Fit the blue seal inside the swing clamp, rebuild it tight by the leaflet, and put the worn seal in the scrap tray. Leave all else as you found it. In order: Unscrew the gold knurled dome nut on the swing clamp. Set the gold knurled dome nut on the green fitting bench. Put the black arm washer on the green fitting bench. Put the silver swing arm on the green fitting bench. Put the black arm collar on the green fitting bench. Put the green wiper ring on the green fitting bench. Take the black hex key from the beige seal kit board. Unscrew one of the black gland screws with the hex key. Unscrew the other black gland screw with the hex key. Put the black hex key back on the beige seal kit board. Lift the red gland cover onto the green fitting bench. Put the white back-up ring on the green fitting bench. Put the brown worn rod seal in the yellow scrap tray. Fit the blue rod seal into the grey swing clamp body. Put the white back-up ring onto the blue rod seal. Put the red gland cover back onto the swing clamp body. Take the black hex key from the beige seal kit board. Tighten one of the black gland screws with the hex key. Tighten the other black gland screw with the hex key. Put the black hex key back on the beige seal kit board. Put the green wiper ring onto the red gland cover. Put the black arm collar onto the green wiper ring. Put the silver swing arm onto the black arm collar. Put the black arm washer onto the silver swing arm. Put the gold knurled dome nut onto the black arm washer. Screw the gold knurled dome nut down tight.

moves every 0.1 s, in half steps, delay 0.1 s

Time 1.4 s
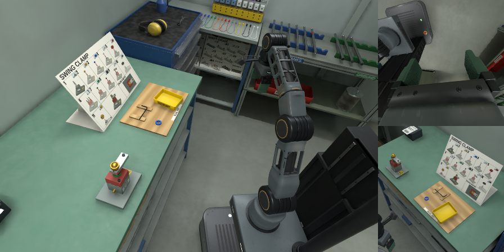C546 R590646460500600500491500600094e604636386

hold
R500496500
R500488500e500488500
R500478500e501474498
R500466500e501464498
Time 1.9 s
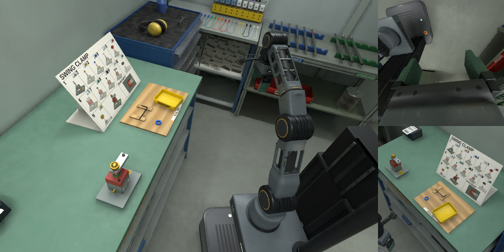C546 R590643460500600500491500600094e604633386

R500458500e499462502
R500450500e499462506
R500450500e499462506
R500456500e499460502
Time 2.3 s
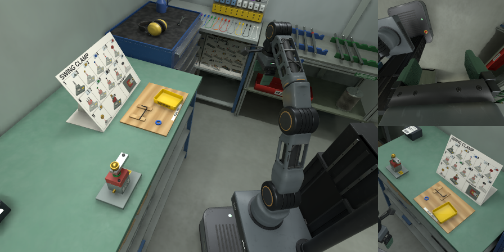C546 R590633460500600500491500600094e603625387

R500460500e500458500
R500460500e500458500
R500458500e500460500
R500460500e500460500
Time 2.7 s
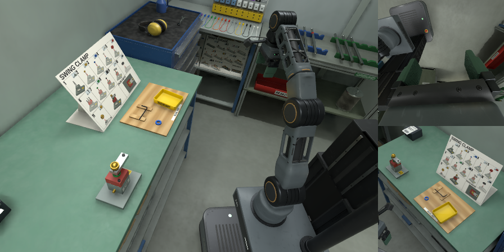C546 R590624460500600500491500600094e603616387

R500460500e500460500
R500462500e501458498
R500460500e501458498
R500460500e500458500
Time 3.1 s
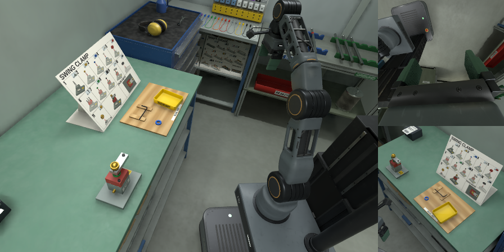C546 R590615460500600500491500600094e603607387

R500458500e499460502
R500460500e500460500
R498460499e500460500
R498462499e501460498
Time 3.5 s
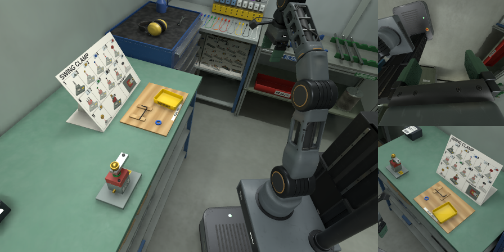C546 R590606460500600500491500600094e603598387

R500460500e500460500
R500462500e501458498
R500470500e502456492
R500482500e502466492
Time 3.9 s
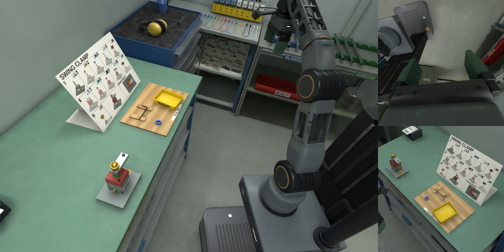C546 R590599460500600500491500600094e603592387

hold
hold
hold
hold
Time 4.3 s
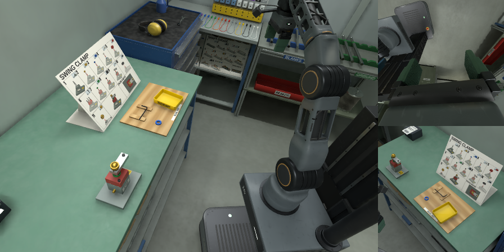C546 R590598460500600500491500600094e604587386

hold
B501500499
B507500490
B519500475
B531499459
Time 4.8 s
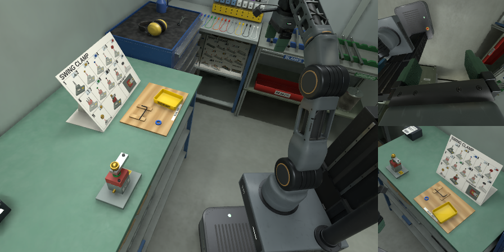C546 R591598460500600500492500600094e603587386

R496500500 B541498445
R500500500 B547497437
B552497432
B553497432
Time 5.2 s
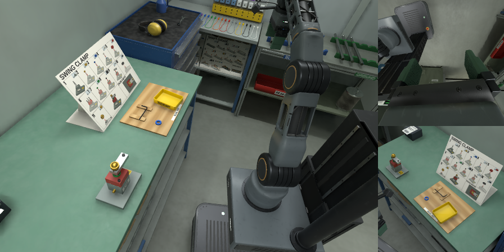C546 R590598464500600500510500600094e591587389

B551497434
B546497441
B538498452
B526499468
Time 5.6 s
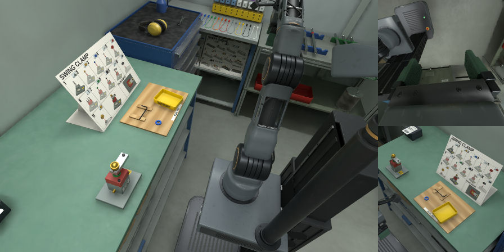C546 R589598469500600500530500595094e573587396

B514499483
R503498499
R500498500
hold
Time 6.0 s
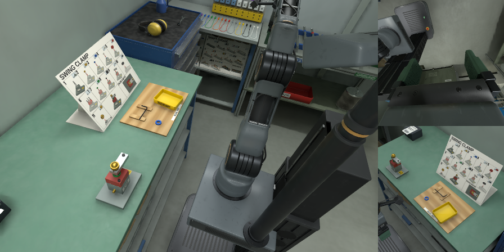C546 R589598470500600500533500594094e571587397

hold
hold
hold
R474508501500508500460 B500500500
R444516503500516500460
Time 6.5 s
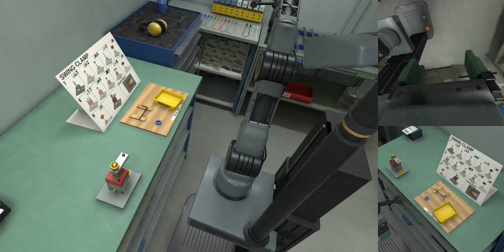C546 R589598470500600500534500594094e570587396

R418520504500524500460
R406526504500528500500
R399528504500530500460
R397528503500532500466
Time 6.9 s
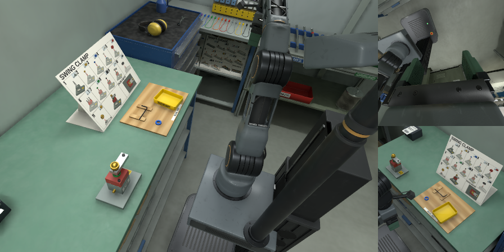C546 R573602470501600500548500588079e565586393

R398530499499532502500
R398530494501530503500
R398528487502530501500
R398528480500532500500
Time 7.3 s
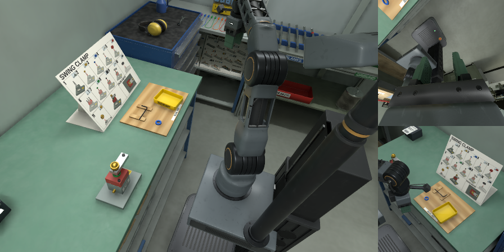C546 R548610470500600500569500572045e559585390

R399528474499532502500
R401528470501532503500
R404528465502532501500
R406528462500530500500
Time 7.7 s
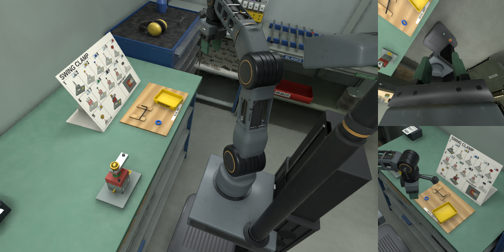C546 R529615465500600500583500556045e556584388

R407530457499530502500
R410530452499532502500
R412530444499532502500
R415530439499532502500
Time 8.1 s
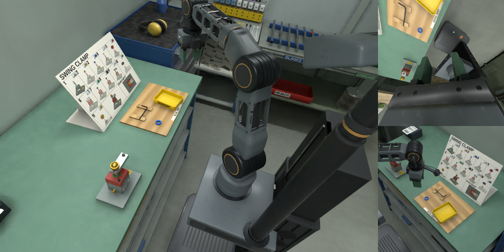C546 R506622454501600500595499532045e552584384

R419528437500530500500
R421528433500530500500
R423530430499532502500
R427528428499532502500
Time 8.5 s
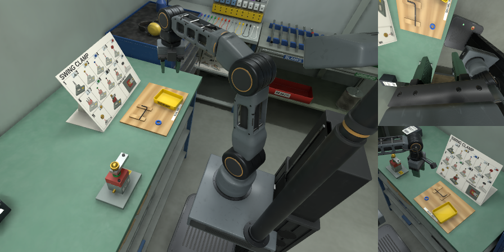C546 R489629440501600500600499509045e549584381

R433528422499532502500
R438530418499530502500
R443530414500530500500
R445530413500530500500
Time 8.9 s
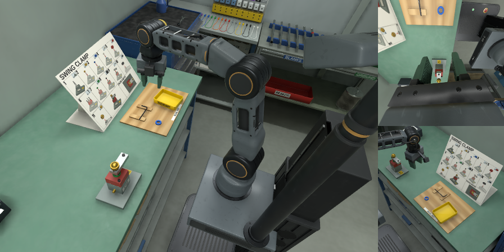C546 R475635423500600500599500485045e546584378

R449528411499532502500
R453528408499532502500
R459528405499530502500
R464528405500530500500
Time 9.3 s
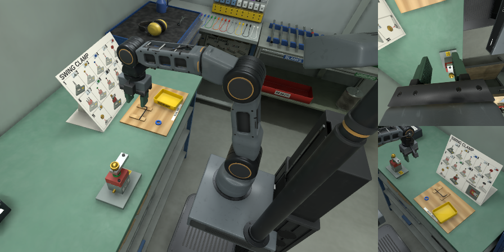C546 R464641403500600500593500462045e543584375

R470528402500530500500
R474530400499530502500
R480530399499530502500
R482528398497530501500
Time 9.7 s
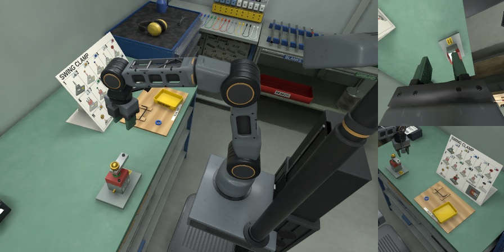C546 R458648382500600501582500442045e540585370

R484526399497530501500
R485528405500528500500
R489530426500522500500
R493530454500514500500
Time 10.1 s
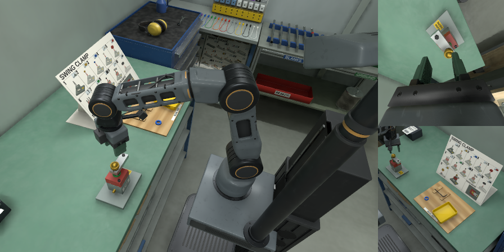C546 R455653363500600501569500428045e537586367

R496520479
R499506495497502501500
hold
hold
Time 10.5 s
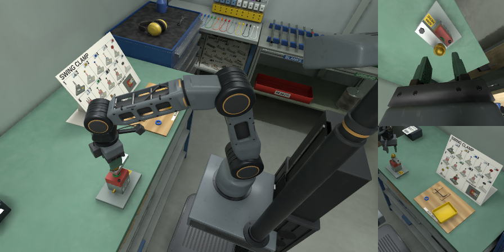C546 R454657356500600500564500423045e535587365

R501510503500514500500
R501520505500528500500
R501534505500528500500
R501544505501522498500
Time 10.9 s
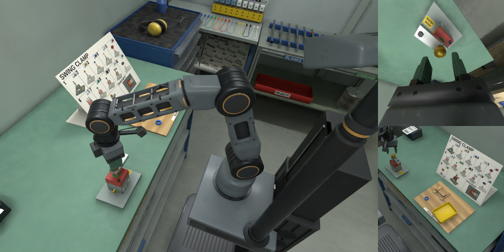C546 R454659357500600500556500417045e535587365

R501542503500514500500
R500534500
R500518500
hold
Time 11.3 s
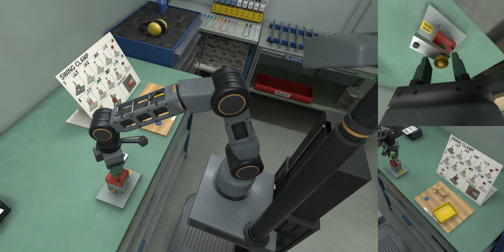C546 R454669358500600500546500411045e532588365

hold
R502500501500500500476
hold
R500500500
hold
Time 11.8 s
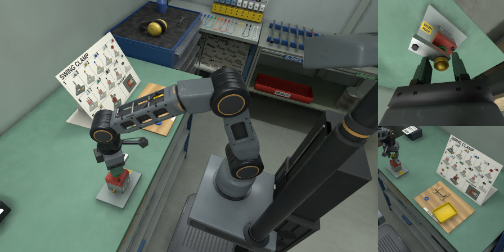C546 R454669358500600500546500411039e532588365

hold
hold
hold
hold
R499500502501456498490
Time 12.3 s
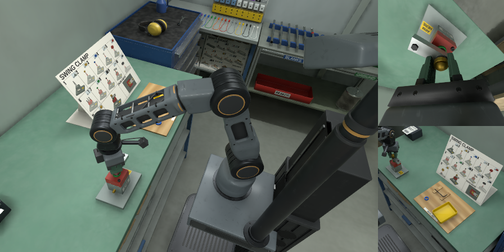C546 R454669358500600500546500411028e532588365

R499500502501410498500
R497500501500392500500
R497500501500392500500
R497500501500394500500
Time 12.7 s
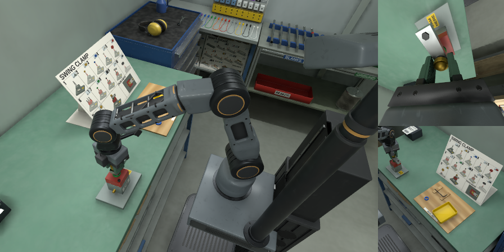C546 R454669358500600500589500455028e532588365

R499500502500394500500
R499500502500392500500
R499500502500390500500
R499500502500392500500
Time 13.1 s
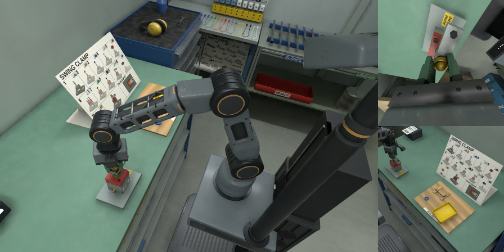C546 R454669358500600501590500543028e532588365

R499500502500394500500
R499500502498392499500
R499500502498392499500
R499500502500392500500
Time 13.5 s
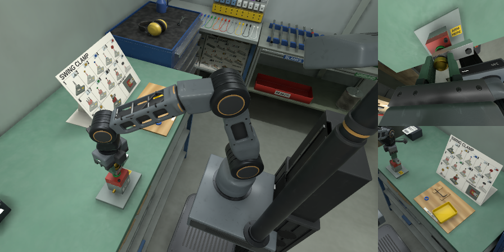C546 R454669358500600500532500595028e532588365

R499500502500392500500
R499500502500392500500
R499500502500392500500
R499500502500392500500
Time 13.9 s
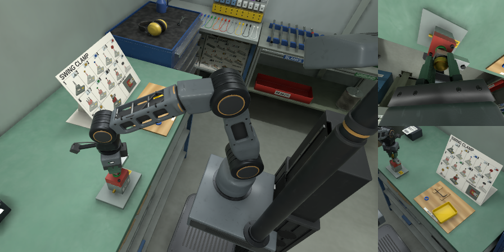C546 R454669358500600500463500593028e532588365

R499500502500394500500
R499500502500392500500
R499500502501392498500
R499500502501392498500
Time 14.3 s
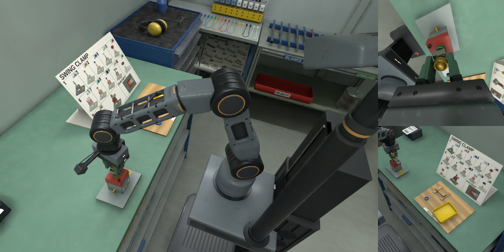C546 R454669357500600500407500538028e532588365

R499500502498392499500
R499500502498392499500
R499500502501392498500
R499500502501394498500
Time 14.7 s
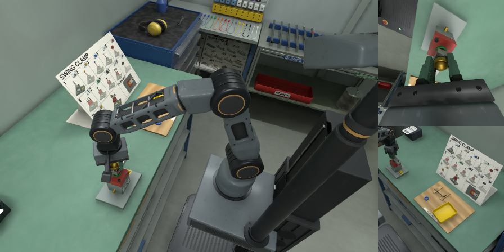C546 R454669357500600500408500460028e532588365

R499500502500392500500
R499500502500392500500
R499500502500400500510
R499500502500438500508
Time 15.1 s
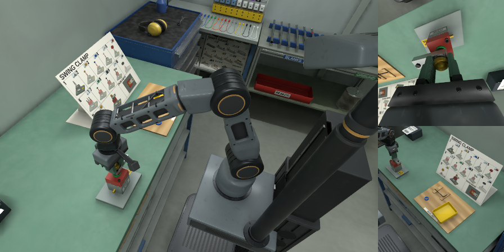C546 R454669358500600500465500406028e532588365

R499500502500476500500
hold
R500500500501508498500
R500500500500544500500
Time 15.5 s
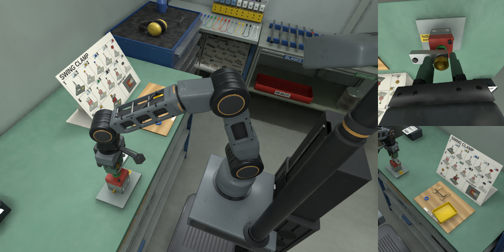C546 R454669358500600500481500402036e532588365

R500500500500584500500
R500500500500604500500
R500500500500606500500
R500500500500606500500
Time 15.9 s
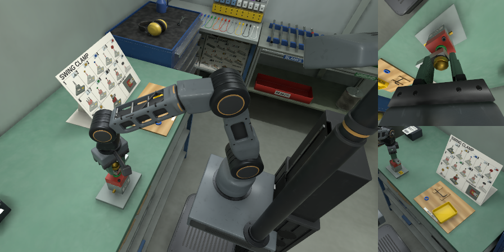C546 R454669358500600500422500438036e532588365

R500500500500608500500
R500500500500606500500
R500500500500606500500
R500500500502606501500
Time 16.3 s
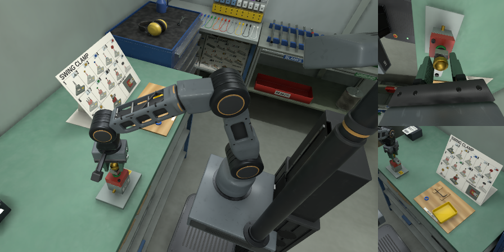C546 R454669358500600500400500503036e532588365

R500500500501608498500
R500500500500606500500
R500500500500608500500
R500498500500606500500
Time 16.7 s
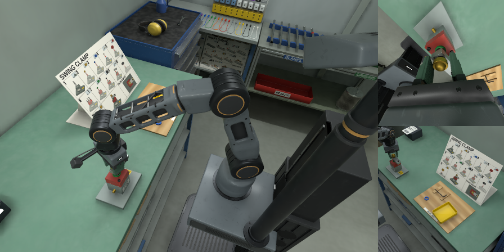C546 R454669358500600500441500581036e532588365

R500500500500606500500
R500500500500608500500
R500500500500606500500
R500500500500606500500
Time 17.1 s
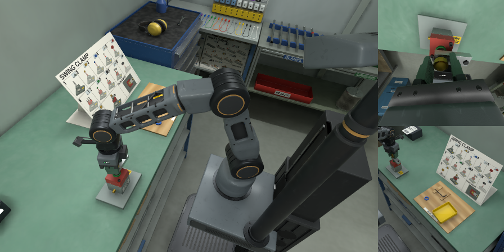C546 R454669358500600500517500599036e532588365

R500500500500606500500
R500500500500606500500
R500500500500608500500
R500500500500608500500
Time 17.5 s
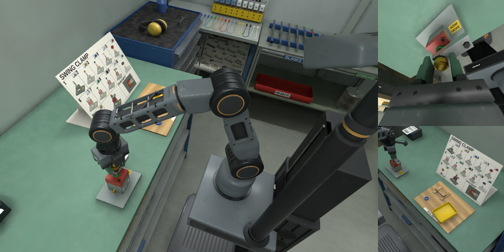C546 R454669358500600500583500556036e532588365

R500500500502608501500
R502500501502606501500
R500500500500606500500
R499500502500606500500
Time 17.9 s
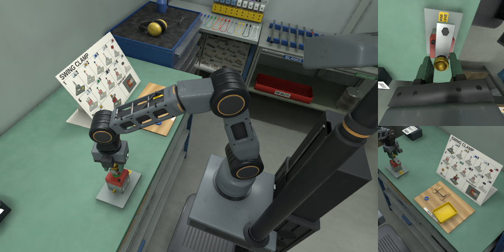C546 R454669358500600500598500479036e532588365

R500500500500600500500
R500498500500562500500
R500498500500522500500
hold
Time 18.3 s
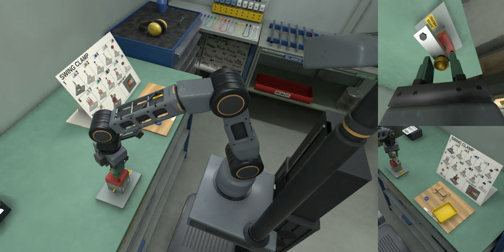C546 R454668358500600500577500436036e532588365

R500500500500500500485
hold
hold
hold
hold
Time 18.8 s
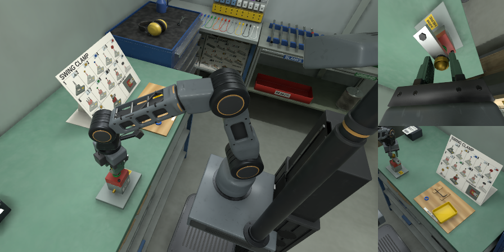C546 R454668357501600500577500436029e532588365

R499500502
hold
hold
R499500502500454500490
R499500502500410500500
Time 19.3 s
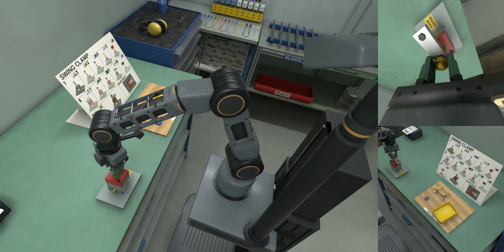C546 R454668358501600500579500439028e532588365

R499500502500394500500
R499500502500392500500
R499500502500392500500
R499500502498392499500
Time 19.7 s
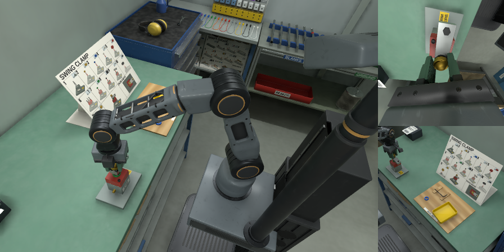C546 R454668357500600501599500513028e532588365

R499500502498392499500
R499500502500392500500
R499500502500392500500
R499500502500390500500
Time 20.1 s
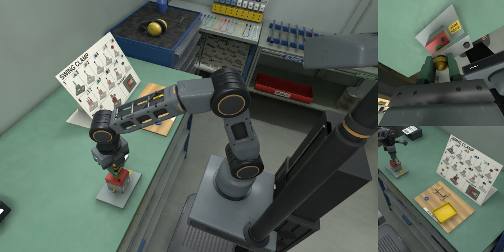C546 R454668358500600501559499581028e532588365

R499500502500390500500
R499500502498392499500
R499500502498392499500
R499500502500392500500
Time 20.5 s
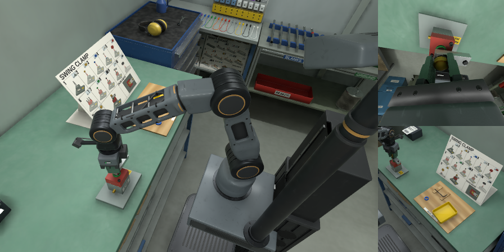C546 R454668358500600500472500596028e532588365

R499500502500392500500
R499500502500392500500
R499500502498392499500
R499500502499394497500
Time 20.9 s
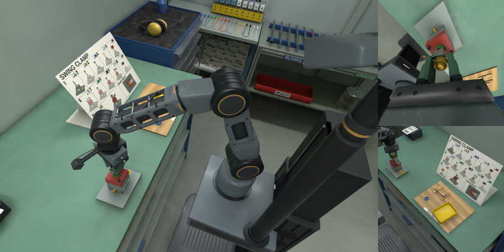C546 R454668358500600500411500546028e532588365

R499500502501394498500
R499500502500392500500
R499500502500392500500
R499500502500392500500
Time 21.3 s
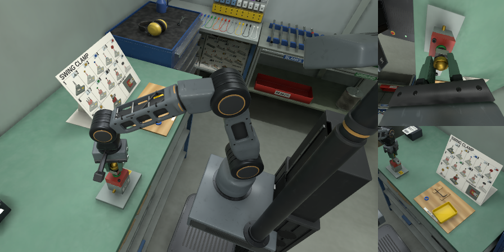C546 R454668358500600500405500468028e532588365

R499500502501392498500
R499500502501394498500
R499500502501394498500
R499500502501400498510
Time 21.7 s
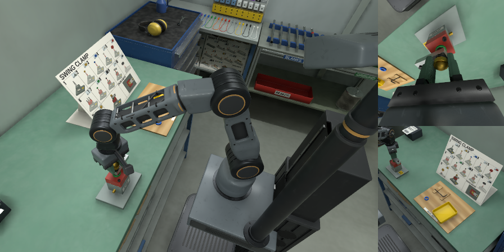C546 R454668358500600500458500409028e532588365

R499500502501438498508
R499500502500478500500
hold
hold
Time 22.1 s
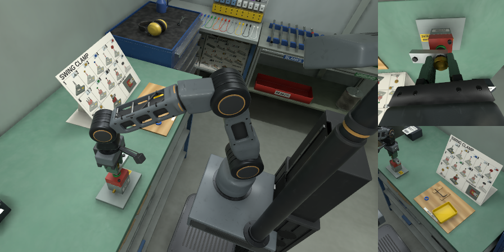C546 R454668358500600500485500401032e532588365

hold
R500500500501508498500
R500500500501546498500
R500500500500586500500
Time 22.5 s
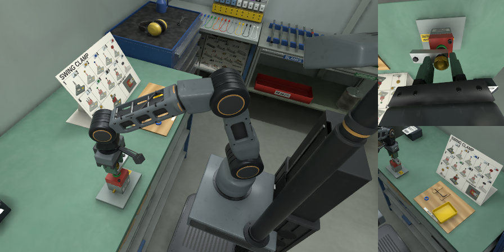C546 R454668358501600501470501404036e532588365

R500500500499602502500
R500500500500604500500
R500500500500606500500
R500500500502606501500
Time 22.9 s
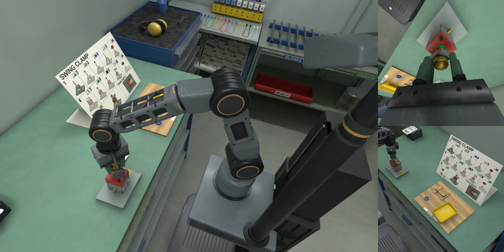C546 R454668358500600500411500454036e532588365

R500500500502606501500
R500500500500608500500
R500500500500608500500
R500500500500606500500
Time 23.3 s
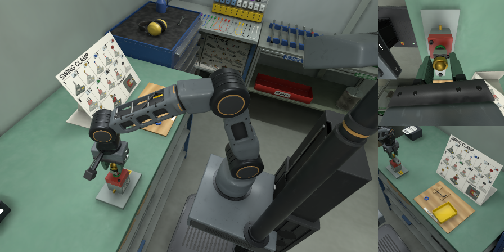C546 R454668358500600501405500532036e532588365

R501500498500606500500
R500500500500606500500
R500500500500606500500
R500500500500606500500
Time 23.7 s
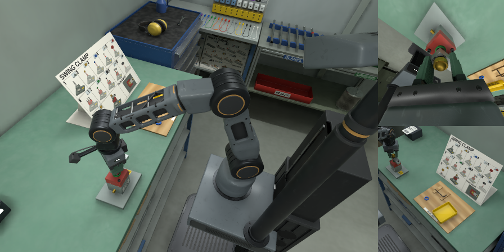C546 R454668358500600500457500590036e532588365

R500500500500606500500
R500500500500606500500
R500500500500608500500
R500500500500606500500
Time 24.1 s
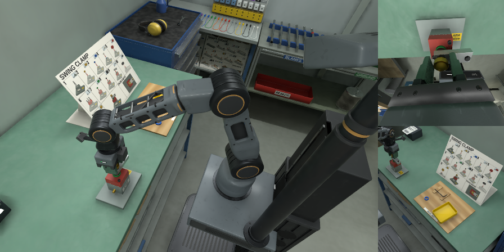C546 R454668358500600500535500594036e532588365

R502500501502608501500
R502500501502608501500
R500500500500606500500
R500500500500606500500
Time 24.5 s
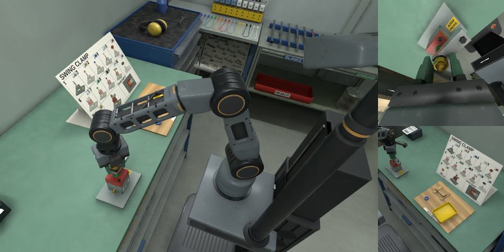C546 R454668358500600501592499539036e532588365

R500500500500606500500
R500498500500606500500
R499500502502606501500
R500500500502600501500
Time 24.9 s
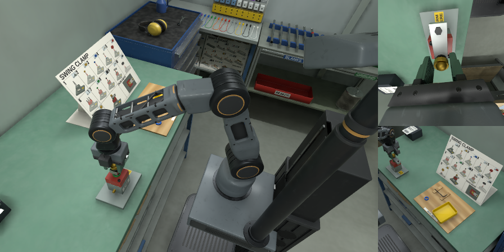C546 R454668358501600500595499470036e532588365

R500500500500562500500
R500500500500520500500
hold
R500500500500500500485
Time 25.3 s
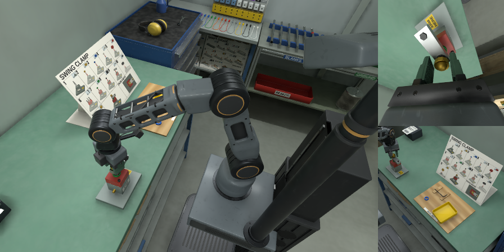C546 R454668358501600501578500437036e532588365

hold
hold
hold
hold
hold
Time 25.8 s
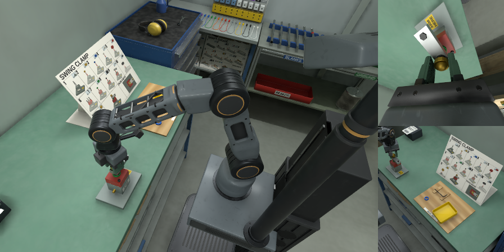C546 R454668358501600501578500437029e532588365

hold
hold
hold
R499500502499500502490
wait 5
R499500502500456500500
R499498502500410500500
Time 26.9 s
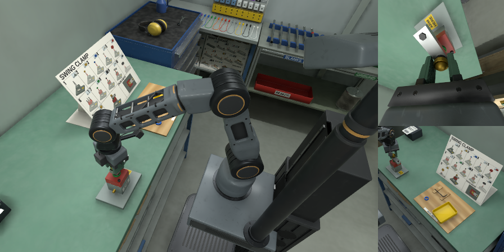C546 R454668358501600500580500440028e532588365

R499498502500394500500
R499498502500392500500
R499498502500392500500
R499498502500392500500
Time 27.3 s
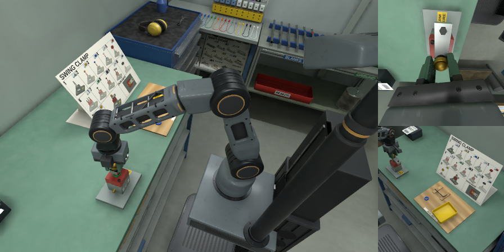C546 R454668358500600501600500504028e532588365

R499498502498392499500
R499498502498392499500
R499498502500392500500
R499498502500392500500
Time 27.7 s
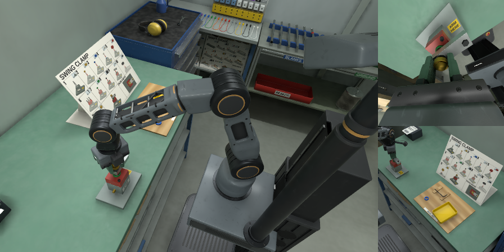C546 R454668358500600500566499575028e532588365

R499498502500392500500
R499498502500392500500
R499498502498392499500
R499498502498392499500
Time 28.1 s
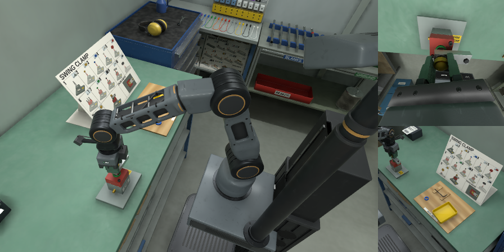C546 R454668358500600501482499598028e532588365

R499498502500394500500
R499500502500394500500
R499500502500392500500
R499498502500392500500
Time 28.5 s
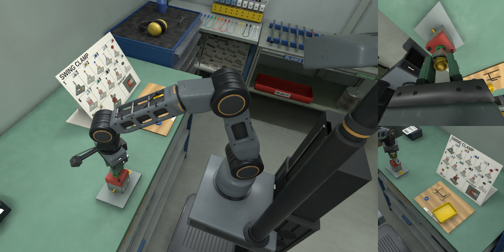C546 R454668358500600500423500564028e532588365

R499498502501392498500
R499498502501392498500
R499498502499392497500
R499498502499394497500
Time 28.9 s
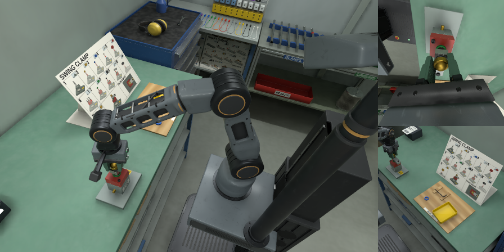C546 R454668358500600501402500478028e532588365

R499498502500392500500
R499498502500392500500
R499498502500392500500
R499500502500400500510
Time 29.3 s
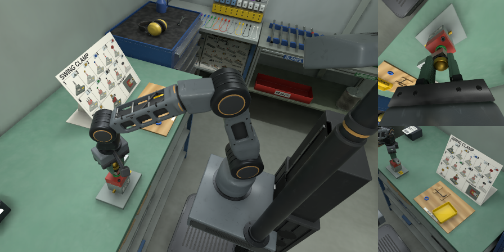C546 R454668358500600500448500415028e532588365

R499500502500438500508
R499500502500476500500
hold
R500500500500508500500
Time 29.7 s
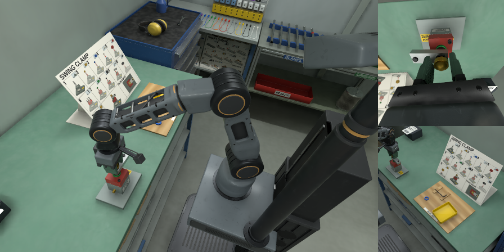C546 R454668358500600500484500401038e532588365

R500500500500546500500
R500500500500584500500
R500498500500602500500
R500498500500606500500
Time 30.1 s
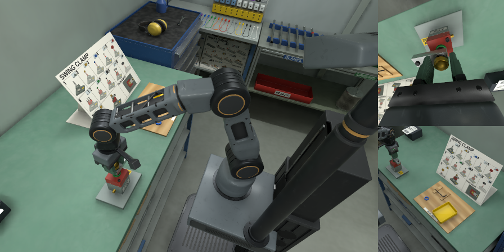C546 R454668358500600500444500417036e532588365

R500500500500606500500
R500500500500606500500
R500500500500608500500
R500500500500608500500
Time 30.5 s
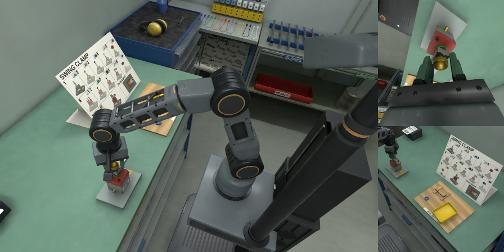C546 R454668358500600500402500482036e532588365

R500500500501606498500
R500500500501606498500
R500500500500608500500
R500500500502606501500
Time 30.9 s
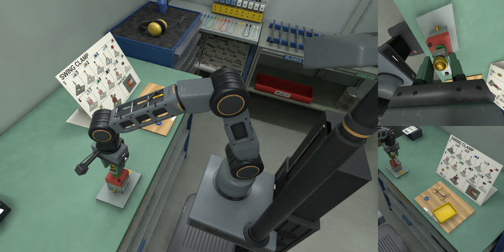C546 R454668358501600500419500559036e532588365

R500500500502606501500
R500500500500606500500
R500500500500606500500
R500500500500606500500
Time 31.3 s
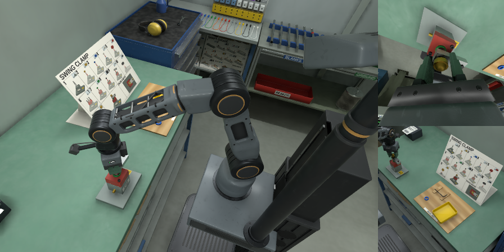C546 R454668358500600500487500599036e532588365

R500500500500606500500
R500500500500606500500
R500500500502608501500
R500500500502606501500
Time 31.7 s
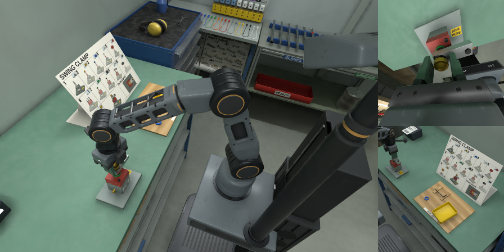C546 R454668358501600500562499578036e532588365

R500500500500606500500
R500500500499606502500
R500500500502608501500
R502498501500606500500
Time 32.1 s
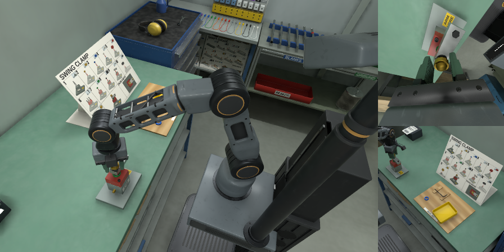C546 R454668358500600500600500509036e532588365

R500500500500606500500
R500500500500600500500
R500500500500562500500
hold
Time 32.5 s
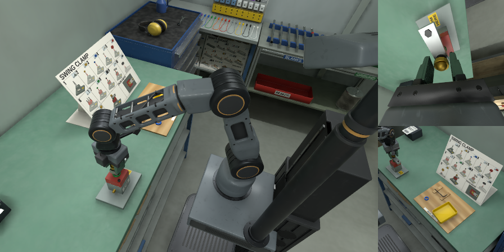C546 R454668358501600500583500444036e532588365

R500500500500502500500
R500500500500500500485
hold
hold
hold
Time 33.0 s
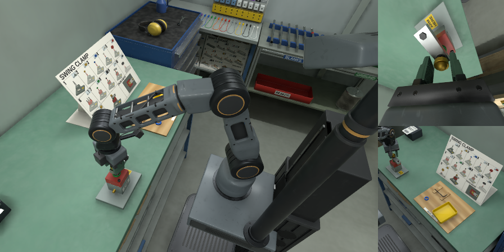C546 R454668358501600500577500436036e532588365

hold
hold
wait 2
R499500502500456500490
R499500502500410500500
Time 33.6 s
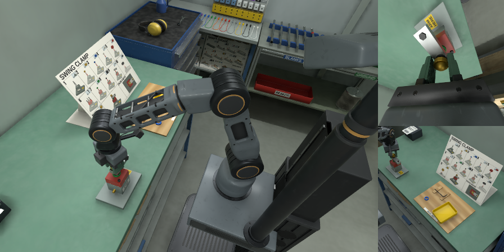C546 R454668358501600500580499439028e532588365

R499500502500394500500
R499500502500392500500
R499500502500392500500
R499500502500392500500
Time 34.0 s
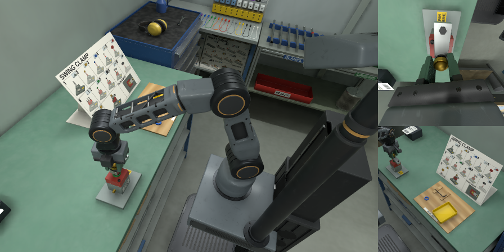C546 R454668358500600501599499513028e532588365

R499500502500392500500
R499500502498392499500
R499500502498392499500
R499500502500392500500
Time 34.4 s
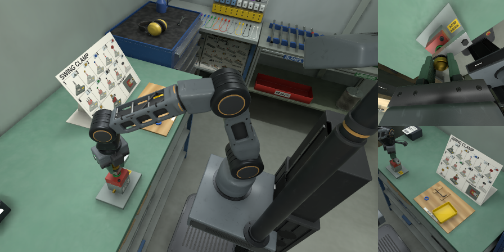C546 R454668358500600500559499580028e532588365

R499500502500390500500
R499500502500392500500
R499500502500392500500
R499500502498392499500
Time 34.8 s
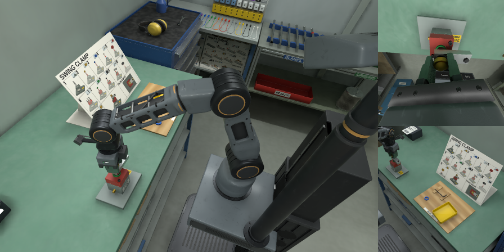C546 R454668358500600501483499598028e532588365

R499500502498392499500
R499500502500390500500
R499500502500392500500
R499500502499392497500
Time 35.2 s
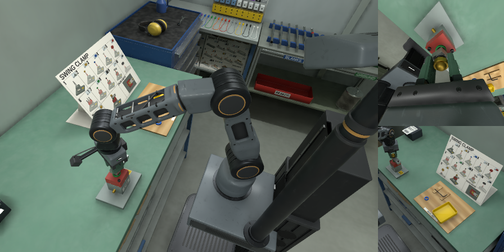C546 R454668358500600500417500556028e532588365

R499500502501392498500
R499500502500392500500
R499500502500392500500
R499500502501392498500
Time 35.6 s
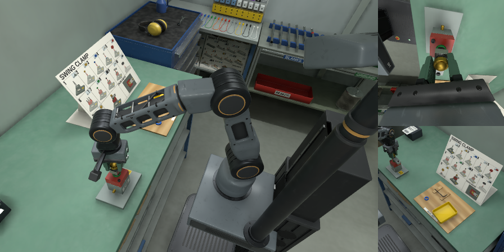C546 R454668358500600500402500479028e532588365

R499500502501392498500
R499500502500392500500
R499500502501392498500
R499500502501398498510
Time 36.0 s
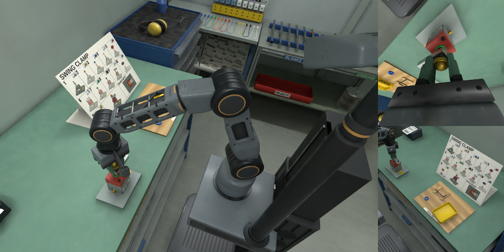C546 R454668358500600500448500415028e532588365

R499500502500436500508
R499500502500476500500
hold
hold
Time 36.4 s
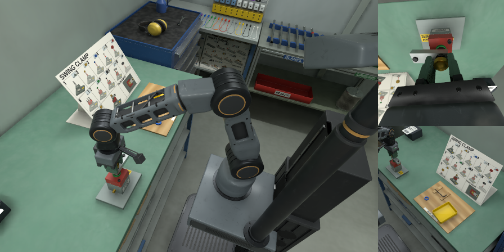C546 R454668358500600500483500401037e532588365

hold
R500500500500508500500
R500500500500546500500
R500500500500586500500
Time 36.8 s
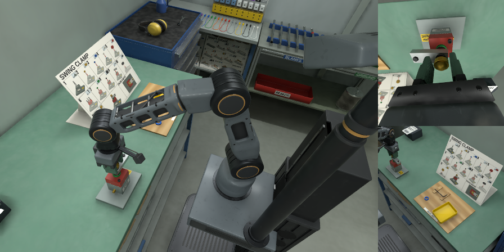C546 R454668358500600500477500403036e532588365

R500500500500604500500
R500500500500608500500
R500498500500610500500
R500498500500610500500
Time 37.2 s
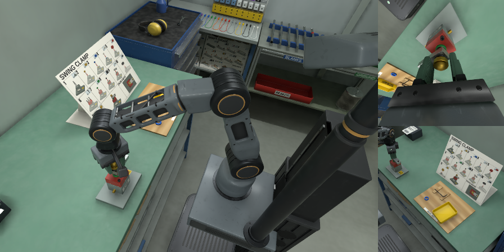C546 R454668358500600500415500447036e532588365

R500500500500610500500
R500500500500608500500
R500500500501608498500
R500500500501608498500
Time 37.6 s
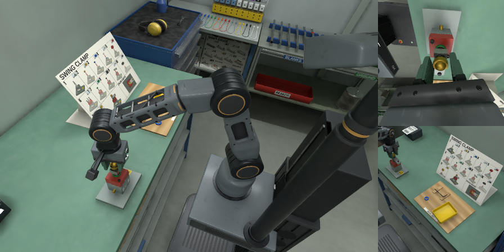C546 R454668358500600500404500526036e532588365

R500500500502610501500
R500500500502608501500
R500500500500608500500
R500500500500610500500
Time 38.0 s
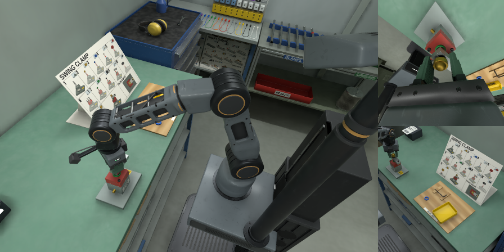C546 R454668358500600501445500583036e532588365

R500500500500608500500
R500500500500608500500
R500500500502608501500
R500500500502610501500
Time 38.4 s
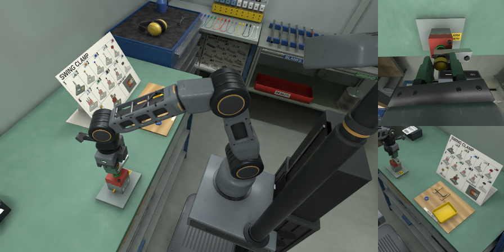C546 R454668358501600500533499594036e532588365

R500500500499610502500
R500500500499608502500
R500500500500610500500
R500500500500610500500
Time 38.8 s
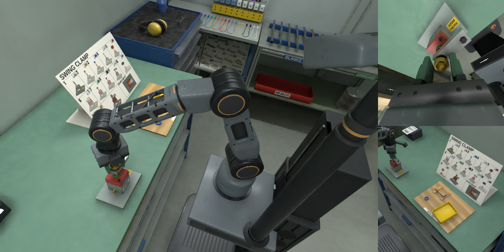C546 R454668358500600500592500540036e532588365

R500500500500610500500
R502500501500608500500
R500500500500608500500
R500500500502608501500
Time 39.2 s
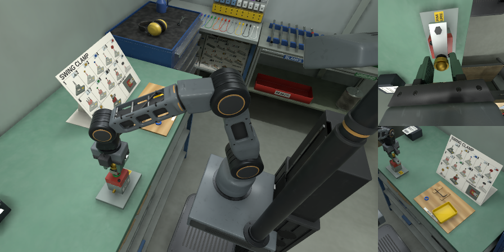C546 R454668358500600500591500459036e532588365

R500500500502608501500
R500498500500602500500
R500498500500564500500
hold
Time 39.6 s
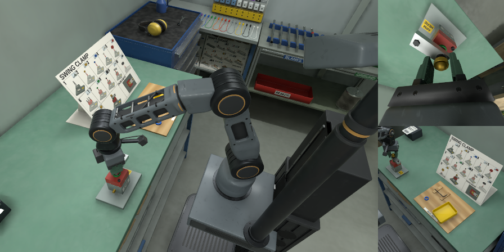C546 R454668358500600500538500408036e532588365

R500500500500502500500
R500500500500500500485
hold
hold
hold
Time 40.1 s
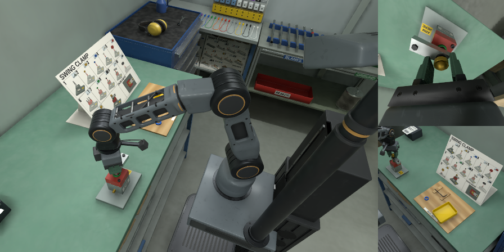C546 R454668358500600501535500406035e532588365

hold
hold
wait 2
R499500502500454500490
R499500502500406500500
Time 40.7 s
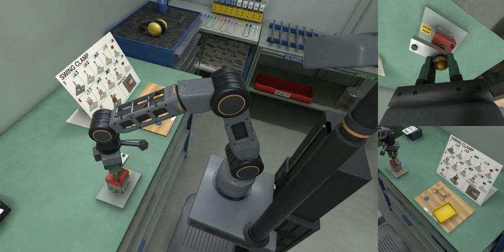C546 R454668357500600501535500406028e532588365

R499500502500390500500
R499500502498390499500
R499500502498388499500
R499500502500388500500
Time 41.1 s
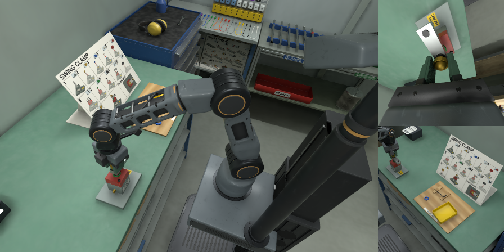C546 R454668357500600500589500455028e532588365

R499500502501390498500
R499500502501390498500
R499500502501388498500
R499500502501388498500
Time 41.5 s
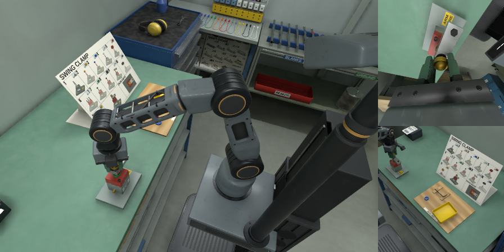C546 R454668357500600500589500546028e533588365

R498500503501390498500
R498500503501388498500
R497500501501388498500
R497500501501388498500
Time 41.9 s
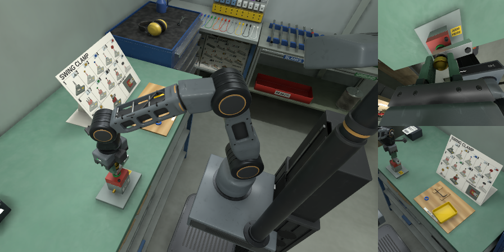C546 R454668357500600500536500593028e533588365

R497500501500388500500
R497500501500388500500
R497500501500388500500
R497500501500388500500
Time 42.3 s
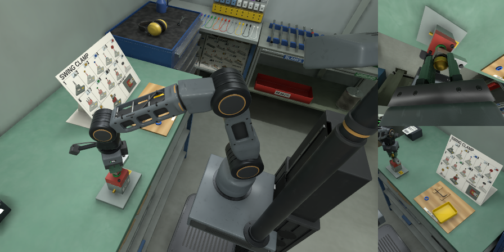C546 R454668358500600500446500584028e532588365

R497500501500390500500
R497500501500390500500
R497500501500388500500
R500500500500390500500
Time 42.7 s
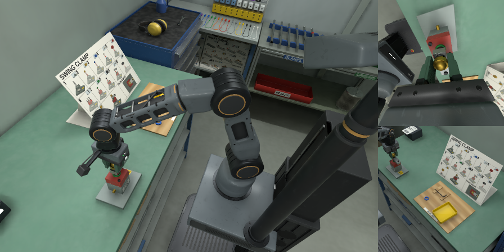C546 R454668358500600501401500516028e532588365

R500500500500396500500
R500498500500400500500
R500498500498402499500
R500498500500402500500
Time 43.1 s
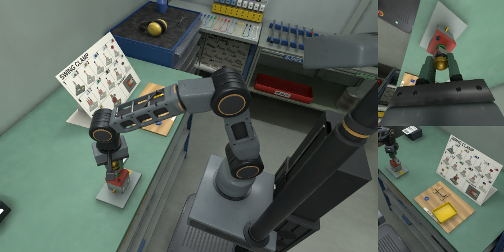C546 R454667358500600500419500442028e532588365

R500498500500404500500
R500496500500410500500
R500498500500444500500
R500500500500480500500
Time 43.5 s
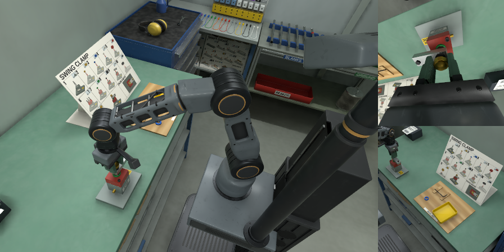C546 R454667358500600500473500404028e533588365

R500500500
hold
R500496500
R500490500
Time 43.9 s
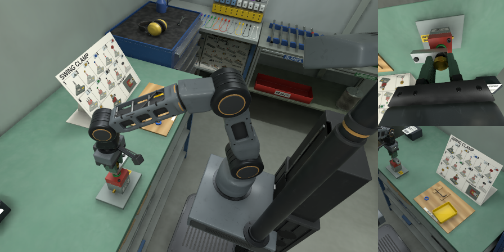C546 R454667358500600500477500403028e532588365

R497480501500504500500
R488470504500520500500
R477464507500538500500
R468478511500550500500
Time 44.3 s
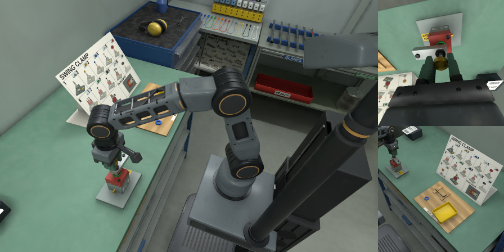C546 R452662358500600500467500406028e532588365

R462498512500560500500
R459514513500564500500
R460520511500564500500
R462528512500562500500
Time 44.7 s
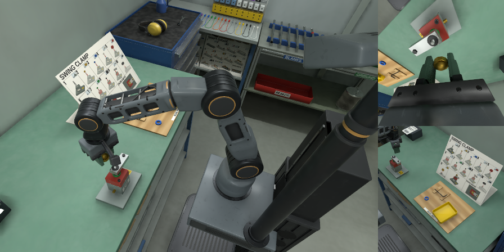C546 R445661360500600500433500426028e526591366

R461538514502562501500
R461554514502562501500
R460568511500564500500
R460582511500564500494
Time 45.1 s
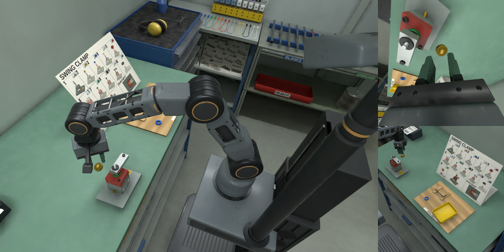C546 R436670363501600501406501465027e517596366

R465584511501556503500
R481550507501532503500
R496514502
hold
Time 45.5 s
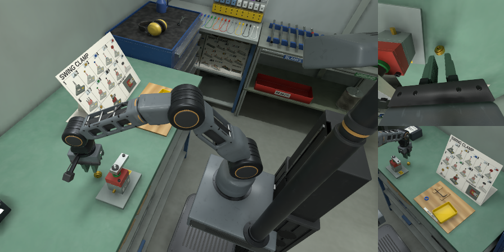C546 R429685365500600500400500503021e508604367

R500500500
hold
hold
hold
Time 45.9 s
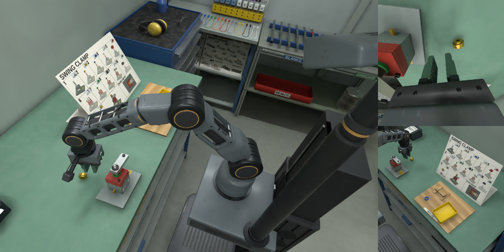C546 R429685365500600501400500503021e508604367

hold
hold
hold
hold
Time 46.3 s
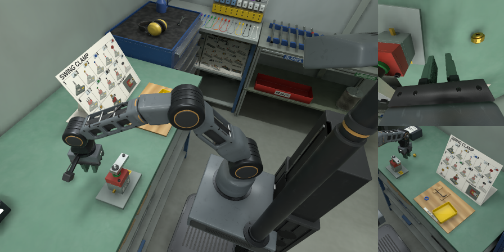C546 R429685365500600501400500502021e508604367

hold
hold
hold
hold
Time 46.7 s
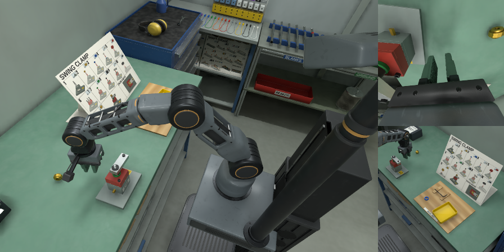C546 R429685365500600501400500502021e508604367

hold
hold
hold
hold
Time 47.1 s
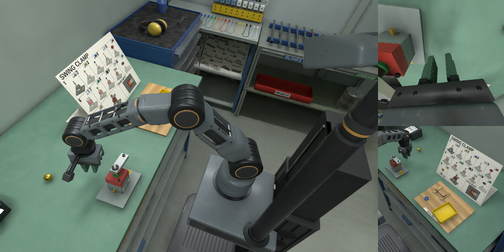C546 R429685365500600501400500502021e508604367

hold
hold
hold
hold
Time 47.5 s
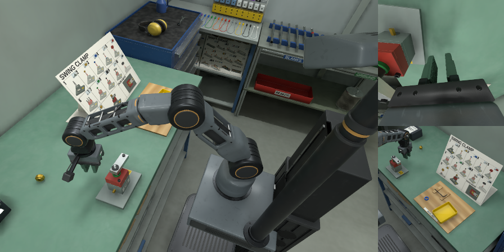C546 R429685365500600501400500502021e508604367

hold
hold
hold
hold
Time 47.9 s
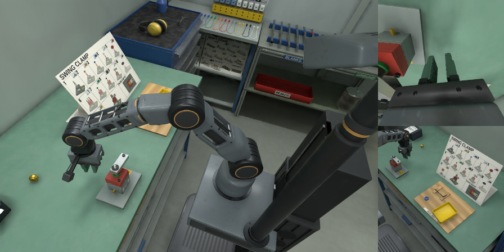C546 R429685365500600501400500502021e508604367

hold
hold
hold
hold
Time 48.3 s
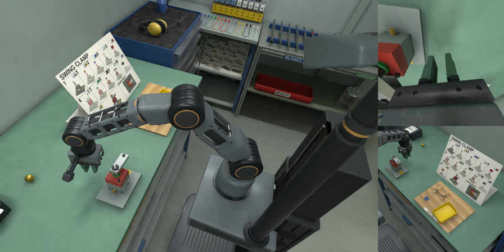C546 R429685365500600501400500502021e508604367

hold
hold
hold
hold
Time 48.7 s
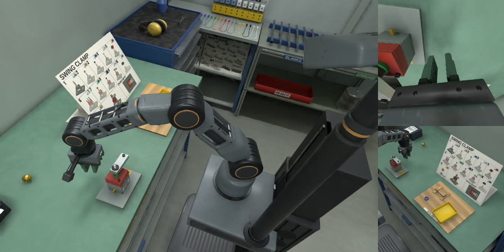C546 R429685365500600501400500502021e508604367

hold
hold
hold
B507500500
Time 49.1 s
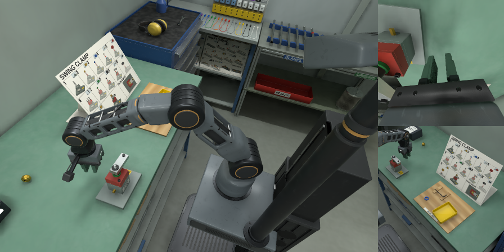C546 R429685365500600501400500502021e508604367

B521500500
B533500500
B535500500
B527500500
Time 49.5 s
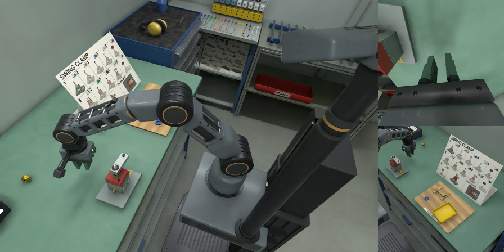C546 R418686369500600500400500502021e497604370

hold
hold
hold
hold
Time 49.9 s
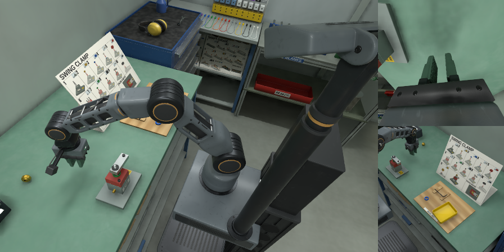C546 R416685370500600501400500502021e494604371

R493502500500500500517
R474502496500498507500
R449506492500496516500
R422508485500492523500
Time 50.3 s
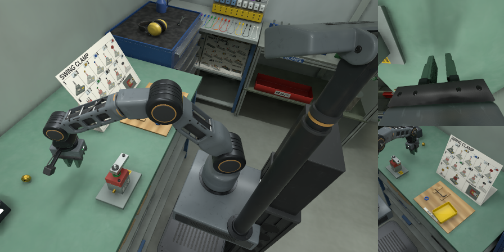C546 R410686369494600500400494501023e492607371

R407508483499490528500
R400510484498492529500
R400510484497492531500
R401508482497490531500
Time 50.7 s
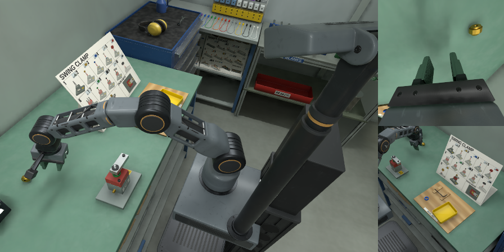C546 R392688366477597499403477495038e485614370

R405510482498492529500
R428520487498494522500
R453526493499496513500
R476516497
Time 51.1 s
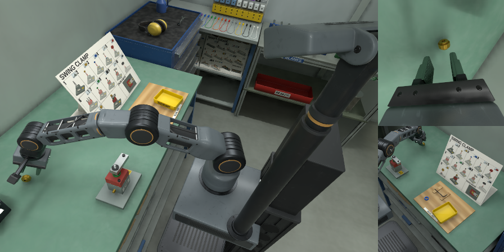C546 R373692363459591496409459490038e477630369

R492506498
R500500500499500502500
R500500500
R497502501500500500496
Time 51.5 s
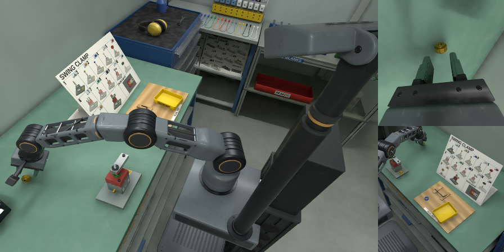C546 R372692363458591496410458490038e476632369

R492512498500498496500
R485522498501498491500
R485532498
R485532498499500497500
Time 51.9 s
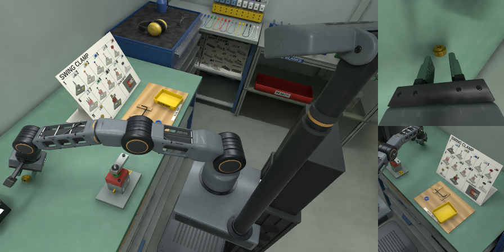C546 R370697363462593496408462489034e473643369

R489524498
R491522499
R496510500
hold
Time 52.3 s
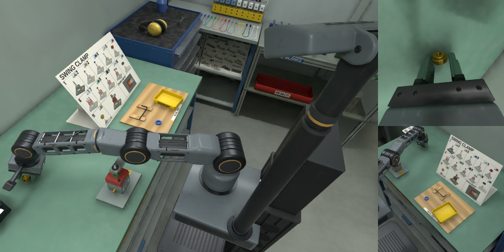C546 R368701362463593495408463490034e471653369

hold
R500500500500500500490
hold
hold
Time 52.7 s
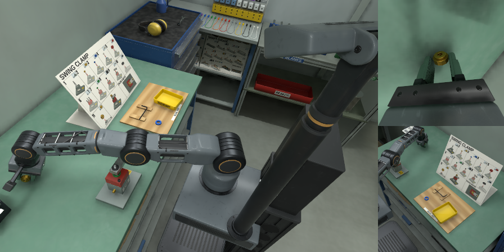C546 R368701362463593495408463490029e471655369

hold
hold
R500500500500500500493
R500500500500500500504
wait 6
R506480501
R517462503503500499500
R530452504511500497500
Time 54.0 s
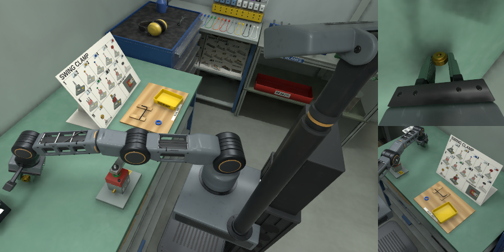C546 R368700362463593495408463490029e471651369

R540462503522500495500
R543476503529500494500
R543490503533500492500
R540496503536502491500
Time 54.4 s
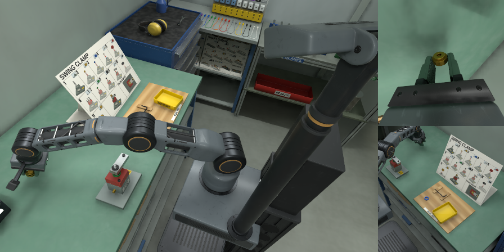C546 R377692363466593511407468484029e477629365

R538498502537504492500
R538498502536504494500
R538498502536504494500
R540496503536504494500
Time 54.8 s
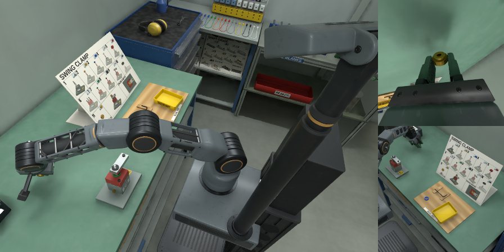C546 R385692364471590534405477479029e480626361

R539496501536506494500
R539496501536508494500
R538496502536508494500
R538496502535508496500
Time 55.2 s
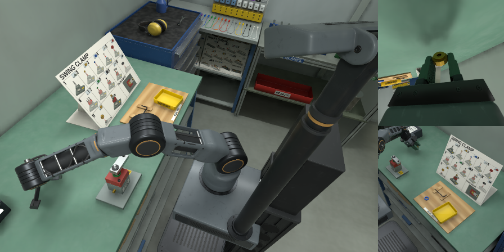C546 R394691364478576561403488479029e482624354

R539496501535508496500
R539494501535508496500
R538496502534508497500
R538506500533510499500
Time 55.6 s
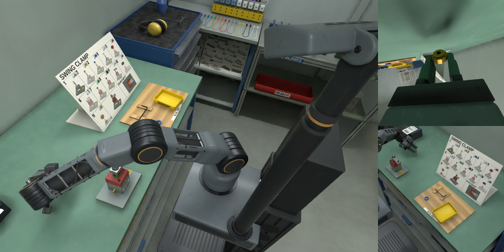C546 R402690364483561578402496482023e483624350

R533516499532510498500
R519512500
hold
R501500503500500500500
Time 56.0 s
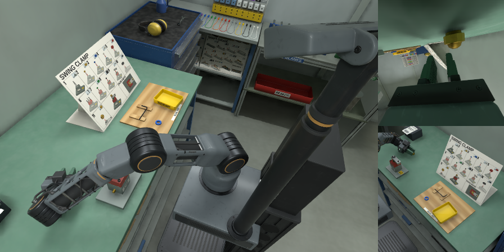C546 R408692364488544589401500487023e483628346

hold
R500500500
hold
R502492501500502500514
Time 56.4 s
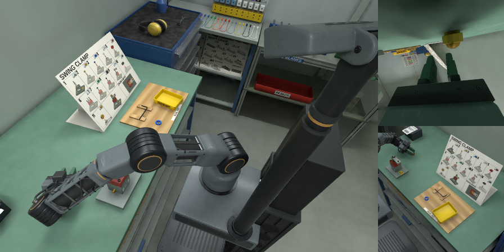C546 R408692364488544589401500487023e483628346

R507472500496506500500
R517454499488514500500
R539448498477532500500
R554452496467546501500
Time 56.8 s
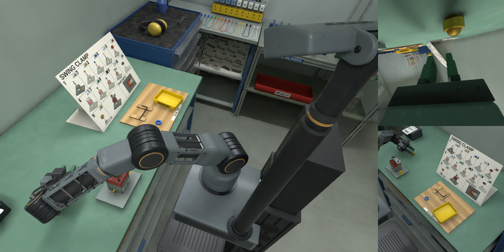C546 R410686364493547588400499492028e484624347

R561456492463552503500
R562460491463552508500
R559460491462554512500
R557460490463554515500
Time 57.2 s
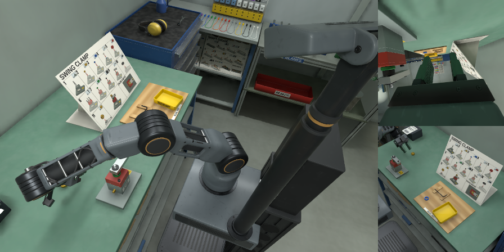C546 R424676362522571566405499533037e491611354

R557460490465554516500
R556462489467554520500
R556464489469554523500
R553468490472552527500
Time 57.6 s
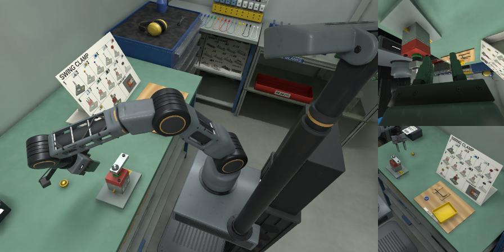C546 R437667360530589535426499567037e502598362

R550472491475552529500
R550476491479554531500
R549482492482554534500
R545494495485548533500
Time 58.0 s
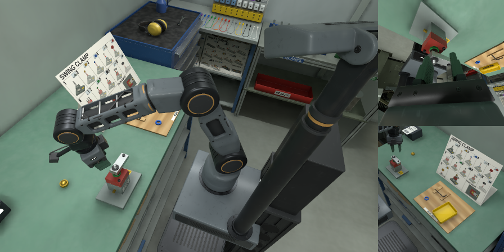C546 R446662358519597511453499588037e516589367

R533514496490536524500
R520524498495524516500
R509516501498510508500
hold
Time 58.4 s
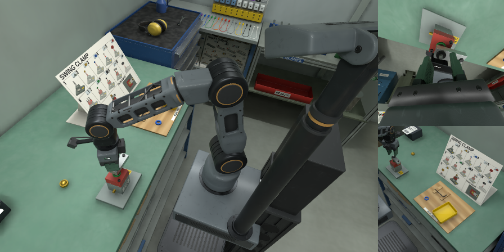C546 R454664357501600500480500598037e531584370

R500500500500500500500
hold
hold
R500510500
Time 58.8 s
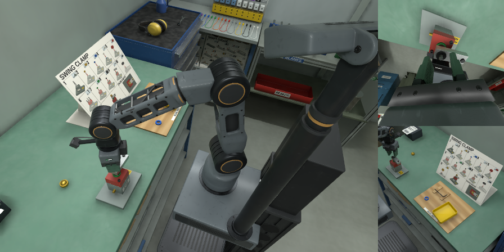C546 R454665357500600500481500598037e531584370

R498520499
R498524499
R500520500
R500512500
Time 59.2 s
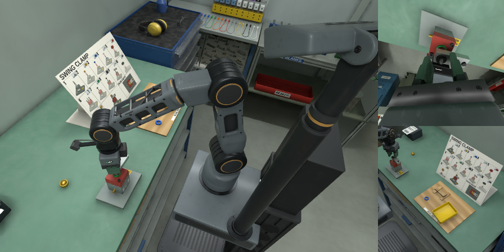C546 R454669357500600500481500598037e529584370

hold
hold
R500500500502500501482
hold
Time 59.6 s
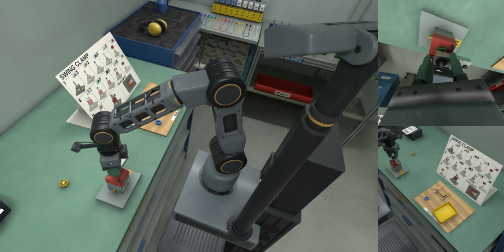C546 R454670357500600500481500598037e529584369

hold
hold
hold
hold
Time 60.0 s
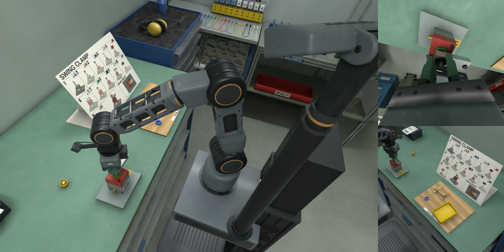C546 R454670357500600501481499598023e529584369

hold
R502500501500500500495
hold
R500500500
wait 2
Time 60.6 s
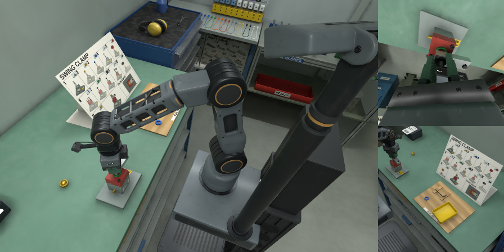C546 R454670357500600501481499598023e529584369

hold
hold
R500480500
R496460502498498499500
R479452515498490499500
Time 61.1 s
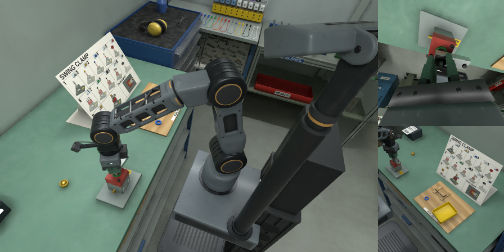C546 R454667357500600501481499598023e531584370

R458460531500480500500
R438482544500474500500
R429506551500470500500
R428530552500468500500
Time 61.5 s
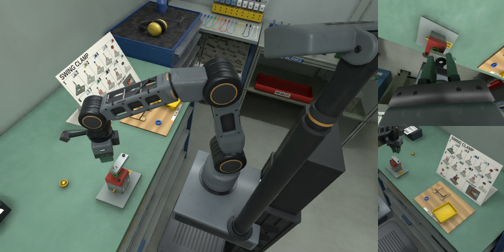C546 R446660363500600500468500595023e526585371

R434552547502470501500
R451572534501478503500
R468586522501486503500
R482594515502492501500
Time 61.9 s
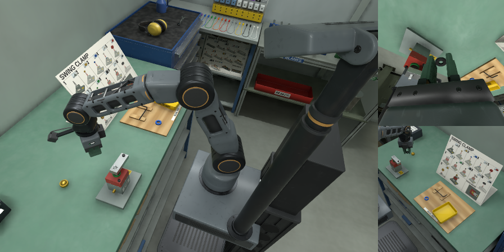C546 R431673373500600500448500585023e508593373

R488598509500494500500
R491594506
R494586506499498502500
R498568503
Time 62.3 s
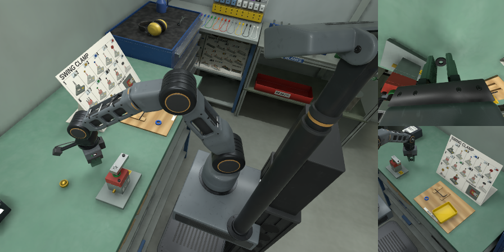C546 R429691375501600500445500583023e501598374

R500552500502498501500
R500534500
R500522500500500500500
R500510500
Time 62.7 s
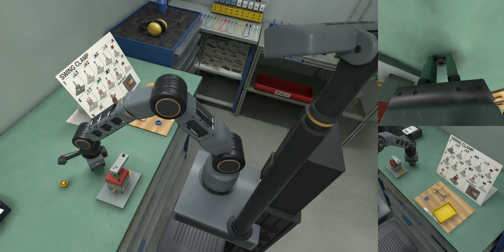C546 R428704376500600501444500583023e495603374

hold
hold
R500500500
hold
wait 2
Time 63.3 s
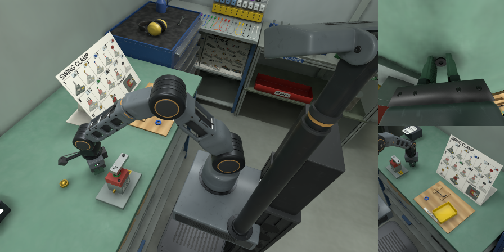C546 R428704376500600500444500583023e495603374

R500500500500500500514
hold
hold
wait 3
R500492500500500500504
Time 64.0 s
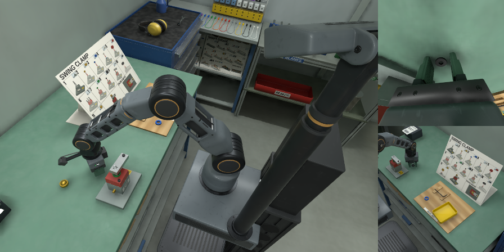C546 R428704376500600500444500583037e495603374

R500472500
R500446500
R500418500
R500402500
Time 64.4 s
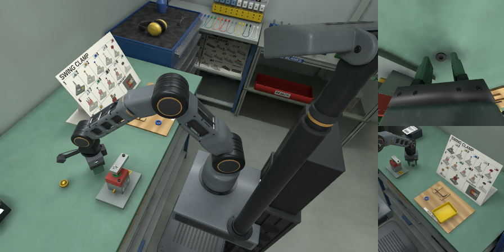C546 R428696376500600500444500583041e500599374

R500394500500502500500
R504400498500512500500
R511412493500532500500
R519430488498550499500
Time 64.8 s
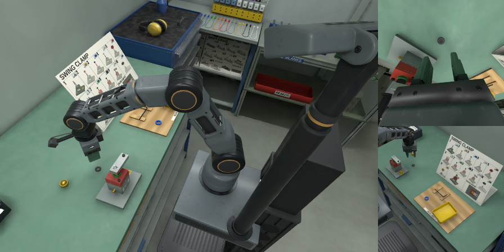C546 R429674375499600500450499587041e509593373

R523452486499560497500
R523470486501562498500
R523480486500562500500
R523484486500564500500
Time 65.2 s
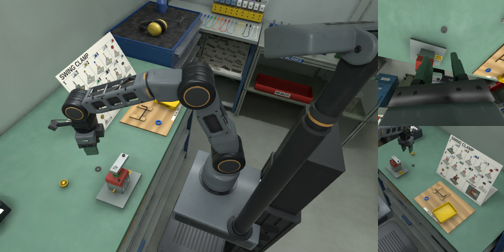C546 R434664372500600500493500600041e515589372

R523488486500564500500
R523492486500564500500
R524494487500564500500
R523496486500564500500
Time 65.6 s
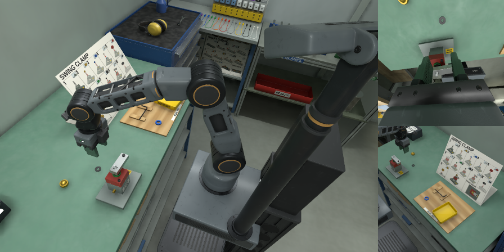C546 R439662369500600500540500592041e520587372

R524498484498562499500
R524498484498562499500
R524500487500564500500
R524500487500564500500
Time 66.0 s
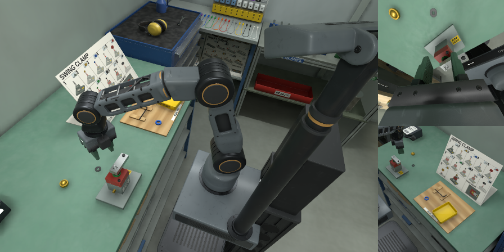C546 R444661366500600500578500563041e525585371

R523500486500564500500
R523500486500564500500
R524500484500564500500
R524500484500564500500
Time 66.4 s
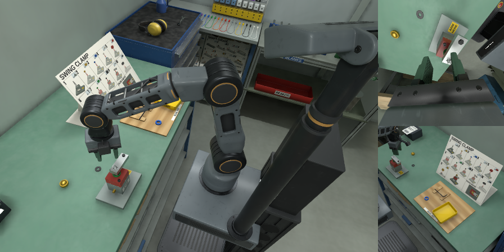C546 R449661363500600500598500519041e530584371

R523504486500562500500
R521518489500556500500
R514542492500538500500
R508556495498518499500
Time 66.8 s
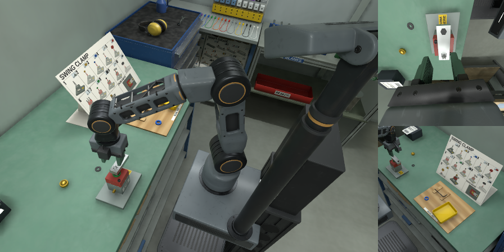C546 R453663360500600500598501479041e532583370

R504552498498506499500
R502534501500502500474
R500516500
hold
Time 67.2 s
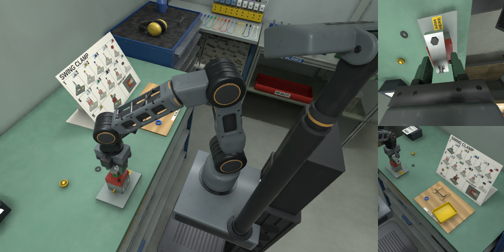C546 R455674359500600500595500470041e528584370

hold
hold
hold
hold
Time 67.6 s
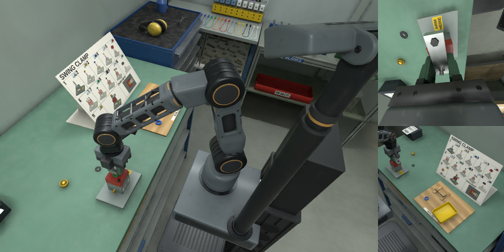C546 R454674359500600500596500470027e528584370

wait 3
R500482500
R500466500
R500456500
R498456503
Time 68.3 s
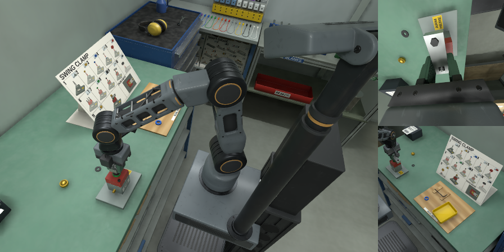C546 R455669359500600500596500470027e531584370

R491460523501500498500
R483472543503500499500
R475510560504500498500
R472550569504500498500
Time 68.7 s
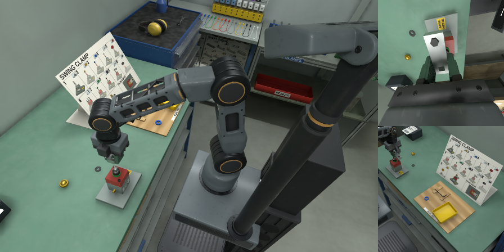C546 R453662364500600501596500471027e532583371

R470574568504500500500
R475580564504500500500
R477584561504500500500
R476586558504500500500
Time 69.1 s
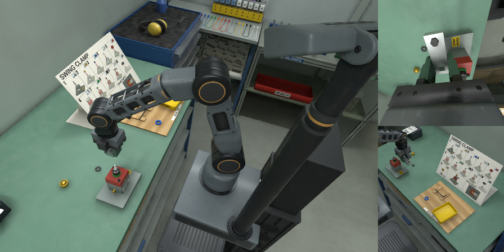C546 R447676379502600503596499471027e521587374

R477584554
R480580549503500499500
R487570532
R495558516502500501500
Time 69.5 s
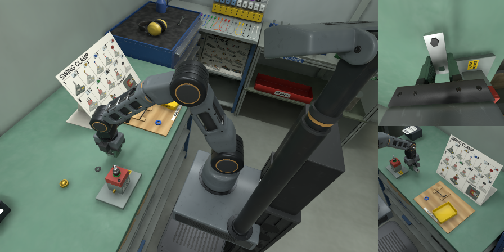C546 R442696391503600505596499470027e505595379

R498540503
R500524500
R501510498
R501502498
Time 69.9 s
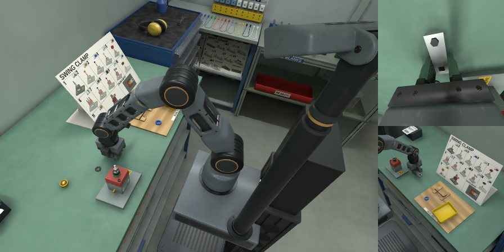C546 R441704392502600506596500471027e502598380

hold
hold
R500500500
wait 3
R500500500500500500513
hold
hold
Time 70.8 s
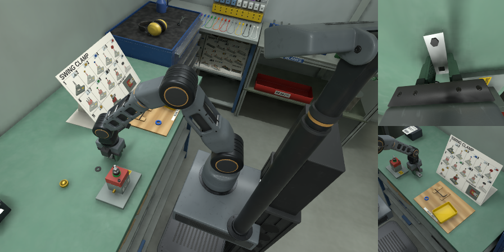C546 R441704392502600506596500471028e502597380

hold
hold
hold
R500492500
R500470500
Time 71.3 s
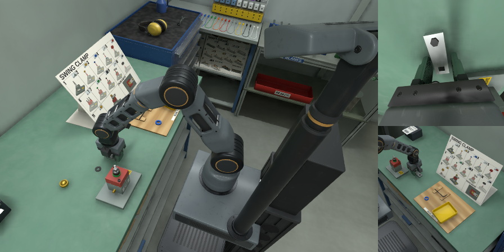C546 R441704392502600506596500471040e502597380

R501444494500500500496
R507420481
R512408465
R517404457497500501500
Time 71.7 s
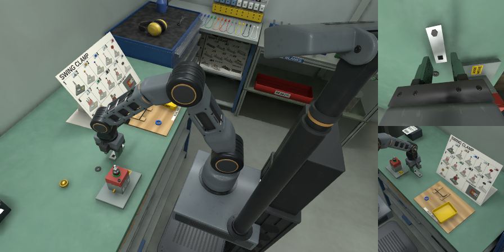C546 R442690389502600506596500471038e512591377

R518406450
R520410444497500501500
R523420435496500500500
R528436423496500500500
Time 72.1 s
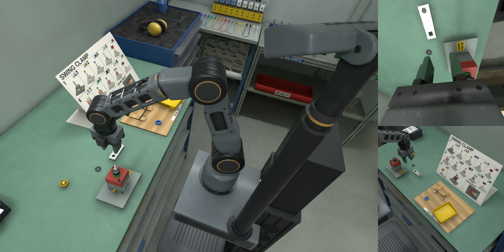C546 R446670378501600504596501471036e525585373

R530458415496500500500
R531492414495500501500
R525524431
R513554463
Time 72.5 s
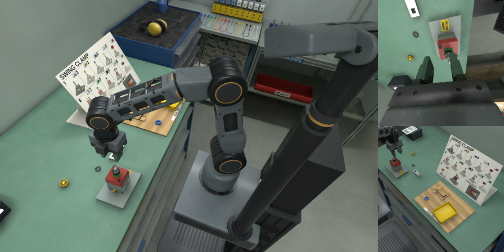C546 R453664360500600501596501471036e531584370

R505566489498500499500
R500558500
R502538501
hold
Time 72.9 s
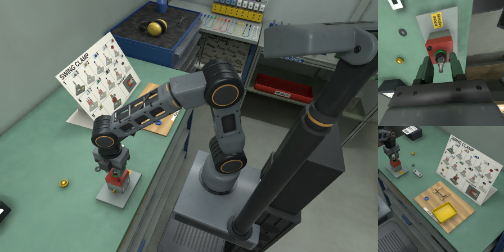C546 R454676357500600501596500471036e526585369

R500504500
R500500500500500500482
hold
hold
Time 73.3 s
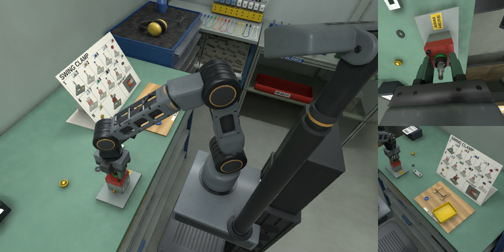C546 R454677357500600500596500471033e526585369

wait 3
R500500500500500500495
hold
hold
R500478500
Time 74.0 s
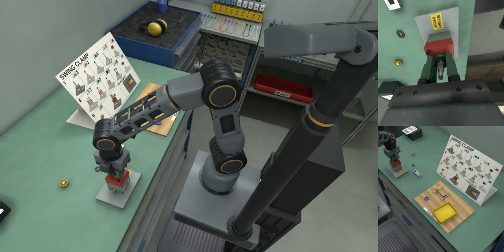C546 R454677357500600500596500471023e526585369

R500456500
R500444500
R495440501
R472448504
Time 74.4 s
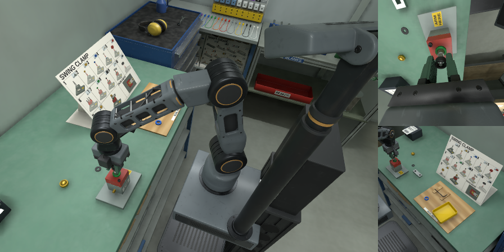C546 R454668357500600500596500471023e530584370

R449466507
R429508508
R427546509
R435572507
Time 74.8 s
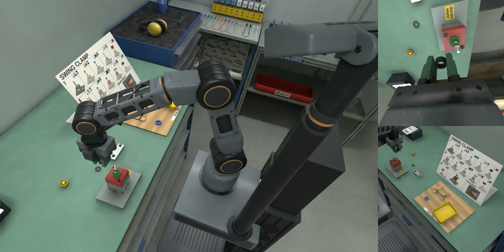C546 R440666359501600500596499471023e519588369

R447586506
R458594507
R464596506
R467592504
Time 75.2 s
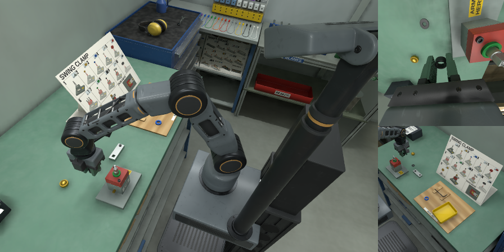C546 R430685361501600500596499471023e504596368

R473586502
R483572501
R495556501499502502500
R500538500
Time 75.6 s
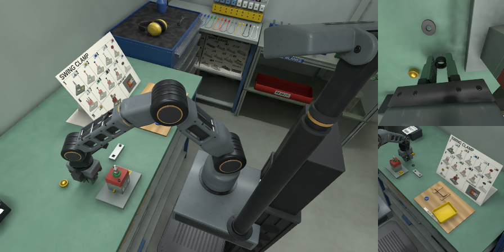C546 R426701361500600500595500470023e495603367

R500524500
R500512500
hold
hold
R500500500
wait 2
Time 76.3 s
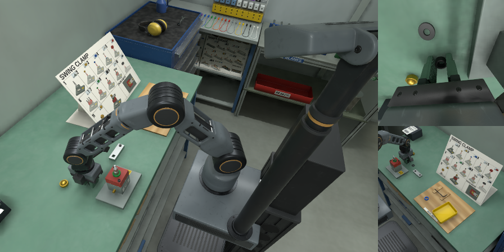C546 R426704361500600500595500470023e494604367

hold
R500500500500500500514
hold
hold
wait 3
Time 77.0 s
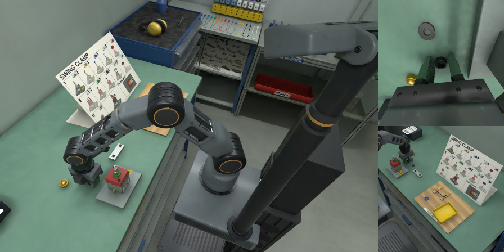C546 R426704361500600500595500470037e494604367

R500492500
R502472501
R504446500500496500500
R513420498500492500500
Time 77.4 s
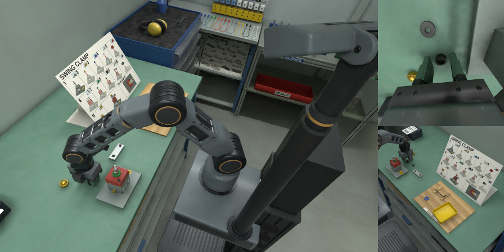C546 R426698361500600500596500471037e497602368

R518404497500488500503
R523396497500486500500
R528398496500482500500
R540404496501476498500
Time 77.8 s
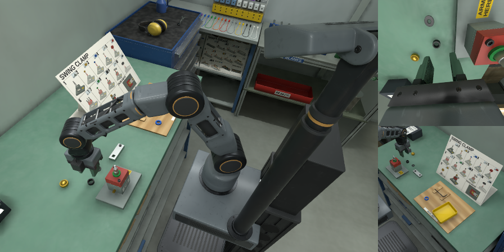C546 R430679360499600500598501479039e506595368

R550420495501470498500
R555444494500466500500
R561464492498464499500
R562480494499462497500
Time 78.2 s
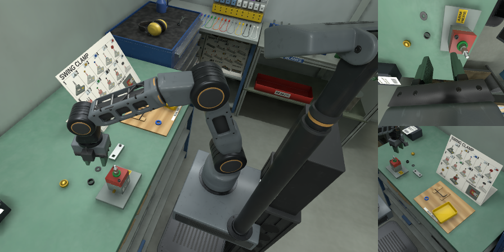C546 R443663359499600500600501506040e523586369

R556498492501464498500
R544526494500472500500
R531550495500482500500
R514566499
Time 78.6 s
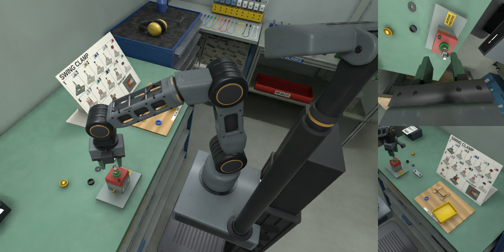C546 R453667357499600500596501527040e530584370

R504566500
R502554501
R500536500
R500516500
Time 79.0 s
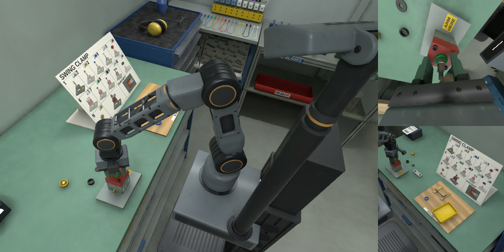C546 R454679357500600500596500528040e525585369

R500504500
hold
R500500500500500500484
hold
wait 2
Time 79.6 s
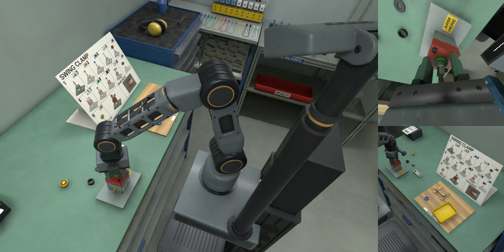C546 R454679357500600500596500528040e525585369

hold
hold
hold
hold
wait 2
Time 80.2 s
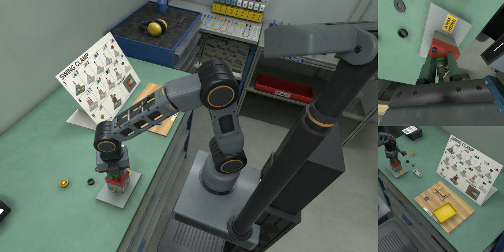C546 R454680357500600500596500528027e525585369

hold
R500500500500500500496
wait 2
R500484500
R500468500
R500456500
R500454500
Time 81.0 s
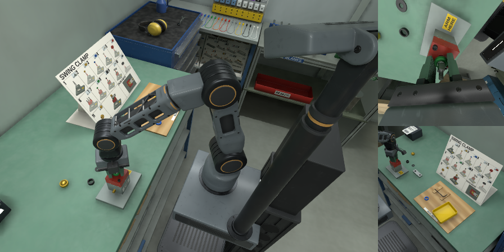C546 R454675357500600500596500528027e528584369

R499452502
R501452505
R504456524
R510468546
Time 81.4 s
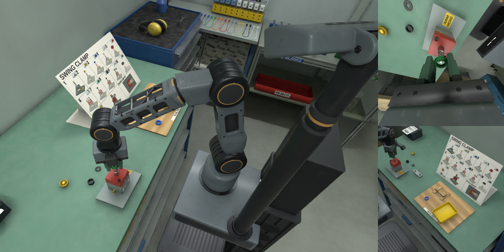C546 R454666358499600500596500528027e531584370

R516502566
R520536575501498498500
R518556574
R517566569500500500500
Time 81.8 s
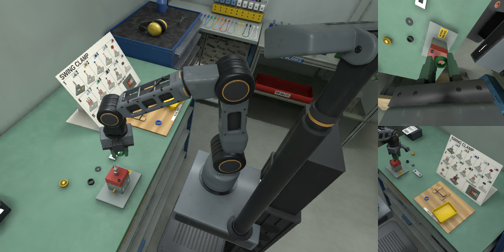C546 R457665371500600500596500528027e535583372

R516572566
R515572563
R515574563
R516574561
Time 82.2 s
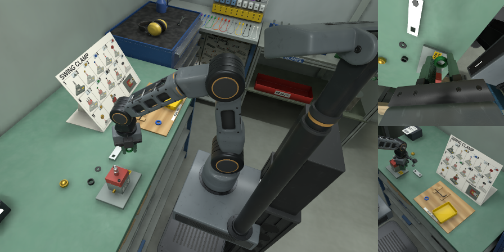C546 R461680385500600499596500528027e530584376

R513572555
R511568547
R507558527
R503546511
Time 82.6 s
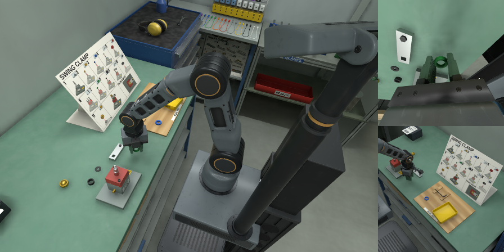C546 R464698398500600499596500528027e519588382

R501532503
R502522501
hold
R500502500
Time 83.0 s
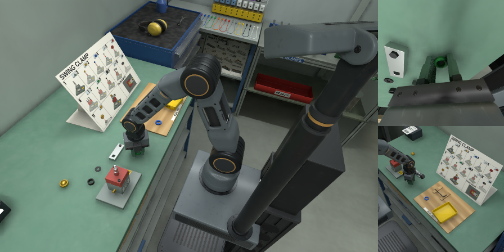C546 R464704399500600500596500528027e516589383

hold
hold
R500502500500500500512
hold
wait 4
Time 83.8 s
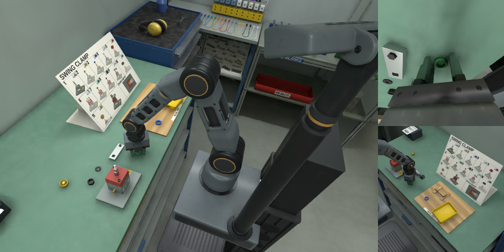C546 R464704399500600500596500528039e516590383

R499488502500500500485
R499466506498502499500
R499456528490508497500
R501466564475518494500
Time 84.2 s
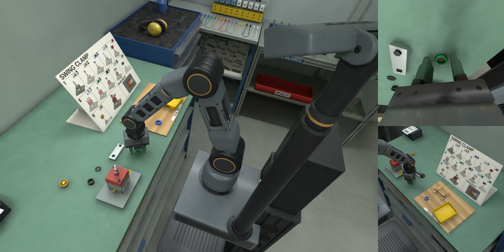C546 R464700400501600499596500527039e518589383

R499476591465526493500
R498480599462530493500
R499480598463530496500
R498482599463528499500
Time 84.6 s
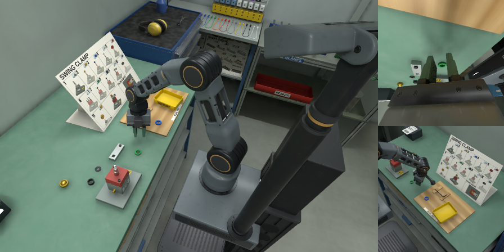C546 R464694419502596473600500508024e517591393

R497482601462528500500
R497480601461528502500
R496480598463528503500
R495480600464530506500
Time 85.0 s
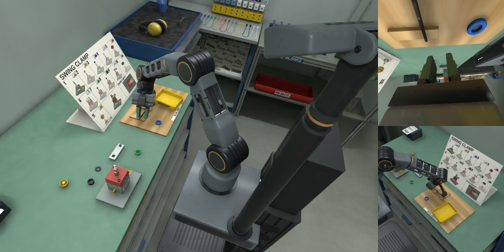C546 R464689444491582444599500484024e514604416

R496490584468526506500
R498510557478516505500
R497520528489508503500
R497512510497504501500
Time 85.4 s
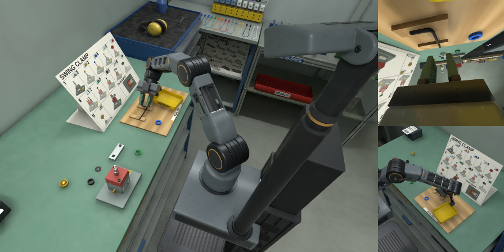C546 R463689458480571432596500471024e514616428

hold
hold
hold
R500514500
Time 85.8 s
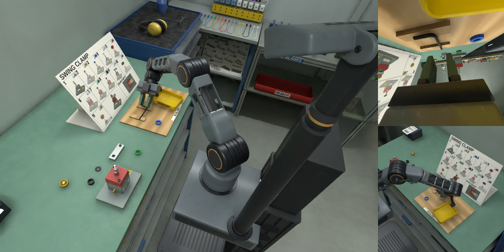C546 R463689458479571433595500470024e514616428

R499526497
R499528497
R498526499
R500524500498500499500
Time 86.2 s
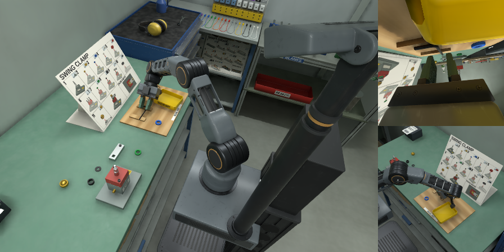C546 R463695457479571433595500470024e513619429

R500520500
R500512500
hold
R500500500
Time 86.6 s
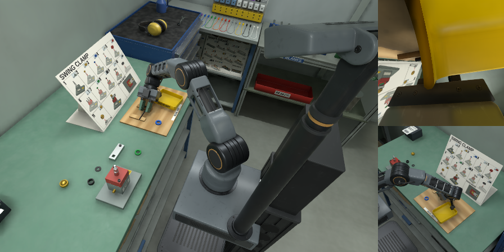C546 R463698457479570432595499470024e512620430

R500498500500500500476
hold
R500500500
hold
hold
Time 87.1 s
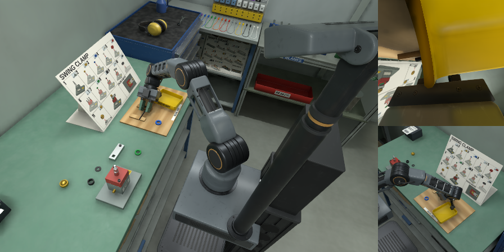C546 R463698457479570432595499470017e512620430

hold
hold
hold
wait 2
R500478500
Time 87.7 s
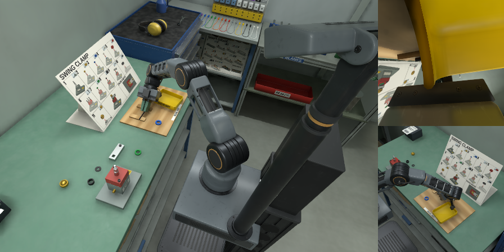C546 R463698457479570432595499470005e512620430

R501452498502498501500
R501424491504496500500
R500410481508494498500
R501402472509492496500
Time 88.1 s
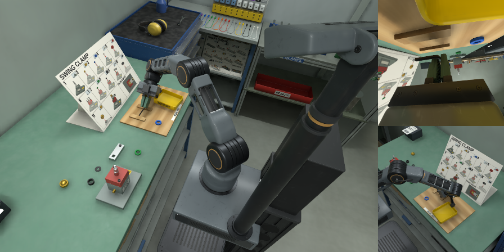C546 R463688457480571433596500471005e514615427

R503400469512492496500
R501402468512490496500
R501404468511490497500
R499402467513490498500
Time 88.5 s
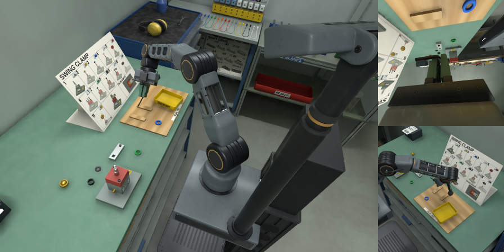C546 R463664449487578439598500478005e518600413

R501406461515488498500
R500416446521484496500
R501432433528482496500
R500454418534478497500
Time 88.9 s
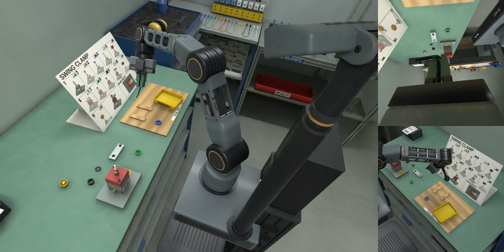C546 R463647441493585448599500487005e522593404

R500474408539474498500
R500488404540472499500
R500496404540472503500
R497500405541472506500
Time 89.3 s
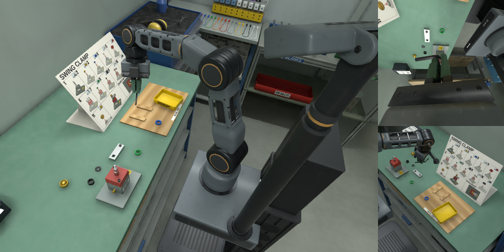C546 R463640421502597474600500505005e531585386

R495500404541472506500
R495498404539472509500
R495498404539472512500
R496498402538472514500
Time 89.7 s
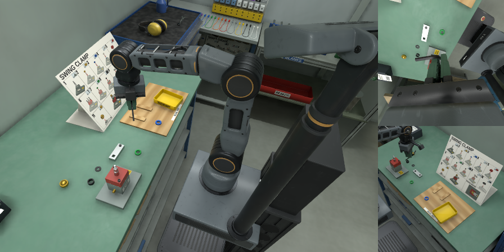C546 R462640400499600506596500526005e544582374

R493500400537472516500
R492504402536472517500
R492510402535472519500
R493524404532474520500
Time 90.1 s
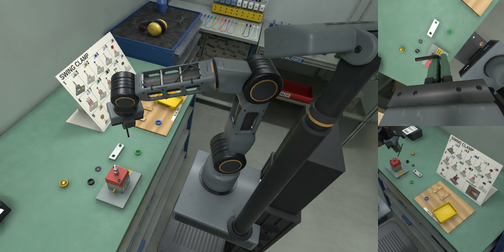C546 R461641376481591536588500548005e552581374

R492538409530474520500
R493552416525476520500
R495560424522480518500
R494560445517484515500
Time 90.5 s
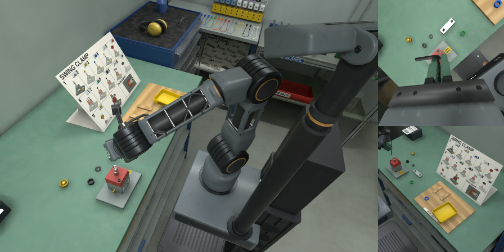C546 R459648359462579548578500562005e549581373

R496558465511490509500
R499552486505496503500
R500546496502498501500
R500526500
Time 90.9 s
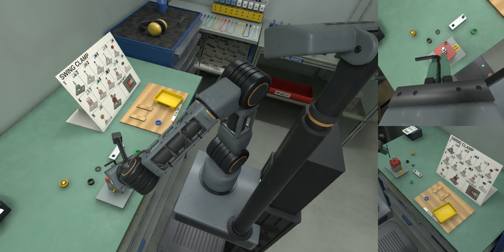C546 R458662350452571552573500568005e540582366

R500508500
hold
hold
R500502500
R500506500
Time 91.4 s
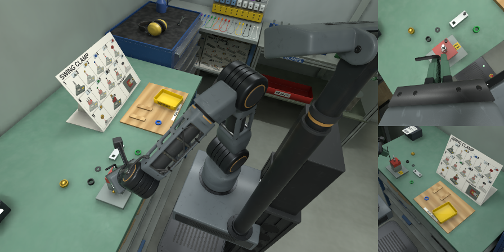C546 R458664350452571552573500569005e540582366

R498508499
R500508500
R500506500
R500506500
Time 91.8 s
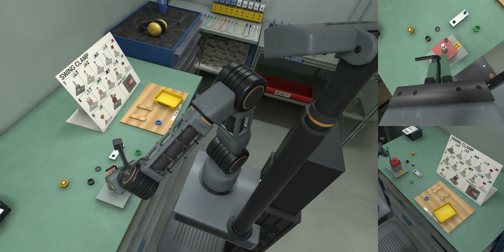C546 R458665350452571552573500569005e539582365

hold
hold
hold
R500500500500500500531
hold
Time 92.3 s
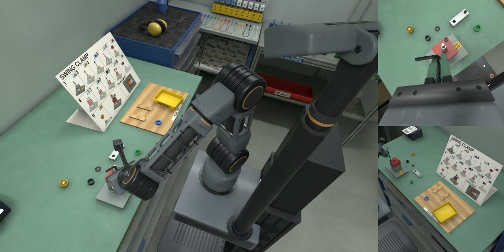C546 R458666350452571552573500569005e538583365

hold
hold
hold
hold
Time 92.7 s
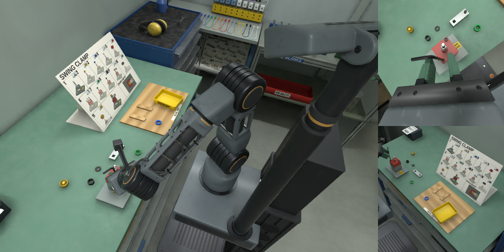C546 R458666350452571552573500569033e538583365

hold
hold
R506492494
R517476484
R521462480497504498500
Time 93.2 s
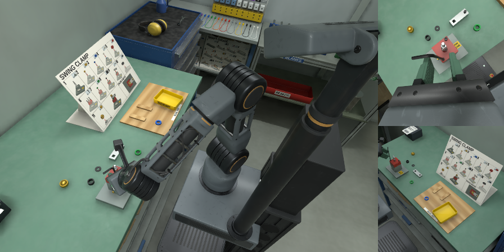C546 R460664348452571552573500569036e540582366

R518454483491512495500
R511452490489520491500
R503458499486526489500
R499466506482528487500
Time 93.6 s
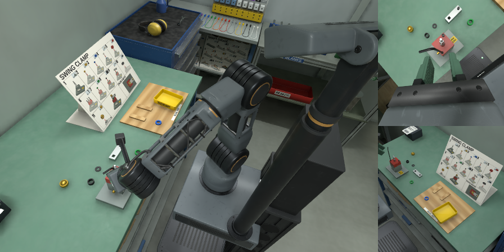C546 R463655346461576552580500560036e543582367

R495474509482528487500
R494480510481528489500
R493484512482528491500
R490488513481528493500
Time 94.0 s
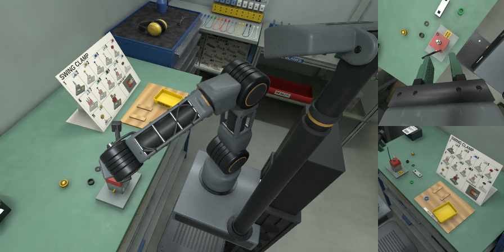C546 R461649348480587545592500540036e541582367

R489492510481528493500
R488494512481528493500
R490494513480528495500
R490496513479526496500
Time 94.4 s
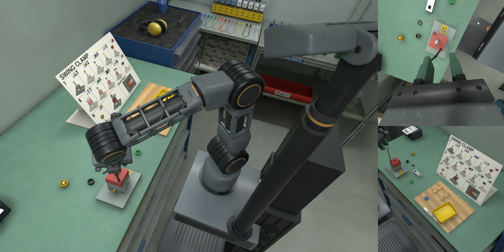C546 R459648350492593536598500522036e538582367

R488498512480526497500
R489500510485520498500
R494500506493510500500
hold
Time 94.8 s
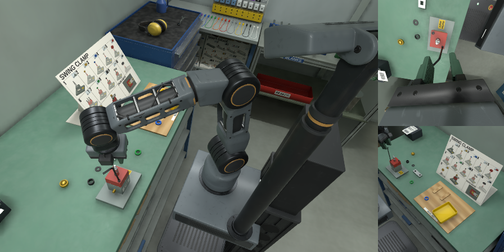C546 R457647352499597524600500505036e536583368

R500500500500500500500
R500500500
hold
R501500498500508500494
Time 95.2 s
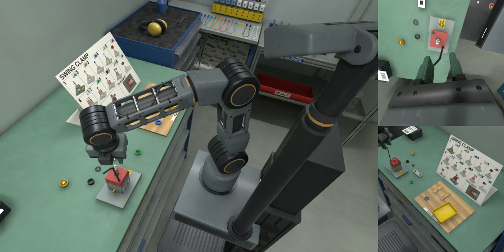C546 R457647352499597524600500505036e536583368

R499504497497520501500
R498508496496530500500
R498510496494534499500
R498508496495534501500
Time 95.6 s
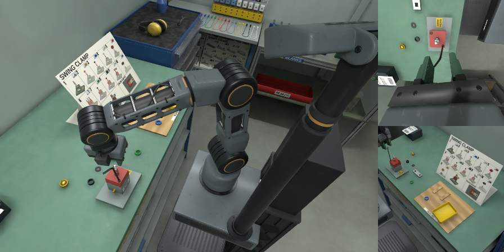C546 R457649351504598521599500485030e534583367

R498506496495534501500
R498508496495534501500
R496508495495534501500
R498508496495534501500
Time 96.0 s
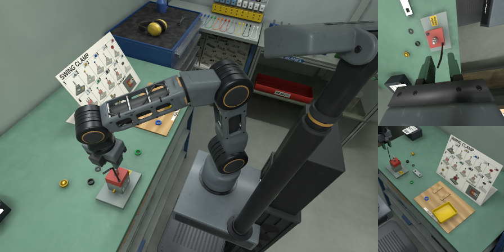C546 R456650351507598516593500463030e532583367

R498508496496534502500
R498510496496534502490
R496512495495534504500
R498518496495532504500
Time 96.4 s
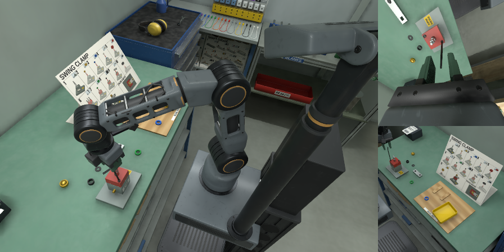C546 R456653350508599510578500438030e530584367

R498526499496528502500
R500536500497520501500
R503544502
R505540503500502500500
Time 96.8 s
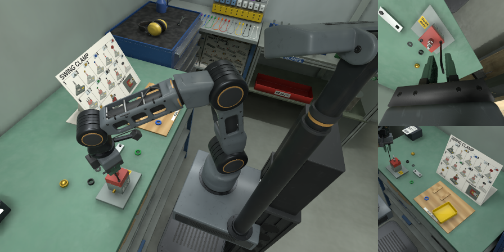C546 R456659349509599507568499427020e529584367

R505532503
R502520501
R500508500
hold
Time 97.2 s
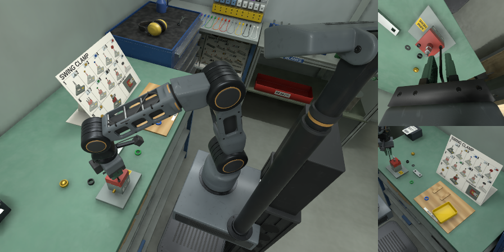C546 R456665350509599507568499427020e528585367

R500500500500500500480
hold
hold
hold
hold
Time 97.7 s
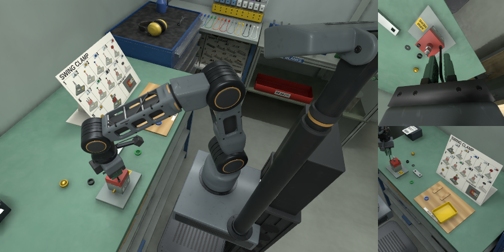C546 R456665350509599507568499426006e528585367

hold
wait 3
R502502501
R502504501
R502504501500500500500
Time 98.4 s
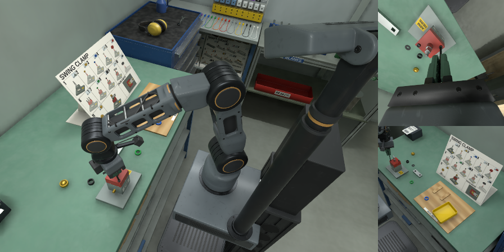C546 R456665350508599507568499427004e528585367

hold
hold
R504502505492500509500
R509500508485492517500
R508498507488456512500
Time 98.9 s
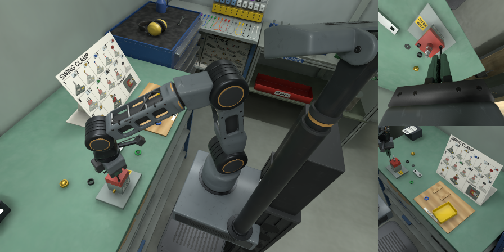C546 R457665351501600501570500428004e532583369

R503500502498418503500
R500500500503400499500
R500500500501394498500
R499500502501394498500
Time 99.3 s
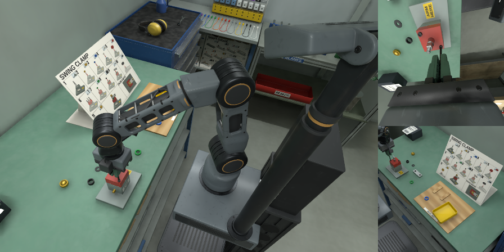C546 R457665351500600500599500490004e533583369

R499500502500394500500
R499500502500394500500
R500500500500396500500
R500500500502396501500
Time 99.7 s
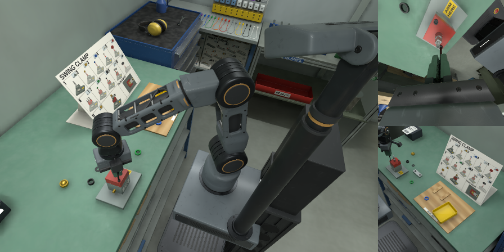C546 R457665351500600500577500564004e533583369

R500500500499396502500
R499500502500394500500
R497500501500394500500
R498498499500394500500
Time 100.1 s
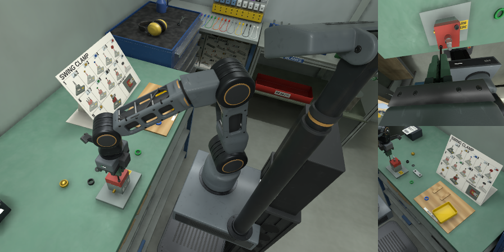C546 R458665351500600500508500600004e533583369

R498498499499396502500
R498500499499394502500
R498500499499394502500
R498500499499396502500
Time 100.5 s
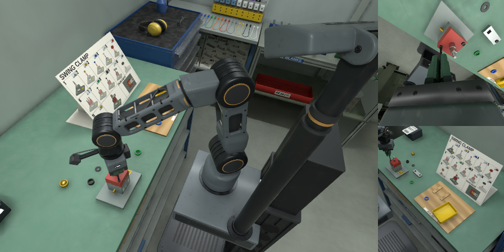C546 R458665351500600500443500582004e533583369

R498498499499394502500
R498498499499394502500
R499498497500396500500
R499500497500396500500
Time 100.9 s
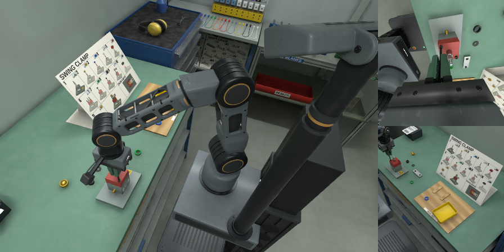C546 R457665351500600500401500516004e533583369

R501500498497396501500
R501500498497394501500
R501500498498396499500
R501500498500396500500
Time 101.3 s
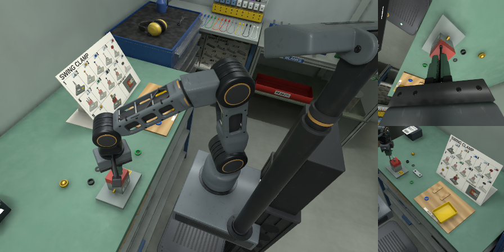C546 R457665351499600501419500442004e534583369

R501500498498394499500
R501500498498394499500
R501498498498402499500
R501494498500438500500
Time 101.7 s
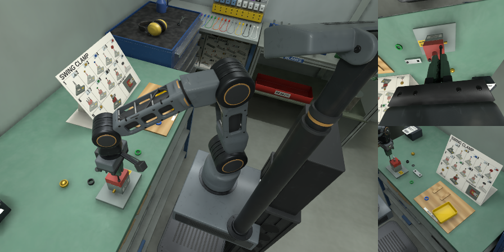C546 R457665351500600500493500400004e534583369

R500488500500486500500
R502488501498540499500
R502494501498582499500
R500498500500600500500
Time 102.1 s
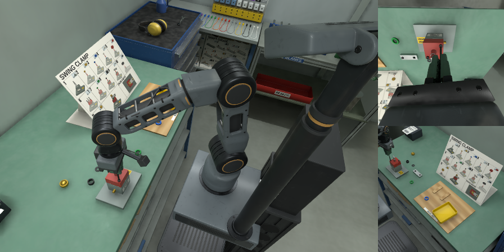C546 R457663351500600500480500402004e534583369

R500498500500602500500
R500496500500602500500
R500496500500602500500
R500496500500602500500
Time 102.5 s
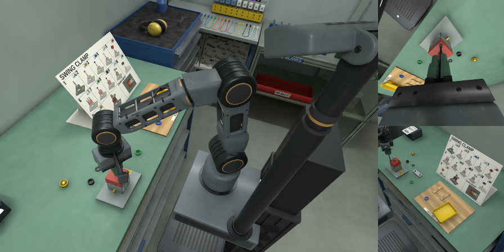C546 R457662351499600500412500452004e535583369

R500496500500604500500
R500496500500602500500
R500496500500602500500
R500496500500604500500
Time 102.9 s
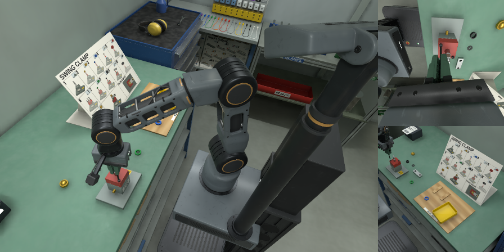C546 R457661351499600500404499527004e535583369

R500496500498604499500
R500496500498604499500
R500498500500602500500
R500496500500602500500
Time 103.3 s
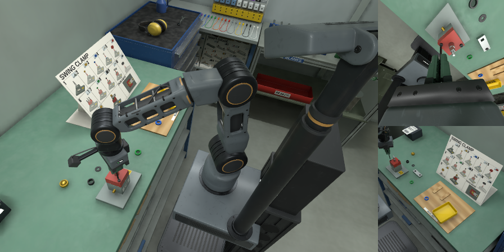C546 R457661351500600500451500587004e535583369

R500496500500602500500
R499496502500602500500
R500496500500602500500
R500496500500602500500
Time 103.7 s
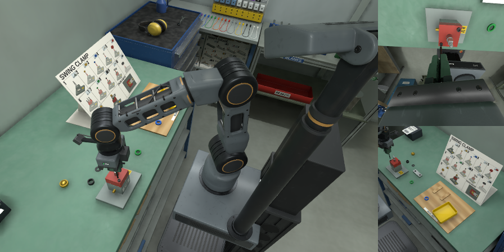C546 R457660351500600500525500597004e535583369

R500496500500604500500
R500496500500604500500
R500496500500596500500
R500498500500560500500
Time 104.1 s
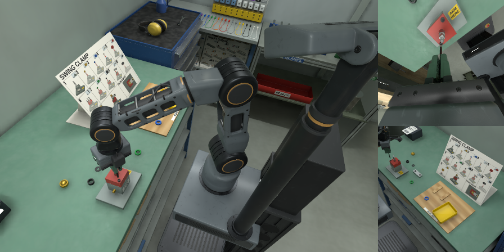C546 R457659351500600500585500553004e535583369

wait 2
R500500500500500500500
hold
R500502500
R502516501
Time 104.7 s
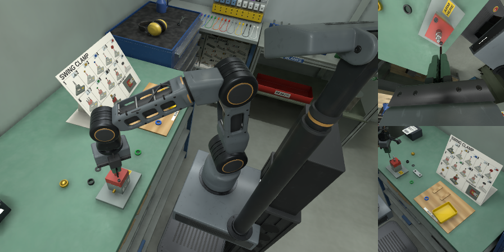C546 R457659351500600500590500544004e535583369

R502528501
R500526500
R501518498
hold
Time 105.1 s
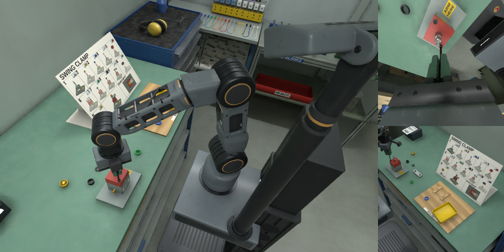C546 R457664351500600500590500545004e534583369

R500502500
hold
hold
R500500500500458500500
R502500501500416500500
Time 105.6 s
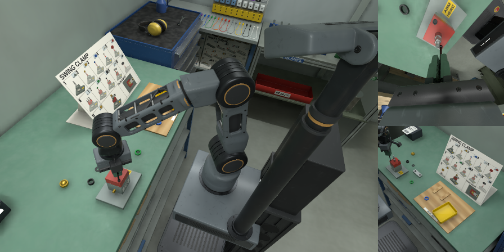C546 R457665351500600500588500548004e534583369

R502500501500400500500
R502500501498398499500
R500500500498398499500
R500500500500400500500
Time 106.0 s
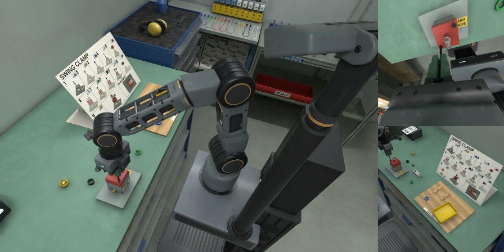C546 R458665351500600500522500598004e534583369

R500500500500398500500
R500500500500398500500
R499500502500398500500
R500500500500398500500
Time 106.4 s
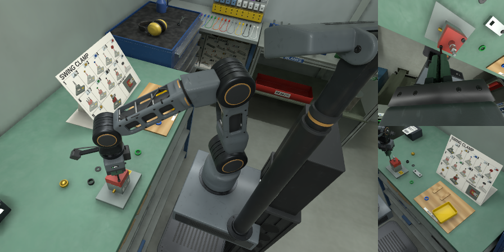C546 R458665351500600500456500590004e534583369

R500500500500400500500
R500500500500398500500
R500500500500398500500
R500500500500398500500
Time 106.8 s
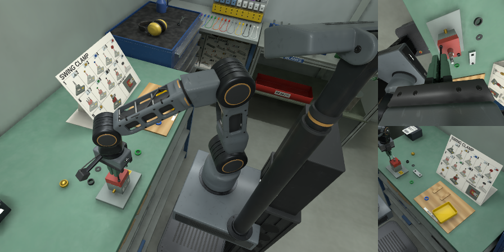C546 R457665351500600500406500535004e534583369

R500500500500398500500
R500500500500400500500
R500500500500398500500
R498500499500398500500
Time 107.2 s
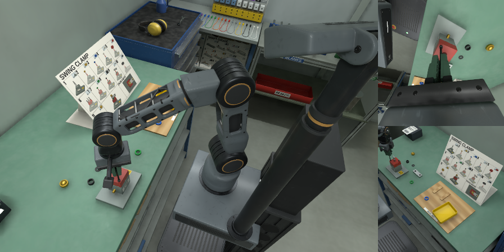C546 R457664351500600500413500451004e534583369

R498500499500398500500
R498500499500398500500
R500500500500398500500
R500498500500404500500
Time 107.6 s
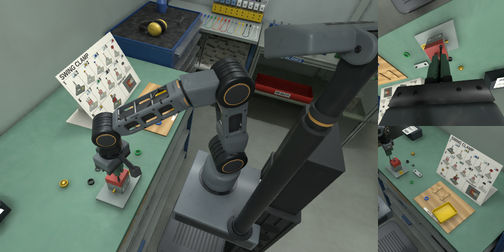C546 R457664351500600500471500404004e533583369

R500494500500440500500
R500490500500486500500
R500490500500540500500
R500496500500582500500
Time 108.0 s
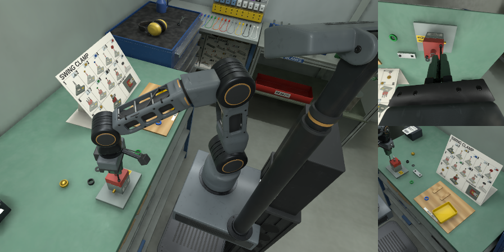C546 R457663351500600500484500401004e534583369

R501500503500600500500
R501500503500602500500
R502500501500602500500
R500500500500602500500
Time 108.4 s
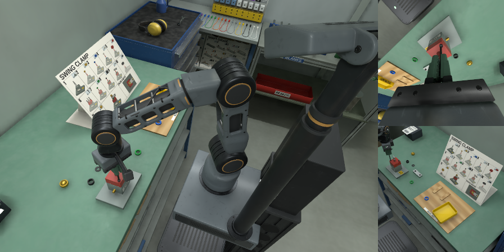C546 R457663351500600500421500439004e534583369

R500500500500602500500
R500500500500604500500
R503500499500602500500
R503500499500602500500
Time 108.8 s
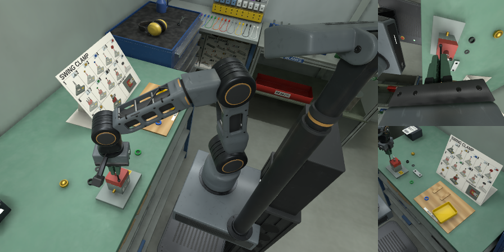C546 R457663351500600500400500503004e534583369

R500500500500602500500
R500500500500604500500
R500500500500604500500
R500500500500602500500
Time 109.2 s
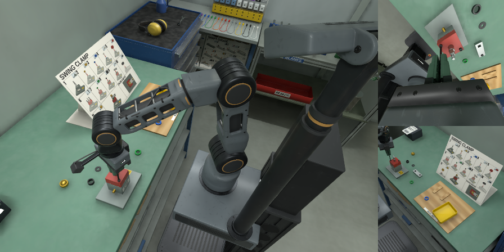C546 R458663351500600500438500578004e534583369

R500500500500602500500
R501500498500602500500
R501498498500602500500
R500498500500604500500
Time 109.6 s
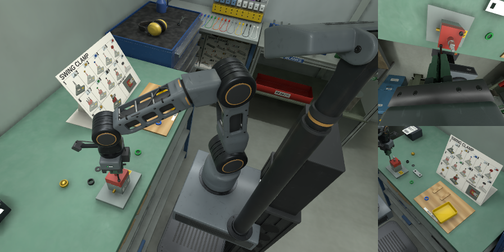C546 R458663351500600501511499599004e534583369

R500500500499604502500
R500500500499602502500
R500500500500602500500
R498500499500596500500
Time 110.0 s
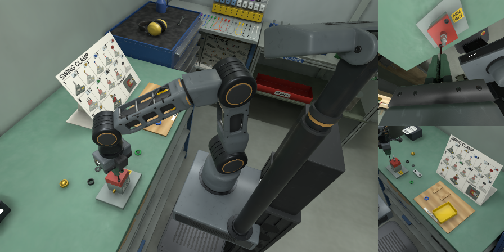C546 R458663351500600500571500571004e535583369

R498504499500560500500
R500506500500520500500
R502506501500504500500
R500504500
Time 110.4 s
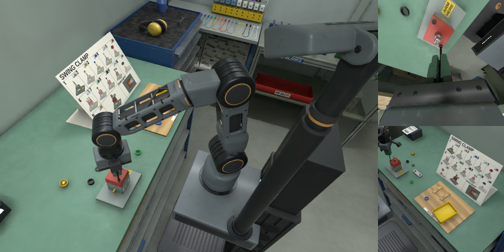C546 R458664351500600500592500540004e534583369

R500502500
hold
hold
R500500500500456500500
R500500500500414500500
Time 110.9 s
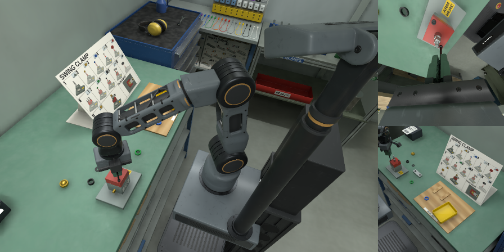C546 R458664351500600500592500540004e534583369

R502500501500398500500
R502500501500398500500
R502500501500398500500
R499500502501398498500
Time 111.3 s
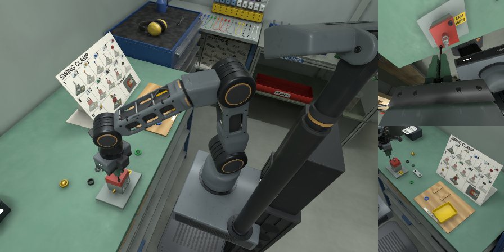C546 R458664351499600500544500590004e534583369

R499500502501396498500
R499500502500396500500
R500500500500398500500
R500500500500398500500
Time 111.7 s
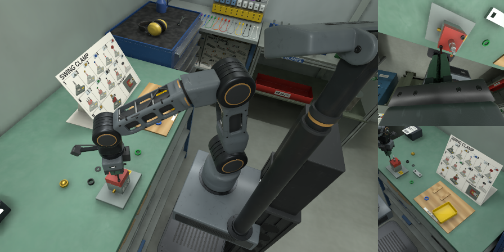C546 R458664351500600500468500595004e534583369

R500500500500398500500
R499500502500396500500
R499500502500396500500
R500500500500396500500
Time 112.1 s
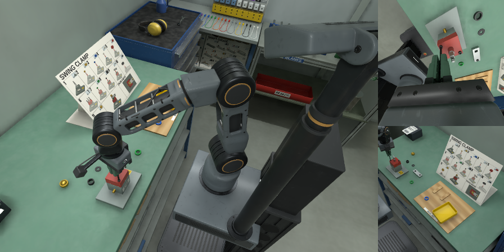C546 R457664351500600500407500537004e534583369

R500500500502396501500
R500500500502398501500
R500500500500398500500
R498500499500398500500
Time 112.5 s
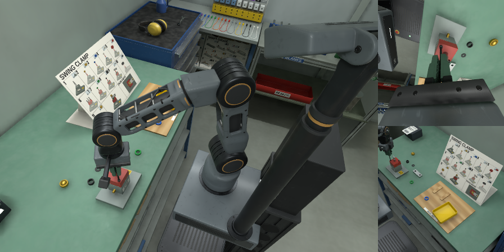C546 R457664351499600500408500461004e534583369

R498500499501398498500
R498500499500396500500
R500500500500396500500
R500498500500404500500
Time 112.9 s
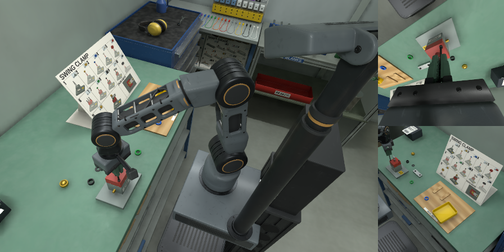C546 R457664351500600500462500407004e534583369

R500494500500440500500
R500490500500488500500
R500490500500540500500
R500496500500582500500
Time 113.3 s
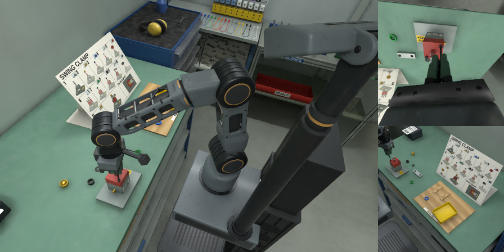C546 R457663351500600500495500400004e534583369

R501500503500598500500
R501500503500602500500
R502500501500602500500
R500500500500602500500
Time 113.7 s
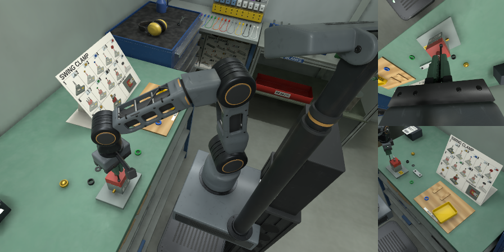C546 R457663351500600500433500426004e534583369

R500500500500602500500
R502500501500602500500
R502500501500602500500
R500500500500604500500
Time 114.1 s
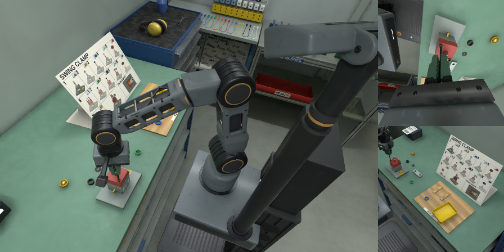C546 R457663351500600500400500493004e534583369

R501500498500604500500
R501500498500602500500
R500500500500602500500
R500500500500602500500
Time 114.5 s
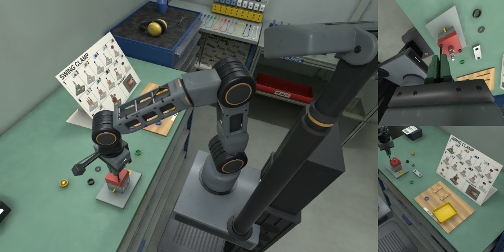C546 R458663351500600500424500565004e534583369

R500500500500604500500
R501500498500604500500
R501500498500604500500
R500500500500602500500
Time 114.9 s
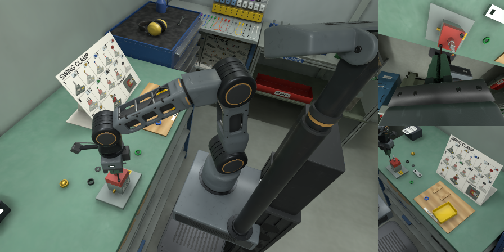C546 R458663351500600500502500600004e534583369

R500498500500602500500
R500498500500604500500
R500500500500602500500
R500502500499594502500
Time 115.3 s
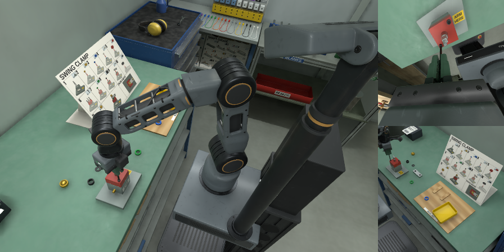C546 R458663351500600500564500577004e534583369

R498504499500560500500
R500506500500522500500
R500506500
R500504500
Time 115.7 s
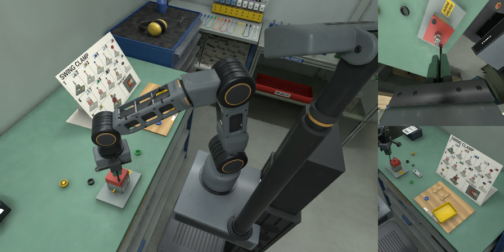C546 R457664351500600500592500540004e534583369

R500502500500500500500
hold
hold
R500500500500458500500
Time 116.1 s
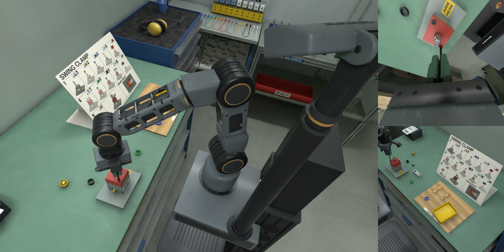C546 R458664351500600500592500540004e534583369

R500500500500414500500
R502500501500398500500
R502500501500398500500
R500500500500398500500
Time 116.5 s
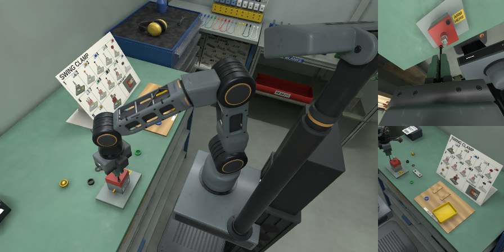C546 R458664351500600500552500585004e534583369

R500500500501398498500
R500500500501398498500
R502500501500398500500
R501500503500396500500
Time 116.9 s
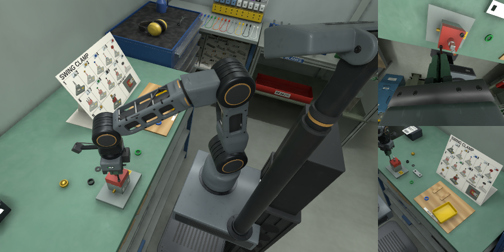C546 R458664351500600500469500595004e534583369

R499500502500396500500
R499500502501398498500
R499500502500398500500
R500500500500396500500
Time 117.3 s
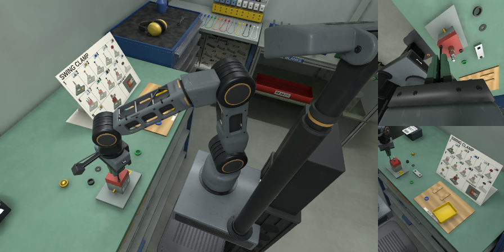C546 R457664351500600500416500554004e534583369

R500500500500396500500
R500500500500398500500
R500500500500398500500
R500500500500398500500
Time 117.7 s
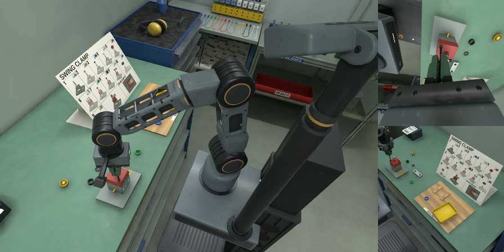C546 R457664351500600500405500470004e534583369

R500500500500398500500
R500500500500398500500
R500500500500398500500
R500500500500398500500
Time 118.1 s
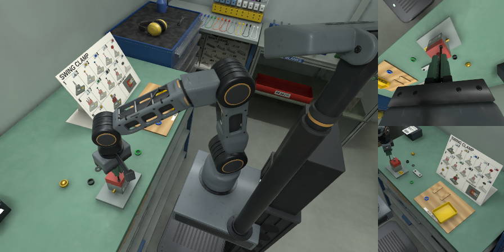C546 R457664351500600500444500417004e534583369

R500498500500404500500
R500494500500440500500
R500490500500484500500
R500490500500540500500
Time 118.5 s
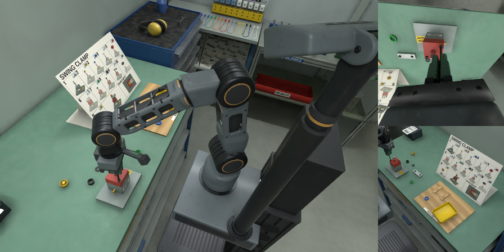C546 R457663351500600500495500400004e534583369

R500496500500582500500
R500500500500600500500
R502500501500602500500
R502500501500602500500
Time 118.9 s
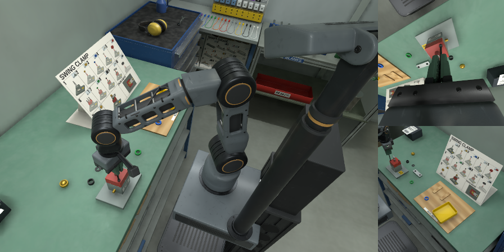C546 R457663351500600500433500426004e534583369

R502500501500602500500
R500500500500602500500
R500500500500604500500
R500500500500602500500
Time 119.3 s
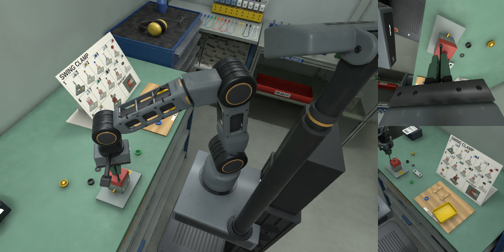C546 R457663351499600500401499484004e535583369

R502500501500602500500
R502500501498604499500
R500500500498602499500
R500500500500602500500
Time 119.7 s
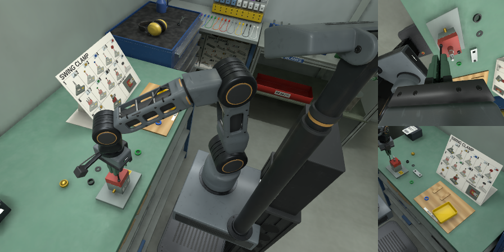C546 R458663351500600500425500566004e535583369

R501500498500602500500
R501500498500604500500
R500500500500602500500
R500500500500602500500
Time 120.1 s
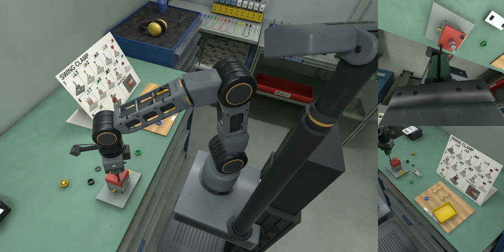C546 R458663351500600500492500600004e535583369

R500500500500604500500
R500498500500602500500
R498498499500602500500
R498500499500604500500
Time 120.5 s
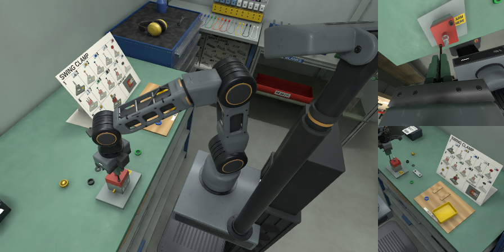C546 R458663351500600500556500583004e535583369

R500502500500596500500
R500504500499558502500
R500506500499520502500
R500506500500504500500
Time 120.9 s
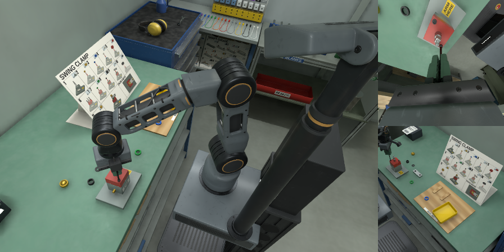C546 R457663351499600500592500540004e534583369

R500504500
R500502500
hold
hold
R500500500500456500500
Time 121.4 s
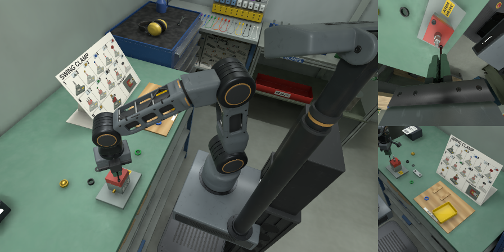C546 R457664351500600500592500540004e534583369

R502500501500414500500
R502500501500400500500
R500500500500398500500
R500500500501396498500
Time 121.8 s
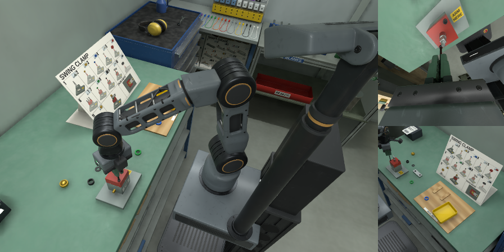C546 R458664351499600500553500585004e534583369

R500500500501398498500
R502500501500398500500
R501500503500398500500
R499500502500396500500
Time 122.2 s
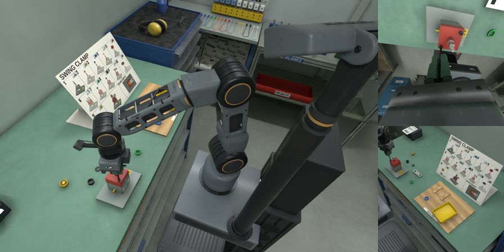C546 R458664351499600500478500598004e534583369

R499500502501398498500
R499500502501398498500
R500500500500396500500
R500500500500396500500
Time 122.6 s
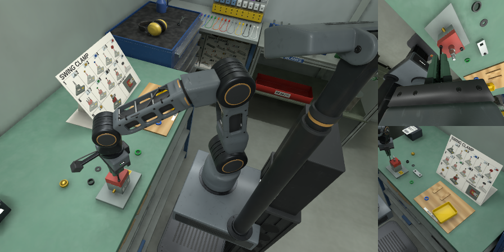C546 R457664351500600500416500554004e534583369

R500500500500398500500
R500500500500396500500
R500500500500398500500
R500500500500398500500
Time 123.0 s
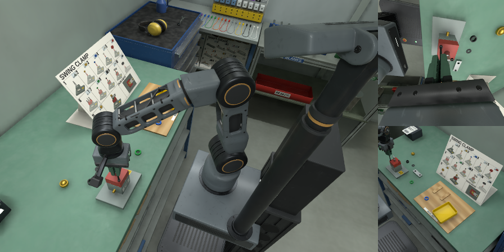C546 R457664351500600500402500479004e534583369

R500500500500398500500
R500500500500396500500
R500500500500396500500
R500500500500396500500
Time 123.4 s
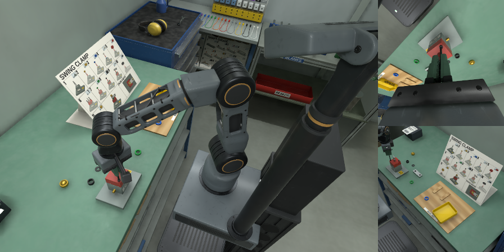C546 R457664351500600500445500417004e534583369

R500498500500404500500
R500494500500440500500
R500490500500488500500
R500490500500542500500
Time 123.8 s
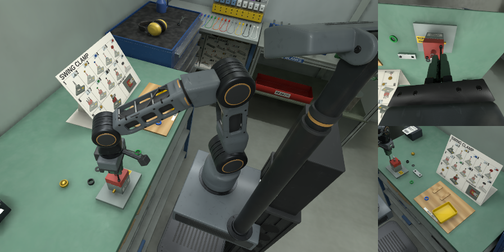C546 R457663351500600500497500400004e534583369

R500496500500586500500
R500500500500604500500
R502500501500606500500
R502500501500608500500
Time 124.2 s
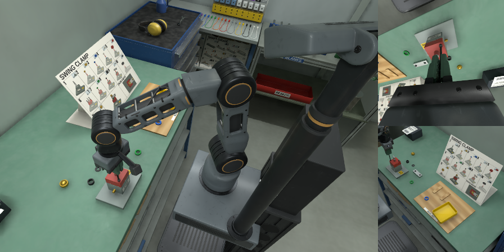C546 R457662351499600500447500415004e534583369

R501500503500608500500
R500500500500608500500
R500500500500608500500
R500500500500608500500
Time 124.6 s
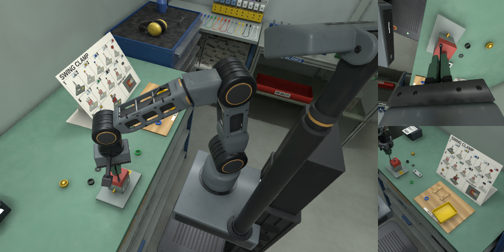C546 R457662351499600500402500481004e535583369

R502500501498608499500
R502500501498608499500
R501500498500608500500
R501500498500608500500
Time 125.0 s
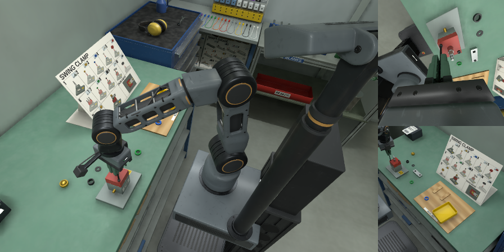C546 R458662351500600500419500559004e535583369

R501500498500608500500
R500500500500608500500
R500500500500610500500
R500498500500608500500
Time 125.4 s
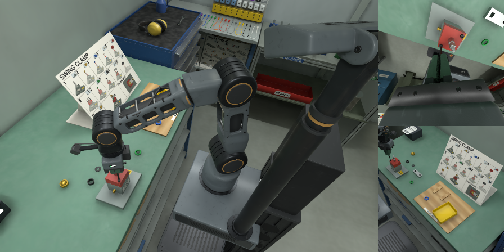C546 R458663351500600500497500600004e535583369

R500498500500610500500
R498500499500608500500
R498500499500608500500
R498500499500608500500
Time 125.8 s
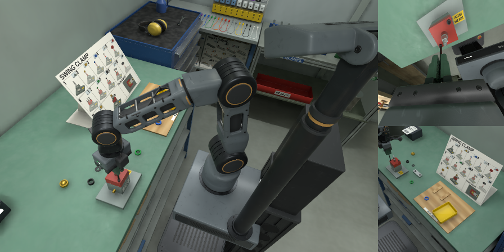C546 R458662351500600500571500570004e534583369

R500500500499608502500
R500500500499608502500
R500500500500610500500
R500500500500610500500
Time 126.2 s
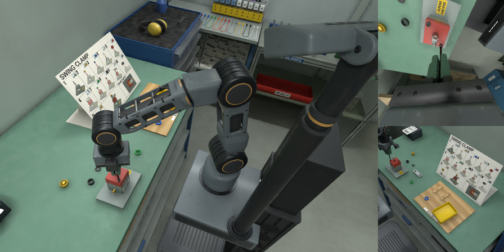C546 R457662351499600500600501495004e534583369

R500500500500600500500
R500502500500564500500
R499506502
R500508500
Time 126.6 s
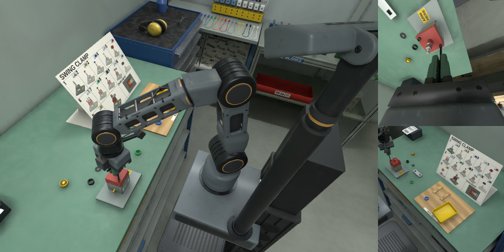C546 R457663351500600500581500441004e534583369

R500506500500500500500
hold
hold
hold
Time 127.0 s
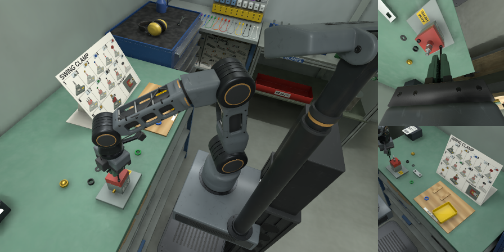C546 R457664351500600500581500441004e534583369

R500498500500456500500
R500498500500412500500
R500500500500394500500
R500500500500394500500
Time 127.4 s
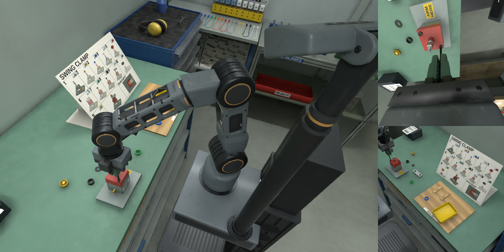C546 R457664351500600500598500479004e534583369

R502500501500394500500
R502500501500394500500
R502500501500394500500
R500500500501396498500
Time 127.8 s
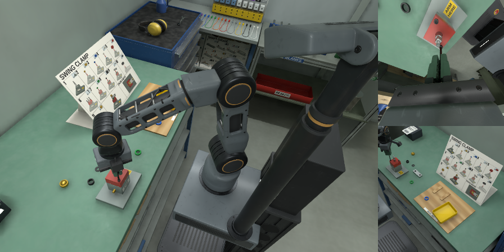C546 R458664351499600500577500564004e534583369

R500500500501396498500
R502500501500392500500
R502500501500392500500
R499500502500394500500
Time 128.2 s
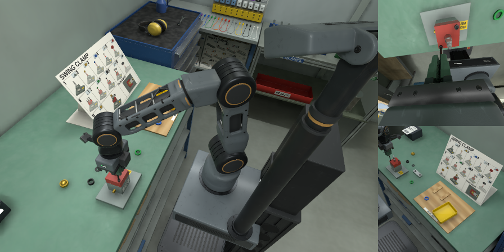C546 R458664351499600500508500600004e534583369

R499500502501394498500
R499500502501394498500
R500500500500392500500
R500500500500394500500
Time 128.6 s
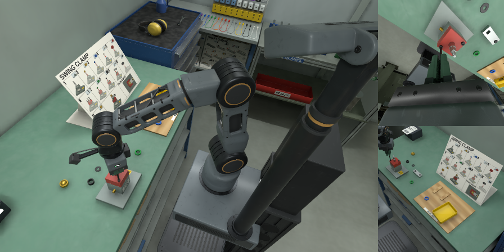C546 R458664351500600500441500581004e534583369

R500500500500394500500
R499500502500394500500
R499498502500394500500
R500498500500394500500
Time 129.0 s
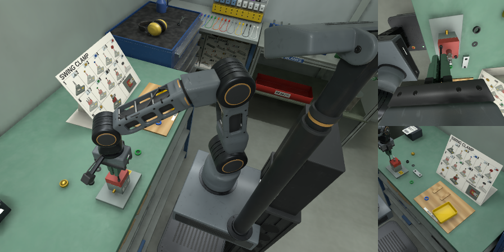C546 R457664351500600500401500514004e534583369

R498500499500394500500
R498500499500400500500
R500500500500438500500
R500500500500478500500
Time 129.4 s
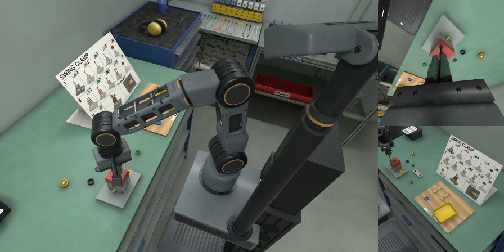C546 R457664351500600500417500444004e534583369

hold
hold
hold
R502494501
R502488501500506500500
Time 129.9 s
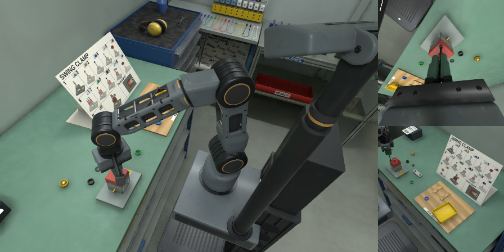C546 R457664351500600500420500440004e534583369

R500490500500544500500
R500496500500584500500
R500498500500602500500
R500496500500604500500
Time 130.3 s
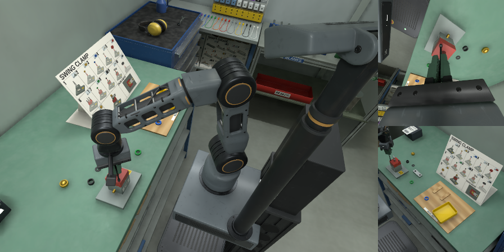C546 R457662351500600500402500479004e534583369

R500496500500604500500
R500498500500606500500
R500498500500606500500
R500496500500606500500
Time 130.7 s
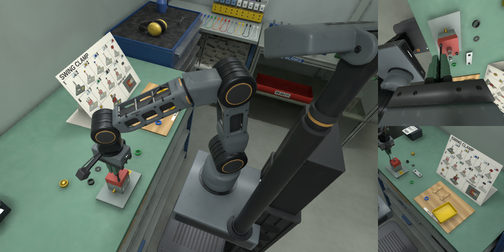C546 R457661351500600500411500546004e535583369

R500496500500604500500
R500496500500606500500
R500498500500606500500
R500498500500606500500
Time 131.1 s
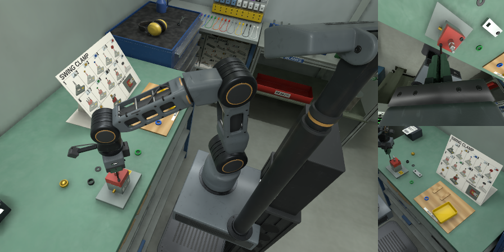C546 R457661351500600500481500598004e535583369

R500496500500606500500
R500496500500606500500
R500496500500606500500
R500496500500606500500
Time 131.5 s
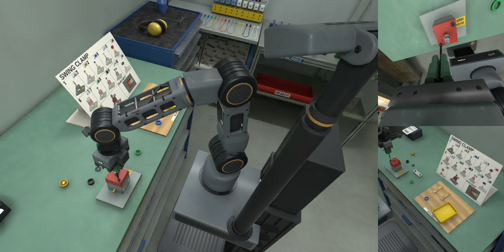C546 R457660351500600500557500582004e535583369

R499498502500606500500
R499498502499604502500
R500496500499604502500
R498496499500602500500
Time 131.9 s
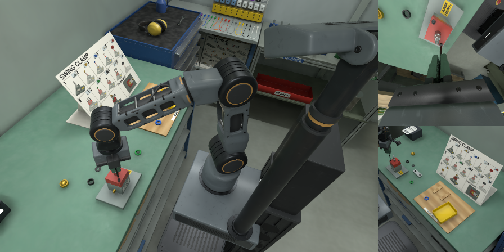C546 R457660351500600500596500527004e535583369

R485498502500576500500
R470500507500544500500
R464500513500532500500
R466500514500532500500
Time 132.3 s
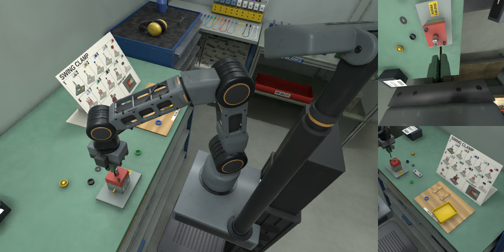C546 R453659352500600500595500468004e531584369

R474500519500534500500
R485500524500532500500
R496500530502532501500
R504500535502534501500
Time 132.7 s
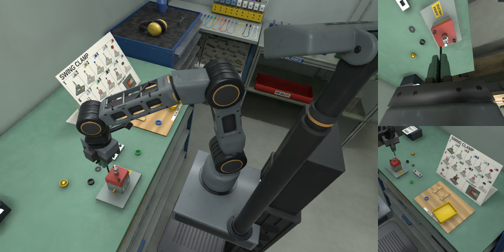C546 R448659357500600500584500445004e528584370

R510500537500532500500
R512498533500528500500
R509500520500516500500
R503500507
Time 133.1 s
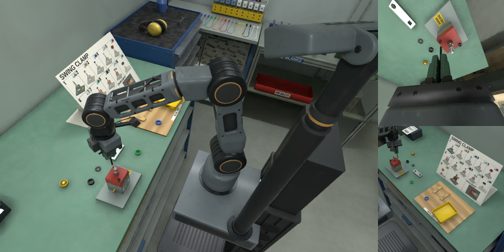C546 R450659364500600500569500428004e531584371

hold
hold
R501516498500502500500
R501530498
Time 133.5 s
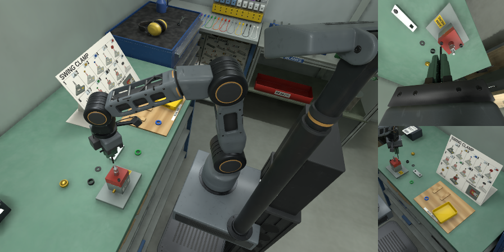C546 R450659364500600500569500427004e530584371

R499528497
R501518498
R500510500
R500504500
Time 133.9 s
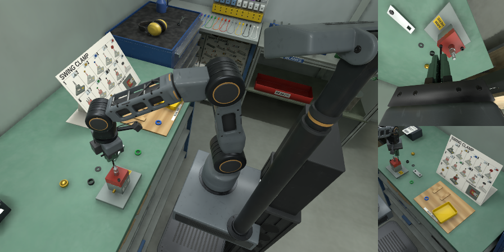C546 R450664364500600500568500427004e529584371

hold
hold
R500500500500454500500
R500500500500408500500
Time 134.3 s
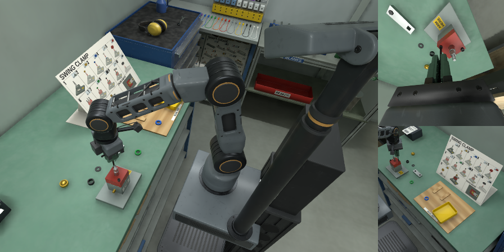C546 R450665364500600500577500436004e529584371

R500500500500392500500
R500500500500392500500
R502500501500392500500
R502500501500390500500
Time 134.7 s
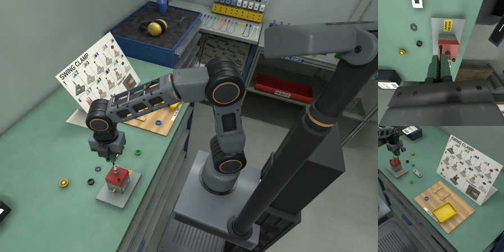C546 R451665364500600500600500503004e529584371

R502500501500390500500
R502500501501392498500
R502500501501392498500
R502500501501390498500
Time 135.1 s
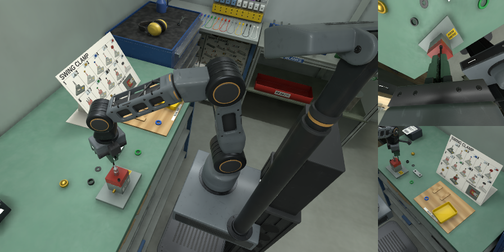C546 R451665364500600500566500575004e529584371

R502500501500390500500
R502500501500392500500
R500500500501392498500
R499500502501392498500
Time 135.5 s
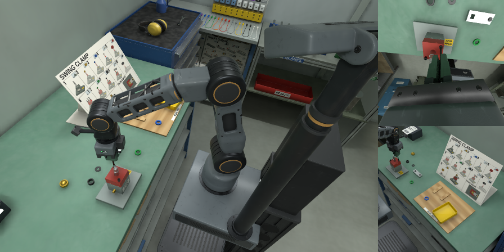C546 R451665364500600500479500598004e529584371

R499500502500390500500
R501500503500390500500
R500500500500392500500
R500500500501392498500
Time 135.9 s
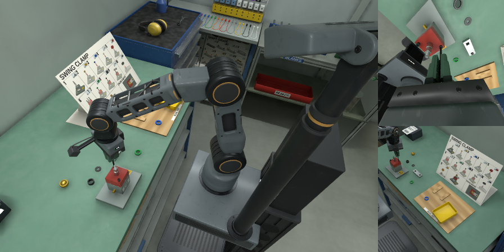C546 R451665364500600500420500560004e529584371

R500500500500390500500
R500500500500390500500
R500500500500392500500
R500500500500390500500
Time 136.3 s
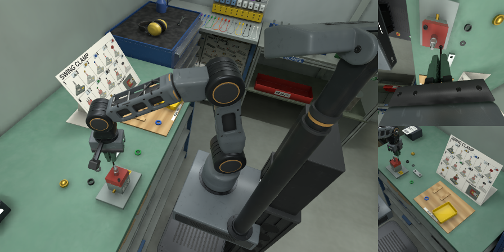C546 R450665364500600500402500482004e529584371

R500500500500390500500
R500500500500390500500
R500500500500390500500
R500498500500398500500
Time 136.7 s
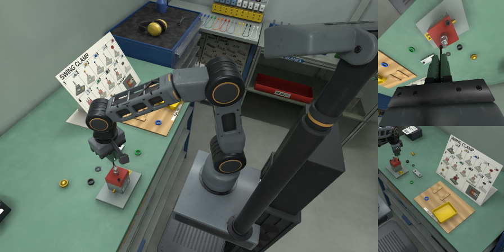C546 R450665364500600500456500410004e529584371

R500494500500436500500
R500488500500484500500
R500490500500540500500
R500498500500582500500
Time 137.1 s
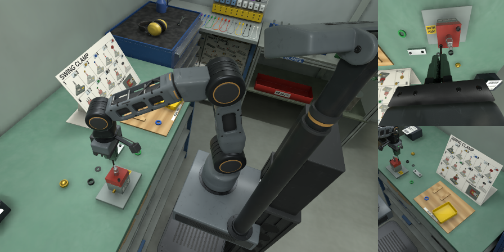C546 R450663364500600500469500405004e529584371

R499500502500598500500
R502500501500602500500
R502500501500602500500
R500500500500602500500
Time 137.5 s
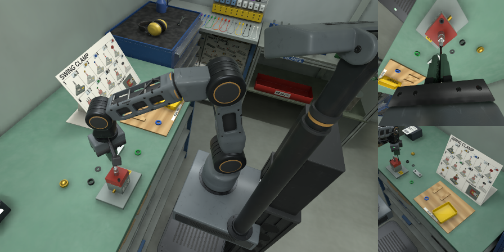C546 R450663364500600500412500452004e530584371

R500500500500602500500
R502500501500602500500
R502500501500602500500
R500500500500604500500
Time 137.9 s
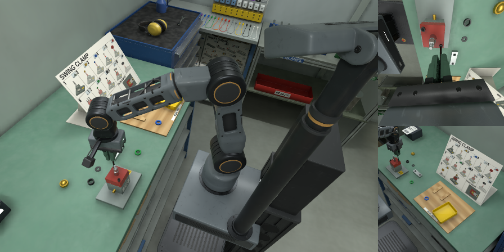C546 R451663364500600500404500527004e530584371

R500500500500604500500
R501500498500602500500
R501498498500602500500
R500498500500602500500
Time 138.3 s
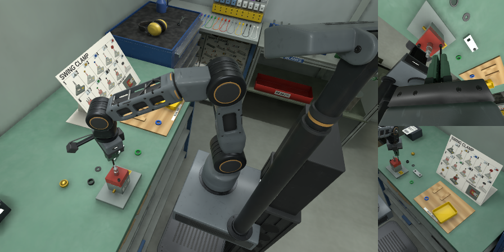C546 R451663364500600501450499587004e530584371

R500500500500604500500
R500500500500604500500
R501500498500604500500
R500500500499602502500
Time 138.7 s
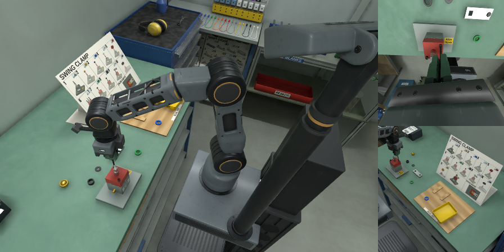C546 R451663364500600501526499597004e530584371

R500500500499602502500
R500500500500602500500
R498500499500604500500
R498500499500596500500
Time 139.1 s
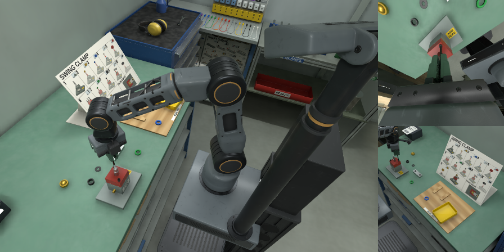C546 R451663364500600500586500551004e530584371

R500504500500560500500
R500506500
R500506500
R500504500500500500500
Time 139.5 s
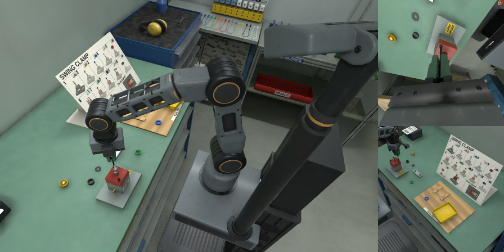C546 R451664364500600500596500527004e529584371

R500504500
hold
hold
hold
R502498501500458500500
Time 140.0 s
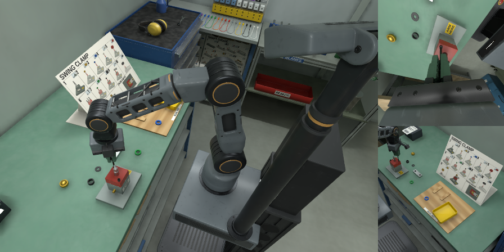C546 R451665364500600500596500526004e529584371

R502498501500414500500
R502500501500398500500
R502500501500398500500
R502500501499398497500
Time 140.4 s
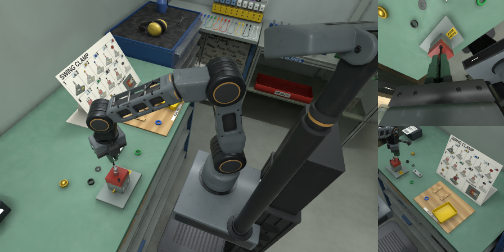C546 R451665364499600500565500576004e530584371

R500500500501398498500
R502500501501398498500
R502500501500396500500
R501500503498396499500
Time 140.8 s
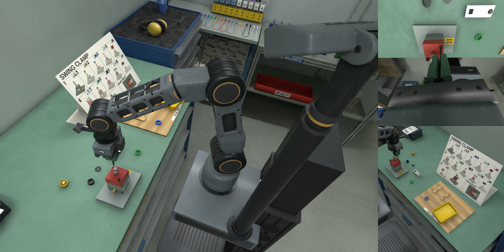C546 R451665364500600500492500600004e529584371

R499500502501398498500
R500500500501398498500
R500500500500398500500
R499500502500396500500
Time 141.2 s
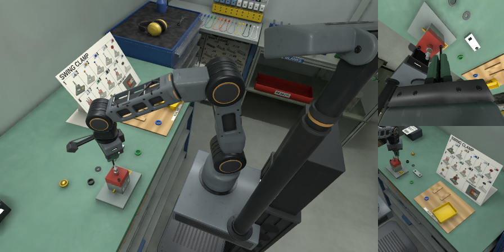C546 R451665364500600500425500566004e529584371

R500500500500396500500
R500500500500398500500
R500500500500398500500
R500500500500396500500
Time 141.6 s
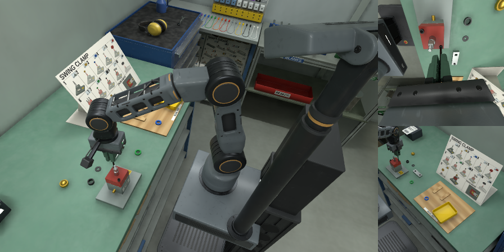C546 R450665364500600500400500494004e529584371

R500500500500398500500
R500500500500398500500
R500500500500398500500
R500500500500396500500
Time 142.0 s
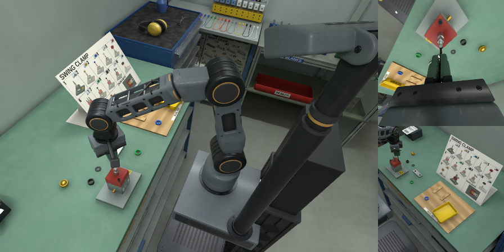C546 R450664364500600500433500426004e529584371

R500498500500404500500
R500494500500440500500
R500490500500486500500
R500490500500542500500
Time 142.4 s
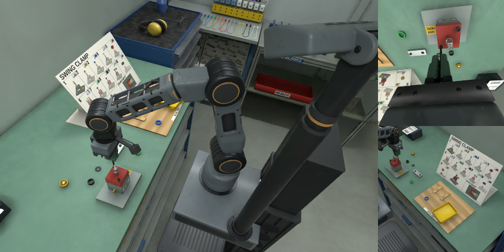C546 R450664364500600500482500402004e529584371

R500496500500586500500
R499500502500606500500
R501500503500608500500
R502500501500608500500
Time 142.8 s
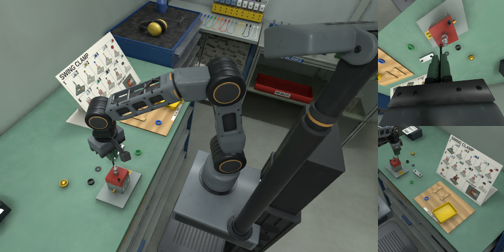C546 R450663364500600500427500431004e529584371

R500500500500608500500
R500500500500608500500
R502500501500608500500
R503500499500608500500
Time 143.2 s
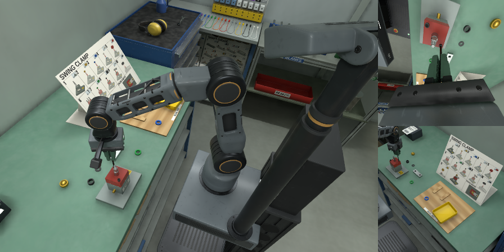C546 R450663364500600500400500505004e530584371

R501500498500608500500
R500500500500608500500
R500500500500608500500
R500500500500608500500
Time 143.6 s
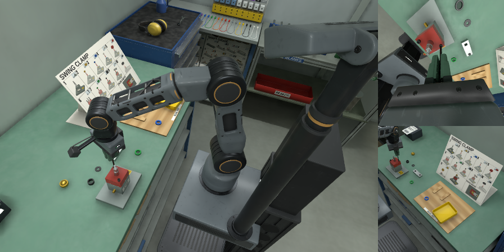C546 R451663364500600500436499577004e530584371

R501500498500608500500
R501500498500608500500
R500498500500608500500
R500498500500610500500
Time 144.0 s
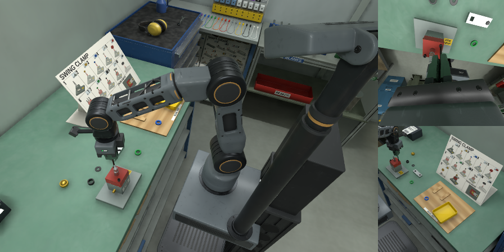C546 R451663364500600501502499600004e530584371

R500500500499608502500
R500500500499608502500
R498500499500610500500
R498500499500610500500
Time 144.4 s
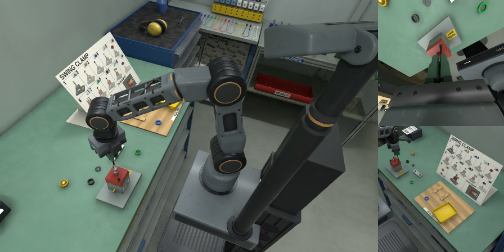C546 R451663364500600500581500559004e530584371

R500500500500608500500
R500500500500608500500
R500500500500608500500
R498500499500608500500
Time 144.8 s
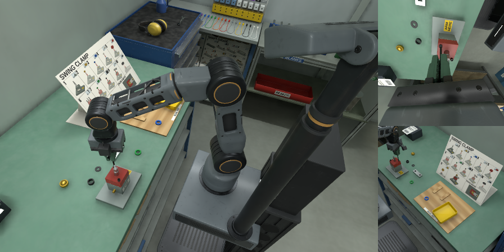C546 R451663364500600500600500491004e529584371

R500500500500602500500
R499504502500564500500
R499506502
R500506500
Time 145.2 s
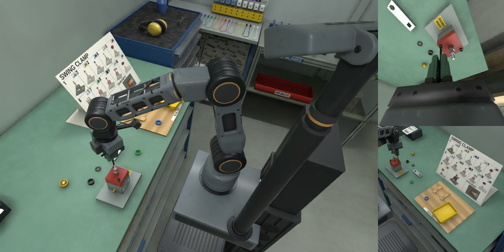C546 R450663364500600500572500431004e529584371

R500504500
R500504500
hold
R500500500500502500500
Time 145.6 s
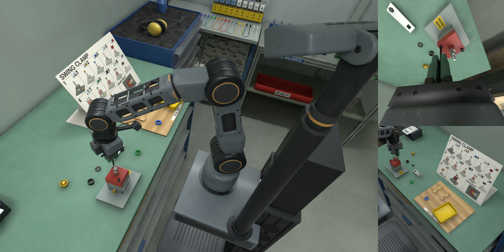C546 R450664364500600500571500430004e529584371

hold
hold
R500498500500454500500
R503498499500408500500
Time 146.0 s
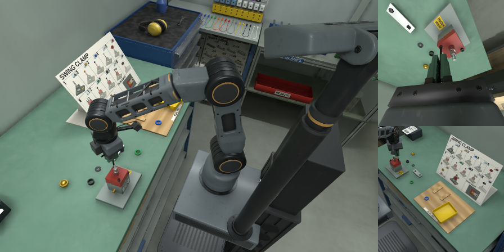C546 R450665364500600500574500432004e529584371

R503500499500394500500
R502500501500392500500
R502500501500390500500
R502500501500390500500
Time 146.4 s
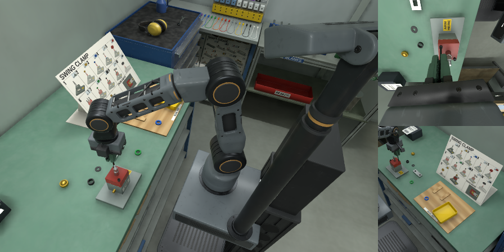C546 R451664364499600500600501506004e529584371

R500500500501392498500
R500500500501394498500
R502500501501392498500
R502500501500390500500
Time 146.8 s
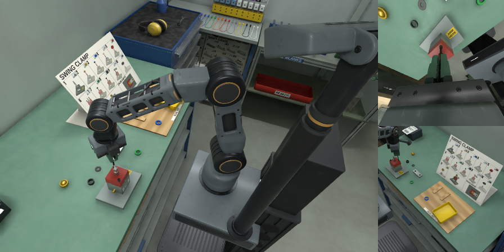C546 R451664364500600500564500577004e529584371

R502500501498390499500
R501500503499392497500
R500500500501392498500
R502500501500392500500
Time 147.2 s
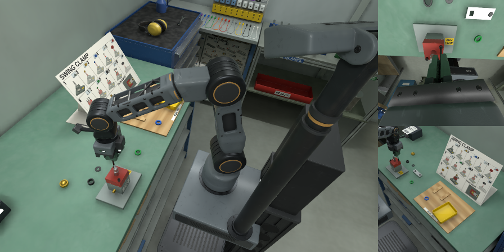C546 R451664364500600500498500600004e529584371

R502500501500392500500
R499500502501392498500
R499500502501390498500
R499498502500392500500
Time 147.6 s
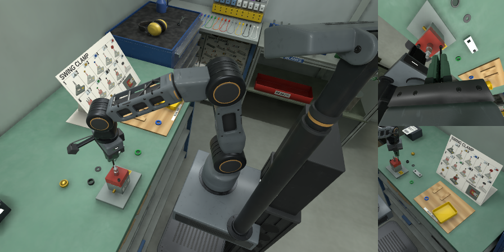C546 R451664364500600500419500558004e529584371

R500498500500392500500
R500498500500392500500
R500500500500392500500
R500500500500390500500
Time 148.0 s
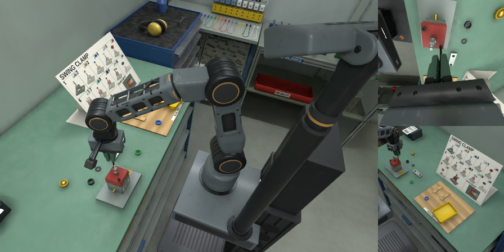C546 R450664364500600500402500481004e529584371

R500500500500392500500
R500500500500390500500
R500498500500390500500
R500498500500400500500
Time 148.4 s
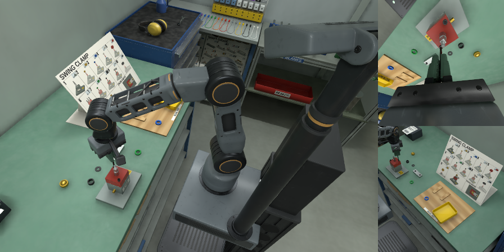C546 R450664364500600500448500415004e529584371

R500494500500438500500
R500488500500484500500
R500490500500542500500
R500498500500586500500
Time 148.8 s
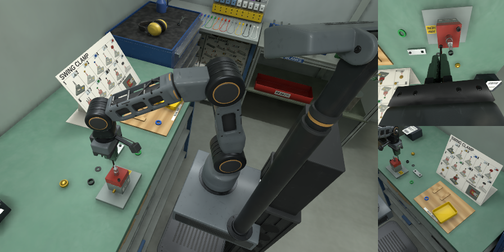C546 R450663364500600500477500403004e529584371

R499500502500604500500
R502500501500608500500
R502500501500608500500
R502500501500608500500
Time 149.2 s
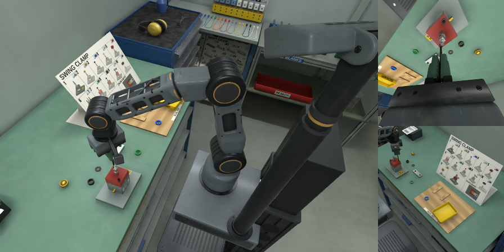C546 R450663364500600500421500438004e529584371

R500500500500610500500
R500500500500608500500
R500500500500608500500
R502500501500608500500
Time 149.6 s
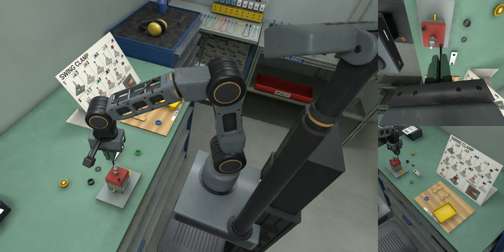C546 R450663364500600500403500525004e530584371

R502500501500610500500
R501500498500610500500
R501500498500610500500
R501500498500608500500
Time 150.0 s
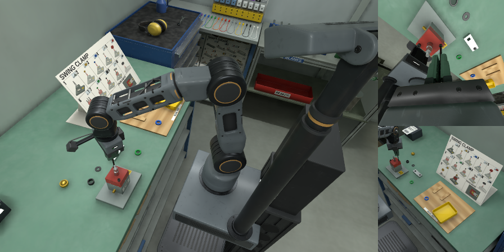C546 R451663364500600500444500583004e530584371

R500498500500606500500
R500498500500608500500
R500500500500608500500
R498500499500608500500
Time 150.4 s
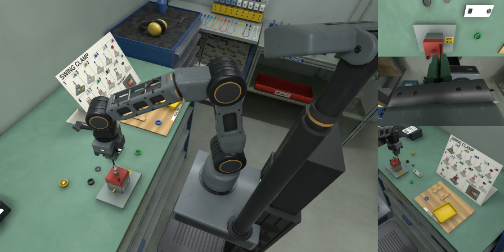C546 R451663364500600500522500598004e530584371

R498500499500608500500
R500500500500608500500
R500500500500608500500
R500500500500608500500
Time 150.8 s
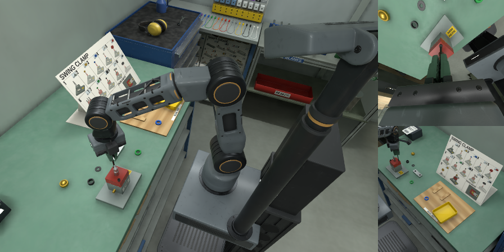C546 R451663364500600500591500542004e530584371

R498500499500608500500
R500500500500608500500
R500500500500608500500
R499500502502602501500
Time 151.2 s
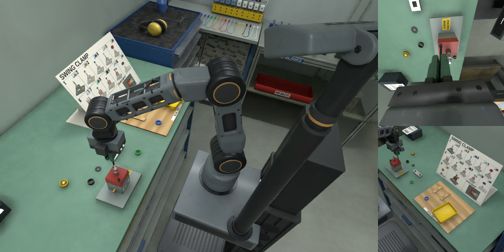C546 R450663364500600500596500472004e529584371

R499504502502564501500
R500506500
R500506500500504500500
R500504500
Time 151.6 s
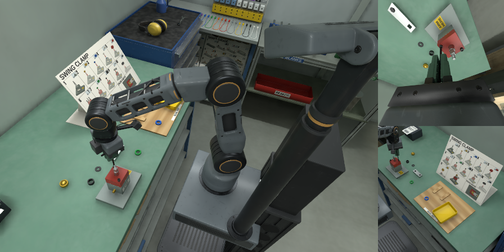C546 R450664364500600500571500430004e529584371

R500504500
hold
hold
hold
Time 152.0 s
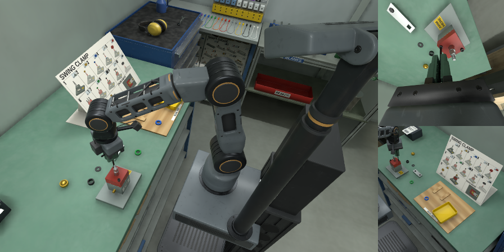C546 R450664364500600500571500430004e529584371

R500498500500454500500
R500498500500410500500
R502500501500394500500
R502500501500392500500
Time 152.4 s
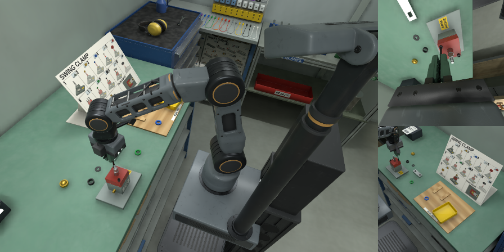C546 R450664364500600501594500466004e529584371

R502500501500392500500
R502500501500392500500
R502500501501392498500
R500500500501392498500
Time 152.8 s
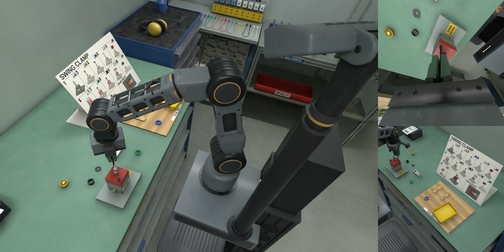C546 R451664364499600500584500554004e530584371

R502500501501390498500
R502500501500392500500
R502500501501392498500
R499500502501392498500
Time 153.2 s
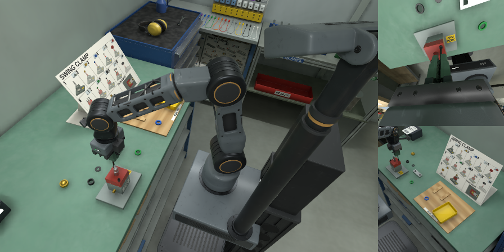C546 R451664364499600500528500596004e530584371

R499500502499390497500
R501500503500392500500
R502500501500392500500
R500500500500390500500
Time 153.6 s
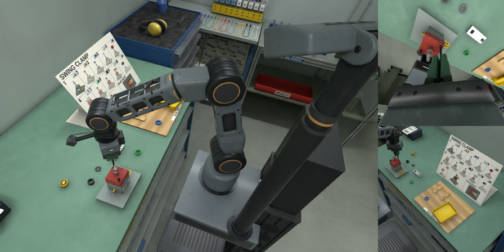C546 R451664364500600500449500586004e529584371

R499500502501390498500
R500500500500392500500
R500500500500392500500
R500498500500392500500
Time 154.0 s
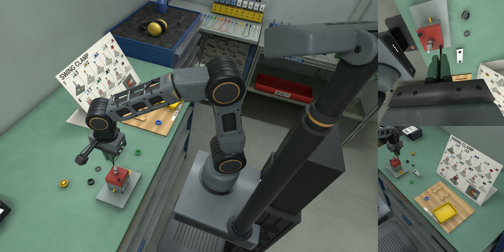C546 R451664364500600500401500511004e529584371

R500500500500392500500
R500500500500392500500
R500500500500392500500
R500500500500390500500
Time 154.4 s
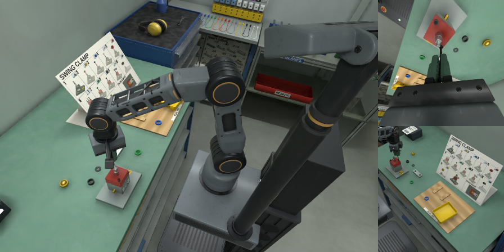C546 R450664364500600500418500443004e529584371

R500498500500392500500
R500498500500400500500
R500494500500438500500
R500488500500486500500
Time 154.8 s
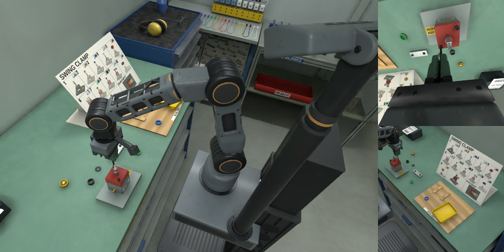C546 R450664364500600500479500402004e529584371

R500490500500542500500
R500498500500586500500
R500500500500604500500
R502500501500606500500
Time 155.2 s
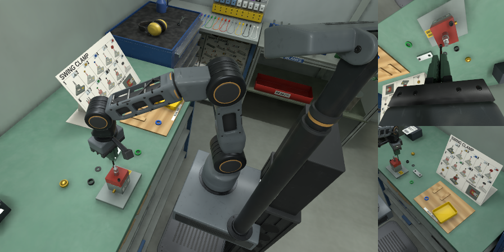C546 R450663364500600500435500424004e530584371

R502500501500608500500
R501500503500608500500
R499500502500608500500
R500500500500608500500
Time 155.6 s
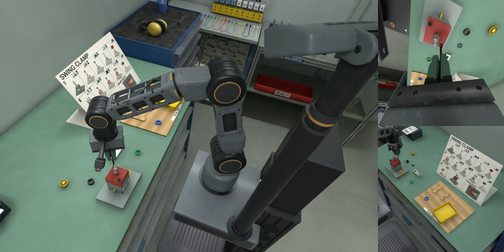C546 R451663364500600500401500485004e530584371

R501500498500608500500
R503500499500610500500
R502500501500608500500
R500500500500608500500
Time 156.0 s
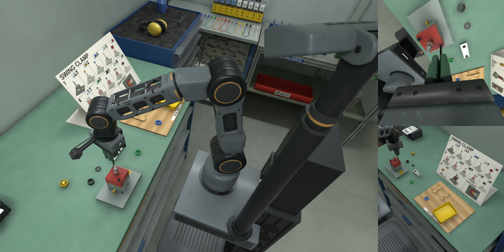C546 R451663364500600500429500570004e530584371

R500498500500608500500
R501498498500608500500
R501500498500608500500
R500500500500608500500
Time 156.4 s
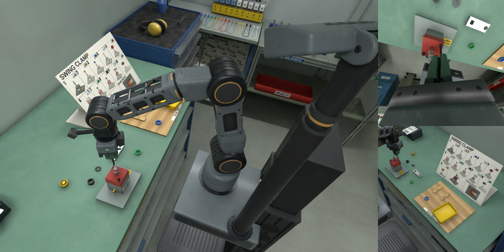C546 R451662364500600500492500600004e530584371

R498500499500608500500
R498500499500608500500
R500500500500608500500
R500500500499608502500
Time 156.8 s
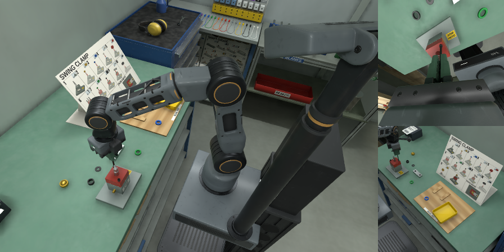C546 R451663364500600500574499567004e530584371

R500500500499610502500
R500500500500610500500
R498500499500608500500
R498500499500608500500
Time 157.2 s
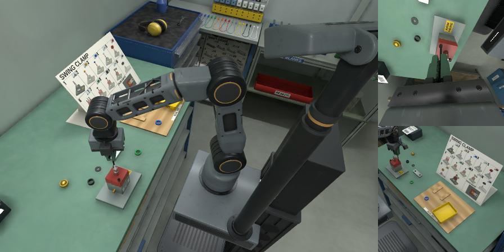C546 R451663364500600500600500491004e530584371

R500500500500608500500
R499500502500602500500
R499502502500564500500
R500506500500522500500
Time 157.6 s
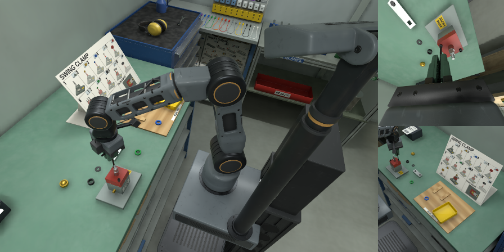C546 R450663364500600500574500433004e529584371

R500508500
R500506500
hold
hold
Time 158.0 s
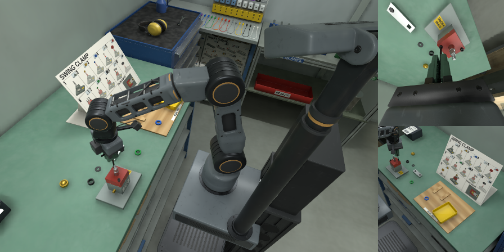C546 R450664364500600500571500430004e529584371

hold
R500500500500456500500
R501500498500412500500
R501500498500396500500
R502500501500394500500
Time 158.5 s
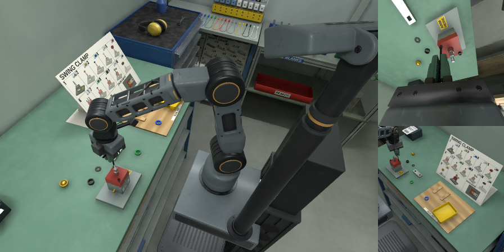C546 R450664364500600500594500465004e529584371

R502500501500394500500
R502500501498394499500
R502498501501394498500
R502498501501394498500
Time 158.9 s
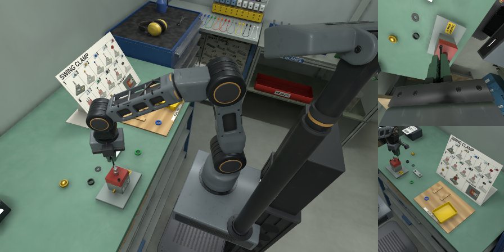C546 R451664364499600500594501533004e529584371

R502500501500394500500
R502500501500396500500
R502500501501394498500
R500500500501394498500
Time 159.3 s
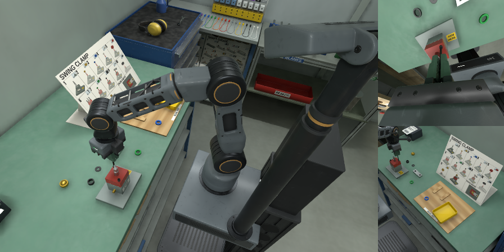C546 R451664364499600500533500594004e530584371

R502500501501394498500
R502500501500394500500
R499500502500394500500
R499500502501396498500
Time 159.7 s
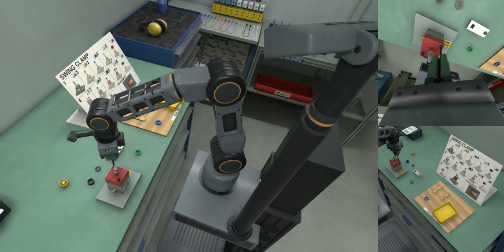C546 R451664364499600500454500589004e530584371

R499498502501396498500
R500498500500394500500
R500500500500394500500
R500500500500394500500
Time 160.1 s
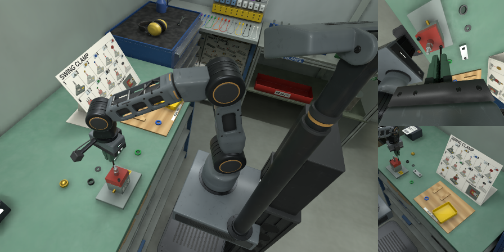C546 R451664364500600500405500530004e529584371

R500500500500394500500
R500500500500394500500
R500498500500394500500
R500498500500394500500
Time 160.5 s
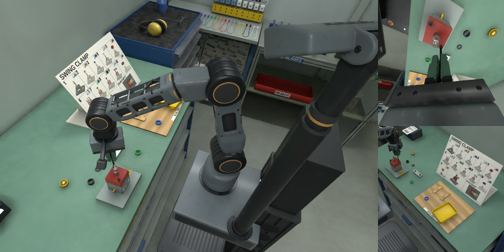C546 R450664364500600500408500462004e529584371

R500500500500394500500
R500498500500400500500
R500494500500438500500
R500488500500486500500
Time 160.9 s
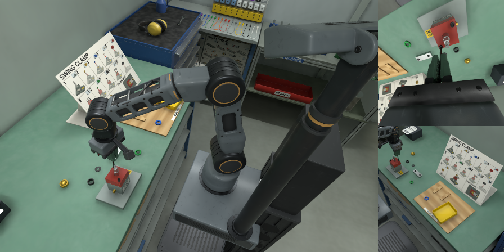C546 R450664364500600500467500406004e529584371

R500490500500542500500
R500498500500586500500
R499500502500606500500
R502500501500608500500
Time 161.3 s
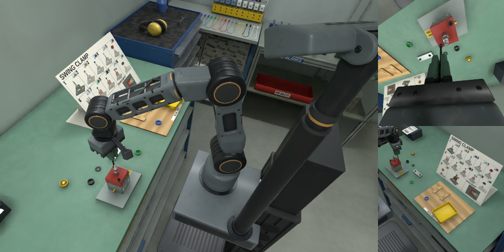C546 R450662364500600500441500419004e530584371

R502500501500606500500
R502500501500608500500
R500500500500610500500
R500500500500608500500
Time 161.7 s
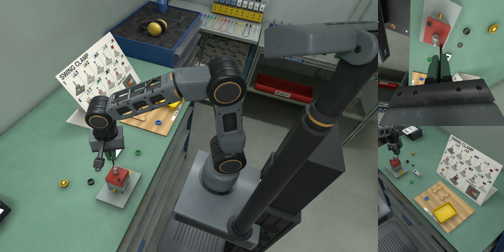C546 R451662364500600500400500498004e530584371

R500500500500608500500
R502500501500608500500
R503500499500608500500
R501500498500610500500
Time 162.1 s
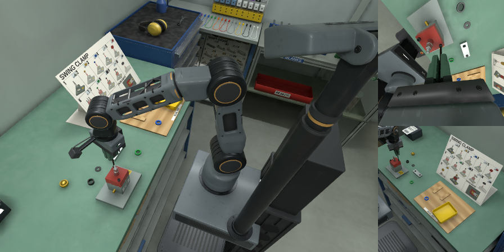C546 R451662364500600500423500564004e530584371

R498498499500608500500
R500498500500608500500
R501500498500608500500
R501500498500608500500
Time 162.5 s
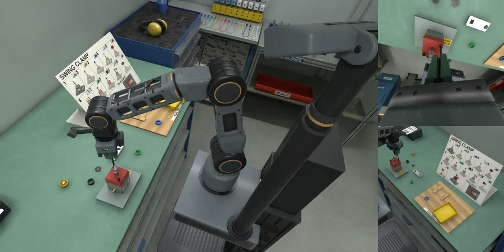C546 R451662364500600501504499600004e530584371

R500500500500608500500
R500500500500610500500
R500500500499610502500
R498500499499610502500
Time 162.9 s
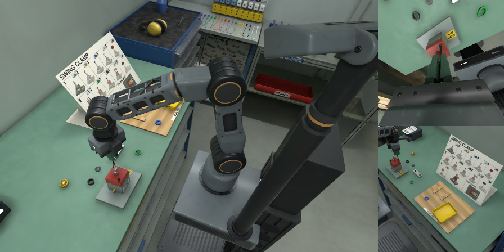C546 R451662364500600500569499573004e530584371

R498500499500608500500
R498500499500608500500
R500500500500608500500
R499500502500608500500
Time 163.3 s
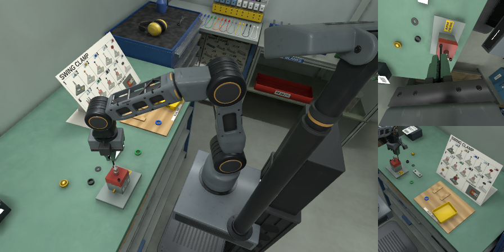C546 R450662364500600500600500499004e530584371

R499500502500608500500
R500500500500602500500
R500502500500564500500
R500506500
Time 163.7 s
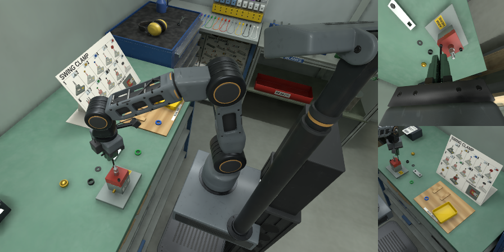C546 R450662364500600500569500428004e530584371

R500508500
R500506500500500500500
hold
hold
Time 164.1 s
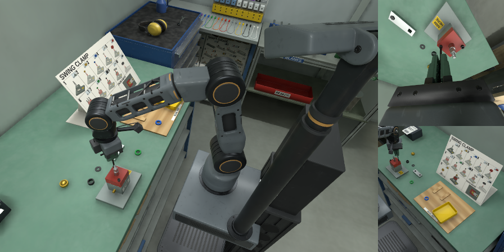C546 R450664364500600500562500421004e529584371

hold
R500500500500462500500
R500500500500424500500
R500500500500412500500
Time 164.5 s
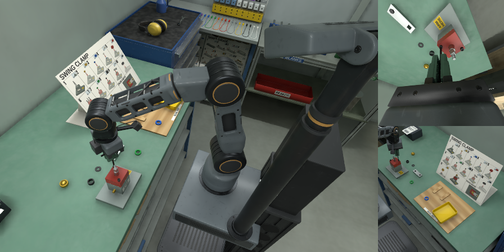C546 R450664364500600500576500435004e529584371

R502500501500412500500
R503498499500410500500
R502498501500410500500
R500500500500410500500
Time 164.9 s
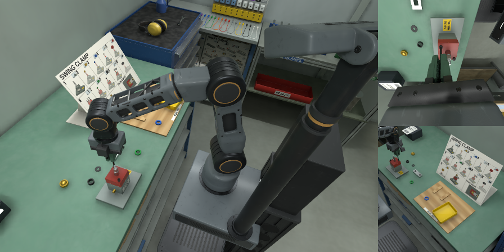C546 R451664364500600500600500505004e530584371

R500500500498410499500
R500500500500410500500
R502500501500418500500
R502500501500450500500
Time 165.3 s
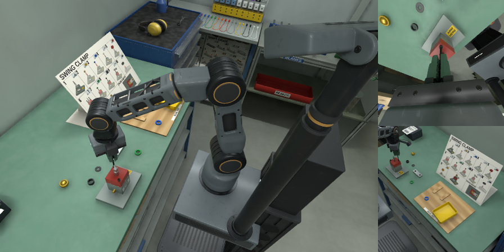C546 R451664364500600500576500565004e530584371

R500500500500482500500
hold
hold
R505500496509504508500
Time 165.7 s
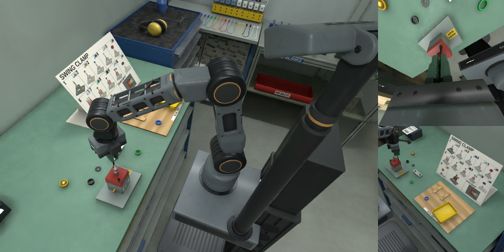C546 R451664364500600500571500571004e530584371

R507500492517508515516
R507500492512506512500
hold
hold
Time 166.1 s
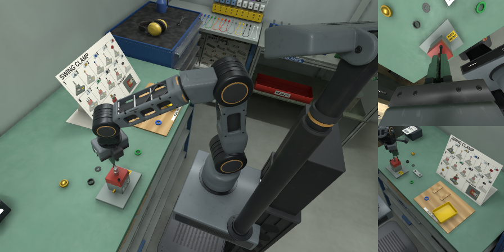C546 R452664363492599508573500568010e533583370

hold
hold
R500496500
R501476498
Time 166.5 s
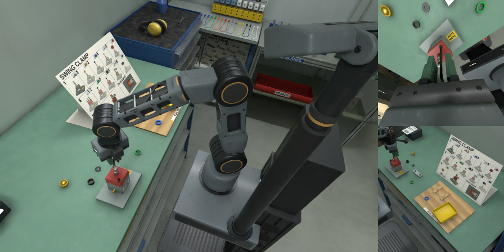C546 R452664363493599508573500568020e533583370

R504454498
R504448498502494501500
R501452498502486501506
R498464499503474502500
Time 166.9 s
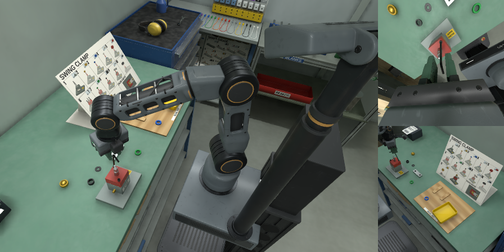C546 R452653362491599508570500572020e537582371

R496478502502468504500
R495488504502464504500
R495490504502464504500
R493492503504464505500
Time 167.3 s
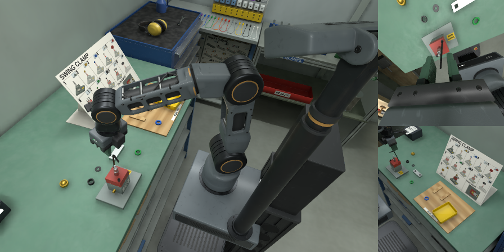C546 R451650363487599507549500587026e540582371

R493492503503464507500
R495492504501464505500
R496492502501464505500
R495494501501464505500
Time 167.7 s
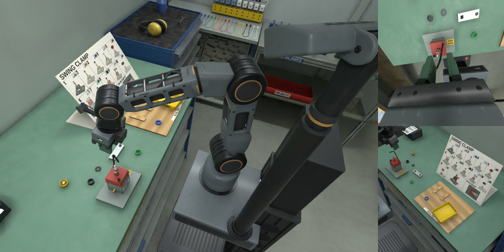C546 R450648363481598505523500597026e542582372

R493494503501464505500
R495492504500464504500
R496492502500468504500
R497496501501480503500
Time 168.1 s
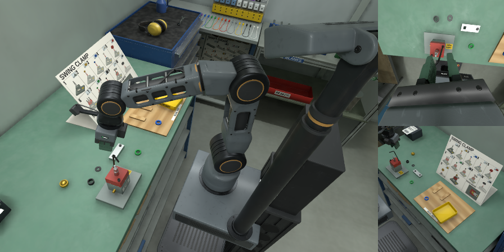C546 R449647364476597499497500600026e543582372

hold
hold
R507500504502490508497
R513502506505478515500
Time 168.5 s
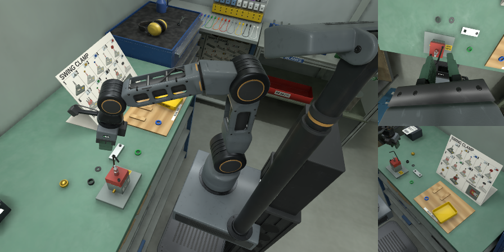C546 R449647364475597499493499600026e543582372

R516502508506472520500
R516502508505472522500
R516504508504472521500
R515504507502472520500
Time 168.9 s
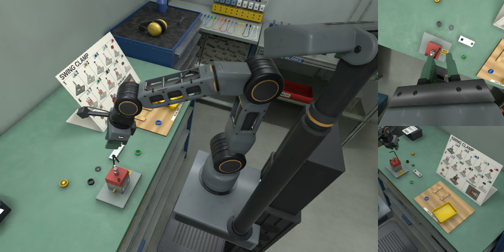C546 R453647366460591495471492595023e555582373

R513508506499472521500
R514510504498472522500
R514514504498472522500
R512518503496472521500
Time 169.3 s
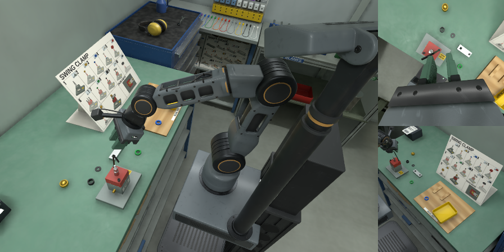C546 R456650367448584485453486587023e563583373

R512524503495472520500
R511530502493472519500
R505536499490472520500
R500538496491474518500
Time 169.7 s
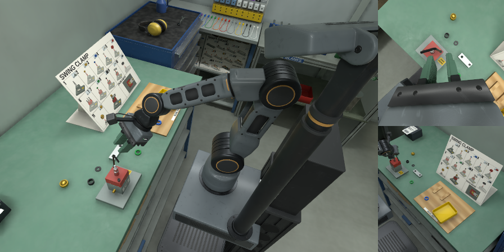C546 R458656367440574468438483577023e563583371

R491536492494482513500
R484532488498492508500
R479530485
R479526485
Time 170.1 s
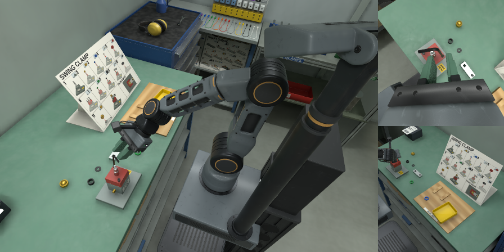C546 R455663364439569461433480572023e555582372

R486516492
hold
hold
R500500500500500500476
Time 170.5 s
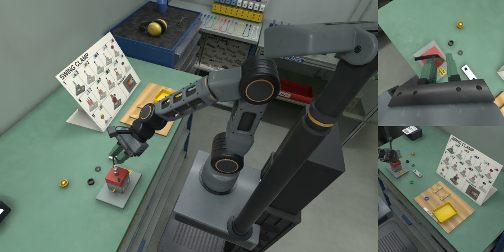C546 R453665363438569462433480572023e552581372

hold
hold
hold
hold
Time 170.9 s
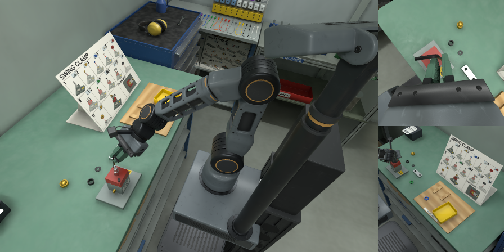C546 R453666363438569462433480572005e552581373

hold
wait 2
R493478503490500489500
R491462511482502480500
R494472534488518474500
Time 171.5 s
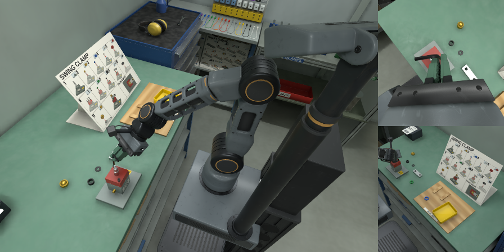C546 R453664363441569459433485572005e551581373

R496490556497536470500
R502506569506548471500
R506520574513552471500
R508526575513554471500
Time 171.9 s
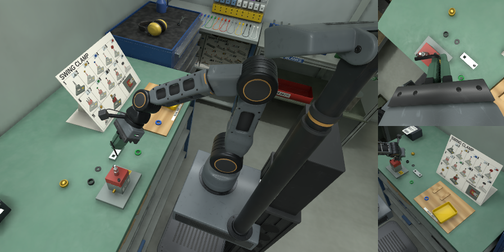C546 R452661374448580469449500586005e551581372

R509526573512556470500
R510526572508556467500
R513526571504554467500
R512526573501554468500
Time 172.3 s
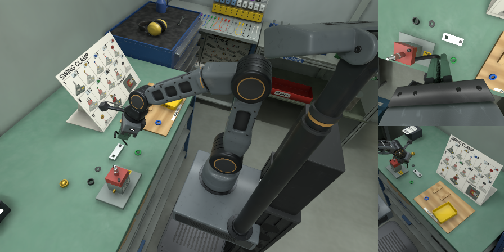C546 R455666390461592495488501599005e546581374

R513524571499554467500
R512524568495556466500
R513526567491556469500
R514526565488554469500
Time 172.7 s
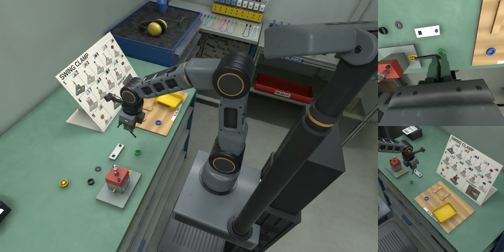C546 R457672405485599504529500596005e535583378

R513524564484552472500
R511522563481552474500
R511522563480554476500
R510522560477554477500
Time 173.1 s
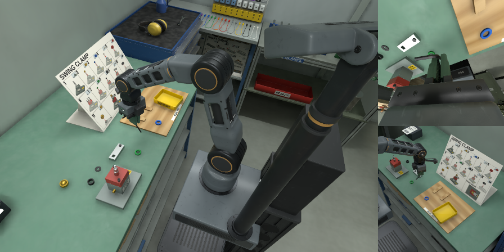C546 R461677421509599491569500573005e520589390

R509522559475554480500
R508522561473554483500
R506520560471554487500
R504520559470554488500
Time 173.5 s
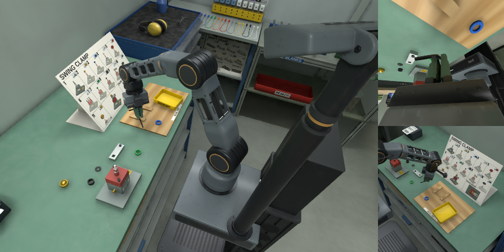C546 R462682434514593466592500539005e512598405

R503520560469552493500
R503520560469552497500
R500522561468554499500
R500526558470552503500
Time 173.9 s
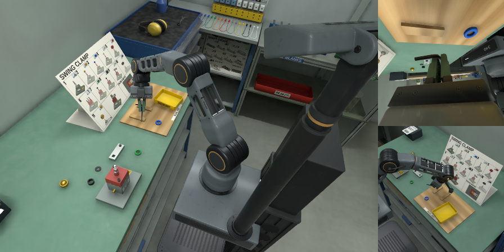C546 R463686448500581442600500499005e512610420

R500532554474546505500
R500540535484530504500
R500546516492514502500
R499536502
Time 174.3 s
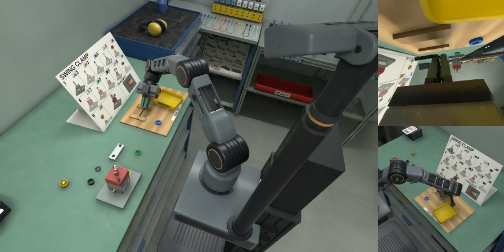C546 R463693457481571432596500472005e513618428

R500522500
R500510500
hold
hold
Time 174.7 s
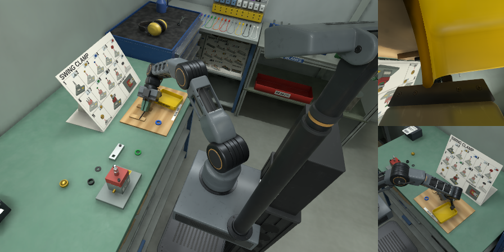C546 R463698458479570432595500470005e513620430

R500500500
hold
hold
hold
R500500500500500500510
R500500500500500500508
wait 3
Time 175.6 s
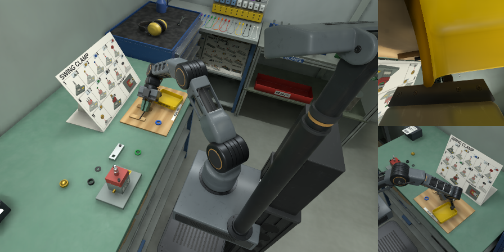C546 R463698458479570432595500470013e513620430

hold
R500492500
R500472500
R498452487503500499540
R495444457509500496540
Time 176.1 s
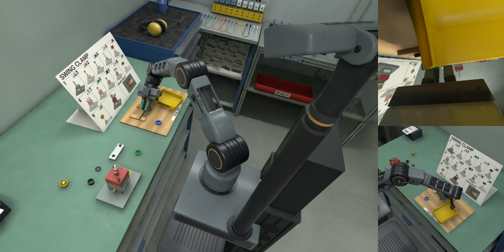C546 R463694457479570432595500470013e513617428

R493448428515500495540
R492460409519500495540
R492468402523500493540
R493472400523500493540
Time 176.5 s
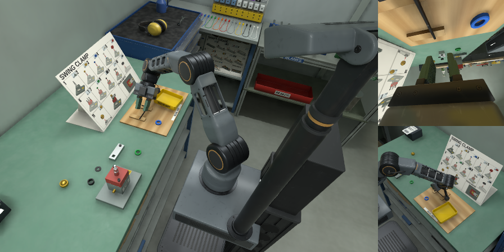C546 R461684441482579441595500470037e517600411

R491472399521498492535
R491474399520498494500
R491474399520500494500
R493472400520500494500
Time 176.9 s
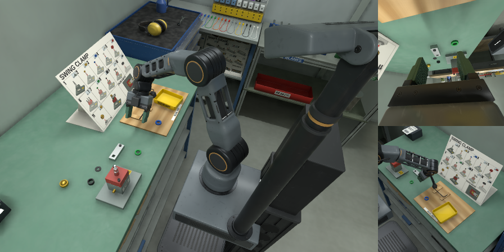C546 R460679421486587454596500471068e521591397

R492472402523500493500
R490472400523500493500
R490472400520500494500
R490472400520500494500
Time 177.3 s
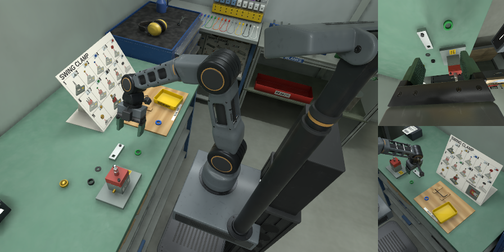C546 R457672396491595471595500470076e531584380

R490472400520500494500
R491470399520500494500
R491470399520500494500
R490472400520500494500
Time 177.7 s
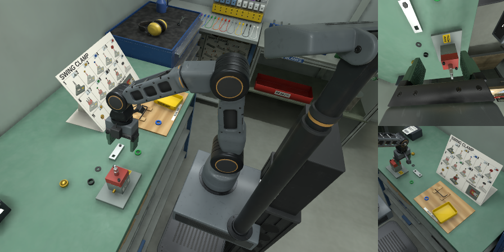C546 R456666374496599487595500470076e535583373

R493488411519500493500
R495522439512500496500
R496554467507500497500
R499570490
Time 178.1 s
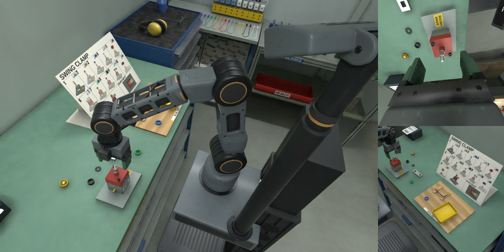C546 R454665359499600499595500470076e532583370

R499570497
R500556500
R500536500
R502518501
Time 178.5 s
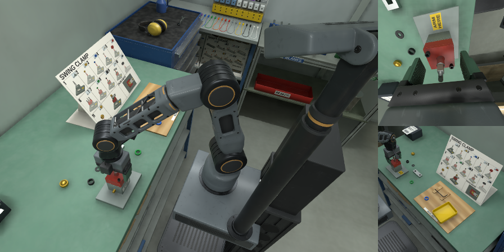C546 R454679357500600500595500470076e525585369

hold
hold
R500498500500500500469
hold
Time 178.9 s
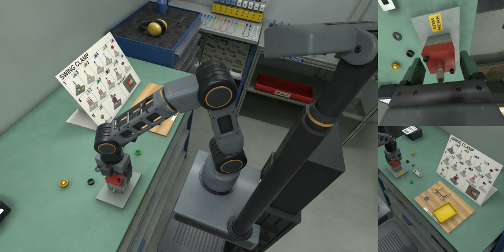C546 R454682357500600500595500470076e524586369

hold
hold
hold
R500500500
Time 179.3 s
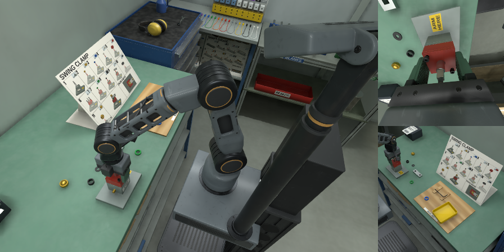C546 R454681357500600500595500470058e524586369

hold
hold
R500482500
R500462500
R500446500499500502500
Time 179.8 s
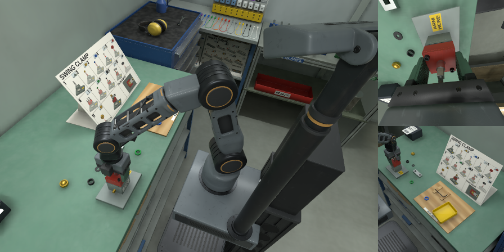C546 R454680357502600499595498470057e525586369

R499428502
R498414503
R502436501
R498472499
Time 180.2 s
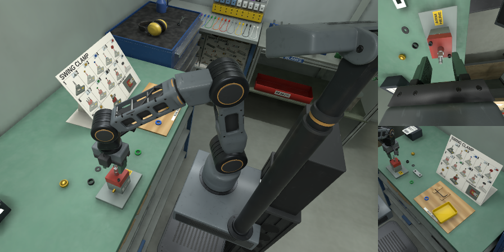C546 R454665357499600500595500470045e531583370

R502492501
hold
R500500500500500500474
R503500490500490500500
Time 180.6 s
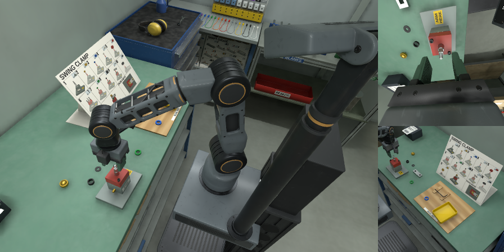C546 R454664357500600500595500470045e532583370

R508502479500478500500
R509504473500470500500
R509504473500468500500
R512506472500468500500
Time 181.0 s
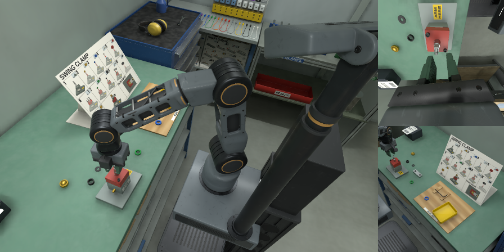C546 R455665353500600500599500487020e532583369

R512510472500468500500
R507524481500478500500
R502542492501490498500
R501548498
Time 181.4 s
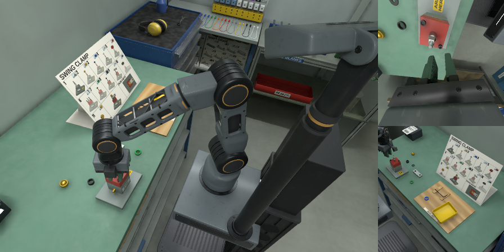C546 R457670348500600500600500506019e531584368

R500544500
R502536501
R502526501
R500516500
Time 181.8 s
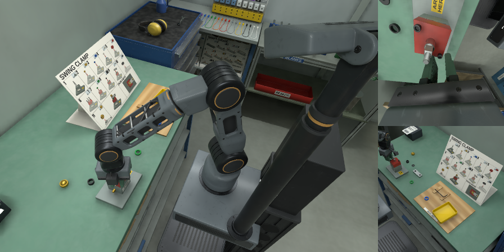C546 R458679348500600501600500507019e527585367

hold
hold
R502498501499500502488
hold
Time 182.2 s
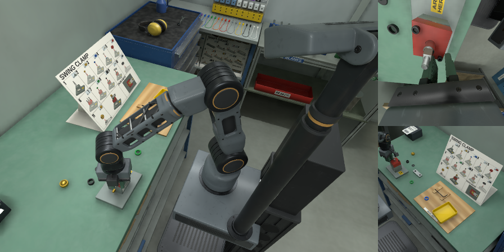C546 R457679348500600500600500507019e527585367

R500500500500500500500
hold
hold
hold
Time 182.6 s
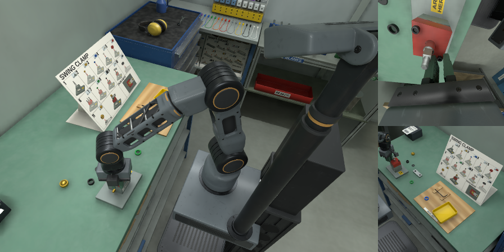C546 R457679348500600500600500507009e527585367

hold
hold
R502500501500484500497
R503500502500470500500
R503500502500464500500
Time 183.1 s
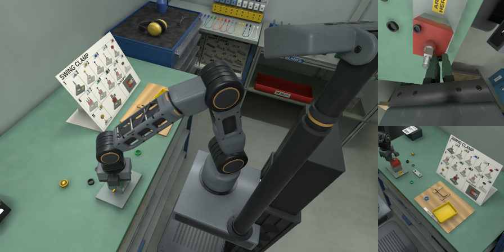C546 R458679348500600500598500518009e527585367

R503500502500462500500
R503500502500462500500
R503500502500464500500
R503500502500464500500
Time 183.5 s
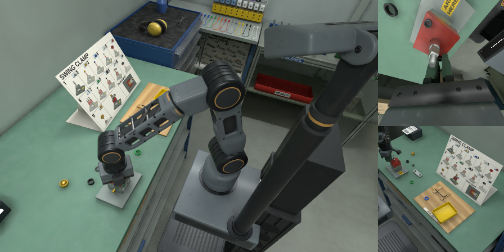C546 R459679348500600500590500545009e528585367

R503500502500464500500
R503500502501464498500
R502500504501466498500
R502500501500478500500
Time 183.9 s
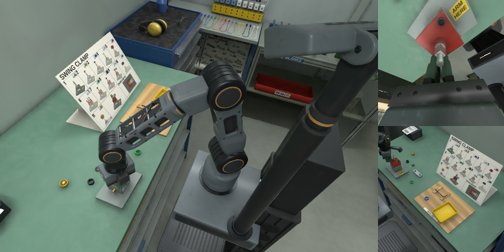C546 R459679349500600500574500567009e528584367

R502500501
hold
hold
R500500500500502500510
hold
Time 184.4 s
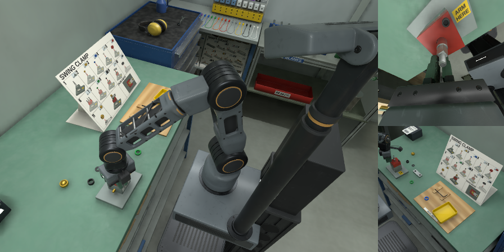C546 R459679349500600500572500569009e528584367

hold
hold
hold
hold
R500486500
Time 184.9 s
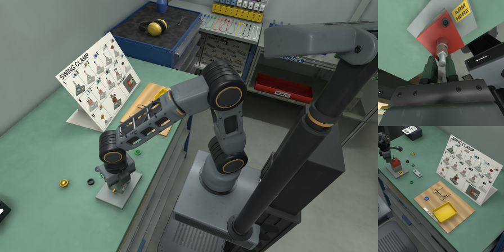C546 R459679349500600500572500569019e528584367

R500464500
R499442502
R498430503500502500500
R494440513500512500500
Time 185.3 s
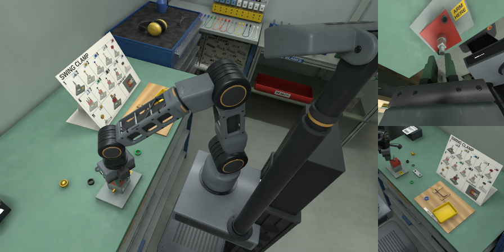C546 R459672349500600500572500569019e532583368

R488466528500524500500
R482488538501534498500
R479498539501536498500
R482500538500536500500
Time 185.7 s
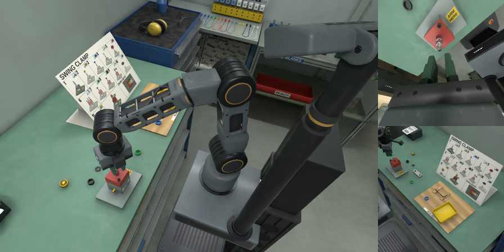C546 R457664354500600500582500557019e534583370

R482500538500536500500
R482502538500536500500
R481504540500534500500
R485516533500528500500
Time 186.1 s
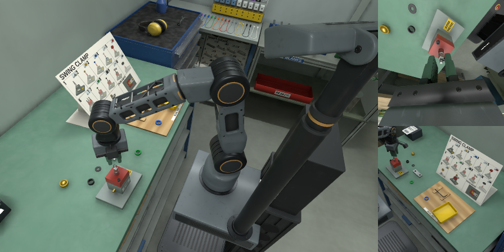C546 R453664362500600500595500532019e531584371

R489540522502520501500
R495556511502510501500
R500554504500504500500
R500544500
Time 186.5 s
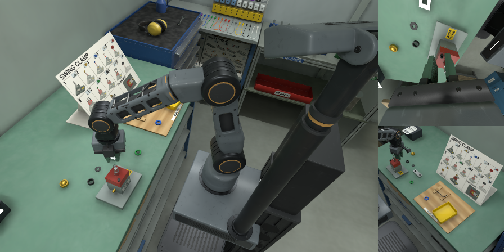C546 R450671368500600500599500517019e526585372

R501534498
R500522500
hold
hold
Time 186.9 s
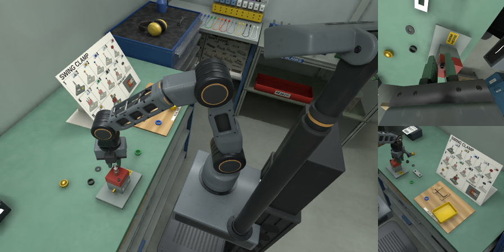C546 R450679368500600500599500516019e523586371

R501500498500500500489
hold
R500500500
hold
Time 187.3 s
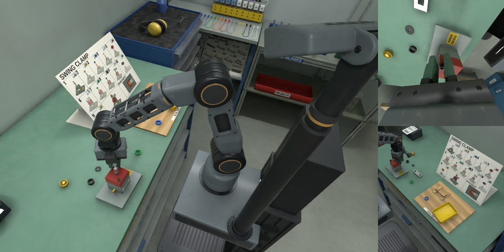C546 R450679368500600500599500516009e523586371

hold
hold
R502500501500500500497
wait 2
R499500502500484500500
R497500501500468500500
R496500500500462500500
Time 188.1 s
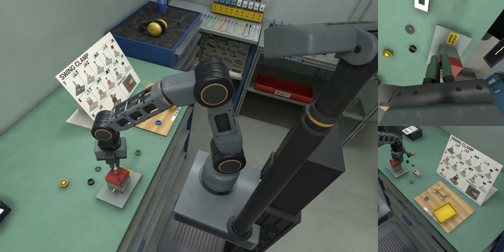C546 R450679368500600500598500521009e523586371

R498500499500464500500
R498500499500474500500
R500500500500484500500
R500500500500486500500
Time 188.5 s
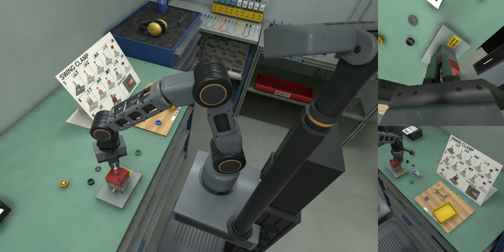C546 R449679367500600500589500545009e522586371

R500500500500488500500
R500500500500488500500
R500500500500488500500
R501500498500488500500
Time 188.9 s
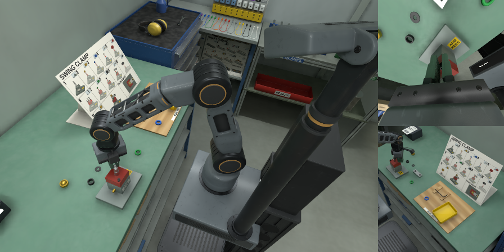C546 R449679367500600500585500552009e522586371

R501500498500488500500
R501500498500486500500
R500500500501486498500
R500500500501488498500
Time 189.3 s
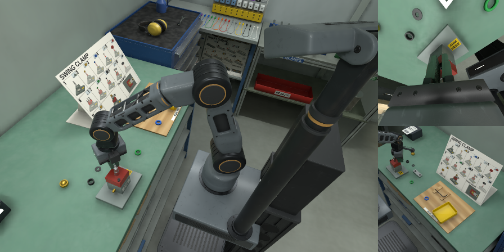C546 R449679367500600500579500561008e521586371

R500500500500488500500
R500500500500488500500
R501500498500488500500
R500500500500502500500
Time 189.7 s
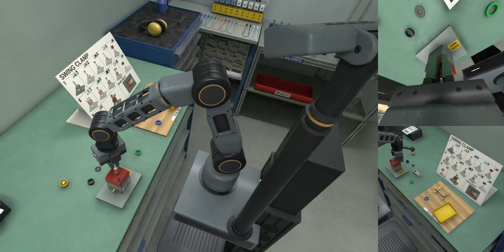C546 R449679367500600500573500568008e521587371

hold
hold
hold
hold
R503500502500524500500
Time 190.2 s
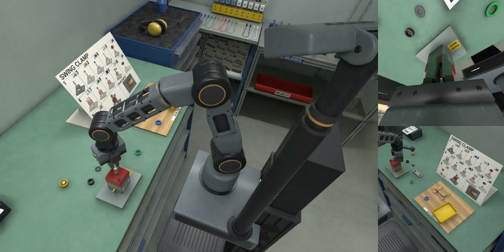C546 R449679367500600500575500567008e521587371

R505500503500548500500
R505500503500556500500
R505500503500556500500
R506500501500558500500
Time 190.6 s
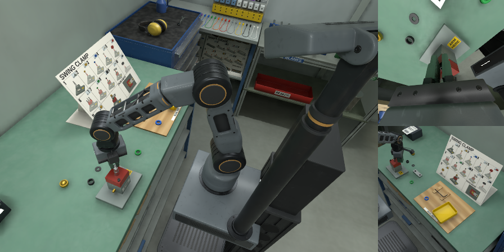C546 R449679367500600500590500543008e522586371

R506500501500554500500
R504500500500532500500
R502500501500510500500
R500500500
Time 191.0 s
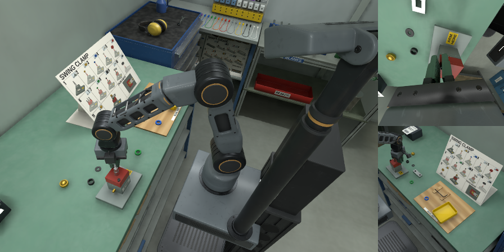C546 R451679368500600500600500509008e523586371

hold
R500500500500498500500
R498500499500484500500
R496500500500470500500
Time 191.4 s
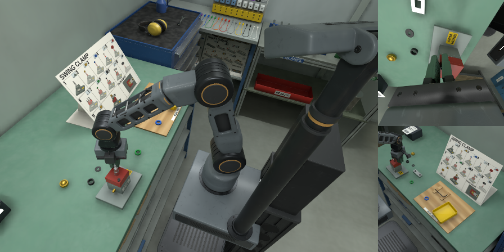C546 R451679368500600500600500508008e523586371

R496500500500464500500
R496500500500462500500
R497500498500462500500
R497500498500464500500
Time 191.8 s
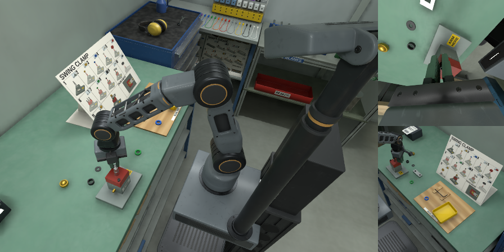C546 R450679368500600500594500533008e522586371

R497500498500464500500
R497500498500464500500
R497500498500464500500
R497500498500464500500
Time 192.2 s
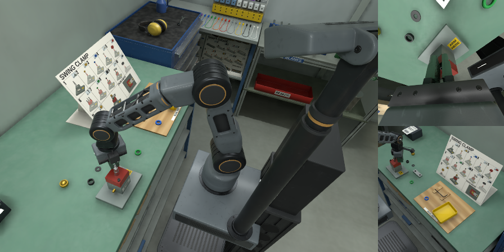C546 R449679367500600500580500560008e521587371

R497500498500462500500
R498500496500462500500
R498500496500464500500
R498500496500464500500
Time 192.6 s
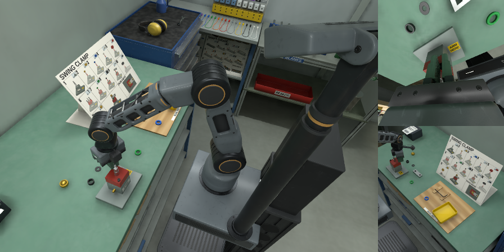C546 R448679367500600500562500578008e521587371

R499500497500464500500
R499500497500466500500
R499500497500478500500
hold
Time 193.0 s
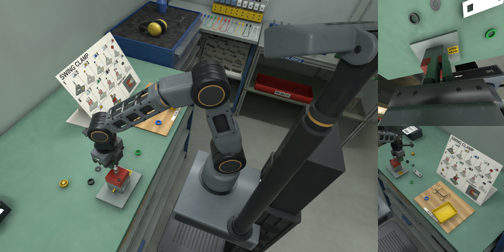C546 R448679366500600500537500593008e521587371

hold
R500500500500502500510
hold
R500500500500500500500
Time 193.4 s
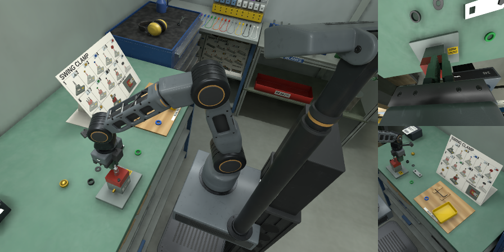C546 R448679366500600500536500593008e521587371

hold
hold
hold
R499496502500500500540
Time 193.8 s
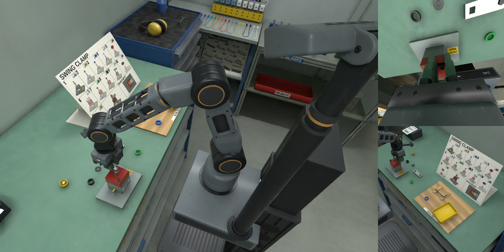C546 R448679366500600500536500593018e521587371

R500478500500500500540
R500458500500500500540
R500436500500502500540
R501426498500508500500
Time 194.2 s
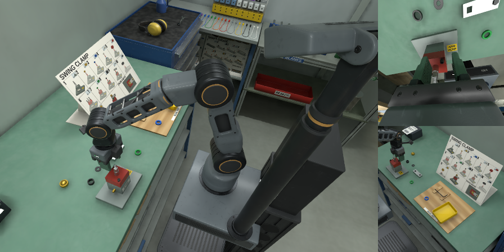C546 R448671366500600500537500593054e524585371

R503442495500530500500
R508468491500552500500
R509486489500562500500
R509494489500564500500
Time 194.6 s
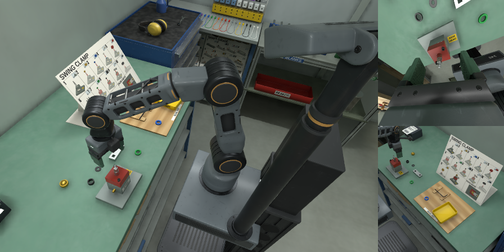C546 R449662364500600501565500576076e529584371

R509498489500564500500
R509498489498564499500
R509498489498564499500
R509500489500562500500
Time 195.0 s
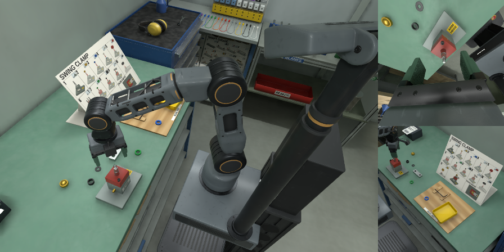C546 R451661362500600500593500537076e530584371

R509500489500562500500
R509500489500564500500
R509504489500564500500
R509510489500560500500
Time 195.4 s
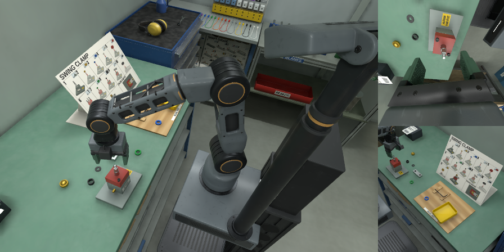C546 R453662359500600500600500496076e531583370

R508530491500546500500
R505552496500528500500
R501568498500512500500
R500570500
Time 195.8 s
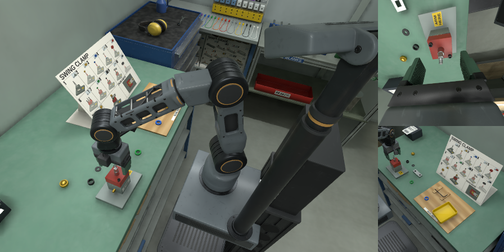C546 R454672358500600500594500466076e529584369

R500558500
R500540500500500500469
R502520501
R502506501
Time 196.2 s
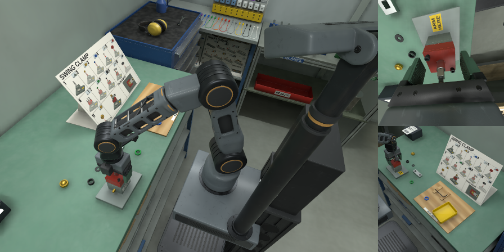C546 R454681358500600500594500466076e524586369

R500500500
hold
hold
hold
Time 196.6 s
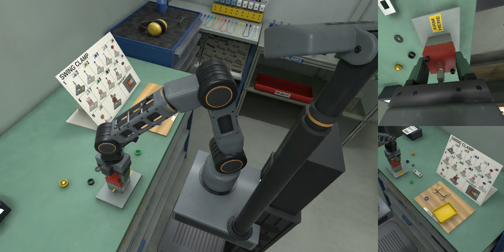C546 R454681358500600500594500466058e524586369

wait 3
R500498500
R500494500
R500490500
R500488500
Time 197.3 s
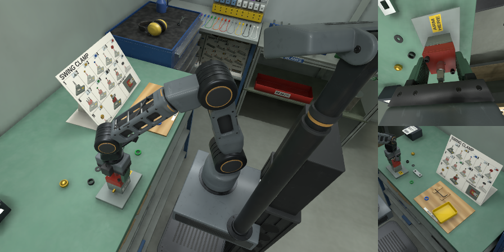C546 R454681358500600500594500466058e524586369

R500488500
R500488500
R500488500
R500488500
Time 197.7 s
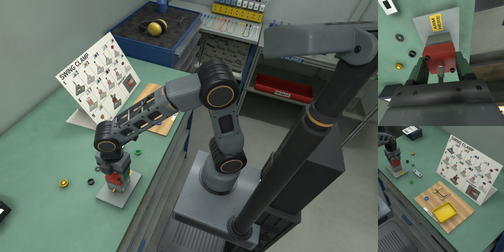C546 R454679358500600500594500466058e525585369

hold
hold
hold
R500474500
R500450500
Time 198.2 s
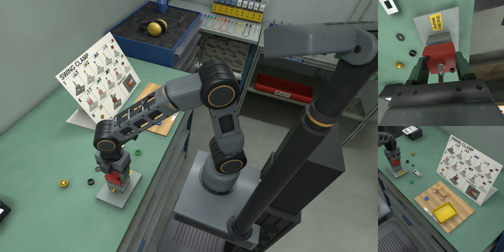C546 R454678358501600500594500466058e526585369

R500436500
R500434500
R500432500
R500434496499500502500
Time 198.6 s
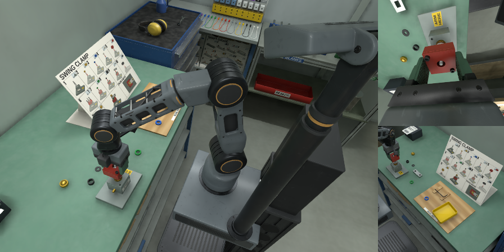C546 R454665358500600500594500466058e532583370

R498444476
R495464455
R493500435
R492536425
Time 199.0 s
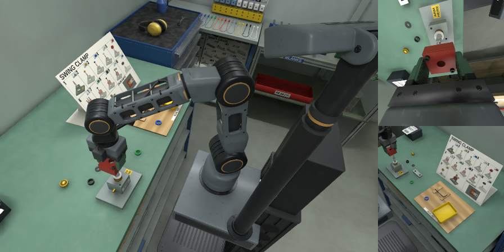C546 R454656353500600500594500466058e533583369

R491558427
R492566432
R494570438
R494572438500500500500
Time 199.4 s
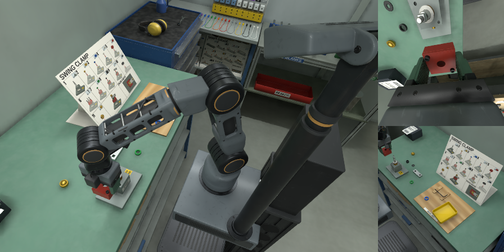C546 R451669335500600500594500466058e523587362

R492572439
R494572440
R494570447
R496568456
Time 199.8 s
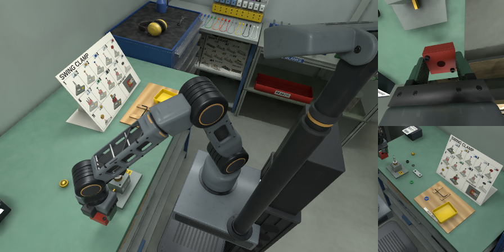C546 R450683324500600500594500466058e516591356

R498558473
R499544490
R500530500
R500518500
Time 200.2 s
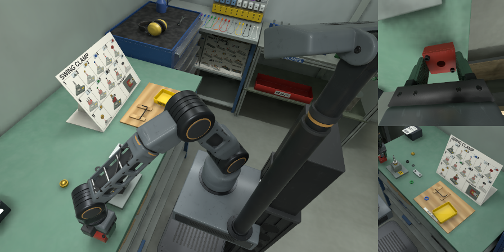C546 R449696317500600500594500466058e509597350

R502506501
R502500501
hold
hold
R500496500
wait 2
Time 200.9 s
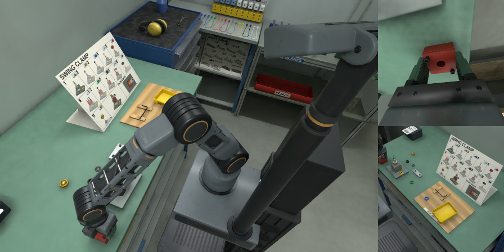C546 R449699317500600500594500466058e508598349

hold
R500500500500500500518
hold
hold
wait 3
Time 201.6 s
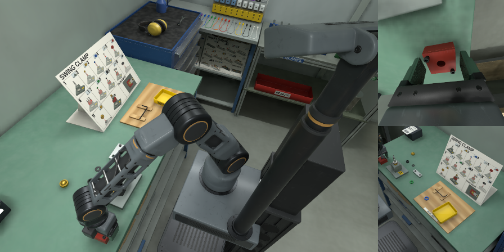C546 R449699317500600500594500466076e508598349

R500490500
R500470500
R501446505496500502467
R503428518491500504500
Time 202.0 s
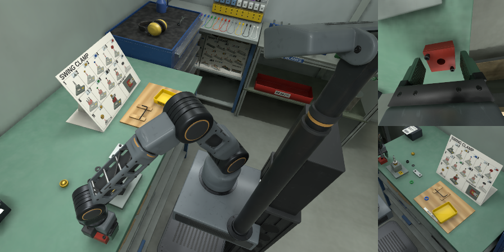C546 R449694317500600500594500466076e511595351

R504424533482500506500
R503436549473502509500
R504450559467502512500
R505454564464502513500
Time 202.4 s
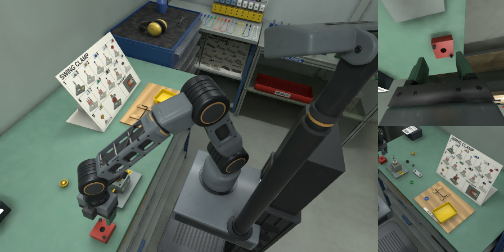C546 R450681323495599487594500465055e519589359

R505454564465500511500
R506454562467500512500
R505454561466502514500
R504452563464502513500
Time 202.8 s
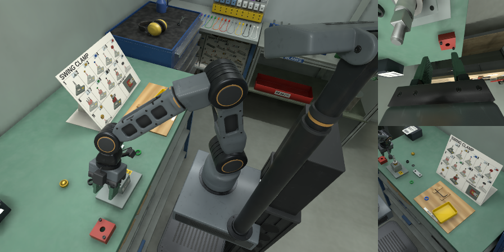C546 R451671337485591461594500465043e531584369

R504454563464500513500
R505464561467500512500
R507488551473500509500
R502530527485500505500
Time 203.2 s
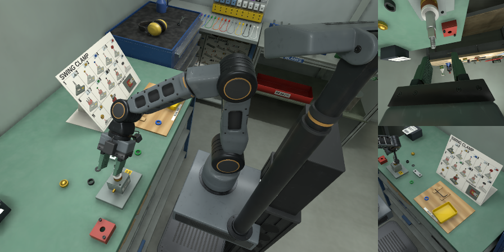C546 R453661353475574437593500464043e537582375

R500564507
R500568500
R500552500
R500526500
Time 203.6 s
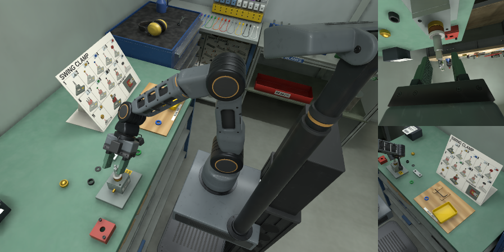C546 R453671355474571434593500464043e531584376

hold
R503500499
hold
R500502500
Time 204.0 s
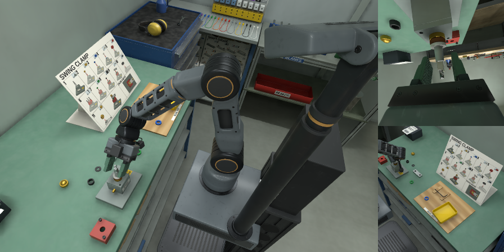C546 R453675355474571434593500464043e529584376

R500510500
R500516500
R500518500
R500516500
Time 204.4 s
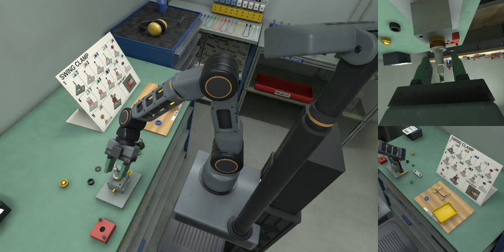C546 R453677354474571434593500464043e527585377

hold
hold
R500500500500500500482
hold
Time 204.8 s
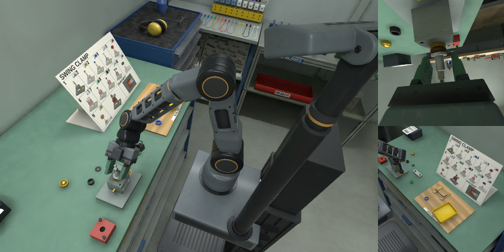C546 R453679354474571434593500464043e526585377

hold
hold
hold
hold
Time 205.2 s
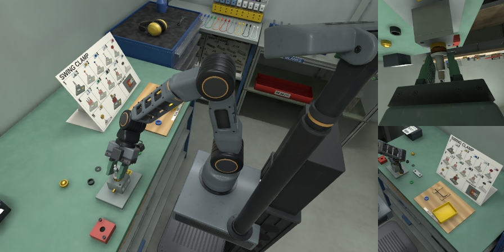C546 R453679354474571434593500464029e526585377

hold
R500500500500500500495
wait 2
R500480500
R500462500
R502448501
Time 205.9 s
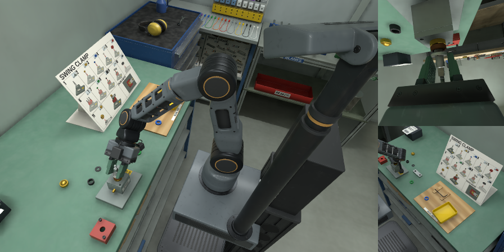C546 R453675355474571434593500464029e529584376

R500444500
R500442500
R502444504500498500500
R515456521500492500500
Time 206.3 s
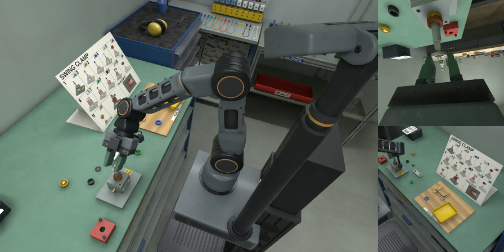C546 R453664355474571434593500464029e535583375

R527474540499484502500
R538514553498478499500
R542554558500474500500
R541578555500474500500
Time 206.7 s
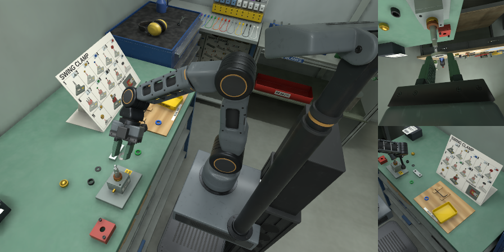C546 R461665365484571431598501478029e535583377

R539584552500478500500
R538588549501480498500
R536586548501480498500
R533584546501480498500
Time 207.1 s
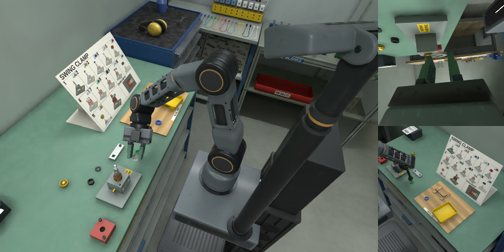C546 R468681375494570429600500492029e527585383

R528580538502484501500
R518570525502490501500
R507554511
R502538504501498498500
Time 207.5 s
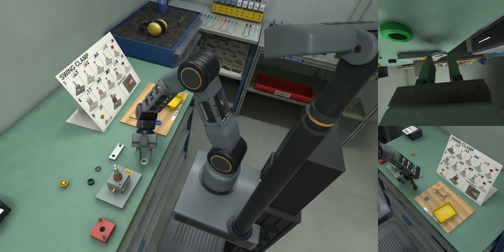C546 R473698382501570429600500502029e513593393

R502524501
R501510498
R500504500
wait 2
R500500500
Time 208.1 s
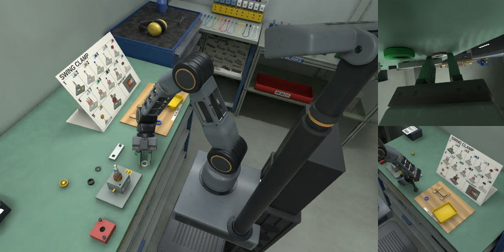C546 R473701382502571429600500503029e511595395

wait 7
R500500500500500500514
hold
hold
hold
hold
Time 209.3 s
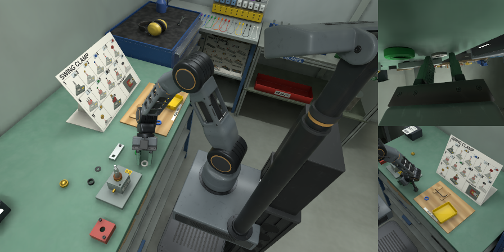C546 R473701382502571429600500503042e512594394

hold
R500496500
R499478497
R494458491500504500500
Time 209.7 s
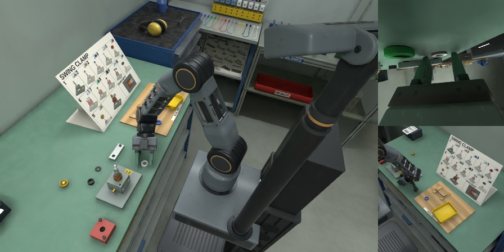C546 R473699382502571429600500503043e513593394

R484438476500510500500
R473422463500514500500
R468414457500518500500
R466416456499520502500
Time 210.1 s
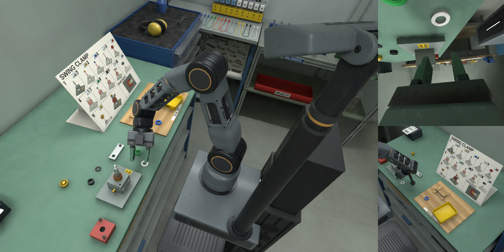C546 R469685376496571430600500495043e520588387

R465416453499520502500
R465416450500520500500
R461420448498522499500
R459434445497524501500
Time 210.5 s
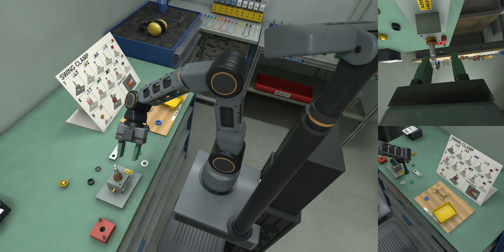C546 R460665364484571432597500477043e535583377

R459468445499524502500
R465506453500520500500
R479542473500512500500
R492564493
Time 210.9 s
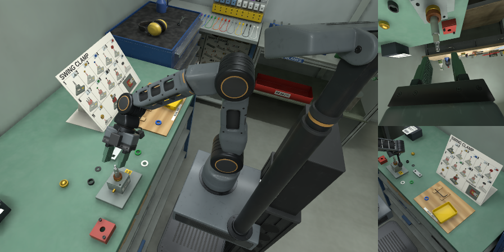C546 R453662355475571434593500464043e537582375

R499574502
R501572503
R502556501
R502538501
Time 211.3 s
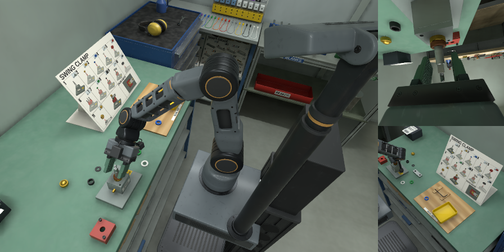C546 R453678354474571434593500464043e528584376

R502518501
R502506501
R500500500
R500500500500500500482
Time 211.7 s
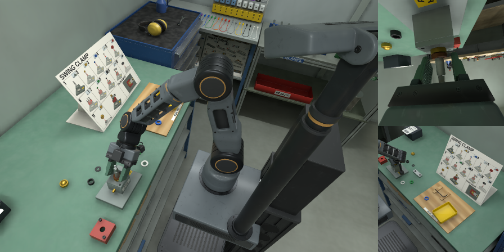C546 R453681355474571434593500464043e524586377

hold
hold
hold
hold
R500500500
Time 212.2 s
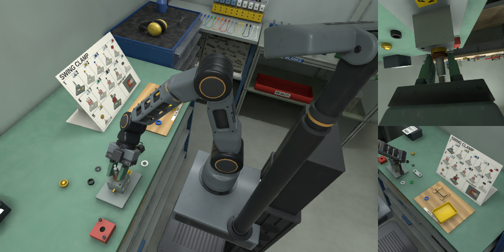C546 R453681355474571434593500464029e524586377

R500500500500500500495
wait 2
R500478500
R500454500
R500440500
R500438500
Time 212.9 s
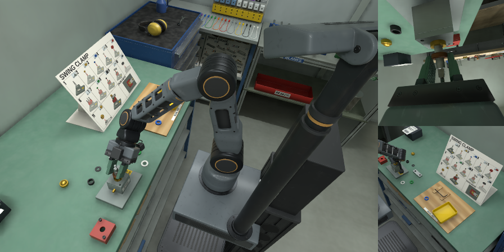C546 R453675355474571435593501463029e530584376

R500436500
R502438504
R509452531
R516470561501500498500
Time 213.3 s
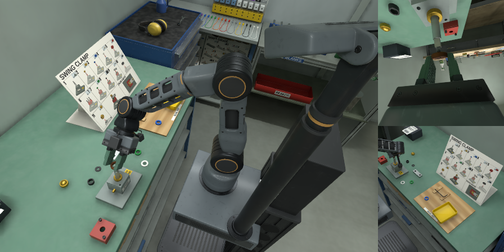C546 R453663355474571435593501464029e537582375

R522494586
R527516598503500499500
R531526603504500498500
R531526603504498498500
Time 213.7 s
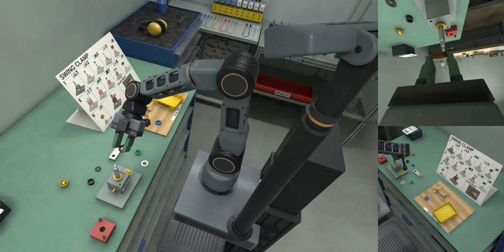C546 R458660372474572435593501463029e539582377

R530524605504498498500
R529526607505500499500
R532526606505500499500
R531524603504500498500
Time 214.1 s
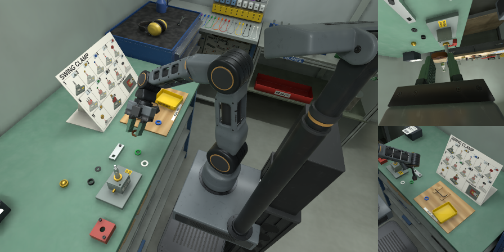C546 R466666397475574438593501464029e534584386

R530526605504500498500
R530526605504500498500
R530526605505500499500
R530526605505500499500
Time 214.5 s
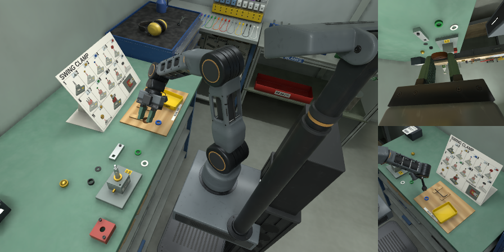C546 R472671420476576439593500463029e529588397

R530526605
R530524605504500498500
R530524605
R530526605505500499500
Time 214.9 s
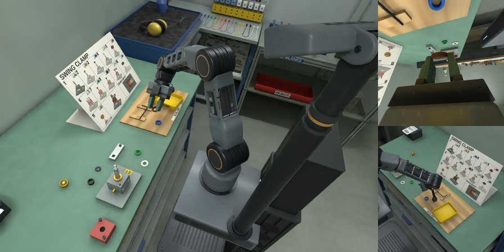C546 R479675443477578441593500463029e527595411

R530528605
R530526605505500499500
R530526605
R528526601504500498500
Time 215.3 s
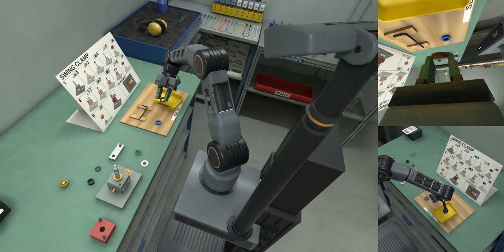C546 R485680463478579443593500463029e527603422

R520532578503500499500
R514536551
R507524523
hold
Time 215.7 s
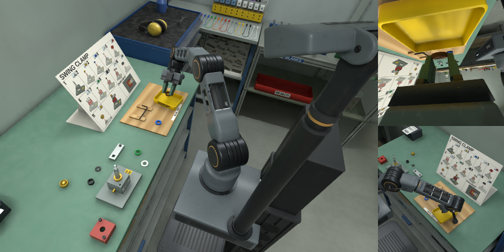C546 R490687480478580444593500463029e527616434

R500502500
hold
R499504502
R498516499503498499500
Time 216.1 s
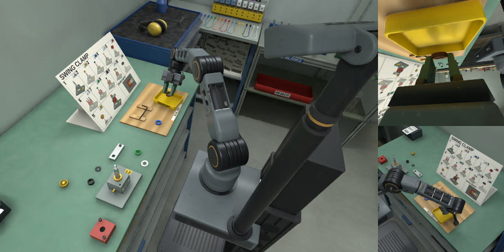C546 R490687480478580445593500463029e527616434

R497530498
R498538499
R500540500
R500532500
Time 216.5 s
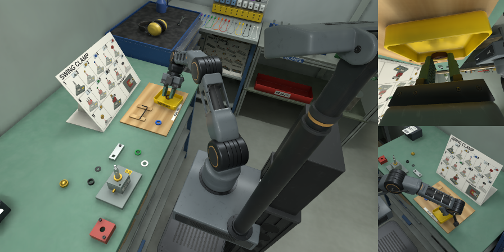C546 R490694480479581445593500464029e526619436

R500522500
R500510500
hold
hold
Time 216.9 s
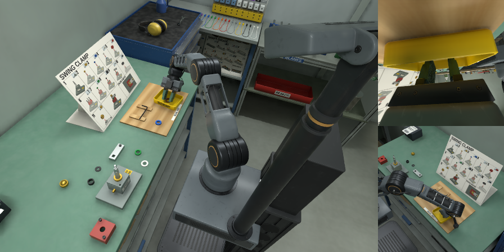C546 R490697480479581446593500464029e526620436

R500500500
hold
hold
hold
R500500500500500500510
R500500500500500500508
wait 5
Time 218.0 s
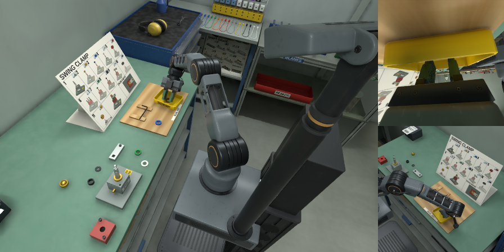C546 R490697480479581446593500464029e526620436

hold
hold
hold
R500492500
R500476500
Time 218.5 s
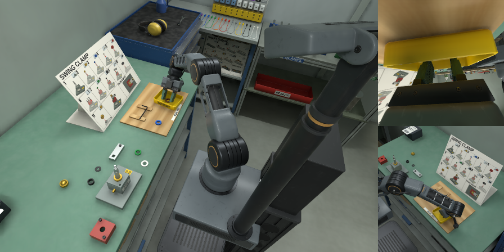C546 R490697480479581446593500464037e526620436

R498458492500500500504
R494448471497500501500
R488456446493498503500
R483478424491496504500
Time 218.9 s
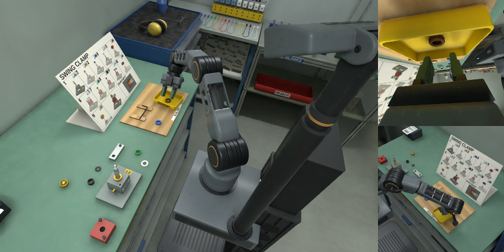C546 R489690478479581445593500464037e527615433

R481496411489496503500
R479502403489496503500
R479504403491496504500
R480504406491496504500
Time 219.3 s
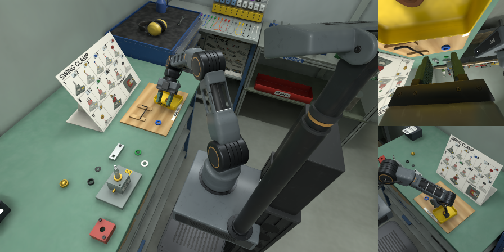C546 R485687459478576439594500467041e526605424

R484506418491496504500
R489516442492496502500
R492522467
R496514488
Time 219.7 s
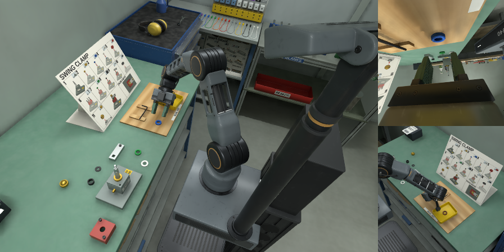C546 R481690441479571433595500470041e524601418

hold
hold
R500500500
R500506500
R501522498
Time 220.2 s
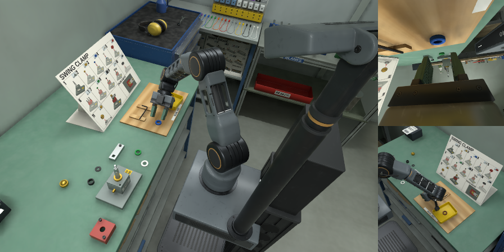C546 R481691440479571433595500470041e523601418

R500532500
R500534500
R500524500
R500512500
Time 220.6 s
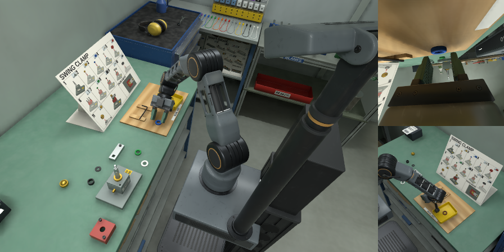C546 R481697440479571433595500470041e522604421

hold
R500500500
R500500500500500500497
R500500500499500502496
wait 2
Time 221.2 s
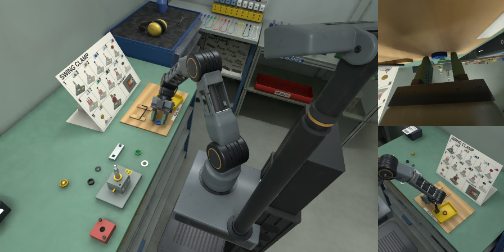C546 R481698440478571433595501470040e522604421

R500500500501500498497
hold
R500500500500500500497
hold
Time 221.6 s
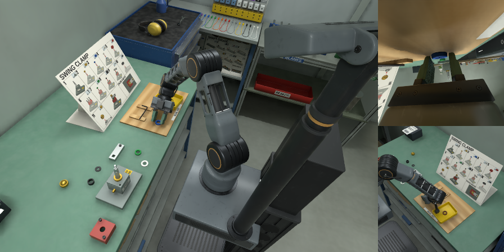C546 R481698440479571433595500470034e522604421

R500500500500500500497
hold
hold
R500500500500500500497
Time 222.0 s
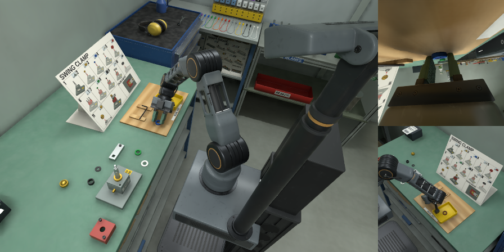C546 R481698440479571433595500470028e522604421

hold
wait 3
R499478497
R496456491
R488446462500502500500
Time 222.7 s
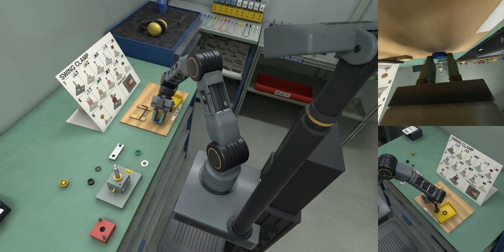C546 R481694439479571433595500470027e523602418

R479448434
R474454416
R471460410498502499500
R471464410
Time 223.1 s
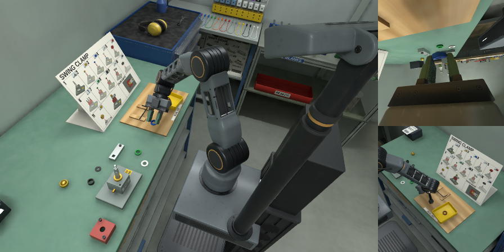C546 R475684422478571433595500468027e525593405

R471464410499502502500
R469462409
R470462407500502500500
R470462407
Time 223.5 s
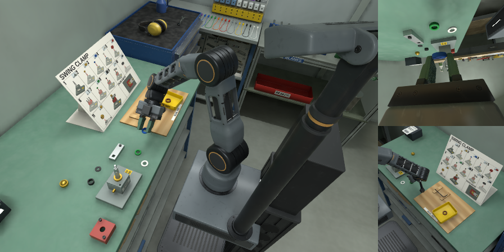C546 R469677405477571434595500467027e527588395

R470462407497502501500
R470464407
R471464410500502500500
R469462409
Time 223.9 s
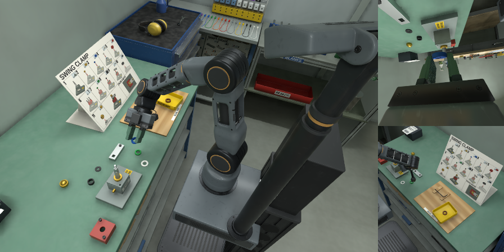C546 R462668382476571434594500466027e534583381

R469462409499502502500
R469462409499504502500
R471466410
R476486424
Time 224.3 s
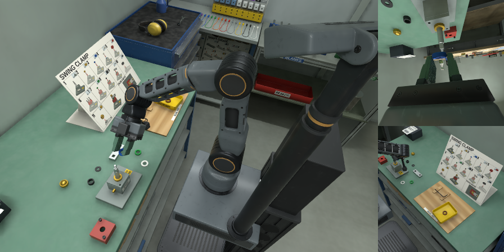C546 R456661365475571435593500464027e538582377

R480508444
R487526471
R495530492
R500520500
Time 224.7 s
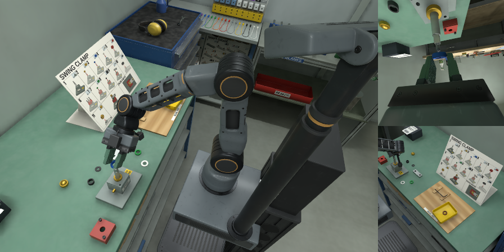C546 R453664355474571434593500464027e536583375

hold
hold
hold
R497512501
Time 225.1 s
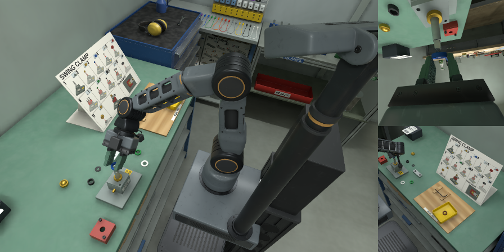C546 R453665355474571434593501464028e535583375

R497524501499500497496
R500534500499500497508
R500536500
R500538500
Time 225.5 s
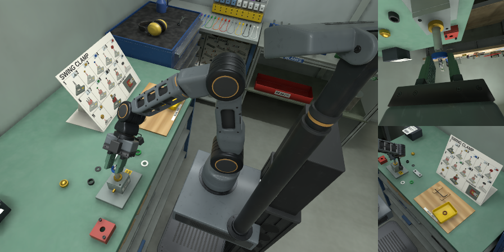C546 R453672355475571434593499464029e530584376

R500536500
R500536500
R500532500
R502526501
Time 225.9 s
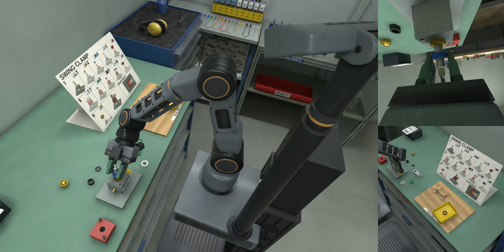C546 R453679355475571434593499464029e525585377

R502516501
R500508500
R500502500500500500508
hold
hold
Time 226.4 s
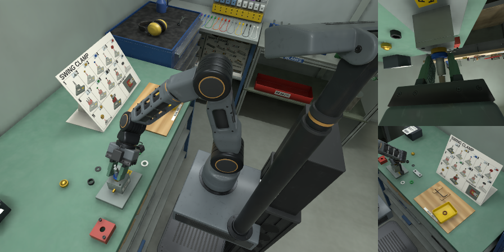C546 R453681355475570434593500464029e524586377

hold
hold
hold
hold
R500500500
hold
hold
hold
R500500500500500500512
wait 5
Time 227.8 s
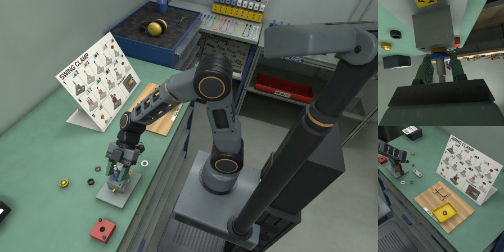C546 R453681355475571434593500464041e524586377

R500494500
R500480500
R500464500
R500448500
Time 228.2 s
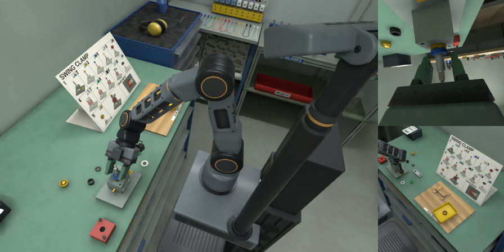C546 R453678355475571434593500464041e525585377

R500436500
R500428500
R505442508500496500500
R520480529500488500500
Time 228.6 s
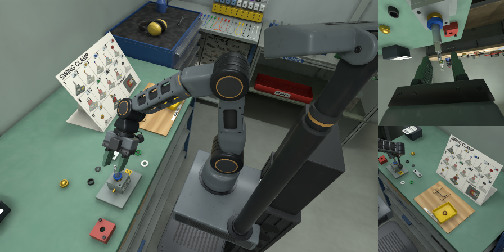C546 R453664355475571434593500464041e534583375

R534522549500480500500
R542552558500476500500
R544570559500474500500
R545576560498474499500
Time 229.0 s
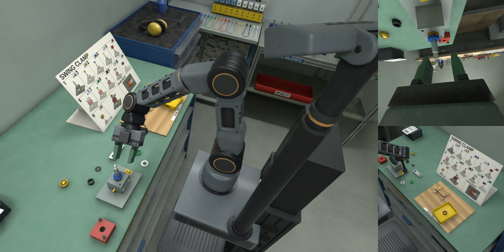C546 R462672367486571431598500481041e531584379

R545576560500474500500
R545576560501476498500
R540572553501478498500
R528562535500484500500
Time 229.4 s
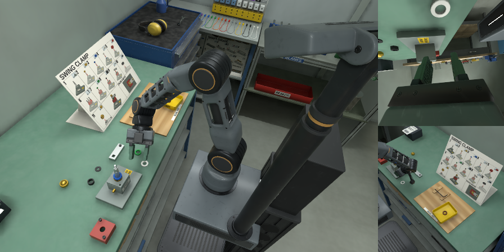C546 R471688380499570429600500498041e520589389

R516544519502492501500
R506522509503496499500
hold
R500502500500500500500
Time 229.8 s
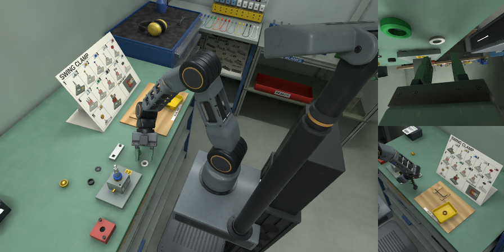C546 R473694382502571429600500503041e516591392

hold
R500500500
R498504499
R500518500
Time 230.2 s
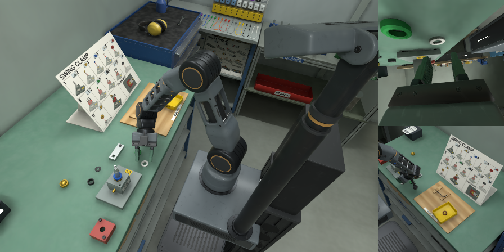C546 R473694382502571429600500502041e516591392

R500530500
R500530500
R500522500
hold
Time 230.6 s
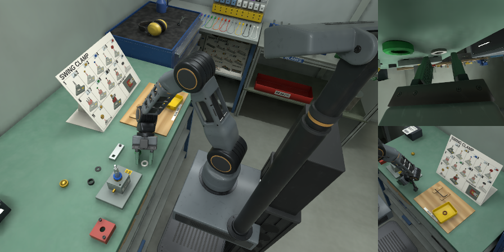C546 R473700382502571429600500503041e512594394

R500502500
R500500500500500500484
hold
hold
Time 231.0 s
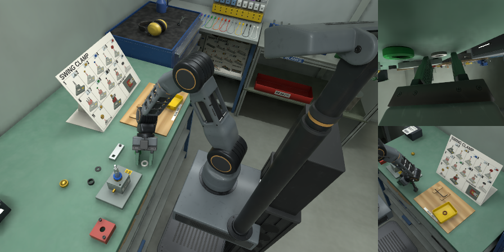C546 R473701382502571429600500503040e512594394

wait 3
R500500500500500500495
hold
hold
R498476499
R496450495500502500500
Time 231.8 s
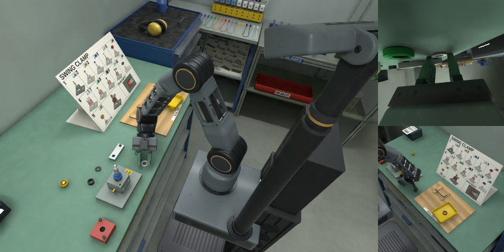C546 R473701382502571429600500503029e512594394

R486428480502508501500
R474416466500514500500
R467410454500518500500
R465410450498520499500
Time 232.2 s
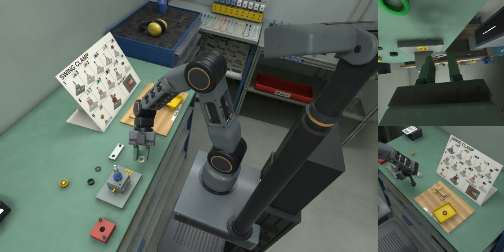C546 R470686378498571430600500497029e521588387

R461412448498522499500
R460414447499522502500
R457420443499524502500
R455434440499526502500
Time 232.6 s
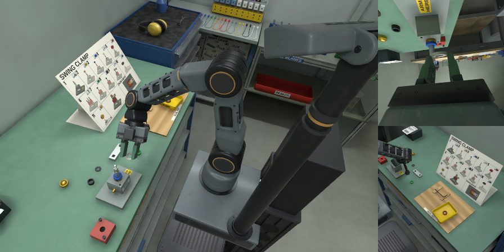C546 R461665365485571432598500479029e536583377

R460474447500524500500
R468514460498518499500
R483534478497510501500
R494534494
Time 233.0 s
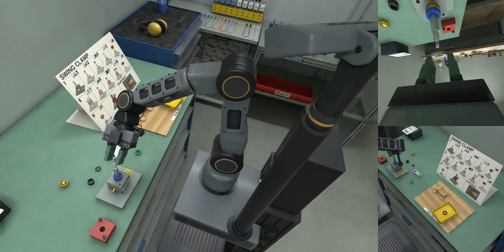C546 R453660355476571434594500465029e537582375

R502522501
hold
hold
hold
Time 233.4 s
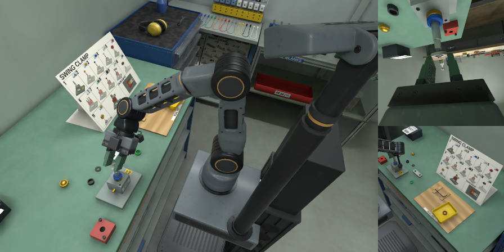C546 R453665354474571434593500463029e535583375

R499510502
R500522500
R500530500
R500532500
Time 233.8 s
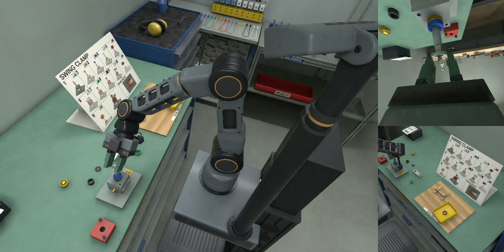C546 R453669354474571434593500464029e532583376

R500532500
R500532500
R502530501503500499500
R502528501
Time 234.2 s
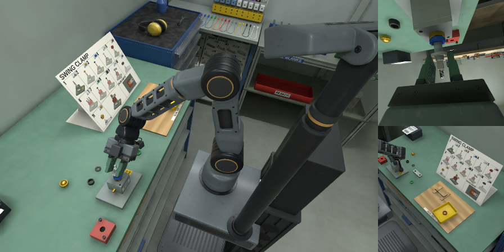C546 R453675354474571434593500464029e529584376

R500520500
R499514502
R500506500
hold
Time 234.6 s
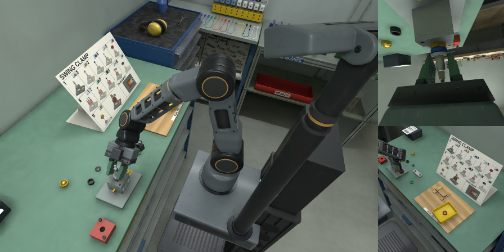C546 R453679354474571435593500464029e526585377

hold
R500500500
hold
hold
hold
R500500500500500500514
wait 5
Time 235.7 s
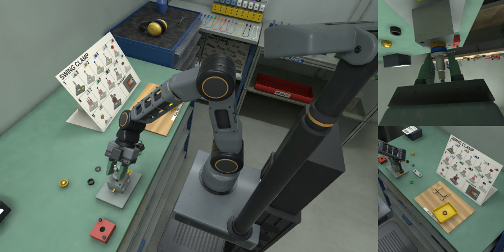C546 R453679354474571435593500464036e526585377

hold
hold
R500492500
R500470500
R500444500
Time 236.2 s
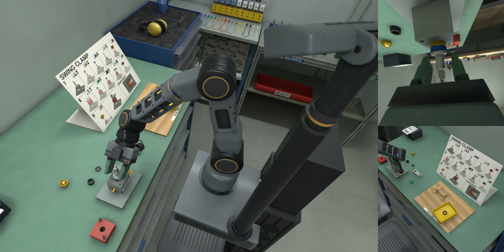C546 R453678354475571435593500463043e526585377

R500418500
R500422488505500499533
R496466460521498492500
R493510435534498486500
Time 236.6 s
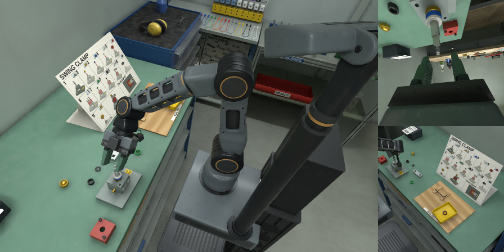C546 R453663351476576440593500464044e537582374

R491544422543498484500
R492558420545498483500
R492562418545500483500
R492562418545500483500
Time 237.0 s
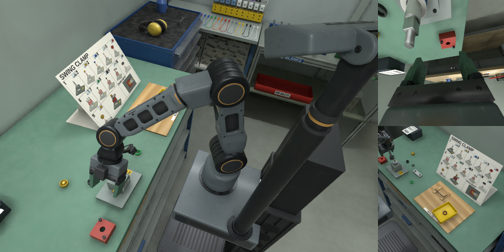C546 R451674333488594469594500465076e527585367

R492562420545498483500
R493560430542500486500
R497554451529500492500
R501540472515500495500
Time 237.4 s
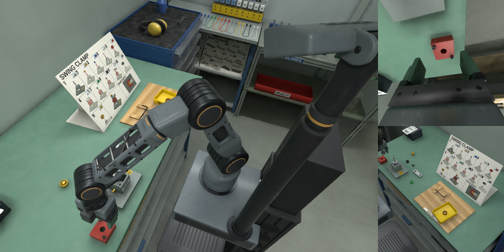C546 R449687319499600498594500466076e513593354

R499520490507500497500
hold
hold
hold
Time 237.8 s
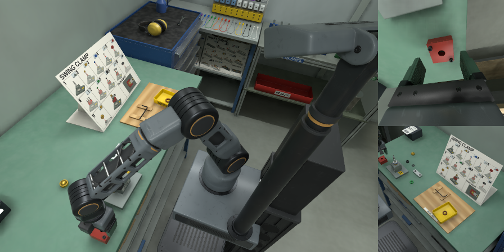C546 R449689317500600501594500466076e511595351

hold
R501512498
R501526498
R501534498
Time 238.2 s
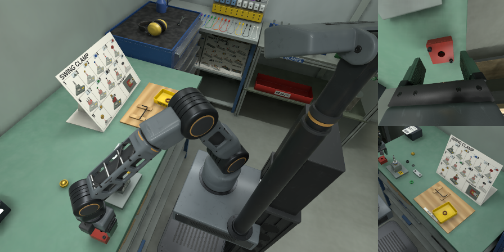C546 R449691317500600501594500466076e511595351

R501534498499498502500
R501528498
R500522500
hold
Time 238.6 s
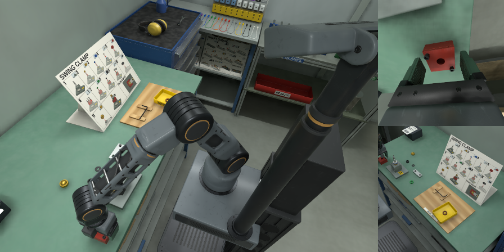C546 R449698317500600500594501467076e508597350

hold
R500500500500500500469
hold
hold
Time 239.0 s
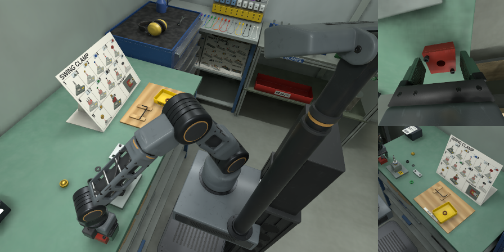C546 R449699317500600500594500467071e508598349

hold
hold
hold
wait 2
R501478503
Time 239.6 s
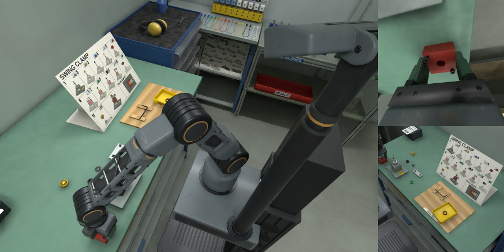C546 R449699317500600500594500467058e508598349

R501452505
R502424520
R503406534
R505402545
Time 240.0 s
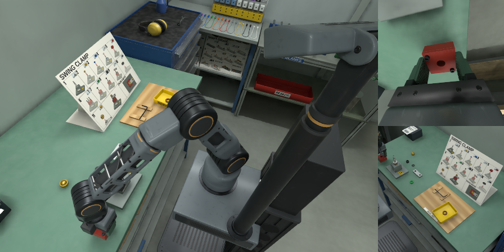C546 R449688320500600500594500467058e514592354

R505404550
R506406555
R506410560
R507422570
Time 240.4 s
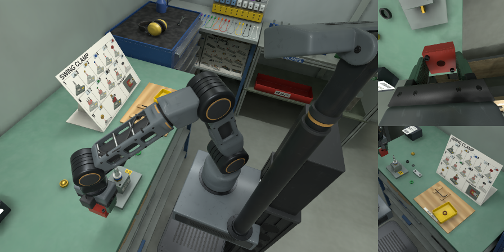C546 R451668331500600500594500467058e525586362

R508434582
R511452593
R510472595
R509500573
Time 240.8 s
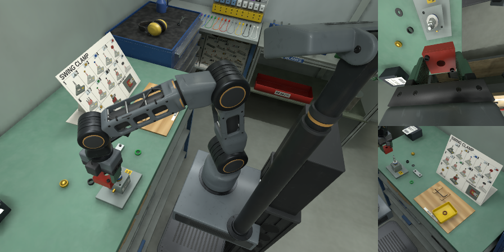C546 R453656346500600500594500467058e531584368

R504516547
R503514523
hold
hold
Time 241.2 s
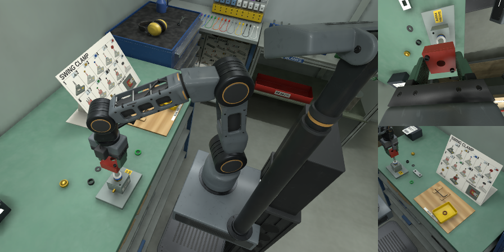C546 R454659358500600500594500467058e534583370

hold
hold
R500506500498500499500
R498518499
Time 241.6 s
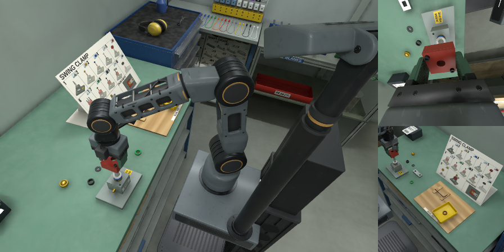C546 R454659358500600500594500467058e533583370

R498528499500502500500
R500530500
R502532501
R502532501
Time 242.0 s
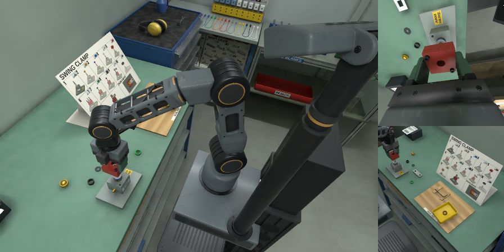C546 R454667358500600500594500466058e531584370

R502532501
R500532500
R500532500
R500530500
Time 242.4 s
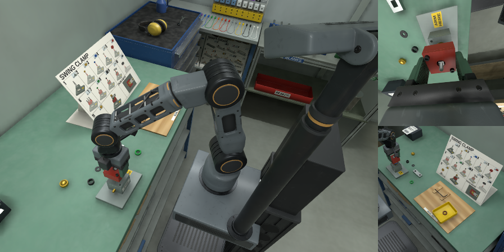C546 R454674358500600500594500466058e528584369

R500528500
R500528500
R500518500
R500512500
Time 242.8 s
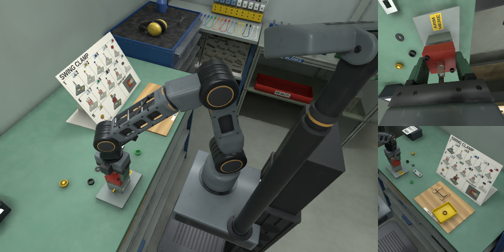C546 R454680358500600500594500466058e525585369

R500514500
hold
hold
R503504499
R503496499
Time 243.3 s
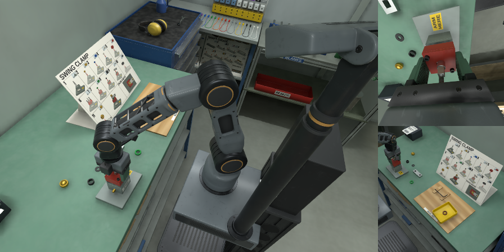C546 R454680358500600500594500466058e525585369

R503500499
R500504500
R500506500
R500504500
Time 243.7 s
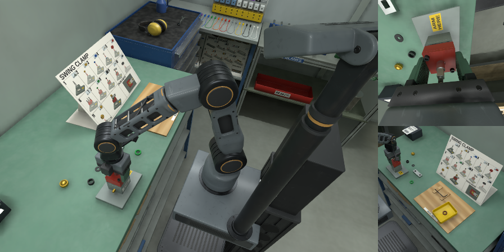C546 R454681358500600500594500466058e524586369

hold
hold
R500502500500500500518
hold
hold
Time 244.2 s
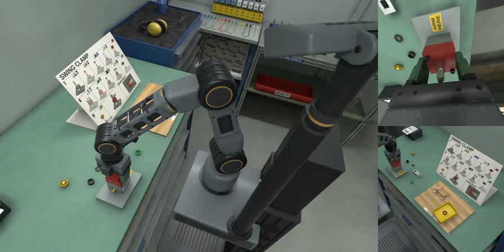C546 R454682357500600501594501466058e524586369

hold
hold
hold
hold
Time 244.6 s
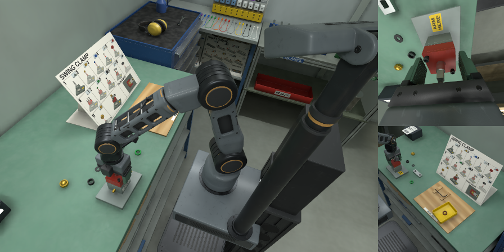C546 R454682357500600500594500466075e524586369

hold
R500488500
R500464500
R500438500
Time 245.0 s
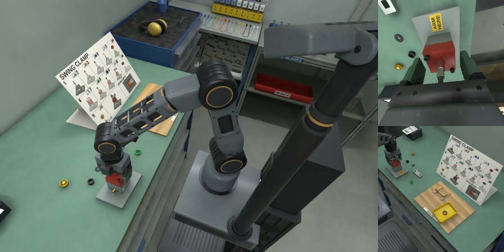C546 R454678357500600500594500466076e526585369

R500418500
R500424519496500500460
R504452551489498503460
R507486581482498506460
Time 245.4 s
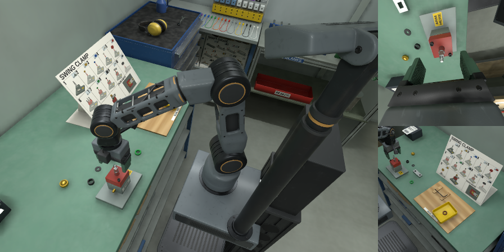C546 R454664360499600498594500466076e532583370

R508510594480500506460
R508524598480500506460
R506526602479498508500
R510526602479498508500
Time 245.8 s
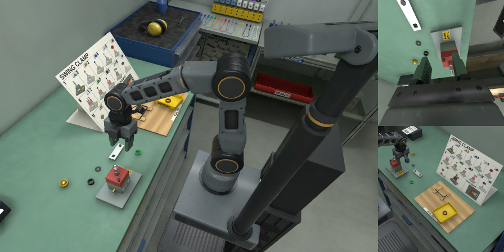C546 R456667384493598480595500467037e534583376

R509526601480500506500
R509526601480500506500
R507526600480498506500
R508526598479498508500
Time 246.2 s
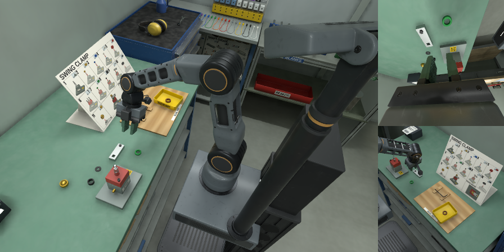C546 R458673406488593464595499468024e527586386

R510528600479498508500
R509526601480500506500
R509526601480500506500
R508526598480498506500
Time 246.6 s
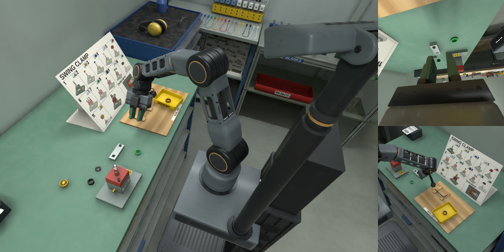C546 R460678428484585449595500469024e520593402

R509526601480498506500
R509524601480500506500
R510524600478500505500
R508530582482498506500
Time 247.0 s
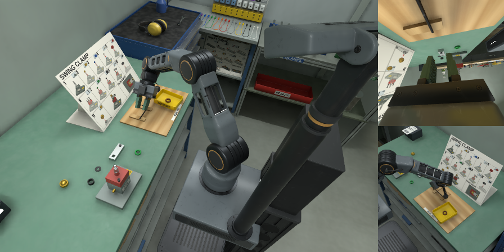C546 R462683447481576438595499470024e516603416

R504538554488500504500
R502530524
R499514506
R497502501500500500500
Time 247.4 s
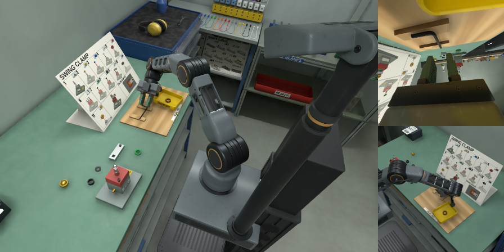C546 R463689458479570432595499470024e514616428

R498500499
hold
R500506500
R502518501
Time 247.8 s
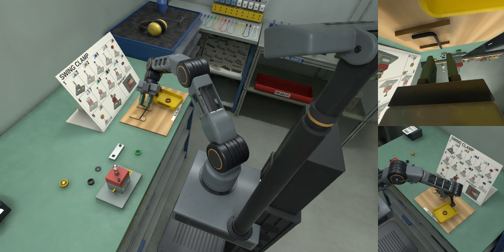C546 R463690457479570432595499470024e514617428

R501528503
R499528502
R500526500
R500524500
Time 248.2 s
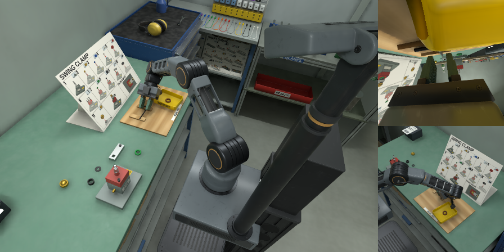C546 R463696458479570432595499470024e513620430

R500516500
hold
R500502500
R500500500500500500476
hold
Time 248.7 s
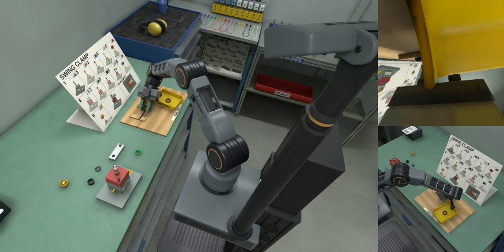C546 R463698458479570432595499470024e513621430

hold
hold
hold
hold
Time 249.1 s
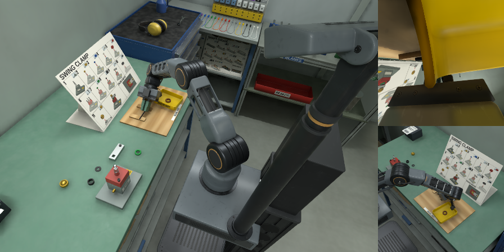C546 R463698458479570432595499470005e513621430

hold
hold
R500478500
R500452500
R500426500
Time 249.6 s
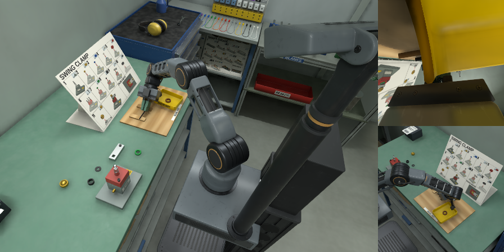C546 R463696458479570432595499470005e513620430

R500408500
R500398500
R500394500
R500396496502498501500
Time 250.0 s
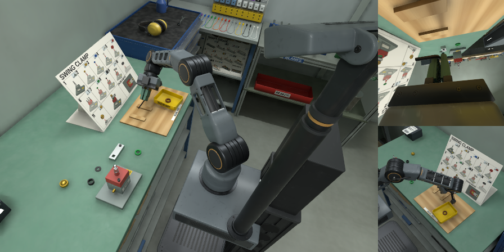C546 R463677458479570432595499470005e516612425

R500402484505496499500
R501416461515490495500
R501434437525482494500
R502460417533478492500
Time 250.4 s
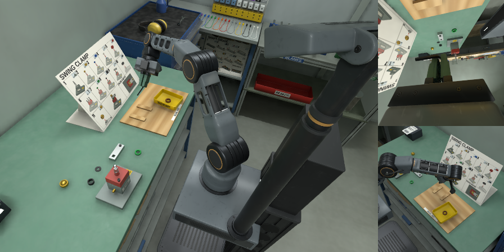C546 R463655452484576437597500475005e519599413

R501484407539476493500
R501496402541474494500
R500500404540474496500
R499502406540476499500
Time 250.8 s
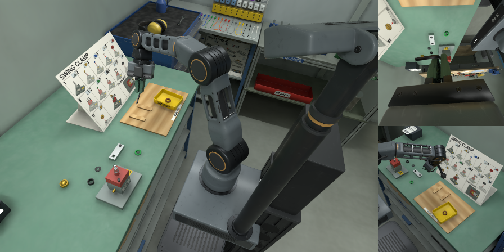C546 R463651434496590457600500491005e524590397

R499502406541476502500
R498500403540474503500
R497498405539474505500
R495498404541476506500
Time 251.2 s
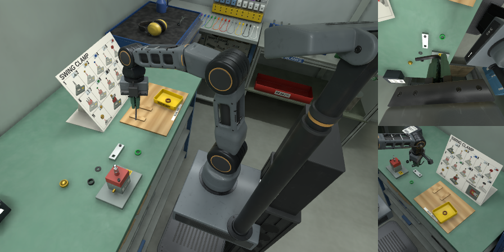C546 R463652413501599487599500510005e535583381

R495498404540476508500
R495500404539474509500
R495498404537474513500
R494498403536474515500
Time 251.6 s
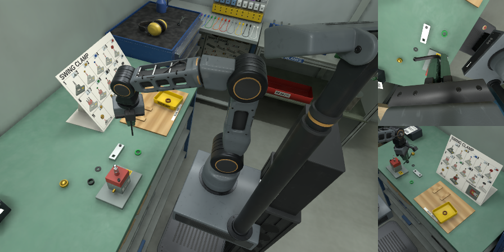C546 R462652392495598518596499529005e545581373

R492498402536476515500
R491498403536476517500
R490498400535474519500
R492502402534474521500
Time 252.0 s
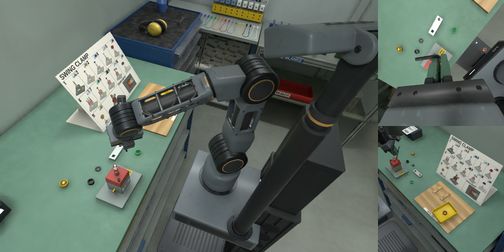C546 R460651371478588543589500546005e548581373

R492510406531476521500
R493530435521484515500
R496548467510492506500
R498552487503496502500
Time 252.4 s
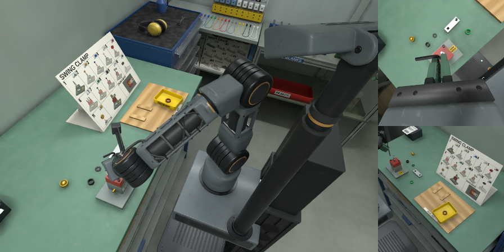C546 R458654351458572555580500560005e542582368

R499544497
R502526501
hold
hold
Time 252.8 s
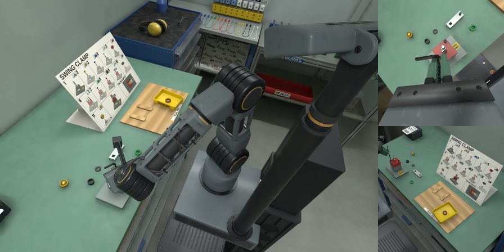C546 R458663350456570556579500562005e538583364

hold
R500504500
R500506500
R500508500
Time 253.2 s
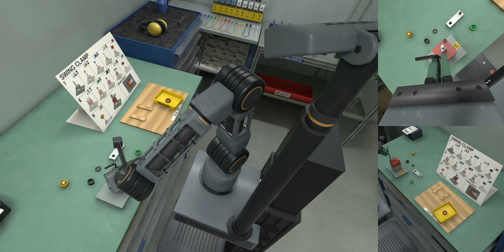C546 R458663350456571556579500562005e538583364

R500506500
R500506500
R500506500
hold
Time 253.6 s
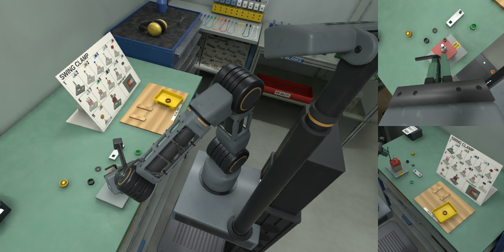C546 R458665350456571556579500562005e537583364

hold
R499500502
hold
R499500502502500501531
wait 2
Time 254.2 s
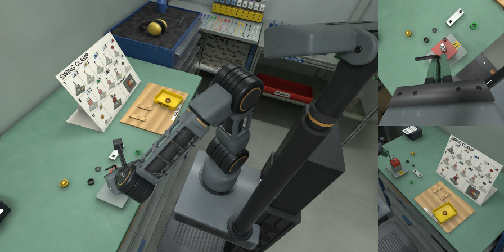C546 R458665350456571556579500562005e537583364

hold
hold
hold
hold
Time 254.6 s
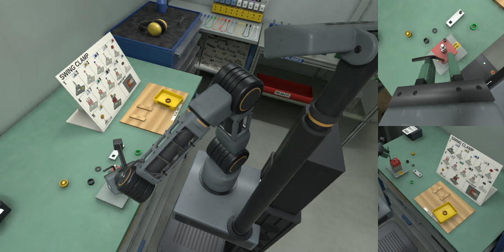C546 R458665350456570556579500562036e537583363

hold
R501498498
R510484487
R518468478498502499500
R520456479493508496500
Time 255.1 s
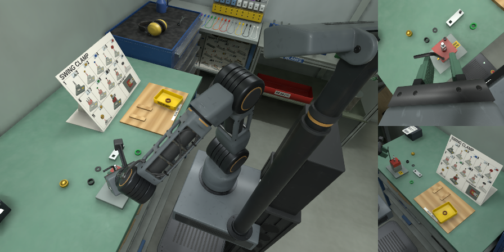C546 R460662347456571556579500561036e539583364

R514452485489516491500
R506456494486524489500
R501462503483528490500
R498470508482528491500
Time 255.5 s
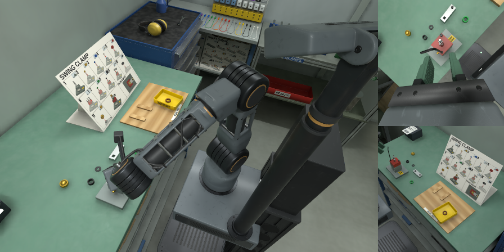C546 R462653345468578554586500550036e540582366

R495476511482528491500
R493482512482528491500
R491488511479528492500
R491490511478528494500
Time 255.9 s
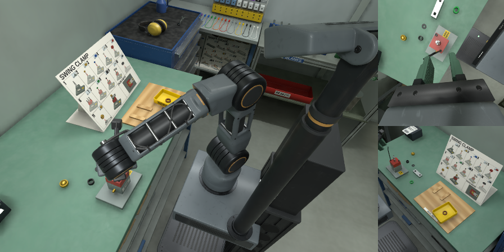C546 R461648348486588546596500529036e538582366

R490492513480528495500
R489494514480528497500
R489496514479528499500
R490498513479526499500
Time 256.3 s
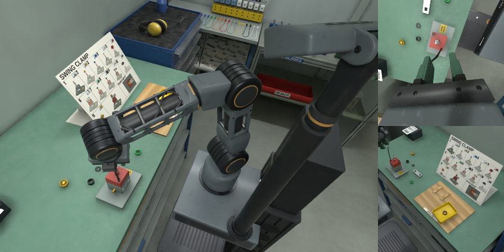C546 R459646351497594533600501507036e536583367

R490498513481524500500
R493500508488516500500
hold
R500500500
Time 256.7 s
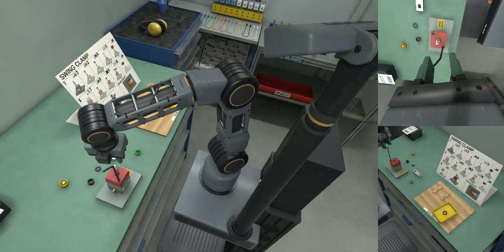C546 R457646352501597524600500495036e535583368

hold
R500500500500502500494
R500504500496514500500
R499506497494528499500
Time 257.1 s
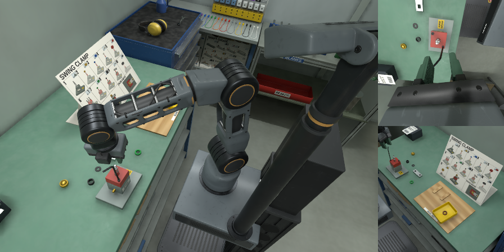C546 R457646352501597524600500494036e535583368

R498508496493536500500
R498508496495538501500
R498508496493538503500
R498510496493536503500
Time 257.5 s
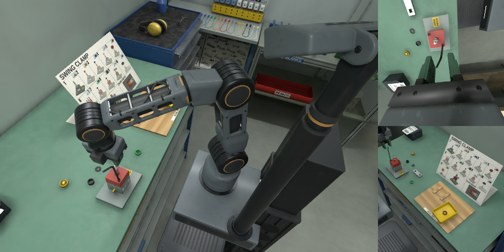C546 R457648352506598518594500467030e533583368

R498510496493536503500
R498510496493536503500
R498510496493536503500
R498514496493538503490
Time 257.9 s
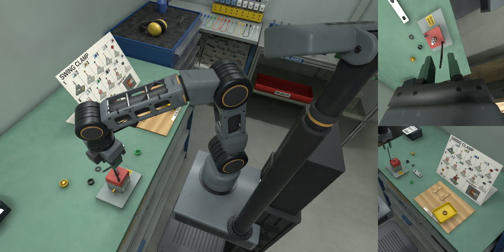C546 R456650351508599511582500443030e532584368

R497520498495536504500
R498526499495532504500
R500538500496518502500
R503546502
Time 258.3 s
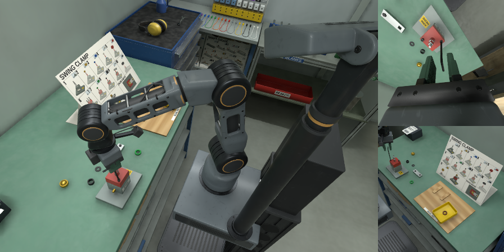C546 R456657350507600505565499424019e531584368

R503542502
R502530501
R502516501
hold
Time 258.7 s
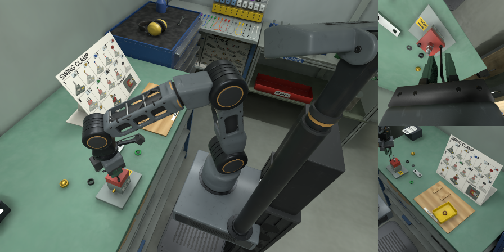C546 R456664350507600505565499424020e529584368

hold
R500500500500500500480
hold
hold
hold
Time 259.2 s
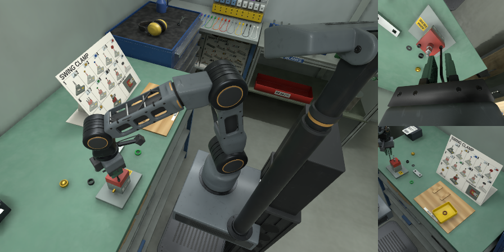C546 R456664350507600505565499424011e529584368

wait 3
R500502500
R500504500
hold
hold
R503502502495500509500
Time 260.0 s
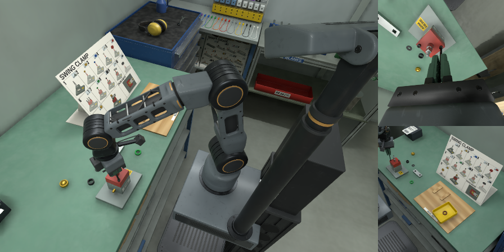C546 R456664350507600505565499424004e529584368

R507500504491504515500
R505500503493522512500
R502498501498536503500
R500494500500526500500
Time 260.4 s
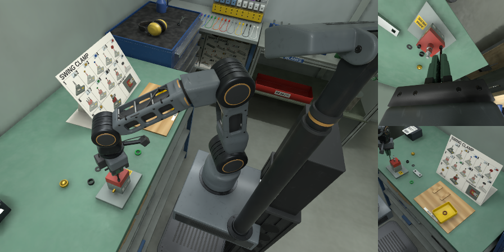C546 R457664351500600500556500417004e534583369

R500488500500502500500
R500488500500456500500
R500494500500414500500
R500498500500396500500
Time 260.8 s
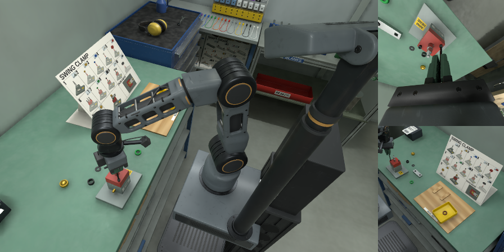C546 R457662351500600500562500421004e534583369

R500498500500392500500
R500498500500392500500
R500496500500392500500
R500496500500392500500
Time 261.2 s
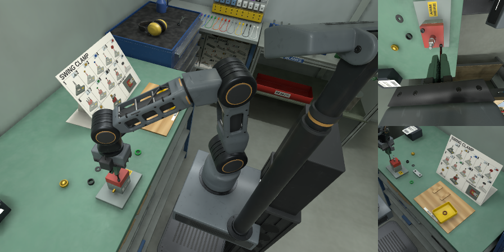C546 R457662351500600500599500489004e535583369

R499498502500392500500
R499498502500390500500
R500496500501392498500
R500496500501392498500
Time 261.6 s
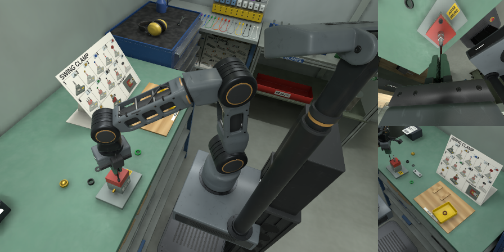C546 R457661351500600500568500573004e535583369

R500498500500392500500
R500498500500392500500
R500496500500392500500
R500496500500392500500
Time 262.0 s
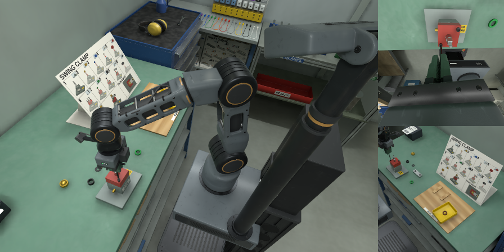C546 R457660351500600500504500600004e535583369

R500496500500392500500
R500496500500390500500
R500496500500392500500
R500498500500392500500
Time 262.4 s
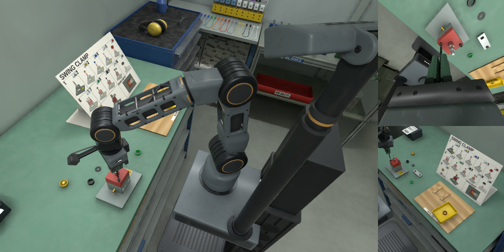C546 R457659351500600500423500564004e535583369

R500498500500392500500
R500496500500392500500
R500496500500390500500
R500496500500390500500
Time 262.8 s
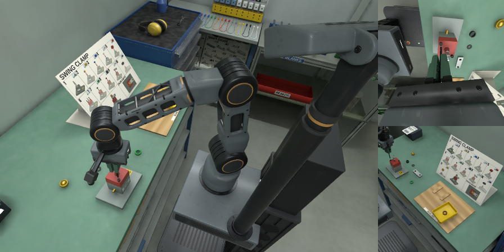C546 R457659351500600500401500487004e535583369

R500498500500392500500
R500498500500392500500
R500496500500398500500
R500498500500438500500
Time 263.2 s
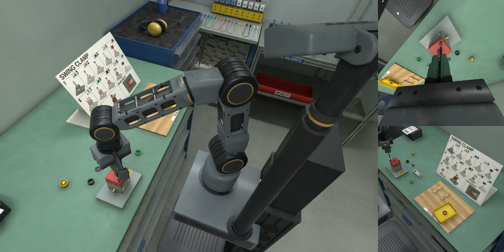C546 R457658351500600500442500419004e535583370

R502500501500478500500
hold
hold
R500514500
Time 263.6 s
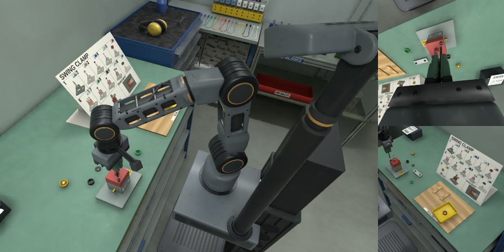C546 R457658351500600500458500409004e536583370

R500528500
R500528500
R500518500
R500508500
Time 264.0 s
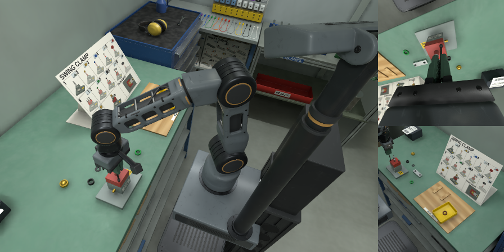C546 R457663351500600500458500409004e534583369

hold
R500500500
hold
R500500500500508500500
R500500500500546500500
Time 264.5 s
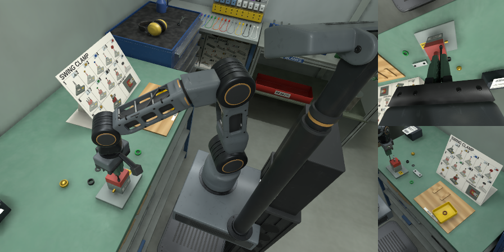C546 R457664351500600500457500410004e534583369

R500500500500586500500
R500500500500604500500
R500500500500608500500
R500500500500608500500
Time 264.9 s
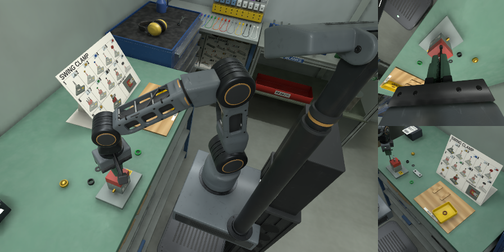C546 R457664351500600500417500444004e534583369

R499500502500608500500
R499500502500610500500
R499500502500610500500
R500500500500608500500
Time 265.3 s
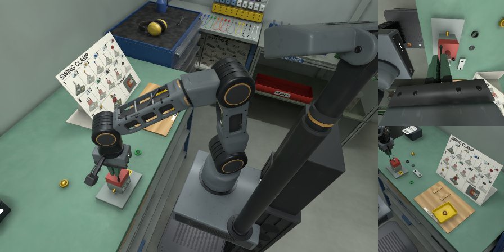C546 R457664351500600500405500532004e534583369

R500500500500610500500
R500500500501608498500
R499500502501610498500
R499500502500608500500
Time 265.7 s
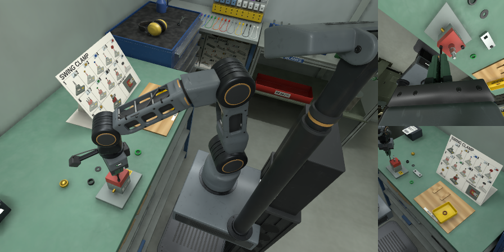C546 R457664351500600500459500591004e533583369

R500500500502608501500
R500500500502610501500
R500500500500608500500
R501500503499608502500
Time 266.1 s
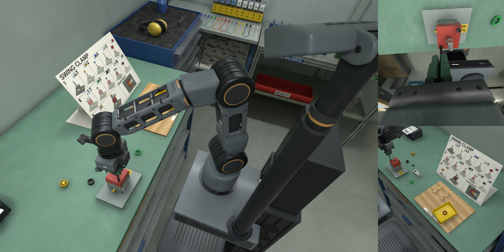C546 R457664351500600501530499595004e533583369

R499500502499608502500
R500500500500610500500
R500500500500610500500
R500500500502610501500
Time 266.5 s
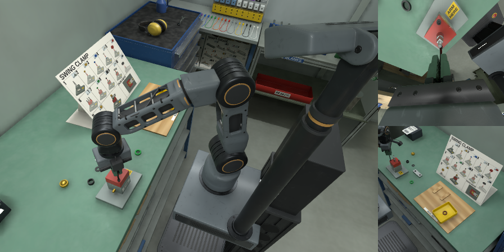C546 R457664351500600500594500534004e534583369

R500500500500610500500
R500500500500608500500
R500500500500608500500
R500500500502608501500
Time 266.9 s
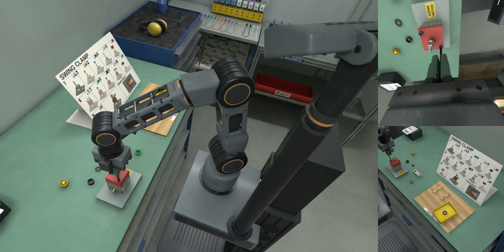C546 R457664351500600500589500454004e534583369

R500498500500602500500
R500494500500564500500
R500490500500516500500
R500490500502458501500
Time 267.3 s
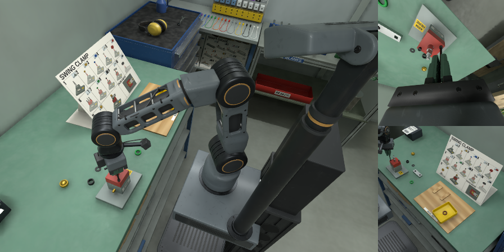C546 R457663351500600500548500412004e534583369

R499496502500414500500
R499500502500396500500
R502502501500392500500
R500500500500392500500
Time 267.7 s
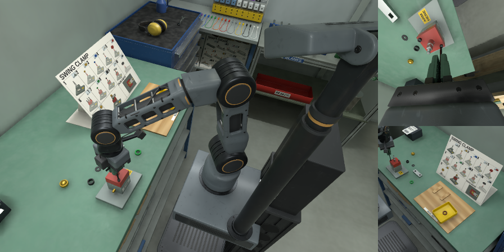C546 R457662351500600500586500449004e534583369

R500500500498392499500
R500500500499392497500
R500500500500392500500
R500500500500392500500
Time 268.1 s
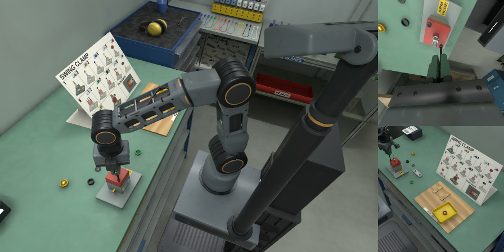C546 R457662351500600500593500537004e534583369

R500500500500392500500
R500500500500392500500
R500500500500390500500
R500500500500390500500
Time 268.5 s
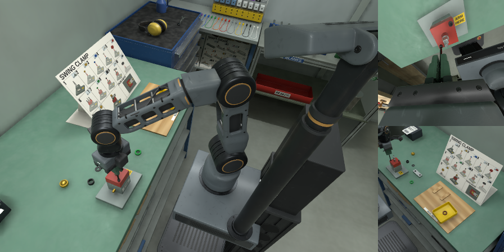C546 R457663351500600500546500589004e534583369

R500500500500392500500
R500500500500392500500
R500498500500392500500
R500498500500392500500
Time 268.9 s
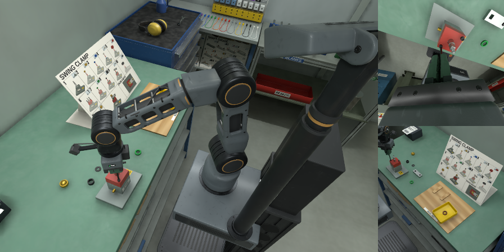C546 R457663351500600500456500590004e534583369

R500500500500392500500
R500500500500392500500
R500500500500392500500
R500500500500392500500
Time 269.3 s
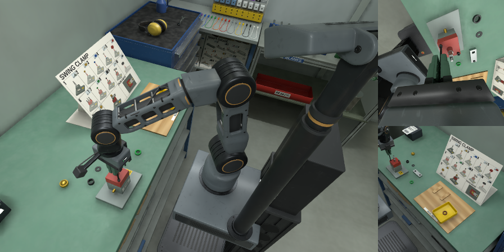C546 R457662351500600500408500540004e534583369

R500500500500392500500
R500500500500390500500
R502500501500390500500
R502500501500392500500
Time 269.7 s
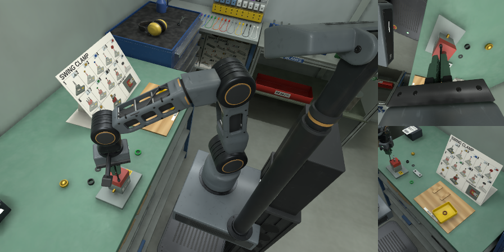C546 R457662351500600500413500450004e534583369

R500500500500400500500
R500502500500438500500
R500506500500478500500
R500508500
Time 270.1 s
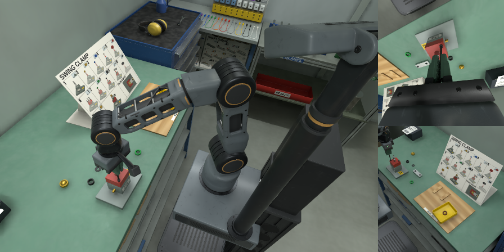C546 R457663351500600500455500411004e534583369

hold
hold
R500500500
hold
hold
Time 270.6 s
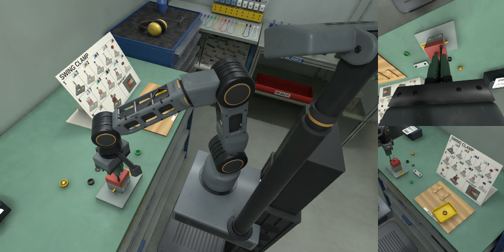C546 R457664351500600500455500411004e534583369

R500500500500544500500
R500500500500590500500
R500500500500606500500
R500500500500606500500
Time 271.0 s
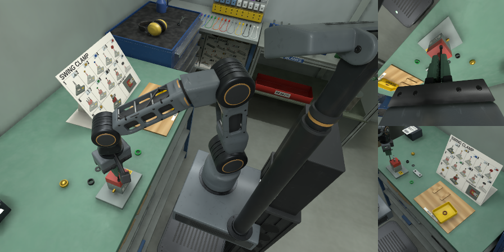C546 R457664351500600500422500438004e534583369

R500500500500608500500
R499500502500608500500
R499500502500608500500
R500500500500608500500
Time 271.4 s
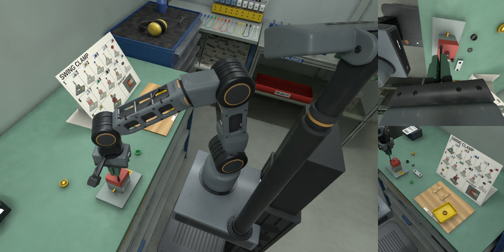C546 R457664351500600500403500524004e534583369

R500500500502608501500
R500500500502608501500
R499500502500608500500
R499500502500608500500
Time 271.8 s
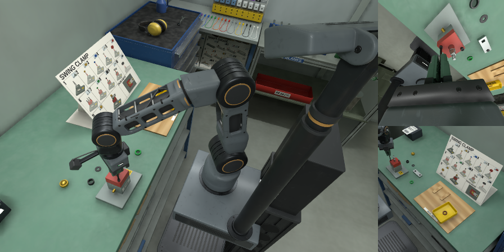C546 R457664351500600500451500587004e534583369

R499500502500608500500
R499500502500608500500
R499500502500608500500
R500500500502608501500
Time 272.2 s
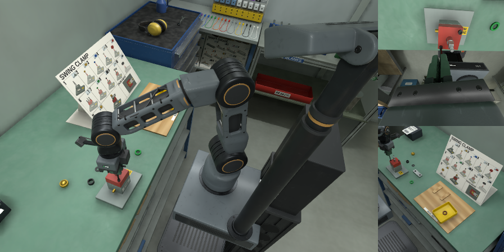C546 R457664351500600500520500598004e533583369

R500500500502608501500
R500500500500608500500
R499500502500610500500
R502500501499608502500
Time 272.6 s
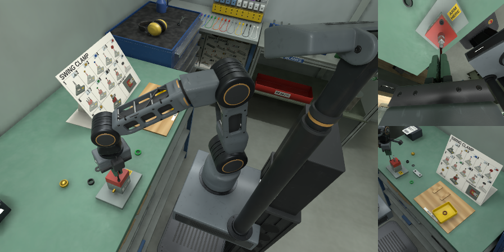C546 R457664351501600500585499552004e533583369

R502500501501608503500
R500500500502608501500
R500500500501608498500
R500500500500608500500
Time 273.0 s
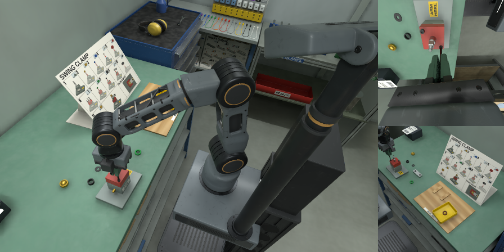C546 R457664351500600500596500473004e534583369

R500500500500610500500
R500498500500602500500
R500494500500562500500
R500490500502516501500
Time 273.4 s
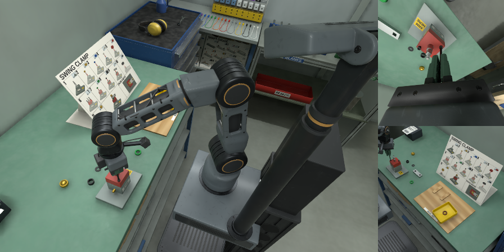C546 R457664351500600500552500415004e534583369

R500490500500458500500
R500496500500414500500
R499500502500396500500
R502500501500392500500
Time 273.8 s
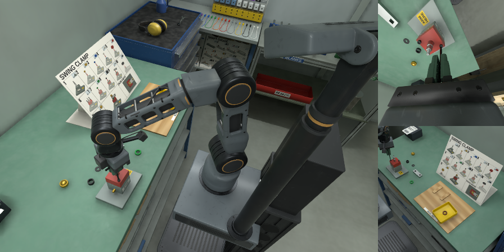C546 R457663351500600501586500449004e534583369

R500500500498392499500
R500500500500392500500
R499502502500394500500
R500500500500392500500
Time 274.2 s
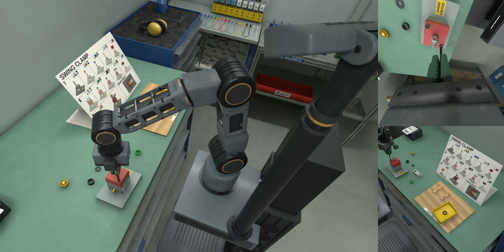C546 R457663351500600500596500528004e534583369

R500500500500390500500
R500500500500392500500
R500500500501392498500
R500500500501392498500
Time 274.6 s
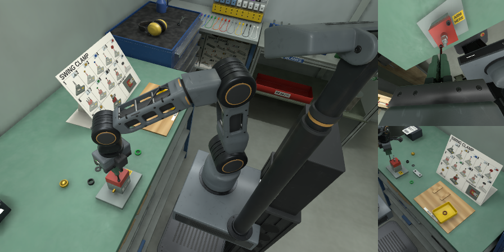C546 R457663351500600500554500584004e534583369

R500500500500392500500
R500500500500392500500
R500498500500392500500
R500500500500392500500
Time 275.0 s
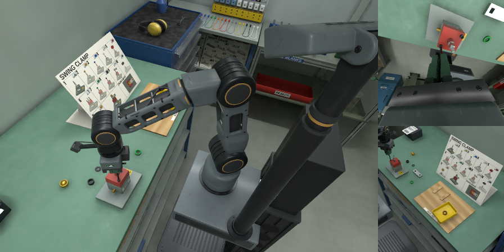C546 R457663351500600500466500594004e534583369

R500500500500392500500
R500500500500392500500
R500500500500390500500
R500500500500392500500
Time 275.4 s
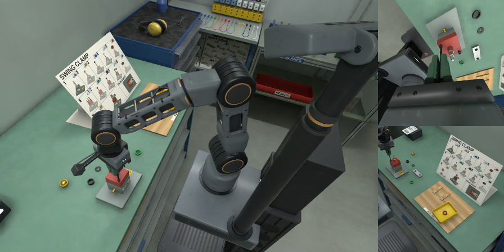C546 R457663351500600500412500548004e534583369

R500498500500392500500
R500498500500392500500
R500500500500392500500
R502500501500392500500
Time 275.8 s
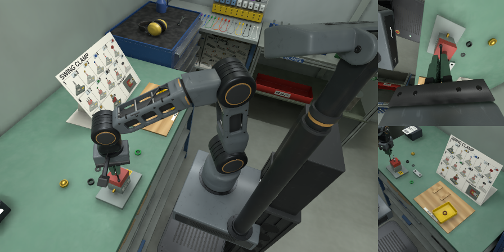C546 R457663351500600500405500469004e534583369

R502500501500392500500
R500500500500400500500
R500504500500436500500
R500506500
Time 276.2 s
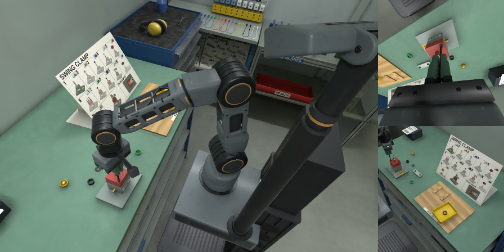C546 R457663351500600500452500412004e534583369

R500506500
R500506500500500500500
hold
hold
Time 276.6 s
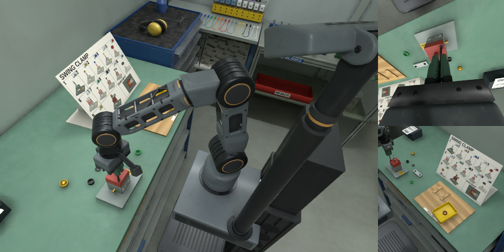C546 R457664351500600500456500410004e534583369

hold
R500498500500546500500
R500500500500590500500
R500500500500606500500
R500500500500606500500
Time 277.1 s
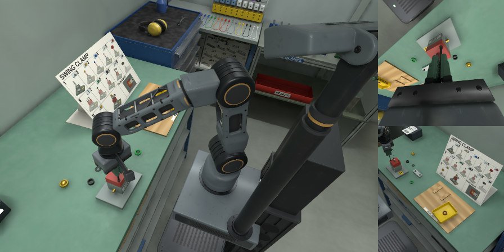C546 R457664351500600500422500437004e534583369

R500500500500608500500
R499500502500608500500
R499500502501608498500
R499500502501608498500
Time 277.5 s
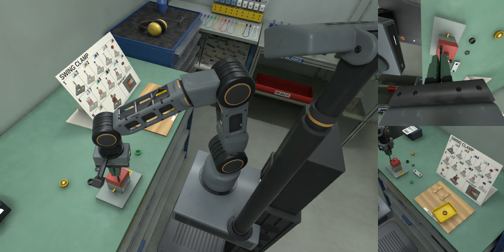C546 R457664351500600500400500504004e534583369

R500500500502608501500
R500500500502610501500
R499500502500608500500
R499500502500608500500
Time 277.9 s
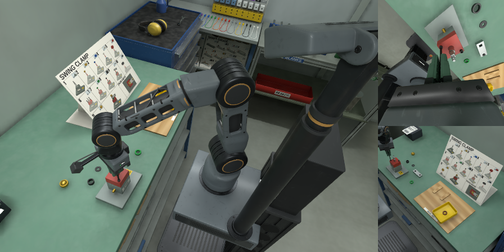C546 R457664351500600501434499575004e534583369

R499500502500608500500
R500500500500608500500
R500500500500608500500
R500500500502608501500
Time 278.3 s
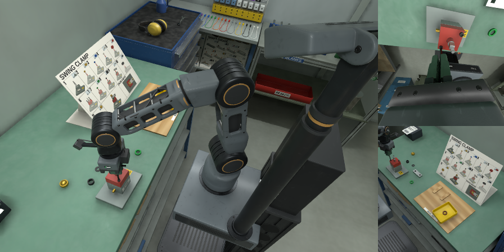C546 R457664351500600500520500598004e533583369

R500500500502610501500
R501500503500608500500
R501500503499608502500
R500500500500608500500
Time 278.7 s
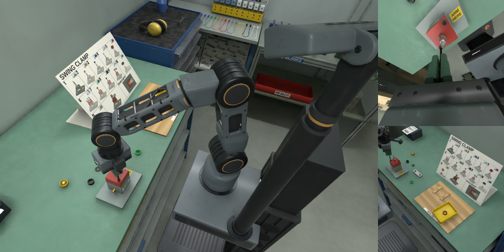C546 R457664351500600500580500560004e533583369

R500500500502608501500
R500500500502608501500
R500500500500610500500
R500500500500610500500
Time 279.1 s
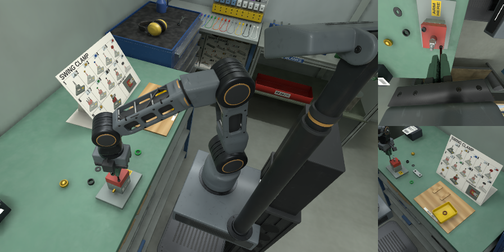C546 R457664351500600500599500483004e534583369

R500500500500610500500
R500498500502600501500
R500494500500562500500
R500488500500516500500
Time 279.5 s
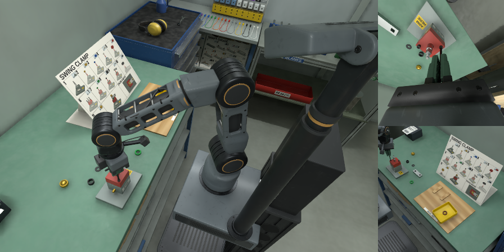C546 R457664351500600501552500414004e534583369

R499490502499458502500
R500498500500414500500
R502500501500396500500
R500500500500392500500
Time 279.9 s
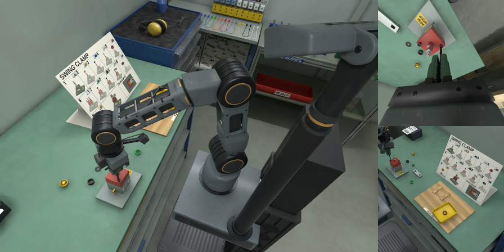C546 R457663351500600500580500441004e534583369

R500500500500392500500
R500500500501392498500
R500500500500392500500
R500500500500394500500
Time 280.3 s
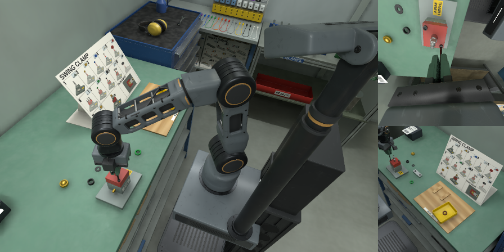C546 R457663351500600501598500518004e534583369

R499500502500392500500
R500500500500392500500
R500500500500392500500
R500500500501392498500
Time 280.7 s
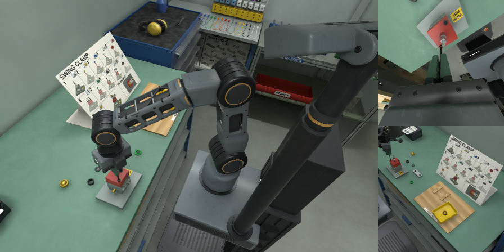C546 R457663351500600500563500578004e534583369

R500500500501392498500
R500500500500390500500
R500500500500392500500
R500500500500392500500
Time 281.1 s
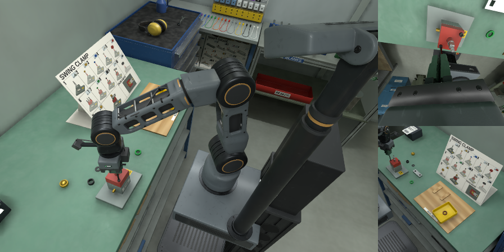C546 R457663351500600500486500599004e534583369

R500500500500390500500
R500498500500392500500
R500498500500394500500
R500500500500392500500
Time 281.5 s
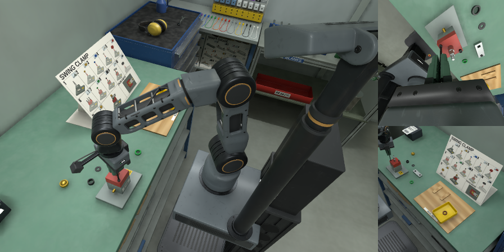C546 R457663351500600500418500557004e534583369

R500500500500392500500
R502500501500392500500
R502500501500390500500
R500500500500392500500
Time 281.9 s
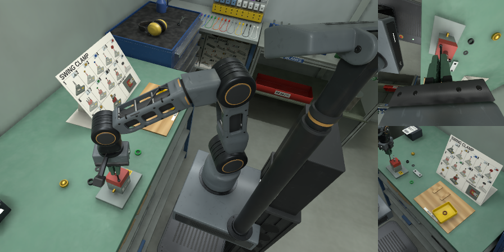C546 R457663351500600500402500479004e534583369

R500500500500392500500
R500500500500400500500
R500504500500438500500
R500506500500478500500
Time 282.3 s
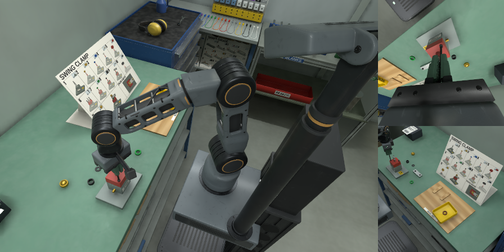C546 R457663351500600500452500413004e534583369

R500506500
R500504500
hold
hold
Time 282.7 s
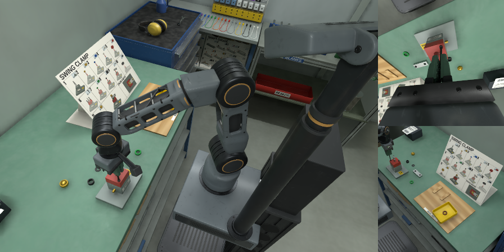C546 R457664351500600500455500411004e534583369

R500500500
hold
R500500500500506500500
R500500500500544500500
R500500500500586500500
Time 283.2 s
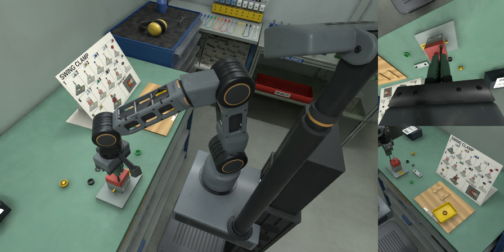C546 R457664351500600500443500418004e534583369

R500500500500606500500
R500500500500606500500
R500500500500608500500
R499500502500608500500
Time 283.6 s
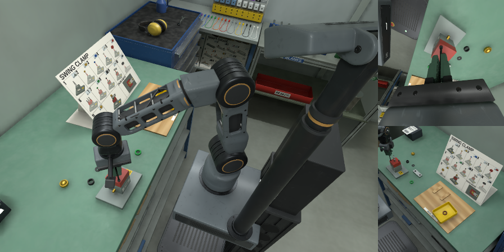C546 R457664351500600500401500484004e534583369

R499500502500608500500
R499500502501608498500
R500500500501608498500
R500500500502610501500
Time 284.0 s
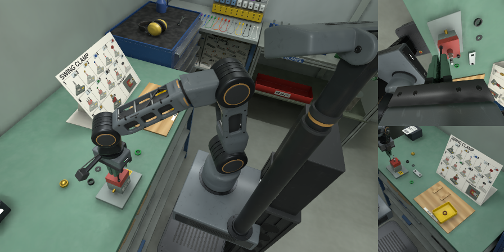C546 R457664351500600500415500552004e533583369

R500500500502610501500
R499500502500608500500
R499500502500606500500
R499500502500608500500
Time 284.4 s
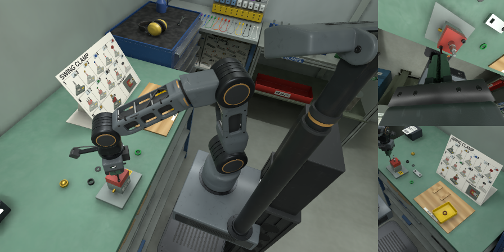C546 R457664351500600500489500599004e533583369

R500500500500610500500
R500500500500610500500
R500500500502608501500
R502500501502608501500
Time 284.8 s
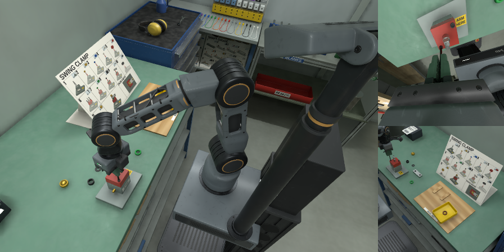C546 R457665351500600500558500582004e533583369

R502500501499608502500
R499500502499608502500
R500500500500608500500
R500500500501610498500
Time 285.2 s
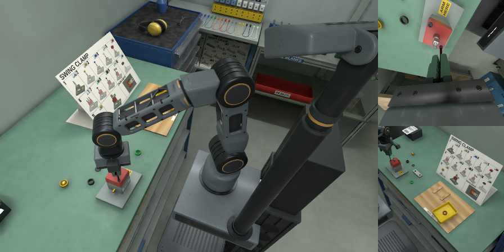C546 R457665351500600500600500503004e533583369

R500500500500608500500
R500500500500608500500
R500500500502608501500
R500498500502602501500
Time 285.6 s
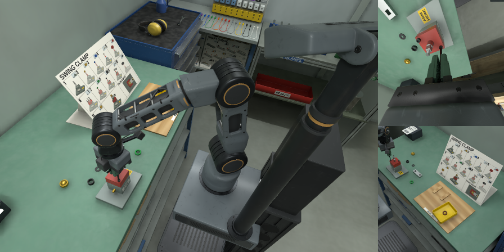C546 R457665351500600500571500430004e533583369

R500494500500564500500
R499490502500516500500
R500490500500458500500
R502496501500414500500
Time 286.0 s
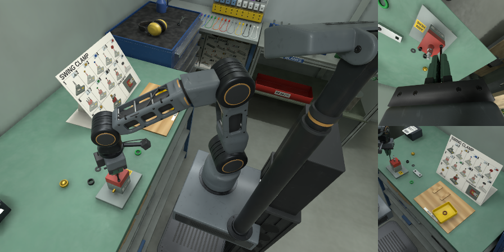C546 R457663351500600500560500420004e534583369

R500500500500394500500
R500500500500392500500
R500500500500394500500
R500500500498392499500
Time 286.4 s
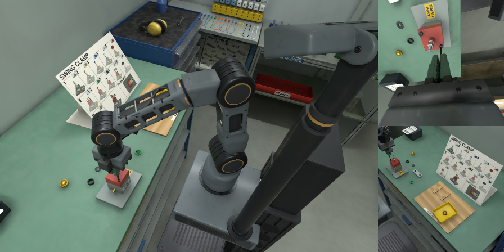C546 R457663351500600501599500487004e534583369

R499500502498392499500
R499500502500392500500
R500500500500390500500
R501500498500392500500
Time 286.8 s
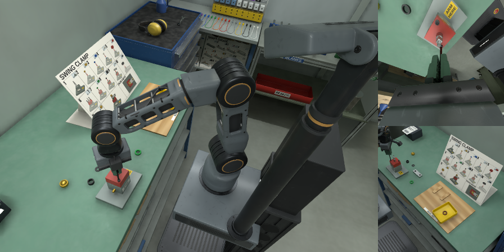C546 R457663351500600500577500564004e534583369

R500500500500392500500
R500500500500392500500
R500500500500392500500
R500500500500392500500
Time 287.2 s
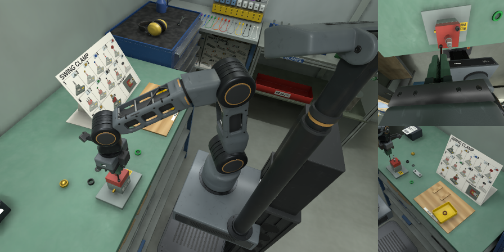C546 R457663351500600500506500600004e534583369

R500500500500392500500
R500500500500392500500
R500500500500392500500
R500500500500390500500
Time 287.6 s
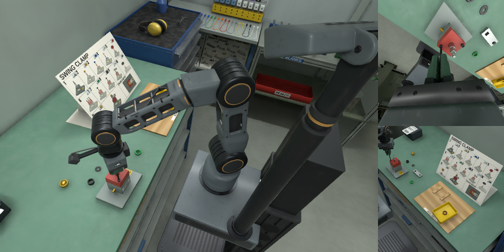C546 R457663351500600500439500579004e534583369

R500498500500392500500
R500498500500392500500
R500500500500392500500
R500500500500392500500
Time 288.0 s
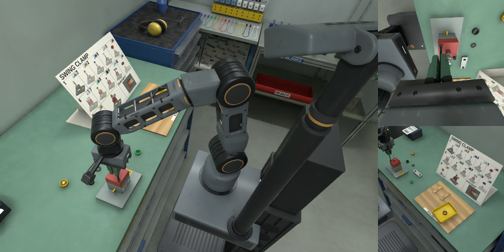C546 R457663351500600500400500510004e534583369

R500500500500392500500
R502500501500390500500
R502500501500390500500
R500500500500400500500
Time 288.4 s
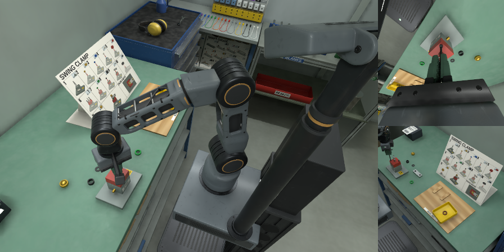C546 R457663351500600500425500433004e534583369

R500504500500438500500
R500506500
R500506500499496502500
R500504500
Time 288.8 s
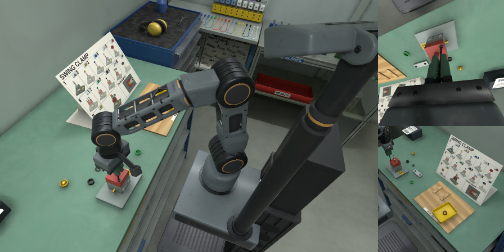C546 R457664351500600500455500411004e534583369

R500502500500500500500
hold
hold
R500500500500544500500
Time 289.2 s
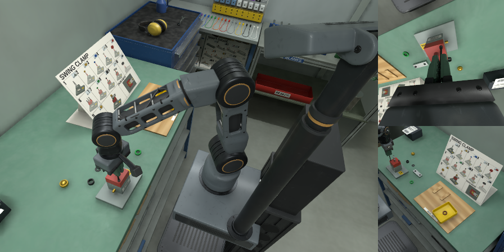C546 R457664351500600500456500410004e534583369

R500500500500586500500
R499500502500602500500
R499500502500602500500
R500500500500604500500
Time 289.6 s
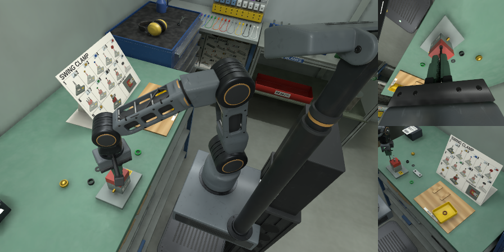C546 R457664351500600500408500460004e533583369

R500500500502604501500
R500500500502602501500
R499500502500604500500
R499500502500604500500
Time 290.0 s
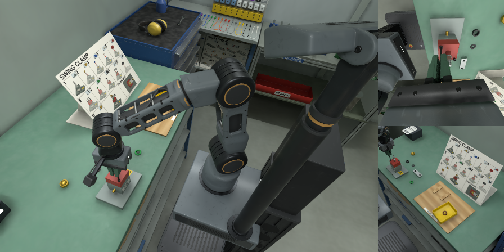C546 R457665351500600500407500537004e534583369

R499500502500602500500
R499500502500602500500
R499500502500604500500
R500500500500602500500
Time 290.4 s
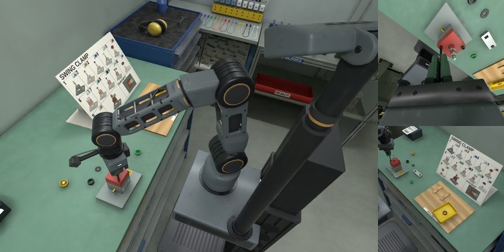C546 R457665351500600500460500591004e533583369

R500500500502604501500
R500500500502604501500
R499500502500604500500
R499500502500602500500
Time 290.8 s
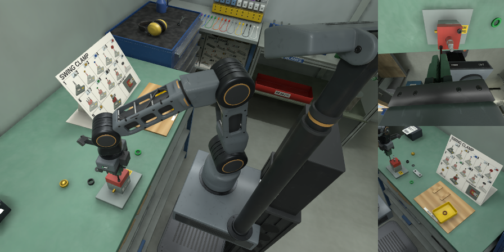C546 R457665351500600501526499596004e533583369

R500500500500604500500
R502500501500604500500
R502500501499602502500
R500500500502602501500
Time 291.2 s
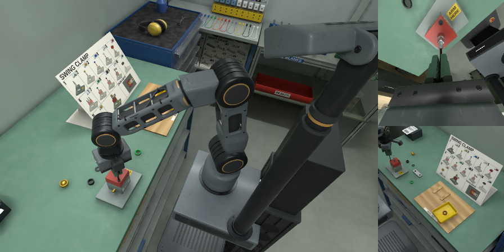C546 R457665351500600500591500541004e534583369

R500500500500600500500
R500500500500586500500
R500500500500568500500
R500500500500560500500
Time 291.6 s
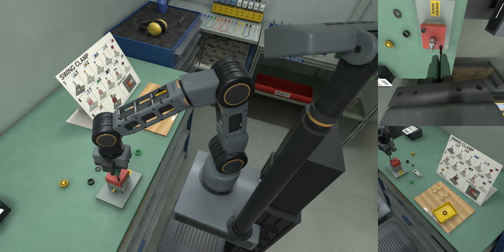C546 R457665351500600500599500484004e534583369

R500500500500560500500
R500500500500562500500
R500500500500560500500
R500500500501546498500
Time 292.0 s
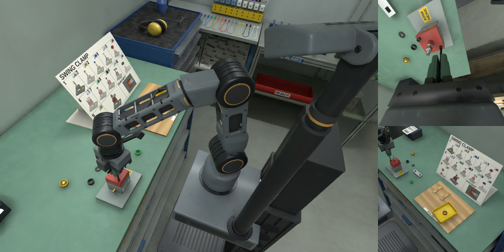C546 R457665351500600500580500440004e534583369

R500500500501530498500
R500500500501524498500
R500500500500524500500
R500500500501524498500
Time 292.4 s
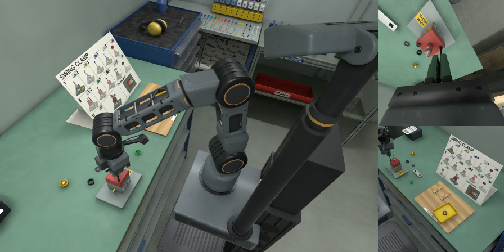C546 R457665351499600500567501426004e534583369

R500500500499524497500
R500500500499524497500
R500500500500522500500
R500500500500496500500
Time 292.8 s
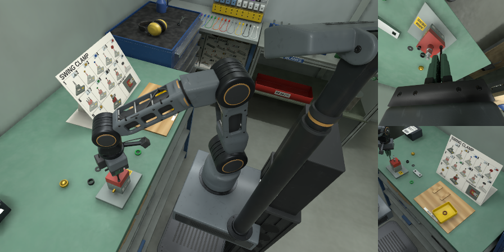C546 R457665351500600500557500418005e533583369

hold
hold
R500500500500498500500
hold
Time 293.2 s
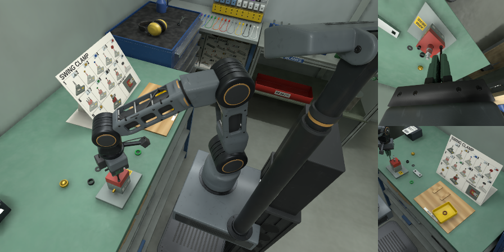C546 R457665351500600500560500420004e533583369

R500496500
R500492500
R500488500500476500500
R500486500500434500500
R500492500500406500500
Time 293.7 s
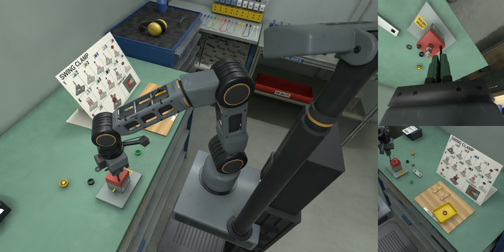C546 R457663351500600500571500430004e534583369

R500498500500396500500
R502498501500396500500
R502498501500396500500
R500496500500396500500
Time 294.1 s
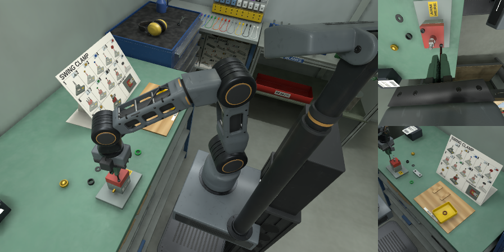C546 R457662351499600500599501490004e534583369

R500496500501396498500
R500496500501396498500
R500498500500396500500
R500498500500396500500
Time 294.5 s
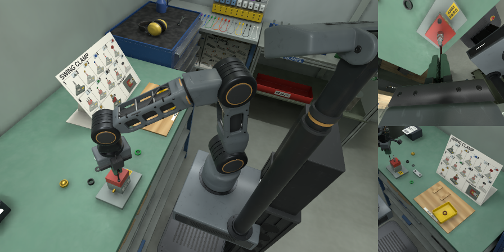C546 R457662351500600501577500563004e535583369

R500496500500394500500
R500496500500396500500
R499496502501396498500
R499496502501396498500
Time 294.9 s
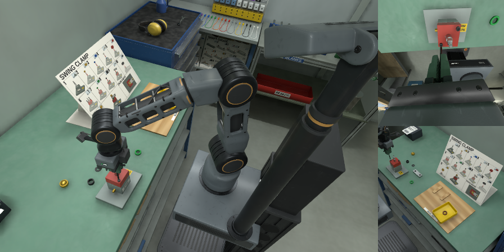C546 R457661351499600500510500600004e535583369

R500496500500396500500
R500496500500396500500
R500496500500396500500
R500496500500396500500
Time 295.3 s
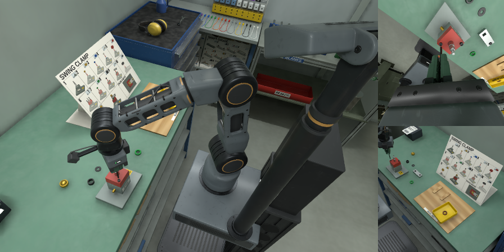C546 R457660351500600500436500577004e535583369

R500496500500396500500
R500496500500396500500
R500496500500396500500
R492496502500414500500
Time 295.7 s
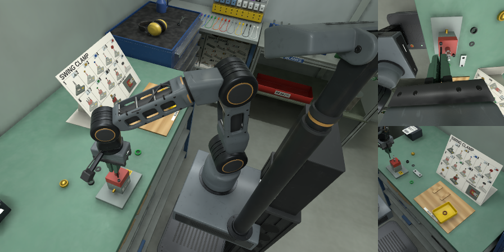C546 R457659351500600500400500500004e535583369

R475496506500442500500
R466498510500462500500
R466498514500468500500
R472496518502468501500
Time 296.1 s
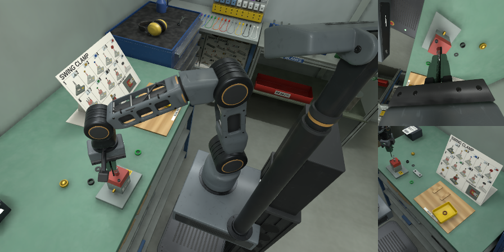C546 R453659352500600500408500461004e532583369

R479496523502466501500
R491498527500468500500
R499498532500468500500
R507498535500468500500
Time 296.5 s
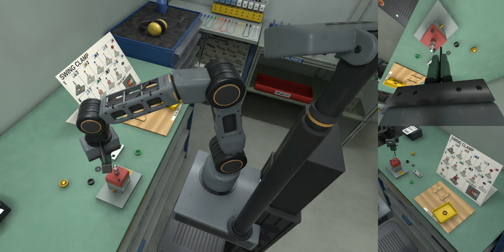C546 R448658358500600500422500437004e529584370

R513500536500470500500
R514500527500478500500
R506500513
hold
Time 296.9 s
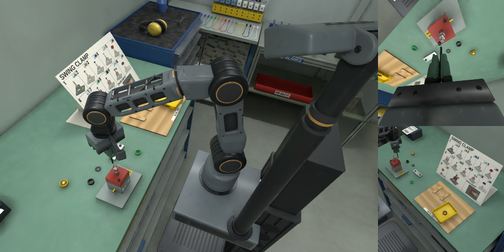C546 R451658364500600500436500423004e531583371

R500500500500500500500
hold
hold
R500506500500488500500
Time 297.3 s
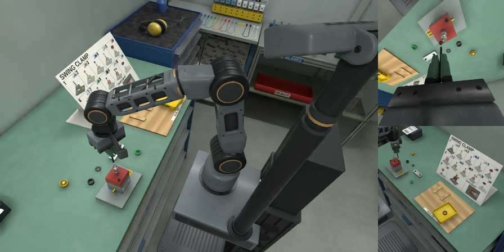C546 R451658364500600500436500423004e531583371

R500512500500476500500
R502514501500472500500
R502512501500472500500
R503512499500472500500
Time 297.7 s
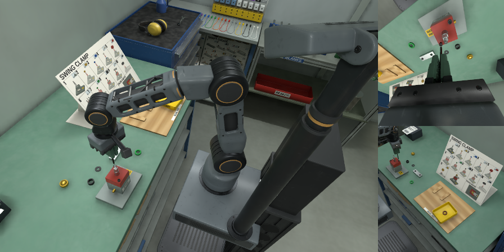C546 R451660364500600500448500415004e531584371

R501512498500476500500
R500512500500486500500
R500512500500494500500
R500508500
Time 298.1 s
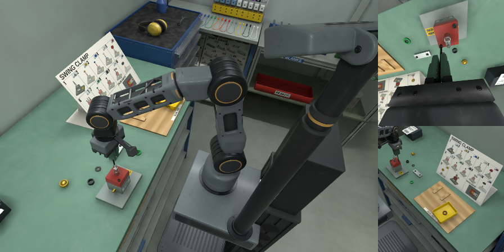C546 R451663364500600500463500407004e530584371

hold
R500502500
hold
R500500500500508500500
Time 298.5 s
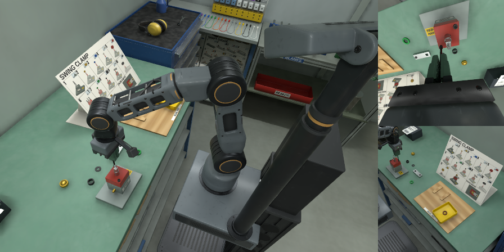C546 R451664364500600500463500407004e530584371

R500500500500544500500
R500500500500584500500
R500500500500602500500
R500500500500604500500
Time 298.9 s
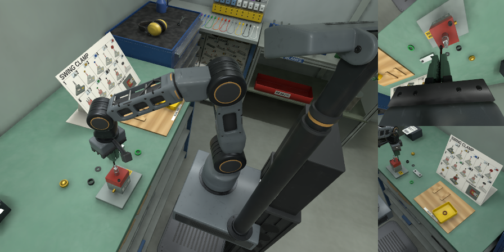C546 R451664364500600500435500424004e530584371

R500500500500604500500
R500500500500604500500
R500500500500606500500
R500500500500606500500
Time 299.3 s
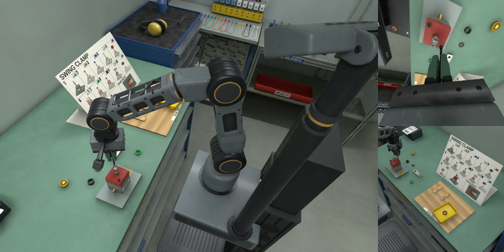C546 R451664364500600500400500502004e530584371

R500500500500606500500
R500500500500604500500
R500500500498604499500
R500500500498606499500
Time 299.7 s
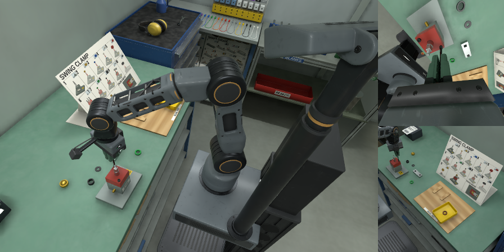C546 R451664364500600501431499572004e530584371

R500500500500606500500
R502500501500604500500
R502500501500604500500
R502500501500606500500
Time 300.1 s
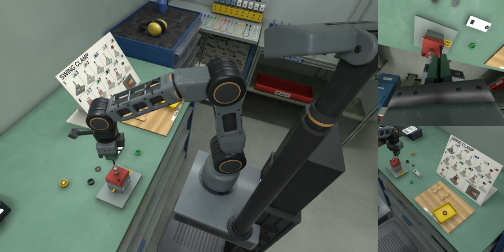C546 R451664364500600500503500600004e530584371

R500500500500606500500
R500500500498604499500
R502500501498604499500
R502500501500604500500
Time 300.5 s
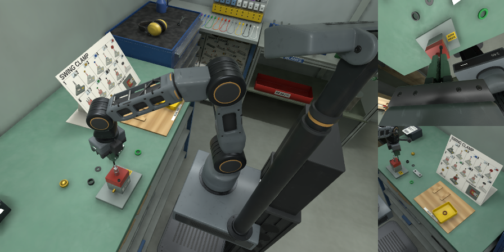C546 R451664365500600500574500567004e530584371

R502500501500604500500
R500500500501606498500
R500500500501606498500
R502500501500604500500
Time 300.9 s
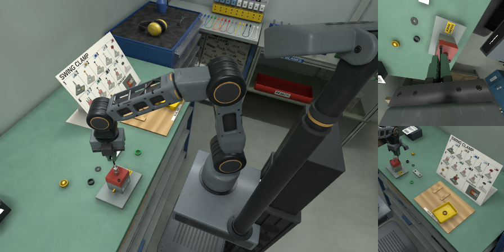C546 R451664365500600500600500495004e529584371

R502500501500606500500
R502500501500604500500
R500500500500604500500
R501498498500598500500
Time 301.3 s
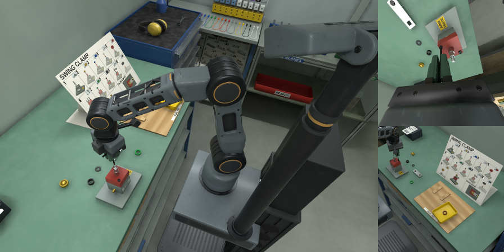C546 R451664365500600500567500425004e530584371

R500494500501562498500
R500490500501514498500
R502490501500460500500
R500496500500418500500
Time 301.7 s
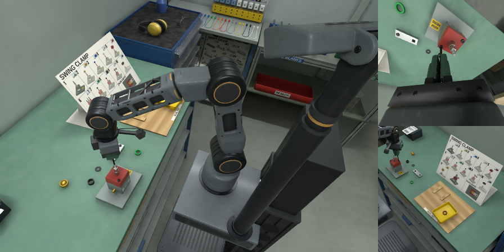C546 R451663365500600500540500408004e530584371

R500500500500402500500
R500500500500400500500
R500500500500398500500
R500500500500396500500
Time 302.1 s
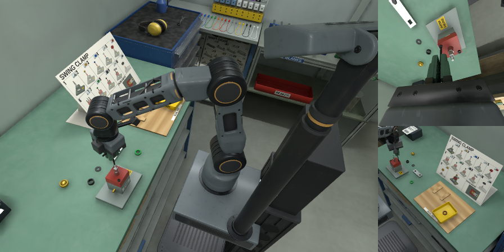C546 R451662365500600501587500450004e530584371

R499500502500398500500
R499500502498396499500
R500500500498396499500
R498500499500398500500
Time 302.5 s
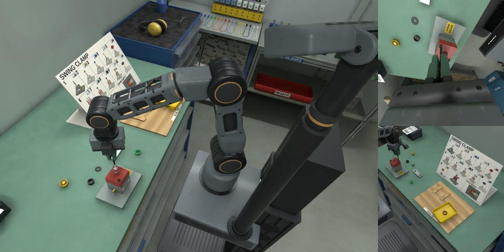C546 R451663365500600500597500526004e530584371

R500500500500398500500
R500500500500398500500
R500500500500396500500
R500500500500396500500
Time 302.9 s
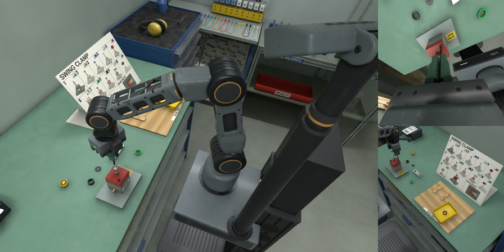C546 R451663365500600500551500586004e530584371

R500500500500398500500
R500500500500398500500
R500498500500398500500
R501498498500396500500
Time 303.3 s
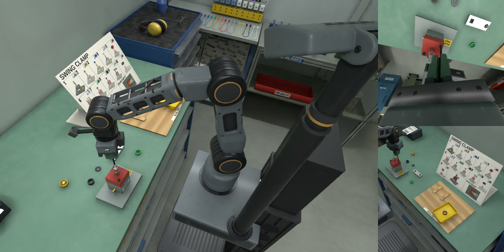C546 R451663364500600500467500594004e530584371

R500500500500396500500
R500500500500396500500
R500500500500398500500
R500500500500404500500
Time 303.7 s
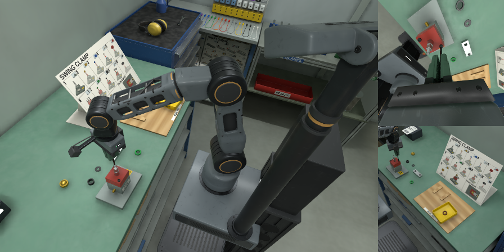C546 R451663364500600500410500544004e530584371

R500504500500440500500
R500506500500478500500
R500506500
R500506500
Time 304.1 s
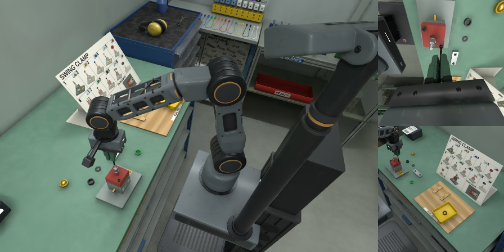C546 R451663364500600500400500508004e530584371

hold
hold
hold
R500500500500544500500
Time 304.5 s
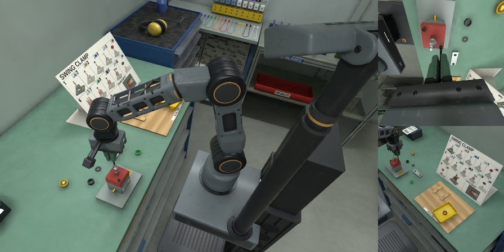C546 R451664364500600500400500509004e530584371

R500500500500586500500
R500500500500600500500
R500500500500602500500
R500500500500602500500
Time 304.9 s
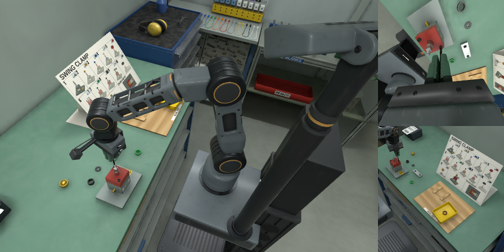C546 R451664364500600500429500571004e530584371

R500500500500604500500
R500500500500602500500
R500500500500602500500
R502500501498604499500
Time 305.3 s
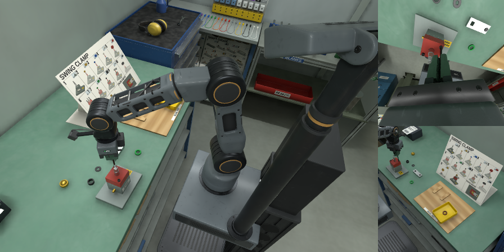C546 R451664364500600501489499599004e529584371

R502500501498604499500
R502500501500604500500
R500500500500602500500
R500500500500602500500
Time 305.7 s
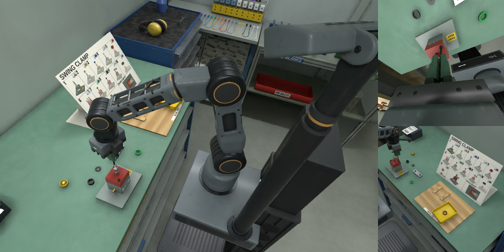C546 R451664364500600500570500572004e530584371

R500500500500604500500
R502500501500602500500
R502500501500602500500
R502500501500604500500
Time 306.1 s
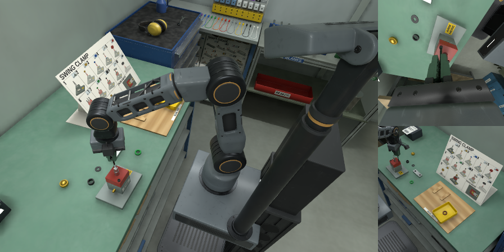C546 R451664365500600500599500512004e530584371

R500500500500604500500
R500500500500604500500
R500500500500602500500
R500500500500602500500
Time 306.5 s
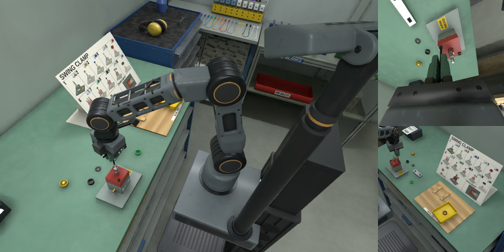C546 R451664365500600500579500438004e530584371

R500500500500596500500
R500494500500560500500
R500490500500514500500
R500490500500460500500
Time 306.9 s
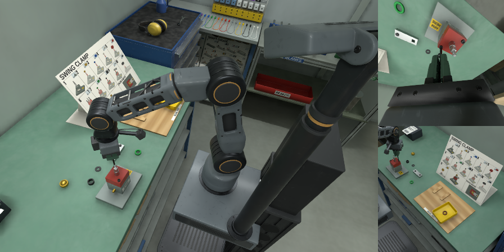C546 R451664364500600500535500406004e530584371

R500496500500418500500
R500500500500402500500
R500500500500398500500
R500500500500398500500
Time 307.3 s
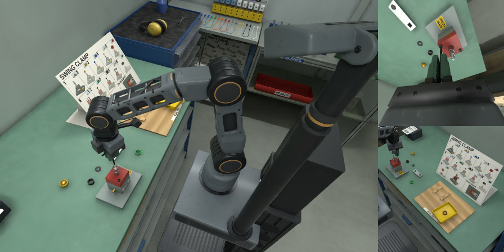C546 R451663364500600500582500442004e530584371

R500500500500398500500
R500500500500396500500
R499500502500398500500
R499500502500398500500
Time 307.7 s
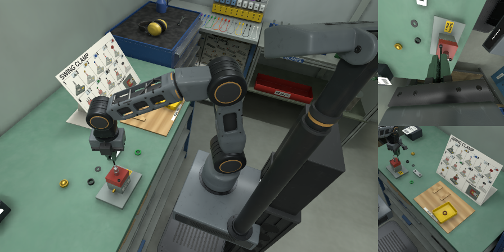C546 R451663364500600500599500516004e530584371

R500500500500398500500
R500500500500398500500
R500498500500396500500
R500498500501396498500
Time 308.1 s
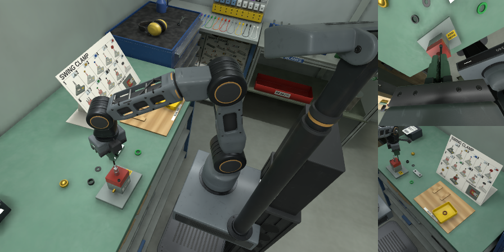C546 R451663365500600500559500580004e530584371

R500500500501398498500
R500502500500396500500
R500500500500398500500
R500498500500398500500
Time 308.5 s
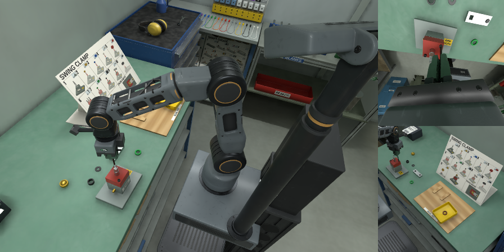C546 R451663364500600500486500599004e530584371

R501500498500396500500
R500500500500396500500
R500500500500396500500
R500500500500396500500
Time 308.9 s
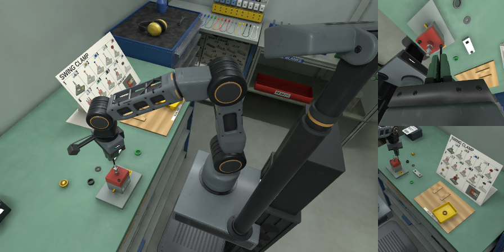C546 R451663364500600500415500552004e530584371

R500500500500404500500
R500502500500440500500
R500506500
R500508500
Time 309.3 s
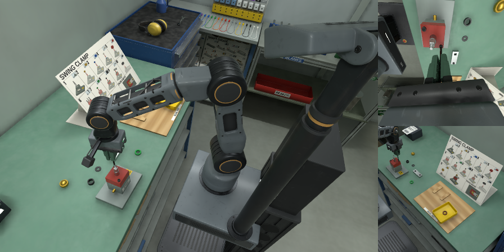C546 R451663364500600500400500509004e530584371

R500506500500500500500
hold
hold
R500500500500542500500
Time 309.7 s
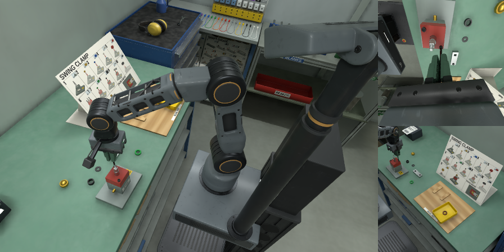C546 R451664364500600500400500509004e530584371

R500500500500586500500
R500500500500602500500
R500500500500602500500
R500500500500602500500
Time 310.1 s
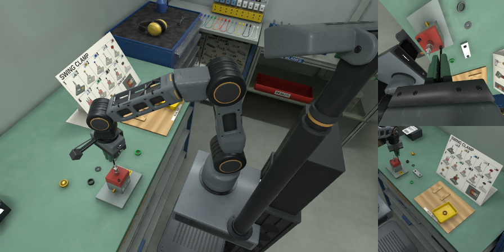C546 R451664364500600501429499571004e530584371

R500500500498602499500
R500500500498602499500
R500500500500604500500
R502500501500602500500
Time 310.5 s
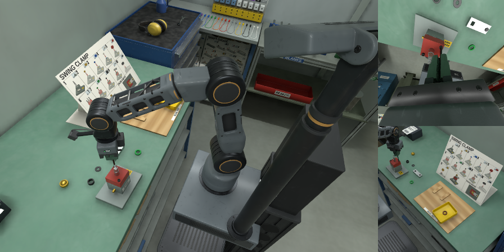C546 R451664364500600500499500600004e529584371

R502500501500604500500
R502500501500604500500
R500500500500602500500
R500500500498602499500
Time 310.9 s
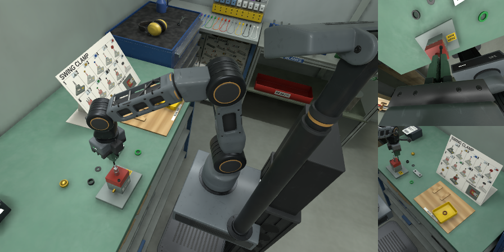C546 R451664364500600500569500572004e530584371

R500500500498604499500
R502500501500602500500
R502500501500602500500
R502500501500602500500
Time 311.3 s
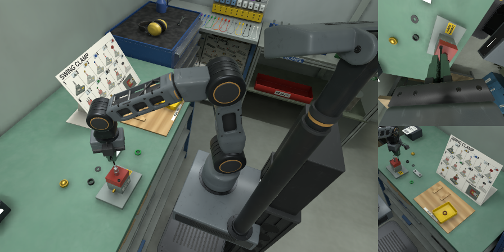C546 R451664365500600500600500502004e530584371

R500500500500604500500
R500500500501604498500
R500500500501602498500
R500500500500602500500
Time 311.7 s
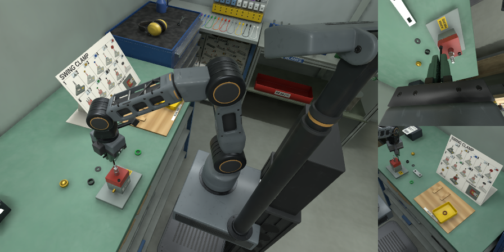C546 R451664365501600500573500432004e529584371

R503500499502596501500
R500494500502560501500
R500490500500514500500
R500490500500460500500
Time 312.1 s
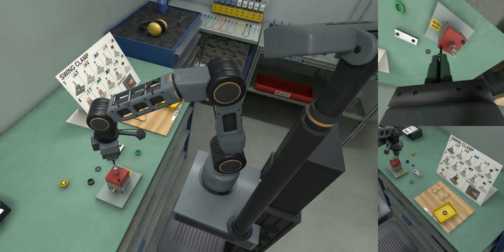C546 R451664364500600501536501407004e530584371

R500496500500418500500
R500500500500400500500
R499500502500400500500
R499500502500398500500
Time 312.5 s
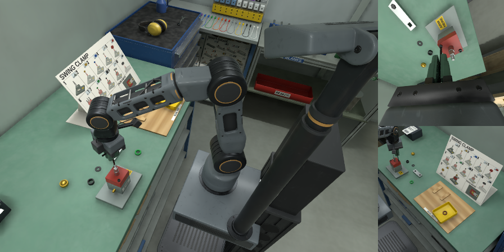C546 R451663365500600501587501451004e530584371

R500500500500398500500
R500500500500398500500
R500498500500398500500
R500500500501398498500
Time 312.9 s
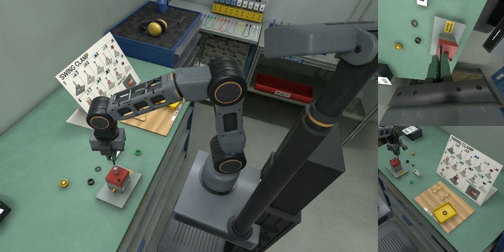C546 R451663365499600500597501526004e530584371

R500500500501398498500
R500500500498398499500
R500500500498396499500
R500500500500396500500
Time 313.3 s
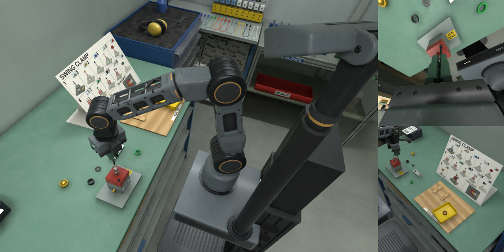C546 R451663365500600500559500580004e530584371

R498500499500396500500
R500500500500396500500
R500500500500396500500
R500500500500398500500
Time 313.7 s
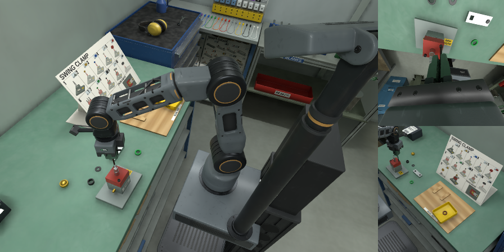C546 R451663364500600500475500597004e530584371

R500500500500398500500
R500500500500398500500
R500498500500398500500
R500498500500398500500
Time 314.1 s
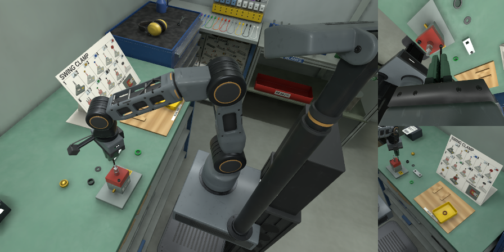C546 R451663364500600500420500560004e530584371

R500500500500404500500
R502504501500440500500
R502508501
R500508500
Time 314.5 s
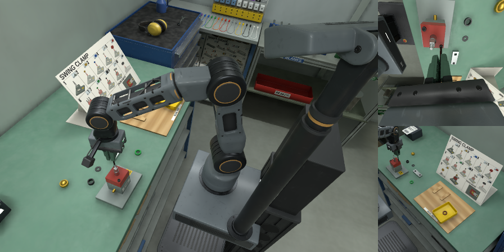C546 R451663364500600500400500509004e530584371

R500504500500500500500
R500502500
hold
hold
R500500500500542500500
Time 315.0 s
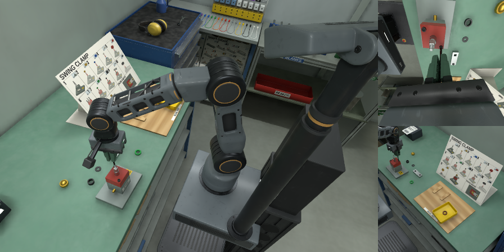C546 R451664364500600500400500509004e529584371

R500500500500586500500
R500500500500602500500
R500500500500602500500
R500500500500602500500
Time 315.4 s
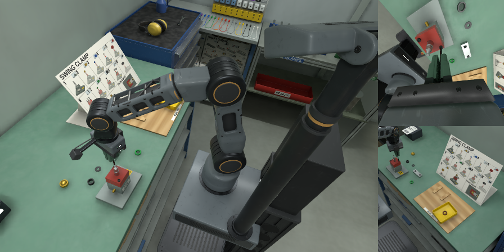C546 R451664364500600500430500571004e529584371

R500500500500602500500
R500500500500602500500
R500500500500602500500
R502500501498602499500
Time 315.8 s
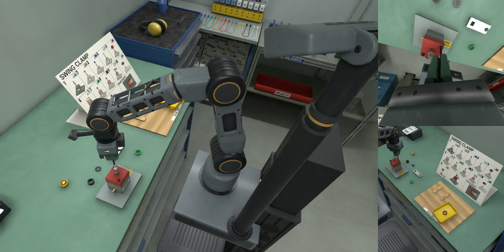C546 R451664364500600501490499599004e529584371

R502500501498602499500
R502500501500602500500
R500500500500604500500
R500500500500602500500
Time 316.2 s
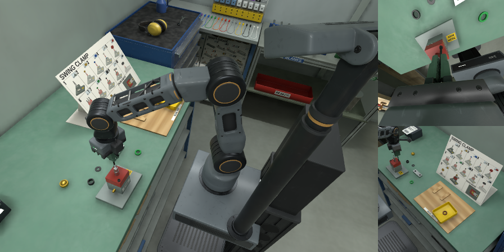C546 R451664364500600500570500572004e529584371

R500500500500602500500
R502500501500602500500
R502500501500602500500
R502500501500602500500
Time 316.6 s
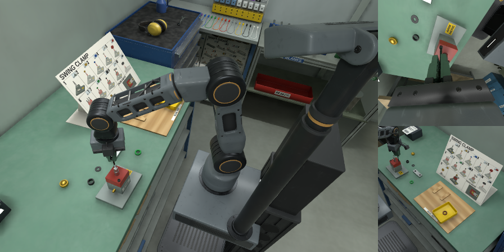C546 R451664365500600500600500502004e530584371

R500500500500602500500
R500500500500602500500
R500500500500604500500
R500500500500604500500
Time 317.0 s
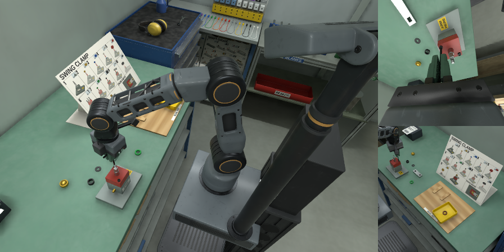C546 R451664365500600500573500432004e529584371

R500500500500596500500
R500494500500560500500
R500490500500514500500
R500490500500458500500
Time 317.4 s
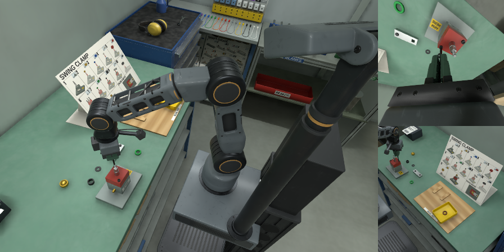C546 R451663364500600500537500407004e530584371

R500496500500414500500
R500500500500396500500
R500500500500392500500
R500500500500392500500
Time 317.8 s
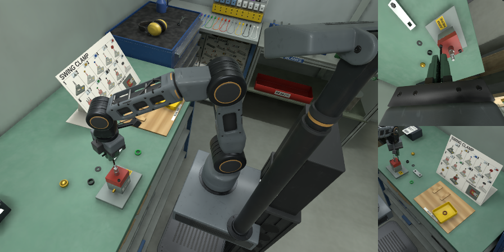C546 R451663364500600500584500445004e530584371

R500500500500392500500
R500500500500392500500
R499500502500392500500
R499500502500392500500
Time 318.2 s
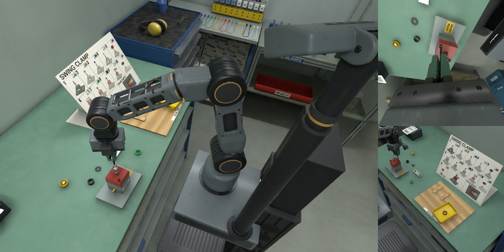C546 R451663364500600500597500524004e530584371

R500500500500392500500
R500500500501392498500
R500498500501392498500
R500500500500392500500
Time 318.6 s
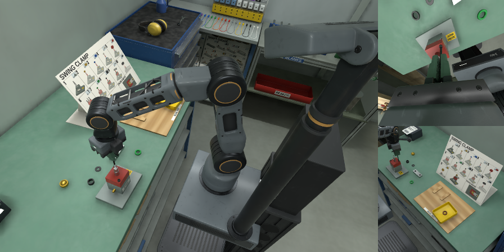C546 R451663365500600501549499587004e530584371

R500500500500392500500
R500500500500392500500
R500500500500392500500
R500500500500392500500
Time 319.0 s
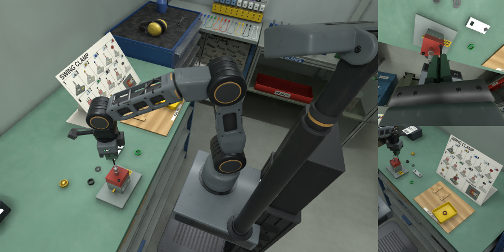C546 R451663364500600500470499595004e530584371

R500498500501392498500
R501500498501392498500
R501500498500390500500
R500500500500392500500
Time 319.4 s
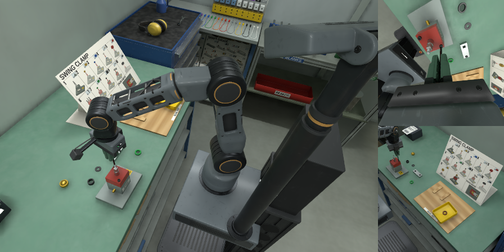C546 R451663364500600501406500534004e530584371

R500500500500392500500
R500500500500392500500
R502500501500392500500
R502500501500392500500
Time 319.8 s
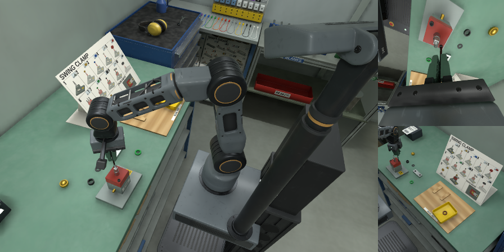C546 R451663364500600500407500463004e530584371

R500500500500400500500
R500502500500436500500
R500506500
R499506502
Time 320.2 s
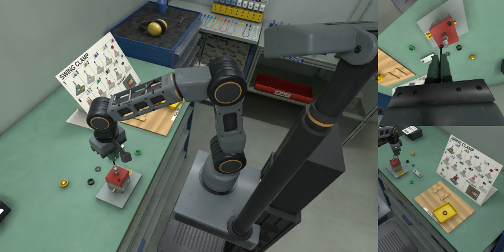C546 R451664364500600500443500418004e530584371

R500504500500500500500
R500504500
hold
hold
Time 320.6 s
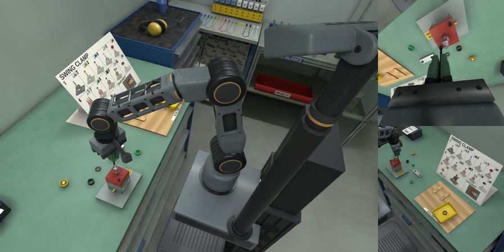C546 R451665364500600500443500418004e530584371

R500500500500544500500
R500500500500590500500
R500500500500608500500
R500500500500608500500
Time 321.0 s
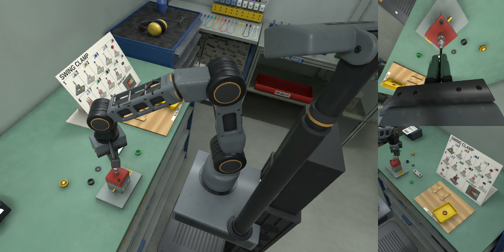C546 R451665364500600500409500458004e530584371

R500500500500608500500
R500500500500608500500
R500500500500608500500
R500500500498608499500
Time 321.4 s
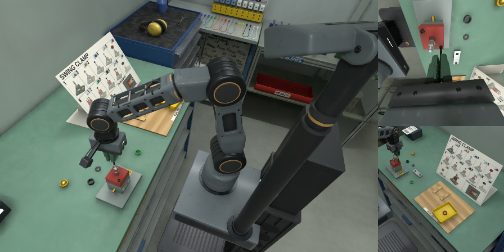C546 R451665364499600501407499537004e530584371

R500500500498610499500
R500500500500610500500
R500500500500608500500
R502500501500608500500
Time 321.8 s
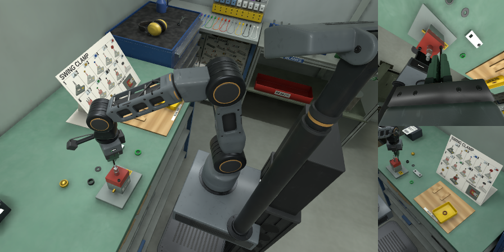C546 R451665364500600501464499593004e529584371

R502500501498608499500
R502500501498608499500
R502500501500608500500
R500500500501608498500
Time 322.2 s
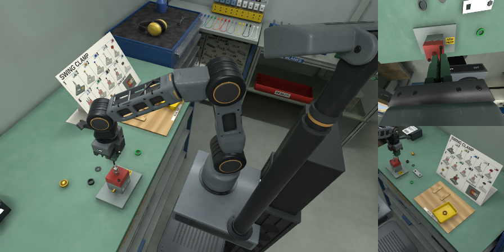C546 R451665364499600500544500590004e530584371

R500500500501610498500
R502500501500608500500
R502500501500608500500
R502500501500608500500
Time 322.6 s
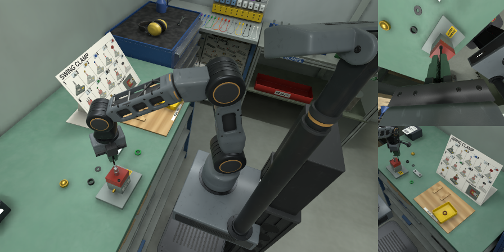C546 R451665365500600500592500539004e529584371

R502500501500608500500
R502500501500608500500
R500500500500610500500
R500500500501610498500
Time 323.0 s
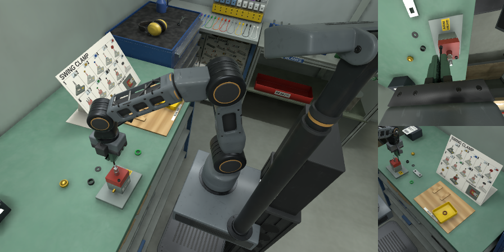C546 R451665365500600500587500450004e529584371

R500500500500608500500
R502500501500600500500
R500494500500562500500
R500490500501516498500
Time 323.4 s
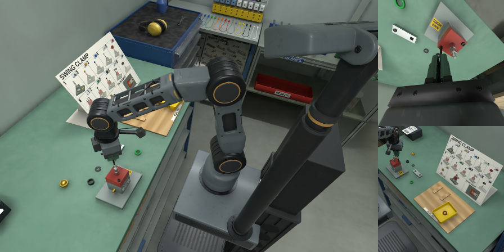C546 R451665365500600500537500407004e529584371

R500490500502458501500
R500496500500414500500
R500500500500396500500
R500500500500392500500
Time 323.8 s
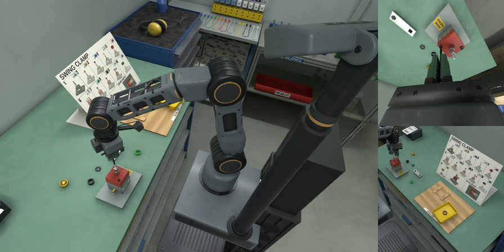C546 R451663365500600500578500437004e530584371

R500500500500392500500
R500500500500392500500
R499500502498392499500
R500500500498392499500
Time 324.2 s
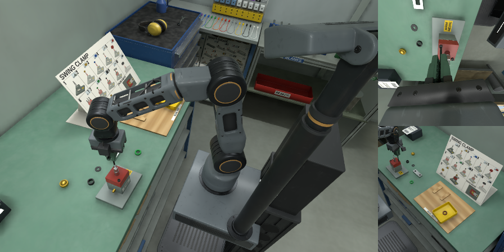C546 R451663365500600500599500514004e530584371

R500500500500392500500
R500500500500392500500
R500498500500392500500
R500500500500392500500
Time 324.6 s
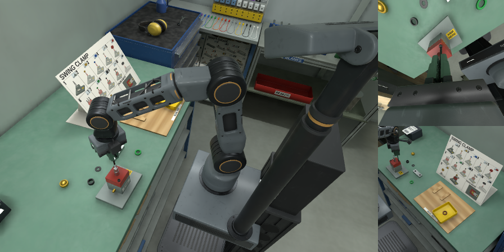C546 R451663365500600500557500582004e530584371

R500500500500392500500
R498500499500392500500
R498500499500392500500
R500500500500392500500
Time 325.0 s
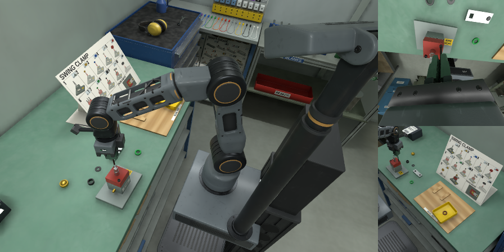C546 R451663364500600500480500598004e530584371

R502500501500392500500
R502500501500392500500
R500500500500392500500
R500498500500392500500
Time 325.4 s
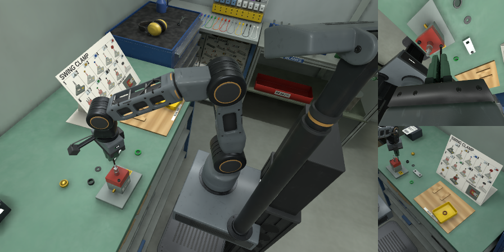C546 R451663364500600500420500560004e530584371

R500498500500392500500
R500500500500392500500
R500500500500390500500
R500500500500390500500
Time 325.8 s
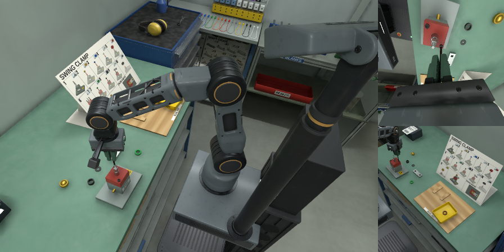C546 R451663364500600500404500473004e530584371

R500500500500392500500
R500500500500400500500
R500504500500436500500
R502506501
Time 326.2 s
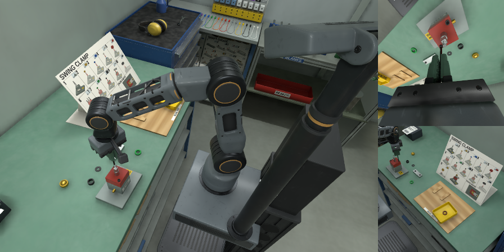C546 R451664364500600500442500419004e530584371

R502506501
R500504500500500500500
hold
R500502500
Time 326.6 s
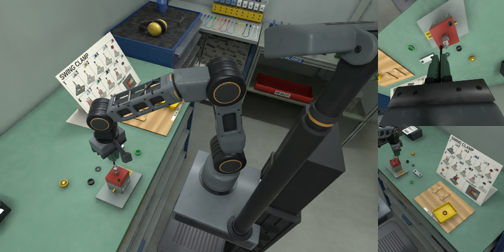C546 R451665364500600500443500418004e529584371

hold
hold
R500500500500546500500
R500500500500592500500
R500500500500610500500
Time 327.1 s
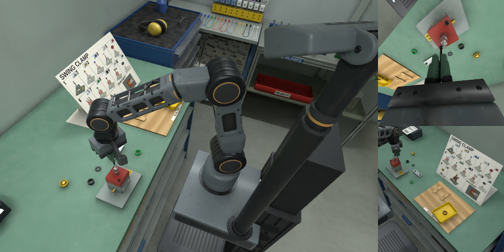C546 R451665364500600500419500441004e529584371

R500500500500610500500
R500500500500610500500
R500500500500610500500
R500500500500612500500
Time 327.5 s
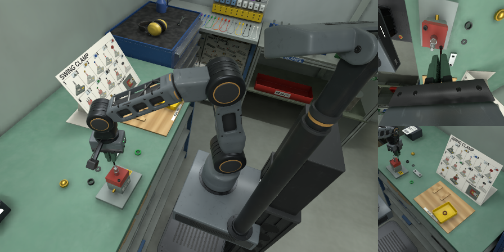C546 R451665364500600500400500510004e529584371

R500500500500610500500
R500500500500610500500
R500500500500606500500
R500500500500592500500
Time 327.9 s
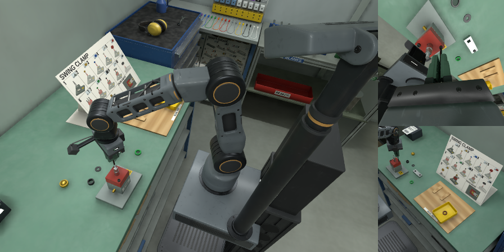C546 R451665364500600500448499585004e529584371

R502500501500576500500
R502500501500568500500
R502500501500568500500
R500500500500568500500
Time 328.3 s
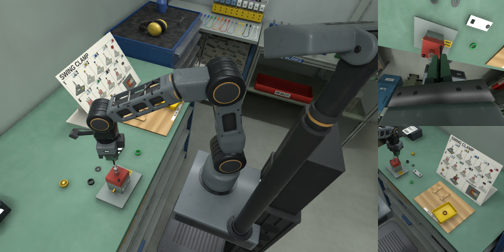C546 R451665364500600500499500600004e529584371

R500500500500566500500
R500500500500550500500
R502500501500534500500
R502500501500528500500
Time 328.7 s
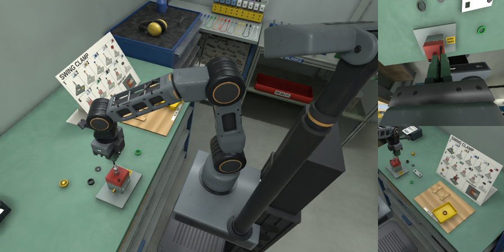C546 R451665364500600499534501594004e529584371

R500500500503526499500
R500500500503526499500
R502500501500526500500
R500500500500496500500
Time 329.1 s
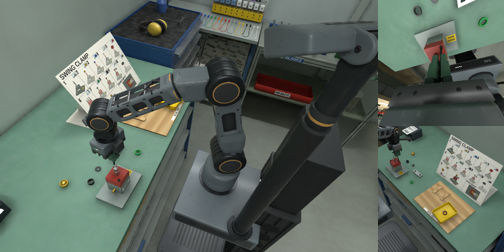C546 R451665364500600499549501587005e529584371

hold
hold
hold
hold
R507500497505494510500
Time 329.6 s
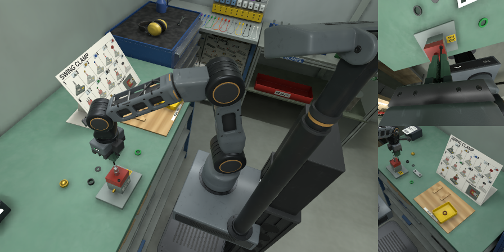C546 R451665364500600500544500590004e529584371

R510500495511490521516
R509500496507492516500
R504500498501498505500
hold
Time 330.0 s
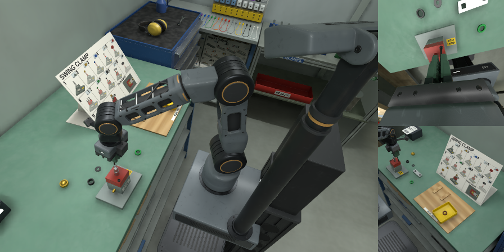C546 R452665364491599504539500592009e534583371

hold
hold
R502496501
R503478499
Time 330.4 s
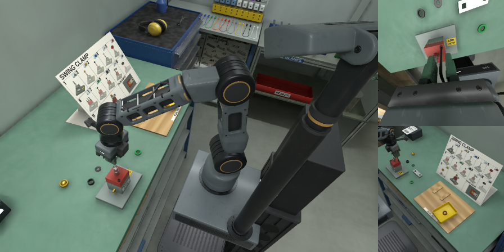C546 R452665364490599504540500592020e535583371

R503458499
R504448498500494500500
R503450499502488501506
R500464500501478503500
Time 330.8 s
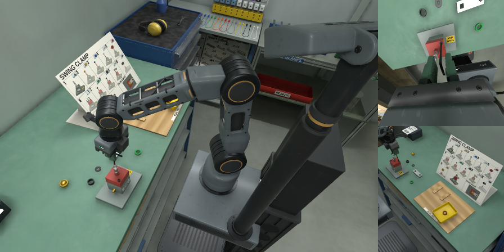C546 R453656363489599504537500593020e539582371

R497478501501470505500
R495486501501466505500
R495490501501464505500
R492492502501466505500
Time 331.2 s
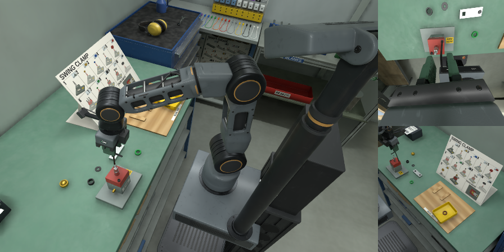C546 R453651363486599503518500598026e541582372

R495492501500466504500
R495492501500466504500
R495492501499464506500
R493492500499466506500
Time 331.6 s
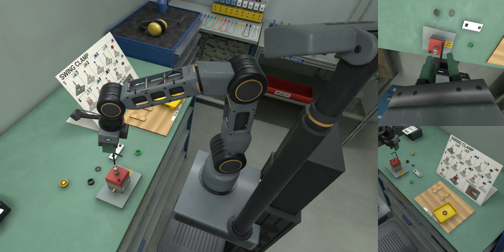C546 R451649364482598499492500600026e542582372

R495492501500466504500
R496492500500466504500
R496494500499468506500
R497496501498480503500
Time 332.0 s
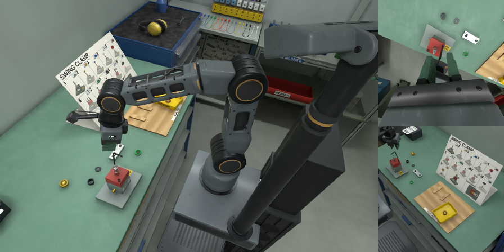C546 R450648364479597492463500593026e543582372

hold
hold
hold
R504500505498488508497
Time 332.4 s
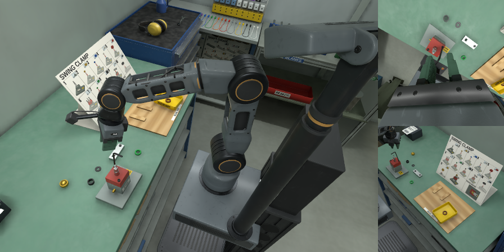C546 R450647364478597490458500591026e543582373

R507502511496476514500
R508502514496472518500
R506502513493470519500
R509504512492468516500
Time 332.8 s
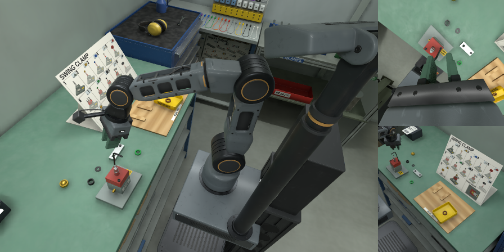C546 R451648366469593481441497580023e548581373

R509506512492470516500
R507508511490470517500
R508510510488470516500
R508514510488470516500
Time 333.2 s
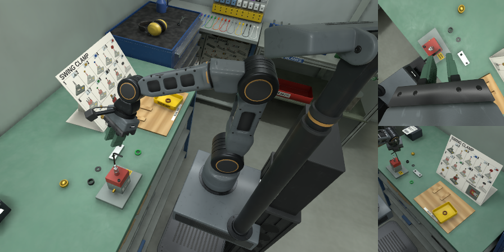C546 R453649369464587466424494565023e551581373

R506518509489468514500
R508522507487468513500
R507528504486470512500
R506534501484470511500
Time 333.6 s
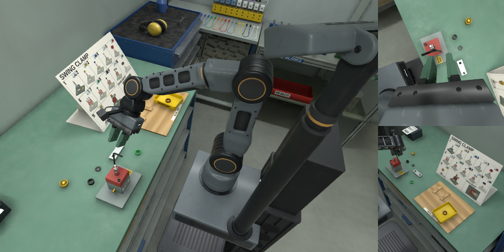C546 R455654370465579450412491547023e547581374

R504540498484472511500
R497538489489480507500
R493536481493490503500
R490532475
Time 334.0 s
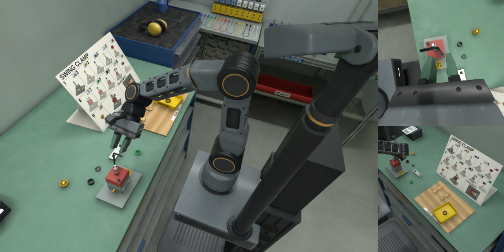C546 R454661369469572438407489534023e540582376

R490528478
R494516487
hold
hold
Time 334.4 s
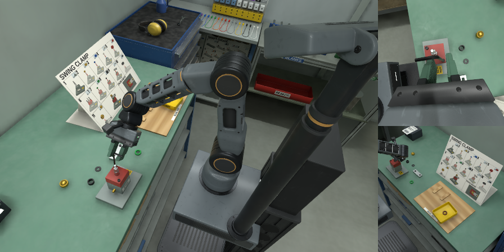C546 R453666365469572438406489534023e535583377

R501500498500500500476
hold
R500500500
hold
hold
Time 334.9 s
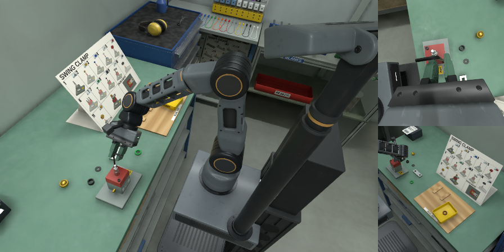C546 R453666365469572438406489534007e535583377

hold
hold
hold
R496478502496500491500
R494460510493504484500
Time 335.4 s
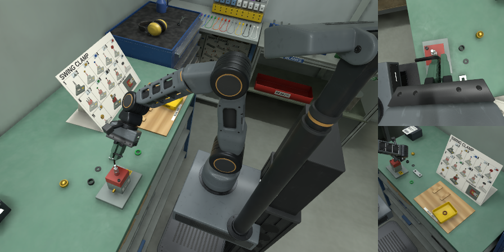C546 R452666365470572437406490534005e535583377

R495470535503524483500
R497494555515544483500
R501510564520554482500
R503520568523558481500
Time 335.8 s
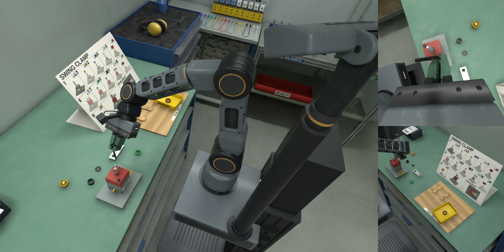C546 R452661373467579448416500554005e540582376

R507522570523558481500
R508522568521558477500
R508524568517560475500
R509522566516558474500
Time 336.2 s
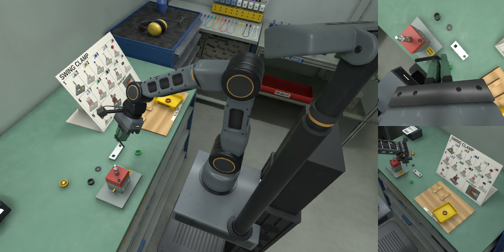C546 R453666386463589473442501581005e542582375

R510522565512558472500
R512522566510558471500
R512522566507558469500
R513522564503560469500
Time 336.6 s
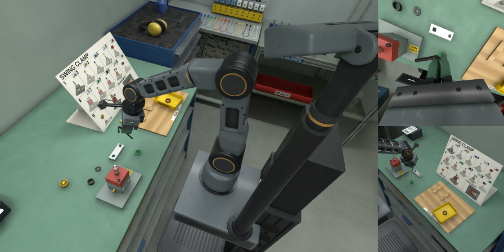C546 R456671402478598497488500599005e535583378

R512522561500560469500
R513520559497558470500
R513520559493558473500
R511520558489558472500
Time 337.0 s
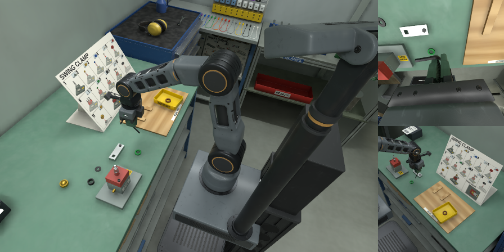C546 R458675414498600501527500596005e527585383

R511520556486558473500
R512520554484558476500
R512520554480558479500
R509518555479556480500
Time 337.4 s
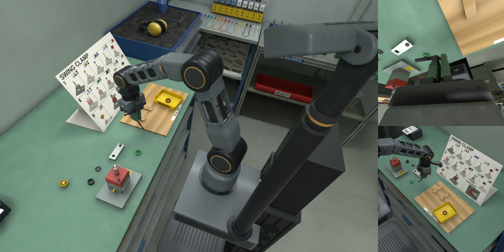C546 R461680428516597484570500572005e515593396

R507518554475556483500
R506518553474558484500
R506518553474558489500
R503518553472558492500
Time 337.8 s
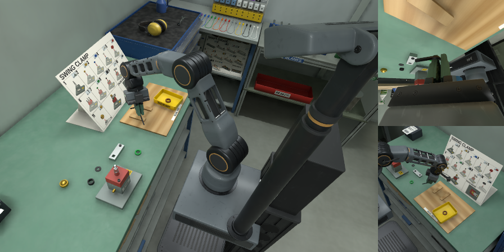C546 R463683439516590459594499535005e510603410

R503516553472558497500
R502518555471558498500
R500522554471556501500
R499530551475552503500
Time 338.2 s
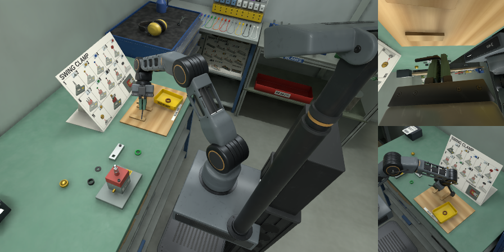C546 R463687451496578437600500492005e512613423

R500540535484534504500
R501546514492516502500
R501538503
R499524502
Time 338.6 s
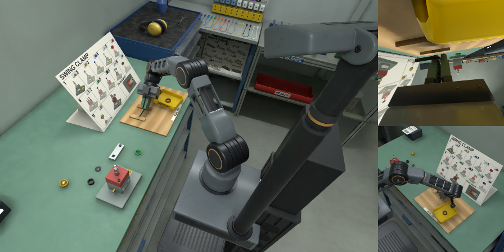C546 R463696457480570431596499471005e513620430

R500510500502500501500
hold
hold
hold
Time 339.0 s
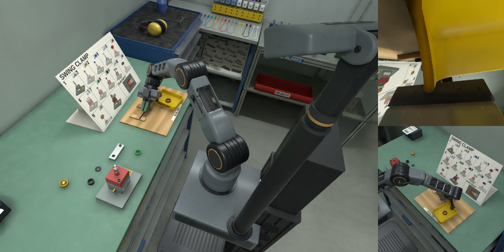C546 R463698457479570432596500471005e513620430

R500500500500500500510
R500500500500500500508
hold
hold
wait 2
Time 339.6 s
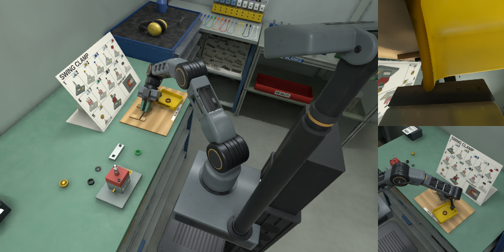C546 R463698457479570432596500471013e513620430

R500496500
R500476500
R500456493503498499526
R501456463514490497500
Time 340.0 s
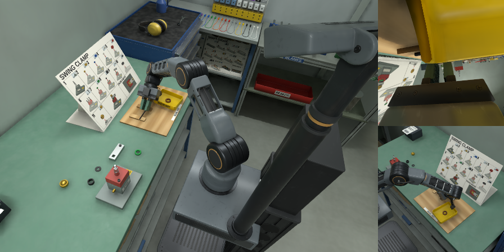C546 R463693457480571432596500471013e513617428

R503468429526480492500
R505488407535474493500
R506504398538472495500
R504510397540470496500
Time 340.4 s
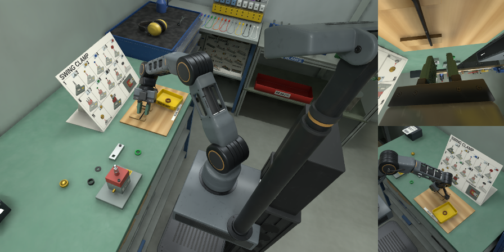C546 R464690441492584446599500486029e514605416

R503508399540470496500
R504508397540470499500
R503508399538470502500
R500508400539470505500
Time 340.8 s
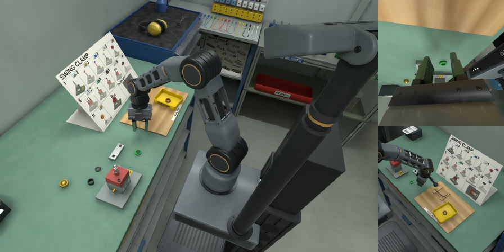C546 R464692416503597477599500511039e518590392

R500510404538472507500
R501516426526478507500
R501522452516486505500
R499516478508494502500
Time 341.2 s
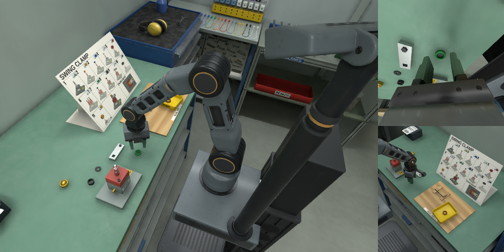C546 R464695401501600498596500527039e522587383

R500506493
hold
hold
R499516502
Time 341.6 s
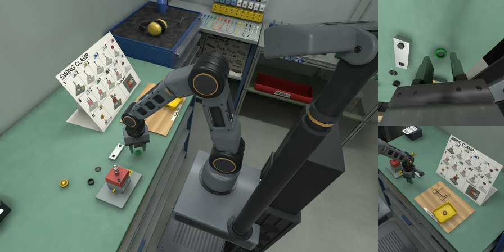C546 R464697399500600500596500528039e521587381

R499532502
R499536502
R500528500
R502514501
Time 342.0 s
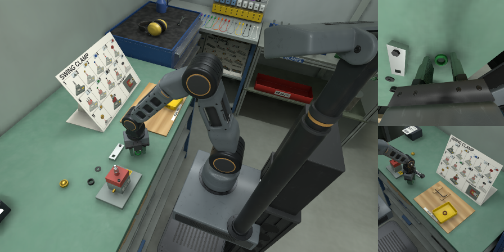C546 R464703399500600500596500528039e517589382

R500504500
R500500500
R500500500500500500497
R500500500500500500496
hold
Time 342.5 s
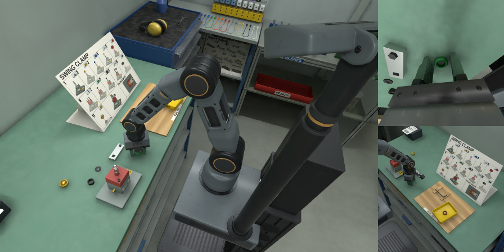C546 R464704399500600500596500528038e516589383

R500500500500500500497
hold
R500500500500500500497
hold
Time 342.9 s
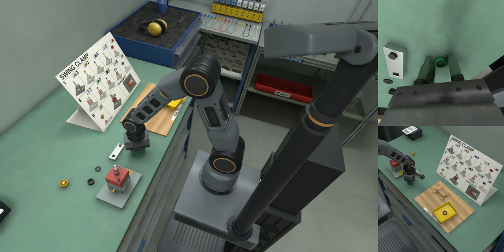C546 R464704399500600500596500528031e516589383

R500500500500500500497
hold
hold
R500498500500500500497
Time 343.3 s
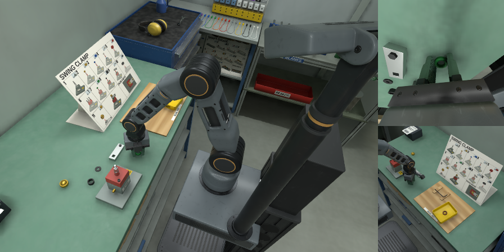C546 R464704399500600500596500528026e516589383

hold
R500500500
hold
R500500500500500500497
R500500500500500500496
R500500500500500500508
R500496500500500500508
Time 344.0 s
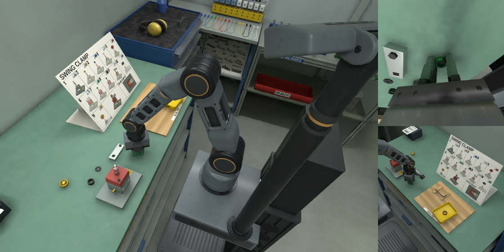C546 R464704399500600500596500528023e516589383

R500478500
R499454495
R495432481
R490416466500502500500
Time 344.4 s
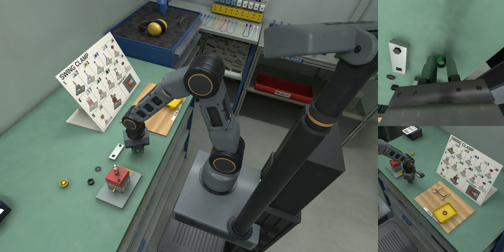C546 R464697398500600500596500528023e523586380

R488410455
R486410449
R487414445
R484418439498502499500
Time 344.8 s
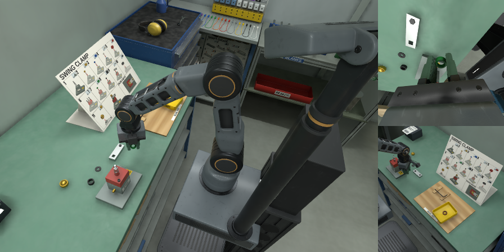C546 R462680389500600500596500527023e531584376

R481428428
R478442417500504500500
R476462408
R476480408498502499500
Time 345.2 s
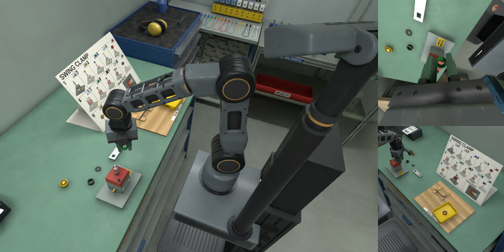C546 R457663372500600501597500525023e536583372

R481504428498502499500
R489522453
R495520478
hold
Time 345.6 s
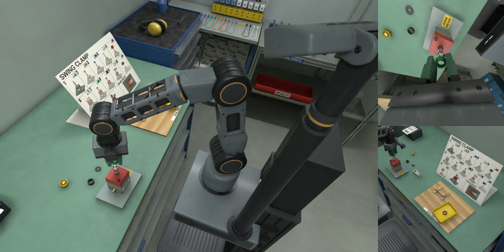C546 R454664358500600500597500524023e531583370

hold
hold
R500512500
R500522500
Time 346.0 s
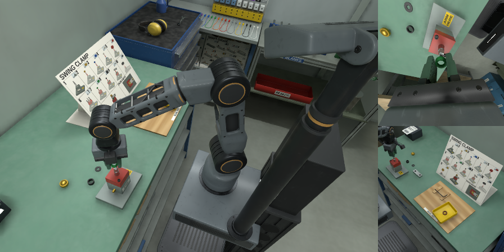C546 R454665358500600500597500524023e531584370

R500530500
R502534501
R502536501
R500536500500500500508
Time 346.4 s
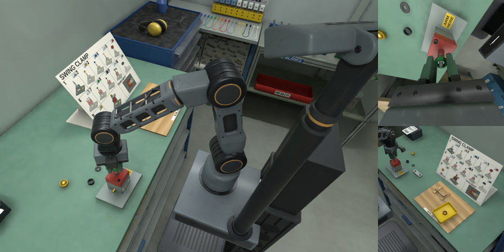C546 R454671358500600500597500524024e529584370

R500540500501500498508
R500530500
R500522500500500500508
R500514500
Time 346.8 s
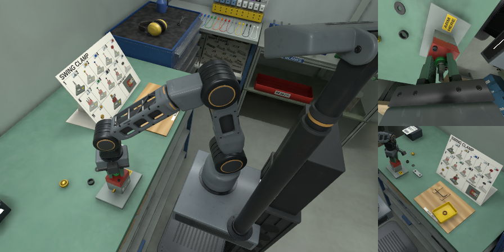C546 R454679358500600500597500524026e525585369

R500506500500500500508
R500502500
hold
hold
R500502500500500500512
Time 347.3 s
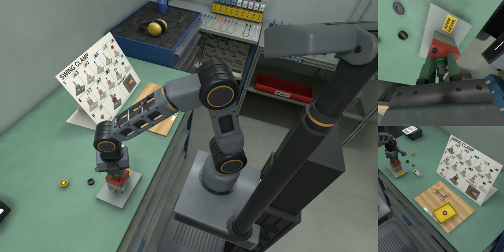C546 R454680358500600500597500524027e525585369

hold
hold
hold
R500490500
R500470500
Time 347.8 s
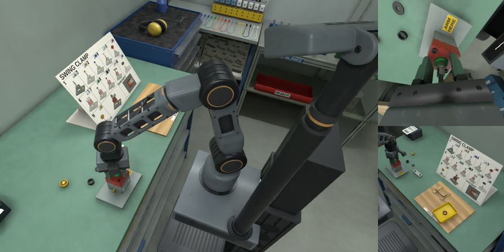C546 R454680358500600500597500524039e525585369

R500446500
R500426500
R490426501500506500497
R472444504500516500497
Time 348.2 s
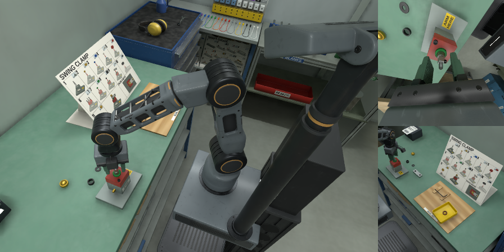C546 R454667358500600500597500524039e531584370

R455472505500524500500
R442502507500530500500
R439532508500534500500
R439554508500534500500
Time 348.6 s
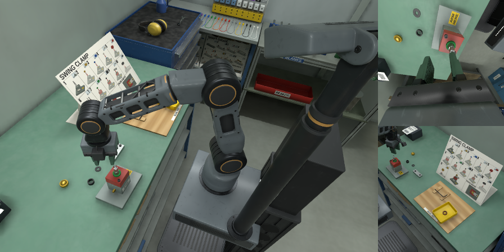C546 R444663359500600500600500504036e521587369

R445570506500532500500
R452582506499528502500
R457588505501524503500
R460590504502522501500
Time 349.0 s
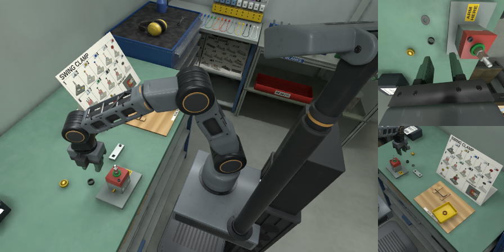C546 R432679360501600500598499481036e506594368

R470580503500518500500
R480564502499510502500
R492542502501504503500
R497518501
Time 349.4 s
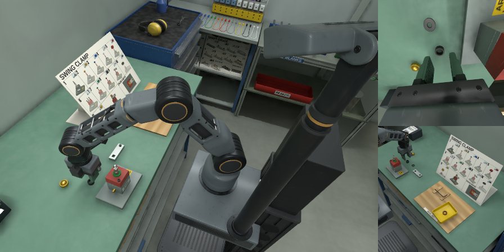C546 R426694361501600500596499471036e498601368

hold
hold
R500518500
R500536500
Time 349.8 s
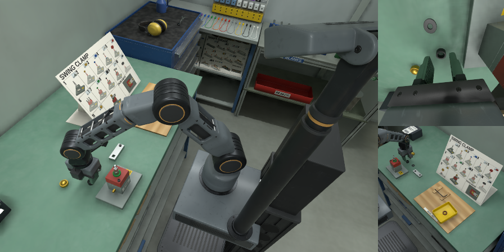C546 R426696361500600501596500471036e497602368

R500540500498502499500
R501530498
R500516500
hold
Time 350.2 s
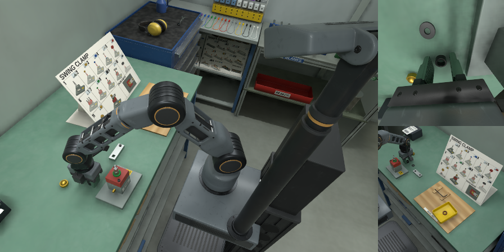C546 R426703361500600500595500470036e494604367

hold
R500500500500500500483
hold
hold
hold
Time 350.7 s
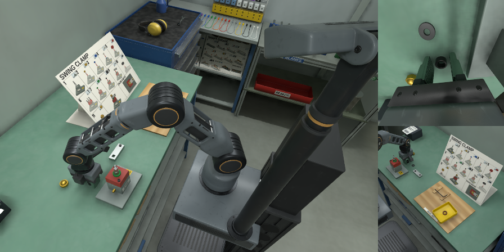C546 R426704361500600500595500470033e494604367

hold
hold
hold
R502500501500500500495
hold
R500500500
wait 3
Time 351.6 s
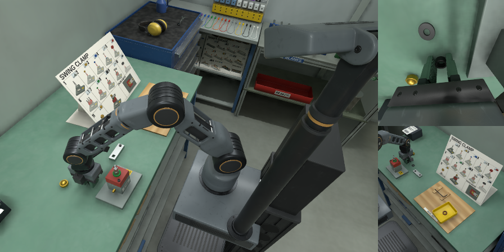C546 R426704361500600500595500470023e494604367

hold
R502476501
R504450500
R515424498
R525410497
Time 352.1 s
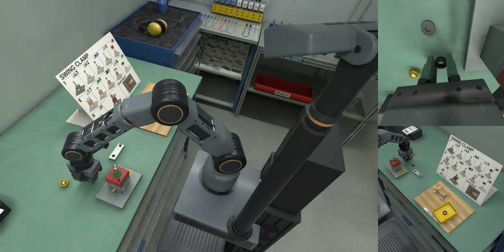C546 R427696361500600500595500470023e497602368

R533402496500498500500
R540402496
R548404494
R556410492
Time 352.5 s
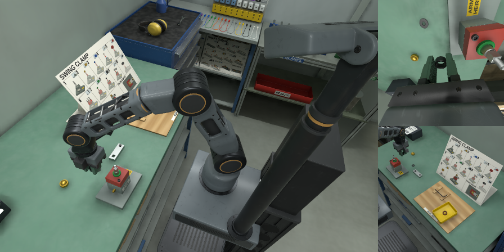C546 R436673360500600500596500471023e514590369

R571428492
R580450492
R567486494
R545514495
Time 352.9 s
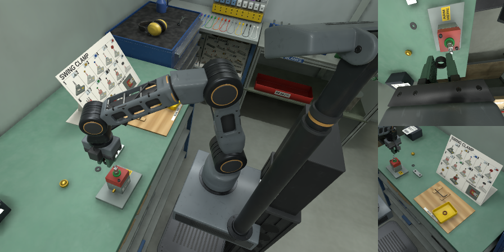C546 R451662358499600500596501471023e530584370

R520518498
R507506500
hold
hold
R498508499
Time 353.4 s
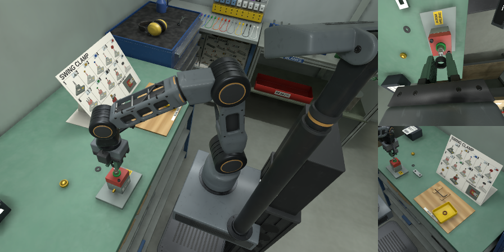C546 R454664358500600500596500471023e532583370

R498518499
R500526500
R500530500
R500530500
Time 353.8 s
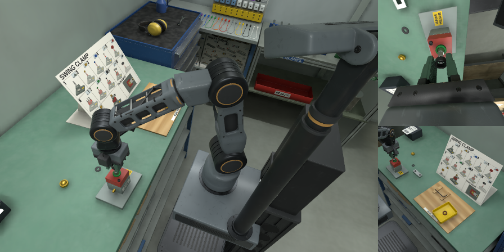C546 R454669358500600500596500471023e530584370

R500530500
R500526500
R500522500
R500518500
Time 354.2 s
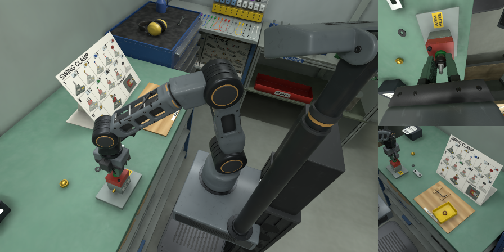C546 R454675358500600500596500471023e527585369

R500514500
hold
hold
R500502500500500500514
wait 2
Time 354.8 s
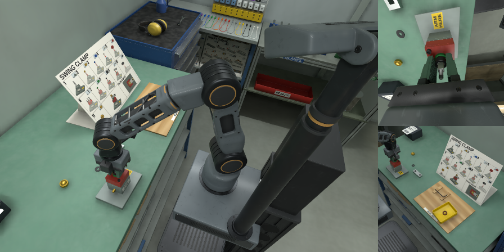C546 R454677358500600500596500471023e526585369

hold
hold
hold
R500496500
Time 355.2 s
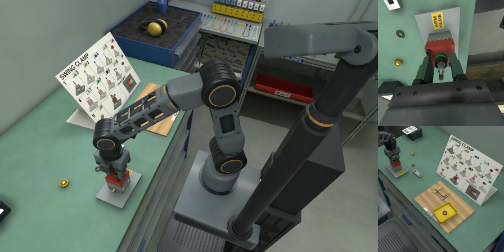C546 R454677358500600500596500471037e526585369

R500484500
R500466500
R500448500
R498436503500500500504
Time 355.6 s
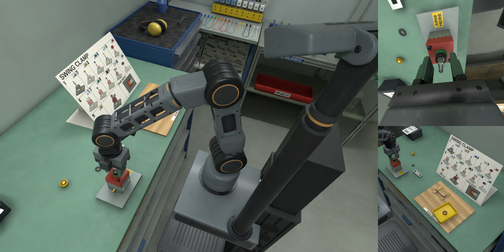C546 R454672358500600500596500471037e528584369

R493446524
R483468548
R476504563
R473538568
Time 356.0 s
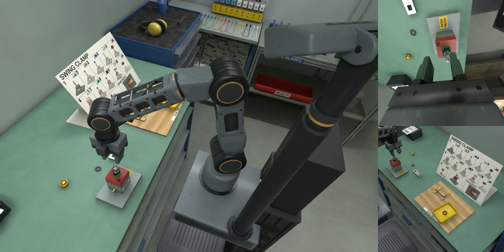C546 R451664366500600500596500471041e530584371

R473556568
R475564564
R480566560
R478568559
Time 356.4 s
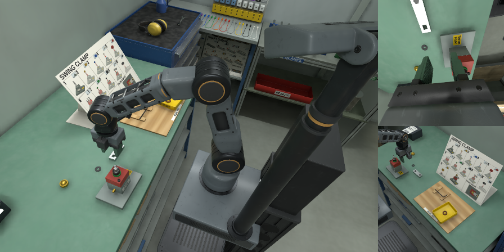C546 R446675379500600499596500471041e522586374

R479566557
R481564554
R487556537
R493544519
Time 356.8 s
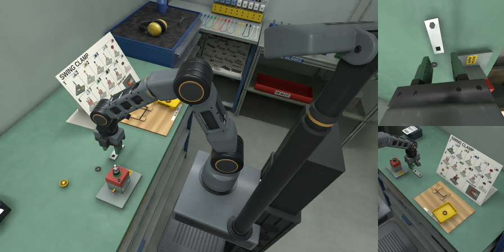C546 R442689391500600499596499471041e512591379

R498524508
hold
hold
hold
R498514499
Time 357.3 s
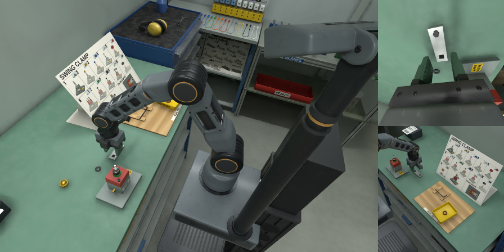C546 R441694392500600500596500471041e508594380

R498528499
R500536500
R500534500
R502530501
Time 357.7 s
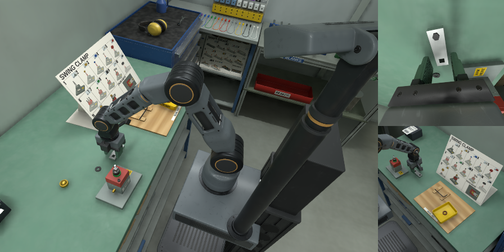C546 R441700392500600500596500471041e504596381

R500522500
R502512501
hold
R500500500
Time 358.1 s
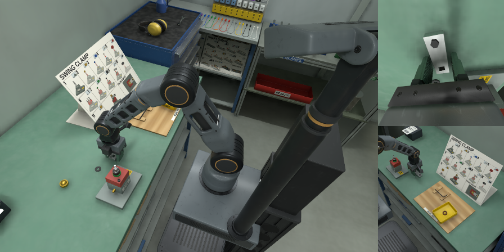C546 R441704392500600500596500471041e503597381

R500500500502500501474
hold
hold
hold
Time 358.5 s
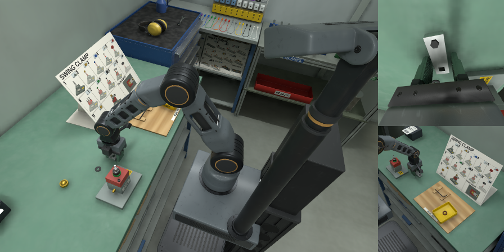C546 R441704392500600501596501471041e503597381

hold
hold
hold
hold
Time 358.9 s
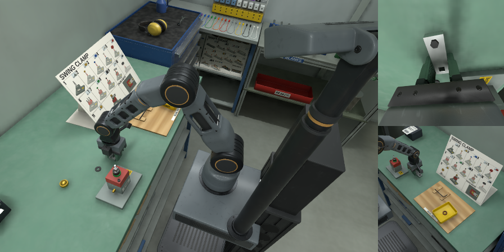C546 R441704392500600501596501471028e503597381

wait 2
R500478500
R500456496
R506434487500502500500
R510420476
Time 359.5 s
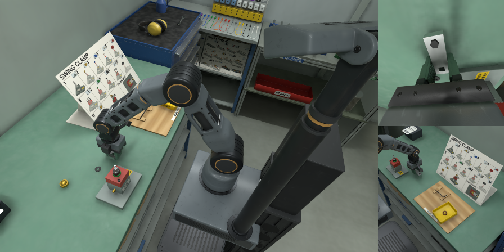C546 R441699392499600501596501471027e505595380

R514412466
R517412461
R517414457498502499500
R517416452
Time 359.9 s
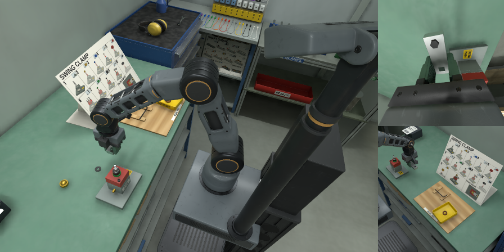C546 R445679384499600501595501470027e520587375

R523424444500502500500
R526436434500504500500
R531454423
R532476421499502497500
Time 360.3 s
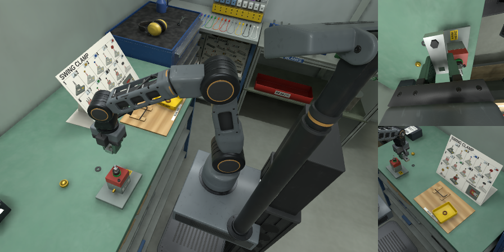C546 R450663371499600501595501467027e530584372

R526502438499502497500
R516520463
R505518484
R500506496
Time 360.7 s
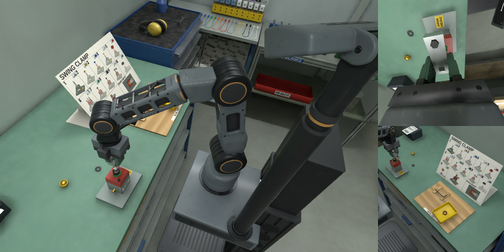C546 R454664360500600501594500467027e532583370

hold
hold
R502510501
R502520501
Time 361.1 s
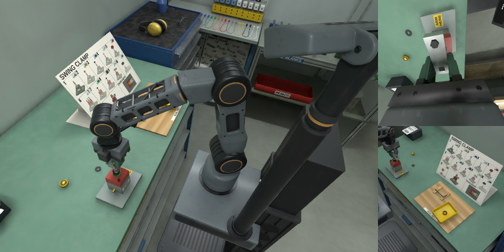C546 R454664359500600500594500467027e532583370

R502524501
R500524500
R500526500
R500526500
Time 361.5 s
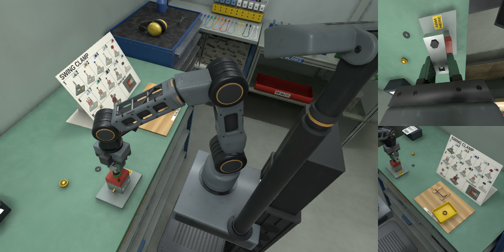C546 R455670359500600500594500467027e530584370

R500520500
R500514500
hold
hold
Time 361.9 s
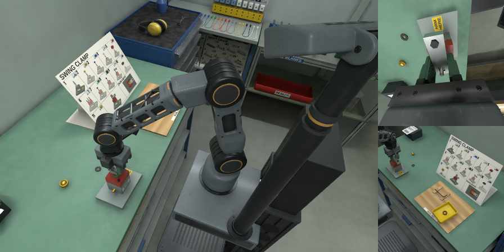C546 R455674360500600500594500467027e528584370

R500502500500502500513
hold
R500502500500500500500
hold
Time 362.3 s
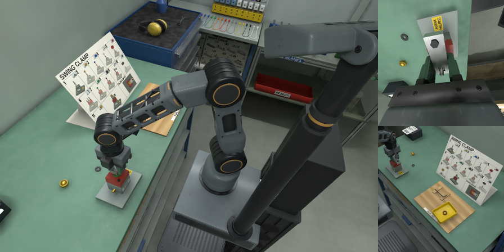C546 R455674359500600500594500466037e528584370

hold
hold
R500498500
R500488500
R500474500
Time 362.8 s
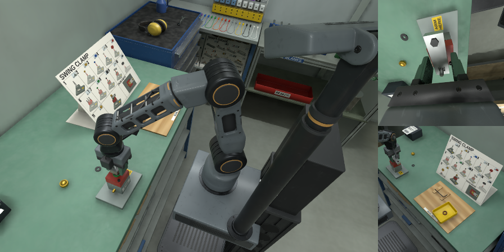C546 R455673359500600500594500466040e529584370

R500460500
R499452502500496500496
R492454505500476500500
R482462510500456500500
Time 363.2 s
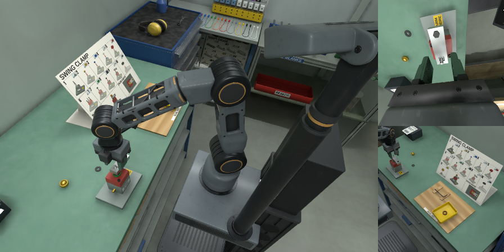C546 R455665360500600500595500470040e532583370

R478478513500444500500
R477492514500438500500
R476498516500436500500
R476500516500436500500
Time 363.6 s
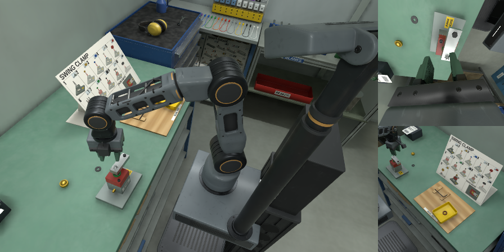C546 R450661363500600500599500512036e530584371

R477502514500436500500
R476500513500436500500
R477502514500436500500
R476504516502436501500
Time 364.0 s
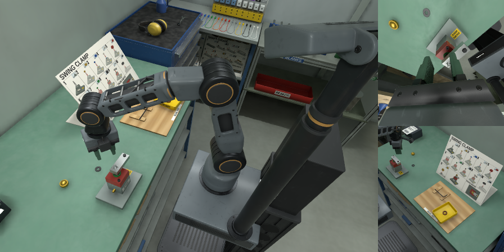C546 R444661366500600500578500562036e524585371

R476506516502438501500
R476508513500436500500
R477510514500436500500
R477512514500436500500
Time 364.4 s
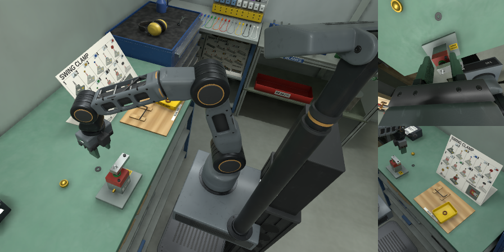C546 R439663369500600500540500591036e520587372

R477516514500436500500
R476522516500436500500
R476530516500436500500
R477542514500436500500
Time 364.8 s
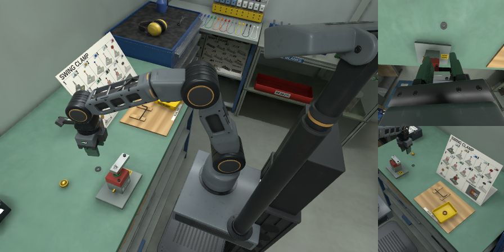C546 R434666372500600500499500600036e515589372

R478562513500442500500
R481580512502448501500
R485594510502456501500
R488598509499466502500
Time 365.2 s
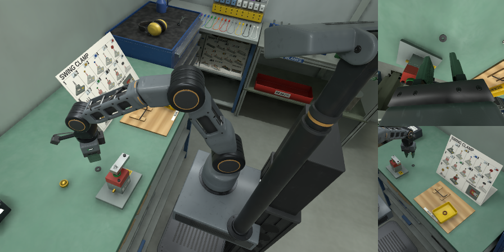C546 R429684375500600501455499589036e505595373

R491584506499478502500
R496562502500486500500
R500532500
hold
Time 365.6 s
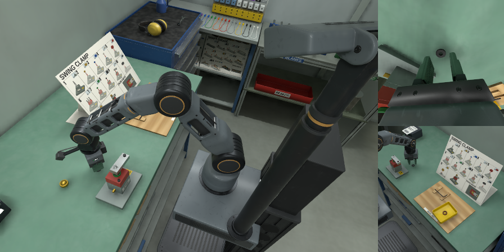C546 R428698376500600500444500583036e498600374

hold
hold
R498512499
R498526499
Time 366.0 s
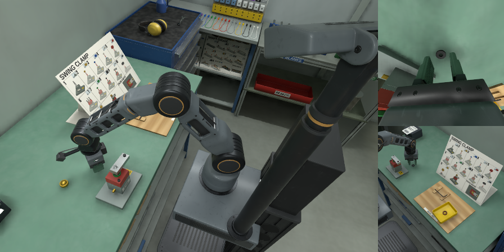C546 R428698376500600500444500583036e498600374

R500528500
R502524501
R500512500
R500504500
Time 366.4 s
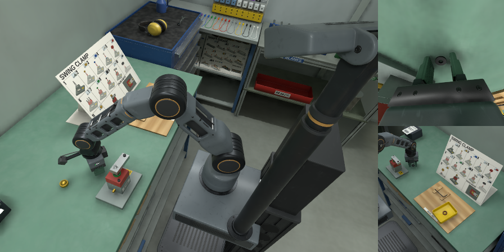C546 R428704376500600500444500583036e495603374

hold
R500500500500500500482
R500500500
hold
hold
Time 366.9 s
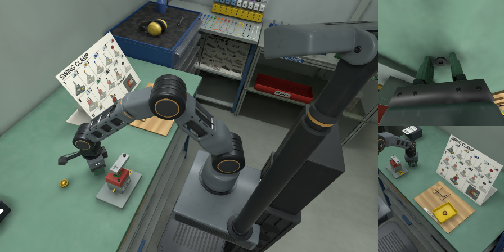C546 R428704376500600500444500583036e495603374

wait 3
R500500500500500500495
hold
hold
R500480500
R503456499
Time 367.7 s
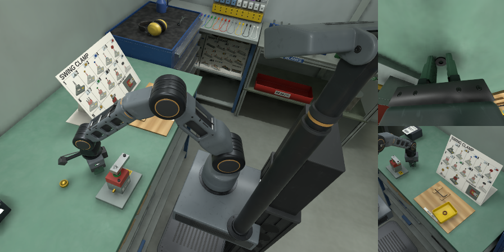C546 R428704376500600500444500583023e495603374

R508432495
R512416491
R516408489
R521408485
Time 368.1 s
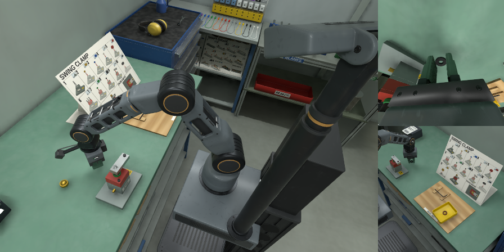C546 R430688375500600500444500583023e505595373

R526410481
R535414477
R548426468
R558440458
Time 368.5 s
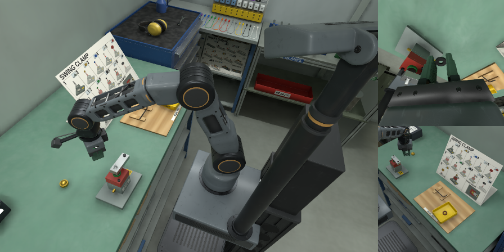C546 R437668370499600500444499583023e518588372

R568462450
R571484449
R555508463
R534522479
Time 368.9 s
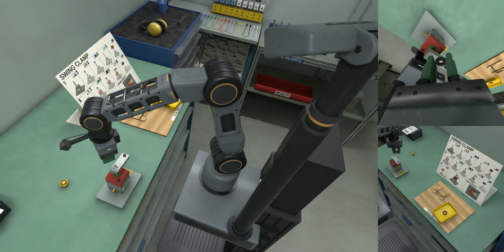C546 R450661361499600501444499583023e529584370

R513520489
R505508496
hold
hold
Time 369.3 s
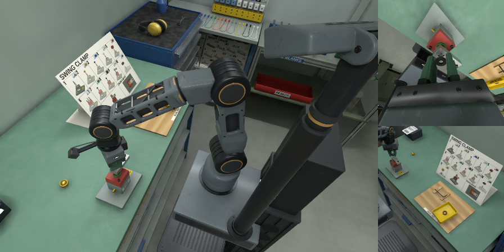C546 R454665358500600500444500583023e532583370

R500508500
R500516500
R500520500
R500520500
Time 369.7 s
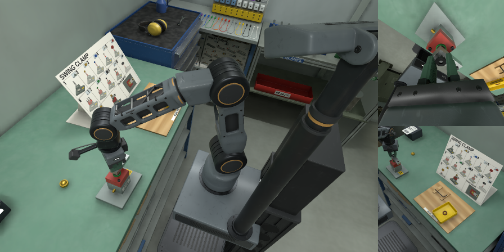C546 R454668358500600500444500583023e530584370

R500516500
R500512500
hold
hold
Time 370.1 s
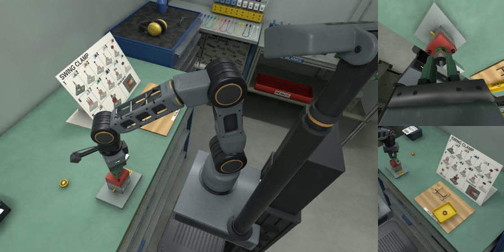C546 R454670358500600500444500583023e529584370

R500502500500500500514
hold
hold
hold
hold
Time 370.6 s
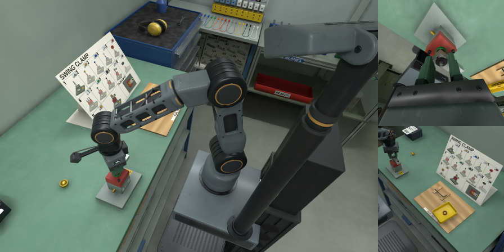C546 R454670358500600500444500583037e529584370

hold
R499496502
R499480502
R496462500500496500508
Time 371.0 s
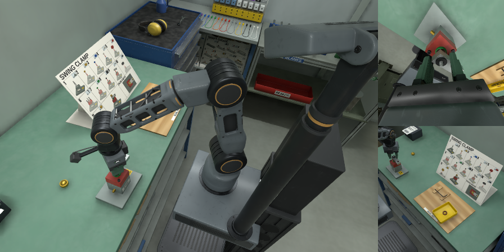C546 R454669358500600500444500583037e530584370

R468458499500484500500
R437468499500470500500
R414500499500458500500
R405532498500452500500
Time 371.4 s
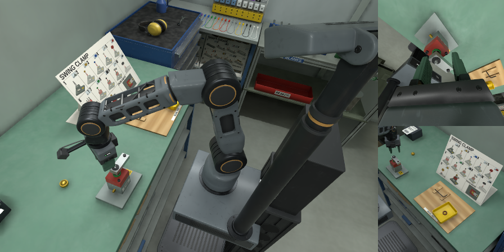C546 R442663358500600500429500570045e522586369

R402554499500452500500
R407562499500454500500
R409566499499454502500
R412568498499454502500
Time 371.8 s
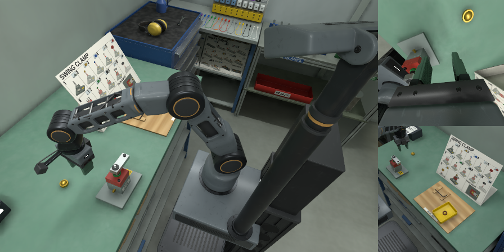C546 R422675357501600500409501541045e501598367

R412568498501456503500
R417566498501458503500
R437560499499468502500
R462552500499480502500
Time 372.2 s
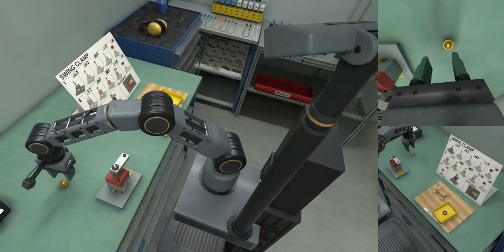C546 R406687357501600500401501514045e488611366

R481530500
hold
R500500500
hold
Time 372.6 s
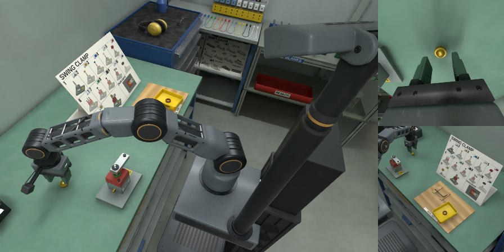C546 R403693357500600500400500508045e483618366

R500504500
R500516500
R502530501
R502538501
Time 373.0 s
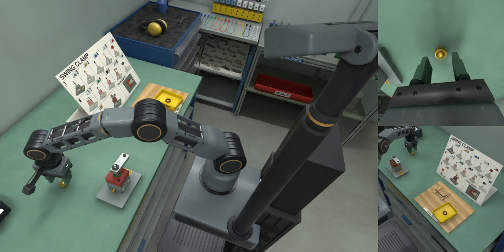C546 R403696357500600500400500508045e483619365

R502538501
R502534501
R500526500
R500512500500498500500
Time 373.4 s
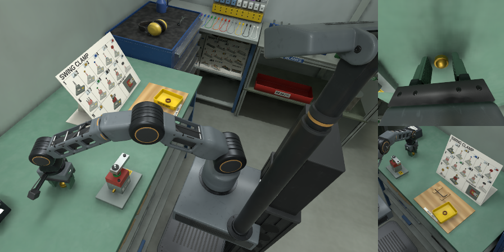C546 R403703357500600500400500508045e481621365

hold
hold
R500500500500500500476
hold
hold
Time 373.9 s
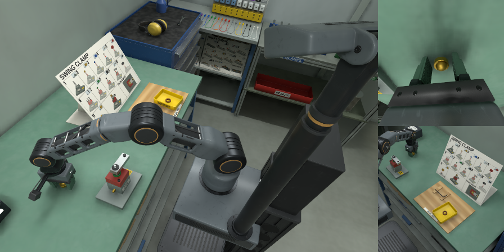C546 R403704357500600500400500507043e481622365

hold
hold
hold
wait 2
R502476501500500500490
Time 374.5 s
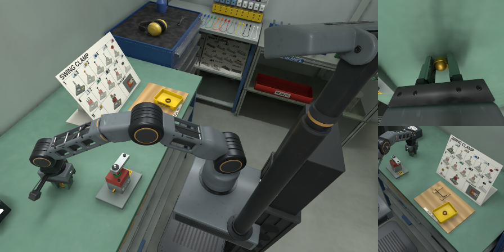C546 R403704357500600500400500507028e481622365

R509450501
R532430501
R558422500
R574418501
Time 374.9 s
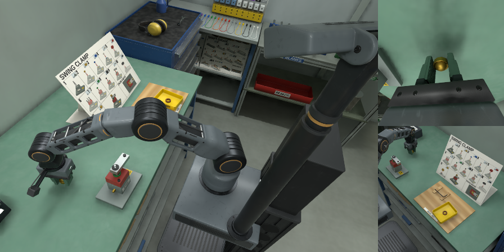C546 R408693357500600500400500508028e489611366

R582422500
R582424500501502498500
R583426502
R586428501
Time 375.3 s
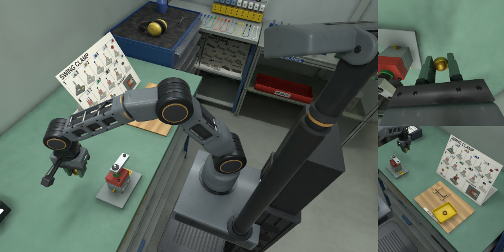C546 R425676357499600500400499508028e506594367

R591434501
R595446502
R596462500
R576490502
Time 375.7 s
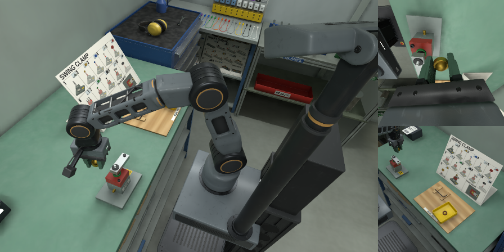C546 R442664358499600500400499508028e522587369

R550514502
R523518500
hold
hold
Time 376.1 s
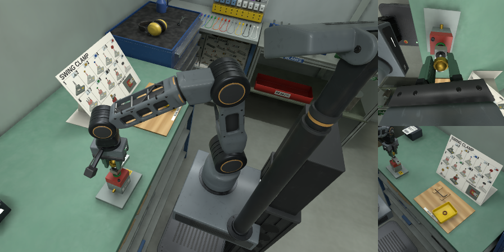C546 R454665358500600500400500508028e532583370

hold
R499508502
R499514502
R497516501
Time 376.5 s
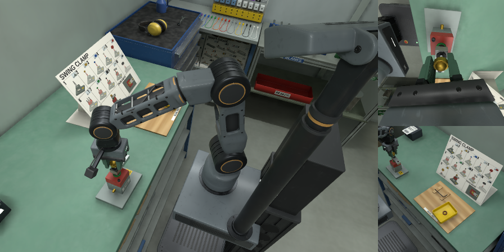C546 R454666358500600500400500508028e531584370

R500512500
R500506500
hold
hold
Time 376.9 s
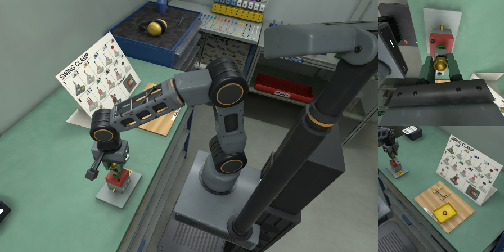C546 R454668358500600500400500508028e530584370

R500502500500542500500
R500502500500584500500
R500502500500600500500
R500502500500602500500
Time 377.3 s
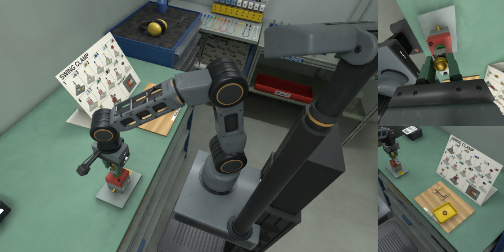C546 R454668358500600500416500554028e530584370

R500502500500604500500
R500502500500602500500
R500502500502602501500
R500502500502602501500
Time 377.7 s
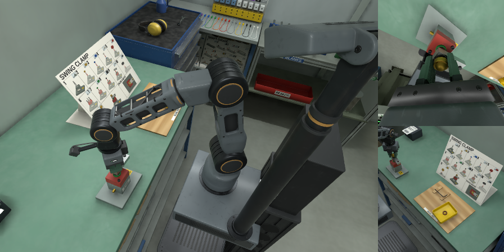C546 R454668358500600500468500595028e530584370

R500502500500602500500
R500502500500602500500
R500502500500604500500
R500502500500604500500
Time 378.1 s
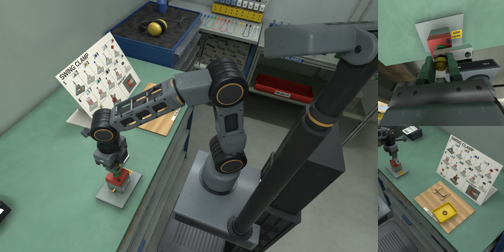C546 R454668358500600500542500591028e530584370

R500502500500602500500
R500502500500602500500
R500502500500604500500
R500502500500602500500
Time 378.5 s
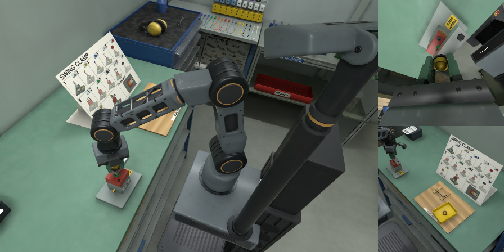C546 R454668358500600500596500527028e530584370

R500502500500602500500
R500502500500602500500
R500502500500602500500
R500502500500602500500
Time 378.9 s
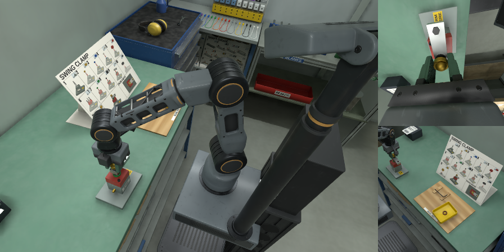C546 R454668358500600500588500453028e530584370

R500502500500602500500
R500502500500596500510
R500502500500562500508
hold
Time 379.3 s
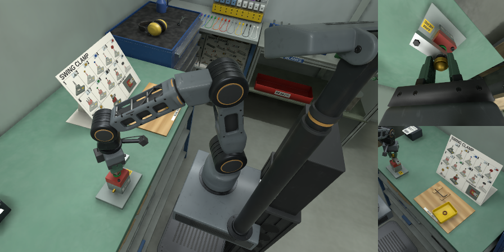C546 R454668358500600500543500410033e530584370

hold
R500500500500494500500
R500500500500456500500
R500500500500414500500
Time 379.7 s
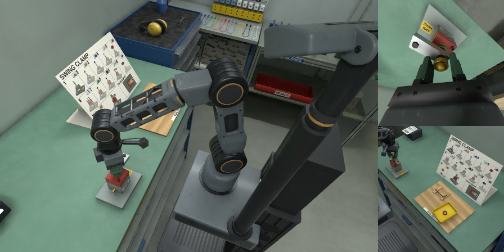C546 R454668358500600500554500416036e530584370

R500500500500398500500
R500500500500394500500
R500500500500392500500
R500500500500394500500
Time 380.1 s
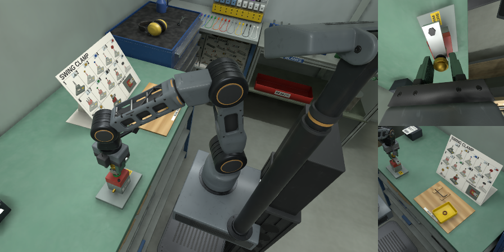C546 R454668358500600500595500469036e530584370

R499500502501394498500
R499500502501394498500
R500500500500394500500
R500500500500392500500
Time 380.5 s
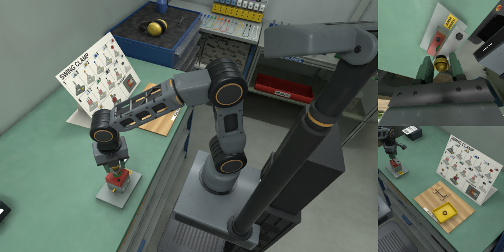C546 R454668358500600500583500555036e530584370

R500500500500392500500
R500500500500394500500
R500500500500394500500
R500500500500394500500
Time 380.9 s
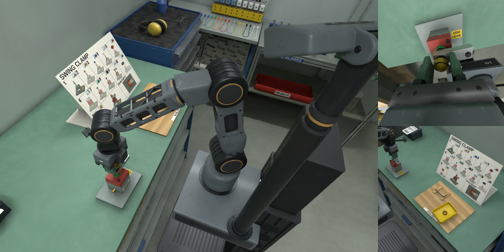C546 R454668358500600500517500599036e530584370

R500500500500394500500
R500500500501392498500
R500500500501392498500
R500500500500394500500
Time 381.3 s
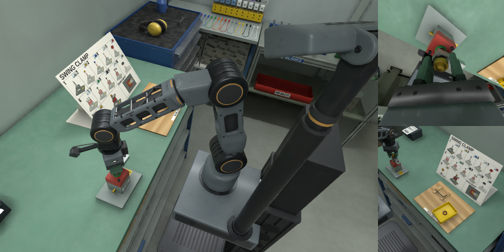C546 R454668358500600501449499586036e530584370

R500500500500394500500
R500498500500394500500
R500500500500392500500
R500500500500394500500
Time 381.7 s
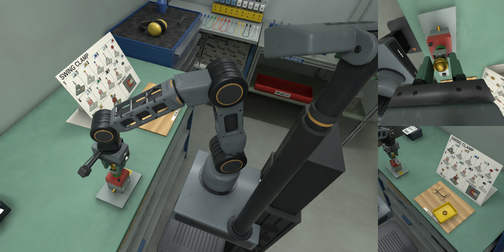C546 R454668358500600500401500513036e530584370

R500500500500394500500
R500500500500392500500
R500500500500394500500
R500500500500402500500
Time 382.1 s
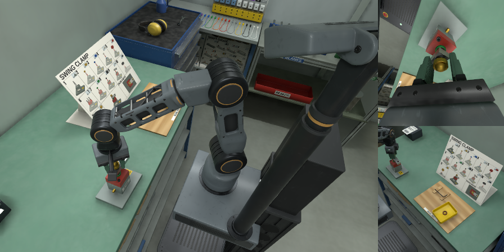C546 R454668358500600500422500437036e530584370

R500500500500440500500
R500500500500478500500
hold
R500500500500500500476
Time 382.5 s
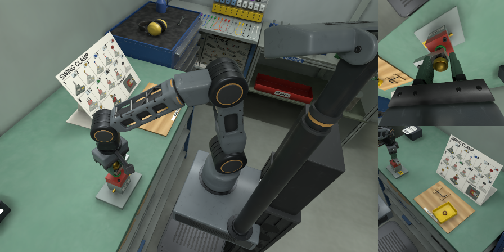C546 R454668358500600500442500419036e530584370

hold
hold
hold
hold
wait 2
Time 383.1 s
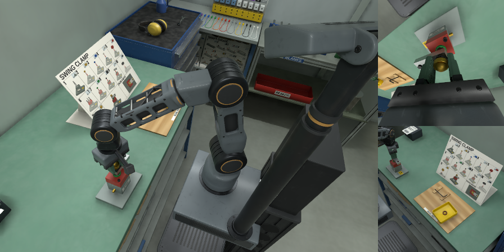C546 R454668358500600500442500419028e530584370

hold
R500500500500544500500
R500500500500590500500
R500500500500606500500
R500500500500606500500
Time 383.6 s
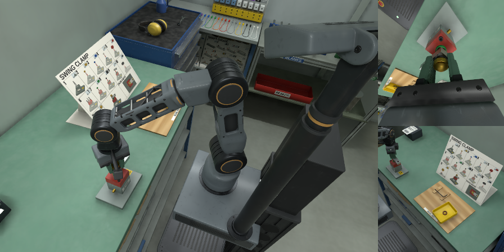C546 R454668358500600500409500459028e530584370

R500500500500608500500
R500500500500606500500
R500500500500606500500
R500500500500608500500
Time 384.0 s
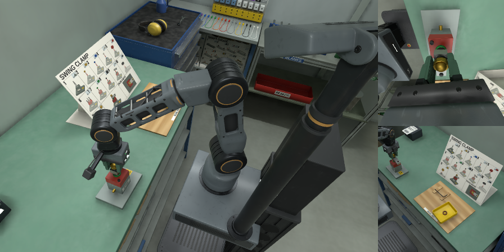C546 R454668358500600500404500528028e530584370

R500500500500608500500
R500500500500606500500
R500500500500606500500
R500500500500608500500
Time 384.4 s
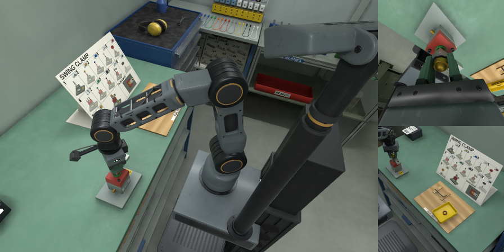C546 R454669358500600500463500593028e530584370

R500500500500606500500
R500500500500606500500
R500500500500608500500
R500500500500606500500
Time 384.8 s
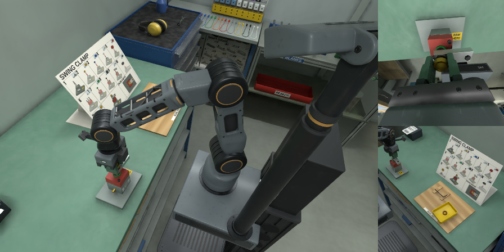C546 R454669358500600500541500591028e530584370

R500500500500608500500
R500500500500606500500
R500500500500606500500
R500500500500608500500
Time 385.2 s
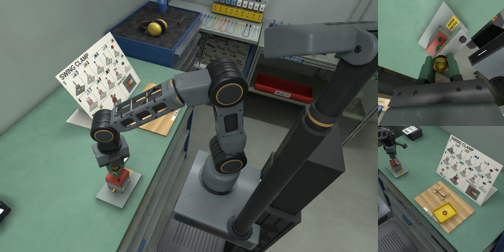C546 R454669358500600500590500543028e530584370

R500500500500608500500
R500500500500606500500
R500500500500606500500
R500500500500606500500
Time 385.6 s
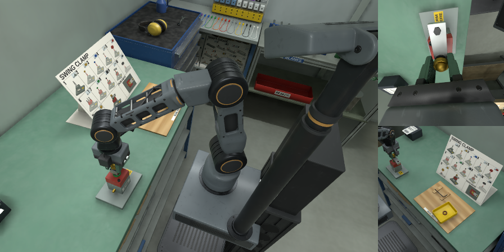C546 R454669358500600500589500455028e530584370

R500500500500608500500
R500500500500600500510
R500500500500562500508
hold
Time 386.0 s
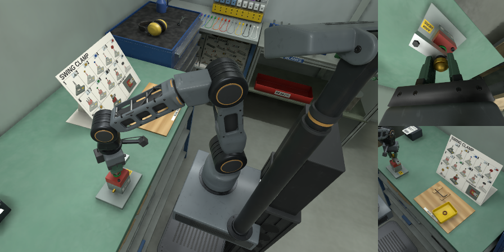C546 R454669358500600500545500410028e530584370

hold
R500498500500492500500
R500498500500456500500
R500500500500416500500
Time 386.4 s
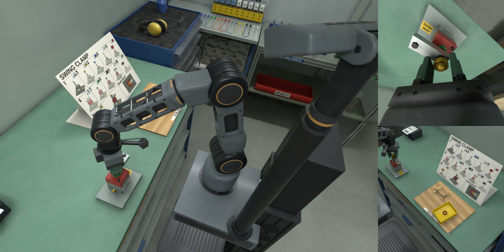C546 R454668358500600500553500415036e530584370

R500500500500396500500
R500500500500392500500
R500500500500394500500
R499500502500394500500
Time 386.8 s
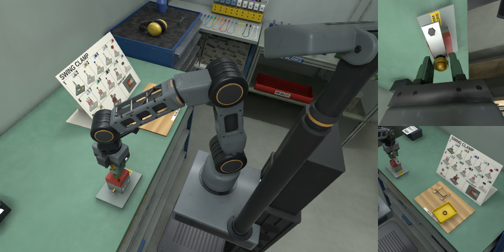C546 R454669358500600500595500469036e530584370

R499500502500394500500
R500500500500394500500
R500500500500392500500
R500500500500392500500
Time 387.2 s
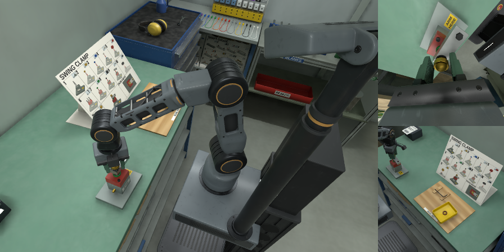C546 R454669358500600500583500556036e530584370

R500500500501394498500
R500500500501394498500
R500500500500394500500
R500500500500392500500
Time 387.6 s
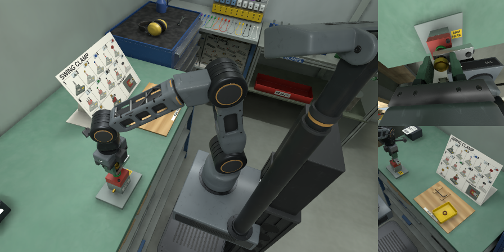C546 R454669358500600500518500598036e530584370

R500500500500394500500
R500500500500392500500
R500500500500394500500
R500500500500394500500
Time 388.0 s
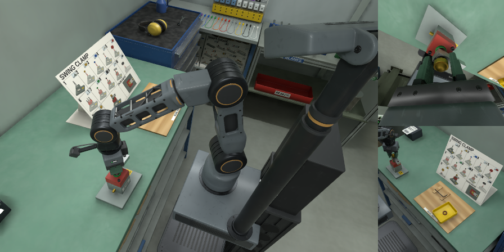C546 R454669358500600500450500586036e530584370

R500500500500394500500
R500500500500394500500
R500500500500394500500
R500500500500392500500
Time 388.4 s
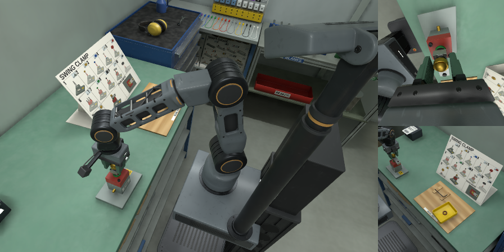C546 R454669358500600500401500514036e530584370

R500500500500394500500
R500500500500394500500
R500500500500392500500
R500500500500402500500
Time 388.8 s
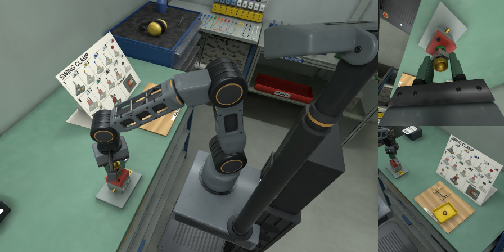C546 R454669358500600500416500446036e530584370

R502498501500438500500
R499498502500478500500
R499500502
R500500500500502500476
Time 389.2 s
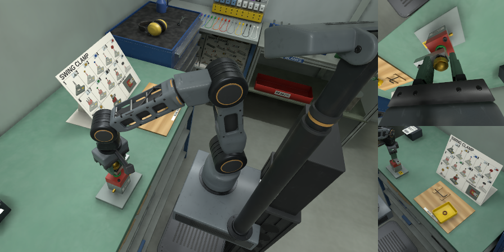C546 R454669358500600500442500419036e530584370

hold
R500500500500500500500
hold
hold
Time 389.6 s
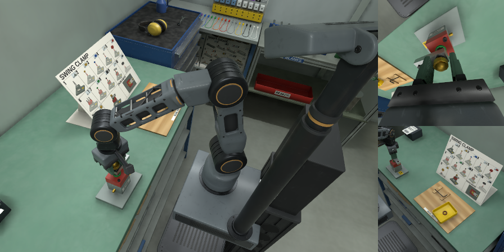C546 R454669358500600500441500419034e530584370

hold
hold
hold
R500500500500544500500
R500500500500590500500
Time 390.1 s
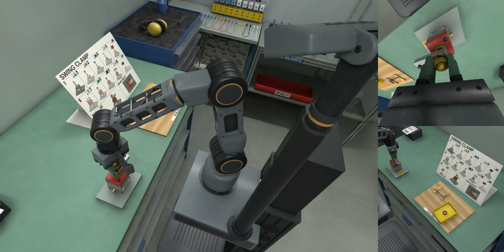C546 R454669358500600500438500421028e530584370

R500500500500606500500
R500500500500606500500
R500500500500608500500
R498500499500608500500
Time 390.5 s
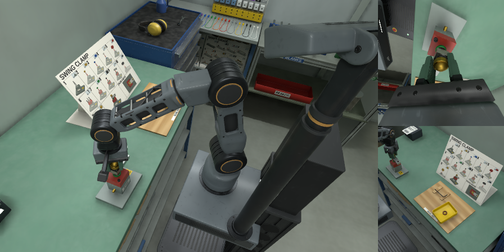C546 R454669358500600500401500489028e530584370

R498500499500606500500
R498500499500606500500
R498500499500606500500
R498500499500608500500
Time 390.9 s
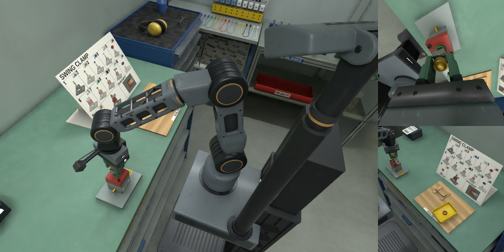C546 R454669358500600500423500564028e530584370

R498500499500606500500
R498500499500608500500
R498500499500608500500
R498500499500606500500
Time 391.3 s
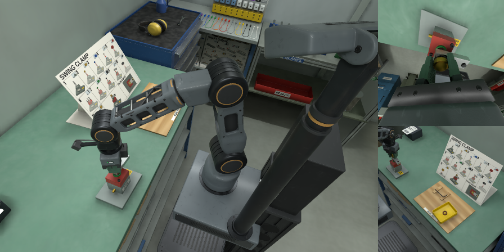C546 R454669358500600500503500600028e530584370

R497500501500606500500
R497500501500608500500
R497500501500606500500
R497500501500606500500
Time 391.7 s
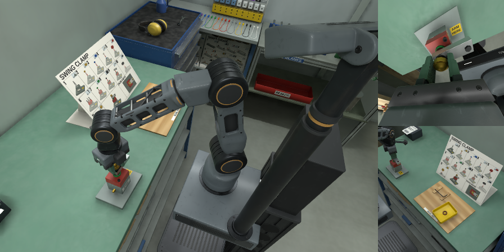C546 R454669358500600500574500567028e530584370

R497500501500606500500
R499500502500608500500
R499500502500608500500
R499500502500608500500
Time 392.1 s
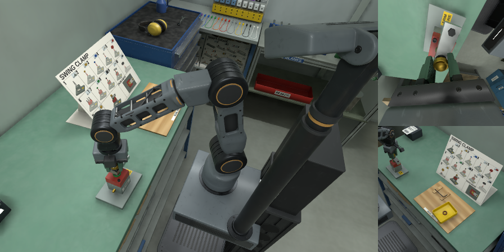C546 R454669358500600500600500493028e530584370

R499500502500606500500
R499500502500606500500
R499500502500606500500
R500500500500598500510
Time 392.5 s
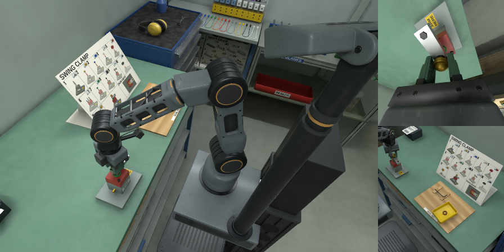C546 R454669358500600500572500430028e530584370

R500500500500564500508
hold
hold
R500500500500492500500
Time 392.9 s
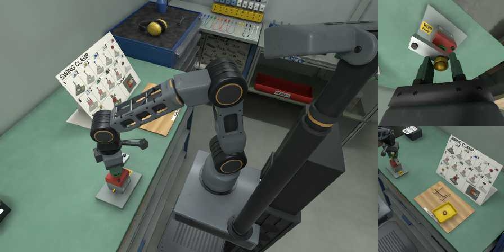C546 R454669358500600500540500409036e530584370

R500500500500454500500
R500500500500414500500
R500500500500394500500
R500500500500392500500
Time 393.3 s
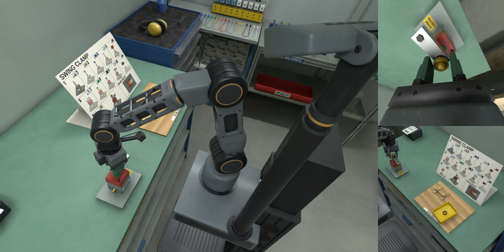C546 R454669358500600500582500442036e530584370

R500500500500390500500
R500500500500390500500
R502500501500392500500
R502500501500392500500
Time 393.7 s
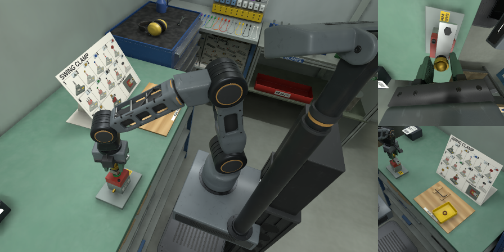C546 R454669358500600500598500521036e530584370

R499500502500392500500
R499500502501390498500
R500500500501390498500
R500500500500390500500
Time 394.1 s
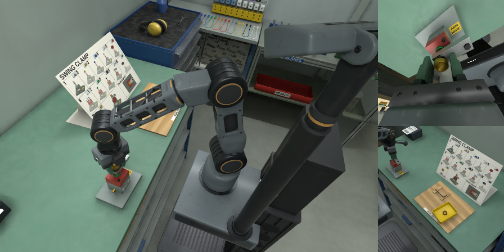C546 R454669358500600500560500580036e530584370

R500500500500392500500
R500500500500392500500
R500498500500390500500
R500498500500390500500
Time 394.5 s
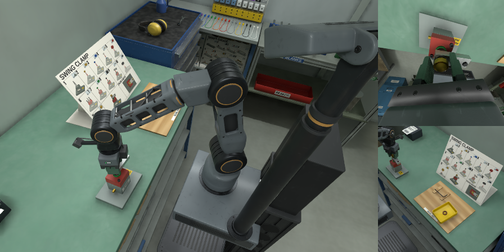C546 R454669358500600500482500598036e530584370

R500500500500392500500
R500500500500390500500
R500500500501390498500
R500500500501392498500
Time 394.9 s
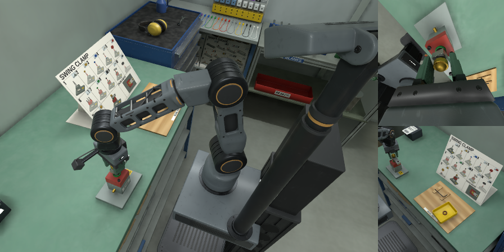C546 R454669358500600500416500554036e530584370

R500500500500392500500
R500500500500392500500
R500500500500390500500
R500500500500390500500
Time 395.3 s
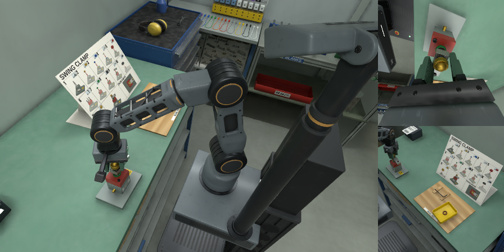C546 R454669358500600501406500465036e530584370

R500500500500392500500
R500500500500392500500
R500500500500390500500
R500500500500398500500
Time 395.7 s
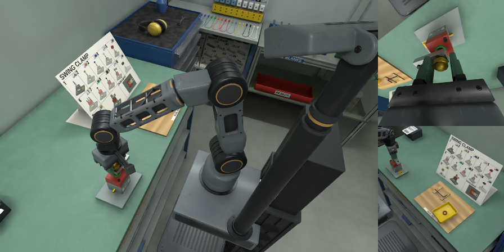C546 R454669358500600501462500407036e530584370

R500500500500438500500
R500500500500478500500
hold
R500500500500500500476
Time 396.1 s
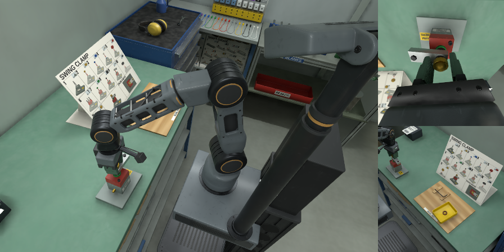C546 R454669358500600501490500401036e530584370

hold
hold
hold
R500500500
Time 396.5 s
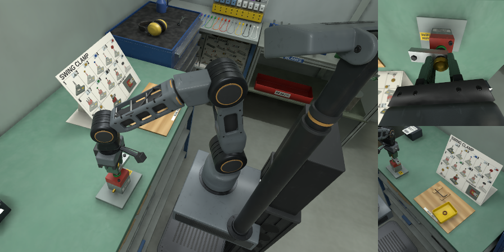C546 R454669358500600501490501401029e530584370

hold
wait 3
R500500500500546500500
R500500500500592500500
R500500500500610500500
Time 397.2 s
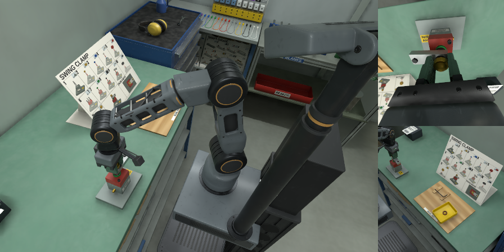C546 R454669358500600501458501409028e530584370

R500500500500610500500
R500500500500608500500
R500500500500608500500
R500500500499608502500
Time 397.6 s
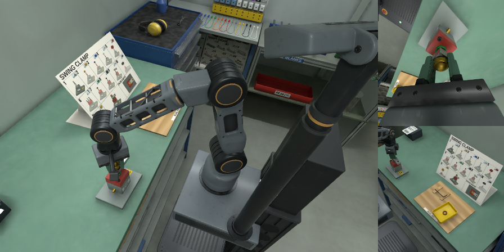C546 R454669358500600500408500460028e530584370

R498500499499610502500
R498500499500610500500
R498500499500610500500
R498500499500608500500
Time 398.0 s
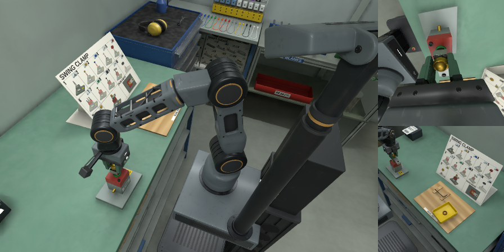C546 R454669358500600500413500549028e530584370

R498500499502608501500
R498500499502608501500
R498500499500610500500
R498500499500610500500
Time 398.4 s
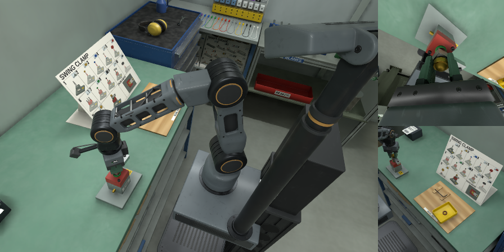C546 R454669358500600500467500594028e530584370

R498500499502608501500
R497500501502608501500
R497500501500608500500
R497500501500608500500
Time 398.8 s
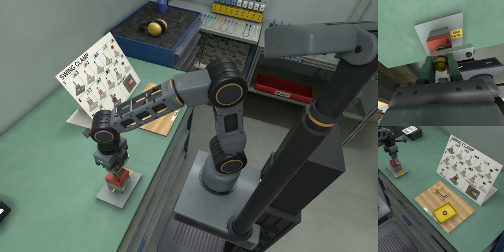C546 R454669358500600500556500583028e530584370

R497500501502608501500
R497500501502610501500
R499500502500610500500
R499500502500608500500
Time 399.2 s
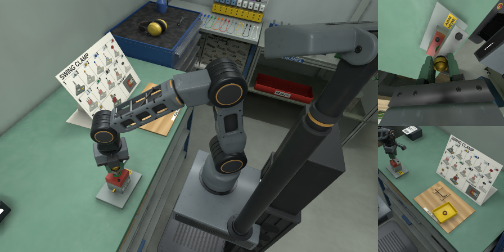C546 R454669358500600500599500516028e530584370

R499500502500608500500
R499500502500608500500
R499500502500610500500
R500500500500610500500
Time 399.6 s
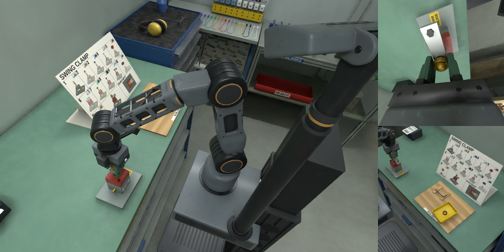C546 R454669358500600500579500439028e530584370

R500500500500602500510
R500500500500564500508
hold
hold
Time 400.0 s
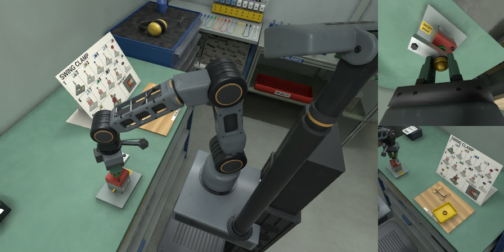C546 R454669358500600500541500409030e530584370

hold
hold
R500500500500492500500
R500500500500454500500
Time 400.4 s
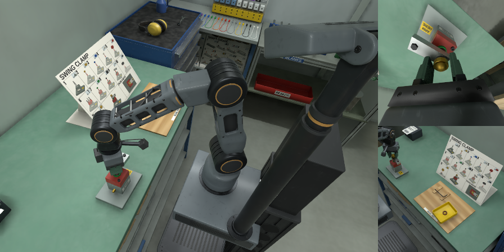C546 R454669358500600500542500409036e530584370

R500500500500414500500
R500500500500396500500
R500500500500392500500
R500500500500392500500
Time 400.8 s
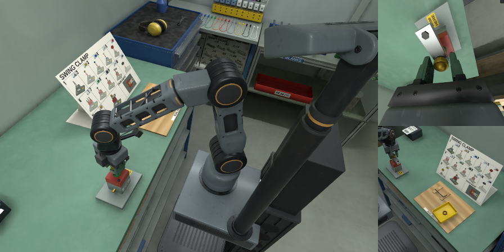C546 R454669358500600500587500451036e530584370

R500498500500390500500
R500498500500390500500
R499500502500392500500
R499500502500392500500
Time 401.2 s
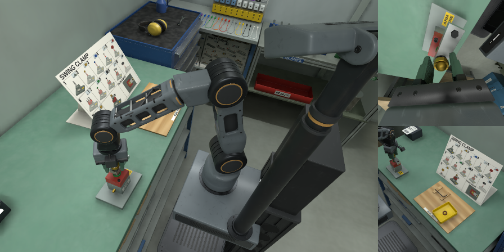C546 R454669358500600500595500531036e530584370

R500500500500390500500
R500500500500392500500
R500500500500390500500
R500500500500392500500
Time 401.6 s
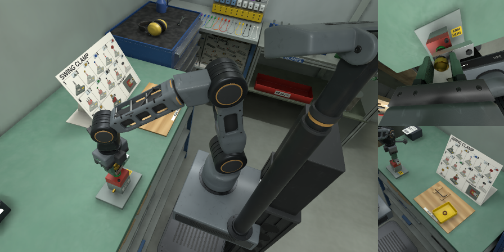C546 R454669358500600500542500591036e530584370

R502500501500392500500
R502500501501392498500
R500500500501392498500
R498500499500390500500
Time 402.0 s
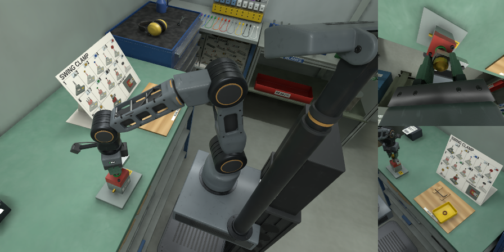C546 R454669358500600500453500588036e530584370

R500500500500392500500
R502500501500392500500
R500500500500392500500
R500500500500390500500
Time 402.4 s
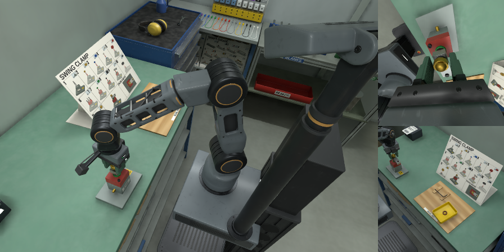C546 R454669358500600500406500535036e530584370

R500500500500390500500
R500500500500392500500
R500500500500392500500
R500500500500390500500
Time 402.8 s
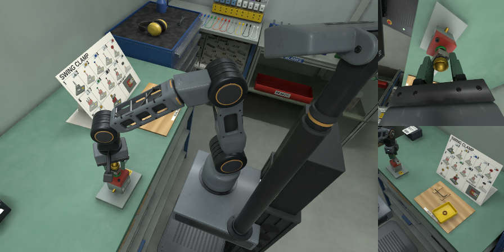C546 R454669358500600500416500446036e530584370

R500500500500390500500
R500500500500392500500
R500500500500400500500
R500500500500438500500
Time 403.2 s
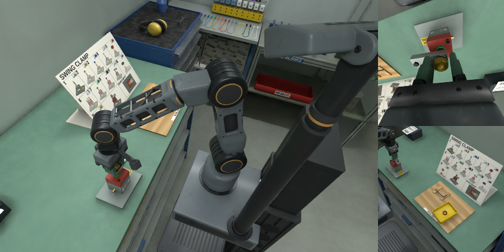C546 R454669358500600500480500402036e530584370

R500500500500476500500
hold
R500500500500500500476
hold
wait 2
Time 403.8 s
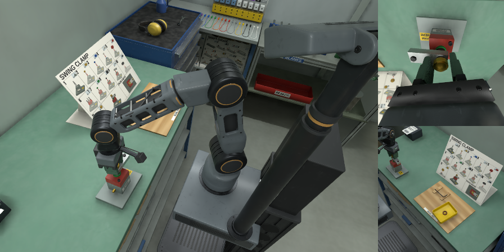C546 R454669358500600500490500400036e530584370

hold
R500498500
hold
hold
hold
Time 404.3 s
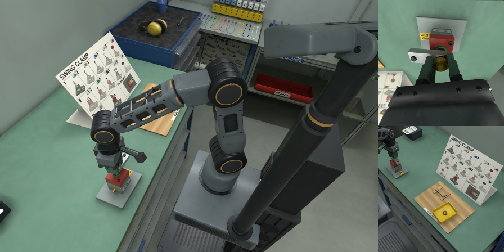C546 R454669358500600500490500400028e530584370

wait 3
R500496500500546500500
R500498500500590500500
R500498500500606500500
R500498500500606500500
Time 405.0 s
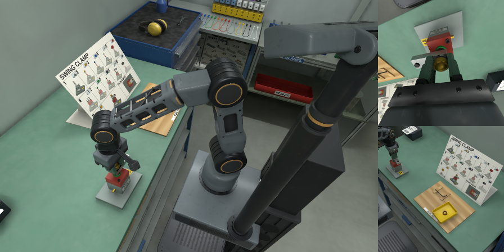C546 R454669358500600500441500419028e530584370

R500498500500606500500
R500498500500606500500
R500498500500608500500
R498498499500608500500
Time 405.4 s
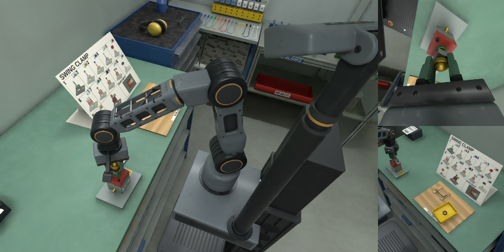C546 R454669358500600500403500477028e530584370

R498498499500606500500
R498498499500606500500
R498498499500608500500
R498498499502606501500
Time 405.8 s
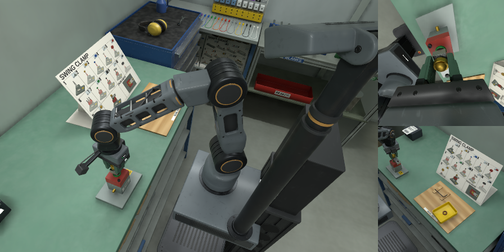C546 R454669358500600500416500554028e530584370

R498498499502606501500
R498498499500608500500
R498498499500608500500
R498498499500606500500
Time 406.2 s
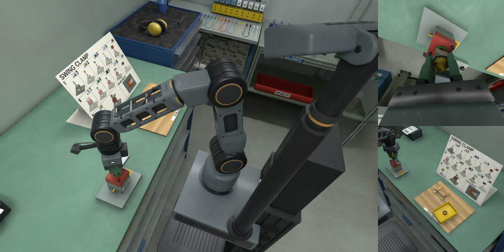C546 R454669358500600500491500600028e530584370

R498498499502606501500
R497498501502608501500
R497498501500606500500
R497498501500608500500
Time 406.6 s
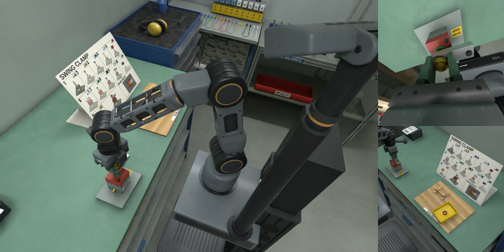C546 R454669358500600500557500582028e530584370

R497498501500608500500
R497498501500606500500
R499498502500608500500
R499498502500604500500
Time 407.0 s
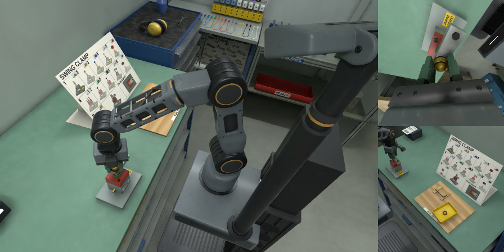C546 R454669358500600500599500515028e530584370

R500496500500584500500
R500496500500564500500
R500496500500554500500
R500496500500554500500
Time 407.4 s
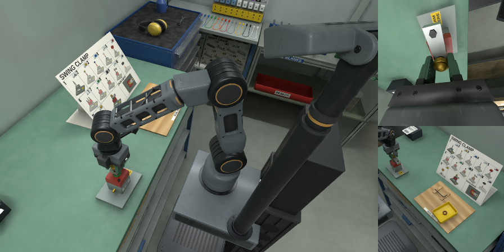C546 R454669358500600500589500454028e530584370

R500496500500554500500
R500496500500552500500
R500496500500540500500
R500500500500486500500
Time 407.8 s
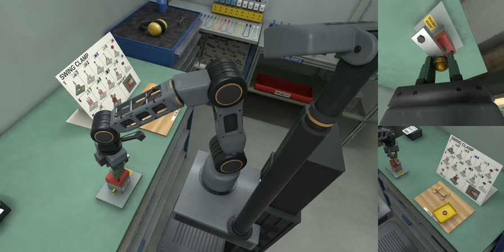C546 R454669358500600500570500428029e530584370

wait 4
R502500501500498500512
hold
hold
hold
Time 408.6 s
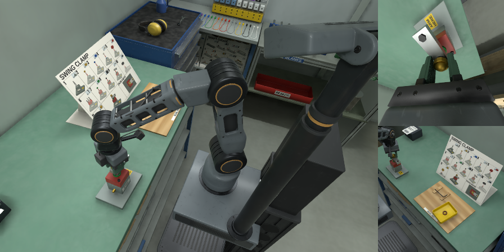C546 R454669358500600500576500435028e530584370

hold
hold
R500496500
R500486500
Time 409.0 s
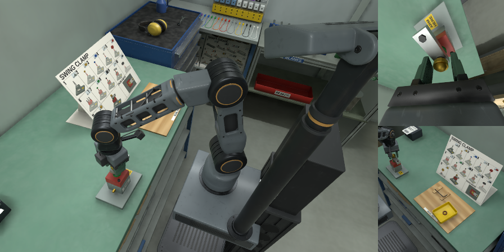C546 R454669358500600500576500435040e530584370

R500476500
R500466500
R502452501500500500520
R511434502
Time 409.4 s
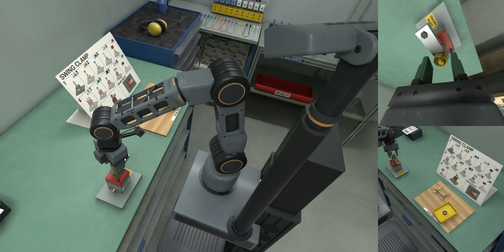C546 R454665358500600500576500435040e532583370

R527426505
R553438509
R572454513
R581464514
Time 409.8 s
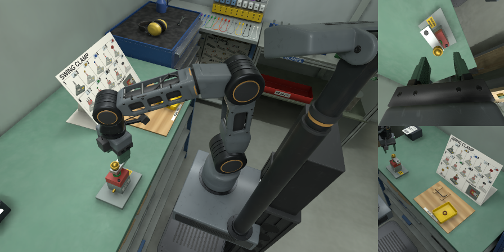C546 R460650359499600500576500435055e542582372

R574470512
R559476510
R541484509
R521492504
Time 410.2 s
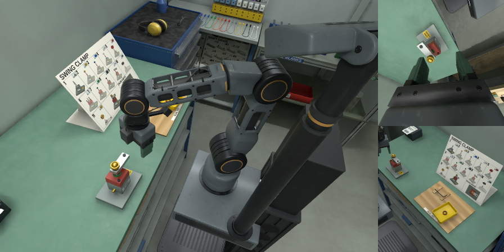C546 R476643361499600500576501435060e559582374

hold
hold
hold
hold
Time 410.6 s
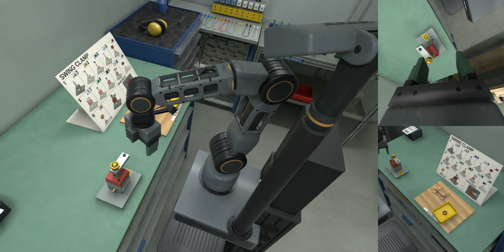C546 R479642362500600500576500435060e562582375

hold
R499502502
hold
hold
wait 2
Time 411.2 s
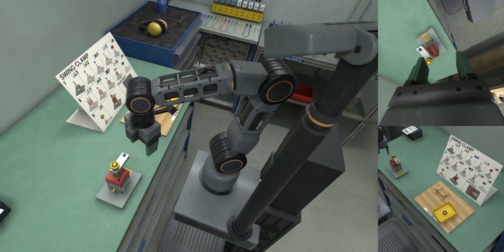C546 R479643362500600500576500435060e562582375

hold
hold
hold
hold
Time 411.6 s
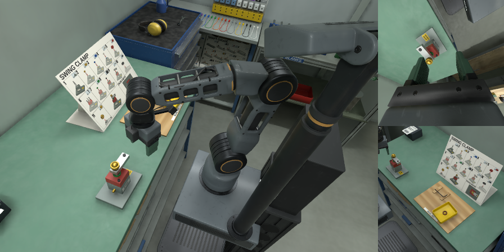C546 R479643362500600500576500435060e562582375

hold
hold
hold
hold
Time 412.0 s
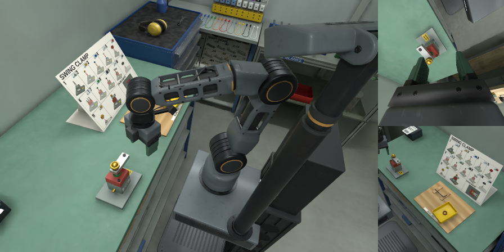C546 R479643362500600500576500435060e562582375

done
